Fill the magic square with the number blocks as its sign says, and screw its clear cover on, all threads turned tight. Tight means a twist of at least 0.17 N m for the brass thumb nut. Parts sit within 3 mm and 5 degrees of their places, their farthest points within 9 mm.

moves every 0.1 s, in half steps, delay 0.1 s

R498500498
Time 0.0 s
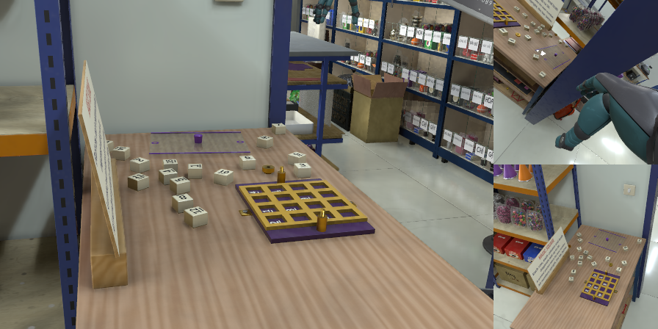C519 R571529660500600500406500467093t515490622i521603619m504605623r487605619l472601598e611488655

hold
Re500500500
R498502498e502498498
Re500498498
Re502496498
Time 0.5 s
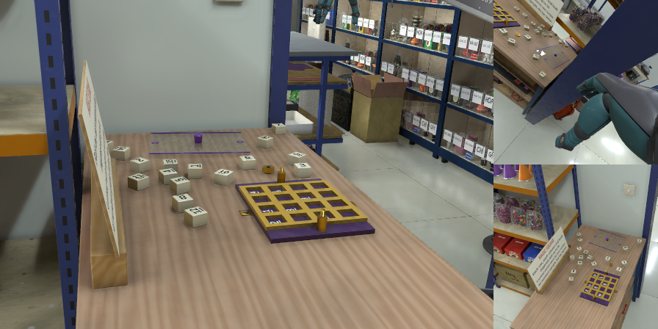C519 R571529660500600500406500467093t515490622i521603619m504605623r487605619l472601598e611488654

Re502494498
Re502494498
Re502494498
Re502494498
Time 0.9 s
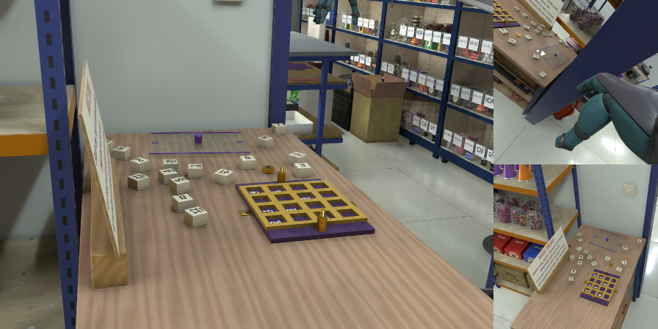C519 R571530660500600500406500467093t515490622i521603619m504605623r487605619l472601598e611487654

Re502494498
R498498498e500494498
Re502494498
hold
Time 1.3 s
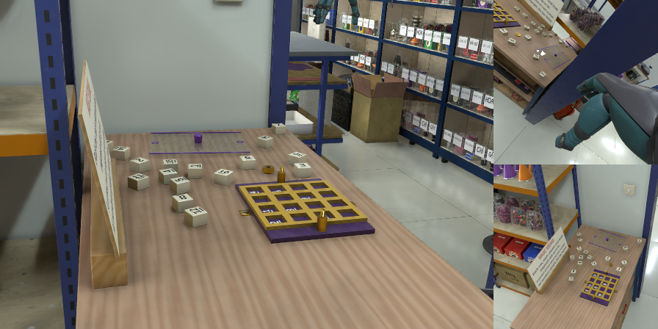C519 R571529660500600500406500467093t515490622i521603619m504605623r487605619l472601598e611486654

hold
hold
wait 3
Ri499500500m500491501r500497501
Ri497500500m500472498r500478503l501490505
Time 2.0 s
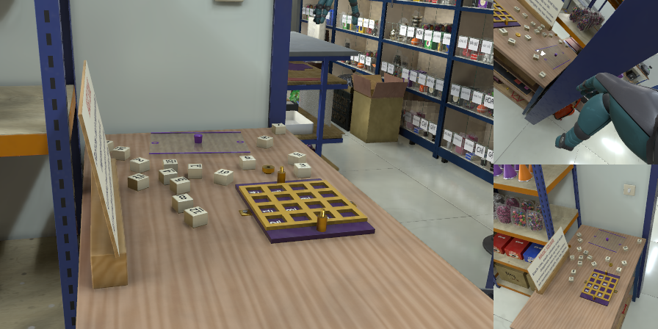C519 R571530660500600500406500467093t515490622i521603619m504605623r487605619l472601598e611485654

Ri495500500m501447483r501450493l503466506
Rm502445468r503435467l507443491
Rm502463468r503454460l508447472
Ri499500500r502478467l506468470
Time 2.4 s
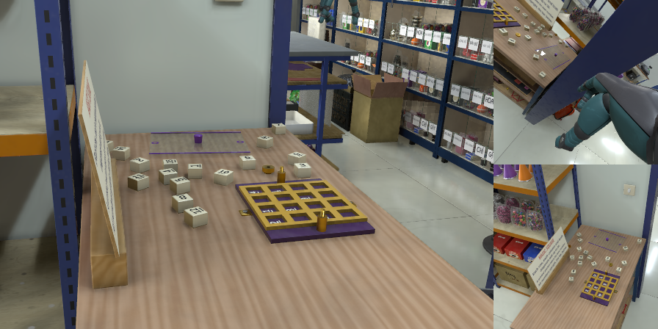C519 R571529660500600500406500467073t515490622i517603619m505552608r489553612l475566604e611485654

Rm501496491r501495489l503489482
Rm500499497r501499497l502498495
R497502493t500503500i500498501r501499497l502498494
R492512474t500506500i499495502
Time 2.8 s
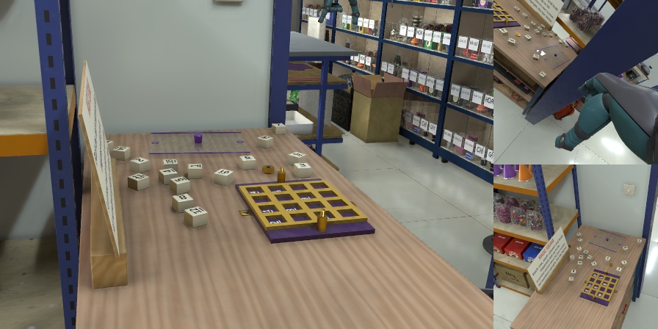C519 R571529660500600500406500467065t515490622i516603619m506537587r491532582l480534576e611485654

R485526451t500509500i499492502
R477540426t500510500i500491502
R472550408t500510500i500490502
R469554404t500511500
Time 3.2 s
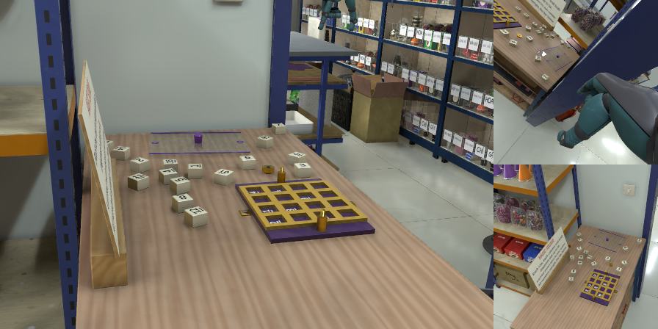C519 R568535650500600500406500467051t515499622i515595621m506537587r492531579l481532571e610490645

R466556406t500510500i500495501
R464560407t500508500i500494501
R459562411t500506500i500491501
R454564418500502500500t500505500i500490501
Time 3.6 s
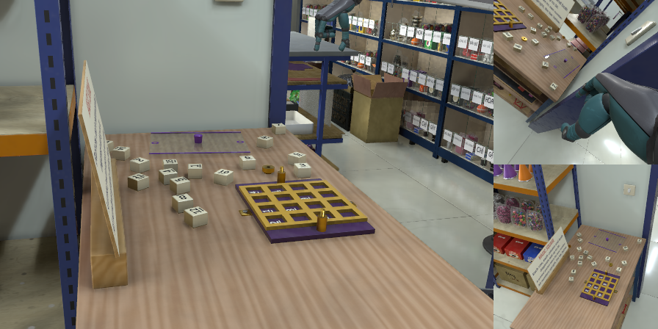C519 R561547631500600501406500467035t515512622i515587623m506537587r492531579l481532571e606500628

R449568423t500505500i500494500
R444574430t500505500i500498500
R438578444t500498500i500502500
R430580457t500499500
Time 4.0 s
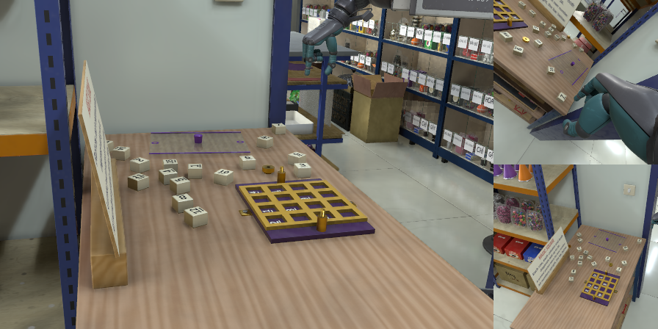C519 R551562614500600501405501468024t515518622i515578623m506537587r492531578l482532571e597512615

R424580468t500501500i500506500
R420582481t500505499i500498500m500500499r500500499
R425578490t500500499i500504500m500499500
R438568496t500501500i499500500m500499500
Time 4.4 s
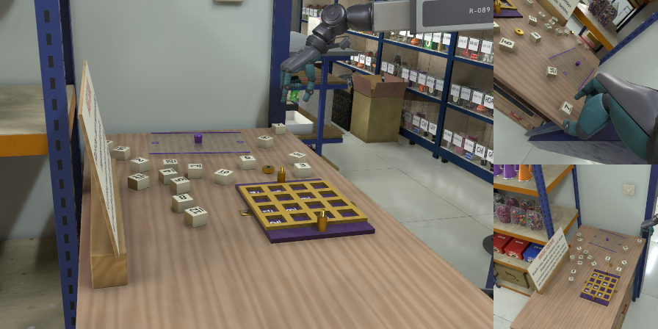C519 R535579607500600501405501468025t515519622i516581623m506537587r492531578l482532571e583526610

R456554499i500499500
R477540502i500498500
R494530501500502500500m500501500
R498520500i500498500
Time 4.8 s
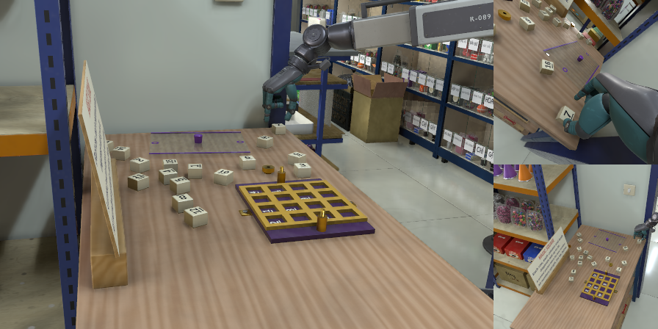C519 R526591606500600501405500468023t515520622i515580623m506536587r492531578l482532570e574536610

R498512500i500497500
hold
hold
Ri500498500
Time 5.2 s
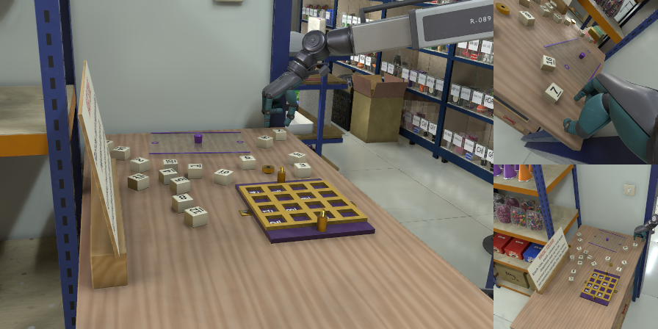C519 R526594606500600500405500468022t515520622i516578623m506537587r492531578l482532570e574539610

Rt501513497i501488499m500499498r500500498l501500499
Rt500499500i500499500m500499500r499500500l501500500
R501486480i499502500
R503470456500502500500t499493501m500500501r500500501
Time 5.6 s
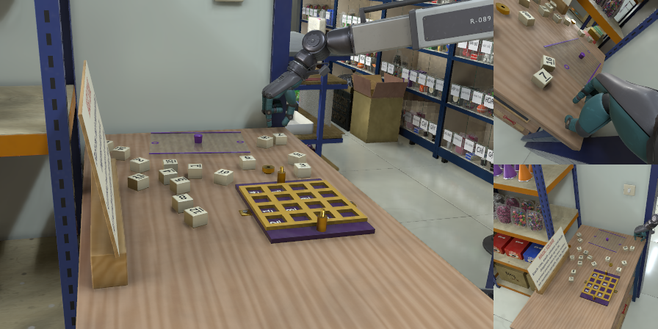C519 R526594607500600500405500468012t516526621i516570623m506536586r492531577l482532570e574539610

R503472442500504500500
R503486442500504500500
R500498460
R499506484
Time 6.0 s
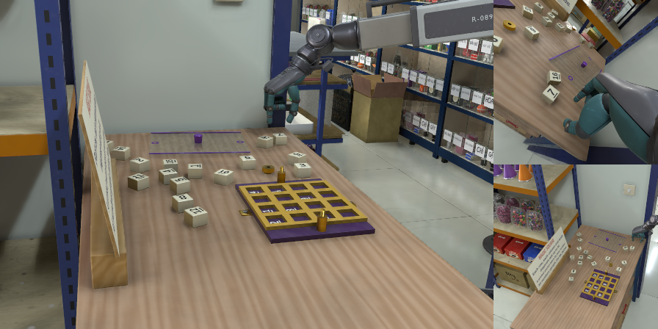C519 R527589596500600501404500471021t515519622i515575623m506536587r492531578l482532570e575534600

R499508496
hold
R500502500
hold
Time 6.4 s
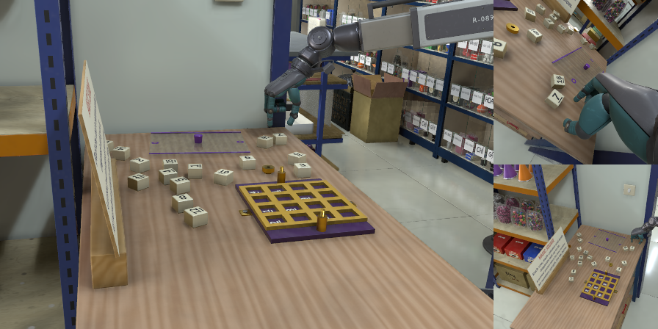C519 R527590594500600500404500471021t515519622i515575623m506536587r492531578l482532570e576535599

hold
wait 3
R485486477500494500500
R473474453502484500500
R457470424504474501500
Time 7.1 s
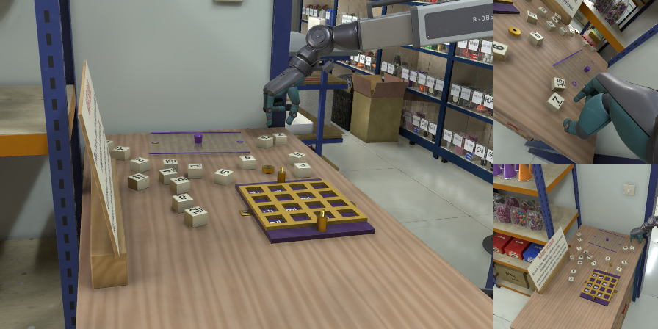C519 R525588591500600500405500468021t515519622i515575623m506536587r492531578l482532570e575534598

R446474404504468501500
R442484396504466503500
R442494394504464503500
R442500394503464505500
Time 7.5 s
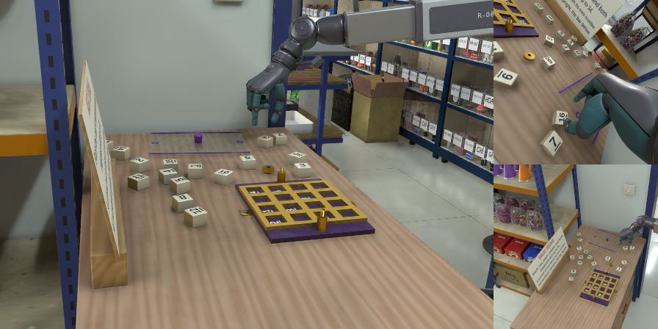C519 R514583571499600504415501447021t515519622i515575623m506536587r492531578l482532570e562530586

R443502398503466505500
R453502416502472502500
R465500440500478502500
R483500469
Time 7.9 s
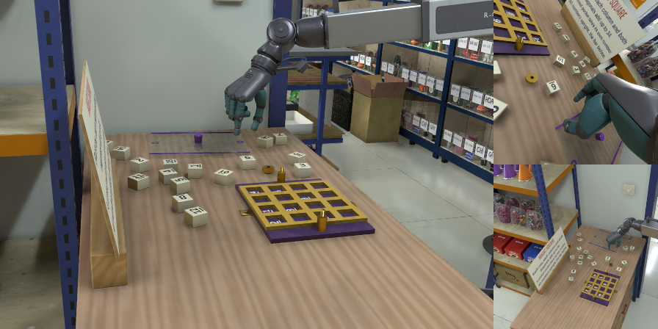C519 R503583552496600506430501429021t515519622i515575623m506536587r492531578l482532570e548530571

R493500491
hold
hold
hold
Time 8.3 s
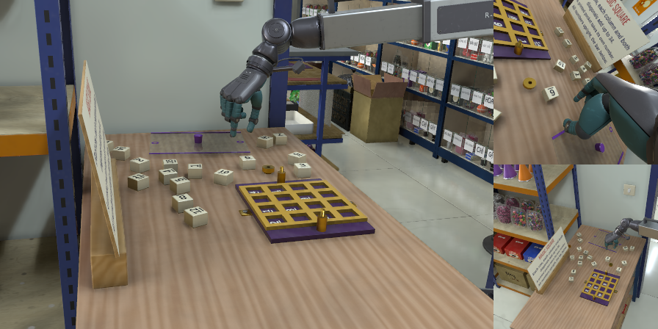C519 R502583549495600506432501427021t515519622i515575623m506536587r492531578l482532570e545530569

hold
B502498500
B509491500
B519482500
B528473500
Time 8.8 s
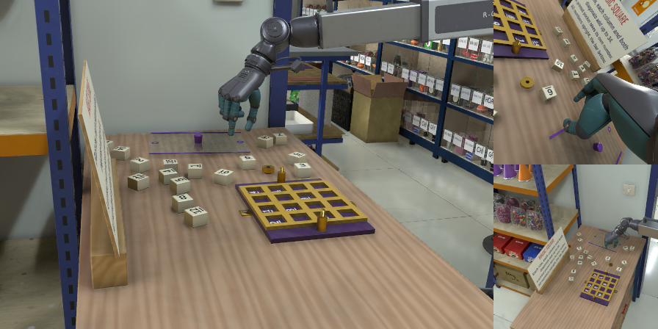C519 R499583550494600506432500427021t515519622i515575623m506536587r492531578l482532570e543531570

B535465500
B541460500
B544457500
B545456500
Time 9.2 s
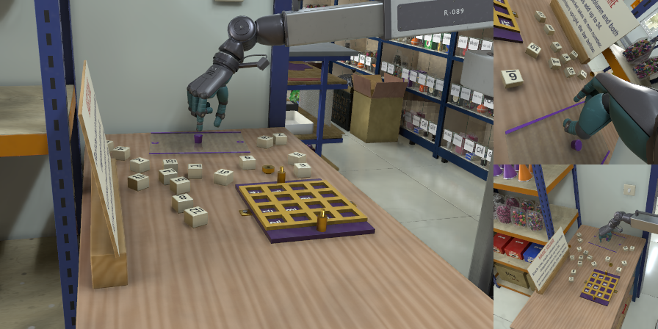C519 R479583560495600505432500427021t515519622i515575623m506536587r492531578l482532570e525531578

B544457500
R500500500 B540461500
B534467500
B526475500
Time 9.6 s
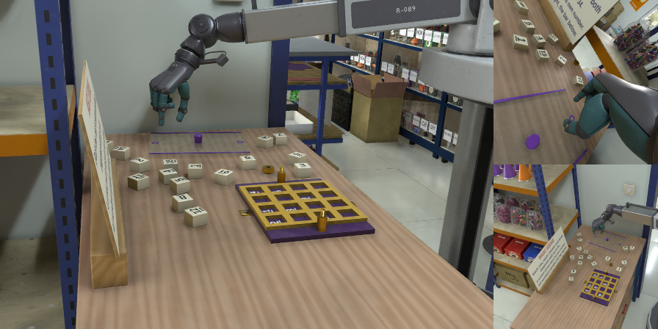C519 R456584571495600505432500427021t515519622i515575623m506536587r492531578l482532570e502531589

B517484500
B507493500
hold
hold
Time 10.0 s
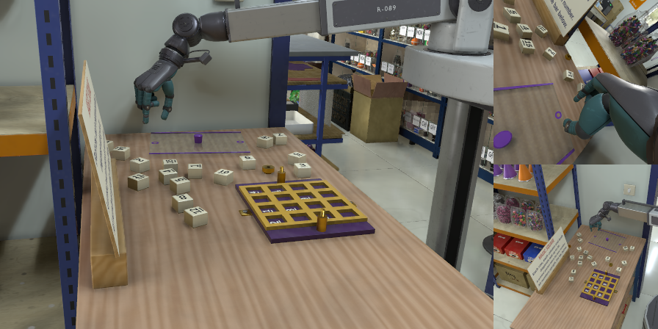C519 R448584574495600505432501427021t515519622i515575623m506536587r492531578l482532570e492531593

hold
hold
R489502482500490500500
R478502460502478502500
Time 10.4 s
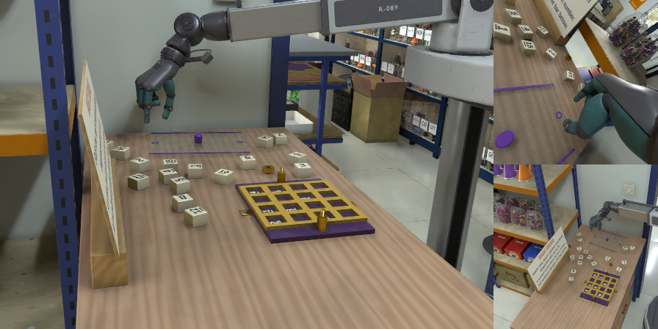C519 R449583574495600505432500426021t515519622i515575623m506536587r492531578l482532570e492531593

R463504438503466505500t500501500
R454504422503458507500
R449504413503454507500
R451504415503454507500
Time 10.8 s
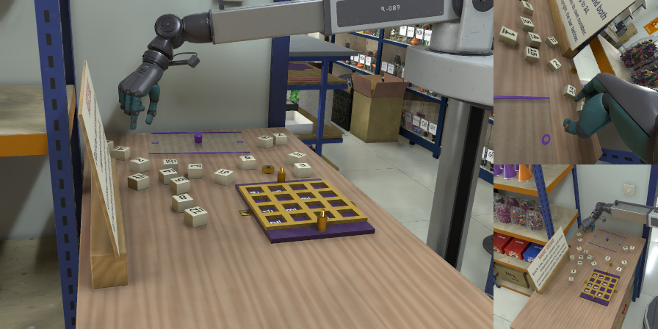C519 R440584560490599506454500411021t515520622i515575623m506536587r492531578l482532570e482531585

R458506431501462504500
R471510451499472504500
R486518473
R495524491
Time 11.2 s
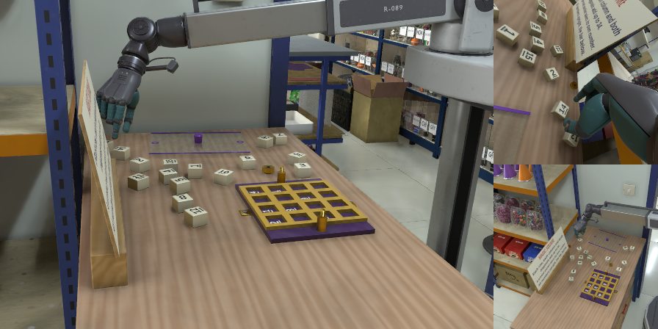C519 R433586546485599504477501403021t515520622i515575623m506536587r492531578l482532570e468533575

R500520500500500500500
R500514502
hold
hold
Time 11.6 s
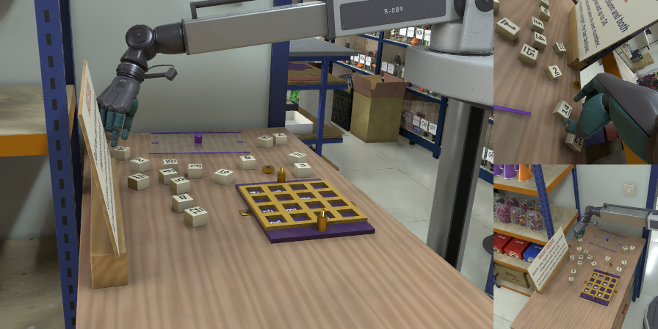C519 R432590546485599504478501402021t515520622i515575623m506536587r492531578l482532570e467536574

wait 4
R502508500
R506516499500498502500
R504520499
R502522500
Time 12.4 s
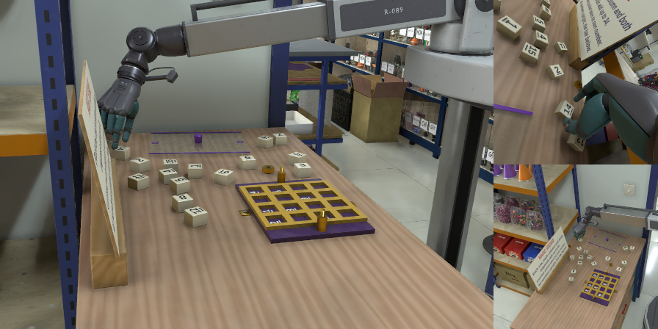C519 R433591546484599504478501402021t515520622i515575623m506536587r492531578l482532570e468538574

R500520500
R498514500
R498508500
hold
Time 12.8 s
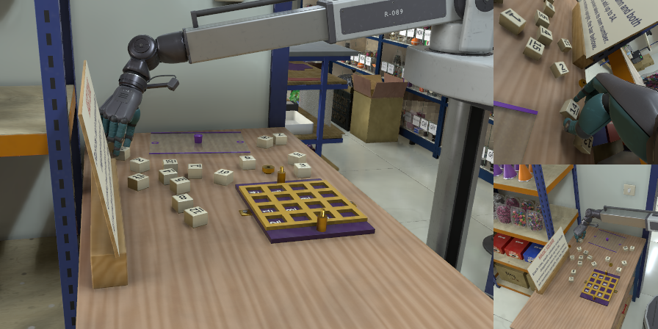C519 R433595545484599504479500402021t515520622i515575623m506536587r492531578l482532570e468542574

hold
hold
Rt500503500i500494500
Rt500507500i500493500
Ri500492499
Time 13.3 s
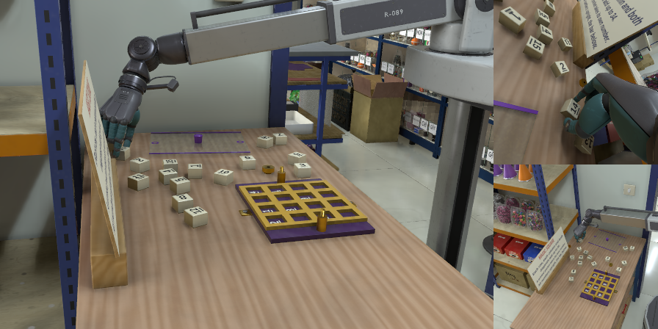C519 R433596545484599504479500402017t515522622i515572623m506536587r492531578l482532570e468542574

Ri500495499
Rt500499500i500499500
Rt500504499i500496500m500500499r500500499
Rt501509498i501491499m500499496r500499496l501500497
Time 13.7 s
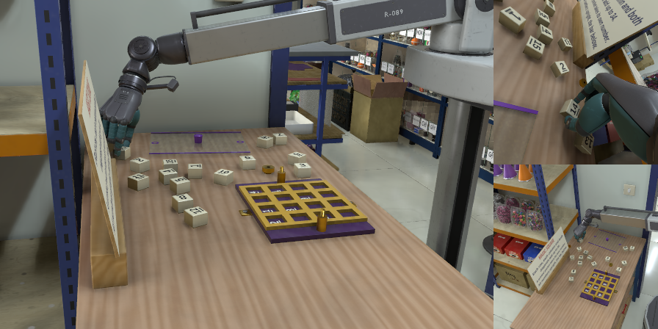C519 R433596545484599504479500402012t515525622i515568623m506536587r492531578l482532570e468542574

Rt501512497i502488498m500498496l502499496
Rm500498496r500499496
Rt501514496i502487497m500498496r500499496l502499496
Rm500498496r500499496l501499496
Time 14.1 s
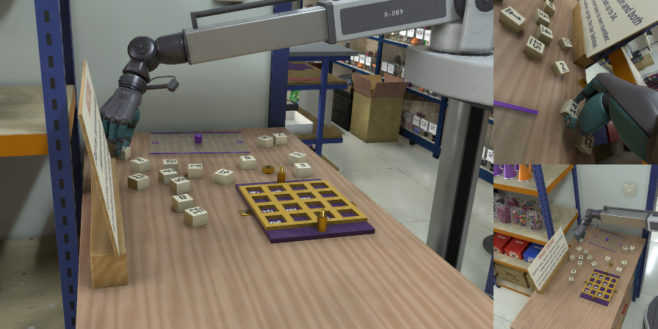C519 R433596545484599504479500402009t515526622i516566623m506534582r492530575l483531566e468542574

Rm501499496r500499496l501499496
Rm501499496r500499496l501499496
R500492500m500499496r500499496
R500482500m500499496r500499496l500500498
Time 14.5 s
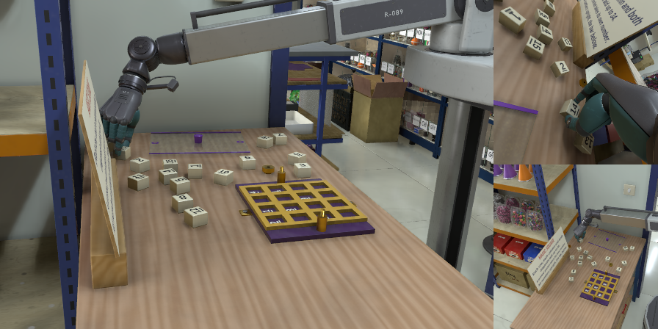C519 R433596545484599504479500402008t515526622i516566623m507533577r492529570l484530561e468542574

R509468495500508500500m500499496r500499496l500501499
R521456485500522500500
R539452472500540500500m500500497r500500497l500501499
R557460460500558500500
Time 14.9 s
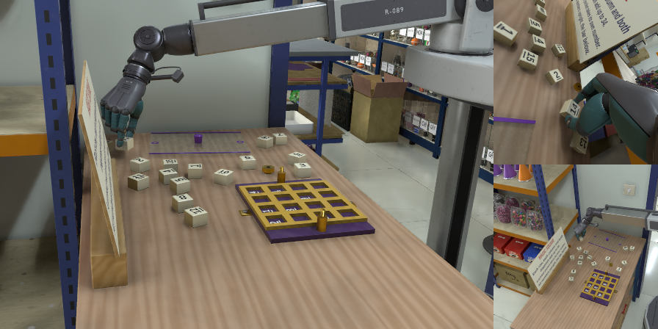C519 R436588543485599506468500405007t515526622i516566623m507532573r492528567l483530558e472537572

R568470452500570500500
R571478450500574500500m500501498r500501498l500500499
R569486450500572500500
R569494448500572500500
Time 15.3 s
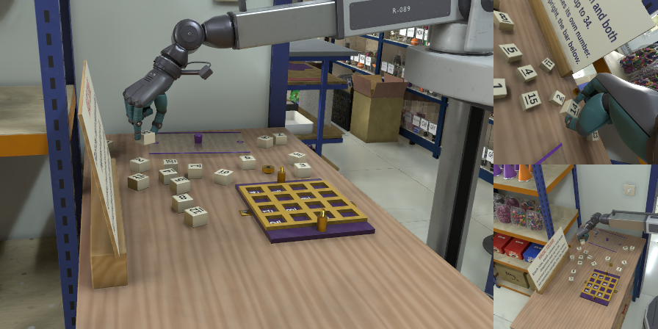C519 R451583534490599512426500433008t515526622i516566623m507532571r492528565l483531557e495530557

R569498448500572500500t502513497r499500498
R569500450500574498500
R568500452500574498500
R566500452502574500500
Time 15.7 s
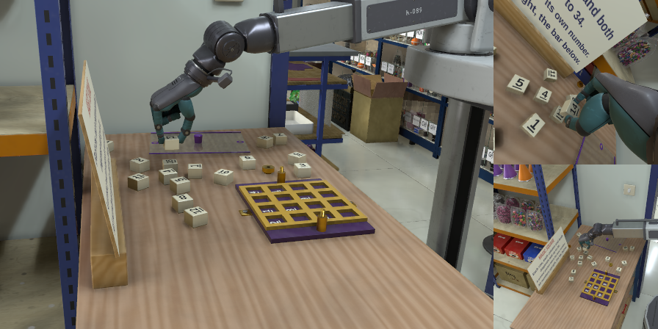C519 R466582523497599515402500479008t515526622i516566623m507533570r492528564l483531556e514529538

R566500452502574500500
R566500452502574500500
R568500452500574498500
R568500452500574498500
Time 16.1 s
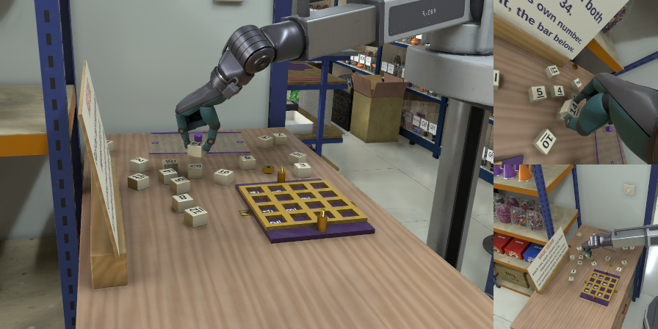C519 R481582512504599514405499532008t516526622i516566623m507533570r492528564l483530556e526529516

R568502454501574496500
R568502454503574496500
R568500452503574496500
R570500452501574496500
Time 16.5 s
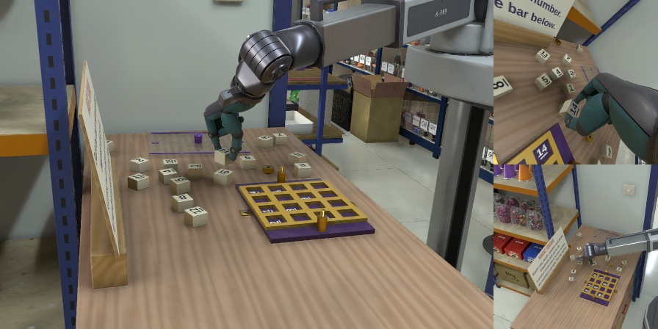C519 R496582502510599510435499576008t516526622i516566623m507533570r492528564l483530556e530530497

R563506459501566496500
R547514469501552496500
R529524480501534496500
R514534490
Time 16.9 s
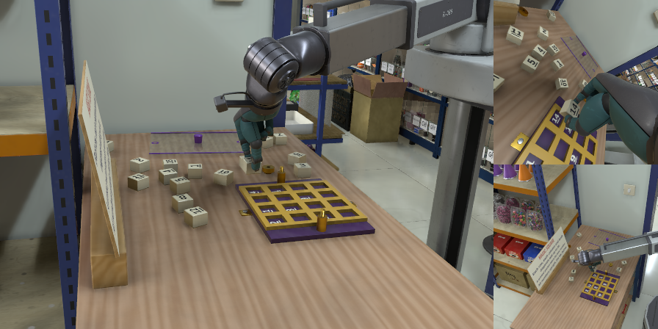C519 R508584494513599505473499596008t516526622i516566623m507533570r492528564l483530556e530531484

R502534498499504496500
R498526502
R498514502
hold
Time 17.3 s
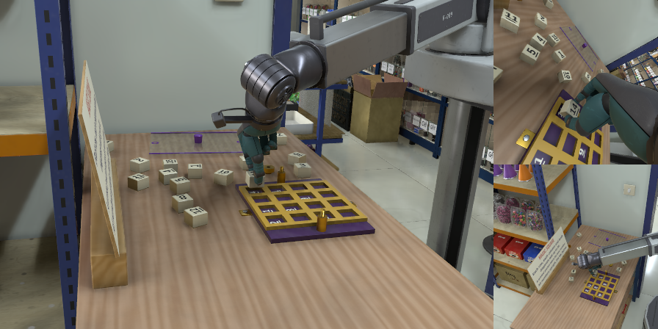C519 R509590493515599504476499597008t516526622i516566623m507533570r492528564l483530556e529536482

hold
hold
hold
hold
R498500502
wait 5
R498504500498498500500
R498508500498496500500
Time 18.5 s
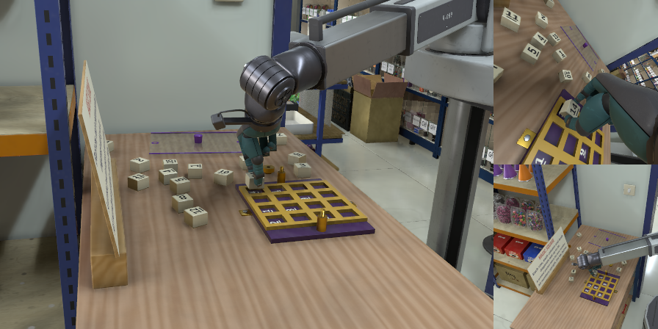C519 R509590493515599504476500597008t516526622i516566623m507533570r492528564l483530556e529537482

R500510500498496500500
R500510500
R500510502
R498510502
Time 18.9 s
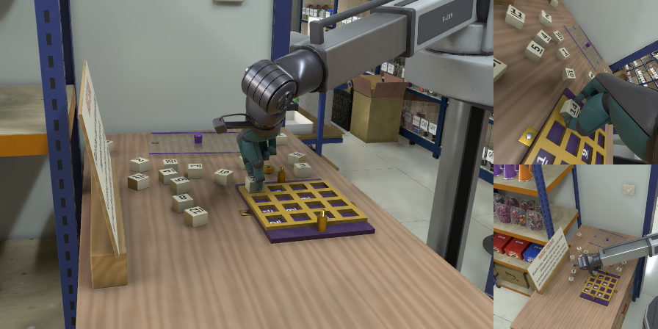C519 R509592493515599503474501597008t515526622i515566623m507533570r492528564l483530556e529538483

hold
hold
hold
Rt499492500i500501500r500500501l502500500
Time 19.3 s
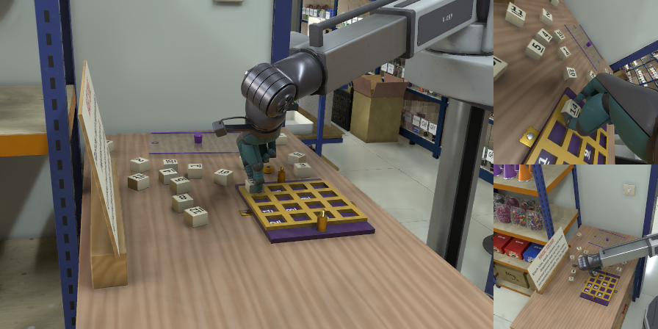C519 R509593493515599503474501597008t515526622i515566623m507533570r492528564l483530556e529539483

Rt499489501i499500500r500500501
Rt499489500i500499500r500500499
Rt499492500i500499500r500500499
hold
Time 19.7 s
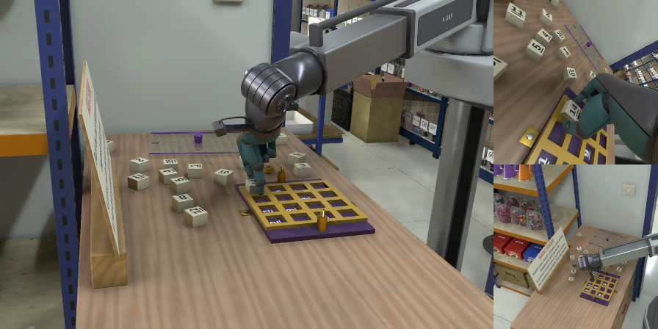C519 R508593493515599503474501597019t514516623i515566623m507533570r492528565l484530556e529539483

Rt499499500
hold
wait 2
R499500504t501506499i500511500m499504517r499503513l499502513
R497498506i500512500
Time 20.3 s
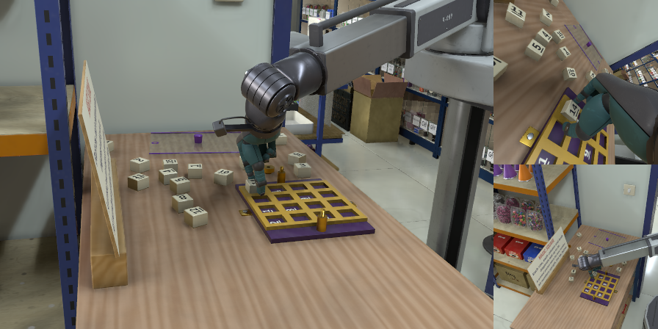C519 R508593493515599503474501597021t514514622i515567623m507533570r492528565l484530556e529539483

R497486506i500509500
R495472505t501502500i500501500m500501503l499501505
R479462517499504504500m500500501
R458458534499506506500
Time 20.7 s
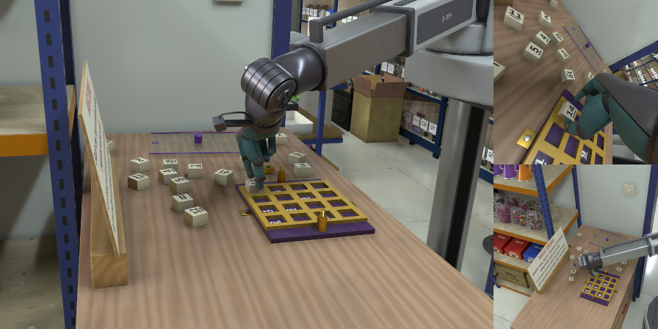C519 R508591493515599503474501597022t515519622i515577623m506537587r491531578l482532569e529537483

R432472556498510510500
R413492573498514512500
R404500582498516514500
R406502580498514514500
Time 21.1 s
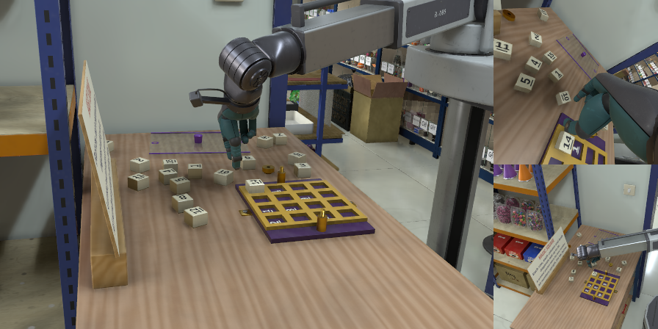C519 R495585504509600501481501598021t515520622i515576623m506536587r491531578l482532570e519532493

R423508567500512512500
R444516550500508510500
R469522528
R490526511
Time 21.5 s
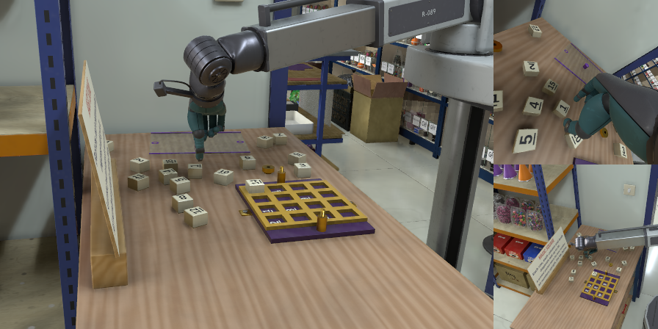C519 R479587518501600500490500599021t515520622i515576623m506536587r491531578l482532570e506534504

R500522500
R500514500
hold
hold
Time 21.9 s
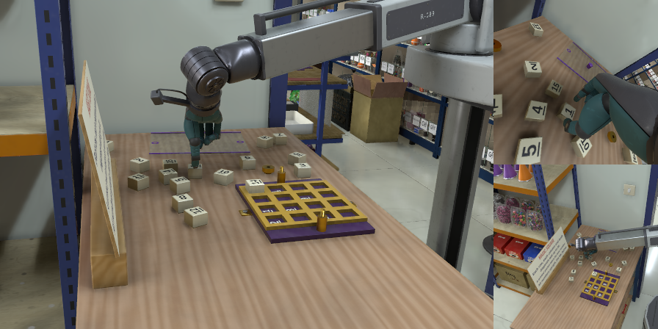C519 R477591519499600500490500600021t515520622i515576623m506536587r491531578l482532570e505538505

hold
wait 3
R498510500
R500520500
R500522500
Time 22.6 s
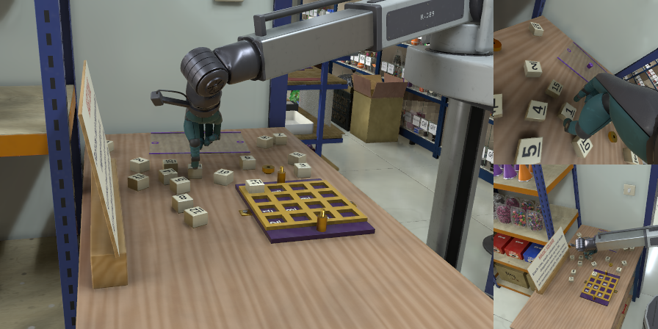C519 R477592519499600500490500600021t515520622i515576623m506536587r491531578l482532570e505538505

R500518502
R498510502
R498504502
hold
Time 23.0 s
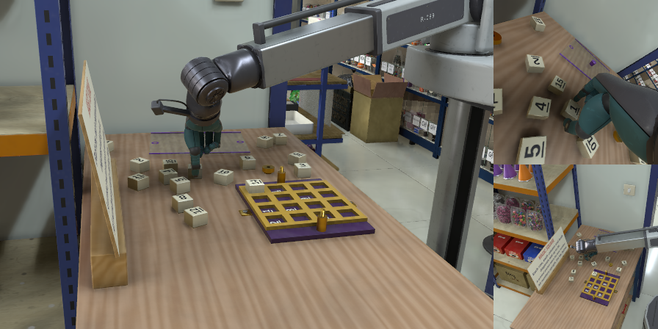C519 R477596519499600500490500599021t515520622i515576623m506536587r491531578l482532570e505542505

hold
Rt500501500i500499500
Rt500504500i500495500
Rt500508500i500492500
Rt500504500i500496500
Rt500505499i500494499m500499498r500499498l501500500
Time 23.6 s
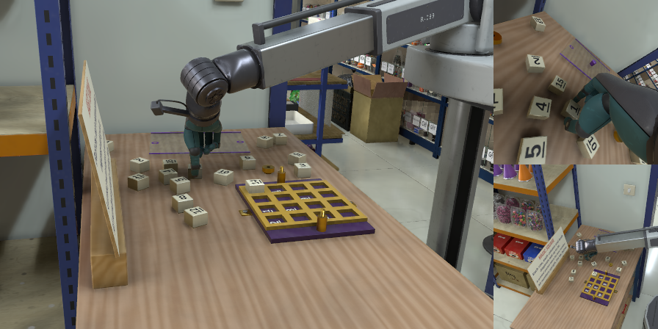C519 R477596519499600500490500600015t515524622i515571623m506536587r491531578l482532570e505542505

Rt500499500i500497500m500500499r500500499l500500501
Ri500499500
Rt500504499i500496499
Rt501509498i501491499m500499496r500499496l501500497
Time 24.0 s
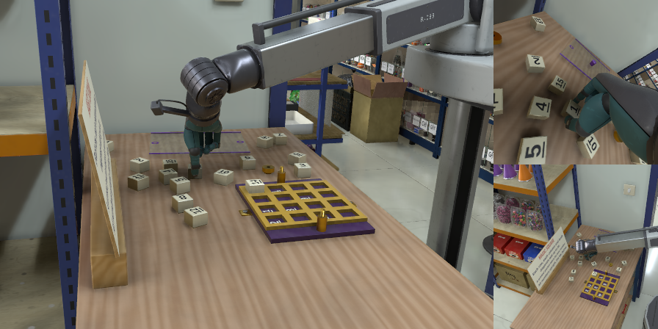C519 R477596519499600500490500600012t515525622i515568623m506536586r491531578l482532570e505542505

Rt501512497i502488498m500498496l502499496
Rm500498496r500499496
Rt501512497i502488498m500498496r500499496l502500496
Rm500499496r500499496l502500496
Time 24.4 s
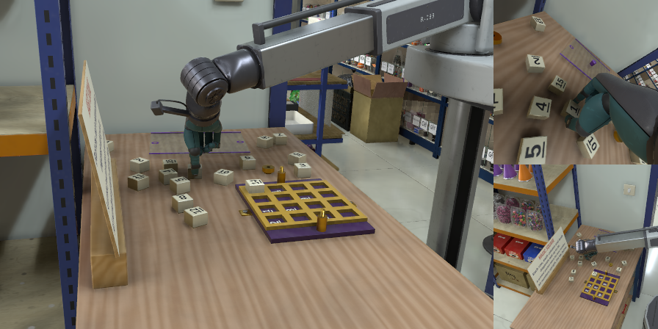C519 R477596519499600500490500600009t515526621i516566623m506535582r491530575l483531566e505542505

Rm500499496r500499496l501500496
Ri501489498m500499496r500499496l501499496
R500498502m500499496r500499496l500499496
R500488502m501499496r500499496l500500497
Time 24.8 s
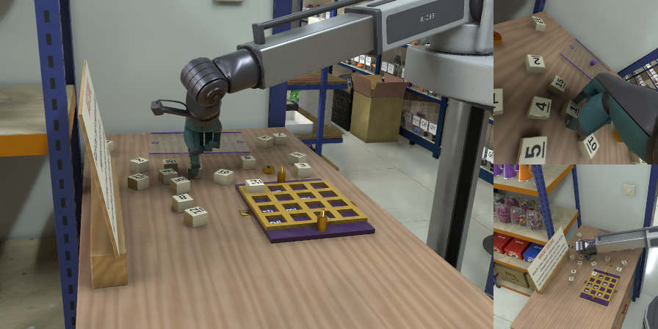C519 R477596519499600500490500600008t515526622i516565623m506533577r492529570l483531561e505542505

R502476498m501499496r500500496
R518462489500498500500m500500496r500500496l500501499
R540454478500496500500
R568456464500494500500
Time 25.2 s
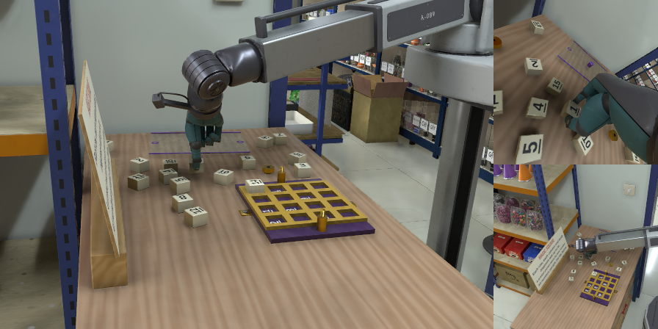C519 R479591518499600500489500599008t515526622i516565623m507532572r492529566l483531557e507538504

R589464451500492500500m500500499r500500497l501500500
R598476447500492500500
R598484447500492498500
R596492446498492498500
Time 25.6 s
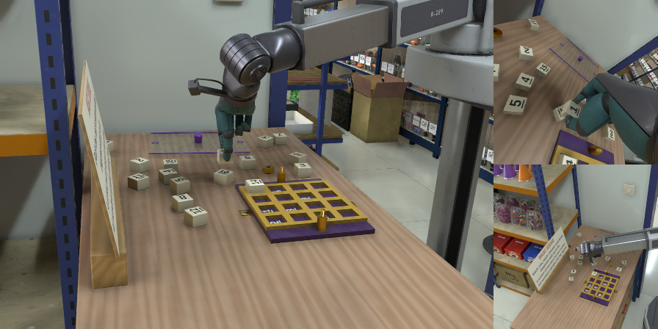C519 R496583508499600500484500599008t515526622i516565623m507533571r492528565l483531556e524531497

R593500448498492498500
R578508458500492498500
R553518470
R527530484498498500500
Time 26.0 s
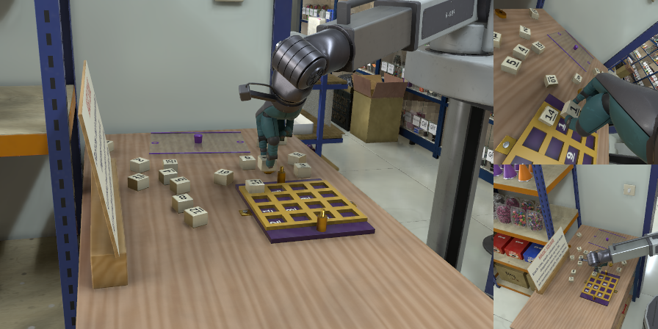C519 R516583497499600500478500598008t515526622i516565623m507533570r492528564l483531556e543530489

R507536497
R498530502
R498518502
hold
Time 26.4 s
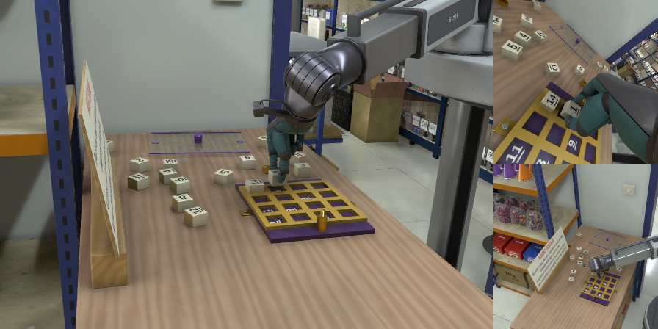C519 R519590495499600499477500597008t515526622i516565623m507533570r492528564l483531556e546536488

R498502502
hold
hold
R498504502
R497506504t502513497
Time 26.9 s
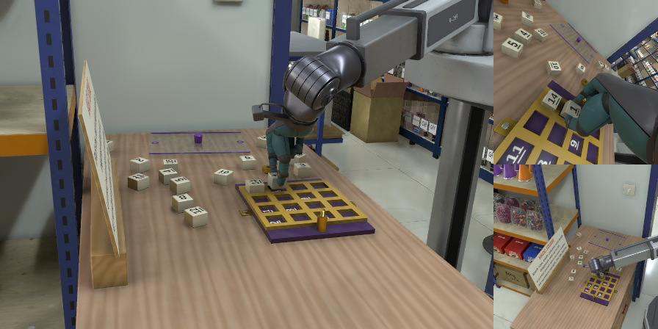C519 R519591495499600499477501597008t515526622i516565623m507533570r492528564l483531556e546537488

R497508504
R498510502
R498510500
R498508500
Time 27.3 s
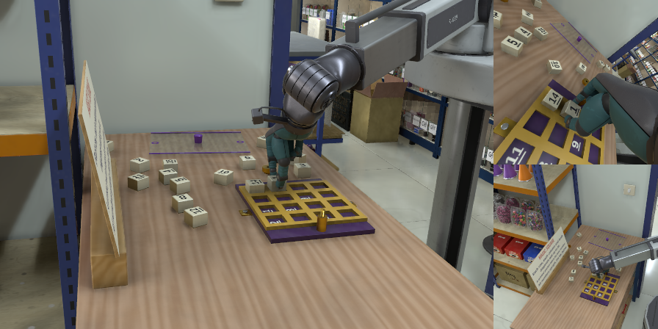C519 R519592496499600499477501597008t515526622i516565623m507533570r492528564l483531556e546538488

R498508500
R498504502
hold
hold
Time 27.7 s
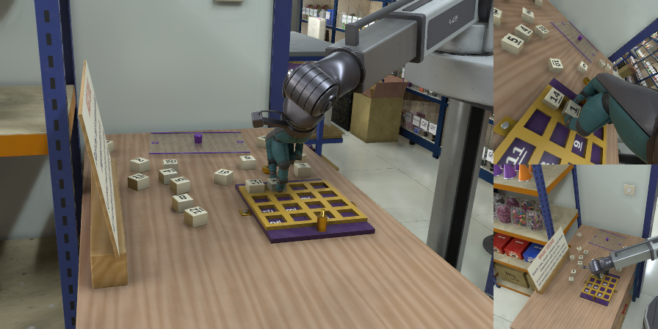C519 R519594495499600499477501597008t515526622i516565623m507533570r492528564l483531556e546539488

Rt499492500i500499500r500501500l502500500
Rt499489500r500501500
Rt499489500r500500499
Ri500499500r500499499
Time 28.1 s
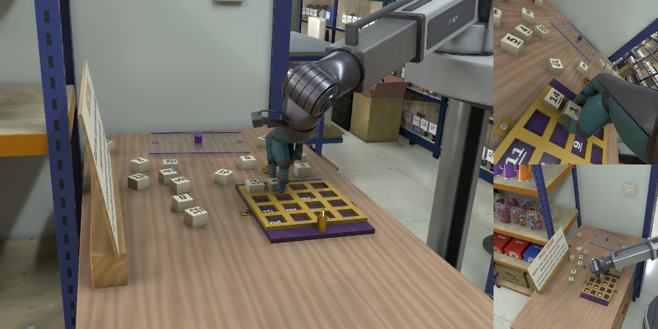C519 R519594496499600499477501597016t515518622i516565623m507533570r492529565l484531556e546539488

Ri500499500
hold
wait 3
R498500502t501506500i499512500m499504516r499503513l499501514
R497496506i499514500l498501514
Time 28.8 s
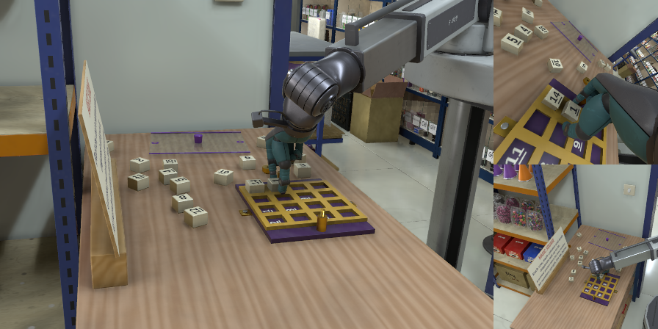C519 R519594496499600499477501597020t514514622i516566623m507533570r493528565l485531556e546539488

R497484506i499510500r499503507
R495470503i500501500m500501503r499501502
R477462504500496500500m500500501l500501502
R454462509500494500500i500498500r500500501l500501502
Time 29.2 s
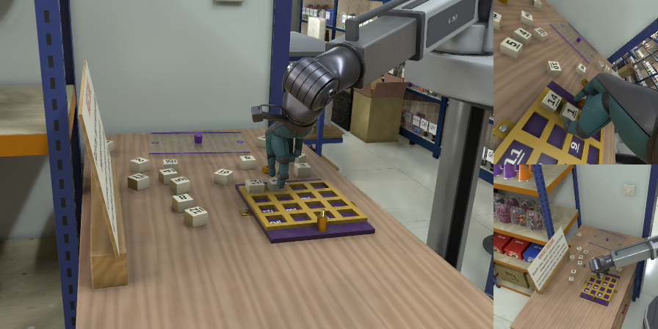C519 R519590496499600499477501597022t515519622i515577623m506536586r491531577l482532569e546536489

R426476517500490500500
R407492522500486500500
R396500528502484500500
R394500528500484500500
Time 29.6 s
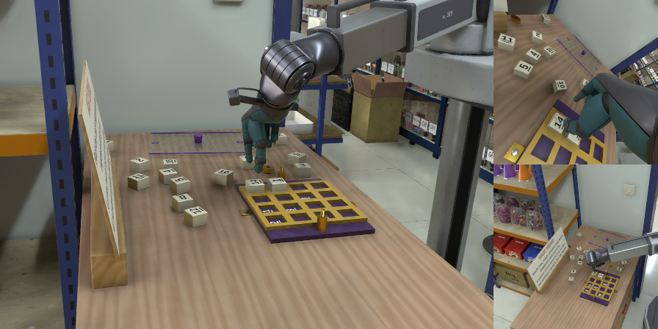C519 R505585499500600499470501595021t515520622i515575623m506536587r491531579l482532570e535532491

R394500528500484500500
R394500528500486502500
R396502528500486502500
R398502528500486502500
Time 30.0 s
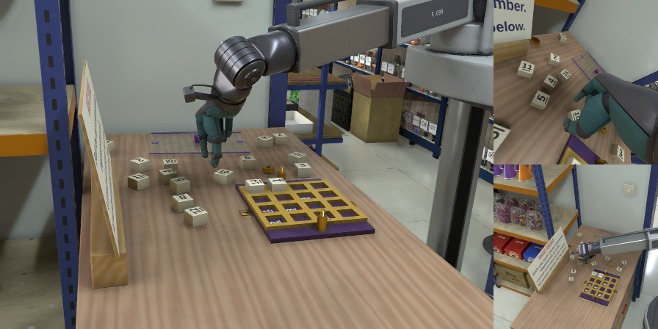C519 R483585505500600500460500592021t515520622i515575623m506536587r491531579l482532570e517532496

R415508523500488502500
R439514517500490502500
R468522509
R489526504
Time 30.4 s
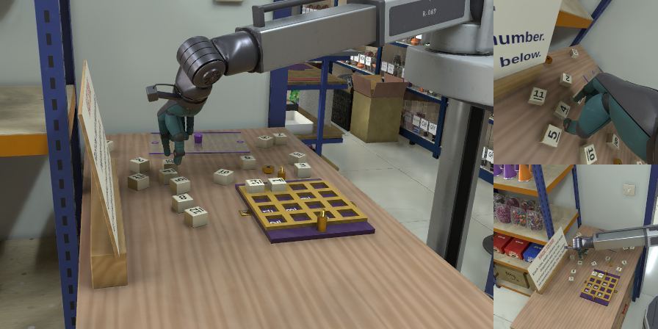C519 R466586510500600500452500588021t515520622i515575623m506536587r491531579l482532570e503534501

R498522502
R500514502
R500506502
hold
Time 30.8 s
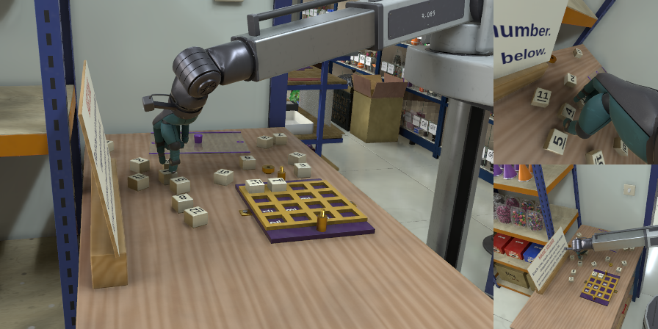C519 R464591510499600500451500587021t515520622i515575623m506536587r491531579l482532570e502538501

hold
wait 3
R500510502
R500518502
R498522500
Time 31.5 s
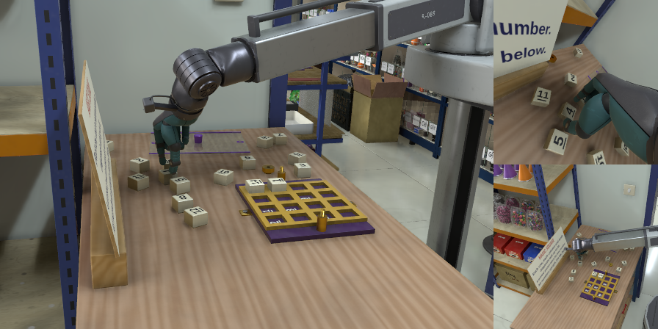C519 R464592510499600500452500587021t515520622i515575623m506536587r491531579l482532570e502539501

R498518500
R500512502
hold
hold
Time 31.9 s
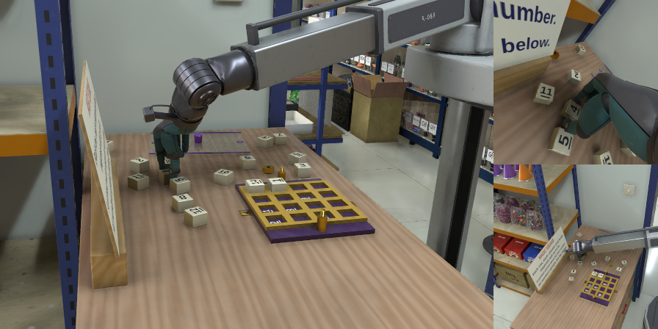C519 R464596510499600500452500587021t515520622i515575623m506536587r491531579l482532570e502542501

hold
Rt500503500i500492500
Rt500507500i500490500
Rt500510500
Rt500503499i501495499r500500499
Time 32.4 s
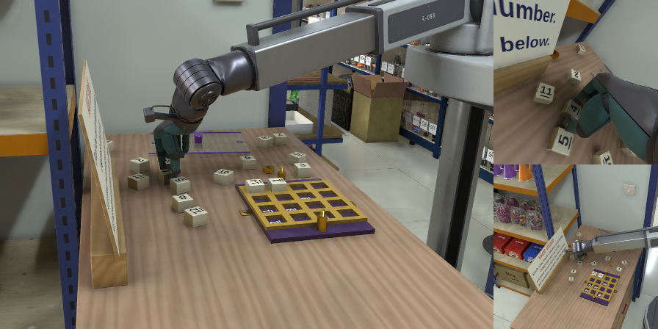C519 R464596510499600500452500587015t515522622i515569623m506536587r491531579l482532570e502542501

Rt500506498i501490499m500499497r500499496l501499498
Rt501510496i502486497m500498496l501499496
Rt501511497m500498496r500499496l502499496
Rt501512497m501498496r500499496l502499496
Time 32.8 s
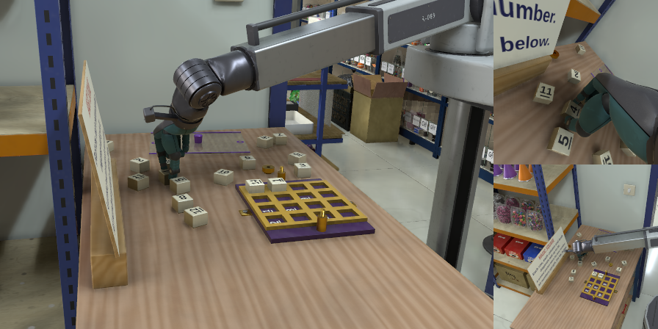C519 R464596510499600500452500587010t515525622i515565623m506535584r491531576l482532568e502542501

Rm501498496r500499496l501499496
Rm500499496r500499496l501499496
Rm500499496r500499496l501499496
R500492502m500499496r500499496
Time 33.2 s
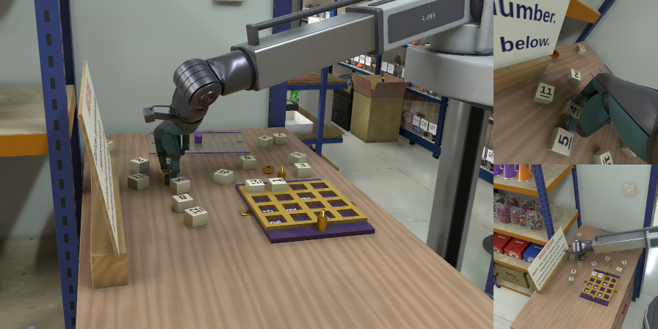C519 R464596510499600500452500587009t515525622i515564622m507533579r492530572l484530562e502542501

R500482502m500499496r500499496l500500498
R512470498m500499496r500499496
R535458493500504500500
R569452489500508500500m500500497r500500496l500501499
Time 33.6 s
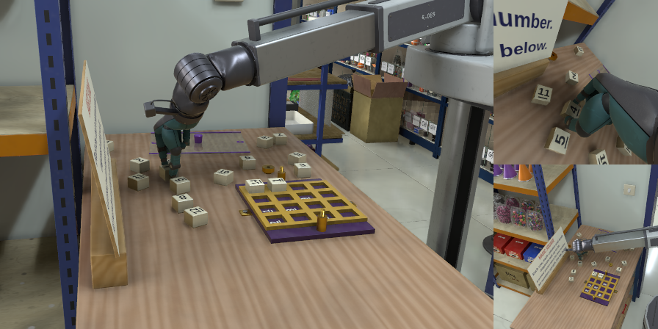C519 R465592510499600500452500587009t515525622i515564622m507532575r492528568l484530559e503539501

R600458485500512500500
R618470482500516498500
R622482481500516498500t502512497m500500498r500500497l500501500
R623490479500516498500
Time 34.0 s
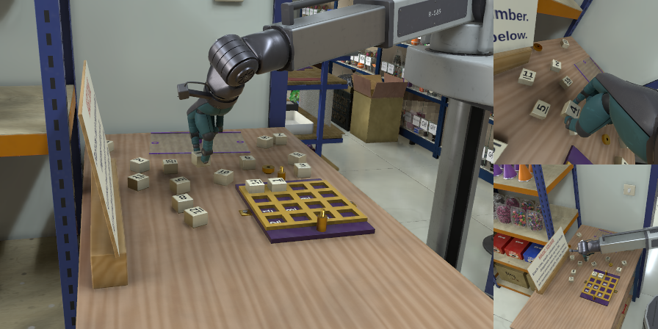C519 R485584507499600500459500591009t515525622i515564622m507532572r492528566l483531557e519531498

R623496479500516498500
R622500481500516498500
R622500481498516498500
R608504483498514498500
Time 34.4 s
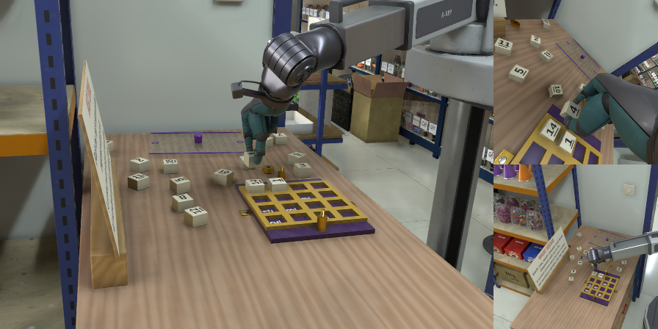C519 R511583502499600500469500595009t516524622i516564622m507532570r492528564l483531557e541530494

R585514487500510498500
R554526492500506498500
R523536498
R502534498
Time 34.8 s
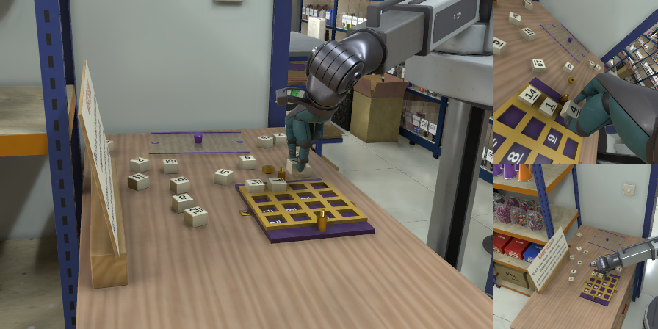C519 R530585499499600500477500597009t516524622i516564622m507532570r492528564l483531557e556532492

R498524500
R498514502
hold
hold
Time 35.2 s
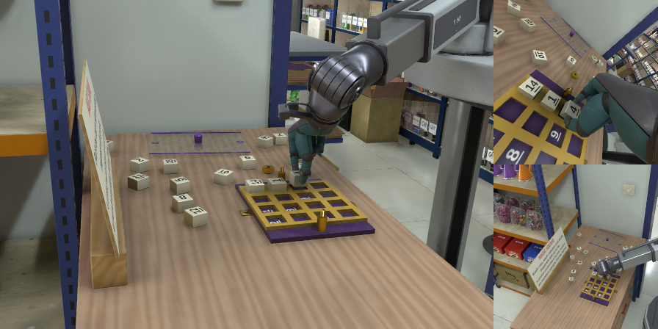C519 R530591499499600500477500597009t516524622i516564622m507532570r492528564l483531557e556537492

hold
R498502502498498498500
R498506502498496498500
R498510502
R498512502
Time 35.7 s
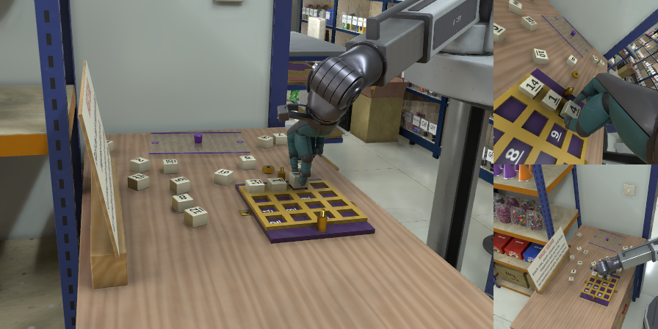C519 R530592499500600499476501597009t516524622i516564622m507532570r492528564l483531557e556537492

R500510502
R500508502
hold
R498502502
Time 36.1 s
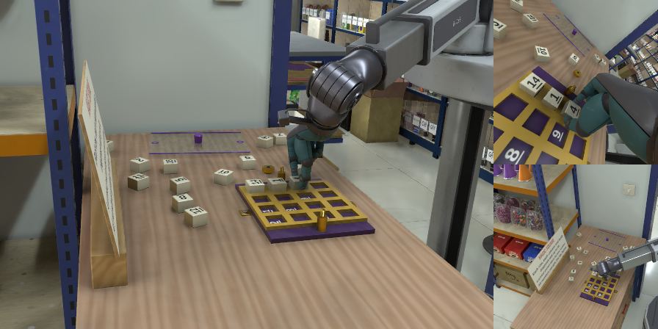C519 R530594499500600499475501597009t516524622i516564622m507532570r492528564l483531557e556539492

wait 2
Rt499490500i500501500r500500501l502500500
Ri500501500r500500501
Rt500491500i500499500r500500499
Rt499494500i500499500r500500499
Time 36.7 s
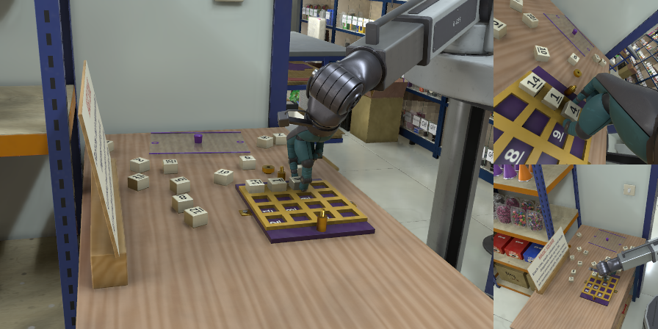C519 R530594499500600499475501597017t515517622i516565622m507532570r492528565l484531556e556539492

Rt499498500
hold
Rt500501500
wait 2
R497500504t500505500i499513500m499504516r499503513l498501514
R497494506i499515500l499501514
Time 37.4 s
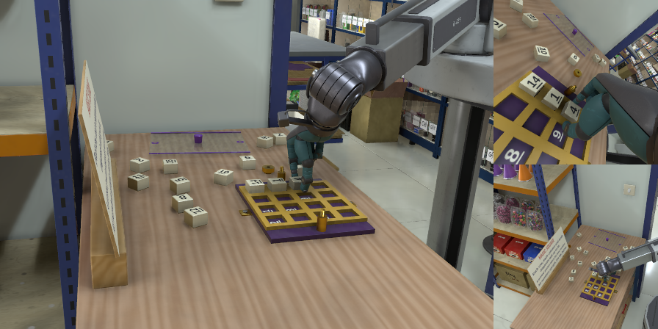C519 R530594499500600499475501597019t515514622i516565622m507532570r493528565l484531556e556539492

R497472504i500510500
R493452503500496500500i500501500m500501503l500500503
R472458508500482500500m500501501l499501502
R445476514500466500500
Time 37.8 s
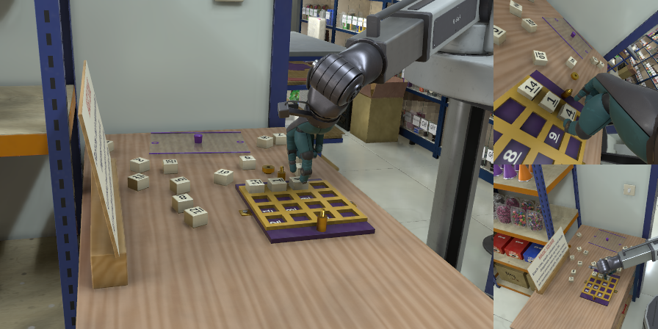C519 R530589499500600499474501597023t515519622i515577623m506536586r492531578l483532569e556534493

R417490525500448500500l500501501
R397496534500434502500
R387498539500428502500
R389500537500428502500
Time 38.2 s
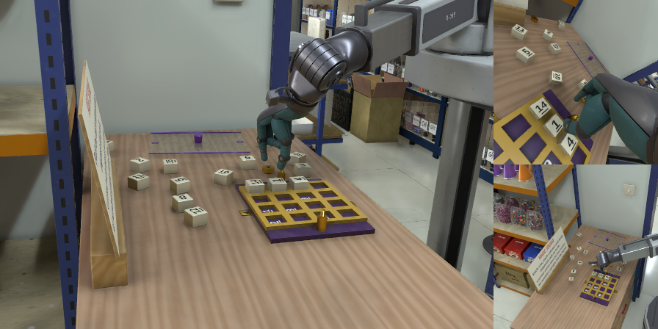C519 R514585504501600499443501582022t515519622i515576623m506536586r492531578l482533570e550532502

R404508531499438504500
R427516525499452504500
R459522516499474504500
R485526506500490502500
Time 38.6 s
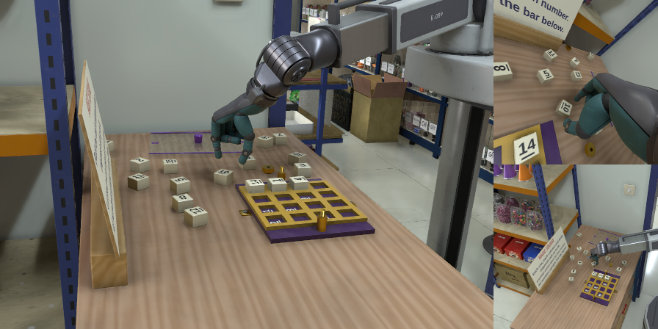C519 R495587511501600500413501549022t515519622i515576623m506537586r492531578l482533570e540533515

R498524502
R500514502
R498506502
hold
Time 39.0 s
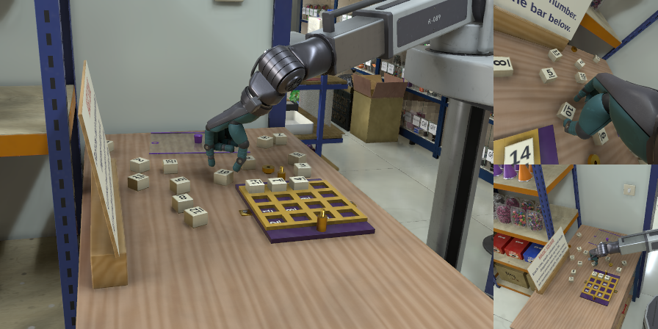C519 R493591511500600500411500545022t515519622i515576623m506537586r492531578l482533570e539537517

hold
hold
R498510502
R498520502
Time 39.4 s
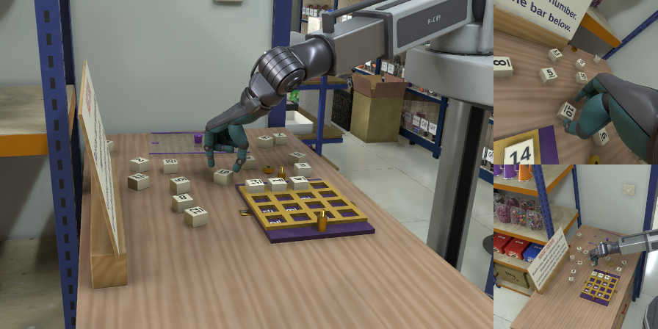C519 R493592511500600500411500545022t515519622i515576623m506537586r492531578l482533570e539537517

R498522502
R500518502
R500510502
hold
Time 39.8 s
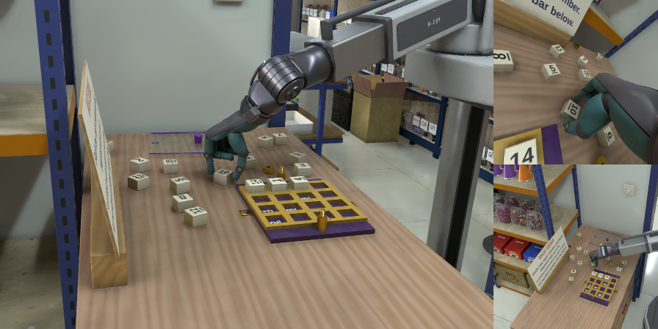C519 R493596511500600500411500545022t515519622i515576623m506537586r492531578l482533570e539540517

hold
Rt500501500i500499500
Rt500505500i500496500
Rt500508500i500492500
Rt500510500i500490500
Rt500504499i500497500m500499500r500500499
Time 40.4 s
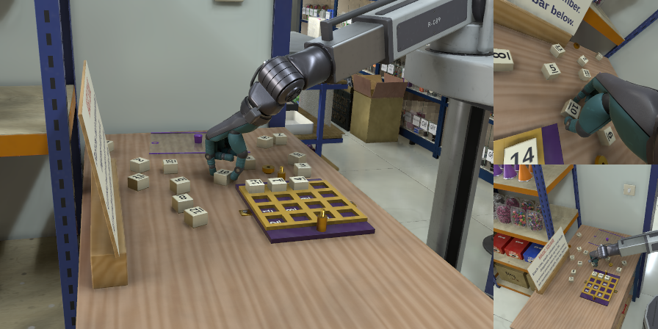C519 R493596511500600500411500545013t515525622i515570623m506537586r492531578l482533570e539541517

Rt501508498i501493499m500498496r500499496l501499497
Rt502511497i502489498
Rt501510497m500498496r500499496l502499496
Rt501512497i501488498m500498496r500499496l502500496
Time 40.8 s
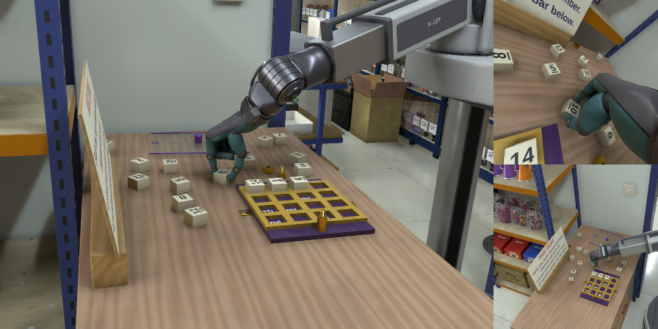C519 R493596511500600500411500545009t515527622i516567623m506535583r492530575l482532567e539541517

Rm500499496r500499496l502500496
Rm501499496r500499496l501499496
R498498500m501499496r500499496l500499496
R498488500m500499496r500499496l500499496
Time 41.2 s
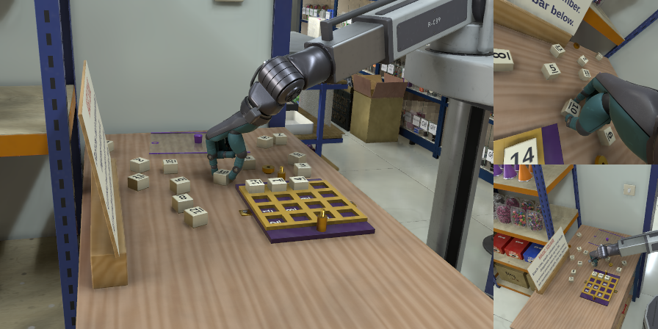C519 R493596511500600500411500545007t515528622i515568623m507533578r492529571l484531562e539541517

R500476500500498500500m500499496r500499496
R509464495500486500500m500499496r500499496l501500498
R522454487500472500500
R538456478500454500500m500500497r500500497l500501499
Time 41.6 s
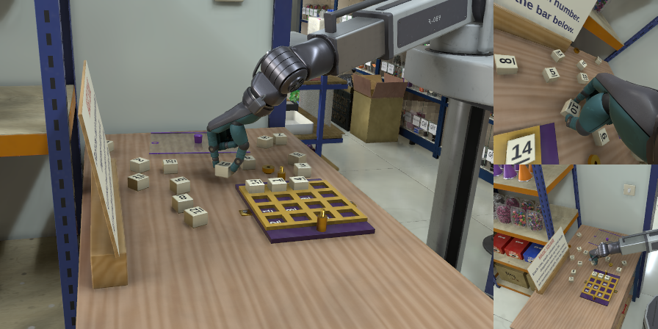C519 R494590510500600500408500539007t515528622i515568623m507532573r492528567l484530558e540537517

R549464471498438500500
R555476470498432500500
R556486468498430500500m500500498r500501498
R554494468498430500500
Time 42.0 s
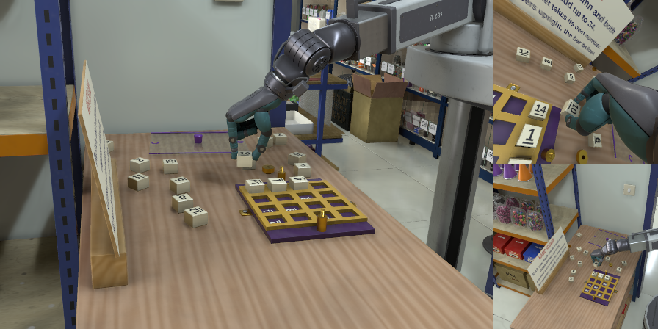C519 R505583504499600500400499496007t515528622i515568623m507532571r492528565l483531557e551530523

R554498468498430500500
R554500468498430500500
R554500468498430498500
R556500468498432498500
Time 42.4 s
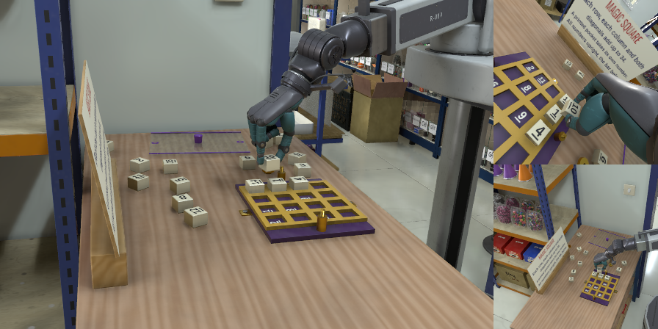C519 R517583497499600500415499447007t515528622i515568623m507532570r492529565l483531557e558529529

R556500468498432498500
R554502468498430498500
R554502466498430498500
R554500466498430498500
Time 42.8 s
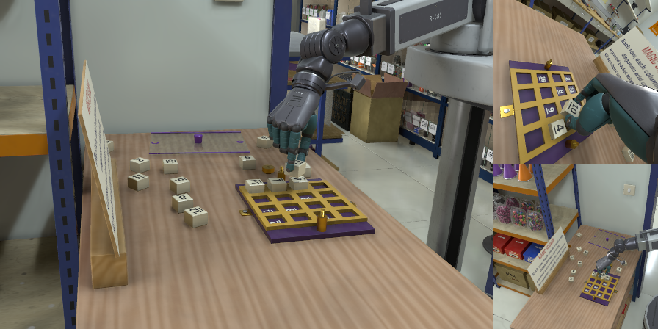C519 R529583490499600500451500413007t515528622i515568623m507532570r492529565l483531557e559529531

R556500468498430498500
R556500468498430498500
R554502468498432498500
R543510474498444498500
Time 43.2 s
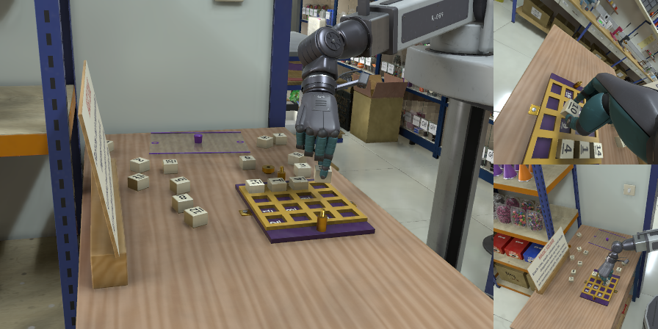C519 R541583483498600500500500400007t515528622i515568623m507532570r492529565l483531557e557529527

R529518482500460498500
R516530490500478498500
R505536497
R498530502t500511497r499500498
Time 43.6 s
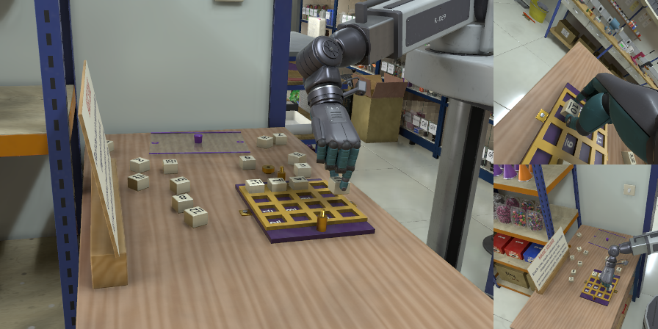C519 R547587479499600500525500403007t515528622i515568623m507532570r492529565l483531557e555532521

R498518502
R498510502
hold
hold
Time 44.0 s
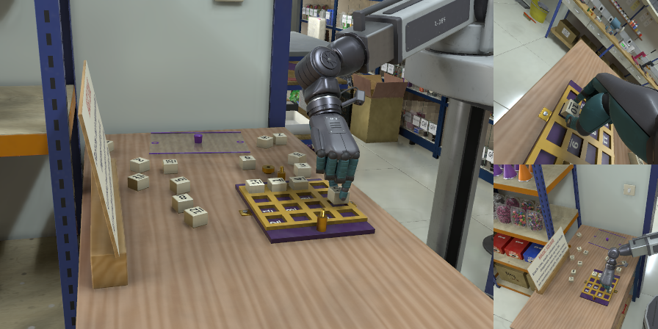C519 R547591479499600499524500403007t514528622i515568623m507532570r492529564l483531557e555536521

R498498502
hold
R498502502
R499504504498500498500
R499508504
R498510502
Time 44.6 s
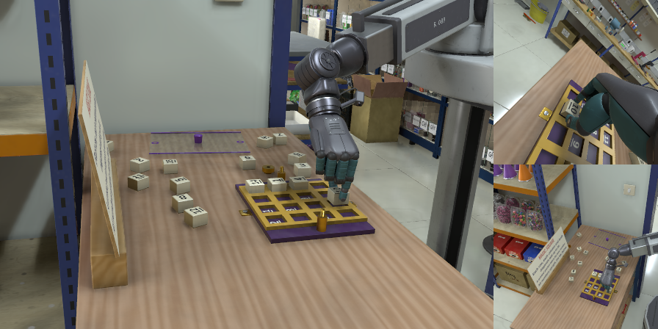C519 R547592479500600499524499403007t514528622i515568623m507532570r492529564l483531557e555536522

R498510502
R498508502
hold
hold
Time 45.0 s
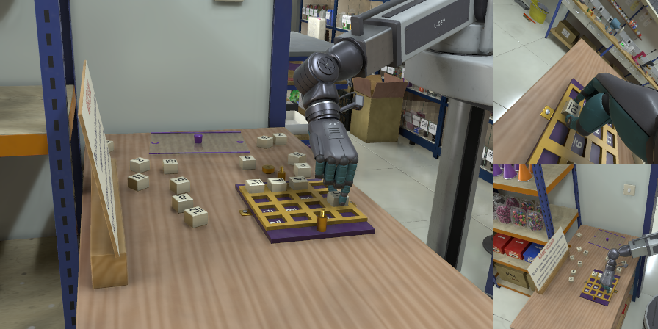C519 R547594479500600499524499403007t514528622i515568623m507532570r492529564l483531557e554538522

R500500502
hold
Rt499492500i501500500r500500499l502500500
Rt499489501i501500500r500500499
Rt499489501i499500500r499500500
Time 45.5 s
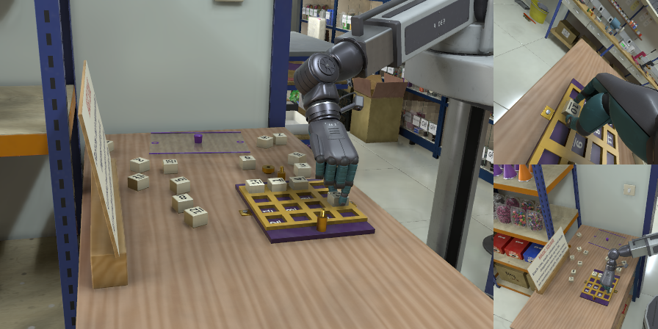C519 R547594479500600499524499403008t514526622i515568623m507532570r492529564l483531556e555538522

Rt499492500i499499500r499500500
Rt499497499
Rt499500499r500500499
Rt500501500i500499500r500500499
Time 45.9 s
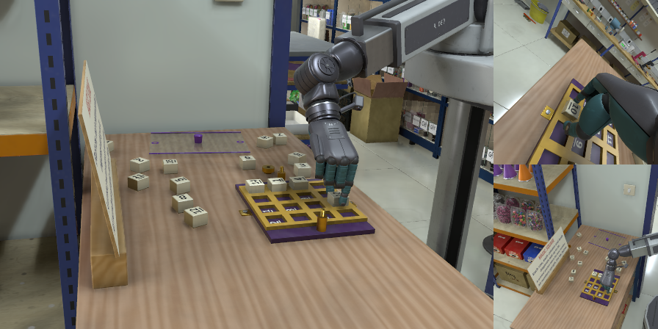C519 R547594479500600499524499403020t513516622i515569623m507532570r492528565l484531556e555538522

Rt500501500
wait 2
R498500498t502504500i500506500m499502513r500502509l499501511
R499496496t502502500i500510500
R498484498i500508500
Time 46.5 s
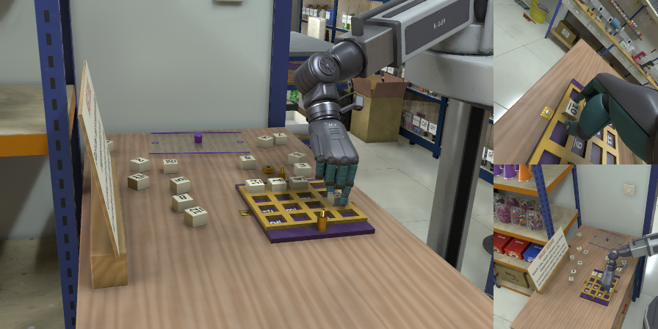C519 R547594479500600499524499403019t514518622i515572623m507533577r492529570l483531562e555538522

R497470506i500503499r499501503
R493462529500498500500m500501503r499501503l500500502
R485460556500496498500i500499500m500501503l500501502
R480474588501494496500m500501503r500500502l500501502
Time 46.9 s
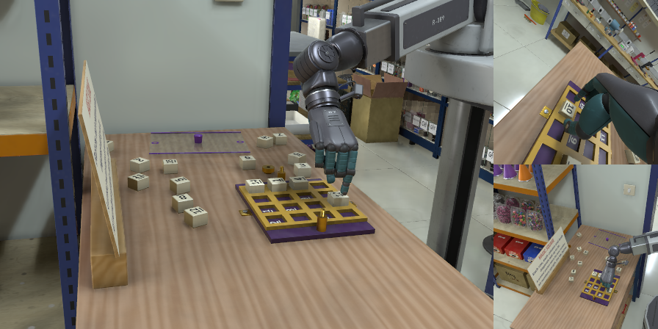C519 R546587483500600499525499403022t514519622i515577622m506535584r491531576l482532567e554534523

R474490611503494494500m500501502r500500501l500501502
R473500621503492494500m500501502
R472502623503492494500m500501501
R472500623503492494500l500500501
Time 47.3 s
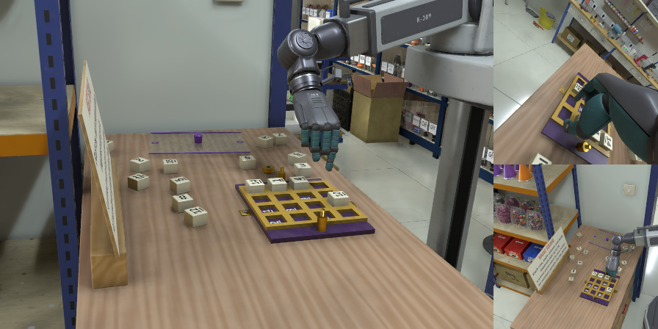C519 R541585506503600499530499405022t514519622i515576623m506536586r491531578l482533569e550531541

R472500623505492495500
R472502623505490495500l500500501
R470502623505490495500l500500501
R470502623505492495500
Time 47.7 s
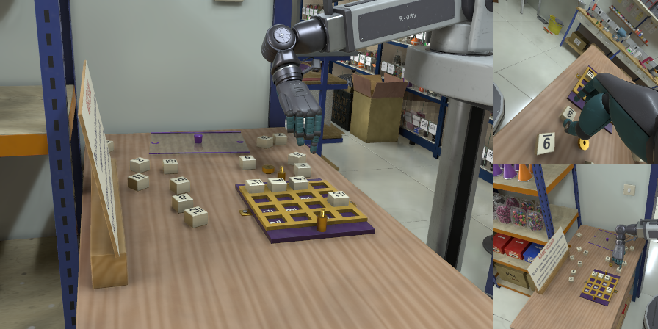C519 R536585532507600501536499407022t514519622i515576623m506536587r491531578l482532569e544531561

R472502623505492495500l500500501
R472502623505490495500
R473500621505490493500
R470500623505492495500
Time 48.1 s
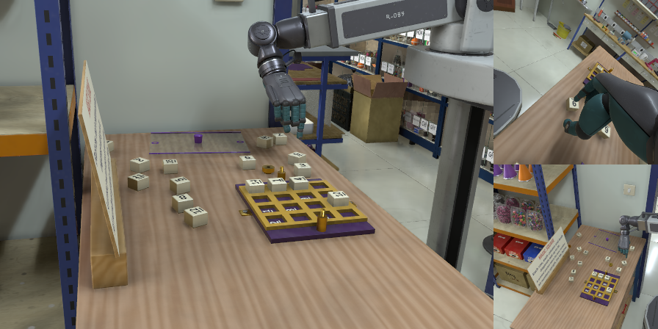C519 R531585558510599504541499409022t514519622i515576623m506536587r491531578l482532570e536532580

R471504619505492495500
R476512598505492495500
R483520570505494497500
R490526539
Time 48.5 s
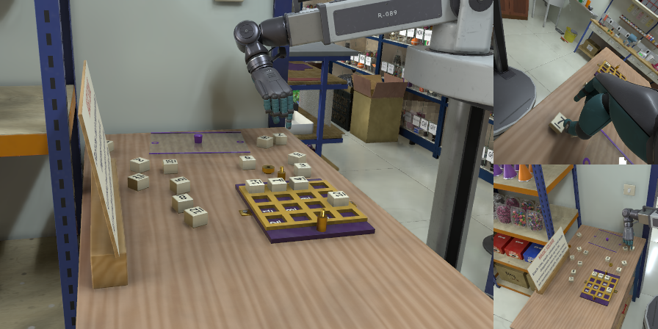C519 R527587580513599506546499411022t514519622i515576623m506536587r491531578l482532570e529533597

R496528514
R498522502
R498514498
hold
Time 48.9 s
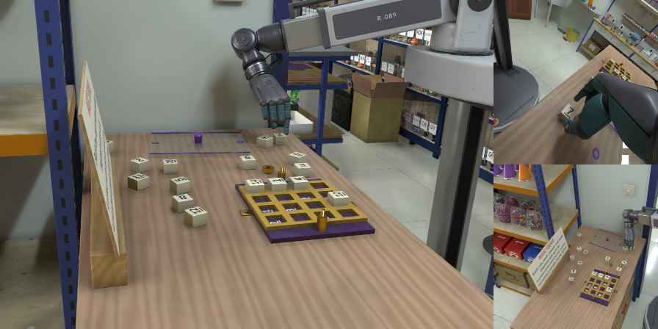C519 R526591583514599507547500412022t514519622i515576623m506536587r491531578l482532570e527537601

R498502500
hold
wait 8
R498510498500498500500
R498520498
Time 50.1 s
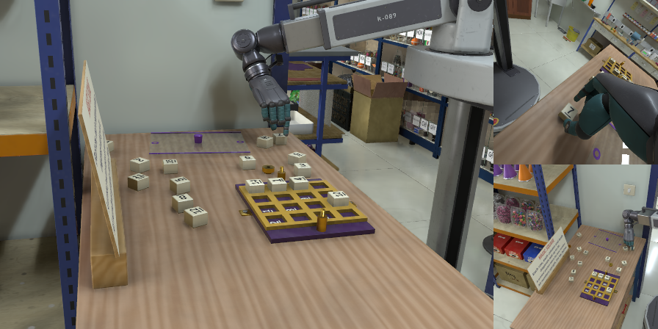C519 R526592583513599507547500412022t514519622i515576623m506536587r491531578l482532570e527538600

R498522500
R500518502
R500510500
R498504500
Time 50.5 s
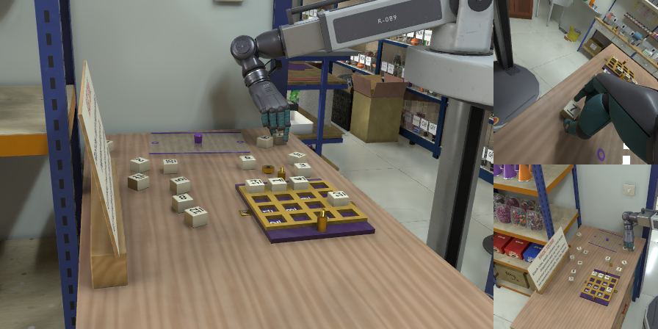C519 R526596583513599507547500412022t514519622i515576623m506536587r491531578l482532570e527541600

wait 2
Rt501501500i500499500
Rt501505500i500495500
Rt500508500i500492500
Rt500510500i500492500
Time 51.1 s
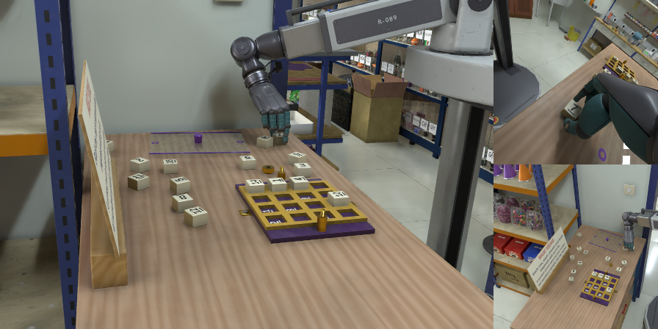C519 R526596583513599507547500412020t515520622i515575623m506536587r491531578l482532570e527541600

Rt500504499m500500499r500500499l501500500
Rt501508498i501491499m500499496r500499496l501499497
Rt501511497i502487498m500498496l502499496
Rm500498496r500499496
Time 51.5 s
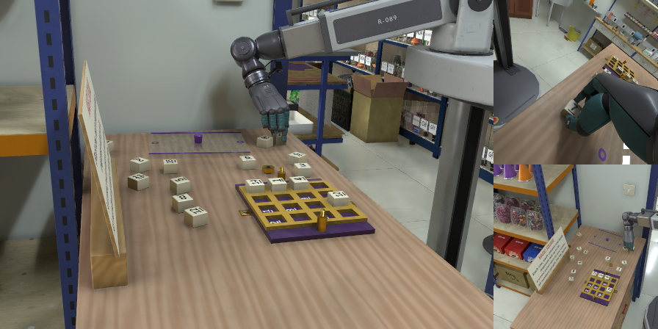C519 R526596583513599507547500412011t515526622i515568623m506536585r491531577l482532569e527541600

Rt501513497i501487498m500498496r500499496l502500496
Rm500499496r500499496l501499496
Rm500499496r500499496l501499496
R498498500i502489498m500499496r500499496l501499496
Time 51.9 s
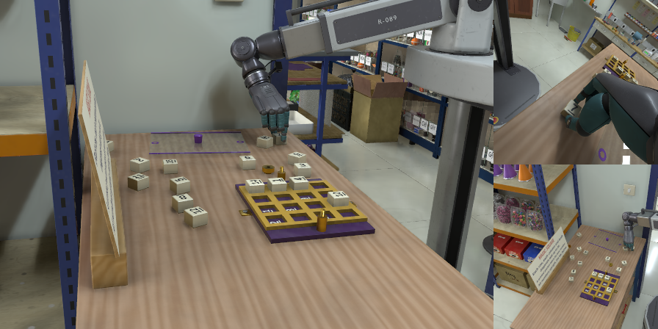C519 R526596583513599507547500412009t515526622i515566623m506533580r491530573l483531563e527541600

R498488500t502514496m500499496r500499496
R501476496m500499496r500499496l500500498
R511464480i501489498m501499496r500499496l500501498
R523454457
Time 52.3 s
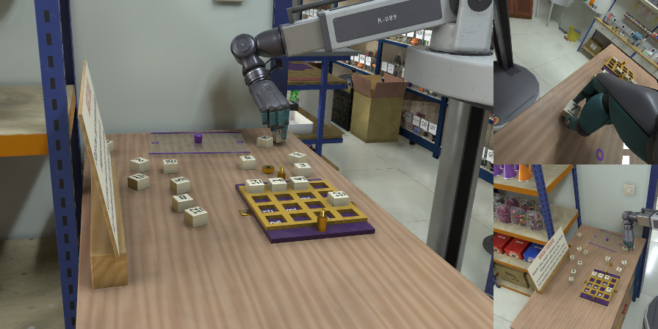C519 R526594583513599507547500412008t515526622i516566623m506532575r492528569l484530559e527539600

R536456427500502498500m500500497r500500496l500501499
R541464405500508498500
R537476392500516500500
R526486389500524500500
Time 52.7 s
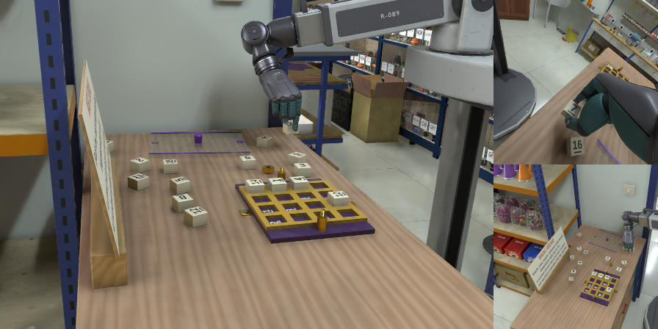C519 R533585569514599508545501411008t515526622i515566623m507532571r492528565l483531557e534532589

R512494386498532500500
R498498386498542500500
R486500386498550500500
R475500387498558500500
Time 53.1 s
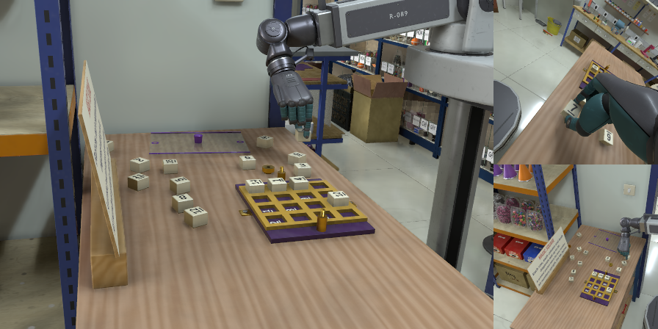C519 R537583545515599505525502403008t515526622i515566623m507532571r492528565l483531557e542530573

R467502389498562502500
R461502391498566502500
R456500394498568502500
R453500397498570502500
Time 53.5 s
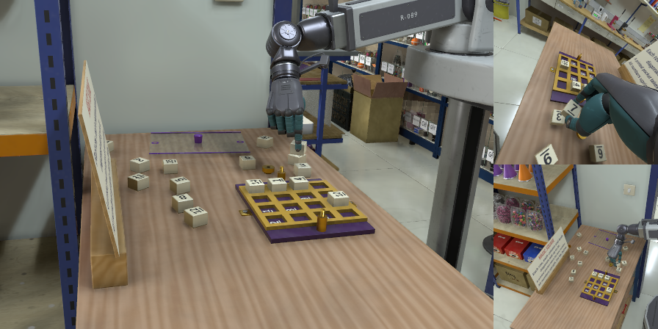C519 R531583521516599499481502402008t515526622i515566623m507532571r492528565l483531557e547530558

R451502401498570502500
R449502403497568504500
R448502405499568504500
R450502409500566502500
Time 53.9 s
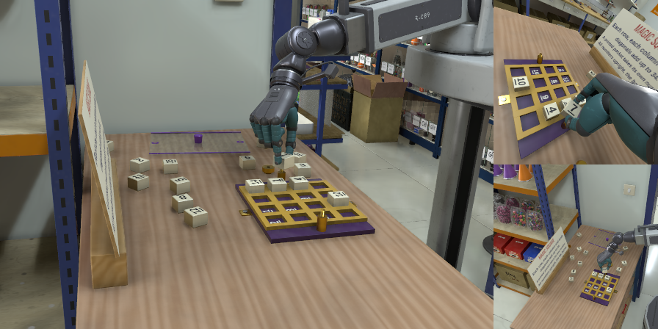C519 R521583499513599491437501423008t515526622i515566623m507532571r492528565l483531557e550530540

R457508424498556502500
R468518444497540504500
R482530471499522504500
R491536491500508502500t503514496m500500499r500501498
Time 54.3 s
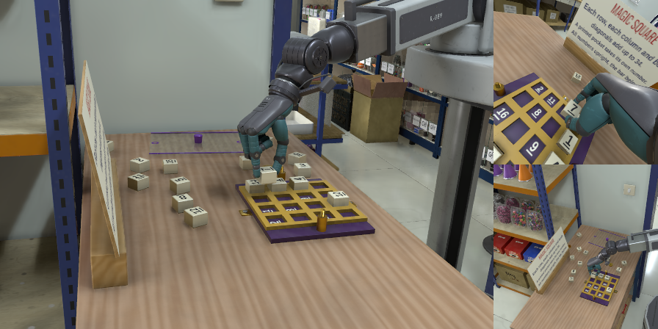C519 R512585483508599486412501453008t515526622i515566623m507532571r492528565l483531557e550532522

R496530501
R497520504
hold
hold
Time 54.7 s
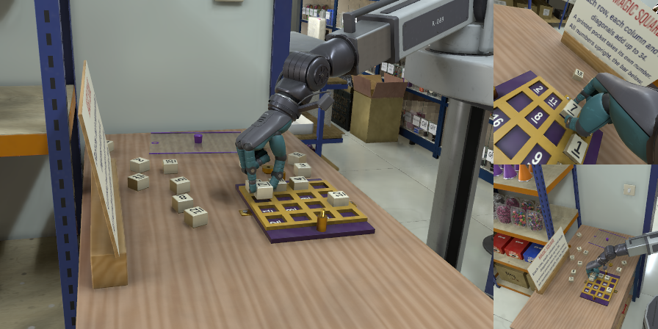C519 R511591482507599486410500456008t516526622i515566623m507532571r492529564l483531556e550537520

hold
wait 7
R496502501
R495504503500498498500
R495508503
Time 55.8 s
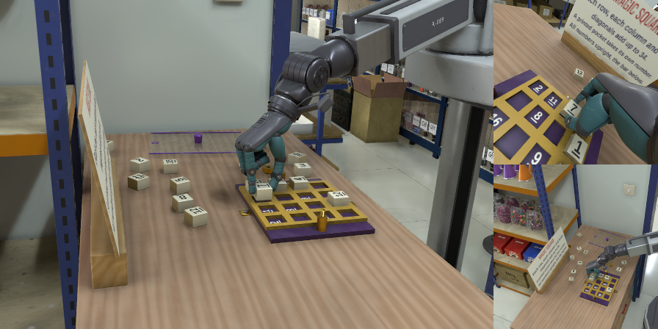C519 R511591482507599486410500456008t516526622i515566623m507532570r492529564l483531556e550537520

R498510502
R498510502
R498508502
hold
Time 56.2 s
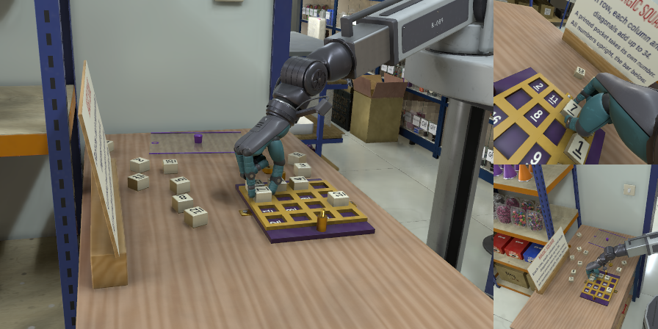C519 R511593482508599486411501455008t516526622i515566623m507532570r492529564l483531556e549539520

hold
hold
Rt499489500i500499500r500500501l502500500
Rr500500501
Rt499489500r500500499
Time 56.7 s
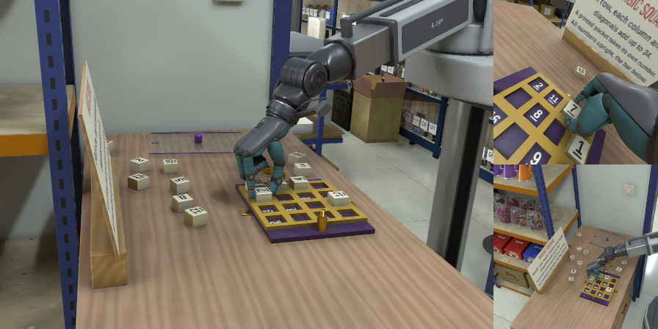C519 R511594482508599486411501455013t515521622i515566623m507532570r492529565l484531556e549539520

Ri500501500r500500499
hold
Rt499500500
hold
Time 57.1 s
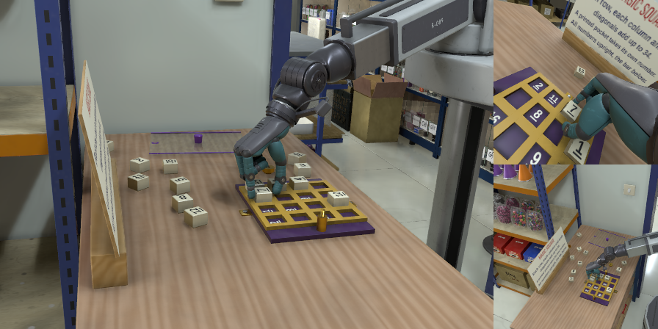C519 R511594482508599486411501455021t514513622i515566623m507532570r492529565l484531556e549539520

Ri500499500
hold
hold
R496500499t501506500i500511500m499504516r499501507l499501514
R494498499i500513500l498501514
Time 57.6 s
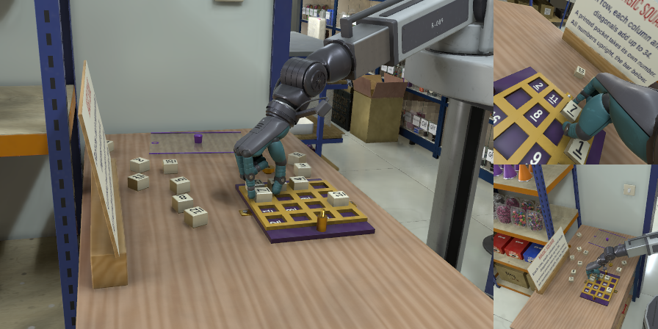C519 R511594482508599486411501455020t514514622i515566623m507532570r492529565l484531556e549539520

R496486499i500508500
R495472503i500501500m500501503r500501503
R479462517500496502500m500500501r500501503
R459460532502490502500r500501503
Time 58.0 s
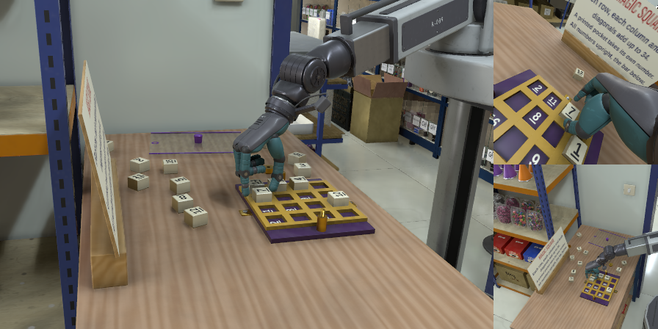C519 R510591482508599486411501455022t515520622i515577623m506536586r492530575l482532568e548537520

R431474550504484503500l501501502
R409490563506480503500
R398498569506480503500
R398500569505480505500
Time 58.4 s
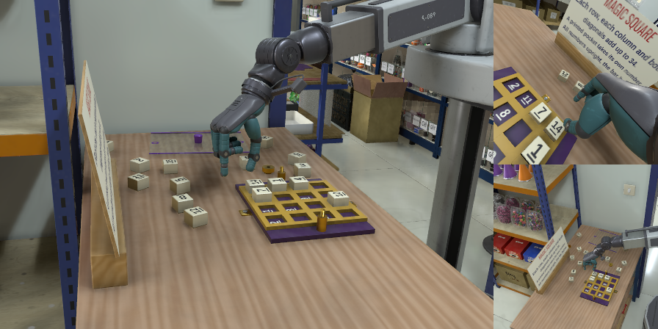C519 R497585491507599489416500446021t515520622i515576623m506536586r492531578l482532570e536532528

R398500569505478505500
R398500569505478505500
R398500567505478507500
R398500567505478507500
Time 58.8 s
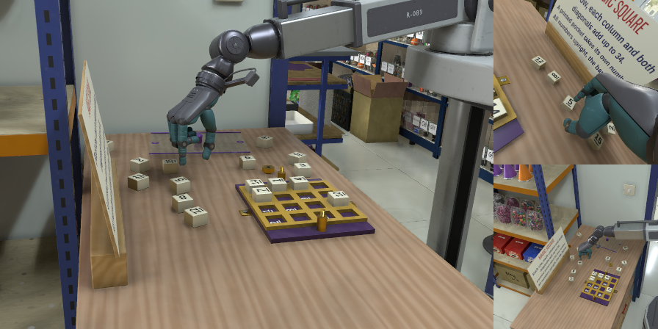C519 R476585506505600494425500433021t515520622i515576623m506536586r492531578l482532571e514532540

R400500569505480507500
R402502568505480507500
R421508554505484505500
R443516540504488503500
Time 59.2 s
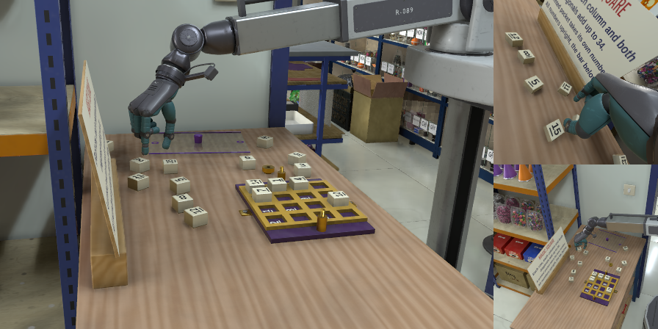C519 R454585521501600498437499423021t515520622i515576623m506536586r492531578l482532571e492533552

R470522522502494502500
R489526508
R500522500
R500512498
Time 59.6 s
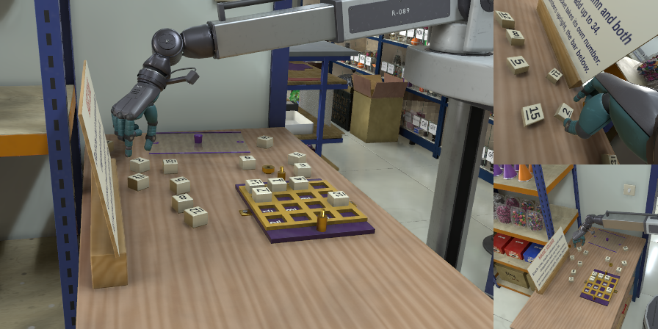C519 R446590526500600500441500419021t515520622i515576623m506536586r492531578l482532571e484536556

R500504500
hold
hold
R500500500
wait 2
R500500500
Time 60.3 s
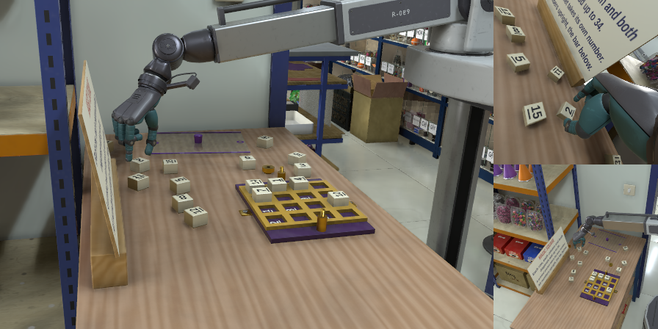C519 R447591526500600500441500419021t515520622i515576623m506536586r492531578l482532571e484538556

hold
R500500500
R500500500
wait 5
R500508500
R500518500
R500522500
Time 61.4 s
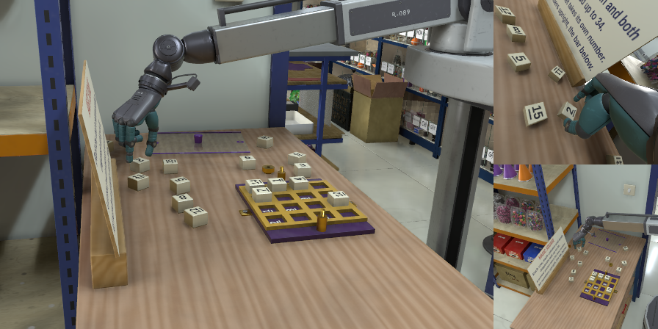C519 R447593526500600500441500419021t515520622i515576623m506536586r492531578l482532571e484539556

R500520502
hold
hold
R498500500
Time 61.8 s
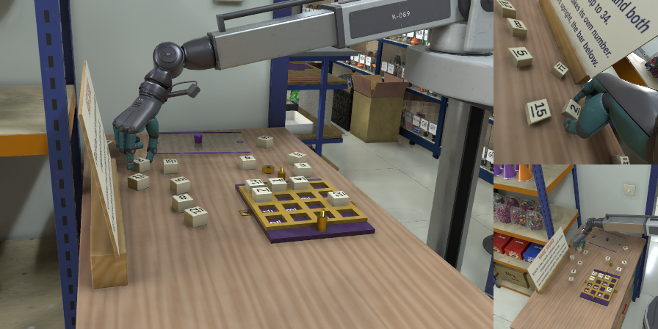C519 R447596526500600500441500419021t515520622i515576623m506536586r492531578l482532571e484542556

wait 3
Rt500503500i499491500
Rt500507500i500489499
Rt500505500
Rt500504500
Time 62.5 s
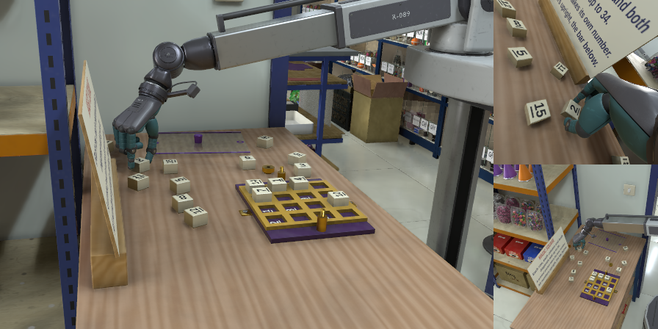C519 R447596526500600500441500419014t515523622i515569623m506536586r492531578l482532571e484542556

Rt500502499i500499500
Rt501507498i501495499m500499498r500499498l501500498
Rt501511497i501490498m500498496r500499496l501499496
Rt501511497i501489498m500498496l502499496
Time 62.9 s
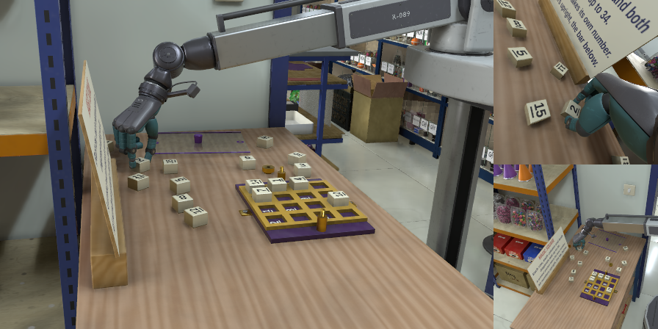C519 R447596526500600500441500419011t515525622i515567623m506536586r492531578l482532570e484542556

Rm501498496r500499496l502499496
Ri502489498m501498496r500499496l501499496
Rm500499496r500499496l501499496
Rm500499496r500499496l501499496
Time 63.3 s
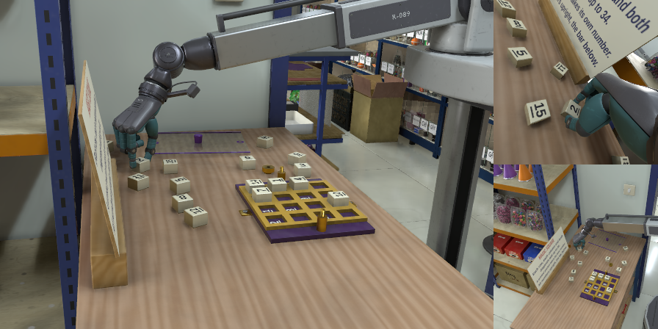C519 R447596526500600500441500419009t515526622i515566623m507533581r492530573l483531564e484542556

Rm500499496r500499496l501500496
R500492502m500499496r500499496
R500482502m500499496r500499496l500500498
R507468493500508500500m500499496r500500496l500500498
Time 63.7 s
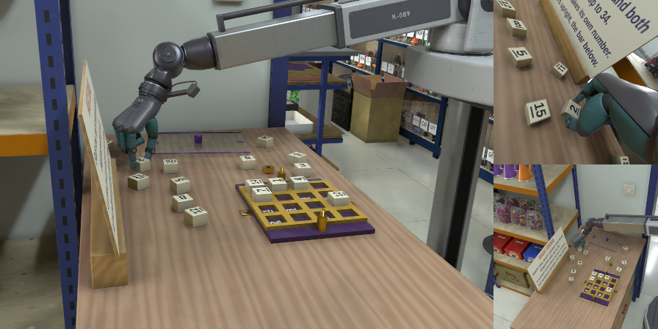C519 R447595526500600500441500419008t515526622i516566623m507532576r492529568l484530559e484541556

R522458479500520500500
R540456462500538500500m500500497r500500497l500501499
R559460447500554500500
R571470434500564500500
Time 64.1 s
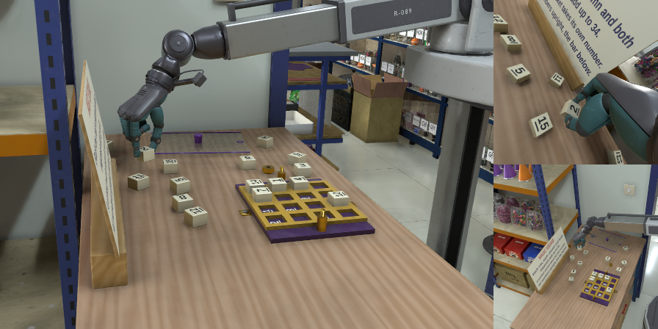C519 R451587522500600500430500429008t515526622i516566623m507531572r492528565l483530557e492534550

R574482431500568500500m500501499r499501498
R574492431500568498500
R573498433500568498500
R571500432500570500500
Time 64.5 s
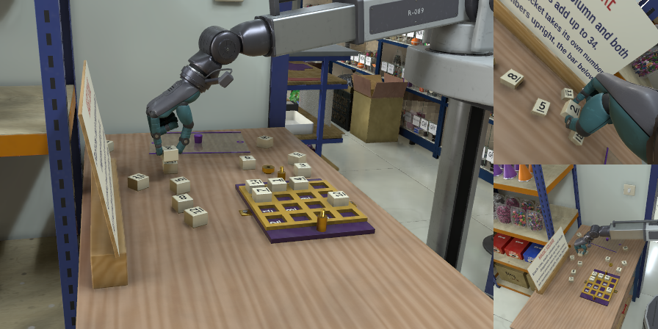C519 R467583507500600500405500470008t515526622i516566623m507532570r492529564l483531556e514530530

R571500432502570500500
R571500434502570500500
R571500432500568500500
R571500432500568500500
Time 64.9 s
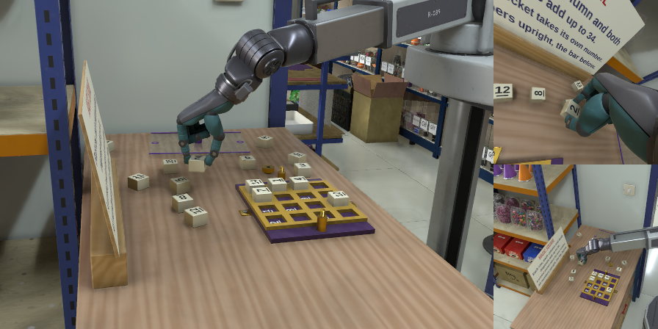C519 R483583493499600500402499520008t515526622i516566623m507532570r492529564l483531556e530530506

R571502432500570498500
R571502434500570498500
R571502432501568496500
R571500432501568496500
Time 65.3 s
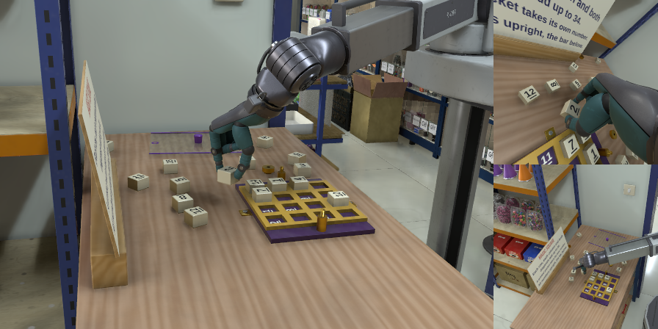C519 R498583478498600499424499565008t515526622i516566623m507532570r492529564l483531556e539531482

R571500432501570496500
R564506439501562496500
R550512451501548496500
R531522470501530496500t502510498i501489498
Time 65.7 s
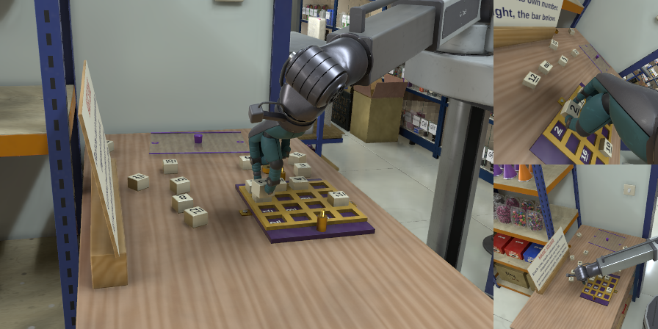C519 R513583464498600500462499593008t515526622i516566623m507532570r492529564l483531556e543531460

R514534488499514496500
R502536500498504498500
R498526502
R498514502
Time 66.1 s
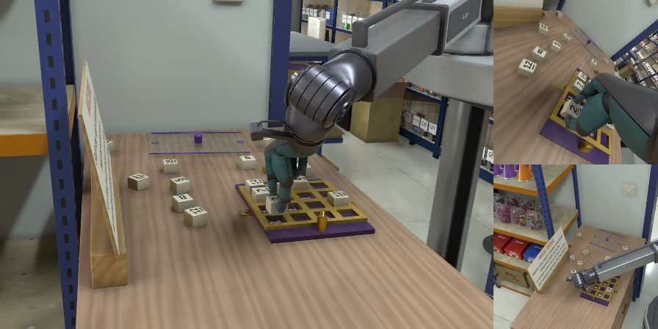C519 R517589460499600500476500597008t516525622i516565623m507532570r492529564l483531556e543536455

hold
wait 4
R498498502
hold
hold
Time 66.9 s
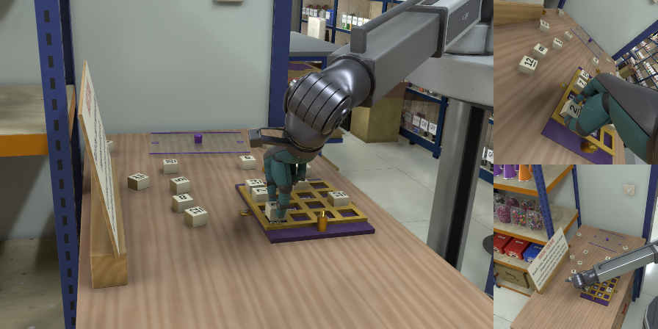C519 R517591460499600500475500597008t516525622i516565623m507532570r492529564l483531556e542538455

hold
R498500502
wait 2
R500502502500498500500
R499504504500496498500
R500508502
R498510502
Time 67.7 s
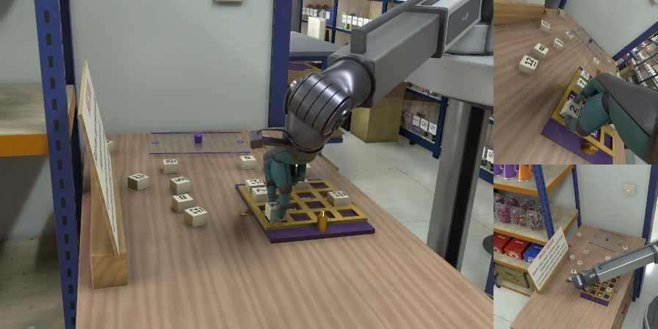C519 R517591460500600500474500597008t516525622i516565623m507532570r492529564l483531556e542538455

R498510502
R498506502
R500504502
hold
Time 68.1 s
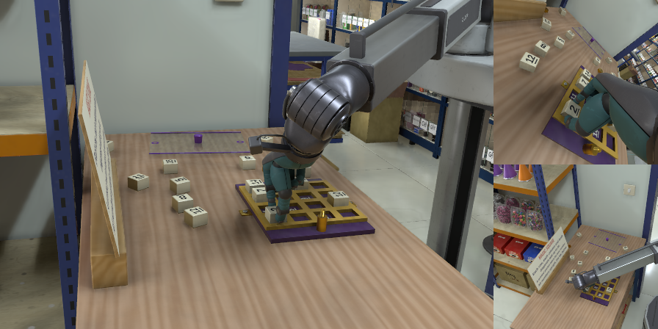C519 R517593461500600500474500596008t516525622i516565623m507532570r492529564l483531556e542540455

Rt500511497
hold
Rt499493500i500499500r500500499l502500500
Rt499489500i500499500r500500499
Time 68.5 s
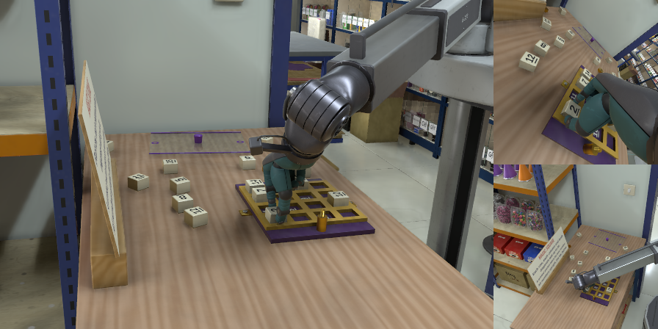C519 R517594461500600500474500597008t515525622i516565623m507532570r492529564l483531556e542540455

Rt500489500i500499500r499500500
Rt500493500i500499500r499500500
Ri500499500
Rt500501500i500499500
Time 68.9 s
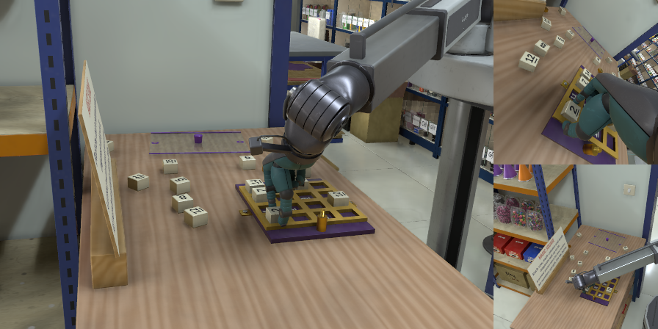C519 R517594461500600500474500597020t515514622i515565623m507532570r492529564l484531556e542540455

Ri500499500r500500499
Ri500499500
Ri500499500
Ri500499500
Ri500499500
Ri500499500
Ri500499500
Rt500506500i499509500m499502512r499502509l499501511
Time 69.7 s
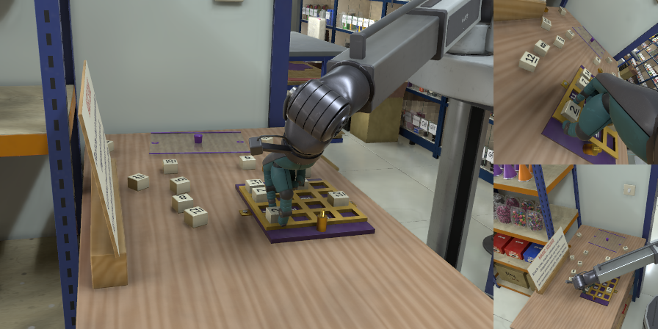C519 R517594461500600500474500597018t515515622i515565623m507532570r492529564l484531556e542540455

R498498502t500504500i499513500
R497496506i500511500m500502509r500501506
R497486506i500503500m500501503r500501503
R495472505m500501503r500501503l500501502
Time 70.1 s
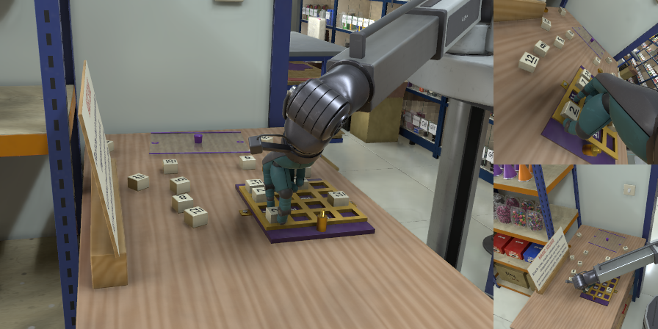C519 R517593461500600500474500596022t515519622i515577623m506534582r491530574l482532566e542540455

R478462511500496502500m500501503r500501503l500501502
R456460523499490504500m500501503l500501502
R428474543497486504500m500501503r500500501l500500504
R406490558497482506500r500500501
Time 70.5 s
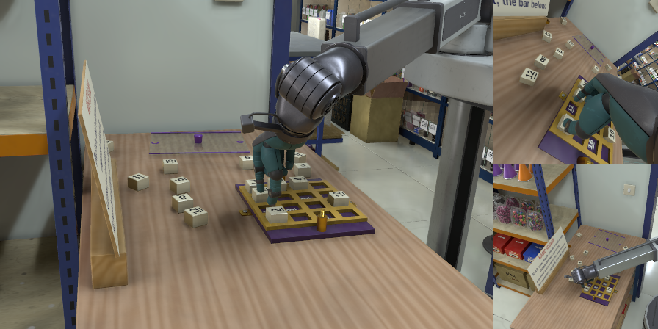C519 R511586464498600499469500595022t515519622i515576623m506535585r492532577l482533568e540534458

R395500564497480508500l500500501
R395500564497480508500l500500501
R397500565497480508500
R396500567497478508500
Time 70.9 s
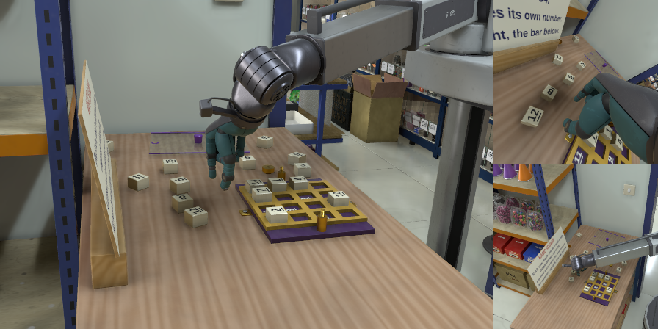C519 R489585478494600497456501590022t515519622i515576623m506536587r491532578l482532570e526533472

R394500566496478510500
R394500566497480508500
R397500565495480507500
R399502563495480507500
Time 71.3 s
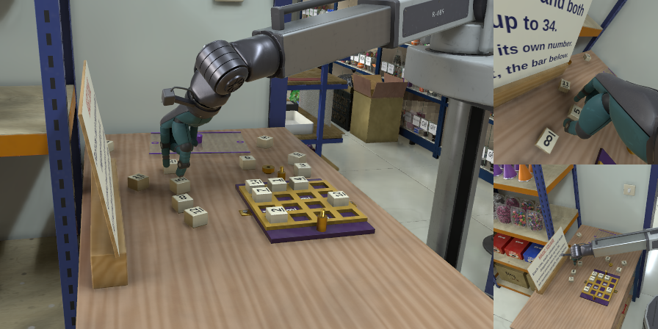C519 R467585492491599493443500582022t515519622i515576623m506536587r491532579l482532571e512533488

R417508554497484508500
R439514539497488506500
R466522521
R489526508
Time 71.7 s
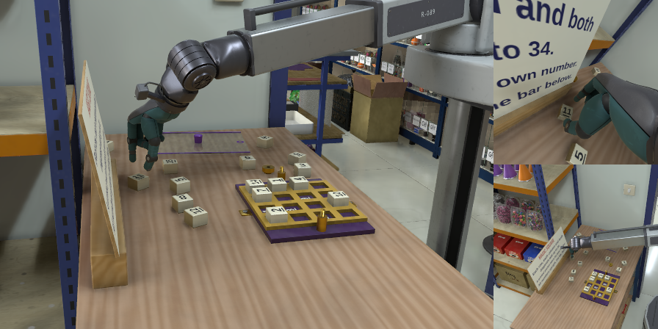C519 R451587501488599490434500576022t515519622i515576623m506536587r491532579l482532571e500535500

R500522500
R500514500
hold
hold
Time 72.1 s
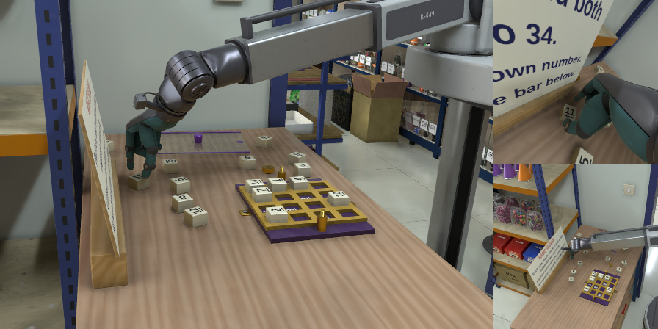C519 R451591502488599490434500576022t515519622i515576623m506536587r491532579l482532571e499539501

hold
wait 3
R500510502
R500520502
R500522500
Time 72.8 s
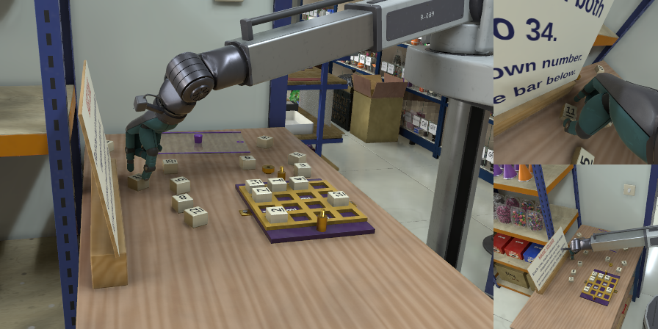C519 R451593502487599490434500576022t515519622i515576623m506536587r491532579l482532571e499540501

R500518500
R500510502
hold
hold
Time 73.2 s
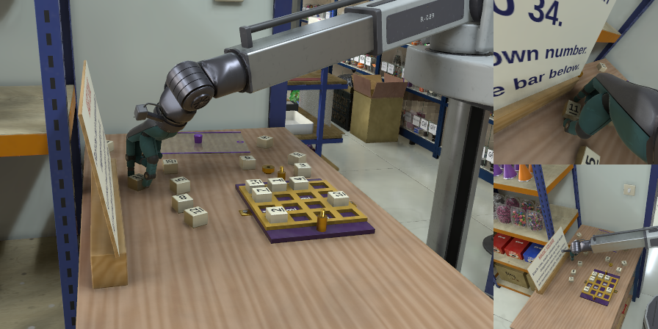C519 R451596501487599490434500576022t515519622i515576623m506536587r491532579l482532571e499543501

hold
Rt500503500i500491500
Rt500507500i500489499
Rt500510500
Rt500502499r500500499
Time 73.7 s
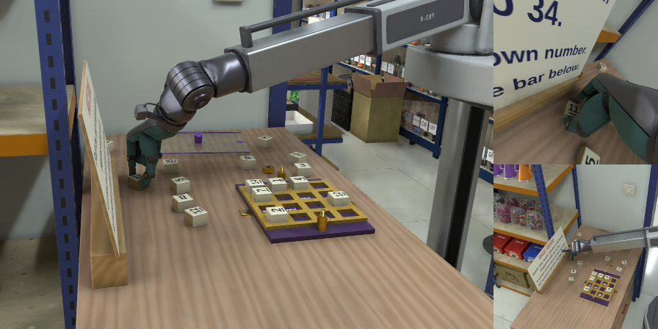C519 R451596501487599490434500576013t515524622i515567623m506536587r491532579l482532571e499543501

Rt501504498i501492499m500499497r500499497l501500498
Rt501508497i502487498m500498496r500499496l502499496
Rt501510497m500498496r500499496
Rt501512498i502489498m500498496r500499496l502499496
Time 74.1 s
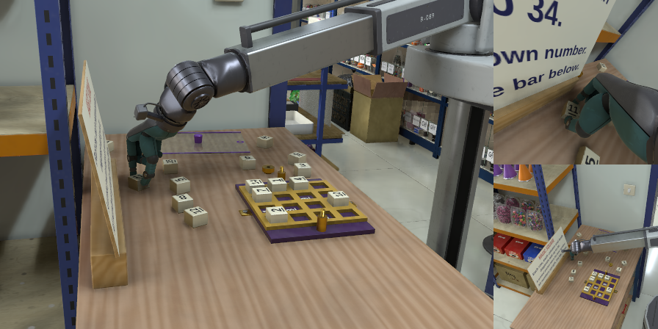C519 R451596501487599490434500576011t515524621i515565623m506535584r492531576l483532568e499543501

Rt501513497i502488497m500498496r500499496l501499496
Rm500499496r500499496l501499496
Rm500499496r500499496l501499496
R498494502m500499496r500499496l501500497
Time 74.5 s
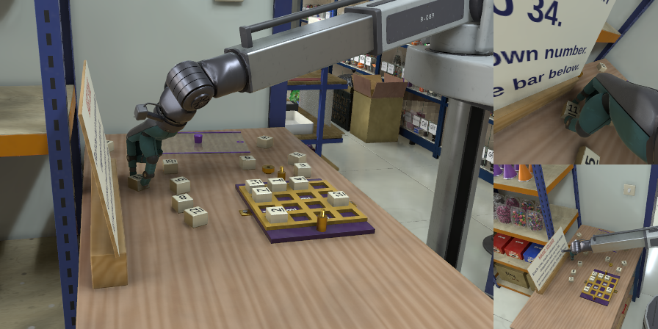C519 R451596501487599490434500576009t515524622i516564622m507533579r492530572l484530562e499543501

R498484502m500499496r500499496l501500497
R511468496500494500500m500499496r500499496
R530456487500486500500
R554454476500476500500m500500497r500500496l500501499
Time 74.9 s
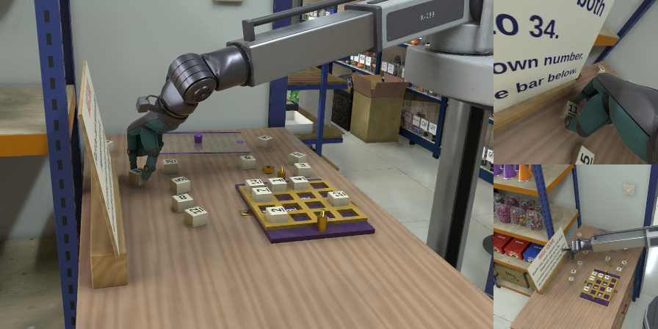C519 R453591501488599489432499573009t515524622i516564622m507532574r492528568l484530559e500540501

R576458465500466500500
R592470456500458500500
R596482454500456500500m500501498r500500497
R596492454500458500500
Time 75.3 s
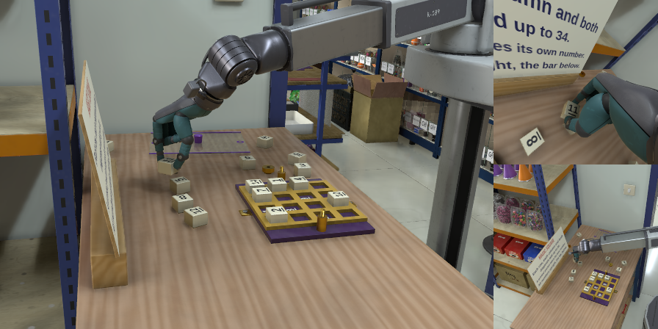C519 R470583492490599487416499554009t515524622i516564622m507532572r492528565l483531557e517533502

R596498456498458498500
R596500456498456498500
R596500454498456500500
R596500454500456500500
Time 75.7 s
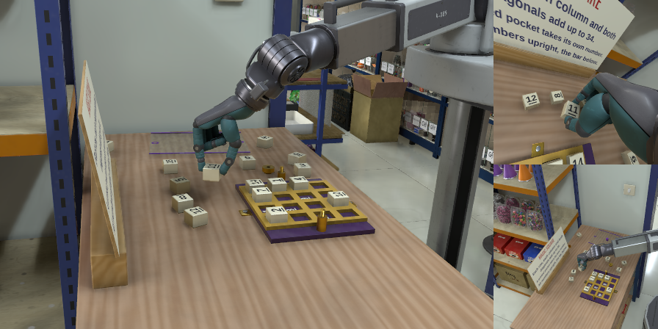C519 R491583482495599485403499525009t515524622i516564622m507533570r492528565l483531557e537531503

R596500454500456498500
R583504461498462498500
R564510470498470500500
R539522482498482500500
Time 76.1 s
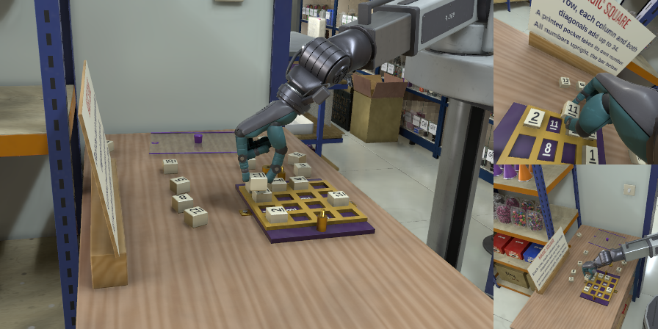C519 R510583473499599484400498495009t515524622i516564622m507533570r492528565l483531557e553531504

R517534493498492498500
R502534498
R496524501
R498514502
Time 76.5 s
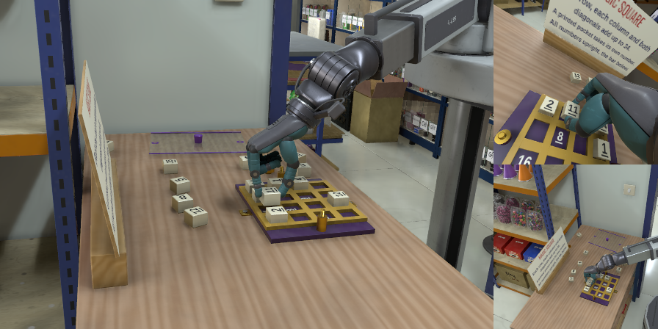C519 R514590471500599484401499489009t515524622i516564622m507533570r492528565l483531557e557536504

hold
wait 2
R498502502
R498506502
R498510502
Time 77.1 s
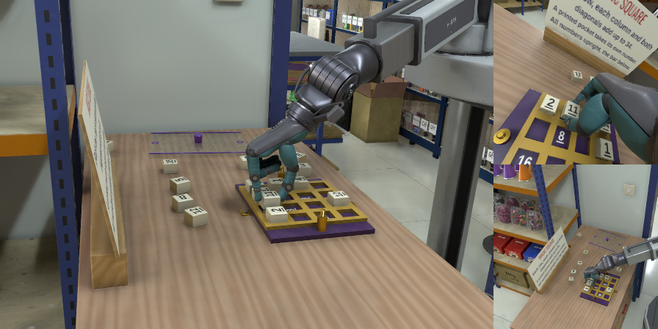C519 R514591471501599484401499490009t515524622i516564622m507533570r492528565l483531557e557538504

R498512502
R498510502
R498508502
hold
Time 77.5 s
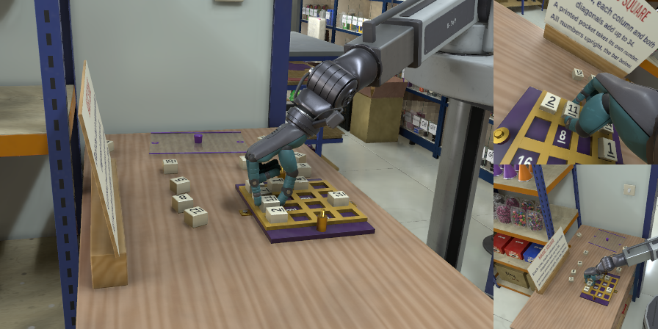C519 R514593471501599484401499490009t515524622i516564622m507533570r492528565l483531557e557540504

Rt502513497m500500499
hold
hold
hold
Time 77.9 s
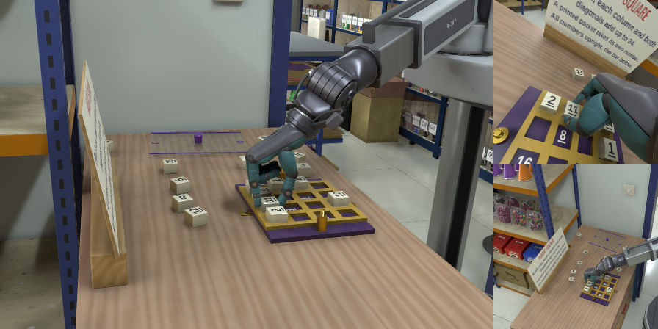C519 R514594471501599484401499490009t516525622i516565622m507533570r492528565l483531557e557540504

hold
R498502502
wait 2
Rt499489500i499500500r500500501l502500500
Ri499500500r500500501
R500502500i501500500r500500499
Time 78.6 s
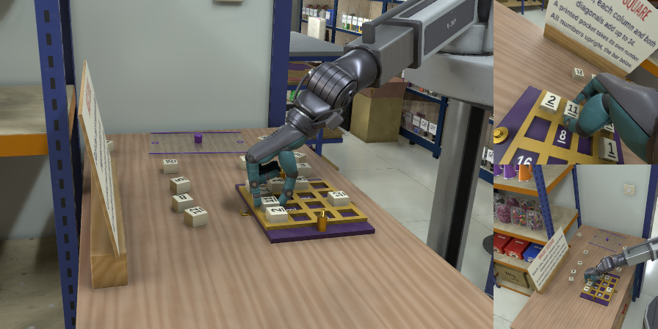C519 R514594471501599484401499490013t516521622i515565622m507533570r493528565l484531557e557540504

R500502500i501499500r500500499
Rt499500500
R498500502t500501500
Rt500502500
hold
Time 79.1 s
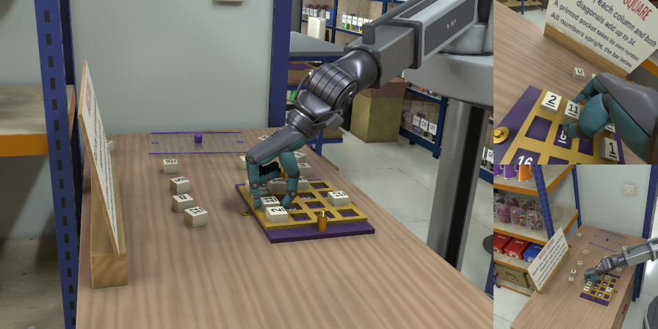C519 R514594471501599484401499490019t515515622i516566623m507533570r493528566l485531556e557540504

hold
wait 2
R496500501t500503500i498512500m499504517r498503512l498502513
R494496501i498514500l498501513
R496484501i499510500m500503513
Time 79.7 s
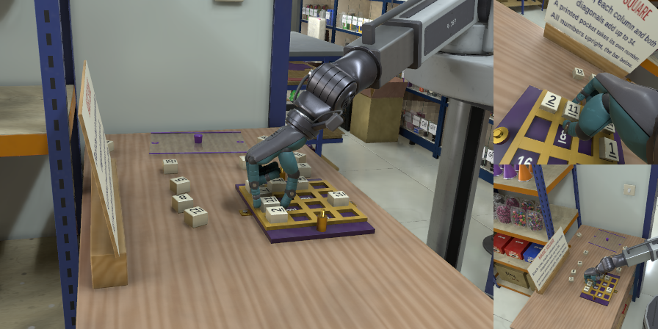C519 R514594471501599484401499490019t515517622i516568623m506533574r492529569l484531560e557540504

R494472499502498500500t500502500i500501500m500501503l499501505
R481462495504490501500m500500501
R459460488506480501500
R432474479508468501500
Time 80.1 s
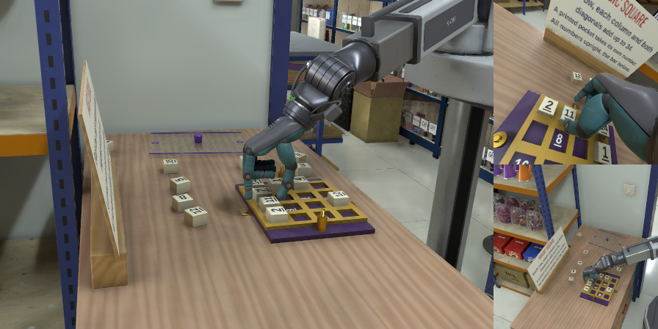C519 R512589471501599485401499487022t515519622i515576623m506536586r491532578l482532570e555536503

R411490474512458502500
R401498470514454504500
R403500473511454506500
R421506477509462506500
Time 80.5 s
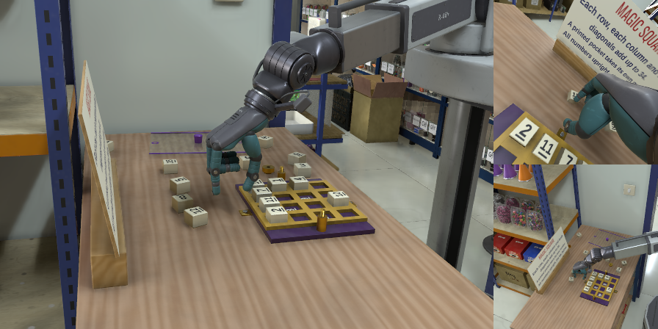C519 R495585466502600495409500460022t515519622i515576623m506536587r491532578l482532570e536533499

R444512485505472505500
R471520493
R490526500500496502500
R500520502
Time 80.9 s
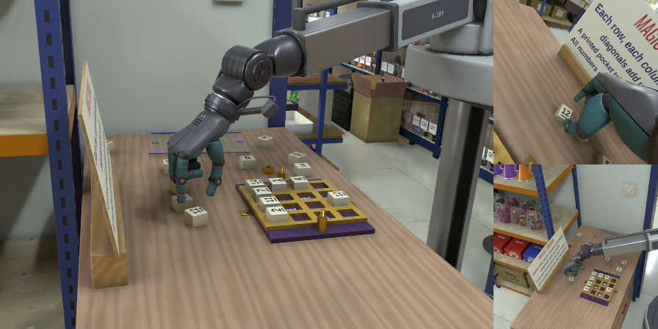C519 R482588462500600500419500441021t515519622i515576623m506536587r491532578l482532570e522535497

R500512502
hold
hold
hold
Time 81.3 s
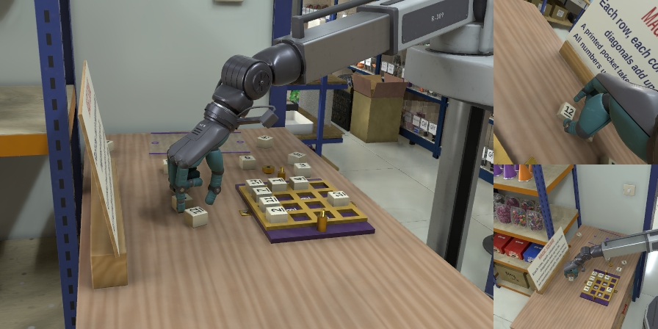C519 R482591462499600500419499441021t515519622i515576623m506536587r491532578l482532570e522538497

hold
R500508500
R500518500
R498522502
R498518502
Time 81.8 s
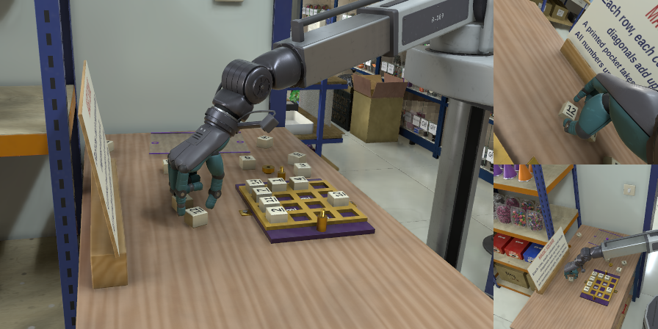C519 R483594462499600500419499441021t515519622i515576623m506536587r491532578l482532570e522539497

R498510502
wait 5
R500498502
hold
hold
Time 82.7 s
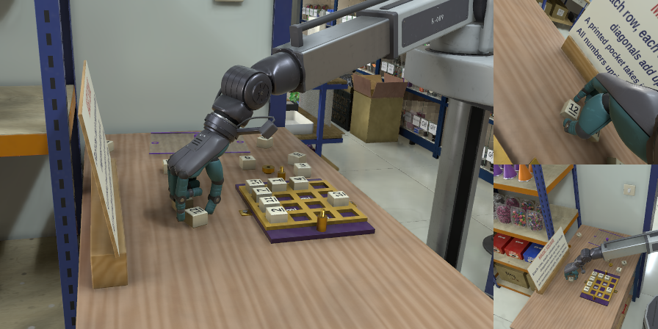C519 R483595462499600500419499441021t515519622i515576623m506536587r491532578l482532570e522541497

hold
Rt500503500i500497500
Rt500506500i500493500
Rt500509500i500491500
Rt500504500i500495500
Rt500504500i500496500
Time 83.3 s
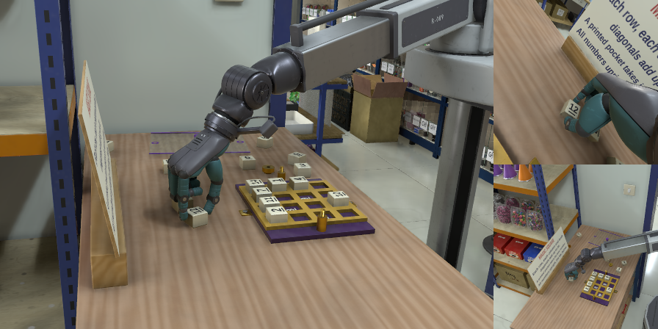C519 R483595462499600500419499441013t515525622i515569623m506536587r491532578l482532570e522541497

Rt500502499i500496499l501500500
Rt500507498i501491499m500499497r501499497l501500498
Rt501511497i502487498m500498496r501499496l502499496
Rt501512497m500498496r500499496
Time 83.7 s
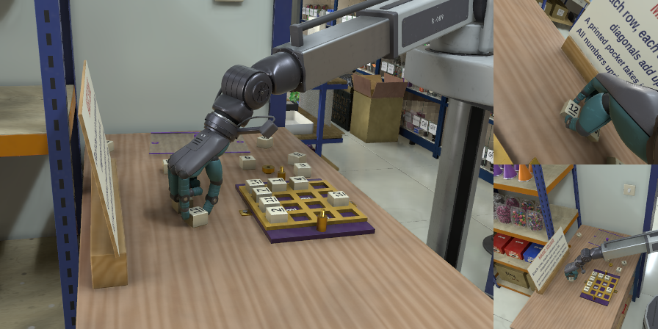C519 R483595462499600500419499441010t515526622i515567623m506536586r491531578l482532569e522541497

Rt502514496i502487497m500498496r500499496l502499496
Rm501498496r500499496l501499496
Rm501499496r500499496l501499496
Rt501513497m500499496r500499496l501499496
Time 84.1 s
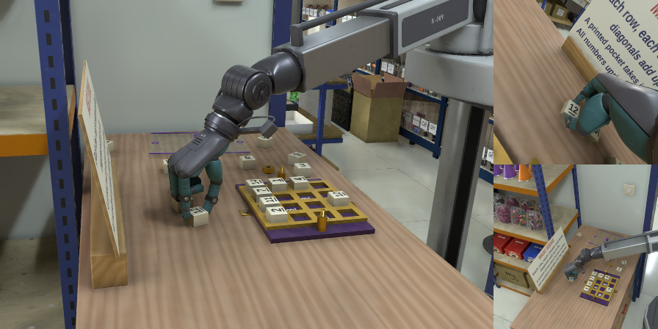C519 R483595462499600500419499441008t515526622i515566623m506533581r492530573l484530564e522541497

R498492500m500499496r500499496l501500497
R498482500m500499496r500499496
R509468507500502500500t501513496m500499496r500499496l500501499
R527456519500508500500
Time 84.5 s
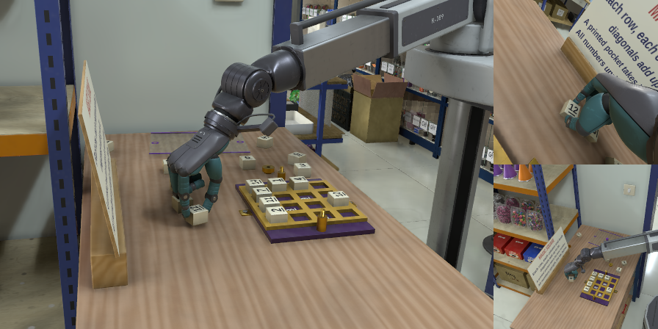C519 R482594462499600500419499441008t515526622i515566623m507532576r492529569l484530559e522540497

R552454532500514500500m500500497r500500496l500501499
R574458544500520500500
R587470550500526500500
R591482555500528498500m500501497r500500497
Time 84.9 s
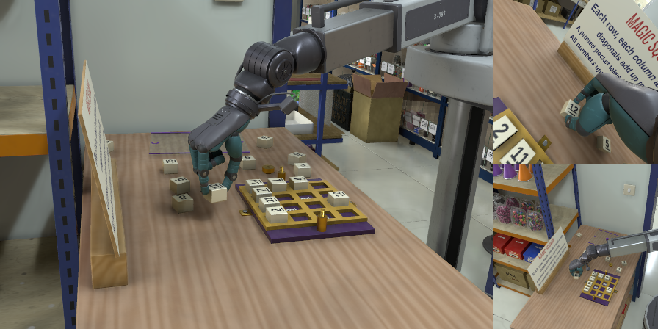C519 R493585468499600499414499449007t515526622i515566623m507532572r492528566l483531557e534532502

R591492555500526498500
R591498555502526498500
R582506547502524500500
R563512538500518500500
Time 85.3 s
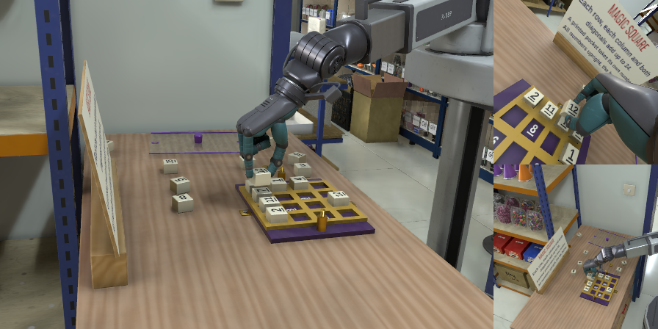C519 R512582479499600499406499467008t515526622i515566623m507533570r492528565l483531557e555529510

R539524524500512498500
R517536511
R502536502
R498524500
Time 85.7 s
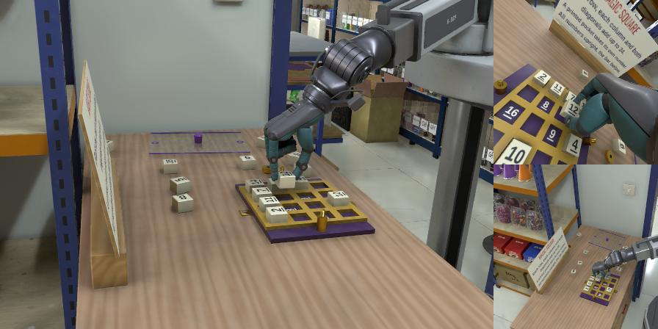C519 R522587485499600499403499477008t515526622i515566623m507533570r492528565l483531557e565533513

R498514502
hold
hold
hold
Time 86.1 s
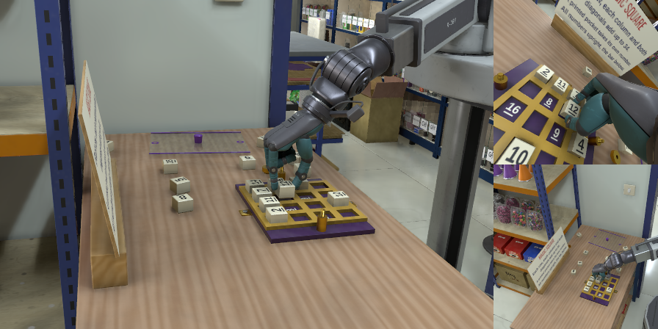C519 R522591484499600500403499476008t515526622i515566623m507533570r492528565l483531557e565536513

R500502502500498500500
R500506502
R498508502
R498510502
R498510502
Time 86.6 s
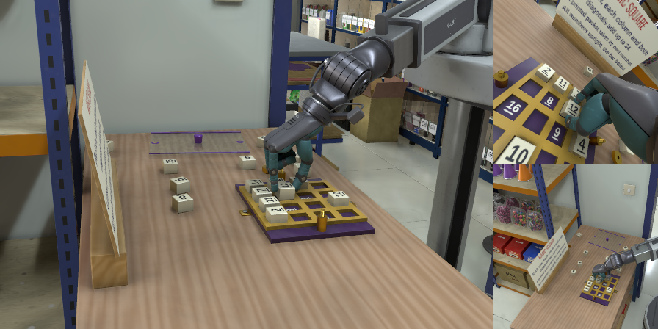C519 R522592485499600500403499476008t515526622i515566623m507533570r492528565l483531557e565537513

R498510500
hold
hold
hold
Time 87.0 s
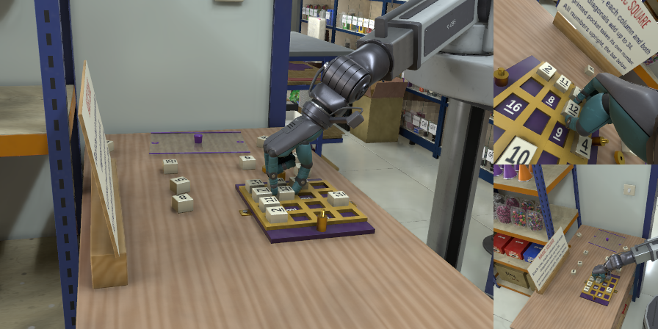C519 R522593484499600500403499476008t515527622i515566623m507533570r492528565l483531557e565538513

Rt499490500i500499500r500500499l502500500
Rt499489501i500499500r500500499
Rt499489500i500501500r499500500
Ri500499500r499500500
Rt499498500i500499500r500500499
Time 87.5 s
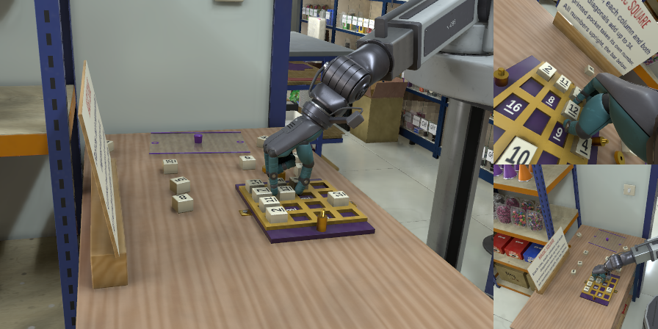C519 R522593484499600500403499476018t514517622i515567623m507533570r492528565l484531556e565538513

Ri500499500r500500499
Rt500501500
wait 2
R498500502
R496498501
R496488501
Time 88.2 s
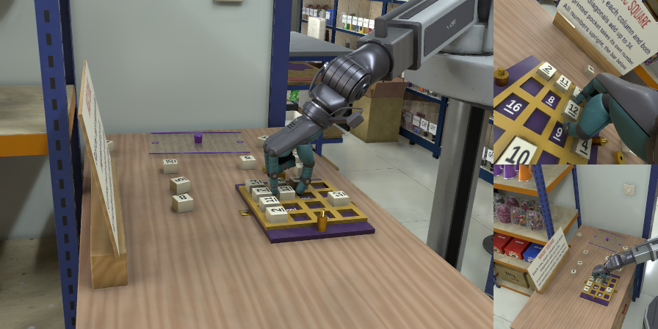C519 R522593484499600500403499476019t514516622i515567623m507533570r492528565l484531556e565538513

R498476502
R498466502
R498460500
R498472500
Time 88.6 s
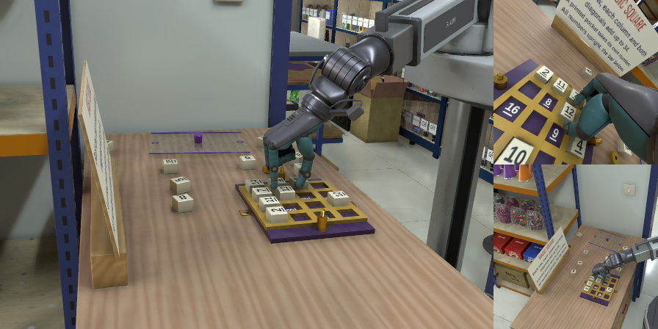C519 R522589485499600500403499476019t514516622i515566623m507533570r492528565l484531556e565534513

hold
R498500502
hold
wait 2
R479498515498502498500t501505500i499509500m499504517r499503513l499501513
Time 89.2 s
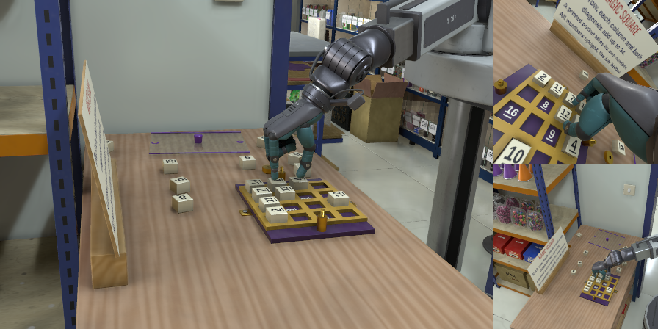C519 R522586484499600500403499476019t514516622i515566623m507533570r492528565l484531556e565532513

R455498531498508498500t501504500l498501513
R429498550498512500500l499502510
R413500563496516499500i500503500m500501503l499501504
R404500570496518499500m500500501l499501502
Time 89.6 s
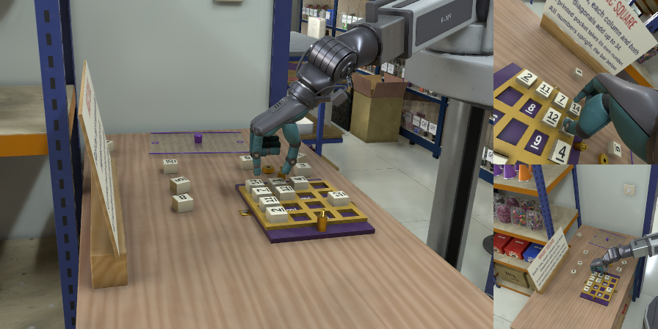C519 R514585490500600499402500480021t515519622i515574623m506536586r492531578l483532568e558531517

R402500570496518501500
R402502570496518501500l500500501
R404502570496520501500
R404500570496520499500
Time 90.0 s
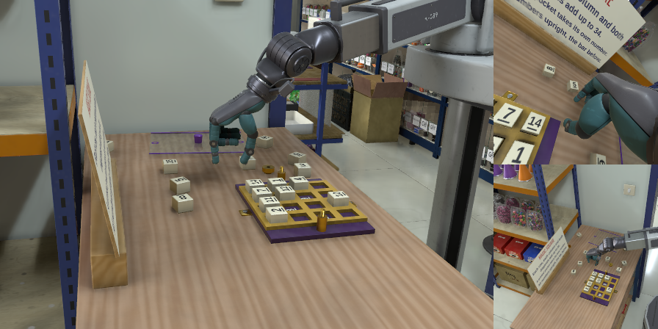C519 R493585505500600495400500493021t515520622i515575623m506536587r491531578l482532570e541532527

R404500570496518501500
R402500570498518502500
R404500568498518502500
R404500568496518501500
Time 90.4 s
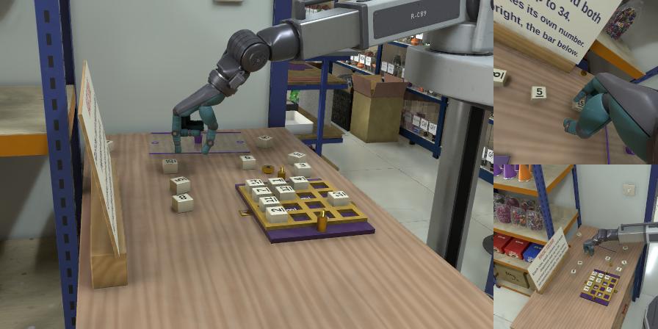C519 R473585519500600492400500507021t515520622i515575623m506536587r491531579l482532570e523532536

R404500570496518501500
R402500570498518502500
R404500568498520502500
R404502568495520503500
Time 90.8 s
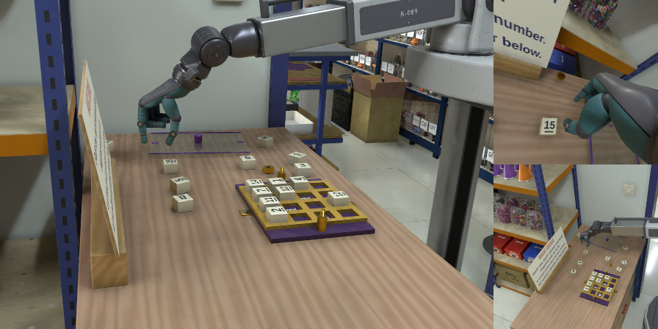C519 R453585534498599489402500520021t515520622i515575623m506536587r491531579l482532570e505533546

R406502568495518503500
R406500568498518502500
R408502567498518502500
R425508555497514504500
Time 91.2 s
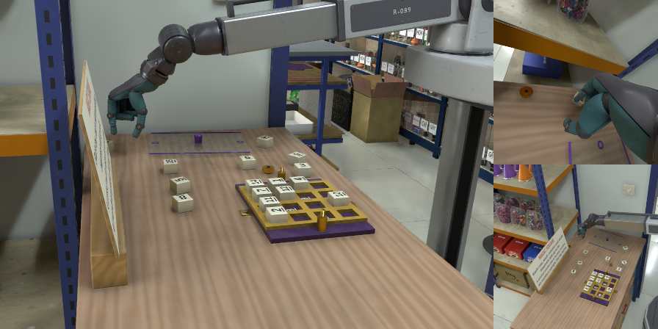C519 R433585549496599487406500533021t515520622i515575623m506536587r491531579l482532570e486533555

R445514538497510504500
R473522520500506502500
R491526507
R500520500
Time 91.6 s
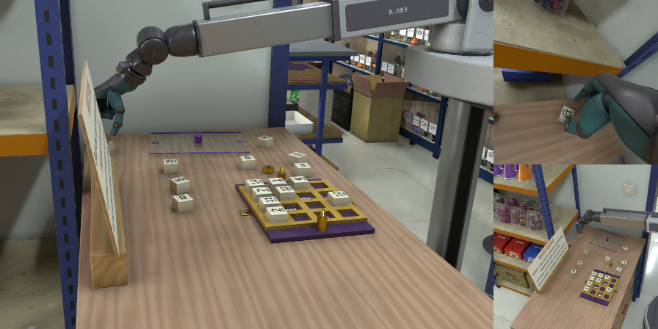C519 R420588557493599485409500540021t515520622i515575623m506536587r491531579l482532570e475536561

R500512500
R500506500
hold
hold
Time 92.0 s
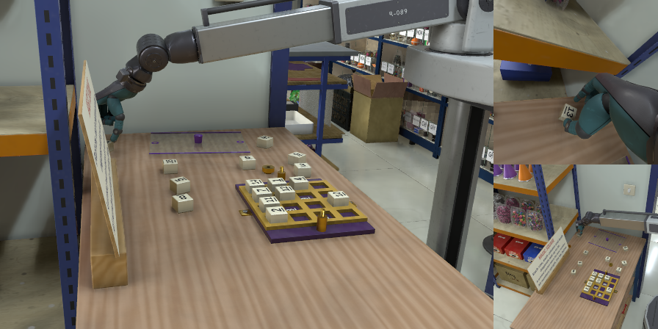C519 R420591557493599486409499541021t515520622i515575623m506536587r492531579l482532570e475539561

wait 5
R500508500
R500518500
R500522502
R500520502
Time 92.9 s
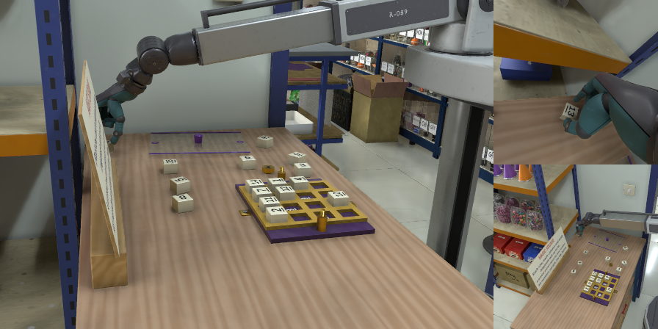C519 R420593557493599486409499541021t515520622i515575623m506536587r491531579l482532570e475541561

hold
R500504500
R500500500
hold
Rt500502500i500499500
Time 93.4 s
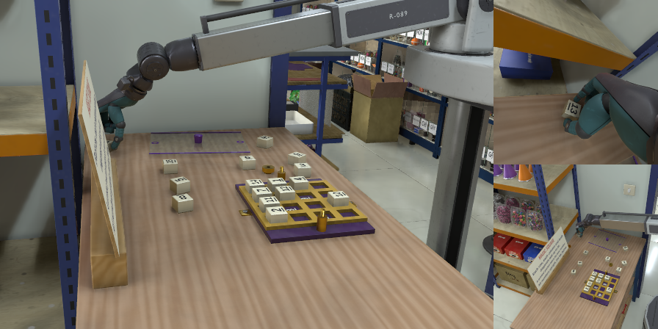C519 R420596557493599486409499541021t515520622i515575623m506536587r491531579l482532570e475543561

Rt500505500i500495500
Rt500505500i500492500
Rt500505500i500495500
Rt500504500i500495500
Rt500504500
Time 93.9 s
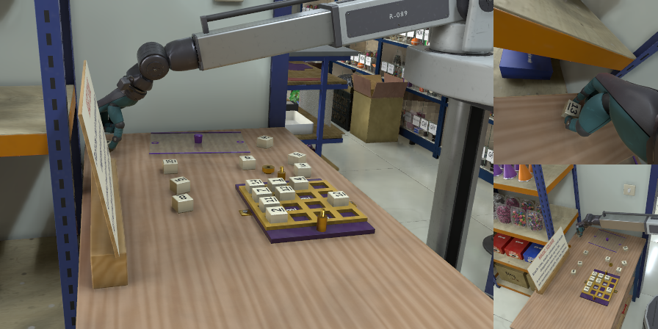C519 R420596557493599486409499541012t515525622i515569623m506536587r491531579l482532570e475543561

Rt500502499i500496499r500500499
Rt501506498i501492499m500499498r500499497l501500499
Rt501511497i502488498m500498496r500499496l501499496
Rt501512497i502487498m500498496r500499496l502499496
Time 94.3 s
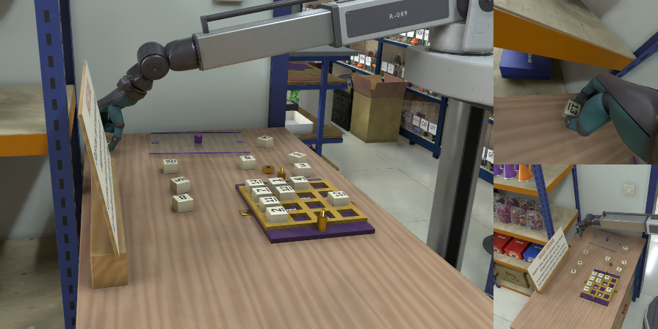C519 R420596557493599486409499541010t515526622i515567623m506536586r492531577l482532569e475543561

Rt501513497m500498496r500499496l502499496
Rm500498496r500499496l502500496
Rm501499496r500499496l501499496
Rm501499496r500499496l501499496
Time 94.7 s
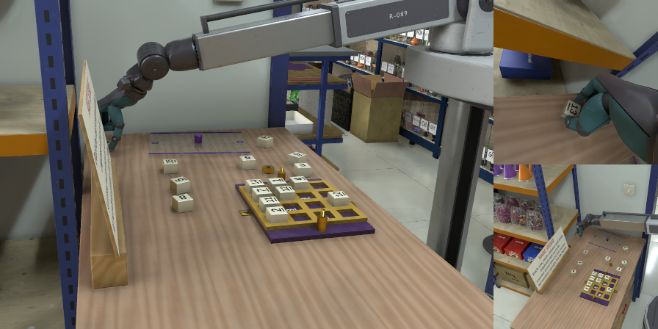C519 R420596557493599486409499541009t515525622i516565623m506533581r492530573l484531563e475543561

Rm500499496r500499496l500499496
R500498500m500499496r500499496
R500488500m500499496r500499496l500501498
R502476498500498500500m500499496r500500496
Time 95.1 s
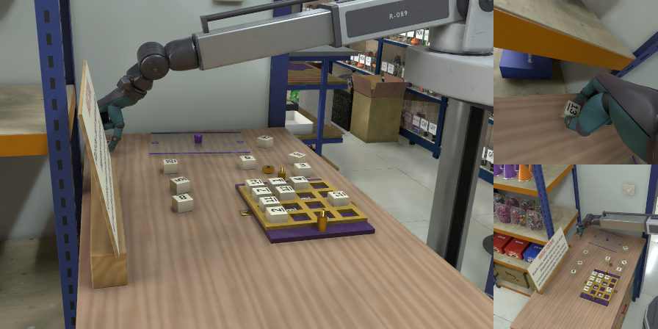C519 R421595557493599486409499541008t515525622i516565623m507532576r492528568l484530559e475543561

R517462484500490500500
R538454465500478500500m500500497r500500497l500501499
R563456445500462500500
R580464430498452500500
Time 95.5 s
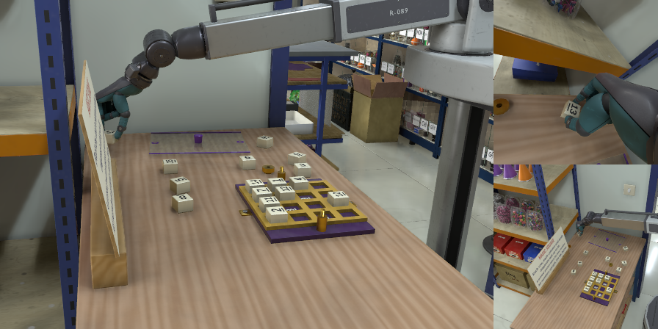C519 R426587552495599485405499530008t515525622i516565623m507532572r492528566l483531557e479537560

R589476423498448498500t502513496m500501498r500501498
R592488419500446498500
R590496419500446500500
R589498421498446500500
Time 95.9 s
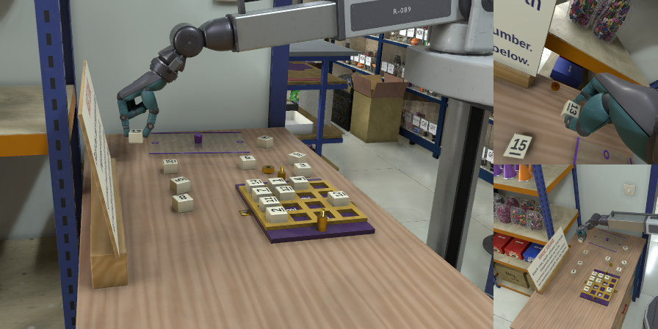C519 R445583536501599485400499492008t516525622i516565623m507533570r492529564l483531556e494532555

R590500419498446498500
R590500419498446498500
R590502419498446498500
R592502419498446498500
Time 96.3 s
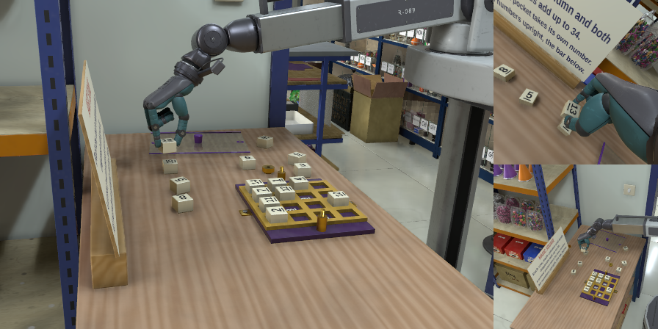C519 R465583518506599487411499455008t516525622i516565623m507533570r492529564l483531556e507531549

R592502419498446498500
R592500419498446498500
R590500419498446498500
R590502419498446498500
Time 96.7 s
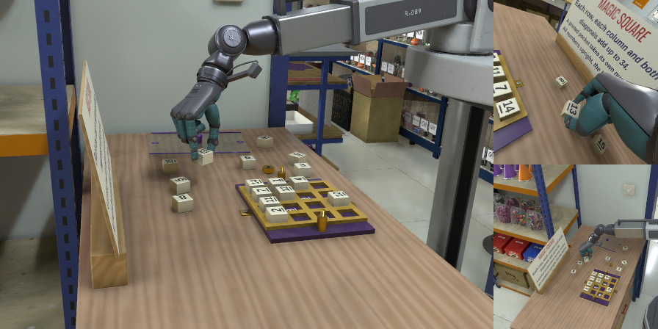C519 R484583501511599490435500424008t516525622i516565623m507533570r492529564l483531556e516531541

R590502417498446498500
R590502419500446498500
R592500419500446498500
R592500419498446498500
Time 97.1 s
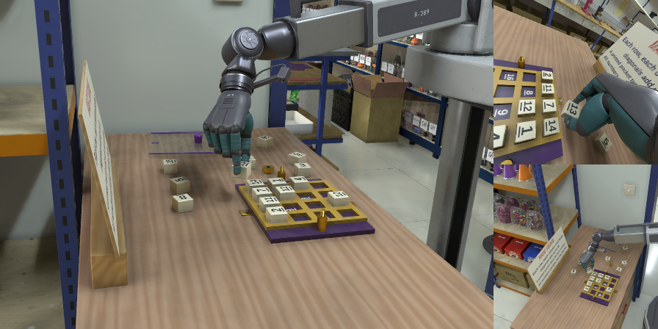C519 R504583484514599496469500405008t516525622i516565623m507533570r492529564l483531556e522531528

R592500417498446498500
R587502421500448498500
R571510436500458498500
R552518456498468498500
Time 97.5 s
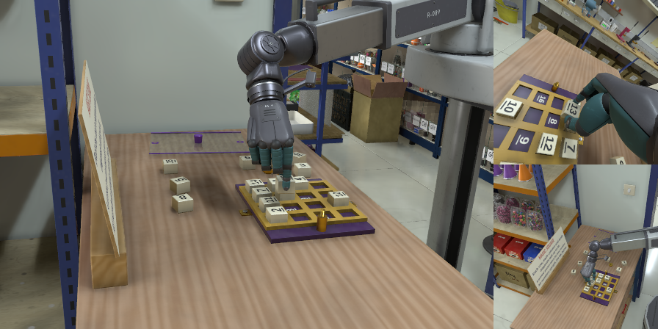C519 R523583467514599501506501400008t516525622i516565623m507533570r492529564l483531556e529531511

R528530476498482498500
R507536491
R498530500
R498518502
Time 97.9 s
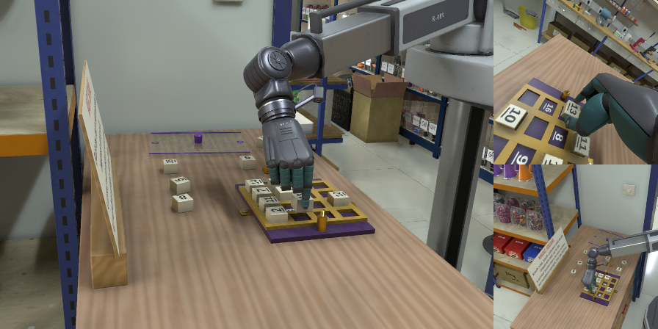C519 R528589462514599503517500401008t516525622i516565623m507533570r492529564l483531556e531536504

R500508502
hold
R498500502
hold
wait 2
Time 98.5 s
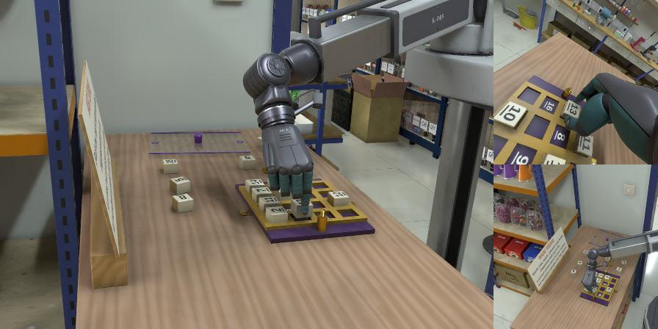C519 R528591462515599502517500401008t516525622i516565623m507533570r492529564l483531556e531538504

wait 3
R498500500500498500500
R498504500500496500500
R498508502
R500510502
R500510502
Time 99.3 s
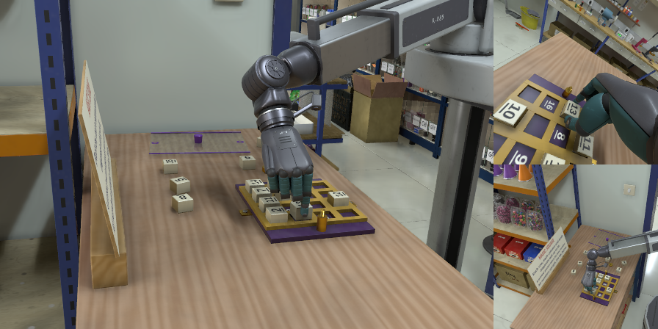C519 R528592462515599503519500402008t516525622i516565623m507533570r492529564l483531556e530539503

R500508502
R498504502
hold
hold
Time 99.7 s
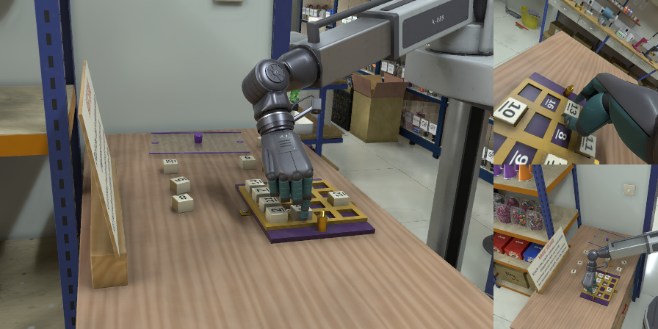C519 R528594462515599503519500402008t516525622i516565623m507533570r492529564l483531556e530540503

hold
Rt499489500i500499500r500500501l502500500
Rr500500501
Rt499490500r500500499
Rt499494500i500499500r500500499
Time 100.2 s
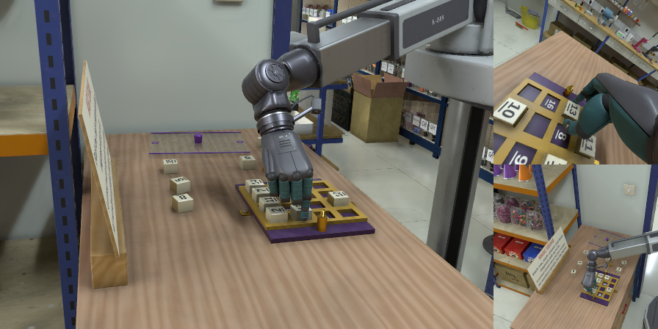C519 R528594462515599503519500402017t515517622i516565623m507533570r492529565l484531556e530540503

Rt499498500
Rt500501500
Ri500499500
hold
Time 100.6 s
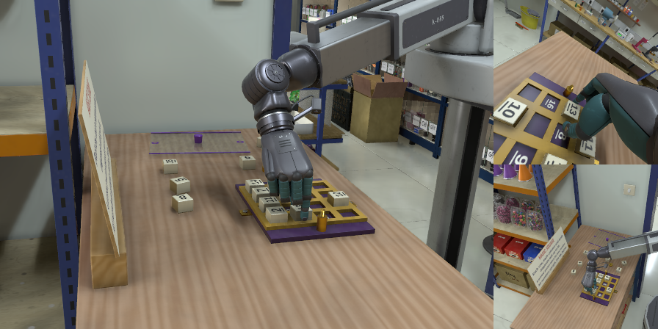C519 R528594462515599503519500402019t514514622i516565623m507533570r493529565l484531556e530540503

hold
R500500498t500506500i499509500m500502512r499502509l499500510
R501496496t500504500i499513500r499502511
R498486498i500510500l499500508
R494474501i500503500m499501503
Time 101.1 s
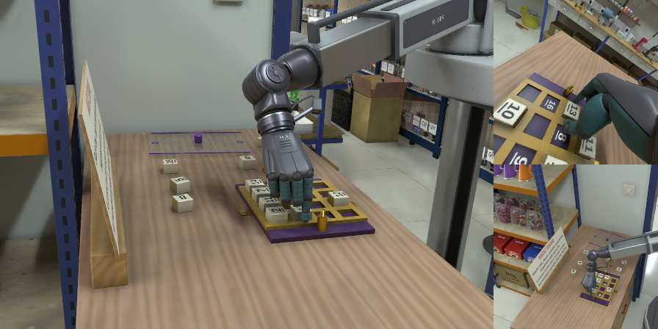C519 R528594462515599503519500402020t515519622i515573623m507534579r492530573l483531563e531540503

R474462510499496504500m499501503r499501503l499501506
R446458520498490510500i500499500
R415472527496486515500m500501503r500500501l500501503
R392490531493482519500m500501503l500501501
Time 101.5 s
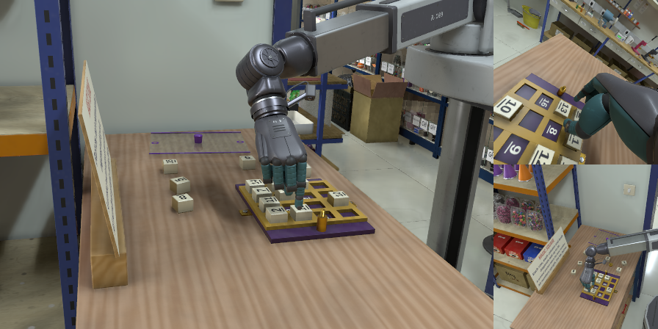C519 R522587464511599503522500402021t515519622i515576623m506535583r491532578l482532569e526534504

R379500534492480523500
R379500536492480523500
R379500536492480523500l500500501
R383502534490480523500
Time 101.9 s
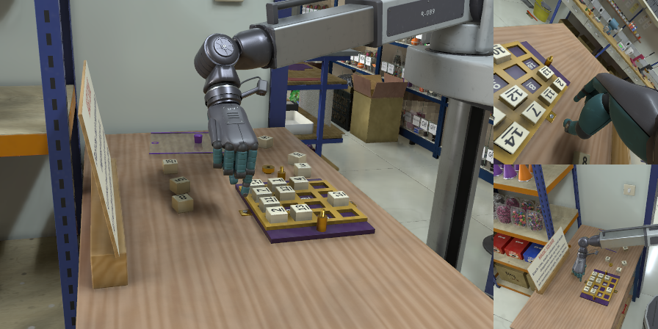C519 R498585470496600498535500406022t515519622i515576623m506536586r491531578l482532570e508533509

R405506527491484519500
R432510522494490513500
R464518512497494508500
R487524506
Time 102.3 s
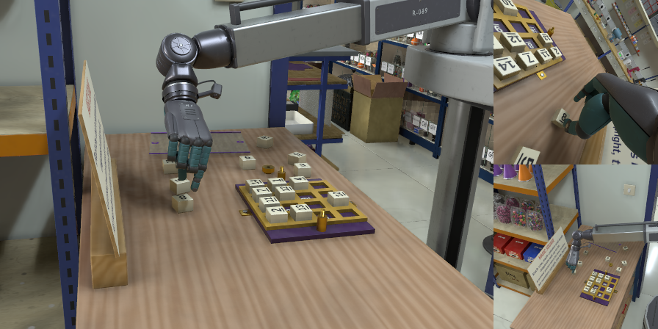C519 R477587476483598491546500411022t515519622i515576623m506536586r491531578l482532570e491534515

R500522502
R502514500
hold
hold
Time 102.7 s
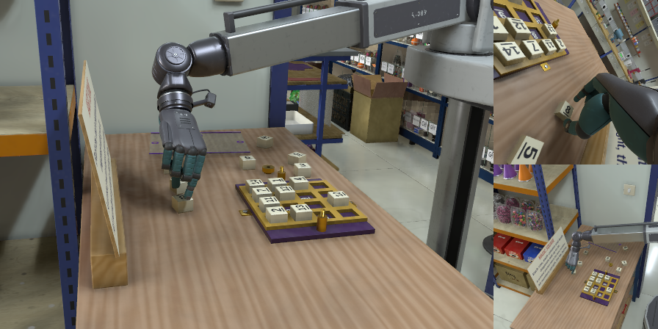C519 R476591477482598490547500412022t515519622i515576623m506536586r491531578l482532570e490538515

hold
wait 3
R498508502
R498518502
R500522500
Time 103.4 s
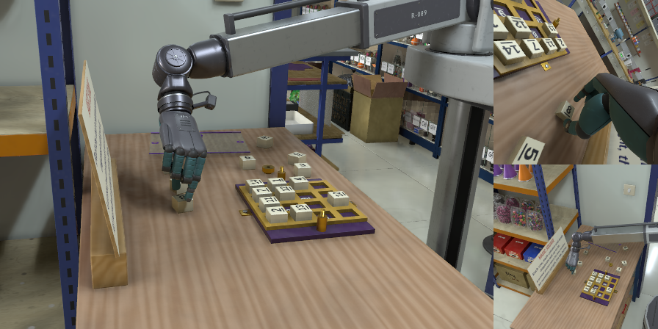C519 R476592476482598490547500412022t515519622i515576623m506536586r491531578l482532570e490539515

R500518500
R500510502
hold
hold
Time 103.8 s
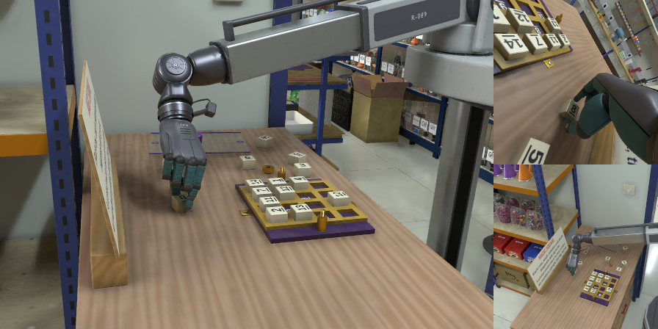C519 R476595476482598490547500412022t515519622i515576623m506536586r491531578l482532570e490542515

hold
Rt501503500i500493500
Rt500507500i500492500
Rt500510500i500492500
Rt500503499i500494499
Rt501506498i501490498m500499498r500499497l501500498
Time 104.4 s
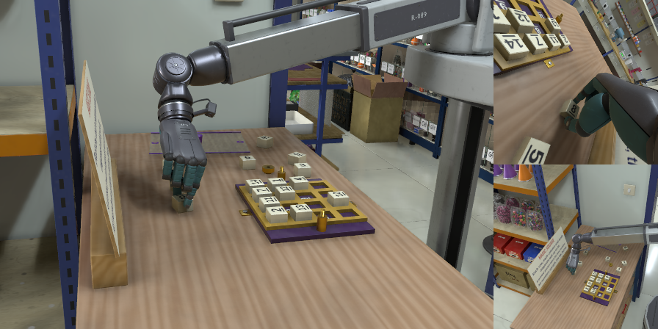C519 R476595476482598490547500412012t515525622i515568623m506536586r491531578l482532570e490542515

Rt501510497i502486498m500498496r500499496l501499496
Rt501512497m500498496r500499496l502499496
Rm500498496r500499496l502499496
Rm501498496r500499496l501500496
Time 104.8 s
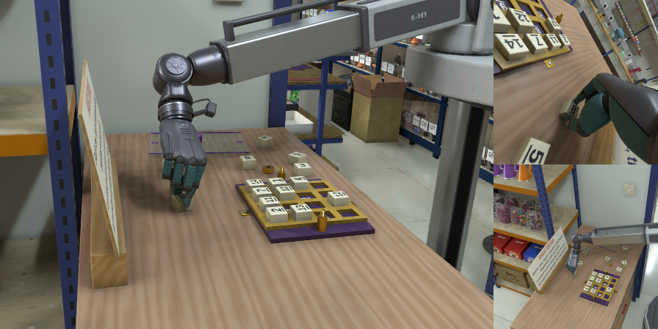C519 R476595476482598490547500412010t515525622i516565623m506534583r492530575l483531567e490542515

Ri501490498m501499496r500499496l501499496
Rm500499496r500499496l501499496
R498494502m500499496r500499496l501500496
R498482500m500499496r500499496
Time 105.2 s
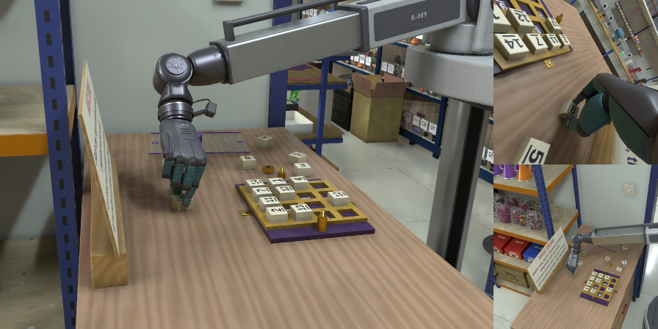C519 R476595476482598490547500412009t515525622i515564622m507533578r492529571l484530561e490542515

R506468501500508500500m500499496r500499496
R520456499500522500500m500500496r500500496l500500499
R537452498500540500500
R553458498500556500500
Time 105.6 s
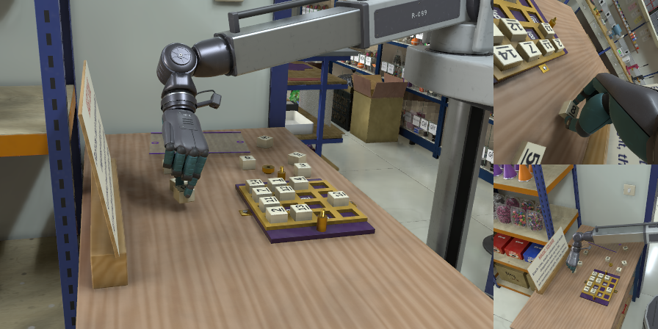C519 R477589476481598492541500409008t515525622i515564622m507532573r492528567l484531558e494537516

R563470498500566500500m500500497r500500497l500501500
R566482494500570500500
R566490494500570500500
R565496496500570500500
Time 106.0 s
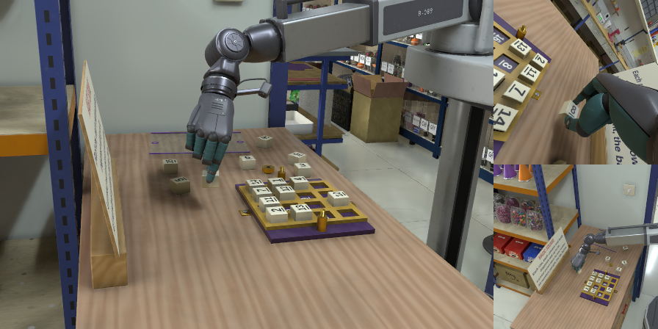C519 R490583475480598501496500400009t515525622i515564622m507532570r492528565l483531557e518530516

R563498496500570500500
R563500496500570500500
R563502496500570500500
R563502496500572500500
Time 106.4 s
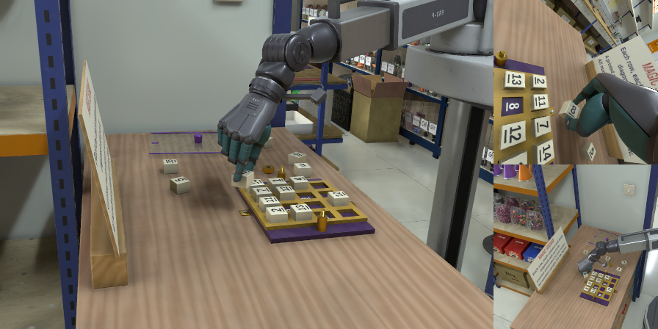C519 R504582475483598510447500415009t515525622i515564622m507532570r492528565l483531557e543529511

R563500496502572500500
R561500496502572500500
R553504496500564500500
R541512498502550500500
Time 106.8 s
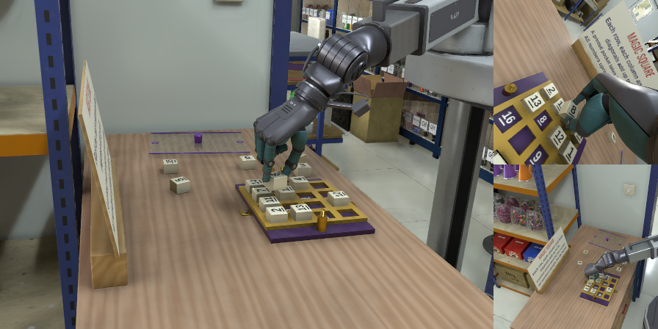C519 R518582473490598517412499452009t515525622i515564622m507532570r492528565l483531557e562529501

R524522502502532500500
R510534502
R502534500500504498500
R498526500
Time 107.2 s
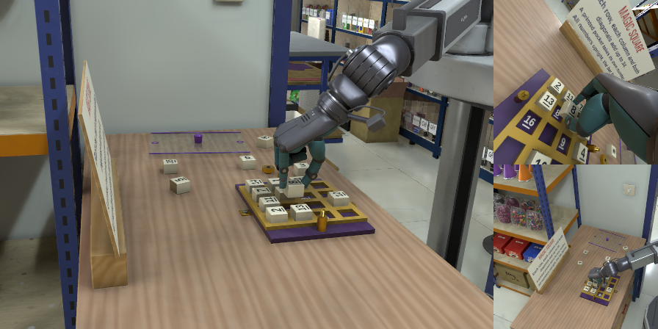C519 R525587473494598519403498476009t515525622i515564622m507532570r492528565l483531557e568533494

R498514502
hold
hold
hold
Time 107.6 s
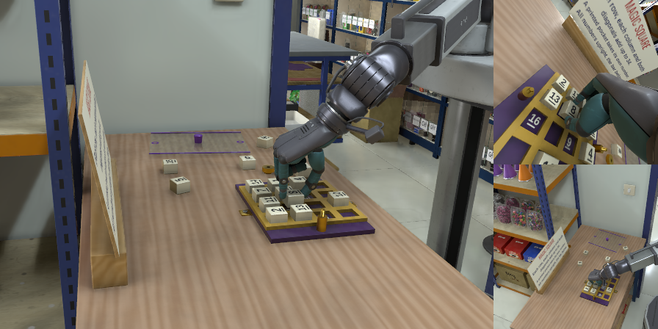C519 R525590473494598519403499476009t515525622i515564622m507532570r492528565l483531557e568536494

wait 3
R498502500
R498504500
R498508502
R498510502
R498510502
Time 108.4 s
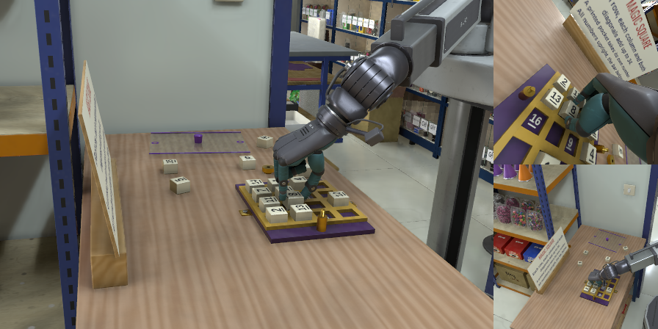C519 R525592473494598519403499476009t515525622i515564622m507532570r492528565l483531557e568537494

R498508502
hold
R498502500
hold
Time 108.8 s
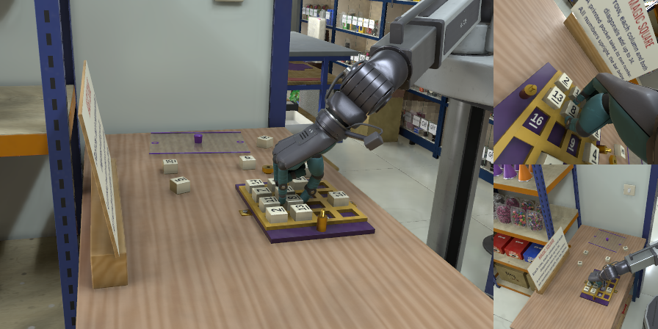C519 R525593473494598519403499476009t515525622i515564622m507532570r492528565l483531557e568539494

hold
Rt499493500i500499500r500500501l502500500
Rt499489500r500500501
Rr500500499
Rt499494500i500499500r500500499
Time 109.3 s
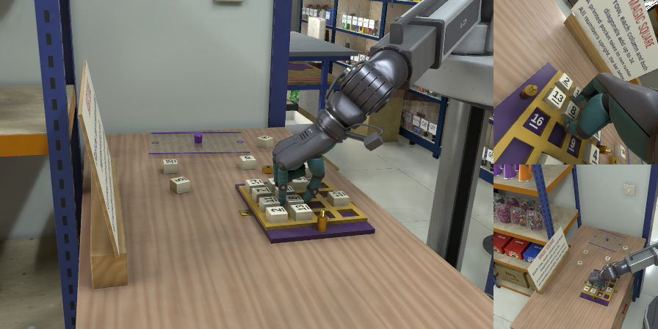C519 R524593473494598519403499476016t514517622i515564622m507532570r492528566l485531556e567539494

Ri500499500
Rt499500500i500499500
Rt500501500i500499500
Ri500499500
Ri500499500
Ri500499500
Ri500499500
Ri500499500
Ri500499500
R498500502i500499500
R496496501i500499500
R496488501i500499500
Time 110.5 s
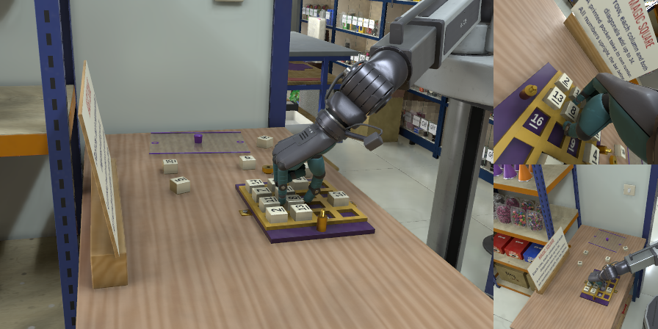C519 R524593473494598519403499476018t513515622i515564622m507532570r492528566l485531556e567539494

R498476502i500501500
R498466502i500501500
R498460502
R498472500
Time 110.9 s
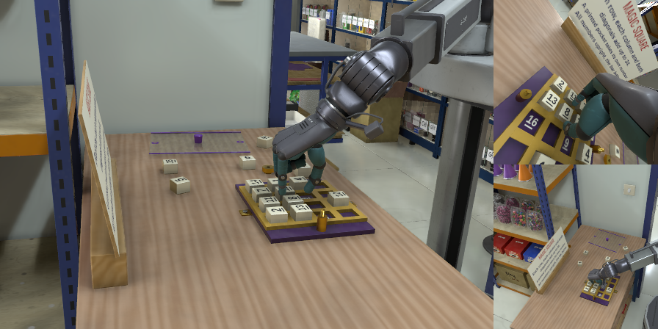C519 R524587473494598519403499476018t513515622i516564622m507532570r492528566l485531556e567535494

Rt500499500
hold
hold
R478500513498512498500t502505500i500511501m500502512r499502509l499500510
R452500523496528497500l498500510
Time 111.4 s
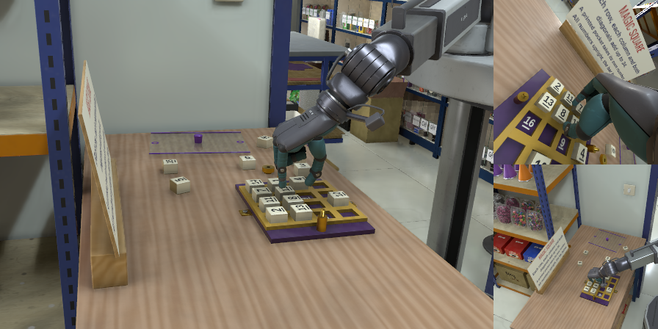C519 R524585473494598519403499476019t513514622i516564622m507532569r492528566l485531556e567532494

R426500535492546499500i499509500
R408500544490558500500r500501503
R399500549489564502500t500501500m499501503r500501503l500500502
R397500549491566503500m499501503l500501502
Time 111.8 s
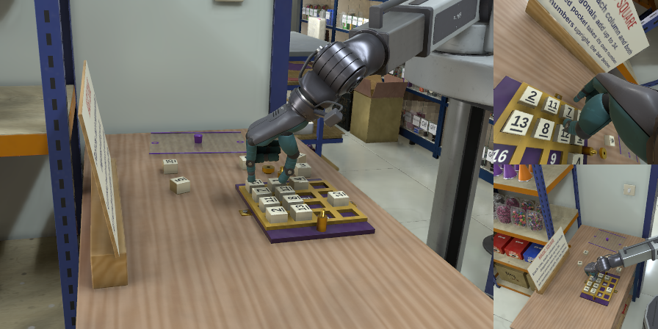C519 R511585480501599514400500506021t515519622i515575623m507534581r492530575l483531566e554532493

R399500549491566505500m500501503l500501505
R401500549491564505500m500501503
R401500551491564507500m500501503
R403502548493562507500
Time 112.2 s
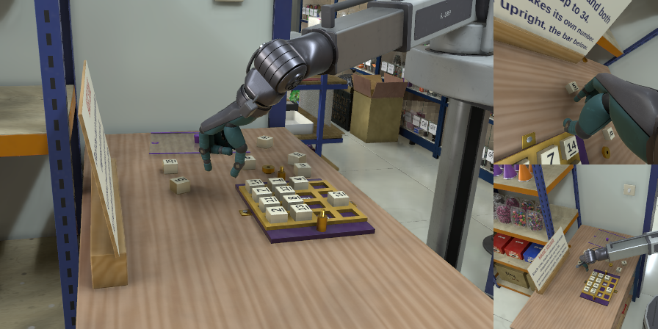C519 R490585490504600505415500552021t515519622i515576623m507535585r492531578l482532570e532532492

R421508538495552507500m500501501
R443514529497538506500
R469522517499520504500
R489526506
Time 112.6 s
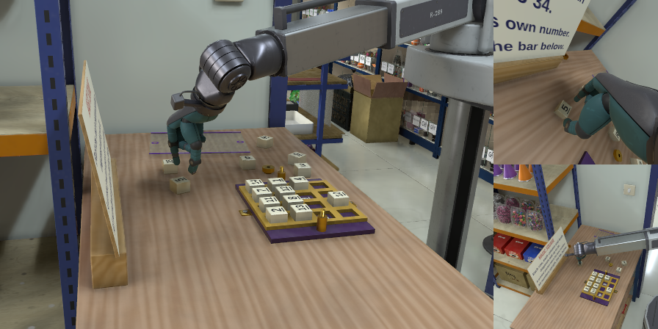C519 R473587498500600500440500580021t515520622i515576623m506536587r492531578l482532570e512534493

R500520502
R500512500
hold
hold
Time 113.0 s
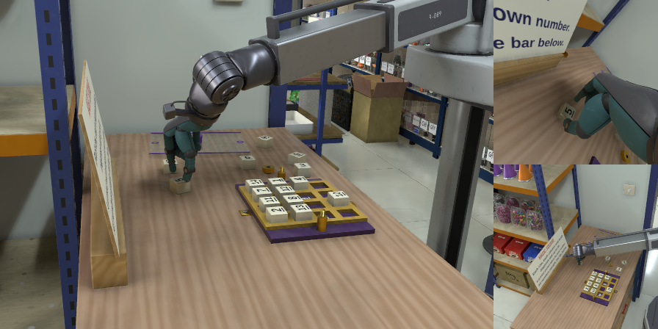C519 R472591498499600500443499582021t515520622i515576623m506536587r492531578l482532570e511538493

R500500502
hold
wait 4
R500508502
R500518502
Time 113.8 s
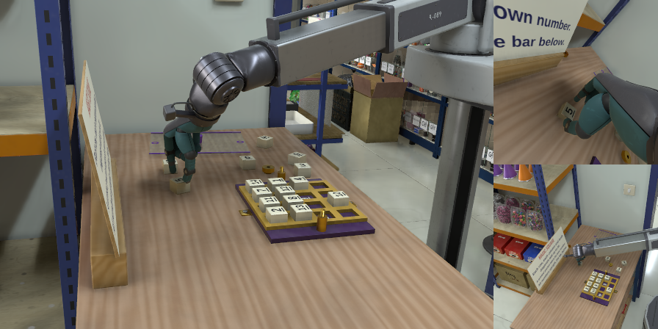C519 R472591498499600500443499582021t515520622i515576623m506536587r492531578l482532570e511538493

R500522502
R500520502
hold
R498504502
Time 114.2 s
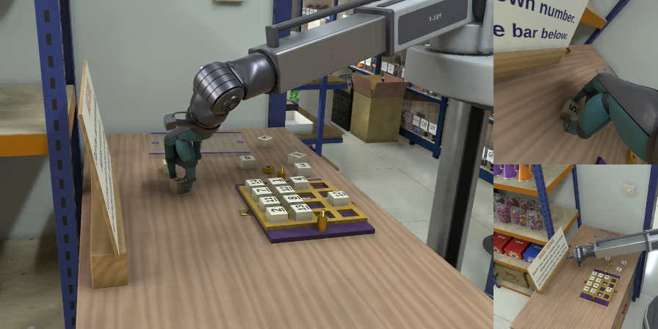C519 R472596498499600500443499582021t515520622i515576623m506536587r492531578l482532570e511542493

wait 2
Rt500502500
Rt500505500i500496500
Rt500508500i500492500
Rt500504500i501490500
Rt500504500i500496500
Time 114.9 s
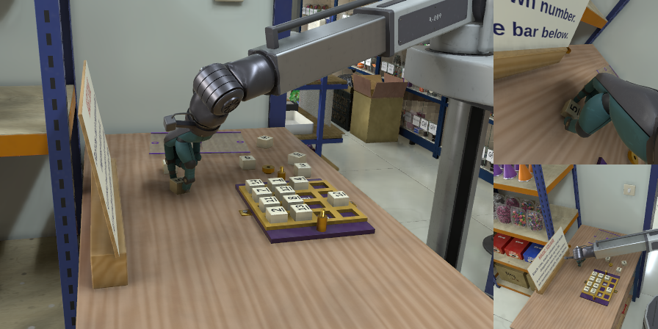C519 R472596498499600500443499582015t515524622i515572623m506536587r492531578l482532570e511542493

Rt500499500
Rt500505499i500496500m500500499l500501500
Rt500509497i501491498m500498496r500499496l501500497
Rt501512497i502488498m500498496l501499496
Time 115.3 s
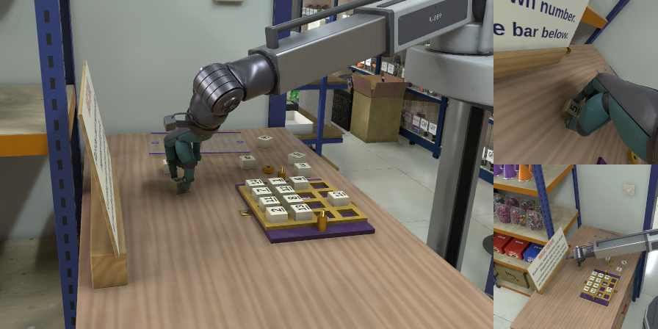C519 R472596498499600500443499582011t515526622i515568623m506536587r492531578l482532570e511542493

Rt501511497m500498496r500499496
Rt501512497m500498496r500499496l501499496
Ri501488498m500498496r500499496l502500496
Rm500499496r500499496l501500496
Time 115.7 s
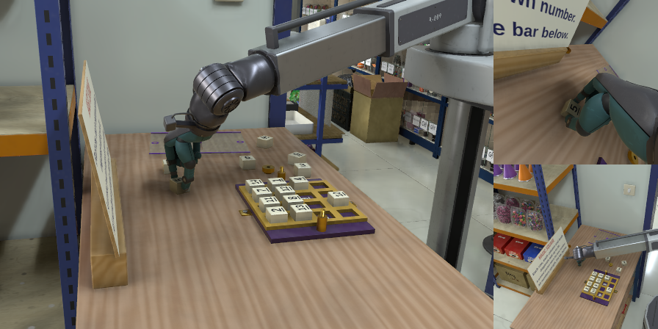C519 R472596498499600500443499582008t515527622i515567623m507534582r492530574l483531565e511542493

R500496502m500499496r500499496l501500496
R500488502i502489498m500499496r500499496l500499496
R502476498m500499496r500499496l500500497
R524462492500504498500m500499496r500499496l500500498
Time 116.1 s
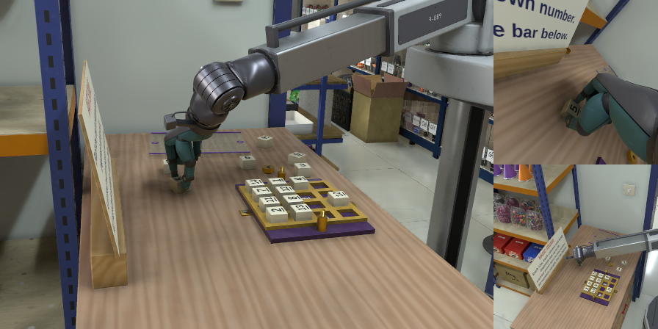C519 R472595498499600500443499582008t515527622i515566623m507532577r492529569l484531560e511541493

R551454484500508498500
R583456473500514500500t502512497m500500497r500500497l500501499
R607464466500520500500
R617476462500520500500
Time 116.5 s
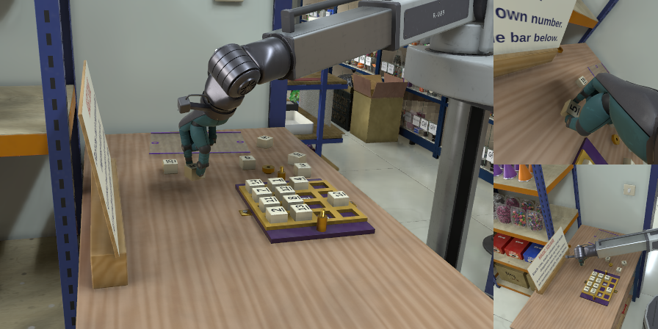C519 R482586495499600500447500585007t515527622i516566623m507532573r492528566l483531557e519534489

R620486460500520498500m500501498r500501498
R620494460500522498500
R618498460500522498500
R617500462500522498500
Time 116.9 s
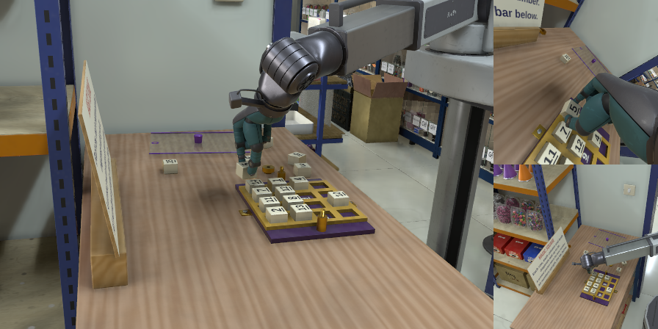C519 R508583486499600500461500592008t516527622i516566623m507533570r492529564l483531557e539530480

R615502464500520498500
R594508468500516498500
R569516476500512498500
R536530488
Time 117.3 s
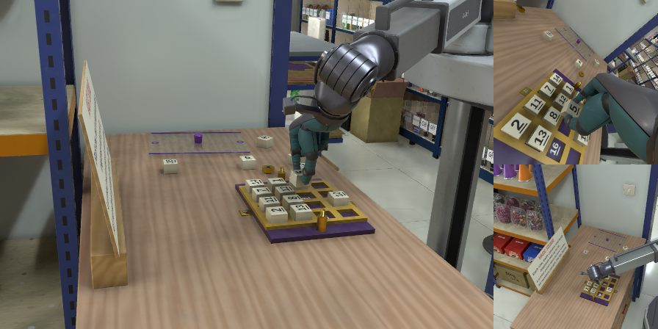C519 R531583478499600500474499596008t516527622i516566623m507533570r492529564l483531556e557531473

R511538498
R498530502498502498500
R498518502
hold
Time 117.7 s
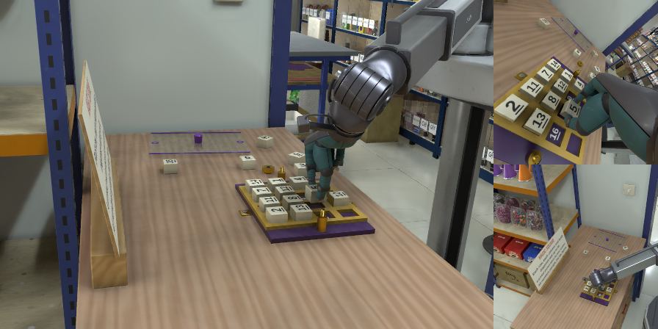C519 R536590476499600500477500597008t516527622i516566623m507533570r492529564l483531557e560536471

hold
R498500502
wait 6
R498502502
R500504502
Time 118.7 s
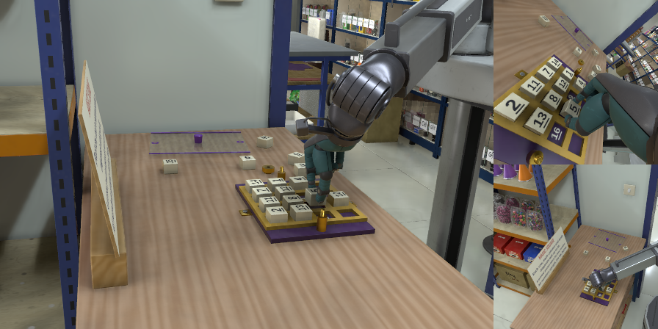C519 R536591476500600500477500597008t516527622i516566623m507533570r492529564l483531557e560537471

R500508502500498498500t502513496i501490498
R498510502
R498510502500500500500
R498508502
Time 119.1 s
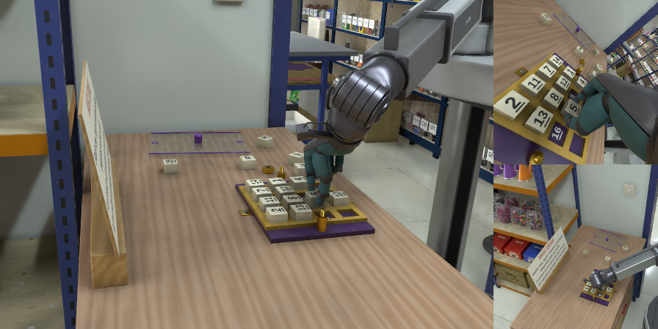C519 R536593477500600500476500597007t516527622i516567623m507533570r492529564l483531557e559539471

hold
hold
hold
Rt499490500i500501500r500500501l502500500
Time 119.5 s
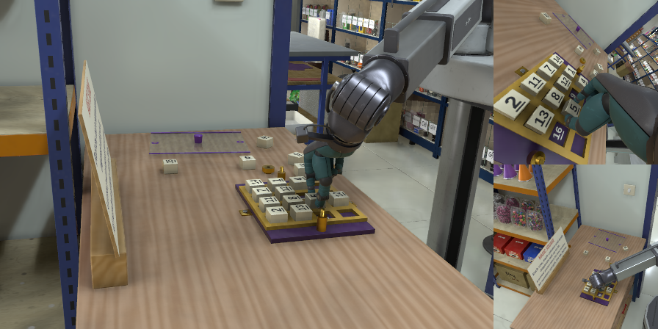C519 R536594477500600500477500597007t516527622i516567623m507533570r492529564l483531557e560539471

Rt499489501i500501500r500500499
Rt499489500i500499500r500500499
Rt499493500i500499500r500500499
Rt499498499
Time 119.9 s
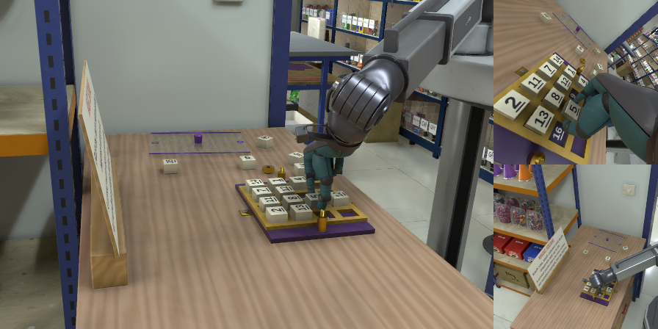C519 R536594477500600500477500597018t515516622i516567623m507533570r493529565l484531556e560539471

hold
hold
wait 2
R497500504t500504501i499510500m499504517r499501507l499501514
R497498506i499512500l498501514
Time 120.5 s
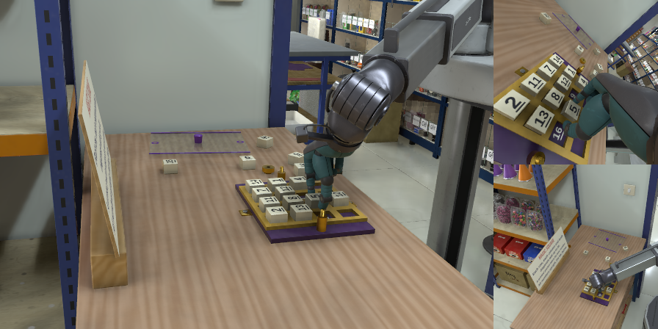C519 R536594477500600500477500597019t514516621i516567623m507533571r493529565l484531557e560539471

R497486504i500508500l499501511
R495472503i500501500m500501503r499501503l499501506
R480462513t501501500i500498500m500500501r499501503l500501502
R457460526r499501503l501501502
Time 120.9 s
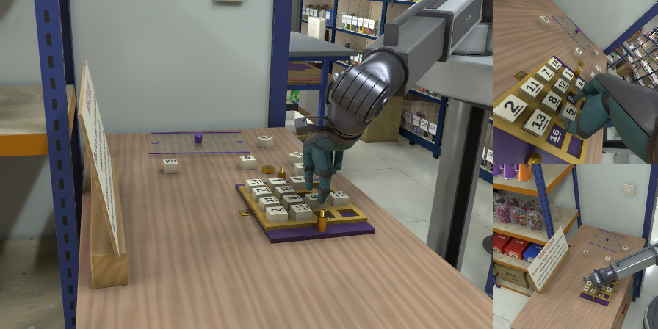C519 R535590478500600500477500597022t514519622i515577623m506536586r492530575l481532569e559537472

R431474542r500501503
R410492557
R403500566r500500501
R400500567
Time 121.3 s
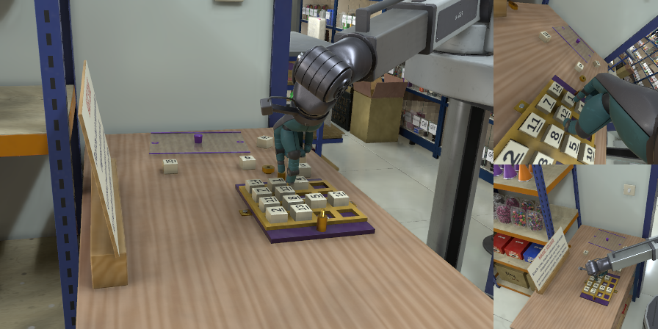C519 R520585487501600500477500597021t515520622i515575623m506536587r492532578l482532571e548532479

R400500567
R401500565500498502500
R401502565
R401502565
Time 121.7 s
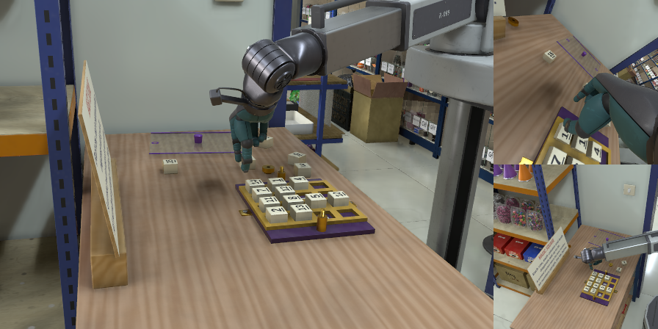C519 R499585501501600500476500597021t515520622i515575623m506536587r491531578l482532571e530532490

R401500565
R401500565
R400500567
R405502566
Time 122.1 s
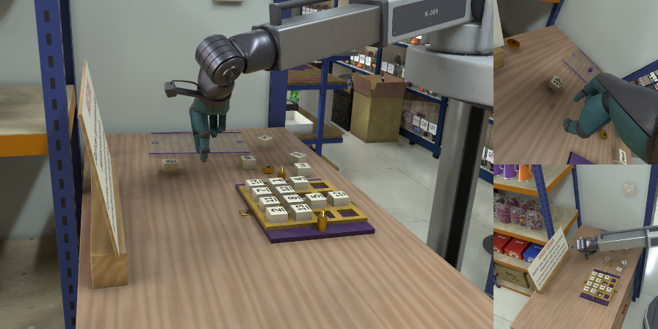C519 R479585515500600500476500597021t515520622i515575623m506536587r491531578l482532571e511532502

R421508552
R443514538
R469522519
R489526508
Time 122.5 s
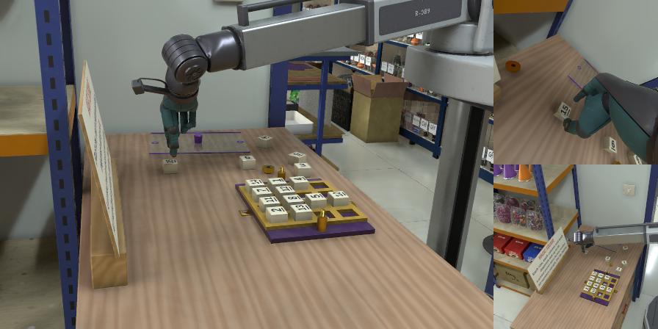C519 R464587525500600500476500597021t515520622i515575623m506536587r491531578l482532571e496534511

R500522502
R500514500
hold
hold
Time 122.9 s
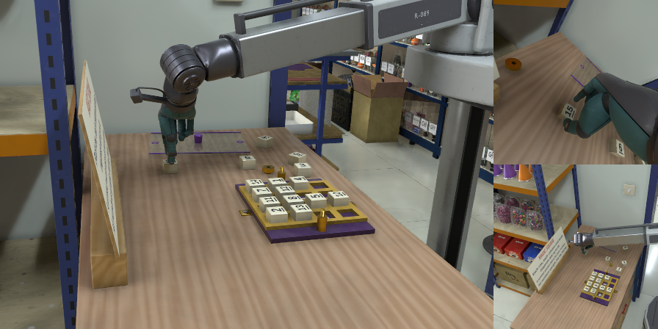C519 R463591525500600500476500597021t515520622i515575623m506536587r491531578l482532571e495538511

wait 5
R500500502
R500502502
R500510502
R500518500
R500520500
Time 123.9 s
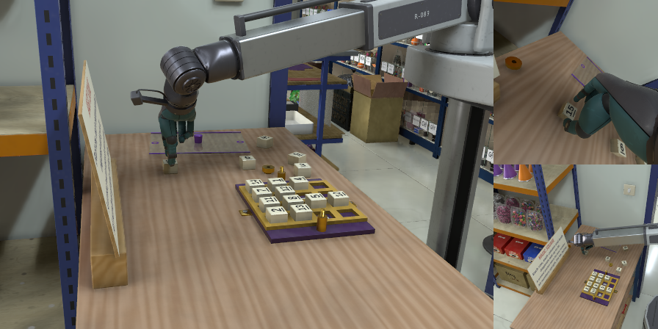C519 R463593525500600500476500597021t515520622i515575623m506536587r491531578l482532571e495539511

R500518502
hold
R498504502
hold
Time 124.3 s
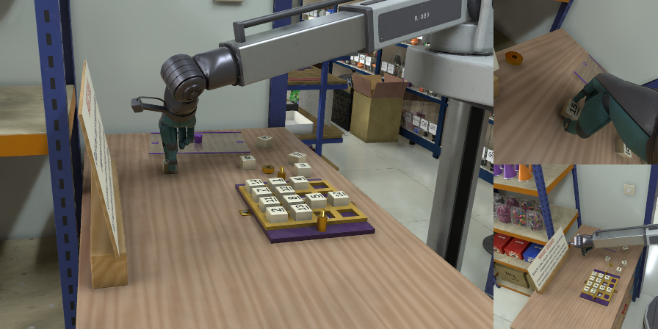C519 R463596525500600500476500597021t515520622i515575623m506536587r491531578l482532571e495542511

hold
Rt500501500i500496500
Rt500505500i500490500
hold
Rt500505500
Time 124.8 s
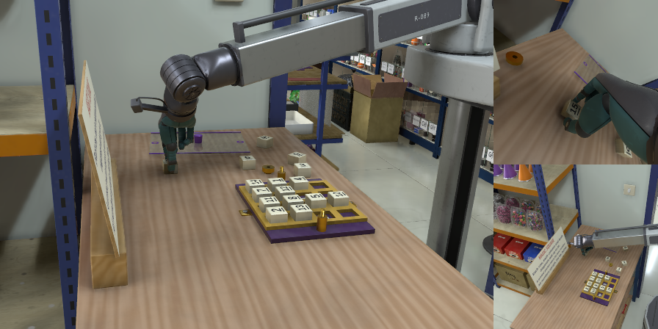C519 R463596525500600500476500597015t515522622i515569623m506536587r491531578l482532571e495542511

Rt500505500
Rt500503499i500496500
Rt500507498i501491499m500499498r500499497l501500498
Rt501511496i502487497m501498496r500499496l502499496
Rt501513496m501498496r500499496
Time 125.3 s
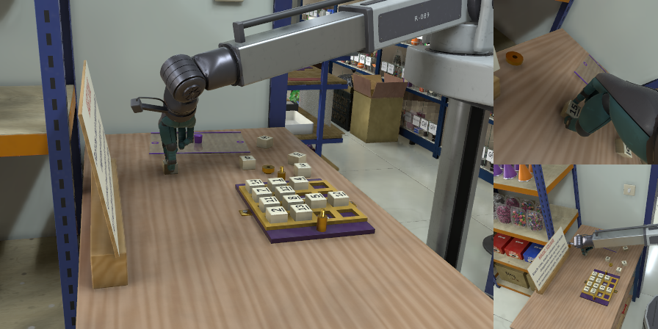C519 R463596525500600500476500597011t515524622i515565623m506536586r491531577l482532569e495542511

Rt501514496i502487497m500498496r500499496l502499496
Rm500498496r500499496l501499496
Rm500498496r500499496l501499496
Rm500499496r500499496l501500496
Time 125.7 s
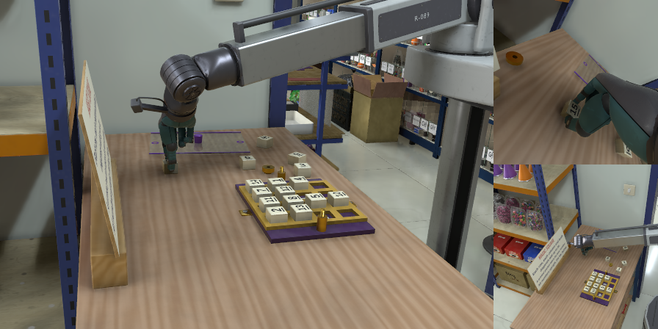C519 R463596525500600500476500597009t515525622i515565622m507533581r492530573l483531564e495542511

Rm500499496r500499496l501500496
R500490502m500499496r500499496
R500480500m500499496r500499496l500500497
R513466494m500499496r500500496
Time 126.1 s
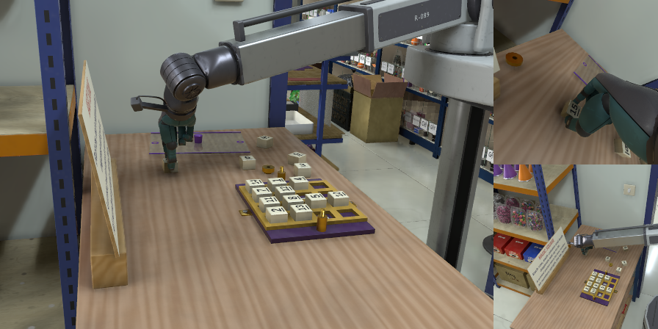C519 R463594525500600500476500597008t515525622i515565623m507532576r492528568l483530559e495541511

R531456483
R555454470t502513497m500500497r500500497
R573460459
R573470459
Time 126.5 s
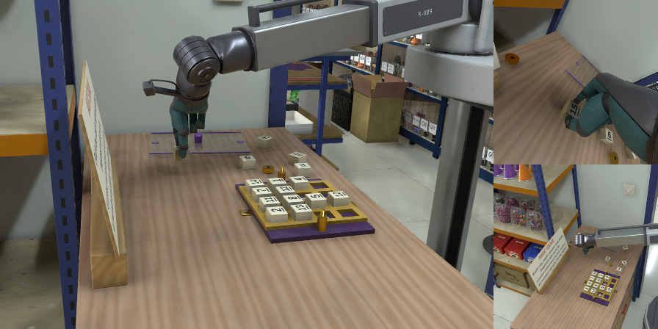C519 R472586520499600500476500597008t515525622i515565623m507531572r492528565l483530557e502534508

R558478467m500501498r500501498l501501500
R531486481
R511494494
hold
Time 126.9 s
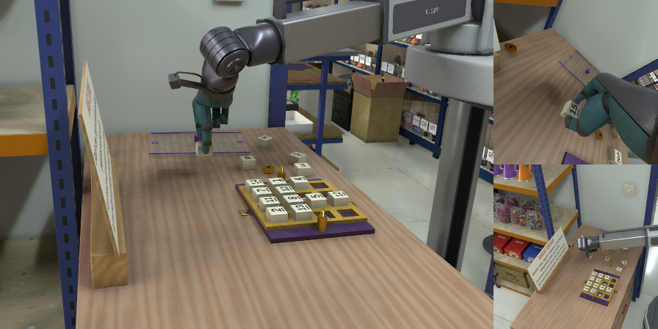C519 R483582514499600500476500597008t516525622i515565623m507532570r492529564l483531556e513530502

hold
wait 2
B499498500
B496489500
B490476500
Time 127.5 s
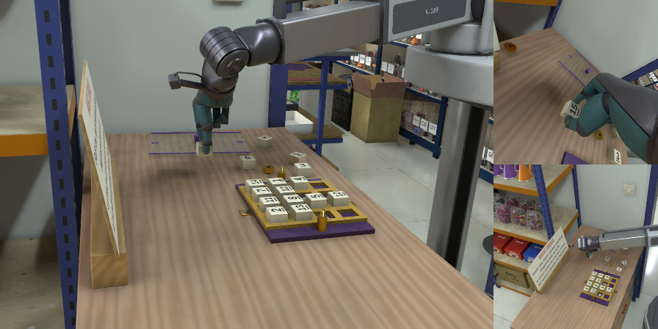C519 R483582515500600500476500597008t516525622i515565623m507533570r492529564l483531556e513529503

B486465500
B485461500
B487466500
B491478500
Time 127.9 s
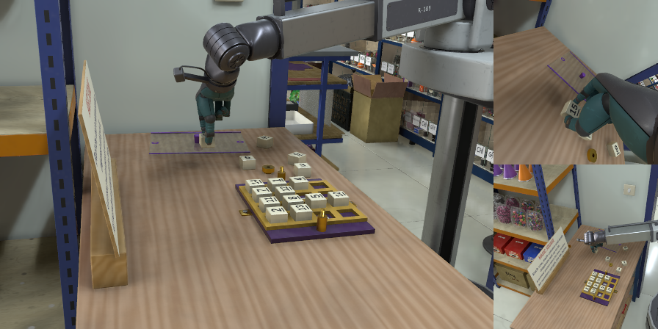C519 R483581531500600500476500597008t516525622i515565623m507533570r492529564l483531556e514529517

hold
hold
hold
hold
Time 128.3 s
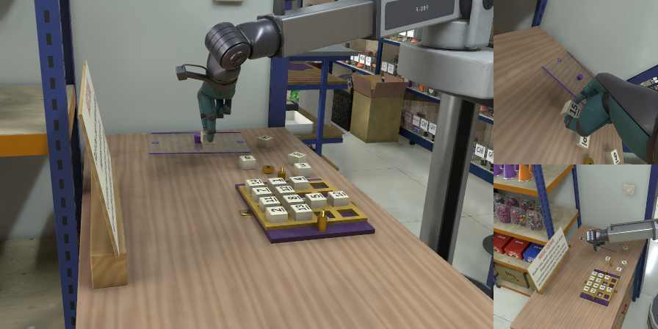C519 R483582534500600500476500597008t516525622i515565623m507533570r492529564l483531556e514529523

hold
R522500489
R547500473
R576500457
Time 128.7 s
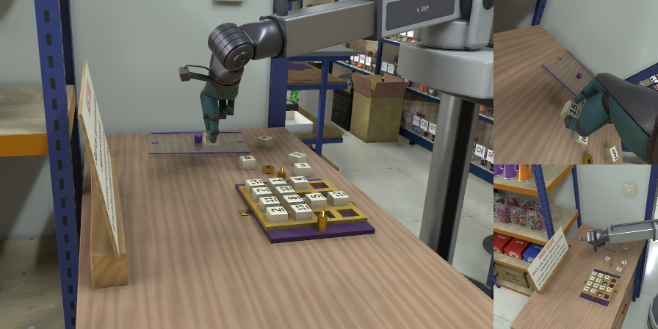C519 R487582532500600500476500597008t516525622i515565623m507533570r492529564l483531556e515529522

R595500448
R606502442
R607502440
R607502440
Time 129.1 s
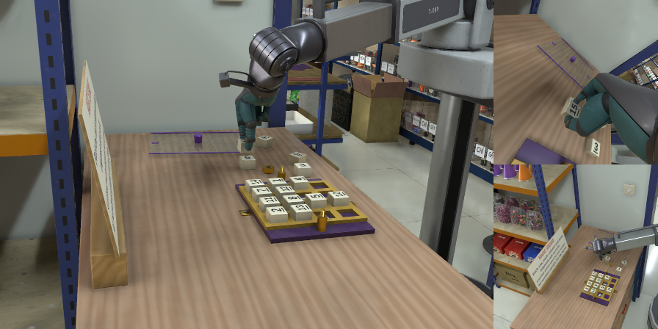C519 R507582521499600500476500597008t516525622i515565623m507533570r492529564l483531556e533530513

R607500440
R607500440
R604502442
R584508453
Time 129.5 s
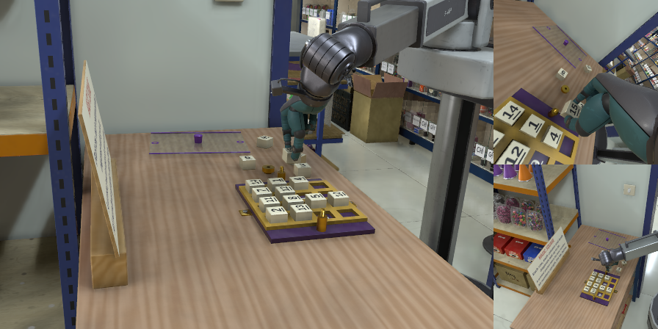C519 R530583508499600500476500597008t516525622i515565623m507533570r492529564l483531556e553530503

R560516465
R529528482
R509536495
R498530500
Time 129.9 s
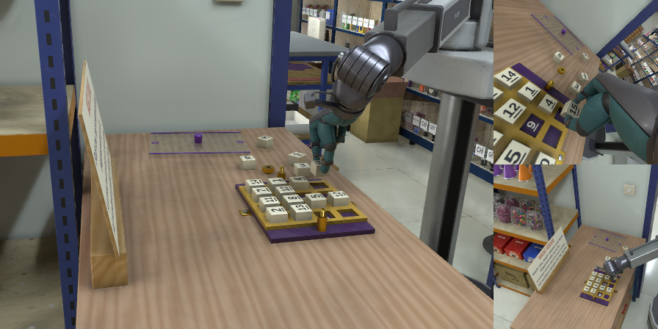C519 R541587502499600500476500597008t516525622i515565623m507533570r492529564l483531556e565533496

R498518500
R498508502
hold
R498500502
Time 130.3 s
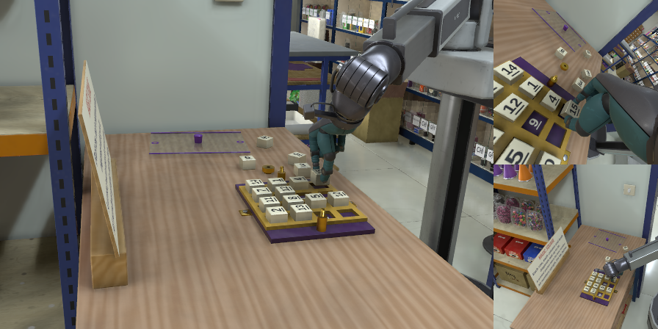C519 R541591501500600500476500597008t516525622i515565623m507533570r492529564l483531556e565537496

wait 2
R498502502
R498506502500498498500
R498510502
R498510502500498500500
R498510502
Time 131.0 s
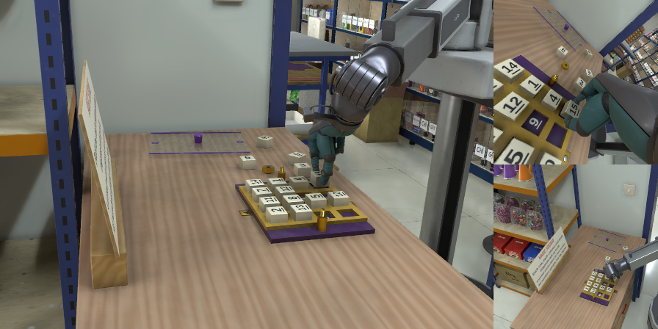C519 R541592502501600500475500597008t516525622i515565623m507533570r492529564l483531556e564538496

R498508500
hold
R498502502
hold
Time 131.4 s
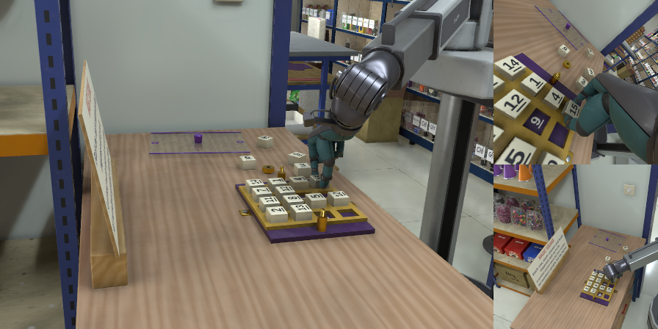C519 R541594501500600500474500597008t516525622i515565623m507533570r492529564l483531556e565539496

hold
Rt499493500i500499500r500500501l502500500
Rt499489500i500499500r500500501
Rt499489500i500499500r500500499
Rr500500499
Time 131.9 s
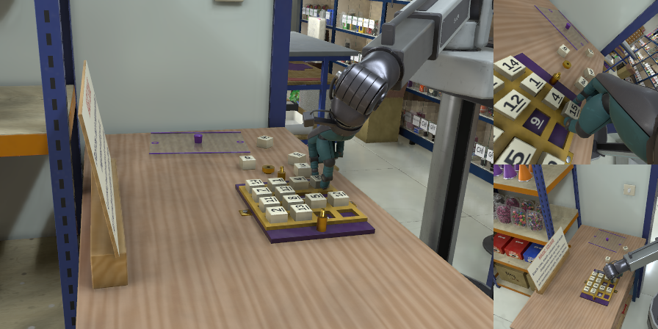C519 R541594502500600500474500597014t515520622i515565623m507533570r493529565l484531556e565539496

hold
Rt500501500
hold
hold
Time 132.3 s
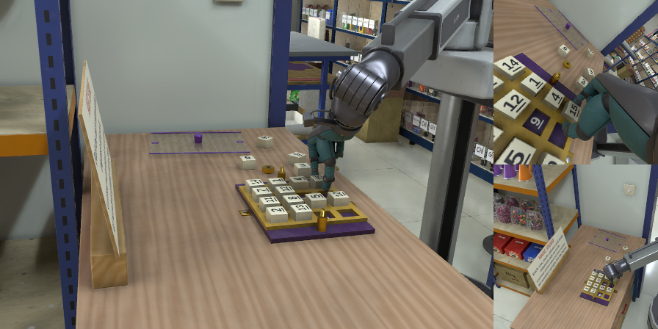C519 R541594502500600500474500597019t515514622i515565623m507533570r493529565l485531556e565539496

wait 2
R497498504t500507500i499509500m500502513r499502511l499500512
R497496506t500504500i499513500l498501511
R497486504i500510500l498501508
R497472506i500504500r499501503l499500503
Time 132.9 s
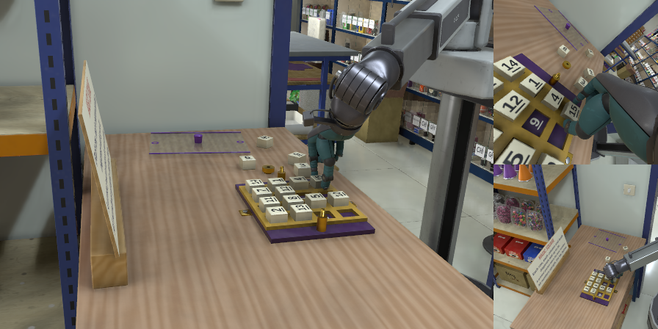C519 R541594502500600500474500597019t515519622i515572623m507534580r492530574l483531564e564539497

R495462519500492498500m499501503r499501502l499501505
R492460539501482494500i500499500
R485474567501470492500m500501503r500500501l500501502
R482490588503462492500m500501503l500500501
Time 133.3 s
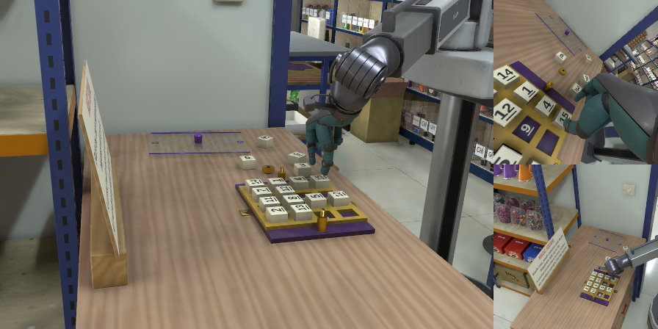C519 R540587506502600500469500595021t515519622i515576623m506535584r491532578l482532570e565533501

R480498598506458491500m500501502
R480498598506458491500
R480500598507458493500
R481502596507460495500
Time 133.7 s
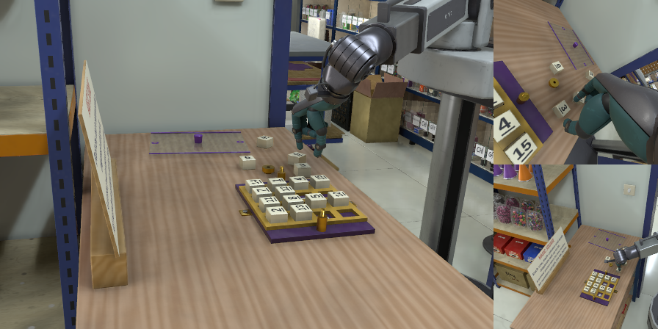C519 R537585526508600505442501582021t515519622i515576623m506536587r491532578l481532570e567531522

R486508579507468495500
R489514557505476497500
R493522529502486498500
R496526510
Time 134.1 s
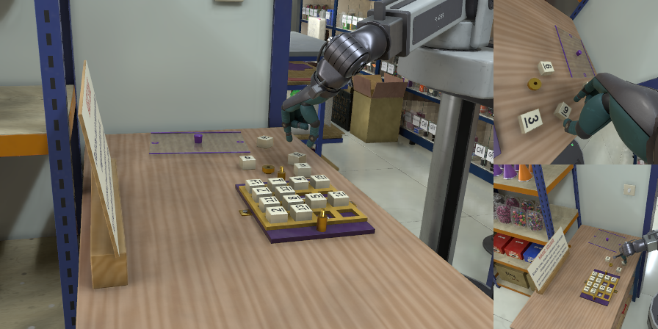C519 R534587542510599511424500565021t515519622i515576623m506536587r491531578l481532570e569532539

R498522502
R498512502
hold
R498502502
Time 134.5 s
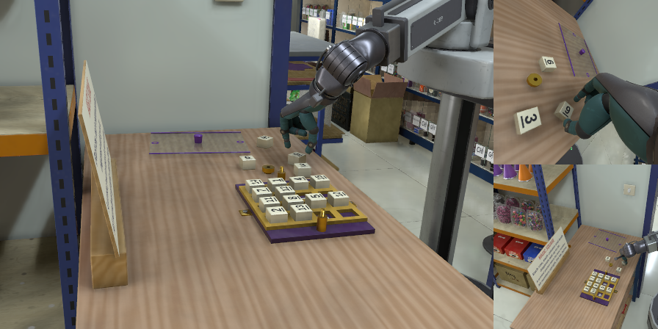C519 R534591544510599512423500564021t515519622i515576623m506536587r491531578l481532570e569535540

hold
hold
R498510500
R498520500500502500500
R498522500
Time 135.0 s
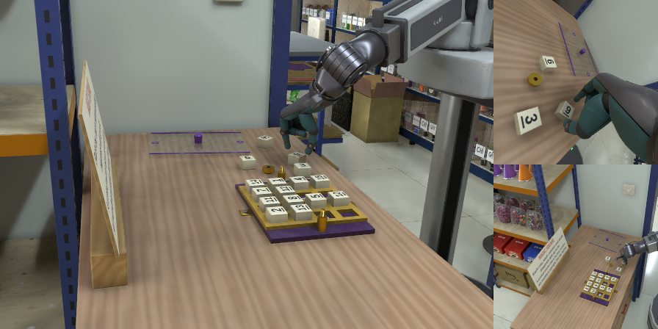C519 R534592544510599512423500564021t515519622i515576623m506536587r491531578l481532570e569536540

R498518502
R498510502
hold
hold
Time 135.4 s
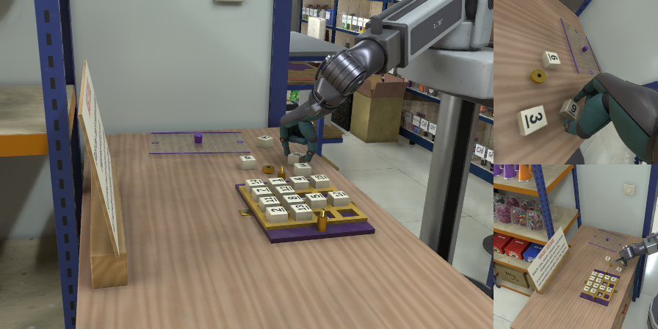C519 R534596544510599512423500564021t515519622i515576623m506536587r491531578l481532570e569539540

Rt500504500i500497500
Rt500507500i500493500
Rt500510500i500490500
Rt500504500i500495500
hold
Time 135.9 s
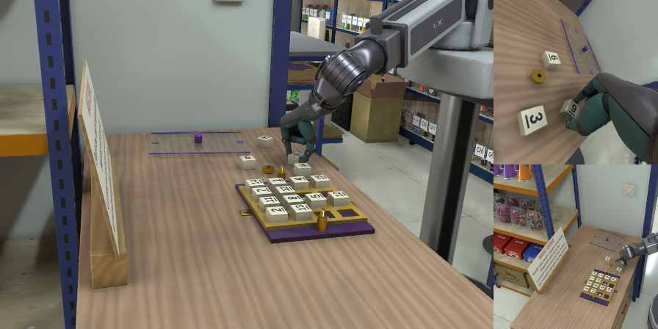C519 R534596544510599512423500564011t515526622i515568623m506536587r491531578l481532570e569539540

Rt501503498i501495499m500500499r500500499l501500500
Rt501509497i501490498m500499496r500499496l501500497
Rt502512497i502487498m500498496l502499496
Rt501512497m500498496r500499496
Rm500498496r500499496l502500496
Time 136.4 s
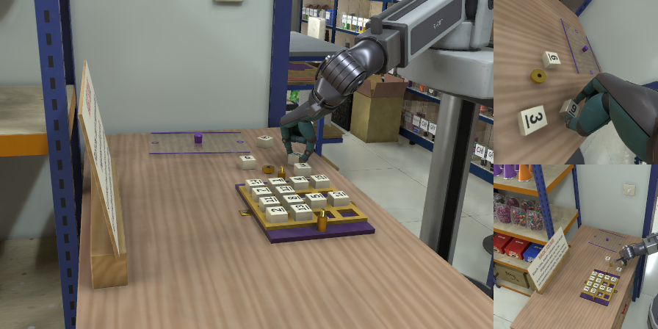C519 R534596544510599512423500564009t515527622i515567623m506535583r491531575l483531567e569539540

Ri501489498m500498496r500499496l502500496
Rm500499496r500499496l501499496
Rm500499496r500499496l500499496
R498494502m501499496r500499496l500500497
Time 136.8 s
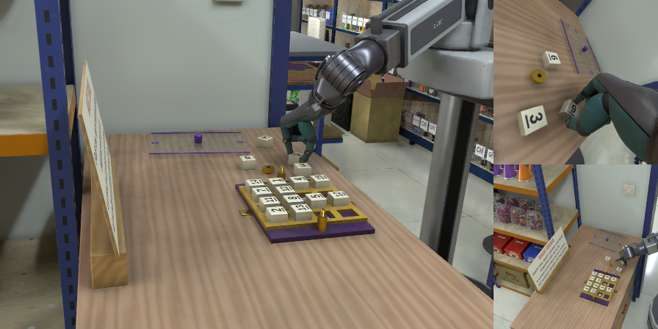C519 R534596544510599512423500564008t515526622i515566623m506533578r492529571l484530562e569539540

R498484502m501499496r500499496l501500497
R498470489500494500500m500499496r500499496
R497458467500484500500m500500496r500500496l500501498
R497454441500470500500
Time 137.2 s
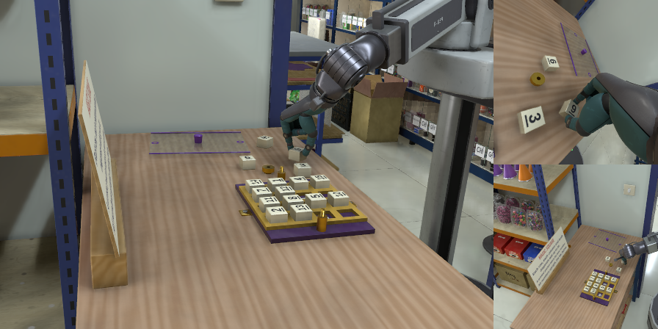C519 R534591542509599512421500562007t515526622i515566623m507532574r492528567l484530558e569537540

R497460415500458500500
R498470398500452500500m500500498r500500497
R498480394500450500500
R498490394498448500500
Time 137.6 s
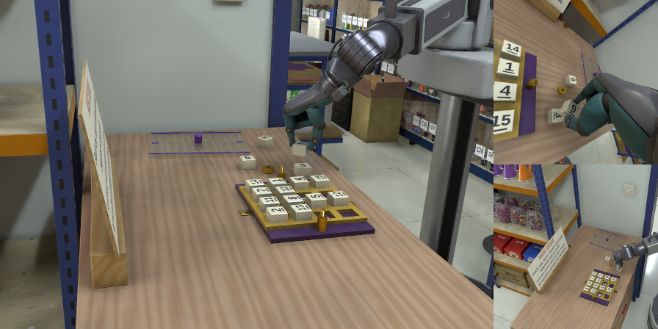C519 R533583523505599516406499535008t515526622i515566623m507532571r492529565l483531556e573530530

R498498394498448500500
R498500396498448500500
R498500394498448500500
R499504407498454500500
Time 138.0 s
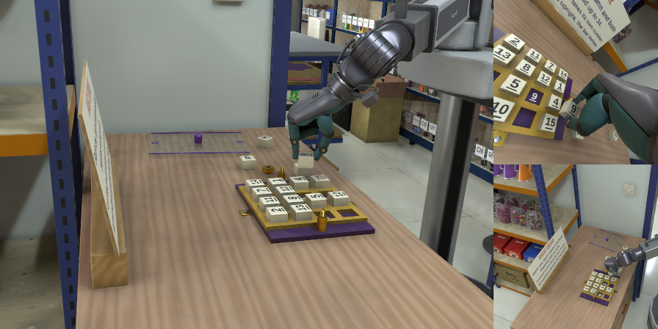C519 R533582501499599517400500498008t515526622i515566623m507532570r492528564l483531556e575529519

R497512427498464500500
R497524457498476500500
R499536482
R498534498
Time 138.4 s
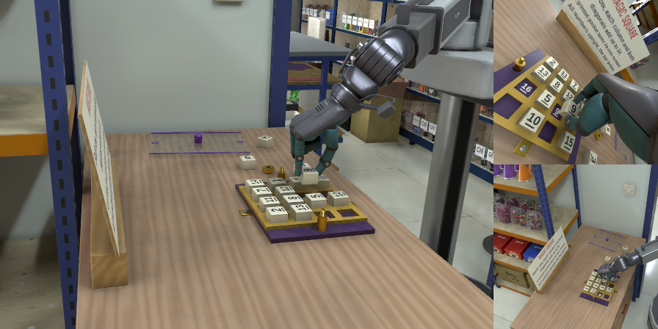C519 R533586487496599516403500475008t515526622i515566623m507532570r492528564l483531556e574531511

R498526502
R498514502
hold
hold
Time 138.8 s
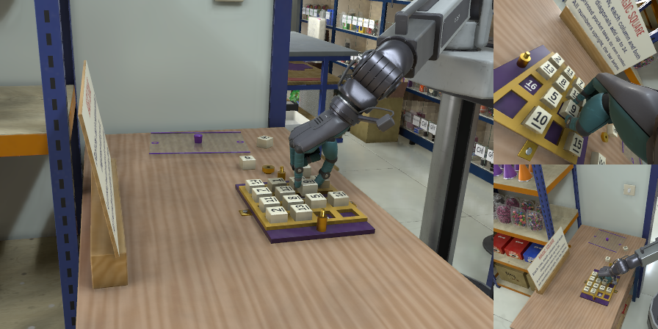C519 R533590487496599516403500475008t515526622i515566623m507532570r492528564l483531556e574536510

hold
R498502502498498500500
R498506500
R498510500500498500500
R498512502
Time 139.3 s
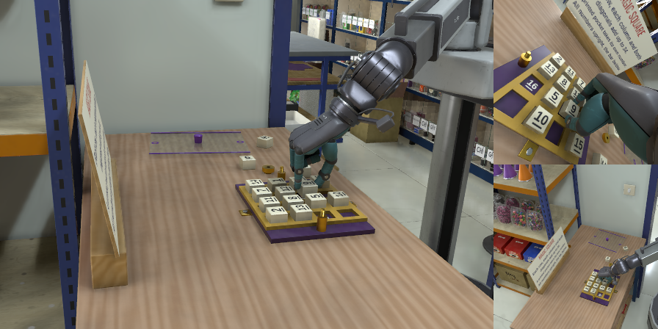C519 R533591487495599515403499474008t515526622i515566623m507532570r492528564l483531556e574536511

R498510502
R498510502
hold
hold
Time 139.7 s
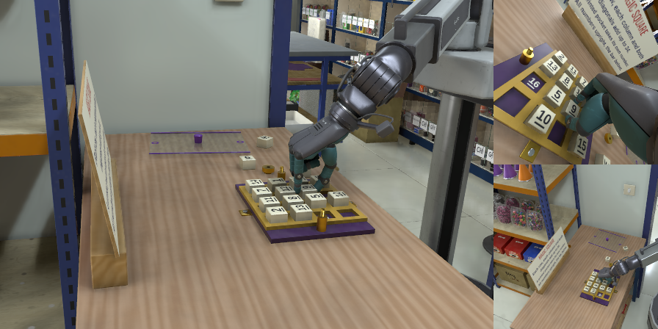C519 R533593487495599515403499474008t515526622i515566623m507532570r492528564l483531556e574538511

Rt499492500i500499500r500500501l502500500
Rt498489501r500500501
Rt499489500r500500499
Rt499493500i500499500r500500499
Rt500498499
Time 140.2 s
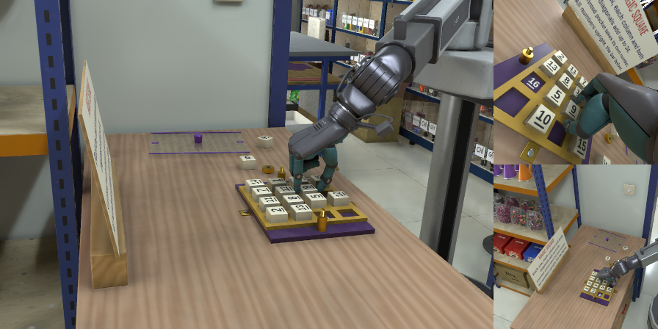C519 R533593487495599515403499474017t513517622i515566623m507532570r492528565l484531556e574539511

hold
Rt500501500
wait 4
R498500500
R496498499
R496488499
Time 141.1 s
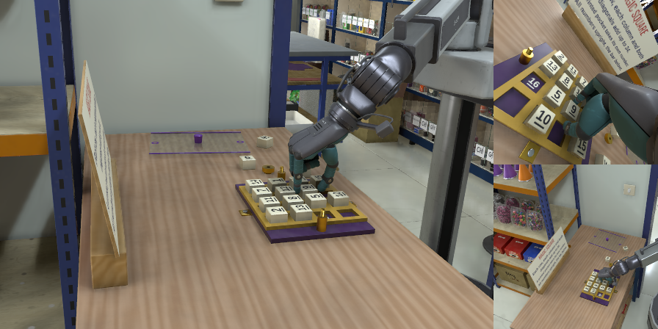C519 R533593487495599515403499474018t513516622i515566623m507532570r492528565l484531556e574539511

R498476502
R498466502
R498462502i500501500
R498472502
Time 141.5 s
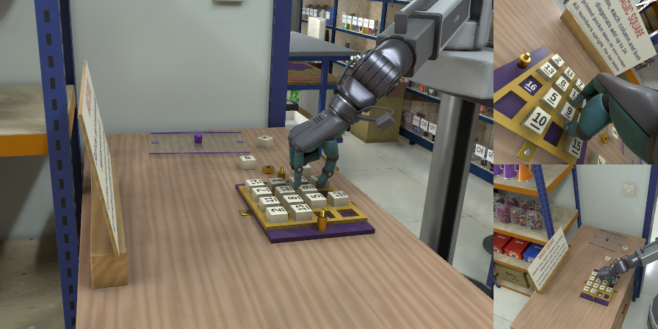C519 R532589487495599515403499474018t513516622i515565623m507532570r492528565l484531556e574535511

hold
hold
hold
hold
R489500517498514500500t502506500i500507500m499503512r499502509l499500510
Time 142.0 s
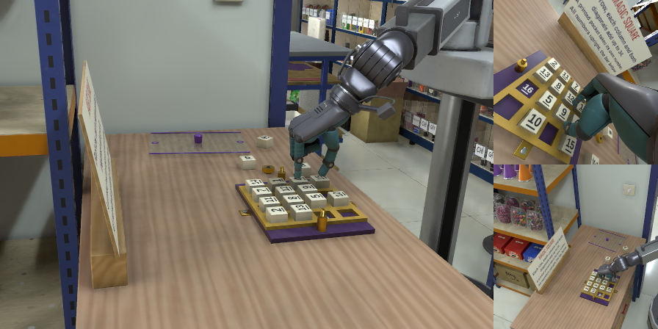C519 R532585487495599515403499474018t513516622i515566623m507532570r492528565l484531556e574532511

R478498535496532499500t502504500i500510500
R465498555494550499500
R457500568494562499500r500501503l499500503
R454500576494568501500m500501503r500501503l499500502
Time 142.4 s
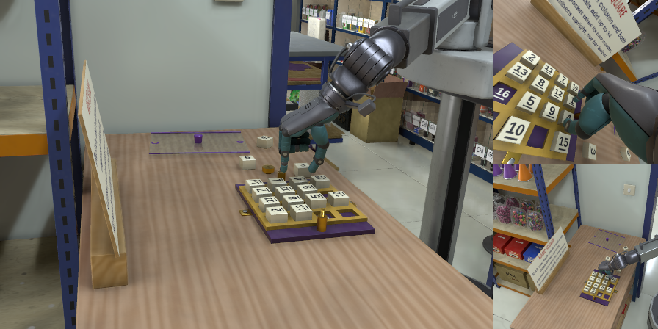C519 R528585495500599512400499501020t515519622i515575623m506535582r491530575l483531565e571532513

R455500578494572501500m500501503r500501503l499500503
R455500578496572501500m500501503l500501505
R455500578495572503500m500501502
R455498578495572503500m500500502
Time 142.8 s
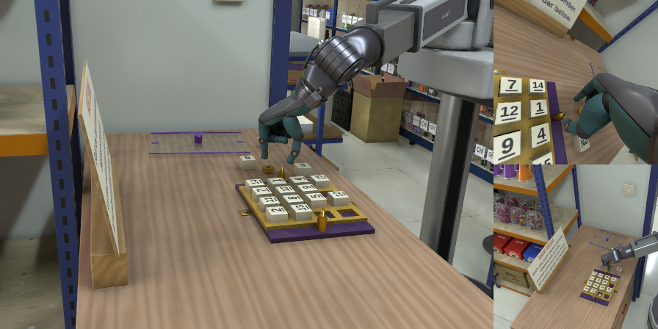C519 R519585511504600506414500550021t515520622i515576623m506536585r491531578l482531569e560532516

R455498578495570503500l500501501
R453500578497570506500m500500501
R456502576499568506500
R464506561499558504500
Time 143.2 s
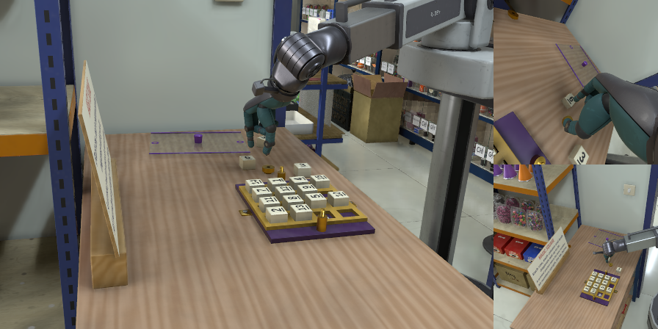C519 R510585528502600501450500586021t515520622i515576623m506536587r491532579l482532570e546532521

R475512545499542504500
R486520524500522502500
R493524509
R498522502
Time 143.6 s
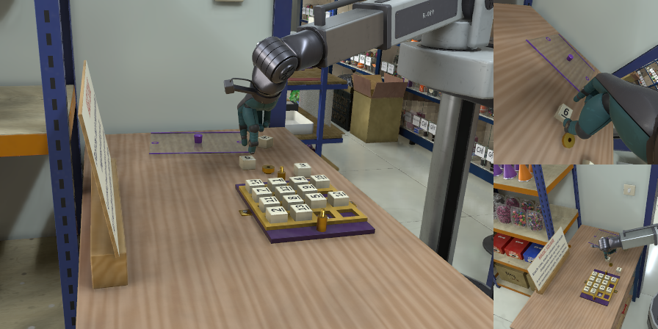C519 R505589536500600499474501596021t515520622i515576623m506536587r491532579l482532570e535534526

R500514502
R500506502
hold
hold
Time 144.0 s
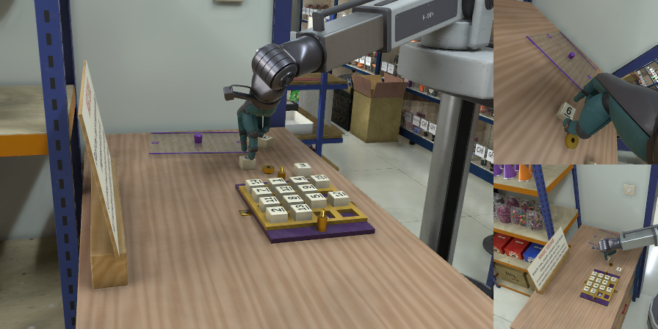C519 R505591536500600500473500596021t515520622i515576623m506536587r491532579l482532570e535537526

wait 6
R498510500
R498518500
R498520502
R498518502
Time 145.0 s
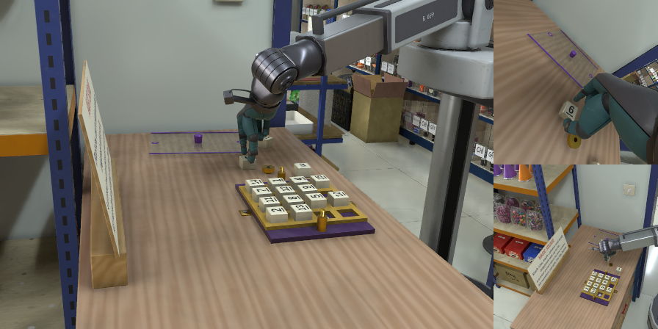C519 R505594535500600500473500596021t515520622i515576623m506536587r491532579l482532570e535539525

R500512502
hold
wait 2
Rt500502500i500491499
R498500502t500505500i500489499
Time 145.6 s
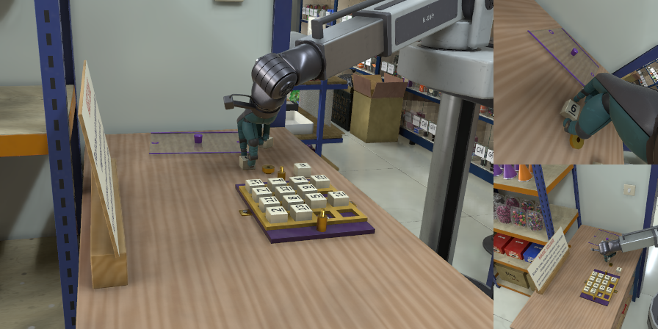C519 R505596535500600500473500596021t515520622i515576623m506536587r491532579l482532570e535541525

Rt500508500
Rt500504500i500497500
Rt500500499i500502500
Rt500504499i500497500m500499498r500499498l500500499
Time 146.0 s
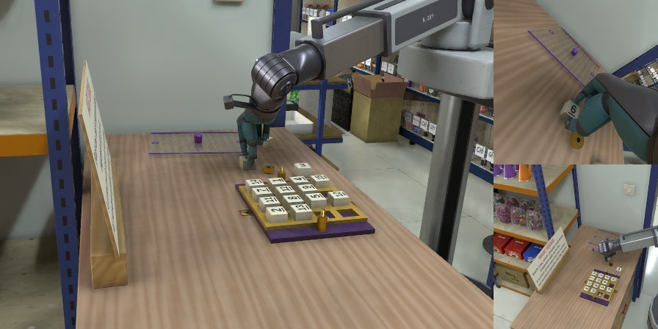C519 R505596535500600500473500596012t515524622i515567623m506536587r491532579l482532570e535541525

Rt500509498i501492499m500498496r500499496l501499496
Rt501511497i502489498m500498496
Rm500498496r500499496l502499496
Rt501513497i501488498m500498496r500499496l502500496
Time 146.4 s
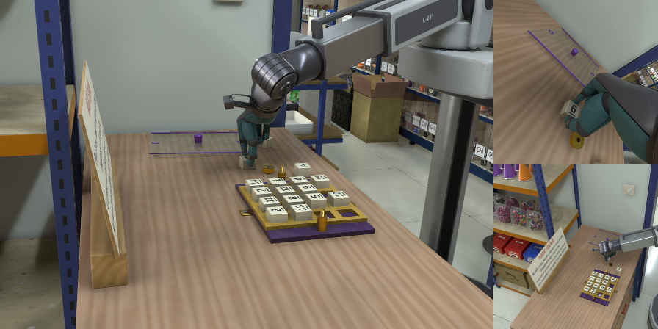C519 R505596535500600500473500596010t515526622i515566623m506535583r492531576l482531567e535541525

Rm500499496r500499496l501500496
Rm500499496r500499496l501499496
Rm500499496r500499496l500499496
R498498502m501499496r500499496
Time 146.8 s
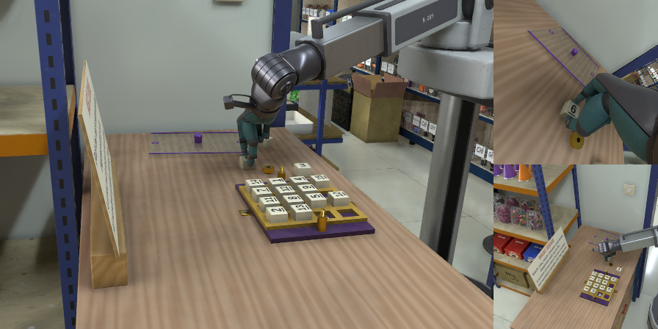C519 R505596535500600500473500596008t515525622i515565623m506533579r492530571l484531562e535541525

R498488502m501499496r500499496l500500498
R500476498500498500500m500499496r500499496l500501498
R510462487500486500500
R525454472500470500500m500500497r500500497
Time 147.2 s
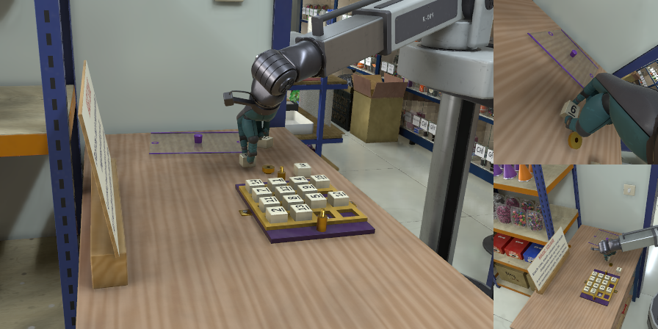C519 R505593535500600500473500596008t515525622i515565623m507532574r492528567l483530558e535539525

R540456452500452500500
R552466437500440500500
R557476432500434500500m500501498r500501498
R559486432500432500500
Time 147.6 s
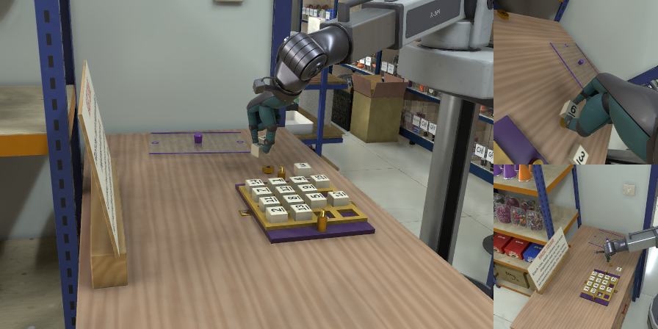C519 R513584526500600500444500583008t515525622i515565623m507532571r492528565l483531557e549531522

R559494432500430500500
R558500430498430500500
R558502430498432500500
R558500430498432500500
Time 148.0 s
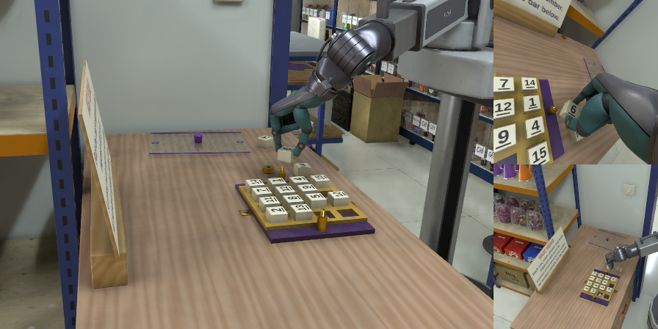C519 R526582511499600501411499545008t515525622i515565623m507533570r492529564l483531557e568529521

R560500430498432498500
R557502434498434498500
R545508446498446500500
R531516460498460500500
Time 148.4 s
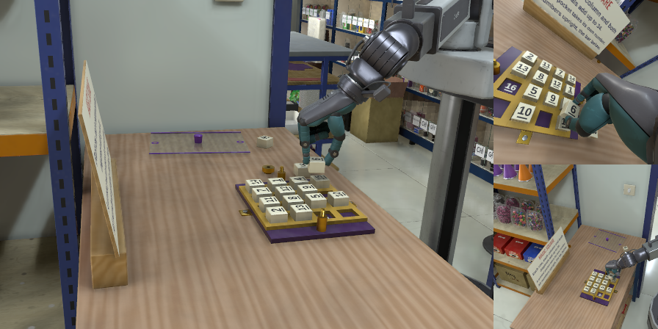C519 R539583496499600501400499497008t515525622i515565623m507533570r492529564l483531557e580529520

R516530478498478498500t502514496r500500498l501500500
R503538494
R498530502
R498518502
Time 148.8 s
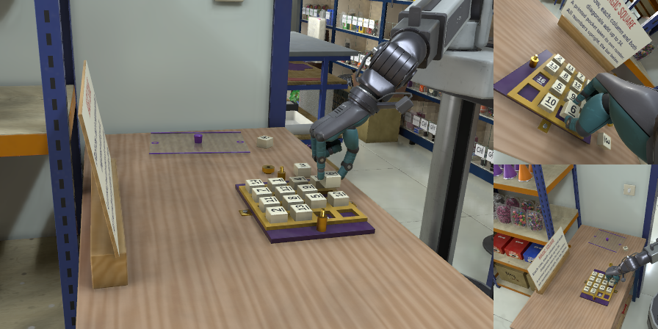C519 R544588490499600501402499478008t515525622i515565623m507533570r492529564l483531556e583534520

R498508502
hold
R498500502498500500500
hold
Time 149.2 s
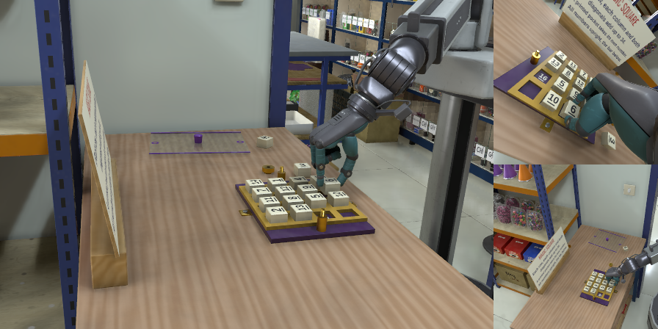C519 R544591490499600501402499478008t515525622i515565623m507533570r492529564l483531556e583536520

hold
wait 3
R496502501500498500500
R494504501502496500500
R496508499
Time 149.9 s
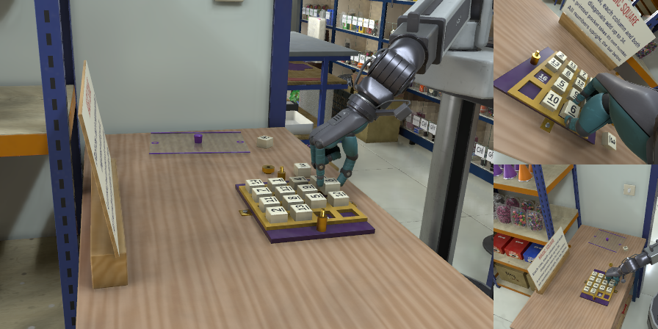C519 R543591490499600500403499478008t515525622i515565623m507533570r492529564l483531556e583536521

R498510500500498498500
R498510502
R498508502
R498506502
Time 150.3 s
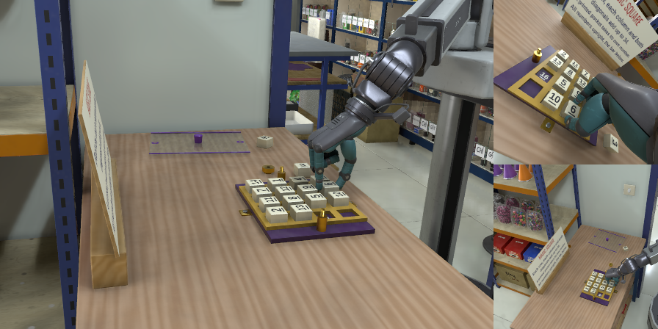C519 R543593490500600501403500476008t515525622i515565623m507533570r492529564l483531556e582537521

hold
hold
Rt499493500i500499500r500500501l502500500
Rt499489500r500500501
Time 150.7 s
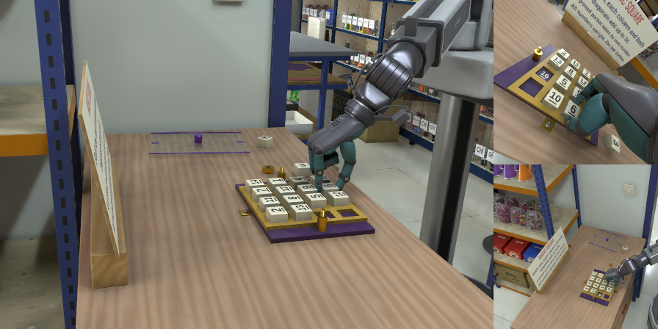C519 R543593490500600501403500476009t516525622i515565623m507533570r493529564l483531556e582538521

Rr500500499
Rt499493500i500499500r500500499
Rt499497500i500499500
Rt499500500i500499500
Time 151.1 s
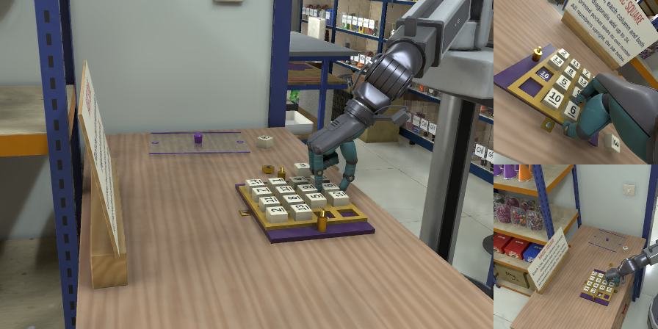C519 R543593490500600501403500476019t514514622i515565623m507533570r493529565l485531556e582538521

Rt500501500i500499500
Ri500499500
Rt500501500i500499500
Ri500499500
Ri500499500
Ri500499500
Ri500499500
R498500500i500499500
R496498499i500499500
R496488501i500499500
R498476502i500501500
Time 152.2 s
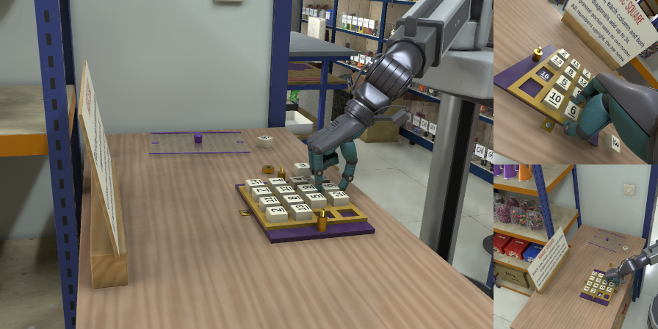C519 R543593490500600501403500476018t514516622i515565623m507533570r493529565l485531556e582538521

R498464502i500501500
R498460500t500499500
R498474502
R498490502
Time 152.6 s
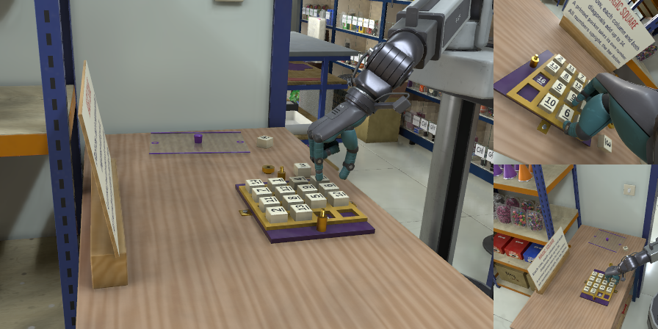C519 R543587490500600500403500476018t514516622i516565622m507533570r493529565l485531556e582532521

Rt500499500
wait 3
R496500499
hold
hold
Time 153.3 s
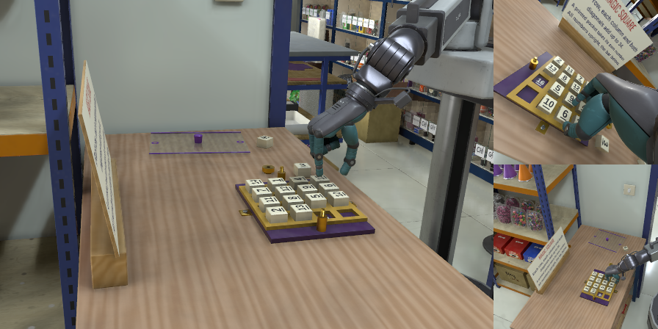C519 R543585490500600501403500476019t514514622i516565622m507533570r493529565l485531556e582531521

hold
R491500517500486500500t501505500i499511500m499504517r498503513l498501513
R483500534500470500500l499501514
R472500552498452500500i500508500l499502511
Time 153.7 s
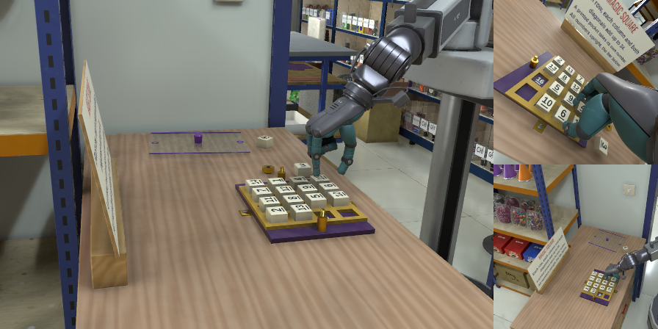C519 R542586492500600501405500469021t514517622i515571623m507534579r492530572l483531563e581531522

R465500565498440498500m500501503l499501505
R462498575500434500500m500500501
R462498577500432500500
R463500579500432500500
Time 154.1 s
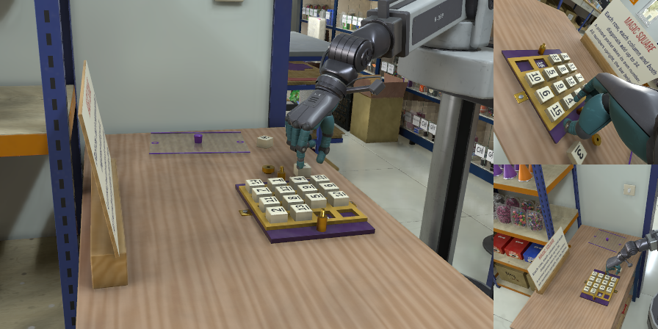C519 R535585506500600501427500432021t515519622i515575623m506536587r491532578l482532570e571531542

R465500582498432500500
R467500582498430500500
R468498584500430500500
R470498588500430500500
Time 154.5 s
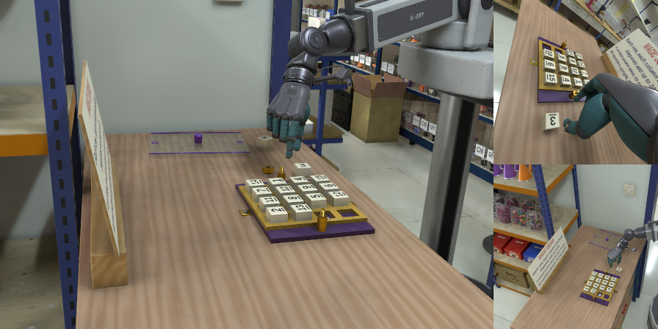C519 R528585523499600500469500405021t515519622i515575623m506536587r491532578l482532570e556531561

R473500593500430498500
R473502595500430498500
R475502597502430498500
R476500601502430498500
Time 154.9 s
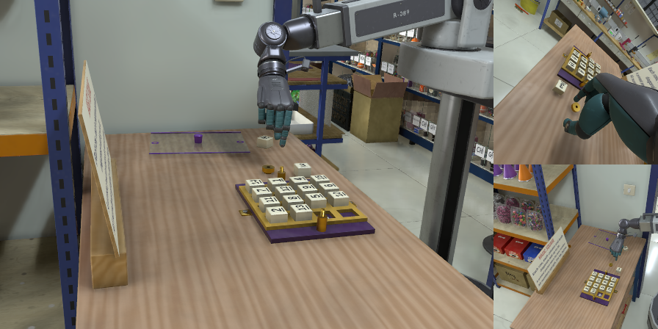C519 R523585543499600499519499402021t515519622i515575623m506536587r491532578l482532570e539531576

R478500604502430498500
R477500606504430499500
R480502604504434499500
R484508587504446499500
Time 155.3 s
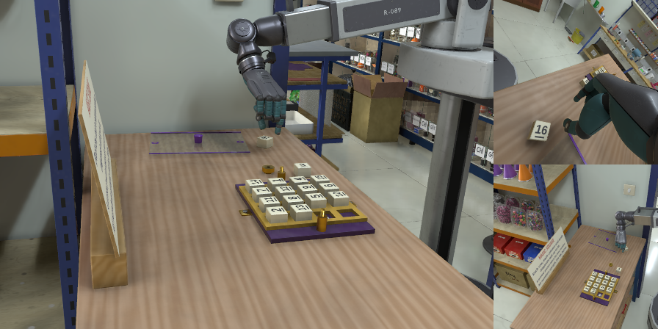C519 R518585565499600499564500423021t515519622i515575623m506536587r491532578l482532570e524532588

R488514561504460499500
R493522533504476499500
R496528512
R498524502
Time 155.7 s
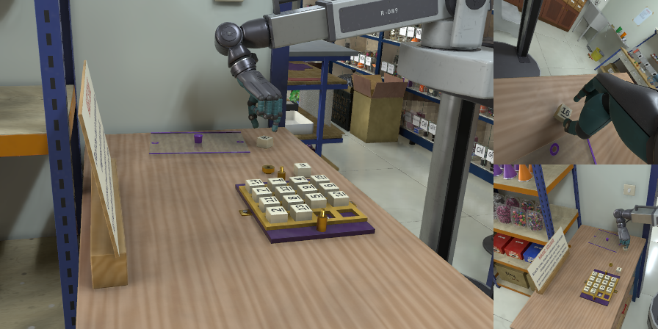C519 R516589576499600499581500441021t515519622i515575623m506536587r491532578l482532570e516534593

R500514500
hold
hold
R498500500
hold
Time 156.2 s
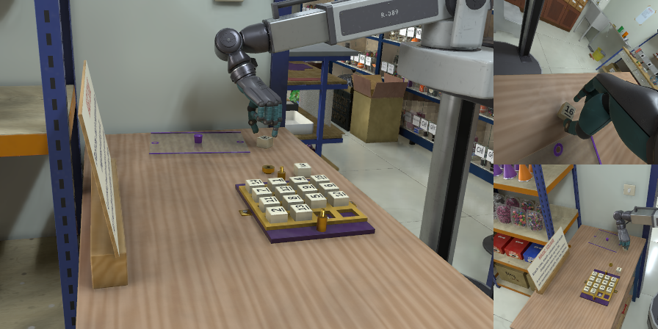C519 R516591576499600500581500441021t515519622i515575623m506536587r491532578l482532570e516537593

R498502500
R500510500
R500518500
R500520500
R498518500
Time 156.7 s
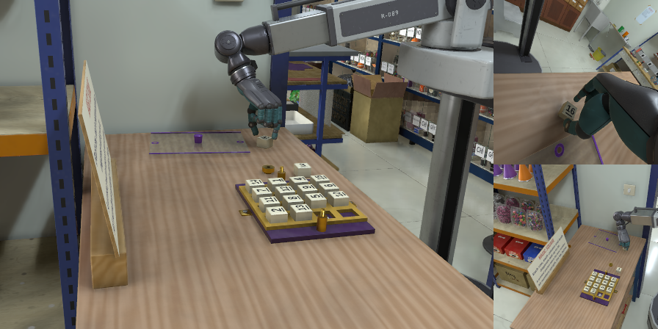C519 R516593576500600500581500441021t515519622i515575623m506536587r491532578l482532570e516538593

hold
hold
hold
Rt500503500i500498500
Rt500507500i500495500
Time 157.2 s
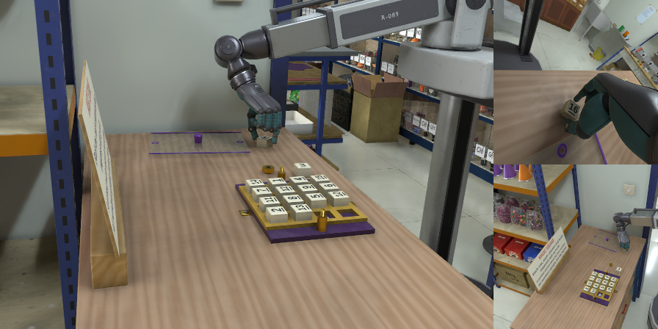C519 R516596576500600500581500441021t515519622i515575623m506536587r491532578l482532570e516540593

Rt500510500i500492500
Rt500504500i500492500
Rt500504500i500498500
Rt500502499
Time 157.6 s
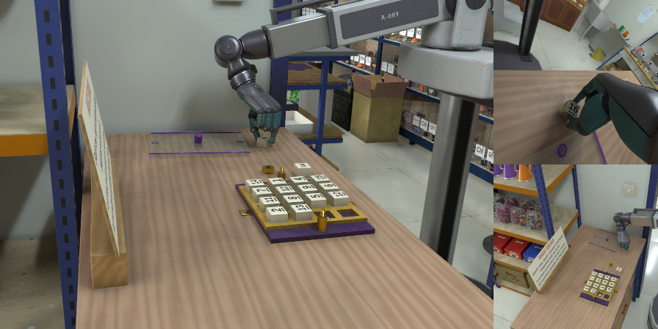C519 R516596576500600500581500441011t515526622i515569623m506536587r491532578l482532570e516540593

Rt501508498i501496499m500499497r500499497l501500499
Rt501511496i501490498m500498496r500499496l501499496
Ri501489498m500498496l502499496
Rt501511497i501488498m500498496r500499496l502500496
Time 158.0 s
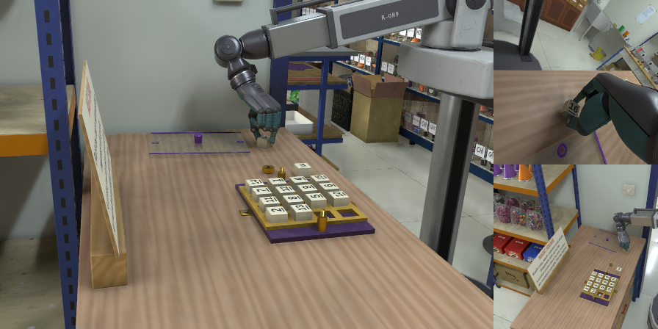C519 R516596576500600500581500441009t515528621i515569623m506535584r491531577l482532568e516540593

Rm500498496r500499496l502500496
Rm500499496r500499496l501499496
Rm500499496r500499496l500499496
R498496502m500499496r500499496l500500497
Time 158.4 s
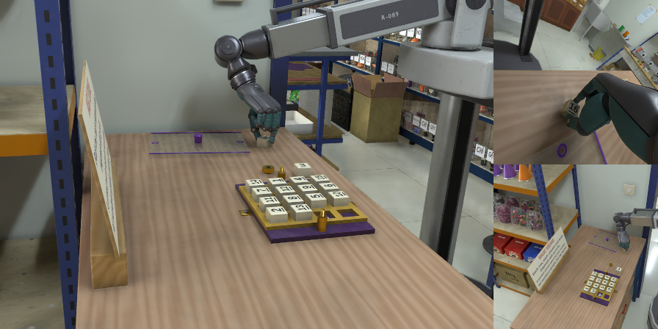C519 R516596576500600500581500441007t515528621i515568623m506533580r491530573l484531562e516540593

R498484502m500499496r500499496l500500497
R502470488500508500500m500499496r500499496
R506456464500522500500m500499496r500500496l500501498
R512454435500538500500m500500496r500500496
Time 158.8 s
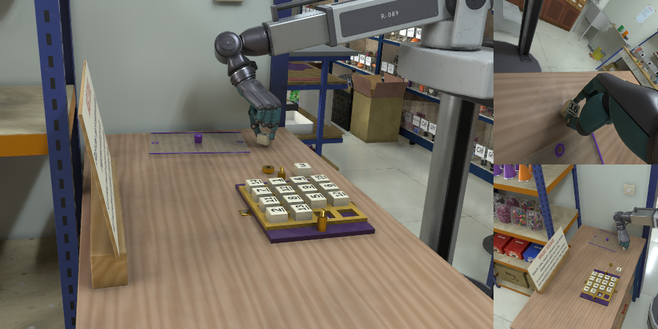C519 R516592575499600500579501439007t515528621i515568623m507532575r491529568l483530558e516537592

R519460408500554500500
R523472392498564500500m500501498r500500496
R524480386498568500500
R522488384498568500500
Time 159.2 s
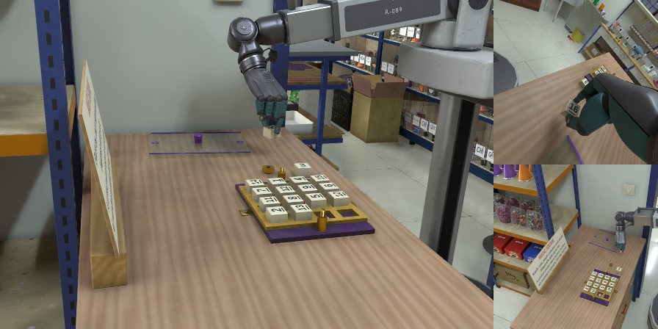C519 R520584557499600501553501415007t515528621i515568623m507532571r492529565l483531556e526530584

R522496384498568500500
R522500386498568500500
R524500386498570502500
R524500386498570502500
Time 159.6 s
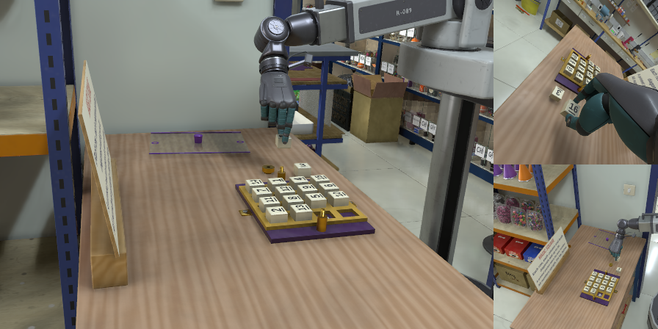C519 R525583533501600501506501400007t515528621i515568623m507533570r492529564l483531556e541529569

R522502386498568502500
R522502386498568502500
R522500386498568502500
R524500384497568504500
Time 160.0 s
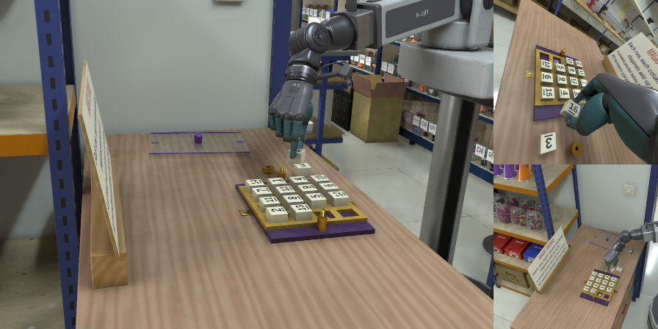C519 R530583508501600501457501410007t515528621i515568623m507533570r492529564l483531556e557529550

R524500384499568504500
R522500384500568502500
R520500384498568502500
R518504398497560504500
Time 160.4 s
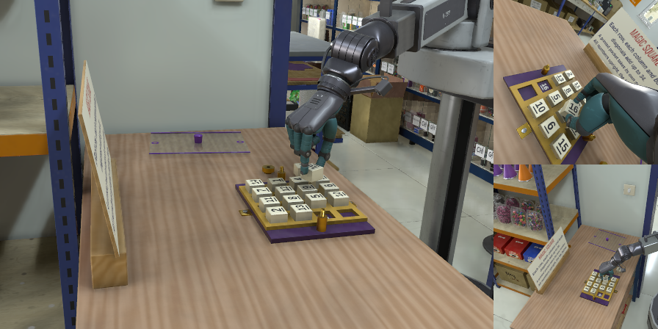C519 R535583484500600501419501441007t515528621i515568623m507533570r492529564l483531556e570529523

R514510421500548502500
R510520451500530500500t500510497m500500499
R503532480498514500500
R498534498
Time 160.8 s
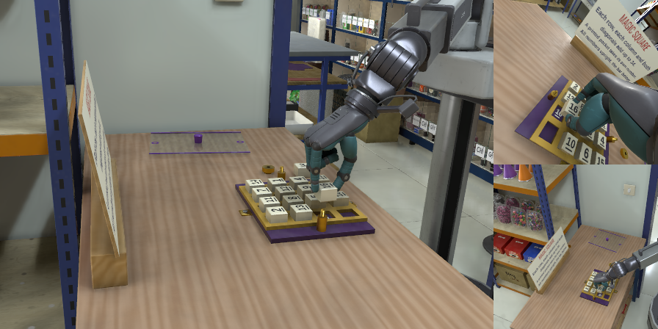C519 R539585466499600500404499473007t515528621i515568623m507533570r492529564l483531556e577532499

R498524502
R498514502500498500500
hold
hold
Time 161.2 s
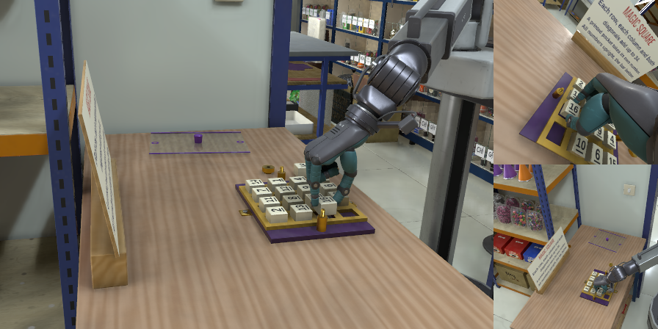C519 R539590466499600499403499474007t514528621i515568623m507533570r492529564l483531556e577536499

hold
R500502500500502500500
R500506500500504500500
R498510502
R498510502
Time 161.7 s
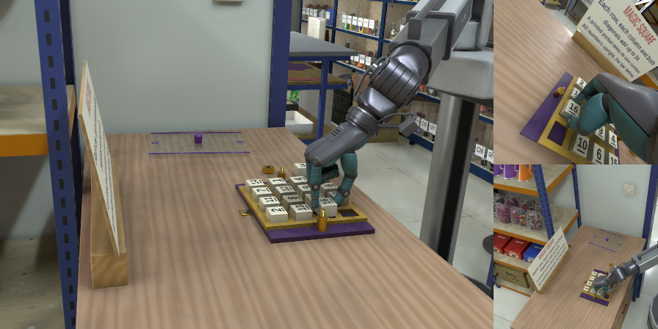C519 R539591466499600499403499475007t514528621i515568623m507533570r492529564l483531556e577537498

R498510502
R498508502
hold
R498502502
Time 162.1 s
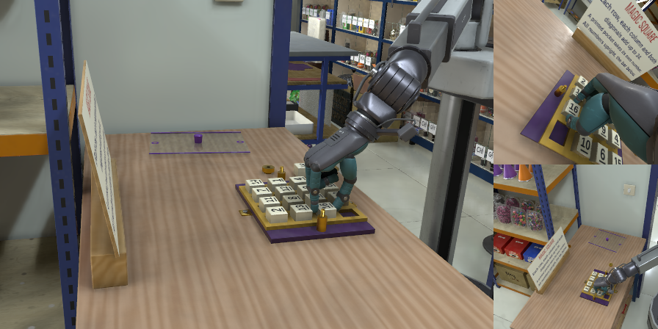C519 R539593466499600499403499475007t514528621i515568623m507533570r492529564l483531556e577539498

hold
hold
Rt499492500i500499500r500500501l502500500
Rt499490501i500499500r500500501
Rt499489501i500500499r500500499
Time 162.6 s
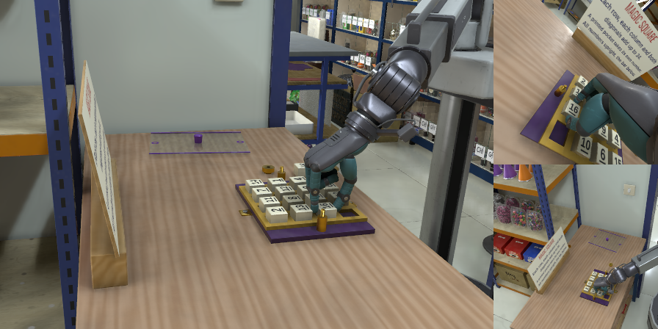C519 R539593466499600499403499475011t514525621i515568623m507533570r492529565l484531556e577539498

Rt499492500i500499500r500500499
Rt499497499
Ri500499500
Rt500501500i500499500
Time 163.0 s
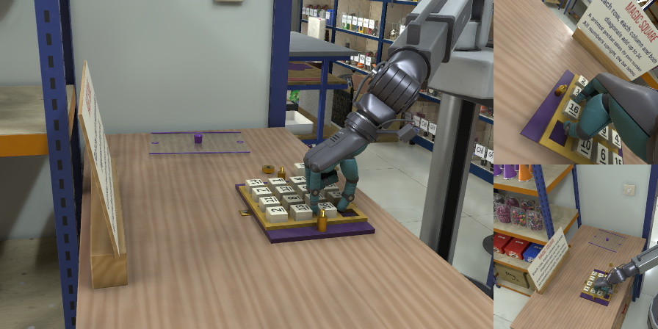C519 R539593466499600499403499475019t513516621i515569623m507533570r492529565l484531556e577539498

Rt500501500
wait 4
R496498499
R496488499
R496476501
R498464502
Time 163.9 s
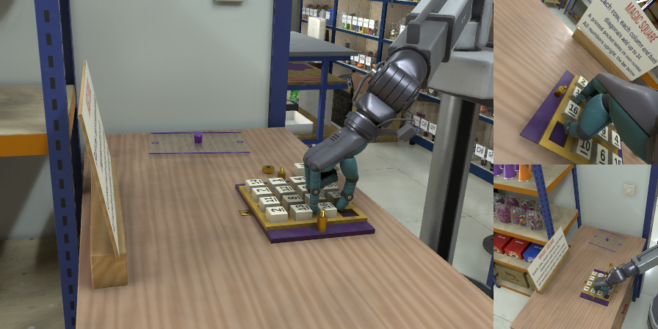C519 R539592466499600500403499476018t513517621i515568623m507533570r492529565l484531556e577538498

R498460502
R498472500
hold
hold
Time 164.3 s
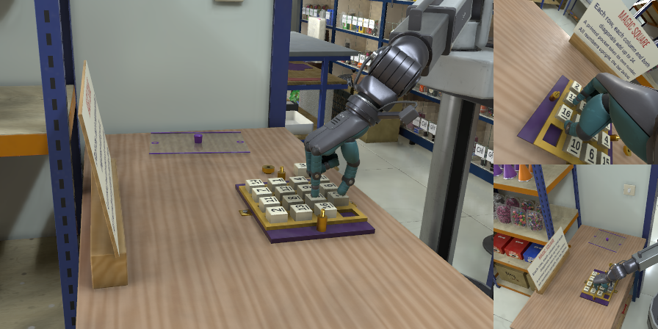C519 R538586466499600500403499476018t513517621i515568623m507533570r492529565l484531556e577532498

hold
R497500522500514500500t502502501i500508500m499504517r499503513l499501514
R495498544500532500500l498501514
R495498568500550500500l499501511
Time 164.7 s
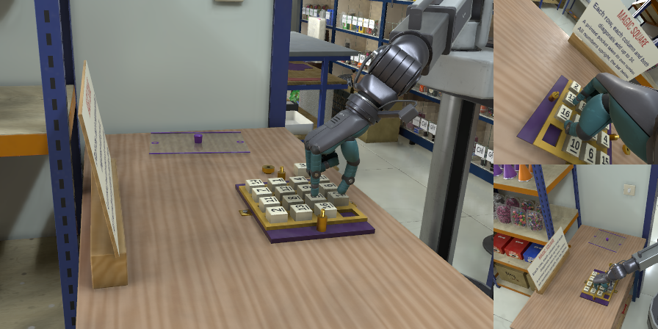C519 R538585467499600500402499479019t513518622i515570623m507533574r492529569l484531559e577532499

R493500584500564500500t501501500m500501503l499501505
R491500594500572500500m500500501
R491500594502574500500
R491500594502574498500
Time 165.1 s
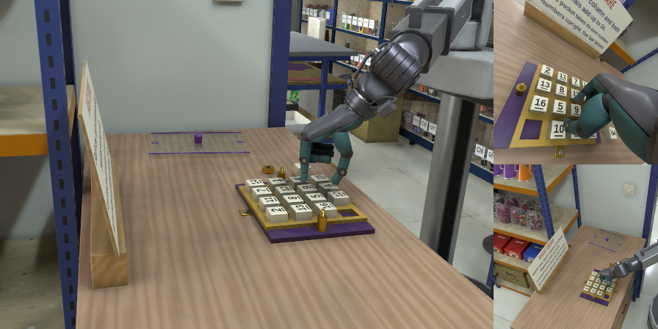C519 R537585483499600499402499522021t515519622i515576623m506536586r491532579l482532570e578532503

R491500596502574498500
R493498596502574498500
R491498596502574498500
R491500594500572498500
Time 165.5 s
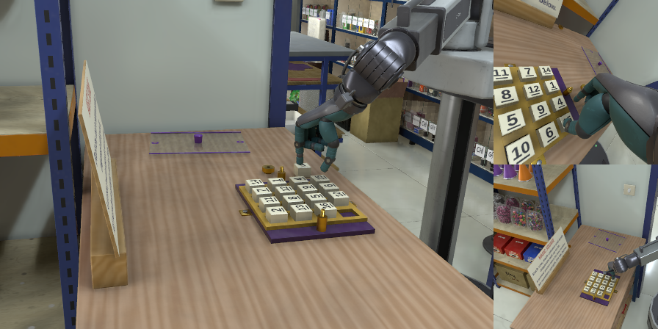C519 R536585503499600499427500569021t515519622i515576623m506536587r491532579l482532570e573532508

R492502592502570498500
R494506578502558498500
R493512556502544500500
R495520530502524500500
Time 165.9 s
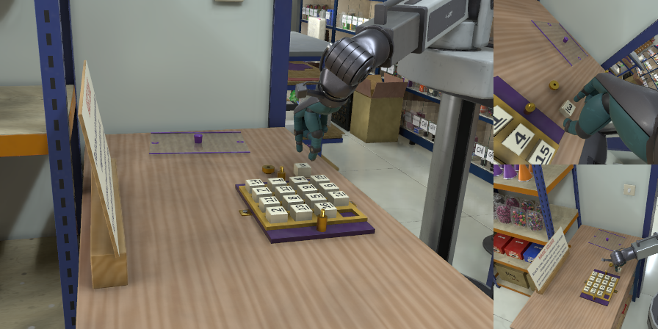C519 R535586521499600499468501595021t515519622i515576623m506536587r491532579l482532570e563532516

R496526512
R500522502
R498514502
R498506502
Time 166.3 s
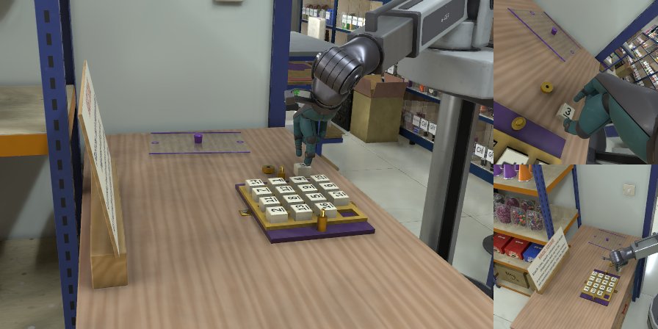C519 R535590525499600500478500598021t515519622i515576623m506536587r491532579l482532570e561536518

hold
hold
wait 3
R498510500
R498518500
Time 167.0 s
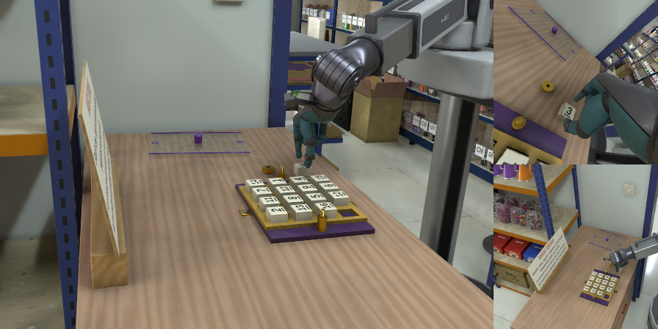C519 R535591525499600500478500598021t515519622i515576623m506536587r491532579l482532570e561537518

R500522502
R500518502
R498510502
hold
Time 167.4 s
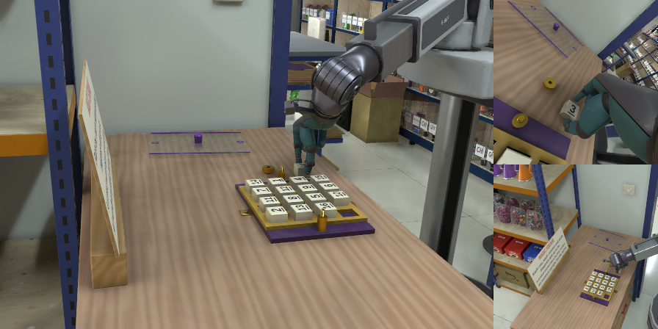C519 R535595525499600500478500598021t515519622i515576623m506536587r491532579l482532570e561540518

hold
hold
Rt500504500i500491500
Rt500507500i500489499
Rt500505500
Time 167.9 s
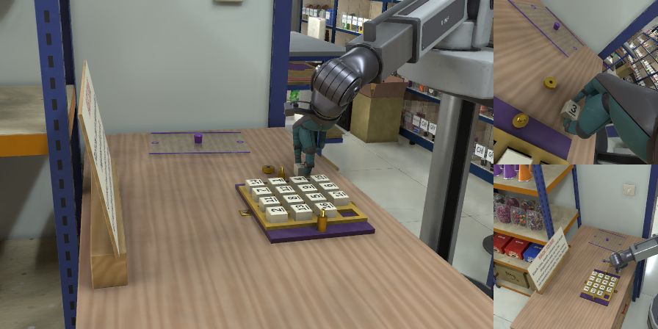C519 R535596525499600500478500598020t515520622i515574623m506536587r491532579l482532570e561540518

Rt500504500
Rt500502499i500499500
Rt501507498i501495499m500499498r500499497l501500499
Rt501511497i501490498m500498496r500499496l501499496
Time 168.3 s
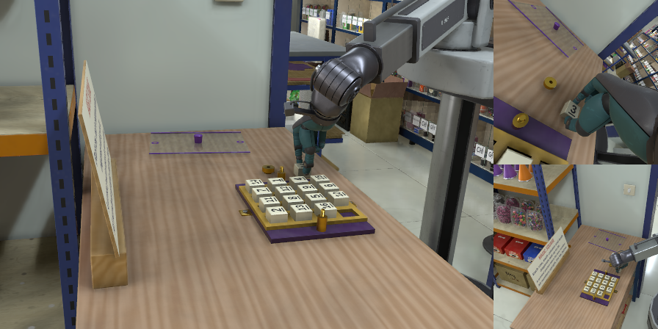C519 R535596525499600500478500598012t515524622i515567623m506536587r491532579l482532570e561540518

Rt501511497i502489498m501498496r500499496l502499496
Rm501498496r500499496l502499496
Rm500498496r500499496l501499496
Ri501489498m500498496r500499496l501499496
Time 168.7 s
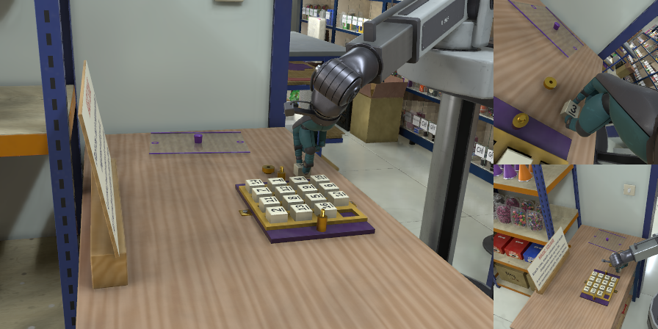C519 R535596525499600500478500598009t515526622i516566623m507534582r491531575l483531566e561540518

Rm500499496r500499496l501499496
Rm500499496r500499496l501500497
R498494502m500499496r500499496l500500498
R498482502m500499496r500499496l500500498
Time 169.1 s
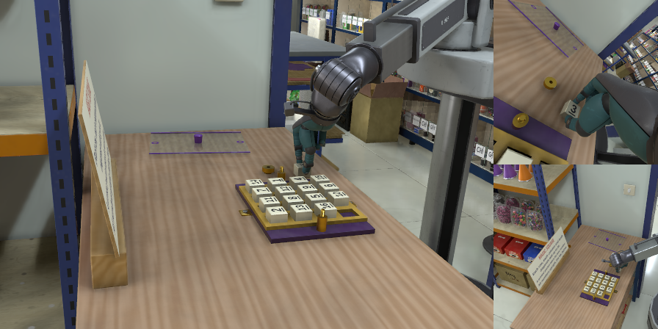C519 R535596525499600500478500598008t515526622i515566623m507532577r492529571l484530560e561540518

R502468490500494500500
R506456473500478500500m500500497r500500496l500501499
R512456451500460498500
R515460430500442498500
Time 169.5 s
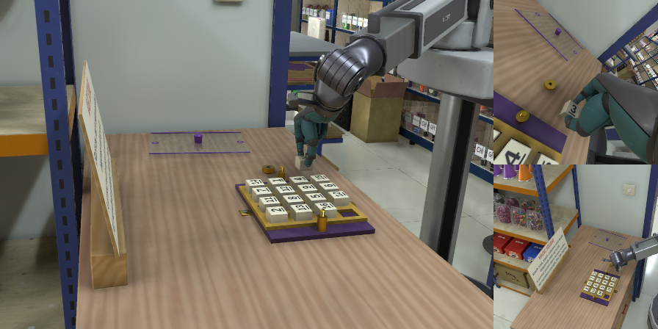C519 R536590522499600500471500596008t515526622i515566623m507532573r492528567l483530558e563535516

R519472416498432500500m500501498r500500497
R520482412498428502500
R520490412498426502500
R522496412500426500500
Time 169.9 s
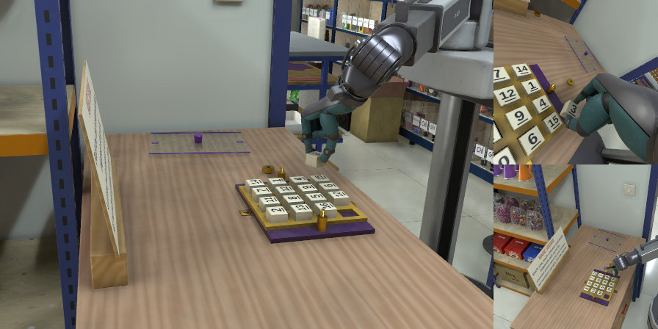C519 R540583506500600500431500573008t515526622i515566623m507532571r492529565l483531557e575530509

R522500414498428500500
R520500412498428500500
R520500412498428500500
R520502412498428500500
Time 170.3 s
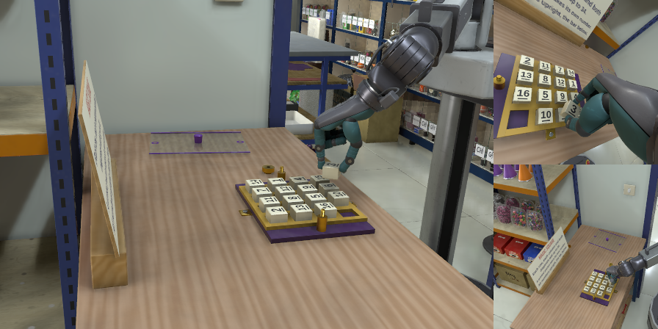C519 R545582487499600501404499527008t515526622i515566623m507533571r492529565l483531557e584529505

R518506422496434499500
R513512441496448499500
R508522465496468499500
R502534484498486500500
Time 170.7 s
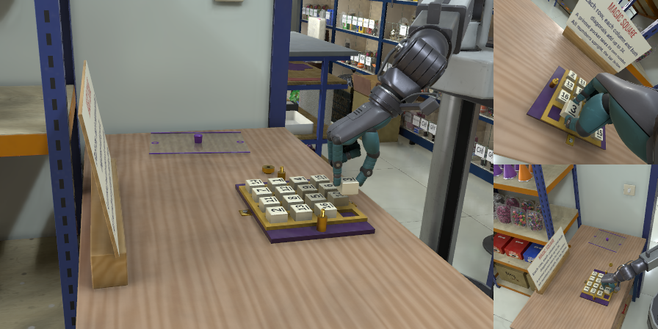C519 R549583471499600500402499481008t515526622i515566623m507533571r492529565l483531557e586530502

R498536498
R498526502
R498514502
hold
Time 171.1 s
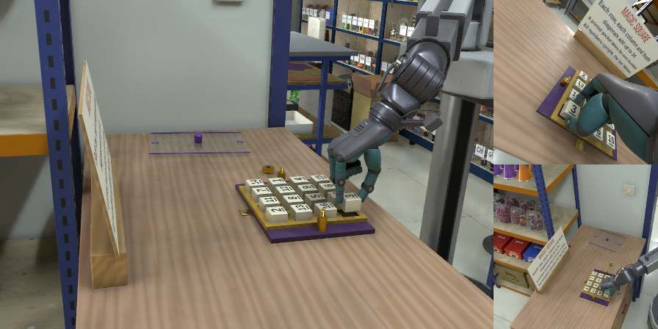C519 R549590468499600500403499475008t515526622i515566623m507533571r492529565l483531557e586536501

hold
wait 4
R498502502
R498504502500498500500
R498508500
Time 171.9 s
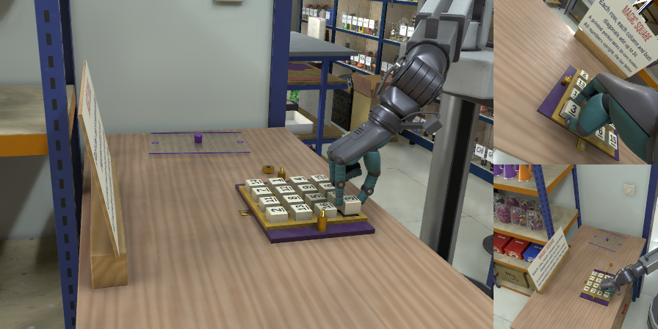C519 R549591468499600499403499475008t515526622i515566623m507533571r492529565l483531557e586536501

R498510500
R498510502
R498508502
hold
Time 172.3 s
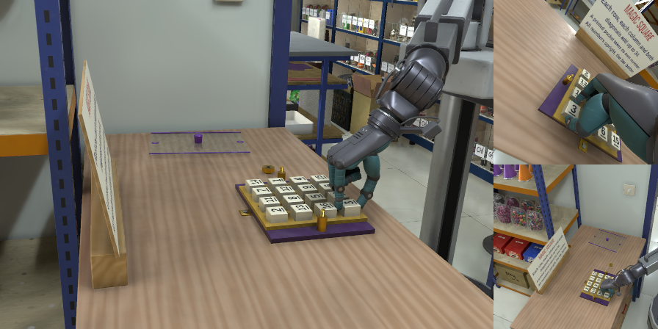C519 R549593468499600500403499475008t515526622i515566623m507533571r492529565l483531557e586538501

hold
R498500502
hold
Rt499493500i500501500r500499500l502500500
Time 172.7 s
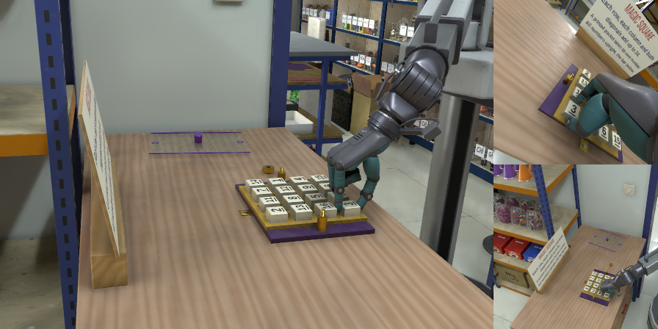C519 R549593468499600500403499475008t515526622i515566623m507533571r492529565l483531557e586539501

Rt498489500i500501500r500499500
Ri500499500r500501500
Rt499494500i500499500r500501499
Rt500499500
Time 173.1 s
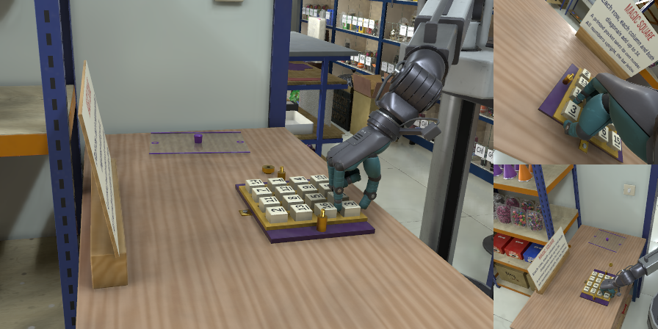C519 R549593468499600500403499475019t513516622i515567623m507533571r492528566l484531557e586539501

Rt500501500
hold
Rt500501500
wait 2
R496500499
R496498499
R496488501
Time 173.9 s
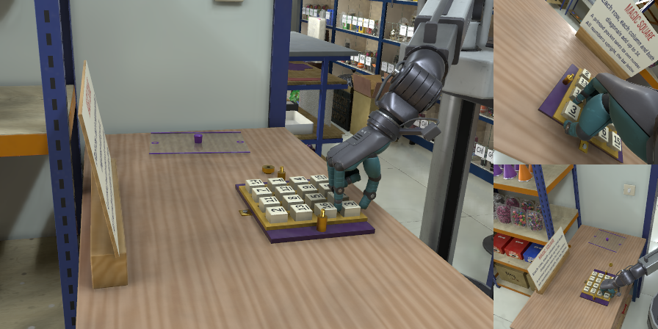C519 R549593468499600500403499475018t513517622i515566623m507533571r492529566l484531557e586539501

R498476502
R498464502
R498460502t500499500
R496472501
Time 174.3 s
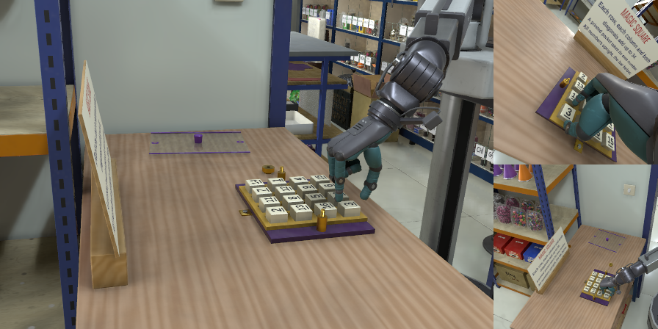C519 R549587468499600499403499475018t513517622i515566623m507533571r492529566l484531557e586535501

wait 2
Rt500499500
hold
Rt500497501i500506501m500501505r500500499
Rt501490502i502515501m498509527r500500501l500500501
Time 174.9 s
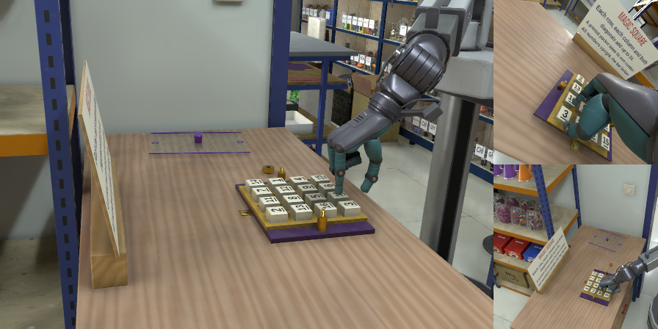C519 R549585468499600500403499475019t513515622i515566623m507533571r492529566l484531557e586532501

Rt502485501i504526499m497533546r499501506l500501504
Rt502479499i505525497m499563543l499501510
Ri505520497m501560524l498501511
Rt500491499i505513497m502533506r500501503l499500505
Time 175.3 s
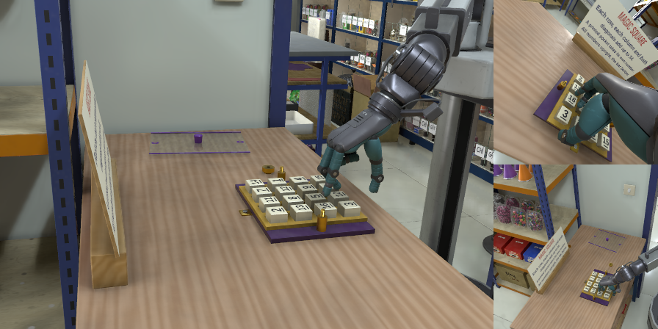C519 R549585468499600500403499475075t515496623i520594622m504579622r492530572l483531563e586532501

Rm501516499r500501503l499500502
Rr500501503l500501502
R497500504t500502500i500498501m500499500r500501503l500501505
R484500522498508500500t500506500i500494502m500492500
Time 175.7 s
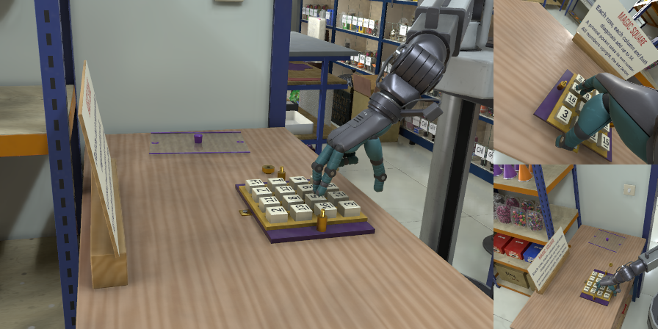C519 R549585468499600500403499475093t515491622i524603619m506604623r492531576l482532567e586532501

R467500545498520500500t500509500i500491503m500489500
R448498573500532500500t500510500i500490503m500489500
R437498593502540500500t500510500i500490502m500490500
R429500602502544500500t500511500i500490501m500490500
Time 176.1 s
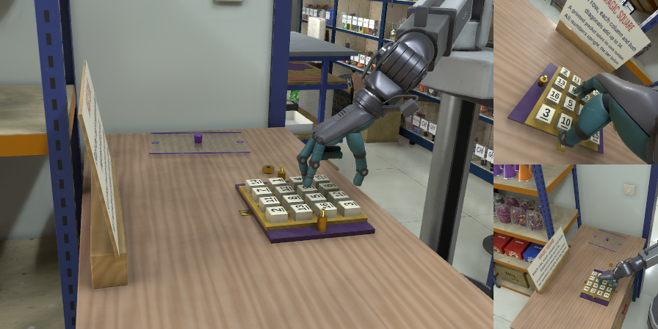C519 R541585480499600499400499492075t515501622i524593622m506590623r492531578l482532570e582532507

R427500604500544500500t500510500i500490501m500489500
R427500604500544500500t500508500i500490500m500489500
R427502604502544500500t500507500i500490500m500489500
R427502604502546500500t500506500i500492500m500495500
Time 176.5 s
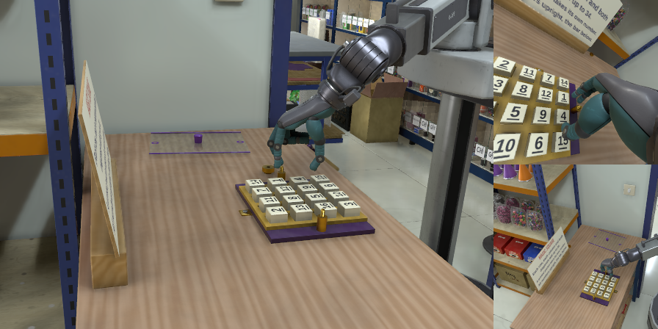C519 R526585502499600499403499523050t515513622i524579623m506577623r492531578l482532570e571531518

R427500604502546500500t500507500i500496500m500496500
R427500604502544500500t500507500i500496500
R427500604502544498500t500498499i500496499m500497499
R427500604502546498500t500504498i500494499m500496498r500499497l501500498
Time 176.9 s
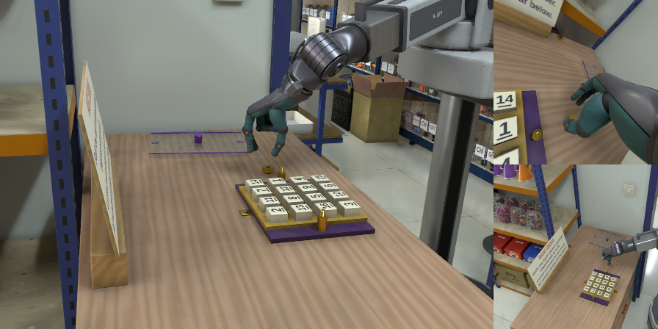C519 R511585523499600499415500553036t515521622i524572623m506571623r492531578l482532570e556532528

R427500604502546500500t500502500i500499500m501500500r499500500l500500501
R427502604502544500500t500501501m500501501l500500501
R427502604500544500500t500502501m500502501r500500501
R427500604500546500500t500504500i500499500m500499500r500500499
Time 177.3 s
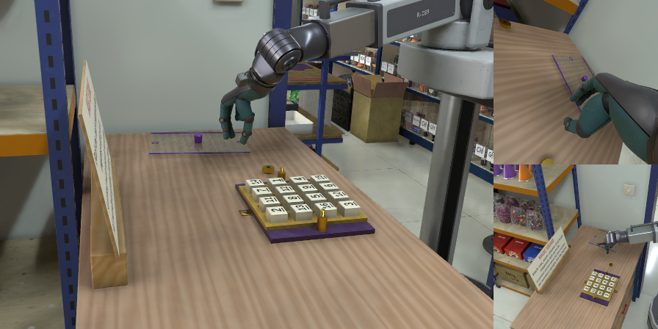C519 R496586545500600499437500578034t515521622i524570623m506571623r491531578l482532570e539532539

R427500604502546500500t500502500i500501500m500501500r500500499
R427500604502544500500i500501500
R429502600502542500500m500501500
R442508582502536500500
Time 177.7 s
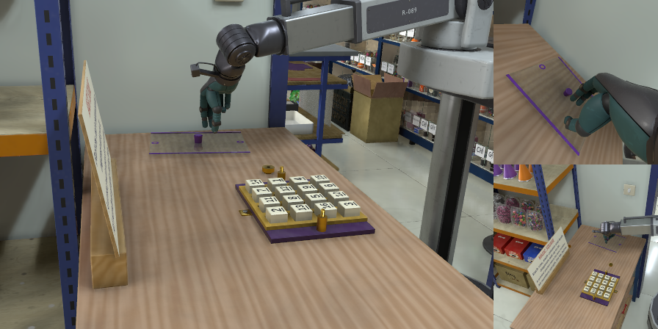C519 R482585567500600499466501594032t515524622i524571623m506571623r491531578l482532570e519532552

R458514558502526500500
R477520531502514500500
R490522511
R498518502
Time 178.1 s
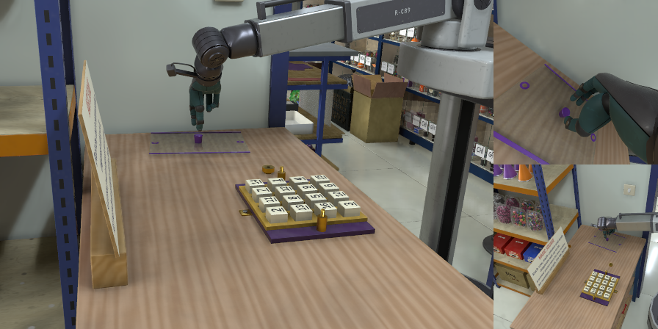C519 R474589578500600500482500598032t515524622i524571623m506571623r491531578l482532570e506535560

R500510500
R500504500
hold
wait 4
R498514502
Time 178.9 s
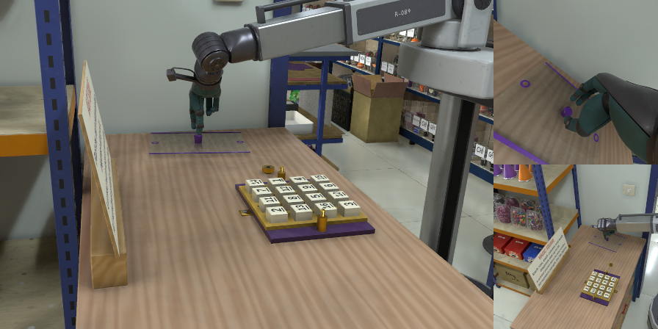C519 R474591578500600500481500598032t515524622i524571623m506571623r491531578l482532570e506537560

R498524502
R498526500
R500520500
R500514502
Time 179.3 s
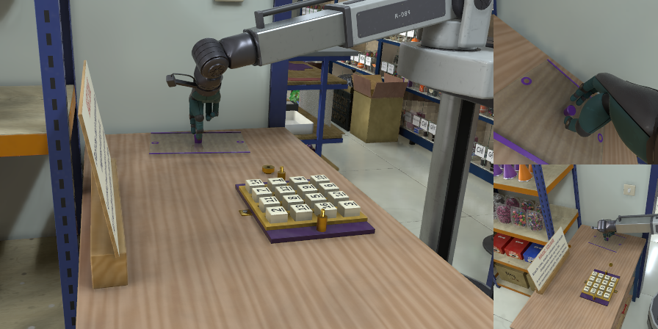C519 R474594578500600500482500598032t515524622i524571623m506571623r491531578l482532570e506540560

R500508502
hold
R498502500
hold
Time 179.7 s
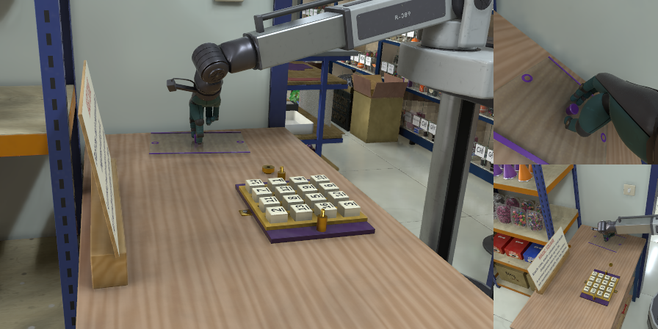C519 R474597578500600500481500598032t515524622i524571623m506571623r491531578l482532570e506542560

hold
Rt500502500i500498500m500498500
Rt500506500i500495500m500495500
Ri500495500m500495500
Rt500505500i500495500m500495500
Rt500505500i500495500m500495500
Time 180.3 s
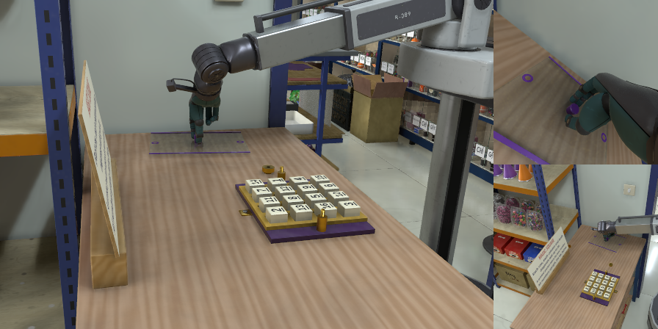C519 R474597578500600500481500598024t515528622i524567623m506567623r491531578l482532570e506542560

Rt500505500i500494499m500495500
Rt499500500i500495499m500495500
Rt500501499i500501500m500499499
Rt500508497i499499500m500497498l501500500
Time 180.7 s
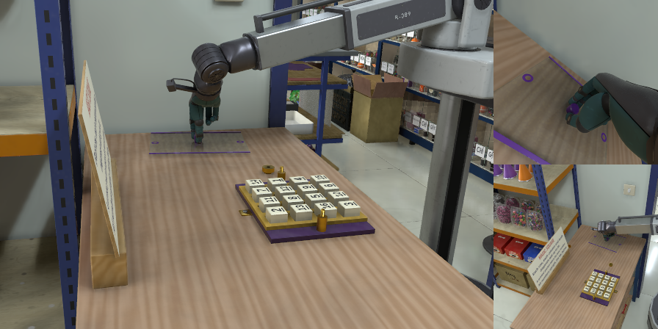C519 R474597578500600500481500598016t515531623i524561622m506562623r491531578l482532570e506542560

Rt501514495i499496499m500495498r500499496l501500497
Rt501512496l502499496
Rt501510497r500499496
Rr500499496l502500496
Rr500499496l501500496
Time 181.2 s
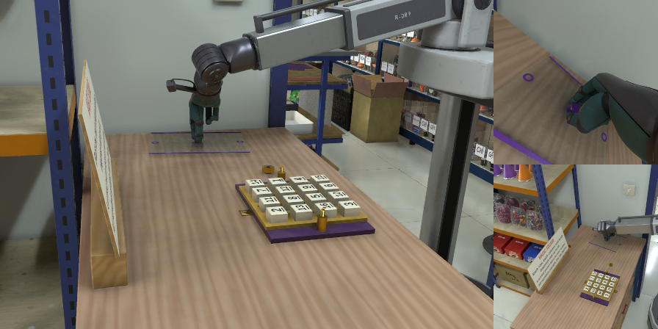C519 R474597578500600500481500598014t515533622i524562622m506562623r491530575l483531566e506542560

Rt501511496m499494497r500499496l501499496
Rr500499496l501499496
Ri499495499r500499496l501500496
Rm500494498r500499496
Rr500500496l500500498
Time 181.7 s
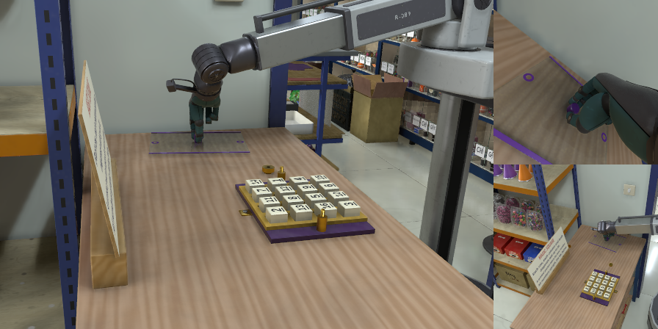C519 R474597578500600500481500598014t515533622i524562623m506562623r492529569l484530559e506542560

Rr500500496l500501498
R500498502
R500492502t501512496r500500497
R500484500m500493497r500500497
R498468500i499494499
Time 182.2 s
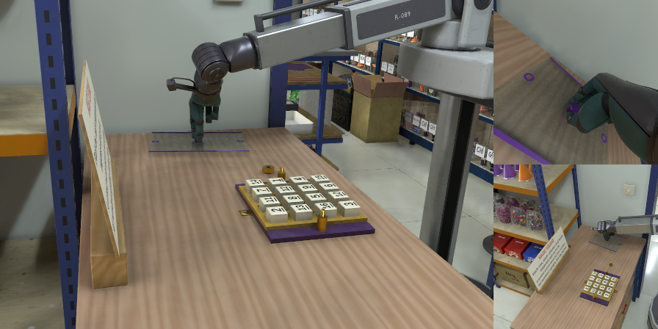C519 R474596578500600500481500598014t515533622i524562623m506562623r492529565l483531556e506542560

R500452500
R506440489500494500500t501514495i499493498m500492497
R515438472500484500500
R526456453500476500500
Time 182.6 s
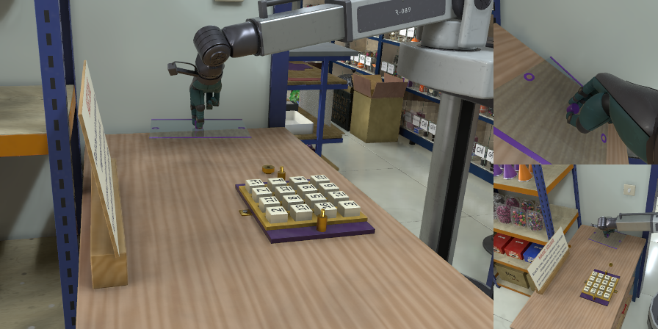C519 R475585576500600500478500598013t515533622i524561623m506562623r492528564l483531556e507534559

R533482443500470500500
R534496437500468500500
R536500437498468500500
R536500437498468500500
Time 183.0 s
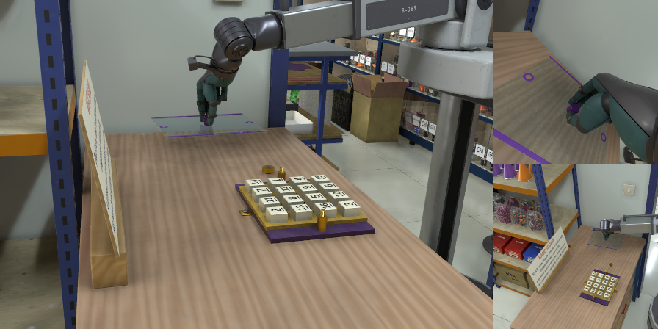C519 R482582564499600500458499591013t515533622i524561622m506562623r492528564l483531556e518529552

R536498437498468500500
R534498437500468500500
R536498439500468500500
R536500437498468500500
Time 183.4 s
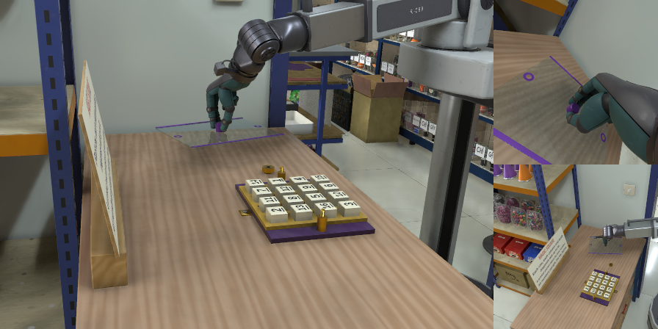C519 R490582550499600500437499578013t515533622i524561622m506562623r492528564l483531556e530529544

R536500437498468500500
R534498437500468500500
R534498439500468500500
R536498439498468498500
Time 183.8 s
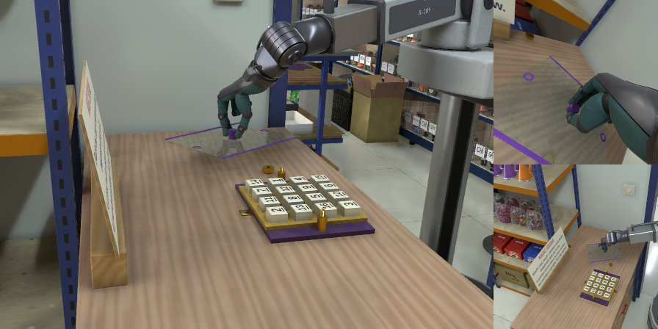C519 R498581536499600501421499561013t515533622i524561622m506562623r492528564l483531556e541529538

R536498437498468498500
R534498437498468500500
R534500439498468500500
R536498439498468500500
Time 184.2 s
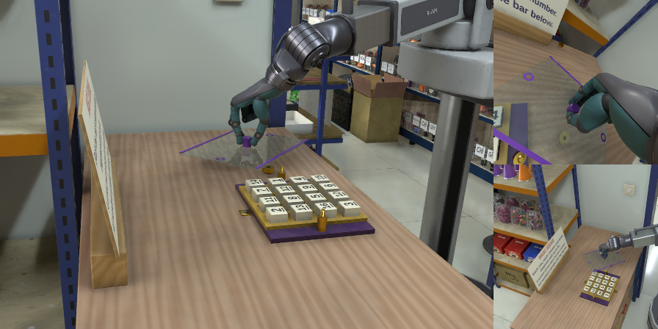C519 R506581522499600500409499541013t515533622i524561622m506562623r492528564l483531556e550528532

R536498439498468500500
R534498439500468500500
R534498437500466500500
R534498437498466500500
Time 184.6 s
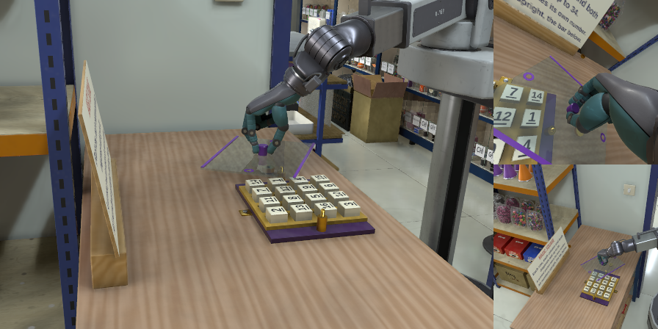C519 R514581508499600501402499518013t515533622i524561622m506562623r492528564l483531556e558528526

R536498439498468500500
R536498439498468498500
R534498439498468498500
R534498437498468500500
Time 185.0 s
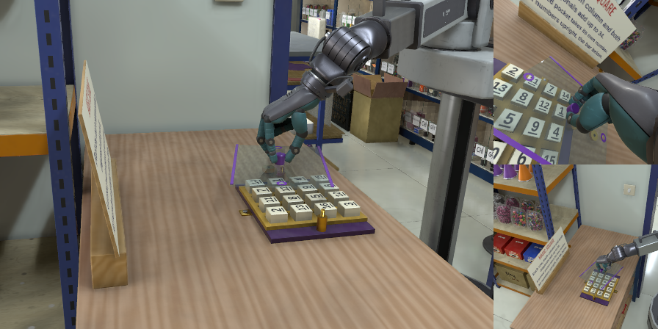C519 R521581495500600500400500493013t515533622i524561622m506562623r492528564l483531556e564528520

R534498439500468500500
R528500448500472500500
R520500461498480500500
R512504478498488500500
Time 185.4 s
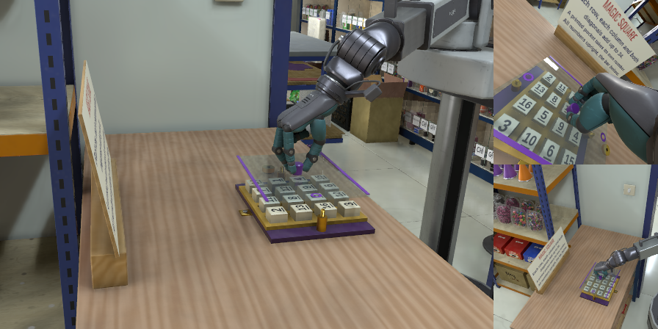C519 R528581482499600500404499472013t515533622i524561622m506562623r492528564l483531556e568528514

R503510492
R498510502
R497506504
hold
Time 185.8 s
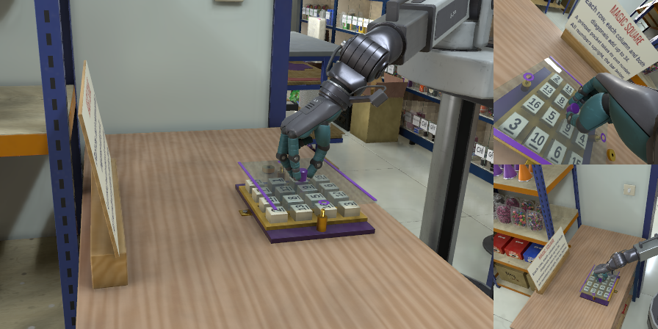C519 R529583480499600500405499469013t515533622i524561622m506562623r492528564l483531556e569530513

hold
hold
Rt501513496r500499501
hold
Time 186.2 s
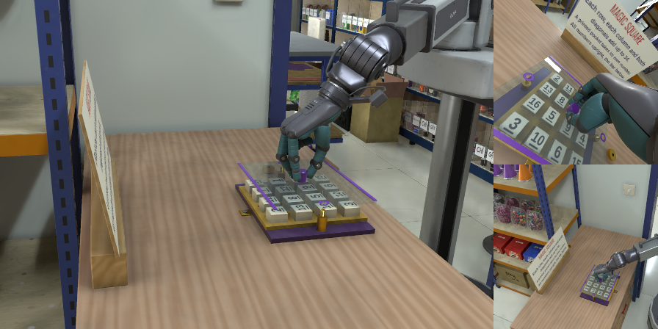C519 R529583480499600500405499469013t515533622i524561622m506562623r492528564l483531556e569530513

Rr500499501
Rr500499501
Rr500499502
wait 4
R498500502
R498502502
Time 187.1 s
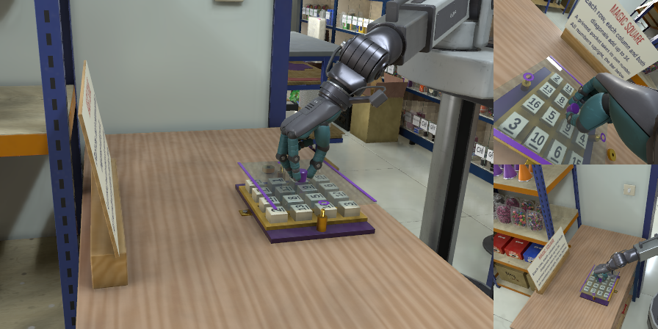C519 R529583480499600500405499469013t515533622i524561622m506562623r492527567l483531557e569530513

R498506502
R498508502
R498508502
R498510502
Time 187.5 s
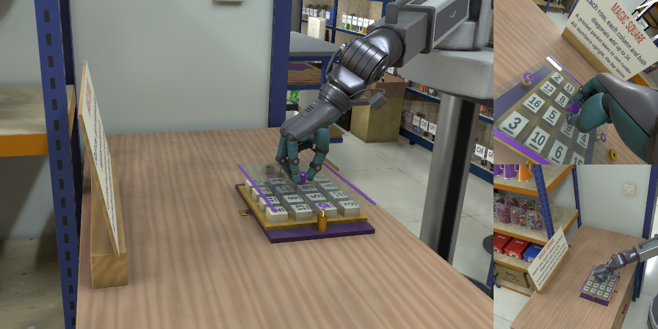C519 R529585480499600500405499469013t515533622i524561622m506562623r492527567l483531557e569531513

R498510502
R498510502
R498508502
R500506502
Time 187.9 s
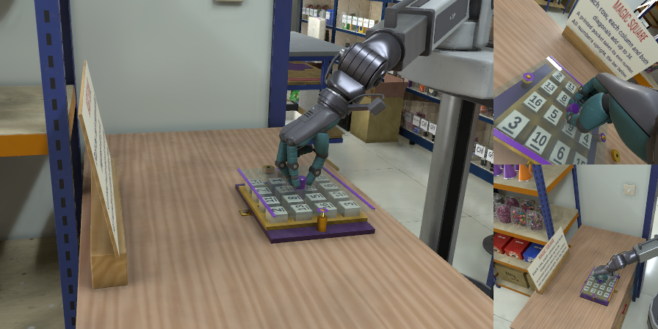C519 R529587480499600500405499469013t515533622i524561622m506562623r492527567l483531557e569533513

hold
R498500500
hold
hold
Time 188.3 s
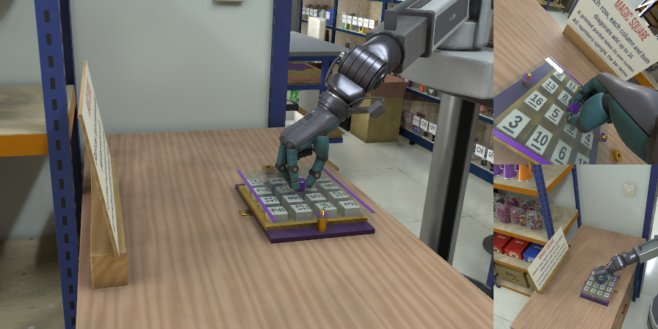C519 R529588480499600500405499469013t515533622i524561622m506562623r492527567l483531557e569534513

hold
R500500502t500507498i499497499m500496498
Rt499500500i500499500m500501500
Rt500499500i500501500
hold
Rt500499500i500501500m500501500
Rt500499500i500501500
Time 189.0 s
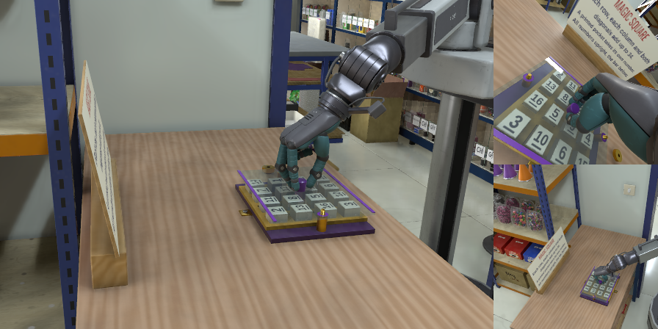C519 R529588480499600500405499469017t515531622i524563623m506563623r492527567l483531557e569534513

Rt500495500i500505500m500506500r500500501l500500501
Rt500494500i500507500m500506500r500502505l499500506
Rr500502506l499500509
Rr500503506l499500509
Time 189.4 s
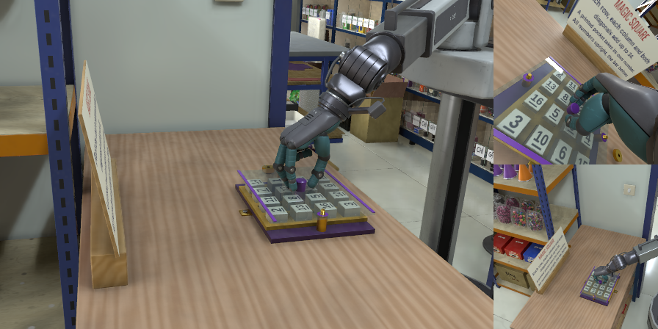C519 R529588480499600500405499469027t515526622i524568623m506569623r492528571l483531560e569534513

Rr499503505l500501508
Rr499502504l500500504
Rl500501502
Rl500501502
hold
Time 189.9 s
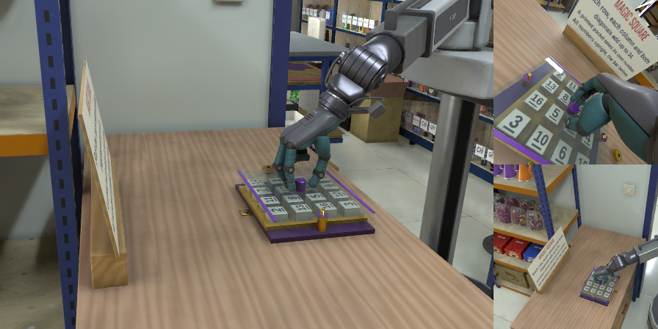C519 R529588480499600500405499469030t515525622i524570623m506570623r491531578l482532569e569534513

hold
R490486523500486498500t500496500i500504500m500504500
R484474550500470498500t500495500i500505500m500505500
R477472581500452498500
R472478601500440500500
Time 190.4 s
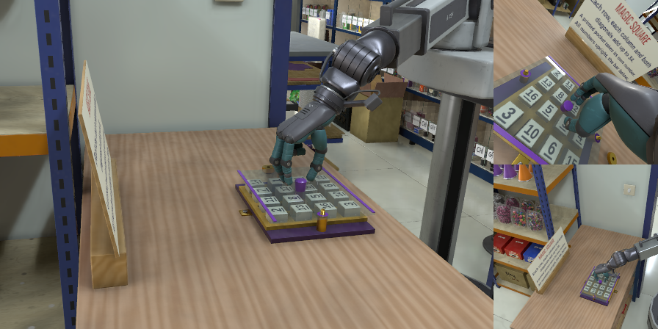C519 R528586485500600500409500459036t515522622i524573623m507573623r491531578l482532570e567532520

R468486612498434500500
R466496612498432500500
R466512612500432500500
R469524606500434500500
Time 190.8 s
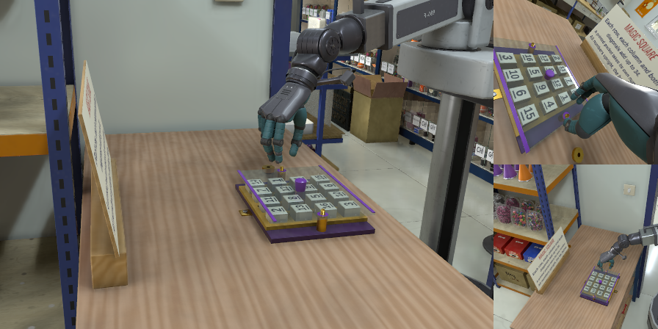C519 R522583508500600500437500423040t515520622i524575623m507575623r491531578l482532570e556529547

R474532587500446500500
R480534564500460500500
R488534535500478500500
R496530512
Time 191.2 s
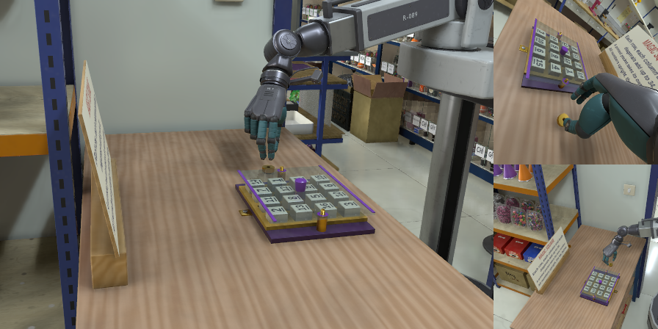C519 R517589526499600499471499404040t515520622i524575623m507575623r491531578l482532570e543534565

R500522502502498500500
R500514500
hold
hold
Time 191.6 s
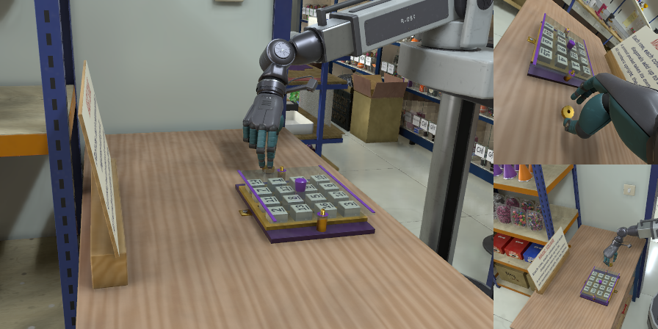C519 R517594528499600500475499403040t515520622i524575623m507575623r491531578l482532570e542538566

hold
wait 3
R498510502
R498520502
R498522502
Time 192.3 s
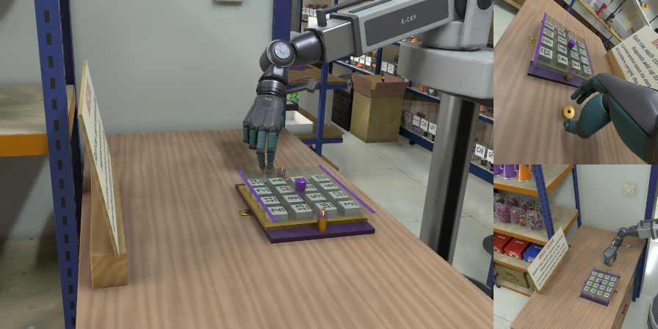C519 R517594528499600500475500403040t515520622i524575623m507575623r491531578l482532570e542539566

R498518500
hold
R500504502
hold
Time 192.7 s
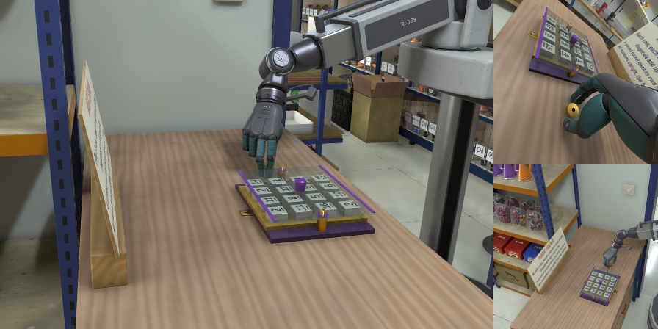C519 R517598528499600500475500403040t515520622i524575623m507575623r491531578l482532570e542542566

R498500502
Rt500503500m500498500
Rt500507500i500497500m500494500
Rt500510500i500493500m500491500
Rt500507500i500490500m500490500
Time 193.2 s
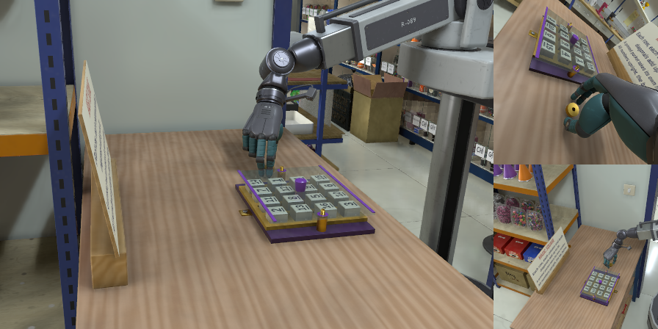C519 R517598528499600500475500403035t515523622i524574623m506573623r491531578l482532570e542542566

Rt500504500i500490500m500494500
Rt500499500i500497500m500499500
Rt500503499i500501500m500498499
Rt501510497i499499499m500495498r500500498l501500499
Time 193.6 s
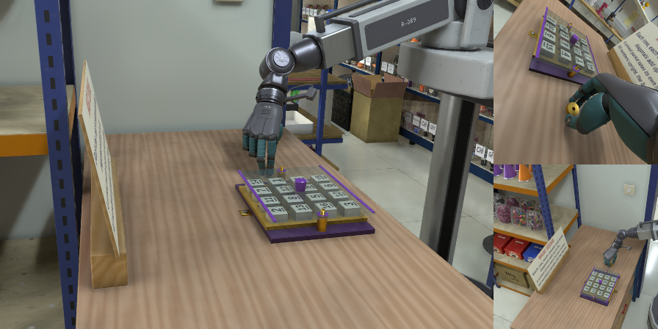C519 R517598528499600500475500403022t515528623i524565623m507565623r491531578l482532570e542542566

Rt501515495i499495499m499492497r500499496l501499496
Rt501515495i499493499m499491497
Rr500499496l501499496
Ri499492498r500499496l502500496
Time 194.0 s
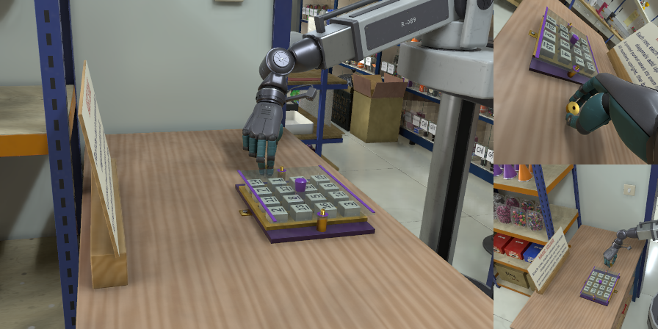C519 R517598528499600500475500403019t515531621i524566623m506564623r491530575l483531566e542542566

Rr500499496
Ri499493498r500499496l501500496
Rr500499496l500499496
R498498500r500499496l500499496
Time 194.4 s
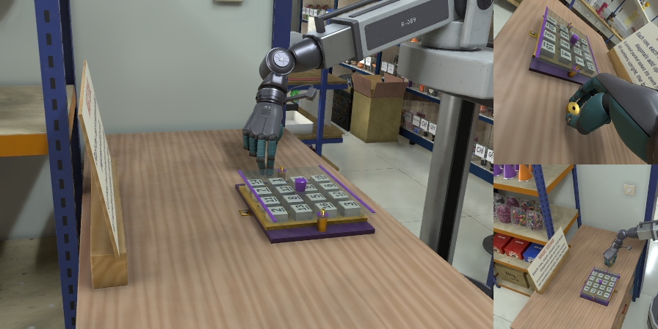C519 R517598528499600500475500403019t515530622i524565623m506564623r491529571l484531562e542542566

R498488500r500499496l500500497
R500470498500498500500r500500496
R505432483500486498500
R509404459500472498500r500500497
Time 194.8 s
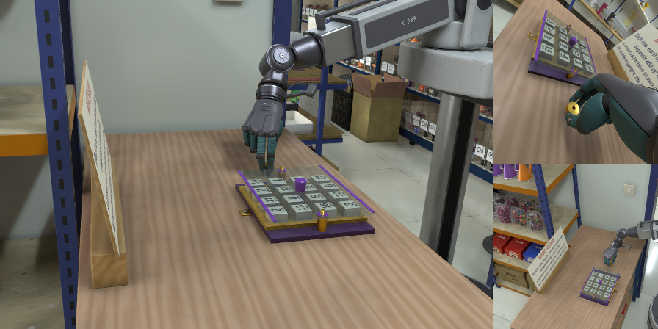C519 R517595527499600500475500403019t515530622i524565623m506564623r492528567l483531557e542539566

R515428431500456500500
R519472416498444500500
R518496424498448498500
R513502443498462498500
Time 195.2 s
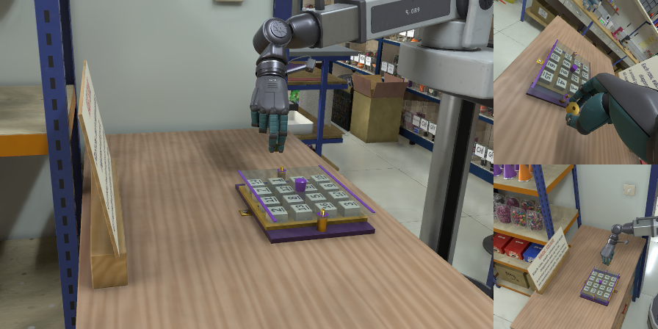C519 R520582515499600500504500400019t515530622i524565623m506564623r492528565l483531556e537528554

R507512469498480500500
R502520490500492500500
R498518502
R498510502
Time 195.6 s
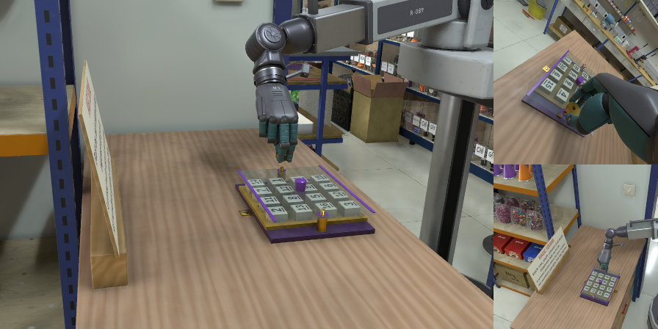C519 R522584507499600500522500403019t515530622i524565623m506564623r492528565l483531556e533530546

hold
hold
hold
Rt500514496r500501498
hold
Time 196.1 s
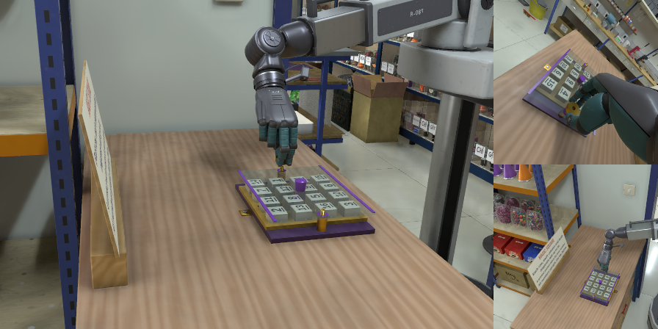C519 R522585507499600500523500403019t515530622i524565623m506564623r492528565l483531556e533532546

hold
R498500502
R498502502
R500506502
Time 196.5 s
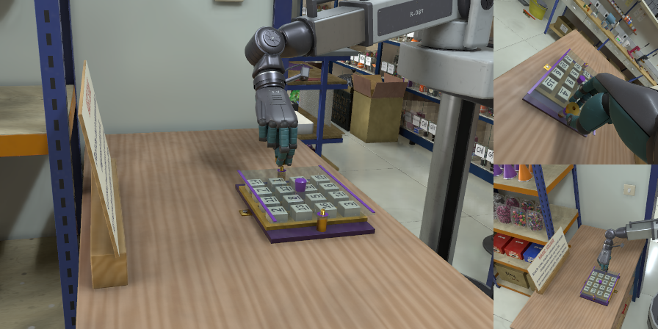C519 R522585507499600500523500403019t514530622i524565622m506564623r492529565l483531556e533532546

R500508502
R498510502
R498512502
R500510502
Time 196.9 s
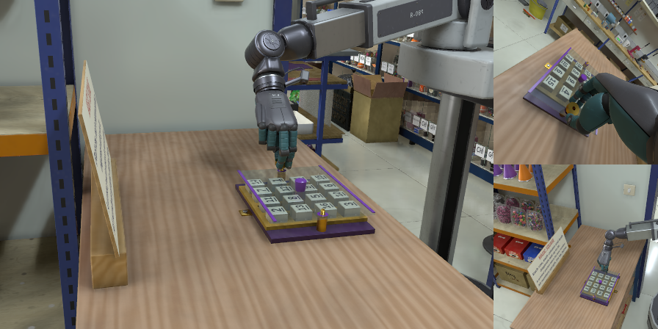C519 R522587507499600500523500403019t514530622i524565622m506564623r492529565l483531556e533533546

Rm500492497r500500498
hold
hold
R498500502500536500500
R498502502500574500500
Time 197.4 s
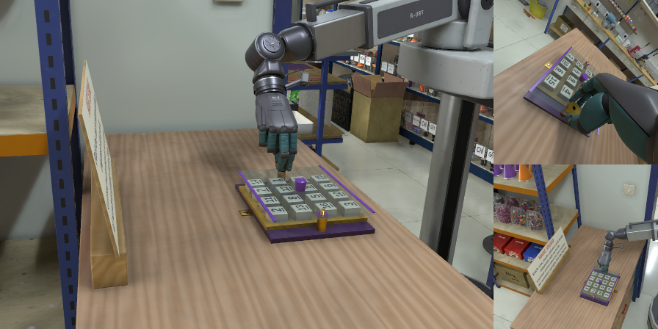C519 R522588507499600500520500402019t514530622i524565622m506564623r492529565l483531556e533534546

R500502502500596500500
R500502502500602500500
R500502502500600502500
R500500500500594502500
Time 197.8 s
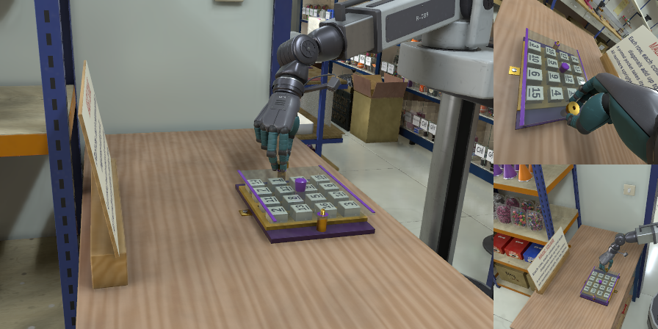C519 R522588507500600500452500412019t514531622i524565623m506564623r492529565l483531556e549533548

R500500500500572502500
R498500500500548502500
R498500502500524502500
R498500502500508500500
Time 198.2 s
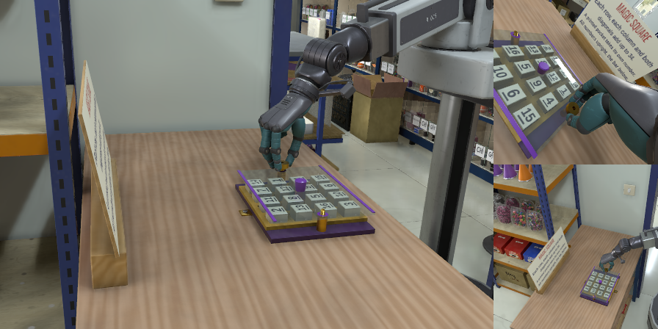C519 R522588507499600500418499443019t514530622i524565622m506564623r492529565l483531556e561533543

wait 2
Rt501508497i499496499m500495498r500500499
Rt500501500i500499500m500499500r500500499l500500501
Rt500499500i500501500m500501500r499500500l500500499
Rr499500500l501500500
Rt500499500i500501500m500501500r500500499l501500500
Ri500501500m500501500r501500500l500500501
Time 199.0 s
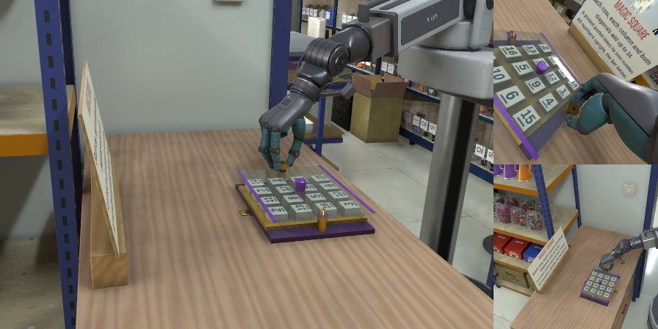C519 R522588507500600500417499444023t514528622i524567623m506566623r492528565l483531556e561533542

Rt500496500i500504500m500505500
Rt501492499i500509500m500509499r500500504l499500505
Rt501493500m500508500r499502509l500499507
Rl500500506
Ri500501500r499502507l500501509
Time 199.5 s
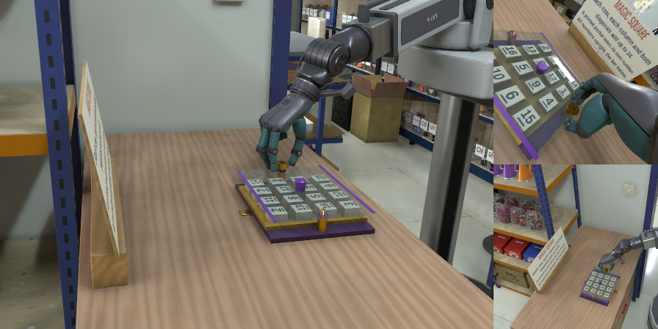C519 R522588507500600500417499444039t514521622i524575623m506574623r492529571l483530561e561533542

Ri500499500r500501505
Rr500501503l500502506
Rl500501502
Rl500501502
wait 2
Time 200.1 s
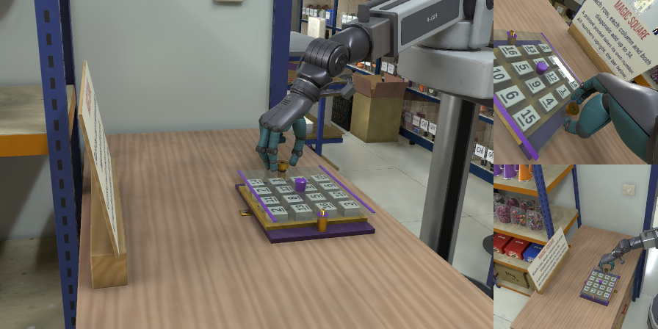C519 R522588507500600500417499444040t515520622i524575623m506575623r491531578l482532570e561533542

R490498488500488500500
R484496475500478500500
R487496468500472500500
R493498465498472500500
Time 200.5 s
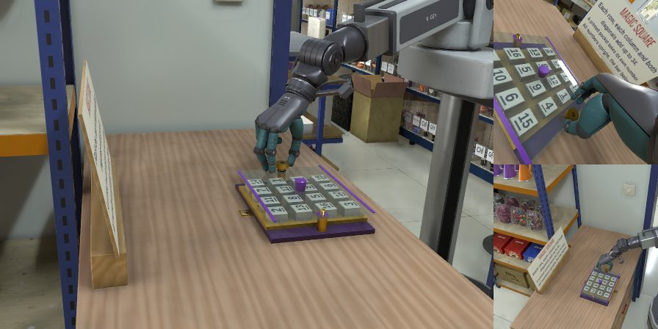C519 R521588503500600500424500436044t514516623i524575623m506575623r491532578l482532570e558533541

R489500466498472500500t501506499
R478500472500472500500t499509498
R472500485500472500500t497510498
R469498501498472500500t494508499
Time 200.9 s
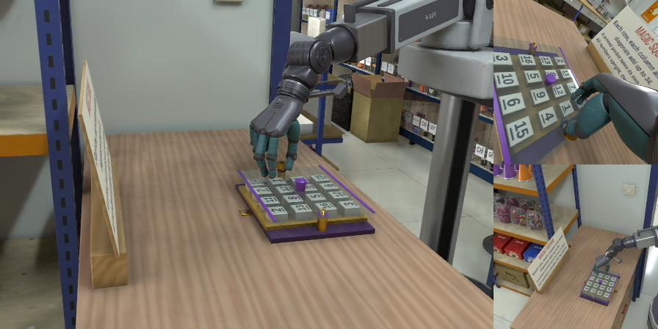C519 R519587497499600500438500421041t520519622i524575623m506575623r491532578l482532570e552533537

R477500517498472500500t493503499
R490500527498472500500t495500500
R507500530500472500500t497498500
R520500527500472500500t499496501
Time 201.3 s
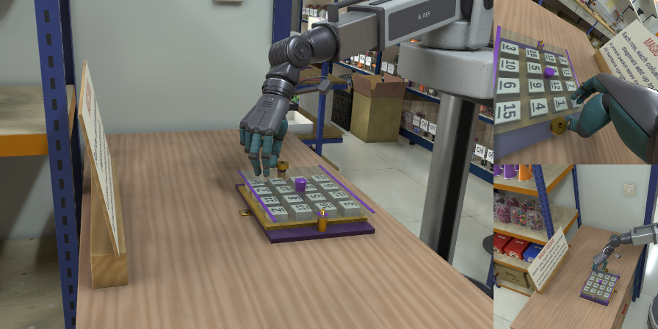C519 R515587500499600499456499410033t513527620i524575623m506575623r491532578l482532570e544533541

R529502519500472500500t501493502
R537500508500472498500t504492502
R538500492500472498500t508493502
R530502476500472498500t511499501
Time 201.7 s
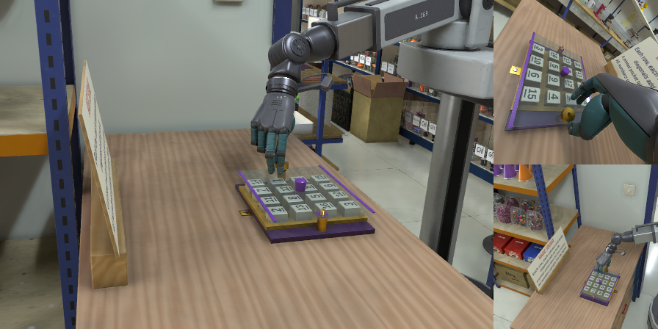C519 R522587503499600500475500403043t507517622i524575623m506575623r491532578l482532570e545533545

R515502466500474500500t509504500
R502502464498474500500t506507500
R489502470498472498500t501509499
R478500482500472498500t498507499
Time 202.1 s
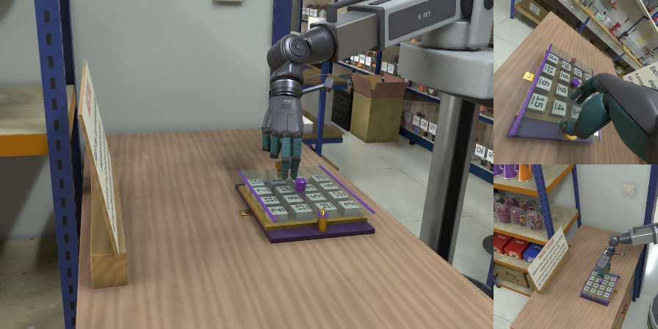C519 R525588497499600500495500400044t521516623i524575623m506575623r491532578l482532570e543534540

R474500500500472500500t495505499
R475500514498472500500t493501500
R483502528500472500500t493497501
R494502536500472500500t495493501
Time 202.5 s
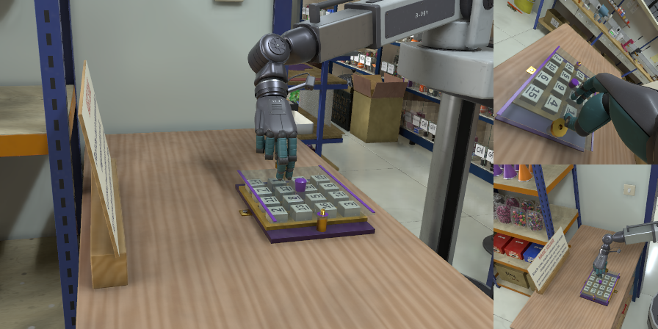C519 R521587497499600499516499401031t517529620i524575623m506575623r491532578l482532570e534534538

R510502536500472498500t498489502
R523502532500474498500t501487502
R533502519502474498500t507488503
R540502504502472500500t510494502
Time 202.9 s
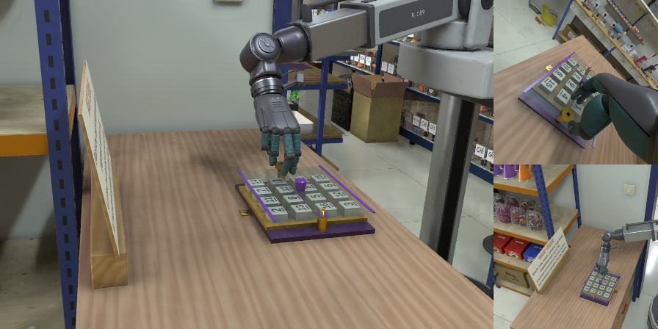C519 R523588503499600499536499407042t507518621i524575623m506575623r491532578l482532570e530534541

R534502487500472500500t509500501
R526502478500474498500t507505500
R511502471500474498500t503508499
R496502473500472498500t499510499
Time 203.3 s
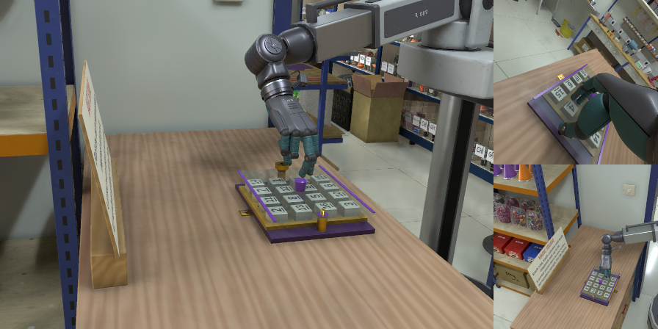C519 R530588501499600500554500416049t521511623i524575623m506575623r491532578l482532570e532534537

R483502481500472500500t495510499
R473502494500472500500
R470502507500472500500t491500500
R473502518500472500500t490495500
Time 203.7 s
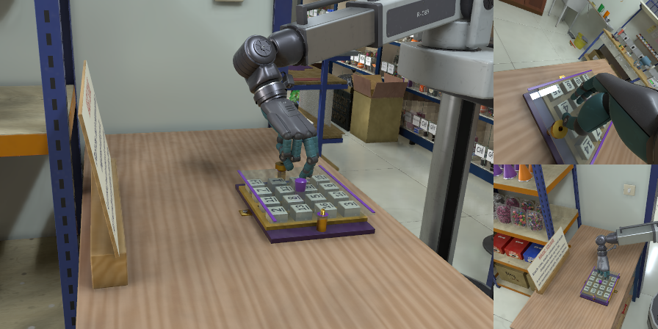C519 R527588497499600499570500428031t521528621i524575623m506575623r491532578l482532570e526534530

R474502524502472500500t492491501
R473502528502474498500t496488502
R483502534500484498500t500489502
R496500536500494500500t502494501
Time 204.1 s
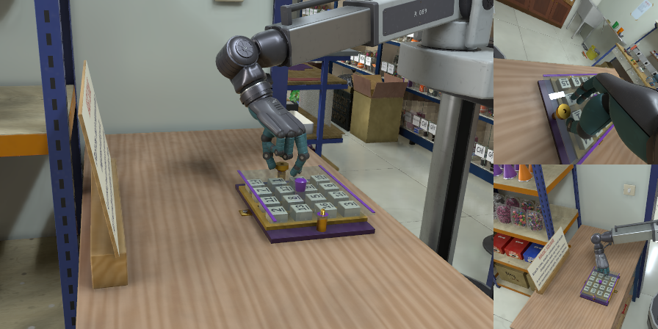C519 R522588502500600499582500443039t511521621i524575623m506575623r491532578l482532570e519535529

R502500527t504500500
R500500512t503502500
hold
hold
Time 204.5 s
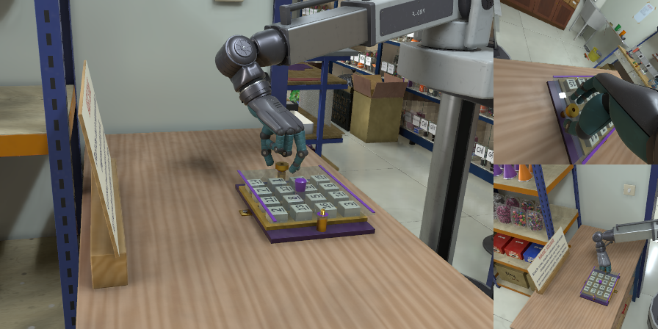C519 R523588507499600499583500444041t514519622i524575623m506575623r491532578l482532570e518535533

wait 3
Rt501503500i500498500m500496499
Rt501507500i500495500m500492499
Rt500510500i500492500m500489500
Rt500511500i500490500m500489500
Rt500511500i500490500m500490500
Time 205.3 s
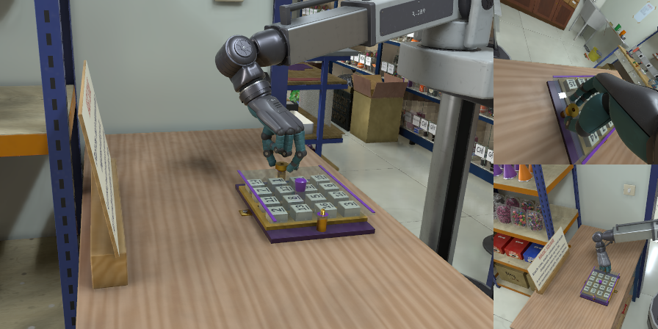C519 R523588506499600500583500444028t515526622i524570623m506568623r491532578l482532570e518535533

Rt500503499i500497500m500498499
Rt501513495i499499499m500493497r500499497l501500498
Rt503523490i498494498m499488494r500499496l501499496
Rt503526489i498492497m499487494r500499496
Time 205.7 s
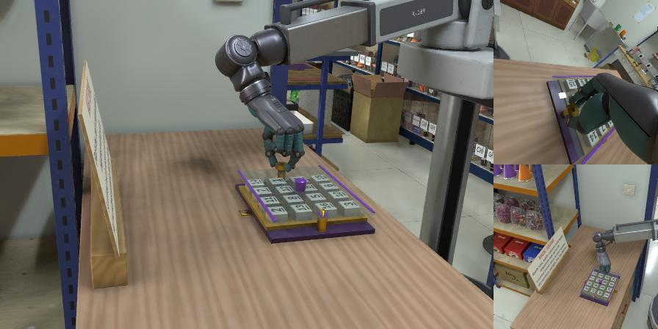C519 R523588507499600500583500444021t515528622i524563623m506564623r491531578l482532569e518535533

Rt503527488i499490497m499484493r500499496l501499496
R500498502t502526489i499489497r500499496l501500496
Rt501526489r500499496l501500496
Rr500499496l501500496
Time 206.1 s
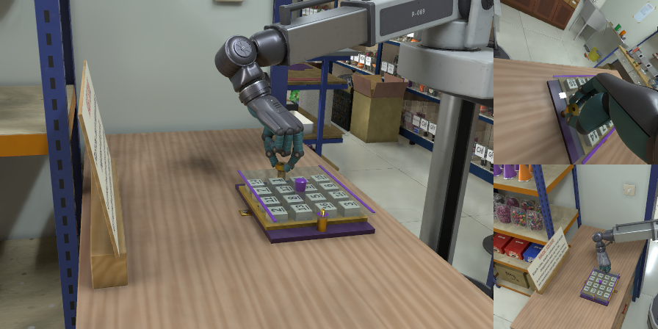C519 R522588507499600499583500444018t516530622i524563622m506564623r492530573l483531564e518535533

R500498502500514500500t500519493i499494499m500488496r500499496l501500496
R500498500500540500500r500499496l500500496
R500500500500560500500t500520492m499487495r500499496
R500500500500568500500t501523491i498492498m499486494r500500496
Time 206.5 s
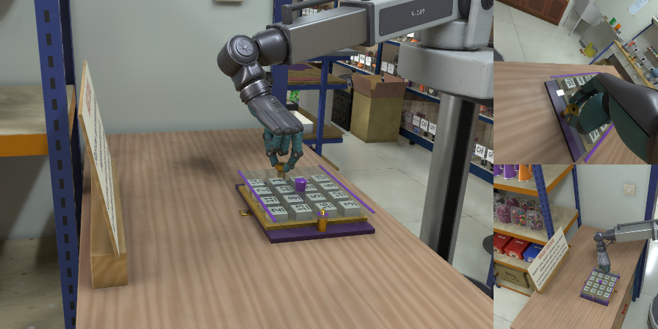C519 R522588507499600500575500434019t516530622i524563623m507564624r492529568l484531558e520535536

R500500500500568500500t501526489i498491497m499485493
R500500500500568500500t501527489i498490497m500484493r500500497
R500498500500568500500r500500497
R498498500500568500500m499484493
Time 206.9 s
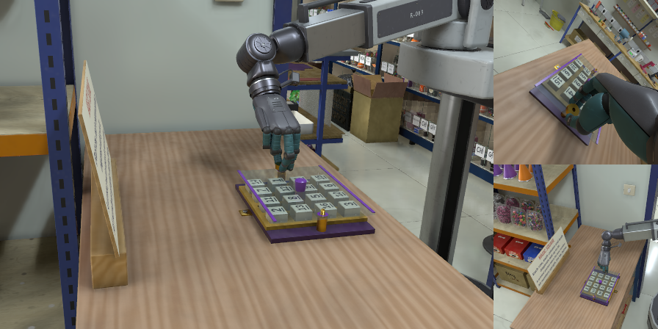C519 R523588506500600500535500406018t515530622i523562622m506564623r492529565l483531557e530534544

R498500500500568502500
R498500500500568502500
R498500500500568502500t503525490i499493498m499485493
R498500500500568502500t503527489i499491498m500484493
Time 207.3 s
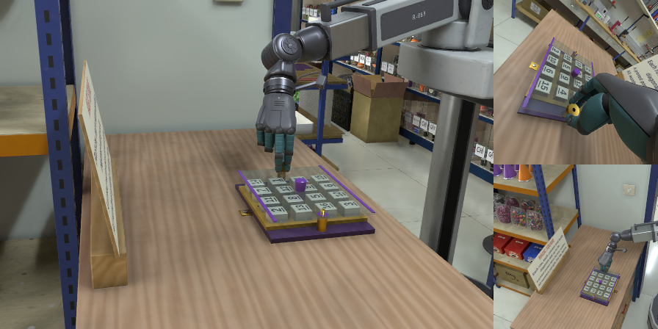C519 R523588506500600500486500401018t514530622i523562622m506564623r492528564l483531556e543534548

R498498500500568502500
R496498499500568500500t505527489
R496500501500566500500m498482492
R496500501500566502500
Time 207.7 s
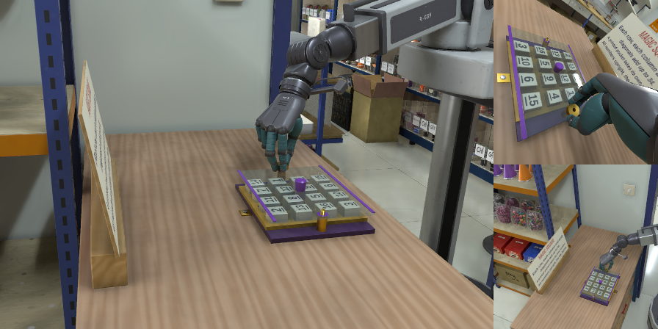C519 R523588506500600500440500420018t511530622i524561622m507564624r492528564l483531556e555534546

R496500501500558502500t509527489i498493498
R496498501500542500500
R498500502500484500500
Rt512527489
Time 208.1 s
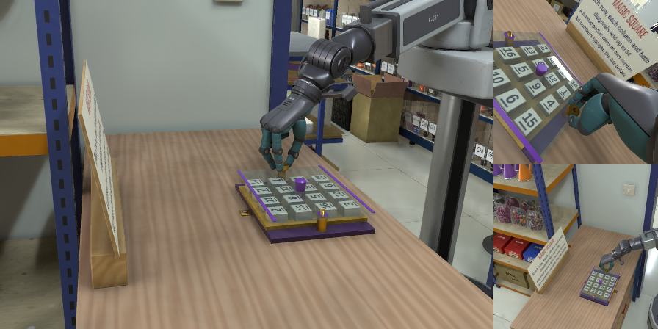C519 R523588506499600499414499449017t509530622i524561622m505564623r492528564l483531556e562534540

hold
Ri498491497m501484492
R498500502500500498500
R498500502500504498500t510536482i497486495m500479489
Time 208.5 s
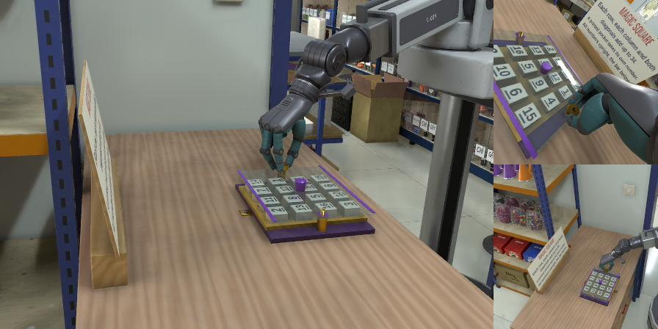C519 R523588506499600500422499438017t512530622i524562622m505563623r492528564l483531556e560534543

R498500500500514500500t510538479i497484494m499477488
R498500500500520500500t510539478
R498500500500520500500t511539478
R496498499500516500500
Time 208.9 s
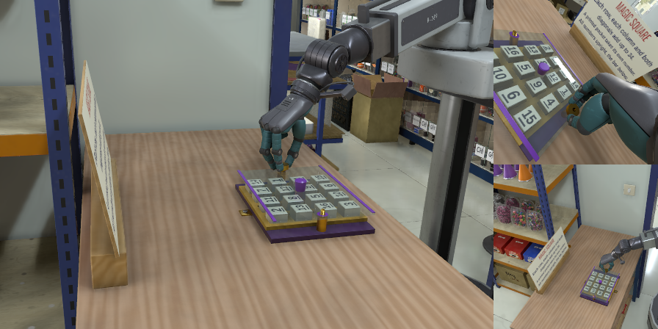C519 R522588506499600500417499444017t511530622i524561622m507564623r492528564l483531556e561534541

R496498499500510500500t513539478m498476487
hold
Rt515539478
hold
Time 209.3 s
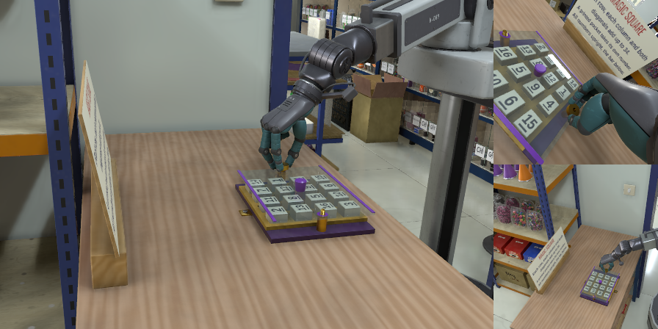C519 R523588506499600500413499450016t510531622i525560622m505563623r492528564l483531556e562534540

R498500502500500500500
hold
Rt516539477i496485495
hold
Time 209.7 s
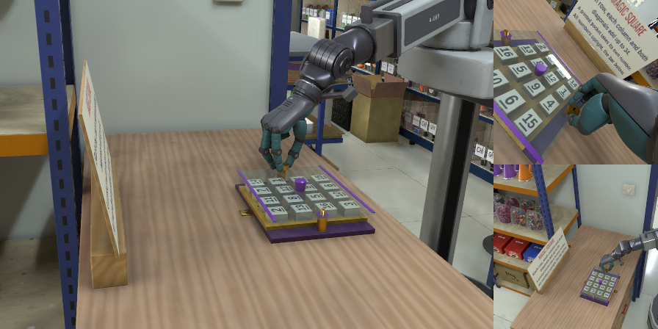C519 R523588506499600500414499449016t511531621i525561622m504563623r492528564l483531556e563534540

R498500502500500500500
hold
Ri497482494
hold
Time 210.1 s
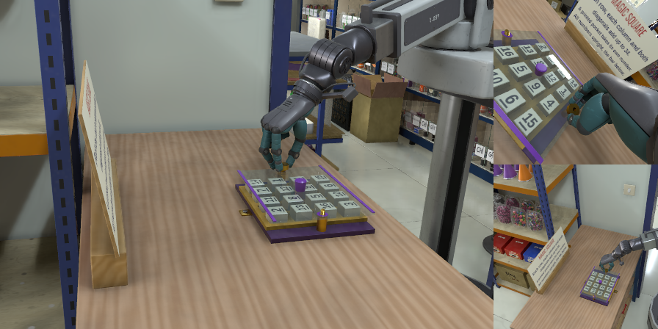C519 R523588506499600500414499448016t512531621i524562622m504563623r492528564l483531556e563534540

Rt512530486i498487496m501481491r500500499
Rt504511497i499496499m501494498
Rt500499500i499501500m499500500r499500500
Ri499501500m499500500r499500500
Ri499501500m499500500r500500499
Rt501500500i500502500m500500499r500500499
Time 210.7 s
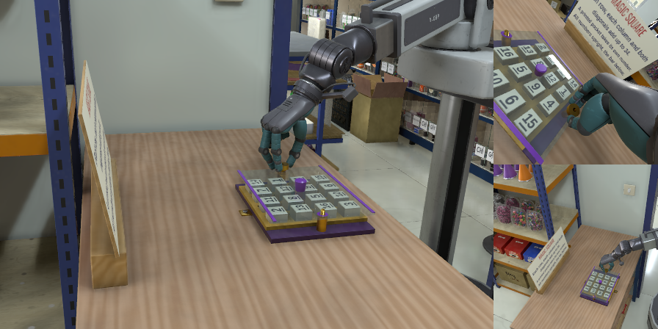C519 R523588506499600500414499449021t511528622i524563622m504565624r492528565l483531557e563534540

Rt502498499i500504500m500503499
Rt503493499i500509500m500507499r500500503l500500504
Rt503490500i500513500m501509500r500499505l500500505
Rt502493500i500510500r500502508l500501509
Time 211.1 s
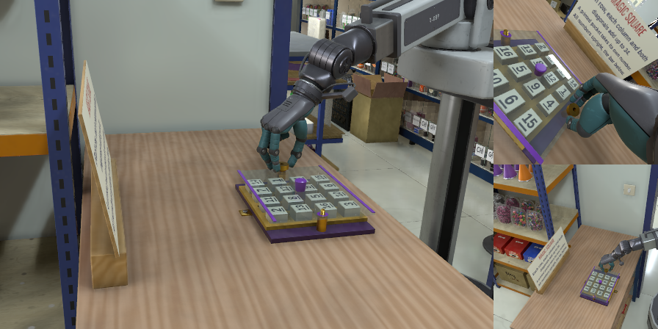C519 R523588506499600500414499449031t513524621i524570623m504571623r492528566l483531558e563534540

Ri500504500m502503500r500501506l500500505
Rt501500501i500499501l500500506
Rr499501503l500501506
Ri500498500
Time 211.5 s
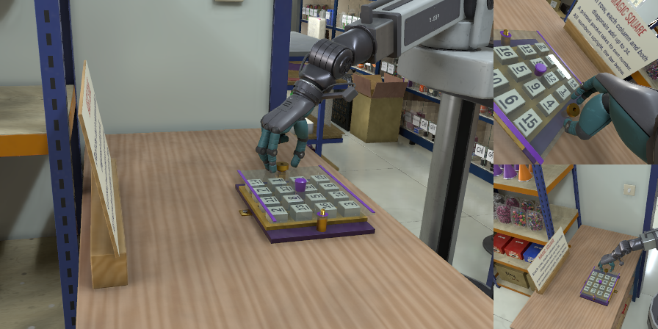C519 R523588506499600500414499449042t515519622i524576623m506575623r492529574l482531566e563534540

Rr500501502l500501502
Rr500501502l500501502
hold
R498498502
R498488502
R492480501498504500500
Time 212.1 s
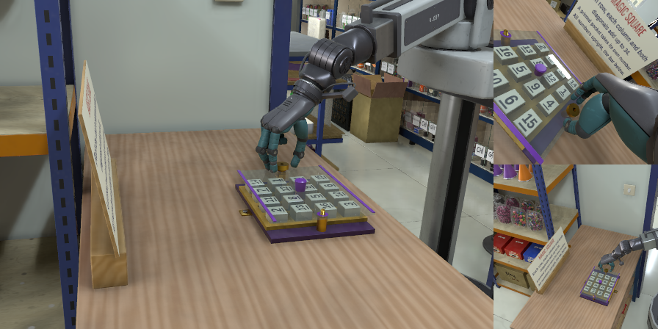C519 R523588506499600500414499449040t515520622i524575623m506575623r491531578l482532570e563534540

R473482504496506499500
R450488510496510501500
R419486515495516503500
R396484518493520507500
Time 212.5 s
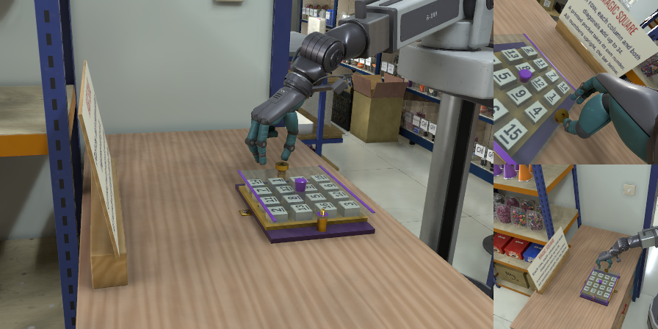C519 R515585507498600498411498454040t515520622i524575623m506575623r491531578l482532570e559531540

R387490521493522507500
R385498522493522509500
R385500522493522509500
R385502522494522509500
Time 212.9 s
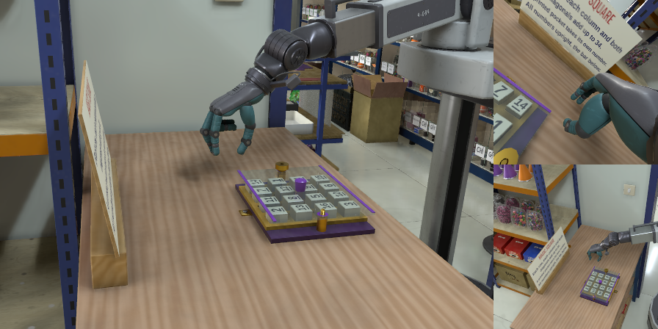C519 R492583511493600493405491469040t515520622i524575623m506575623r491531578l482532570e542531541

R385502520494522509500
R385502520494522511500
R385502520494522511500
R385502520494522511500
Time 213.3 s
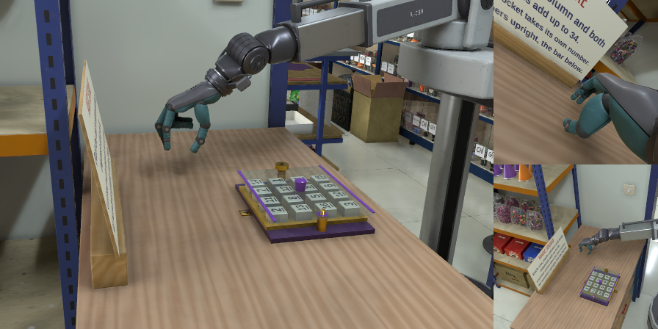C519 R467583515485598491402484485040t515520622i524575623m506575623r491531578l482532570e524534541

R387502521496524512500
R387502521496524512500
R385510520496522512500
R390520519496520510500
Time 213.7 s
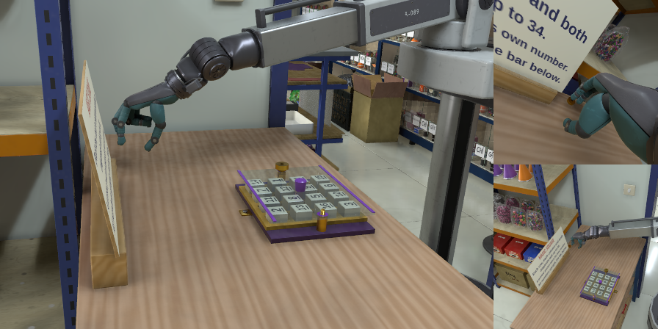C519 R443583519477597490403477502040t515520622i524575623m506575623r491531578l482532570e506537539

R410530516496518510500
R435536512499514508500
R467534507
R488530502
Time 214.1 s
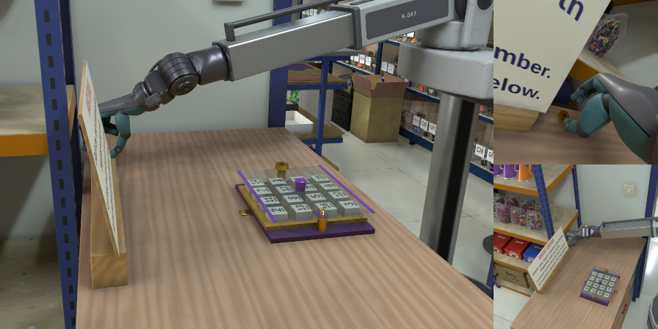C519 R426589523471595492405472513040t515520622i524575623m506575623r491531578l482532570e490545537

R500522502
R500514502
hold
hold
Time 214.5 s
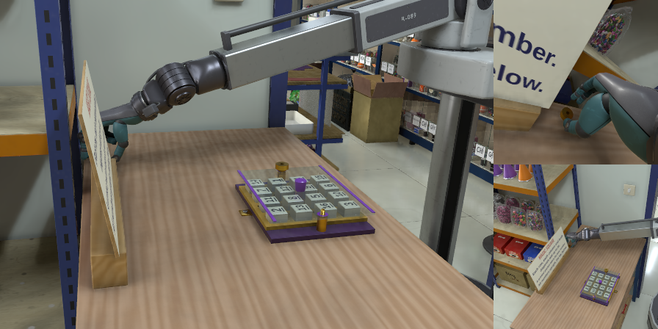C519 R426594523471595492405472513040t515520622i524575623m506575623r491531578l482532570e489549537

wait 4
R502498500
hold
R500500502
hold
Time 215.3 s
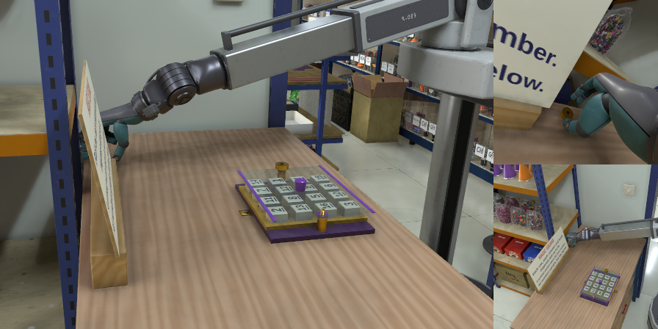C519 R426593523471595492405472513040t515520622i524575623m506575623r491531578l482532570e489549537

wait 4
R498508498
R497516495
R497520495
R498518500
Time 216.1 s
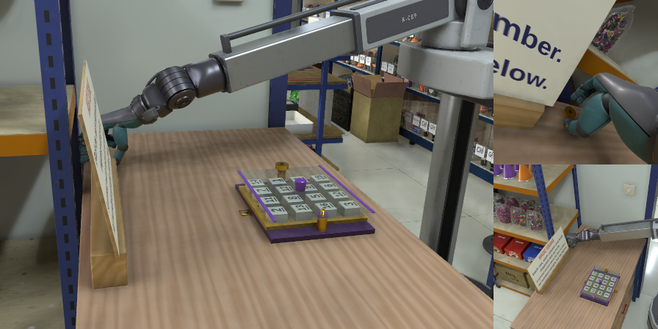C519 R425596522471595492405472513040t515520622i524575623m506575623r491531578l482532570e489551537

R500512502
hold
hold
R496504501505492497500
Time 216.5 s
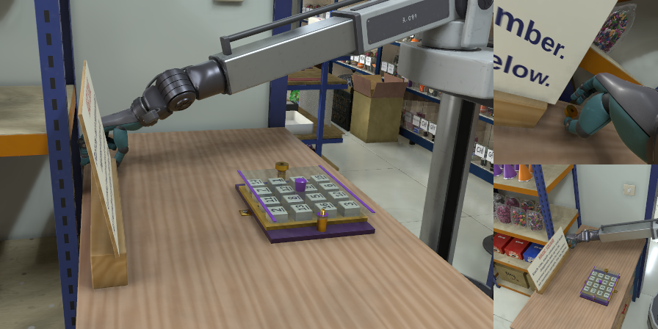C519 R426596522471595492405472513038t515522622i524575623m506575623r491531578l482532570e489552536

R496498501507482493500t500497500
R496498501510474487500
R496500499511472483500t499497500
R498502500510472485500t499500500
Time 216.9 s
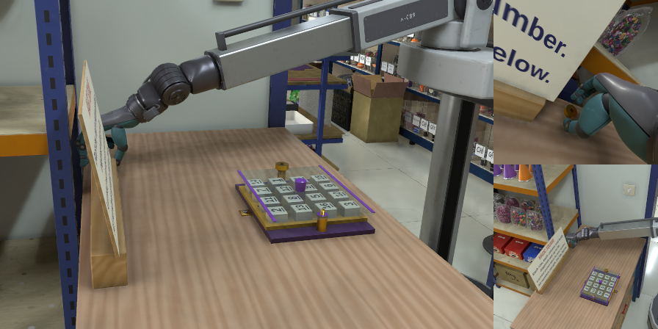C519 R425596522479598494402478498040t515519622i524575623m506575623r491531578l482532570e486550539

R498504500508476487500t500501500
R498502502506484491500
R498502502503492494500
hold
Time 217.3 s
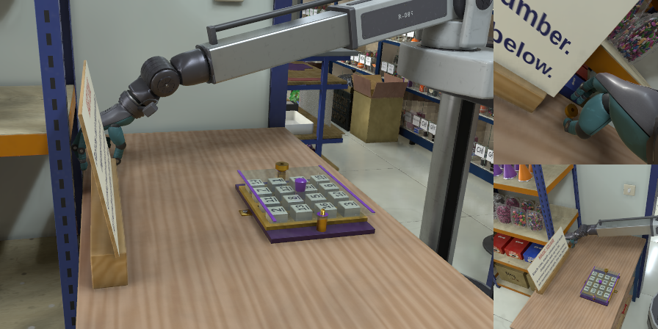C519 R425597522487599497402487483040t515520622i524575623m506575623r491531578l482532570e481547541

hold
hold
Rt499500501
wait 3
Rt499502500i500499500m500498500
R498504502t500506500i500495500m500495500
Rt500509500i500492500m500492500
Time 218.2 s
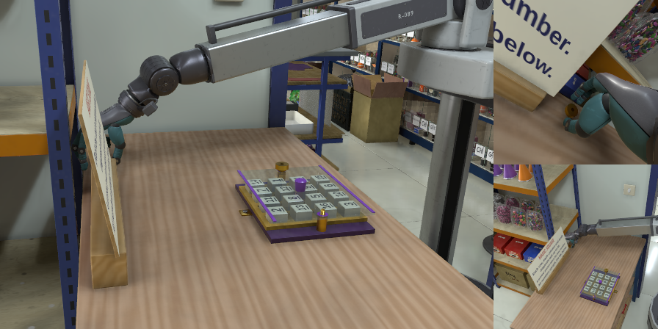C519 R425597522488599497402488483038t515521622i524574623m506574623r491531578l482532570e480547541

Rt500511500i500490500m500490500
Rt500505499i500495500m500495500
Ri500495500m500495500
Rt500506498i499498499m500498499r500500499
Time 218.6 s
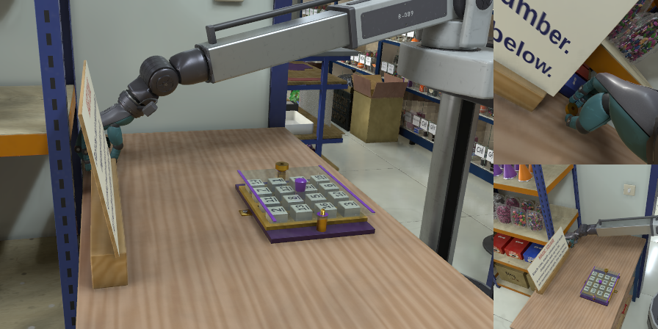C519 R425597522488599497402488482023t515528622i524566623m506566623r491531578l482532570e480547541

Rt501512497i499495499m500496498r500499496l501499497
Rt501517494i499493498m500494497
Rr500499496l502499496
Rt502516495i499492498m499492497r500499496l502500496
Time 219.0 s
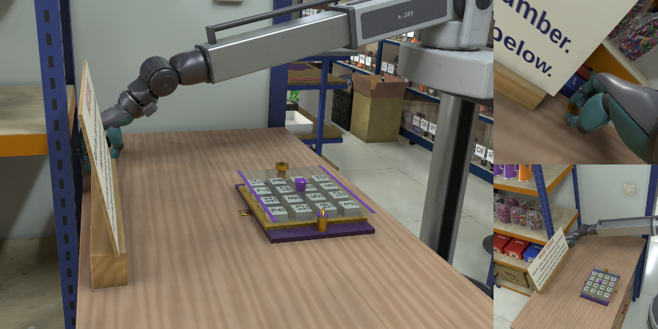C519 R425597522488599497402488483020t515530622i524565623m507566623r492531575l482531567e480547541

Rt501510497i499494499m499494498r500499496l502500496
Rr500499496l501499496
R500498502r500499496l500499496
R504494503r500499496l500499496
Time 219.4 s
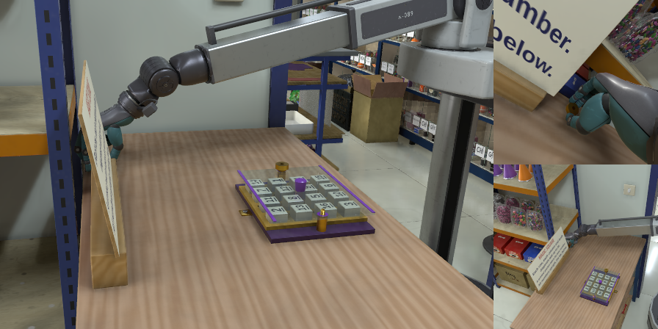C519 R425597522488599497402488483020t515530622i524565623m506566623r492529571l484531562e480547541

R512486504r500499496
R527474508r500499496l501500498
R543462511500498500500
R556440505500494500500r500500497l500501499
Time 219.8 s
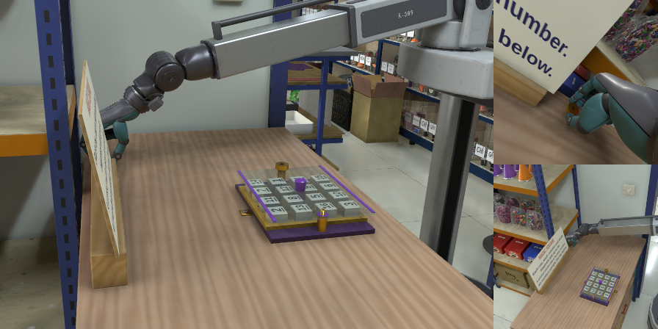C519 R429594523488599497402487482020t515530622i524565623m506566623r492528567l484530558e483544542

R568424494500490500500
R590446484500484498500
R611478479500478498500t502513496i499493498m500492497r500501498
R621498475500474500500t502514496i499492498r500501498
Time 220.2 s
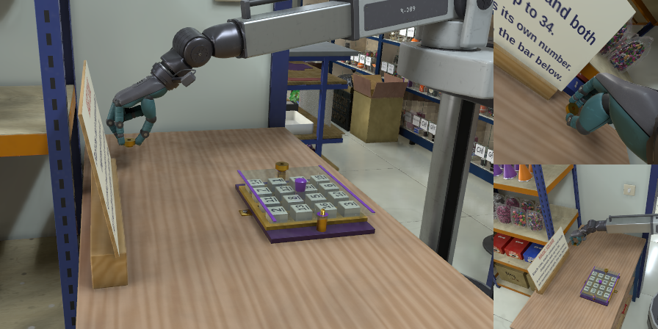C519 R446582521488599496404488473020t515530622i524565623m506566623r492528565l483531557e497533544

R622500473500472500500t502515495r500501498
R622500469500470498500
R621500464500468498500
R618500458500464498500
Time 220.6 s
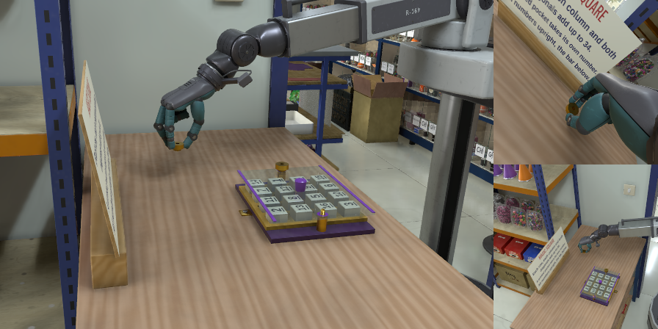C519 R473581514488599495412487454020t515530622i524564623m506565622r492529564l483531557e520532545

R615500453498458498500
R612500445498452498500
R607500436498448498500
R599500427500442498500
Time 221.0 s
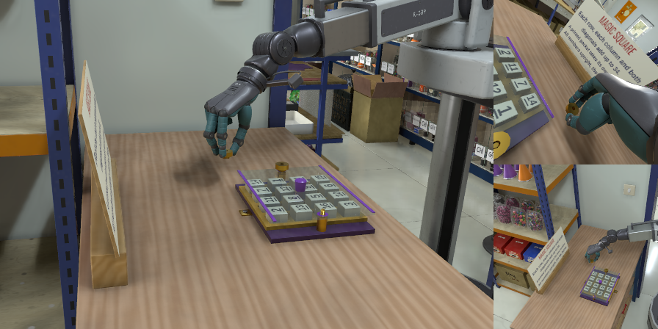C519 R497581503491599492430487429020t515530622i524564623m506565622r492529564l483531557e537532544

R594498420500436498500
R585498412498430498500
R577500409498426498500
R568500405498426498500
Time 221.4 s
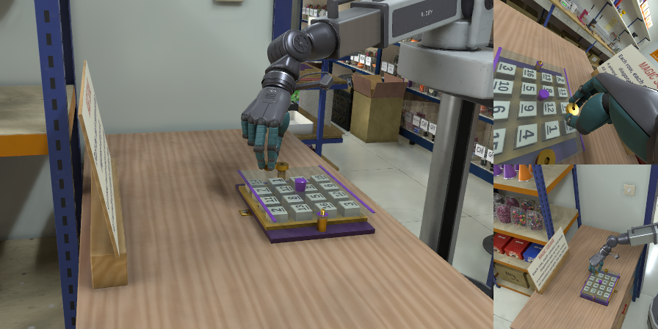C519 R517581485495599489470488405020t515530622i524564623m506565622r492529564l483531557e543531536

R560498404498426498500
R554498403498426498500
R547500406498428498500
R537500421498438498500
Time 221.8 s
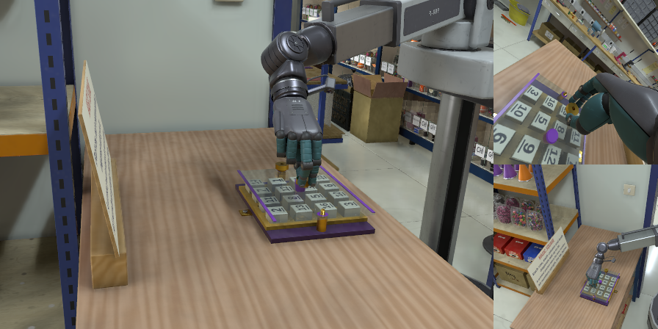C519 R530581465501599489523489403020t515530622i524564623m506565622r492529564l483531557e538531517

R525500441498454498500
R513510468498474498500
R504518488
R500518500t502513497i498493499m500493498
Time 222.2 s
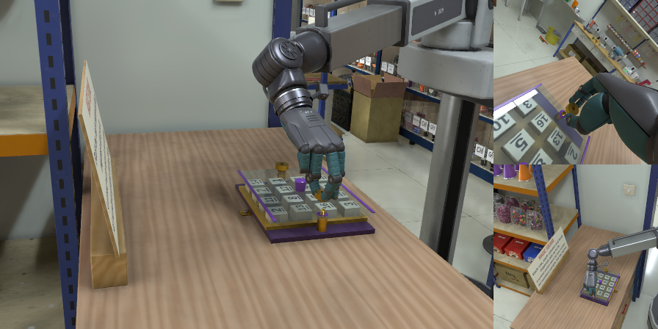C519 R535582455505599489549488414020t515530622i524564623m506565622r492529564l483531557e533532500

R498510502t502510497i498495499m500494498
R498504502
Rt501511497
Rm500495499
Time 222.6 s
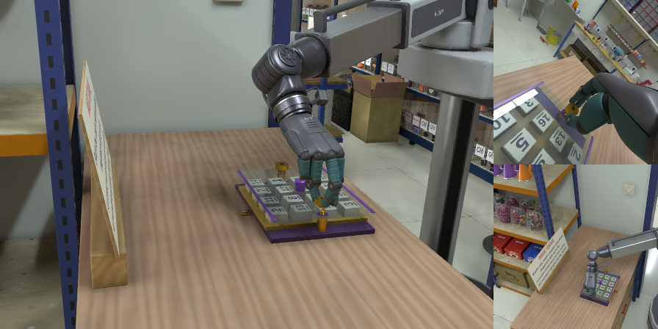C519 R535584454506599489549488414020t516529622i523565623m506565622r492529564l483531557e533535500

R498500502
hold
hold
hold
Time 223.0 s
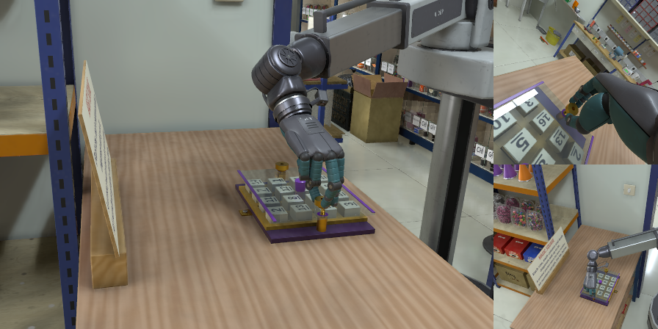C519 R535584455506599489549488414020t516529622i523565623m507565623r492529564l483531557e533535500

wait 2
R500500502502500502500
R502504500503500505500
R502506500503500505500
R500508500
R500510502
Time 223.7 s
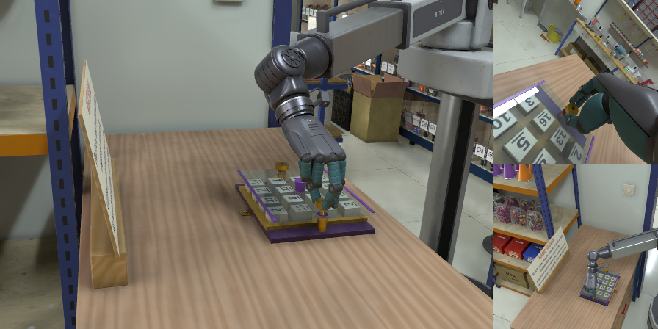C519 R536585455503600491549491413020t516529622i523565623m507565623r492529564l483531557e534535499

R500510502
R498508502
hold
R498502500t500513496i500494499m499494498
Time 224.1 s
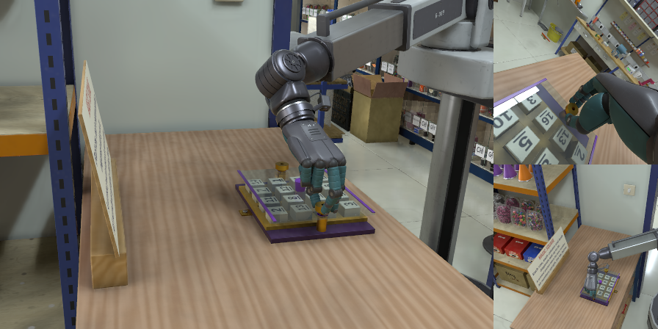C519 R536587455503600491549491413020t516529622i523565623m507565623r492529564l483531557e534537499

R498500500t500514495i500493498m499493497
hold
hold
Ri499494499
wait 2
R498500502500524500500t500516495i498493498
R500500502500550500500
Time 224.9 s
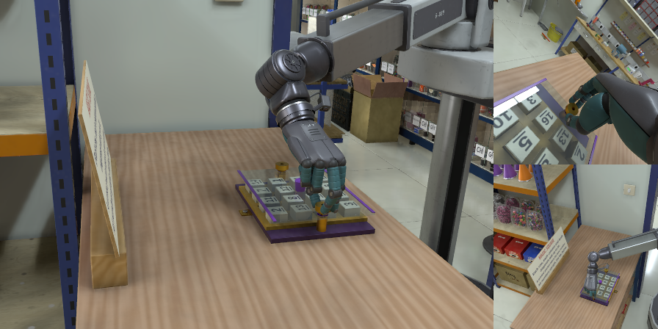C519 R536587455503600491549491413020t516529622i524564623m506564623r492529564l483531557e534537499

R500500502500568502500
R498500500500576502500t500514496i499494499
R498500500500580502500t500512496i500495499m500494498
R500500500500580500500t500514496i499494499
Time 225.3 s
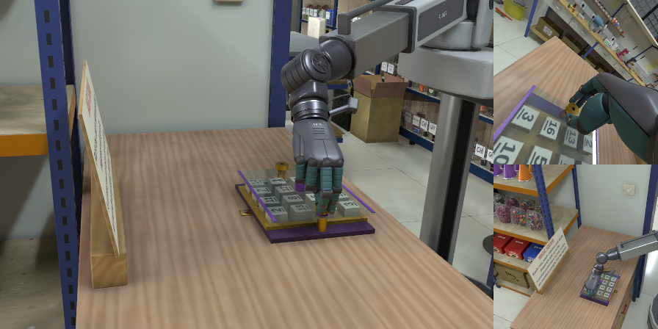C519 R536587455499600491507491401020t515529622i523564623m506564623r492529564l483531557e547536505

R500502502500578500500t501516495i499493499m500493498
R498500502500574502500m500493497
R498500500500558502500i499493498
R498500500500538502500m500492497
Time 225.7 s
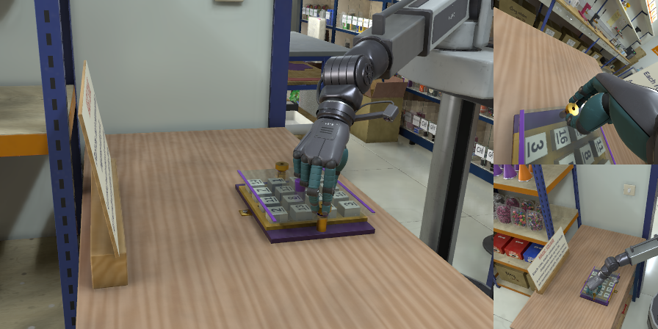C519 R536587455494600493452491413020t515530622i524564623m506565623r492529564l483531557e563536504

R496500501500520500500
R496500501
Rt501514496i499495499m500493498
Rt501515495i499494499m499493497
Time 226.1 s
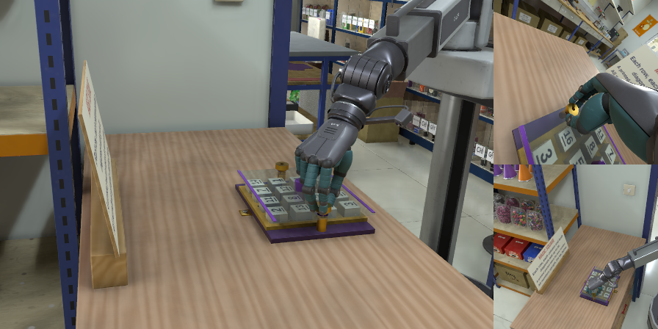C519 R536587455493600494437491423020t515529622i524564623m507565623r492529564l483531557e568536502

Rt501512497i499495499m499494498
Rt500504499i500498499m500498499
Rt500499500i500501500m501500500r500500501
Rm500501500r500500501
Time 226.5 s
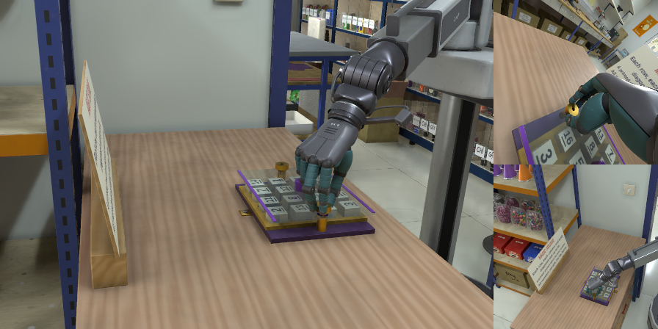C519 R536587454492600494437491423021t515528623i524564623m506565623r492529564l483531557e568536502

Ri500501500m500501500r500500499
Rt500500499i500501500m500502500r500500499
Rt500498500i500503500m500503500
Rt500493500i500507500m500506500r500500503l500500503
Rt500491500i500509500m500507500r500499505l500499506
Rt500495500i500506500m500506500r499501509l499500509
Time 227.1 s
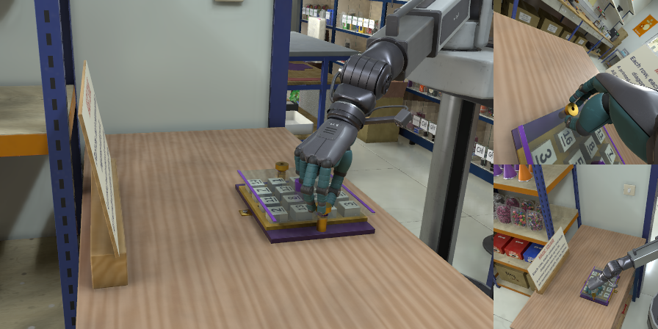C519 R536587455492600494437491423029t515525622i524569623m507569623r493529566l483531557e567536502

Rl500500505
Rr499502505l500501503
Rr500501503l500501502
Rr500501503l500502506
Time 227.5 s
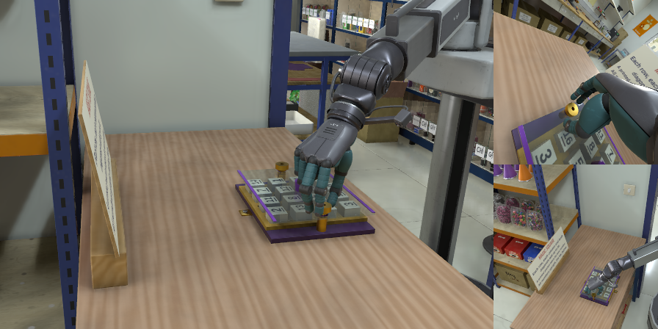C519 R536587455493600494437491423040t515520622i524574623m507575623r492530575l482531565e567536502

hold
Rl500501502
Rl500500501
Rl500500501
R498500498505500493500
R499500496512500486500
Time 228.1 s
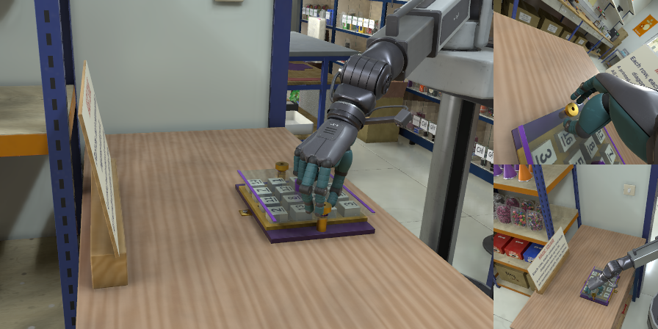C519 R536587455493600494437491423040t515520622i524574623m507575623r492531578l482532570e567536502

R497500495
hold
hold
hold
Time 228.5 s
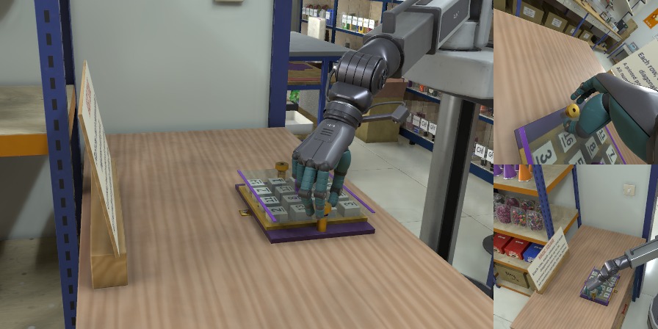C519 R536587454499600500437499423040t515520622i524574623m507575623r492531578l482532570e565534499

hold
hold
R498500502500500498500
hold
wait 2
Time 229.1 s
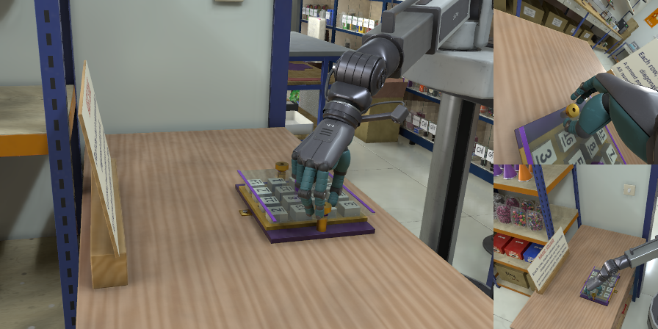C519 R536588454499600500437500423040t515520622i524574623m507575623r492531578l482532570e564534499

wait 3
R491498491500490500500
R489498478500480500500
R495498469500476500500
R503498466500476500500
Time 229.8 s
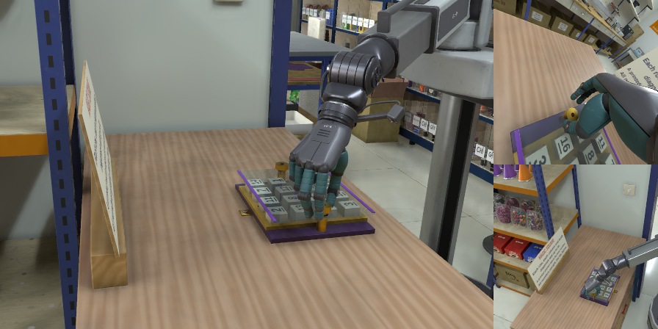C519 R535587451499600500444500417044t514515623i524574623m507575623r492531578l482532570e562534497

R498500463498476500500t501508499
R487500468498474500500t500512498
R475502480500474500500t497513498
R470500497500476500500t494509498
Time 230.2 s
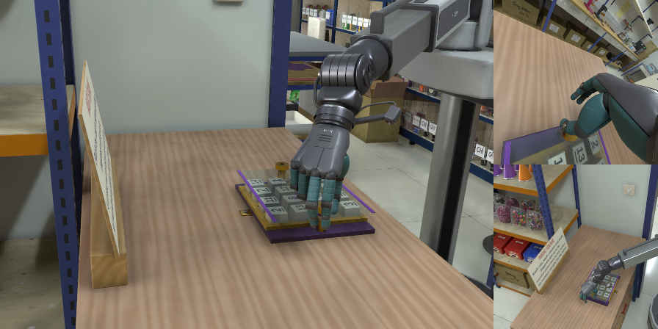C519 R534587444499600500460500408040t520520622i524574623m507575623r492531578l482532570e557534492

R473500514498476500500t494504499
R484500526498474500500t496500500
R499502530500474500500t500496501
R513502532500476498500t501494501
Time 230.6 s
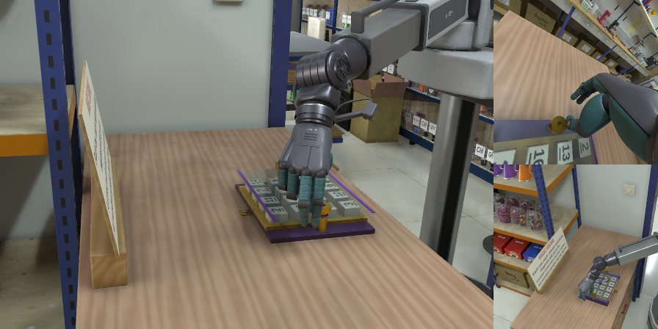C519 R530587447499600500477499403034t513526621i524574623m507575623r492531578l482532570e549534494

R527500524500476498500t502493501
R534500515500476498500t505492502
R539500498500476500500t508495502
R533500483500478500500t508500501
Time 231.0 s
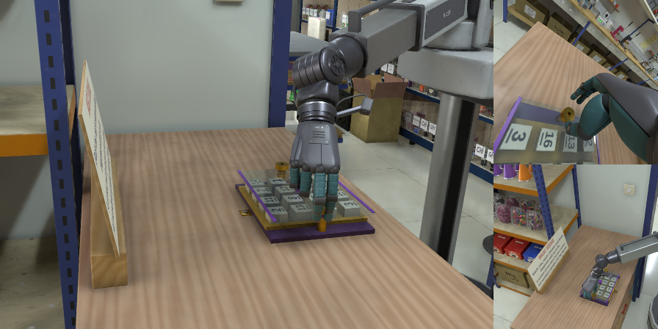C519 R536587451499600500495500400044t511516622i524574623m507575623r492531578l482532570e549534498

R521500471500478498500t506504500
R510500465500476498500t503508499
R493500470500476500500t499510499
R481500479500476500500t496510499
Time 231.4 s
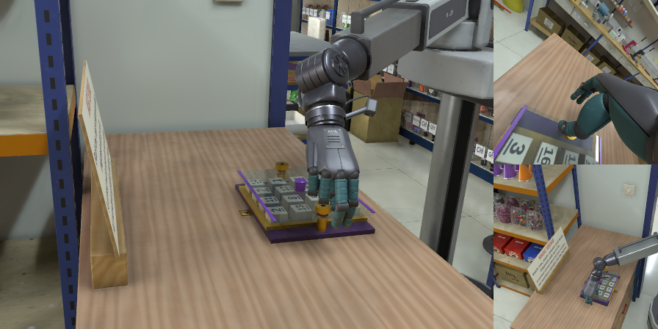C519 R540588445499600500513500401045t522515623i524574623m507575623r492531578l482532570e549534493

R472500496500476498500t493506499
R472502510500474498500t493502500
R478502525500476500500t493497500
R488502535500476500500t495494501
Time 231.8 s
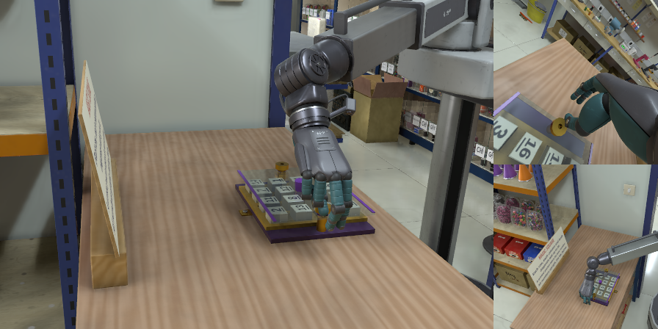C519 R535588445499600500530500405031t516528621i524574623m507575623r492531578l482532570e540534489

R506500537500476500500t498491501
R519500533500476500500t501490502
R531500521500476498500t506492502
R537502508502476498500t508497501
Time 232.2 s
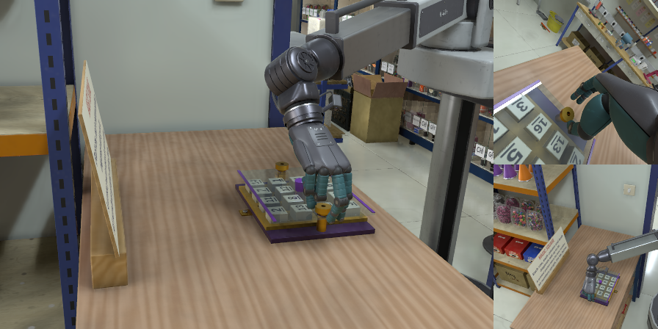C519 R537588451499600499547500412042t508518622i524574623m507575623r492531578l482532570e537534493

R536502491502476498500t508502500
R528502478500476498500t506506500
R513502470500476500500t501509499
R498502471500476500500t497509499
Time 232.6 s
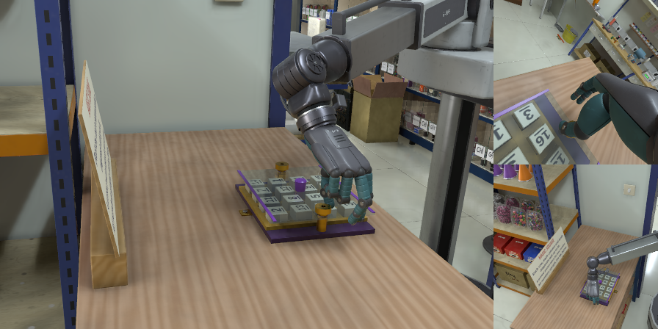C519 R544588449499600500562500421046t521514623i524574623m507575623r492531578l482532570e540535489

R481500481500476500500t493507499
R471500491500476498500t492503499
R473502502500476498500t492498500
R478502511500476500500t494495501
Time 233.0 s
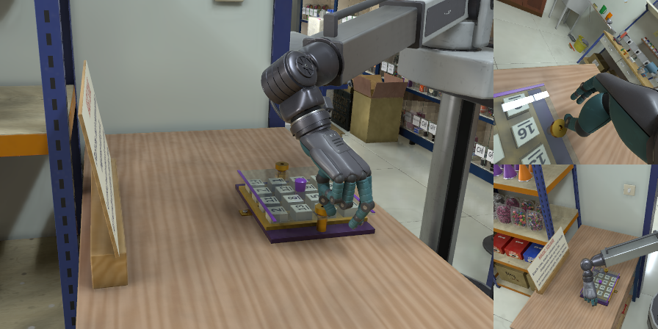C519 R541588446499600500575500433033t517527620i524574623m507575623r492531578l482532570e535535481

R475500518500476500500t496493501
R470500524500478500500t499492502
R479500533500486500500t501492501
R492498539t503497501
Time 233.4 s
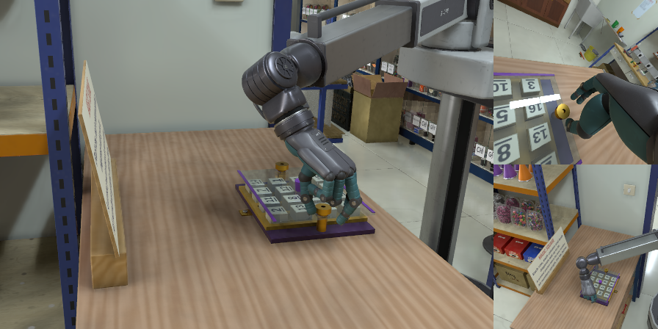C519 R536588449499600499585500447039t512520622i524574623m507575623r492531578l482532570e528535480

R499498530t503500500
R500500514t502502500
R499500506
hold
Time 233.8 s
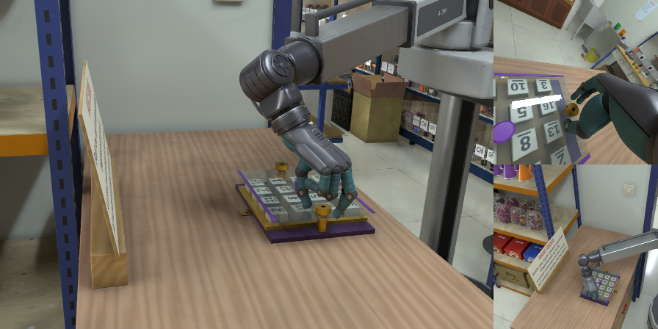C519 R536588455499600500585501447040t515519622i524574623m507575623r492531578l482532570e527535485

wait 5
Rt500504500i499497500m500496500
Rt500507500i499494500m500493500
Rt500510500i500491500m500490500
Rt500511500i500490500m500490500
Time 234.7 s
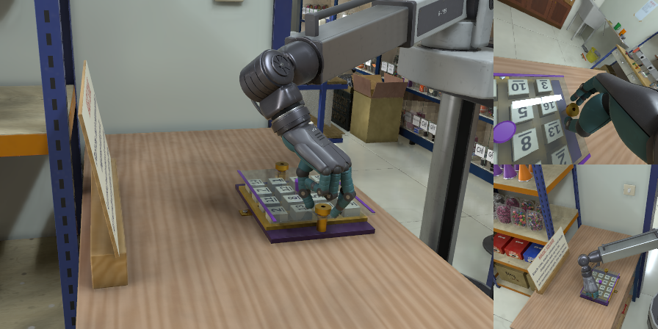C519 R536588455499600500585501447030t515525622i523570623m507570623r492531578l482532570e527535485

Rt500511500i500490499m500492500
Rt501506497i499499499m500498498r500500499
Rt502515493i499496498m499493496r500499496l501499497
Rt503518492i498494498m499492496
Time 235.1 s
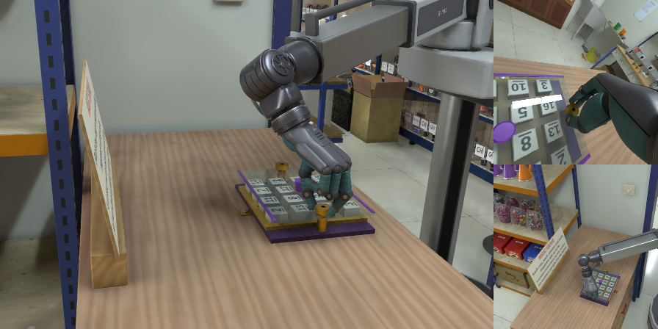C519 R536588455499600500585501447021t515529622i524565623m507566623r492531578l482532570e527535485

Rt502519493i499491498m499490496r500499496l502499496
R500498500t502518494r500499496l502500496
Rr500499496l502500496
Rr500499496l501499496
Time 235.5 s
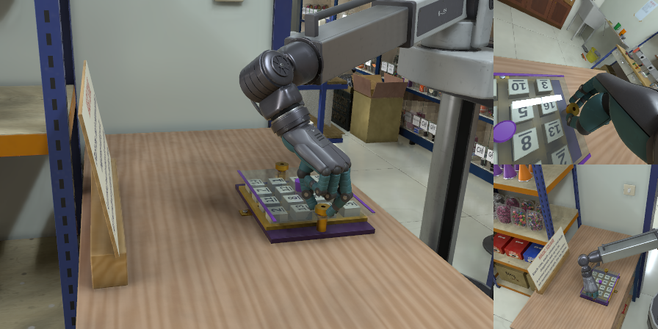C519 R536588455499600500585501447019t515530622i524564622m506565622r492530573l484531564e527535485

Rt503521492i498491498m500490496r500499496l500499496
R500498500500516500500t503525490i498489497m500488495r500499496
R500498500500542500500t504526489i498488497m500487495r500499496l500500498
R500498502500562500500r500499496l500501498
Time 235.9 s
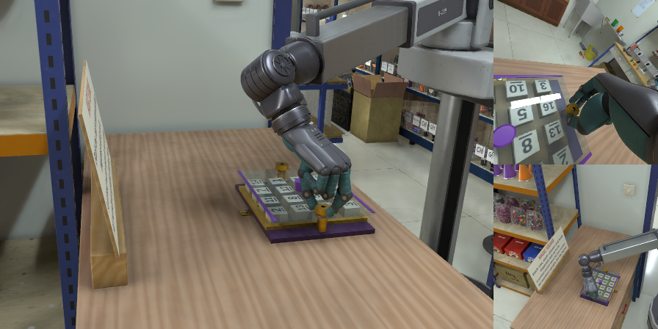C519 R536588455499600500580501441019t515530622i523564622m506564622r492528569l483530560e528535486

R500498502500570500500r500500496
R500498500500570500500t504526489l500501498
R500498500498570500500
R500498500498570502500r500501497
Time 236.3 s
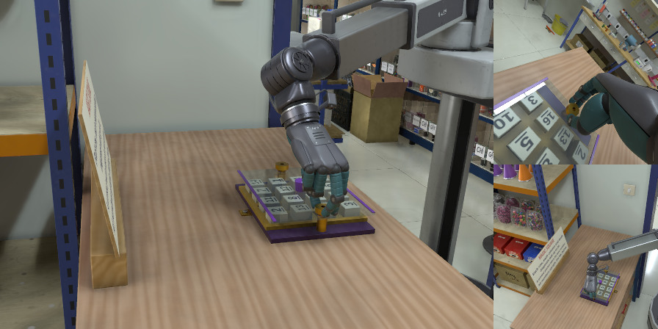C519 R536588455500600501543501410019t513530622i524563622m507564622r492528565l483531557e536535495

R498498500500572502500
R498498498500572502500t509526489
R496498499498572502500
R496498499498572502500
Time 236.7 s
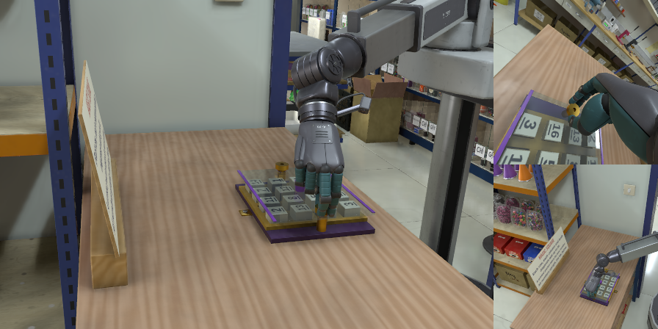C519 R537588454499600501493501400018t509530621i524561622m507565623r492529564l483531556e549535501

R494498499500572502500t512527489i498493498m498485494l501500501
R498500502500498500500
hold
hold
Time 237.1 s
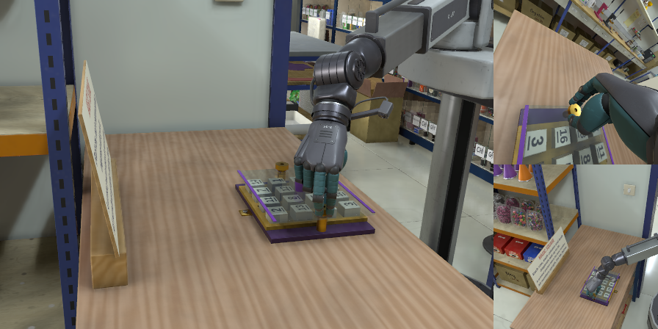C519 R537588454500600500474500403017t512531621i523561622m506566623r492529564l483531556e557535501

R496500501500500500500
hold
Rt510527488i499491498m499484493
R494500501500508500500t511536480i498486495m499478489
R494500501500516500500t511537479i498485495m499477489
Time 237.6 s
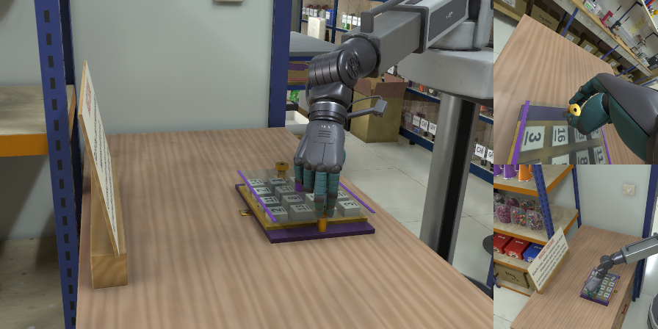C519 R537588454500600500476500403017t513531621i523561622m506566623r492529564l483531556e555535502

R494500499500520500500t511540478i497482494m498475488
R494500499500522500500
R494500499500516500500
R492500501t513541477i498485495
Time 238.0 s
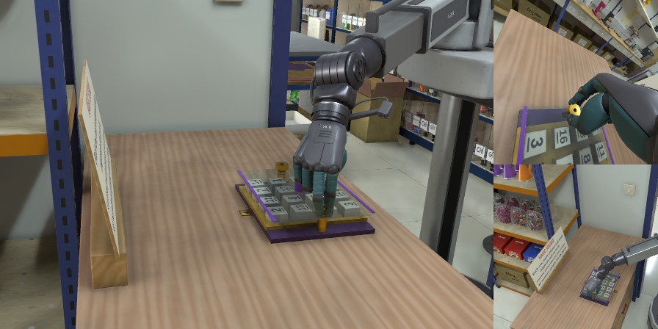C519 R537588454500600500464500407016t512531622i523559622m508565623r492529564l483531556e558535501

hold
hold
R498500502500500500500t514541476m498475487
hold
hold
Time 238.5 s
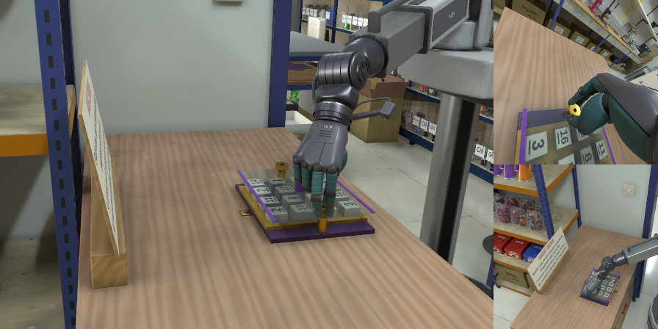C519 R537588454500600500463500407016t512531622i524558622m506565623r492529564l483531556e558535501

hold
hold
R498500502500500500500
hold
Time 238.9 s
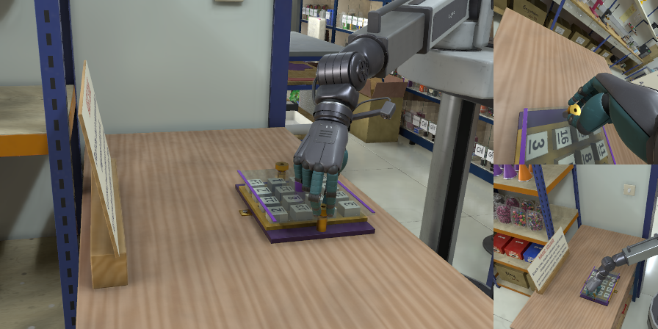C519 R537588454500600500463500407016t512531622i524559622m504565623r492529564l483531556e558535501

Rt515541476
hold
Rt510527489i497491497m501484494
Rt501505499i500498500m500497499r500500499l500500501
Rt499500500i501500500m500501500r500500501l499500500
Rt500500499i501500500r499500500l501500500
Rt501500500i500501500m500500499r500500499l501500500
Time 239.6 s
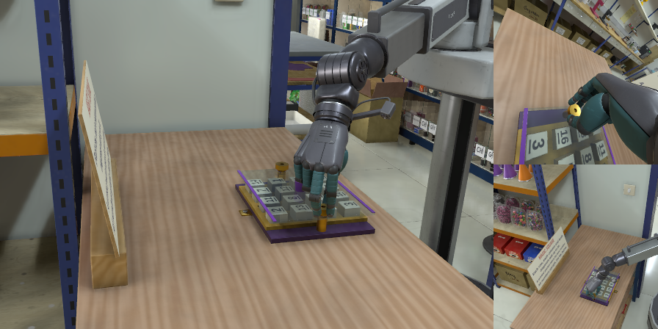C519 R537588454500600500464500407019t511529622i525560622m504566624r492529564l483531556e558534501

Rt501500500m500501500r500500499
Rt501497499i500507500m499504499
Rt502492499i501515500m500508499r500501506l500500506
Rt503490500i499514500m501509500r499501506l500500505
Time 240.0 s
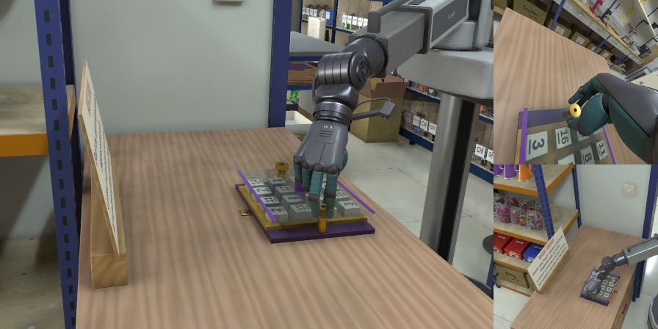C519 R537588454500600500463500407025t512527621i525565623m503570623r492529564l483531556e558535501

Rt502494500i499507500m502506500l499500507
Rm502501500r499500503l500499507
Rt501500500r500501503l500501508
Rm501498500r500501503
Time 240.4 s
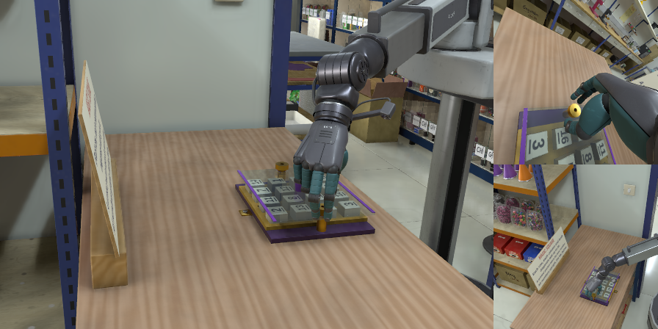C519 R537588454500600500463500407041t514520621i524575623m506577623r492530572l482530565e558535501

Rr500501503l500502504
Rr500501503
Rl500501502
Rr500500502
R498494502500502500500
R494482501500504500500
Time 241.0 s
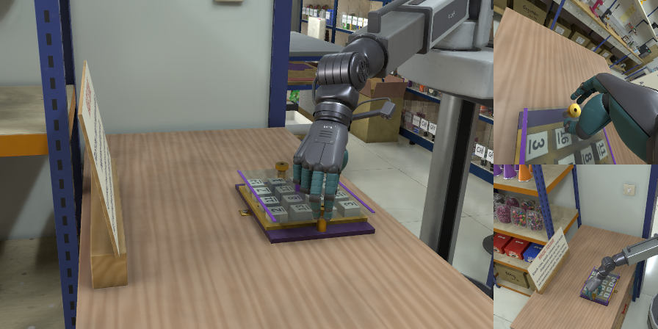C519 R537588454500600500463500407040t515520621i524575623m506575623r492532578l482532570e558535501

R495464503
R502440511
R511422522
R519412533
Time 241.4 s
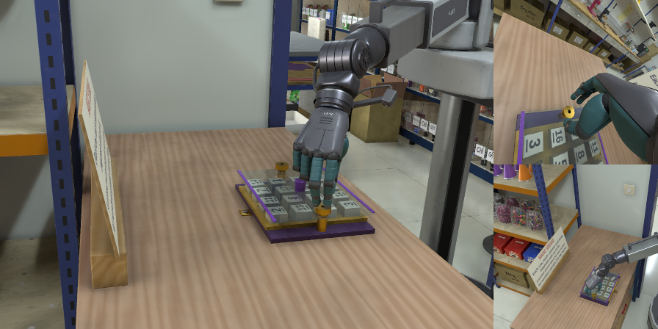C519 R537581455500600500461500408040t515520621i524575623m506575623r492531578l482532570e559528502

R524416540
R522430540
R517452531
R507476517
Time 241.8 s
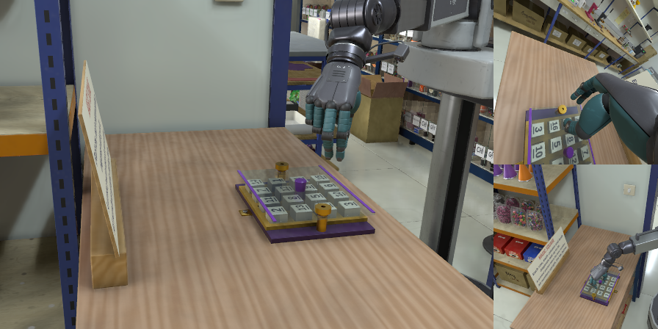C519 R542564462500600500461500408040t515520621i524575623m506575623r492531578l482532570e564514510

hold
hold
hold
hold
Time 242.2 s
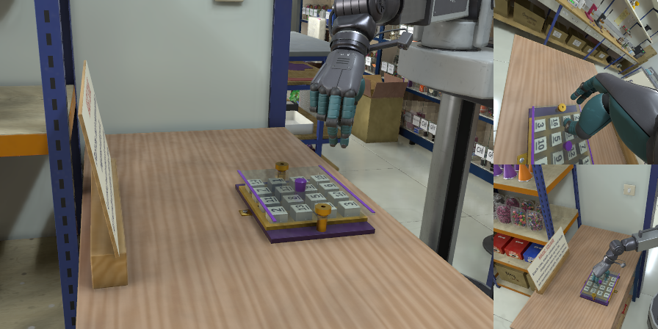C519 R543561464500600500461500408040t515520621i524575623m506575623r492531578l482532570e565511512

hold
hold
hold
hold
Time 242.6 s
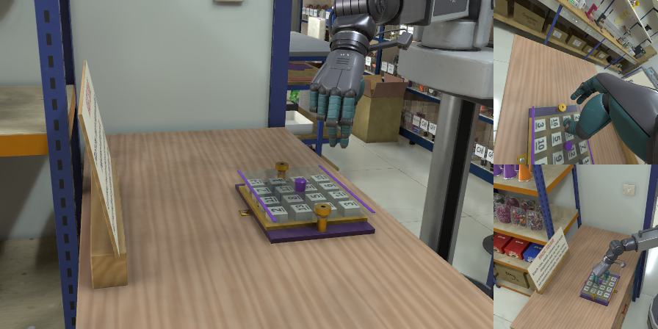C519 R543561464500600500461500408040t515520621i524575623m506575623r492531578l482532570e565511512

hold
hold
hold
hold
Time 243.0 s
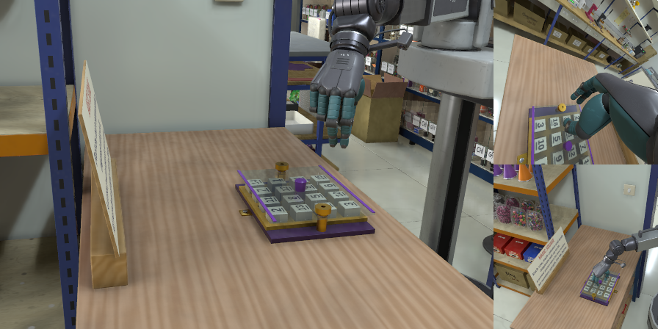C519 R543561464500600500461500408040t515520621i524575623m506575623r492531578l482532570e565511512

done
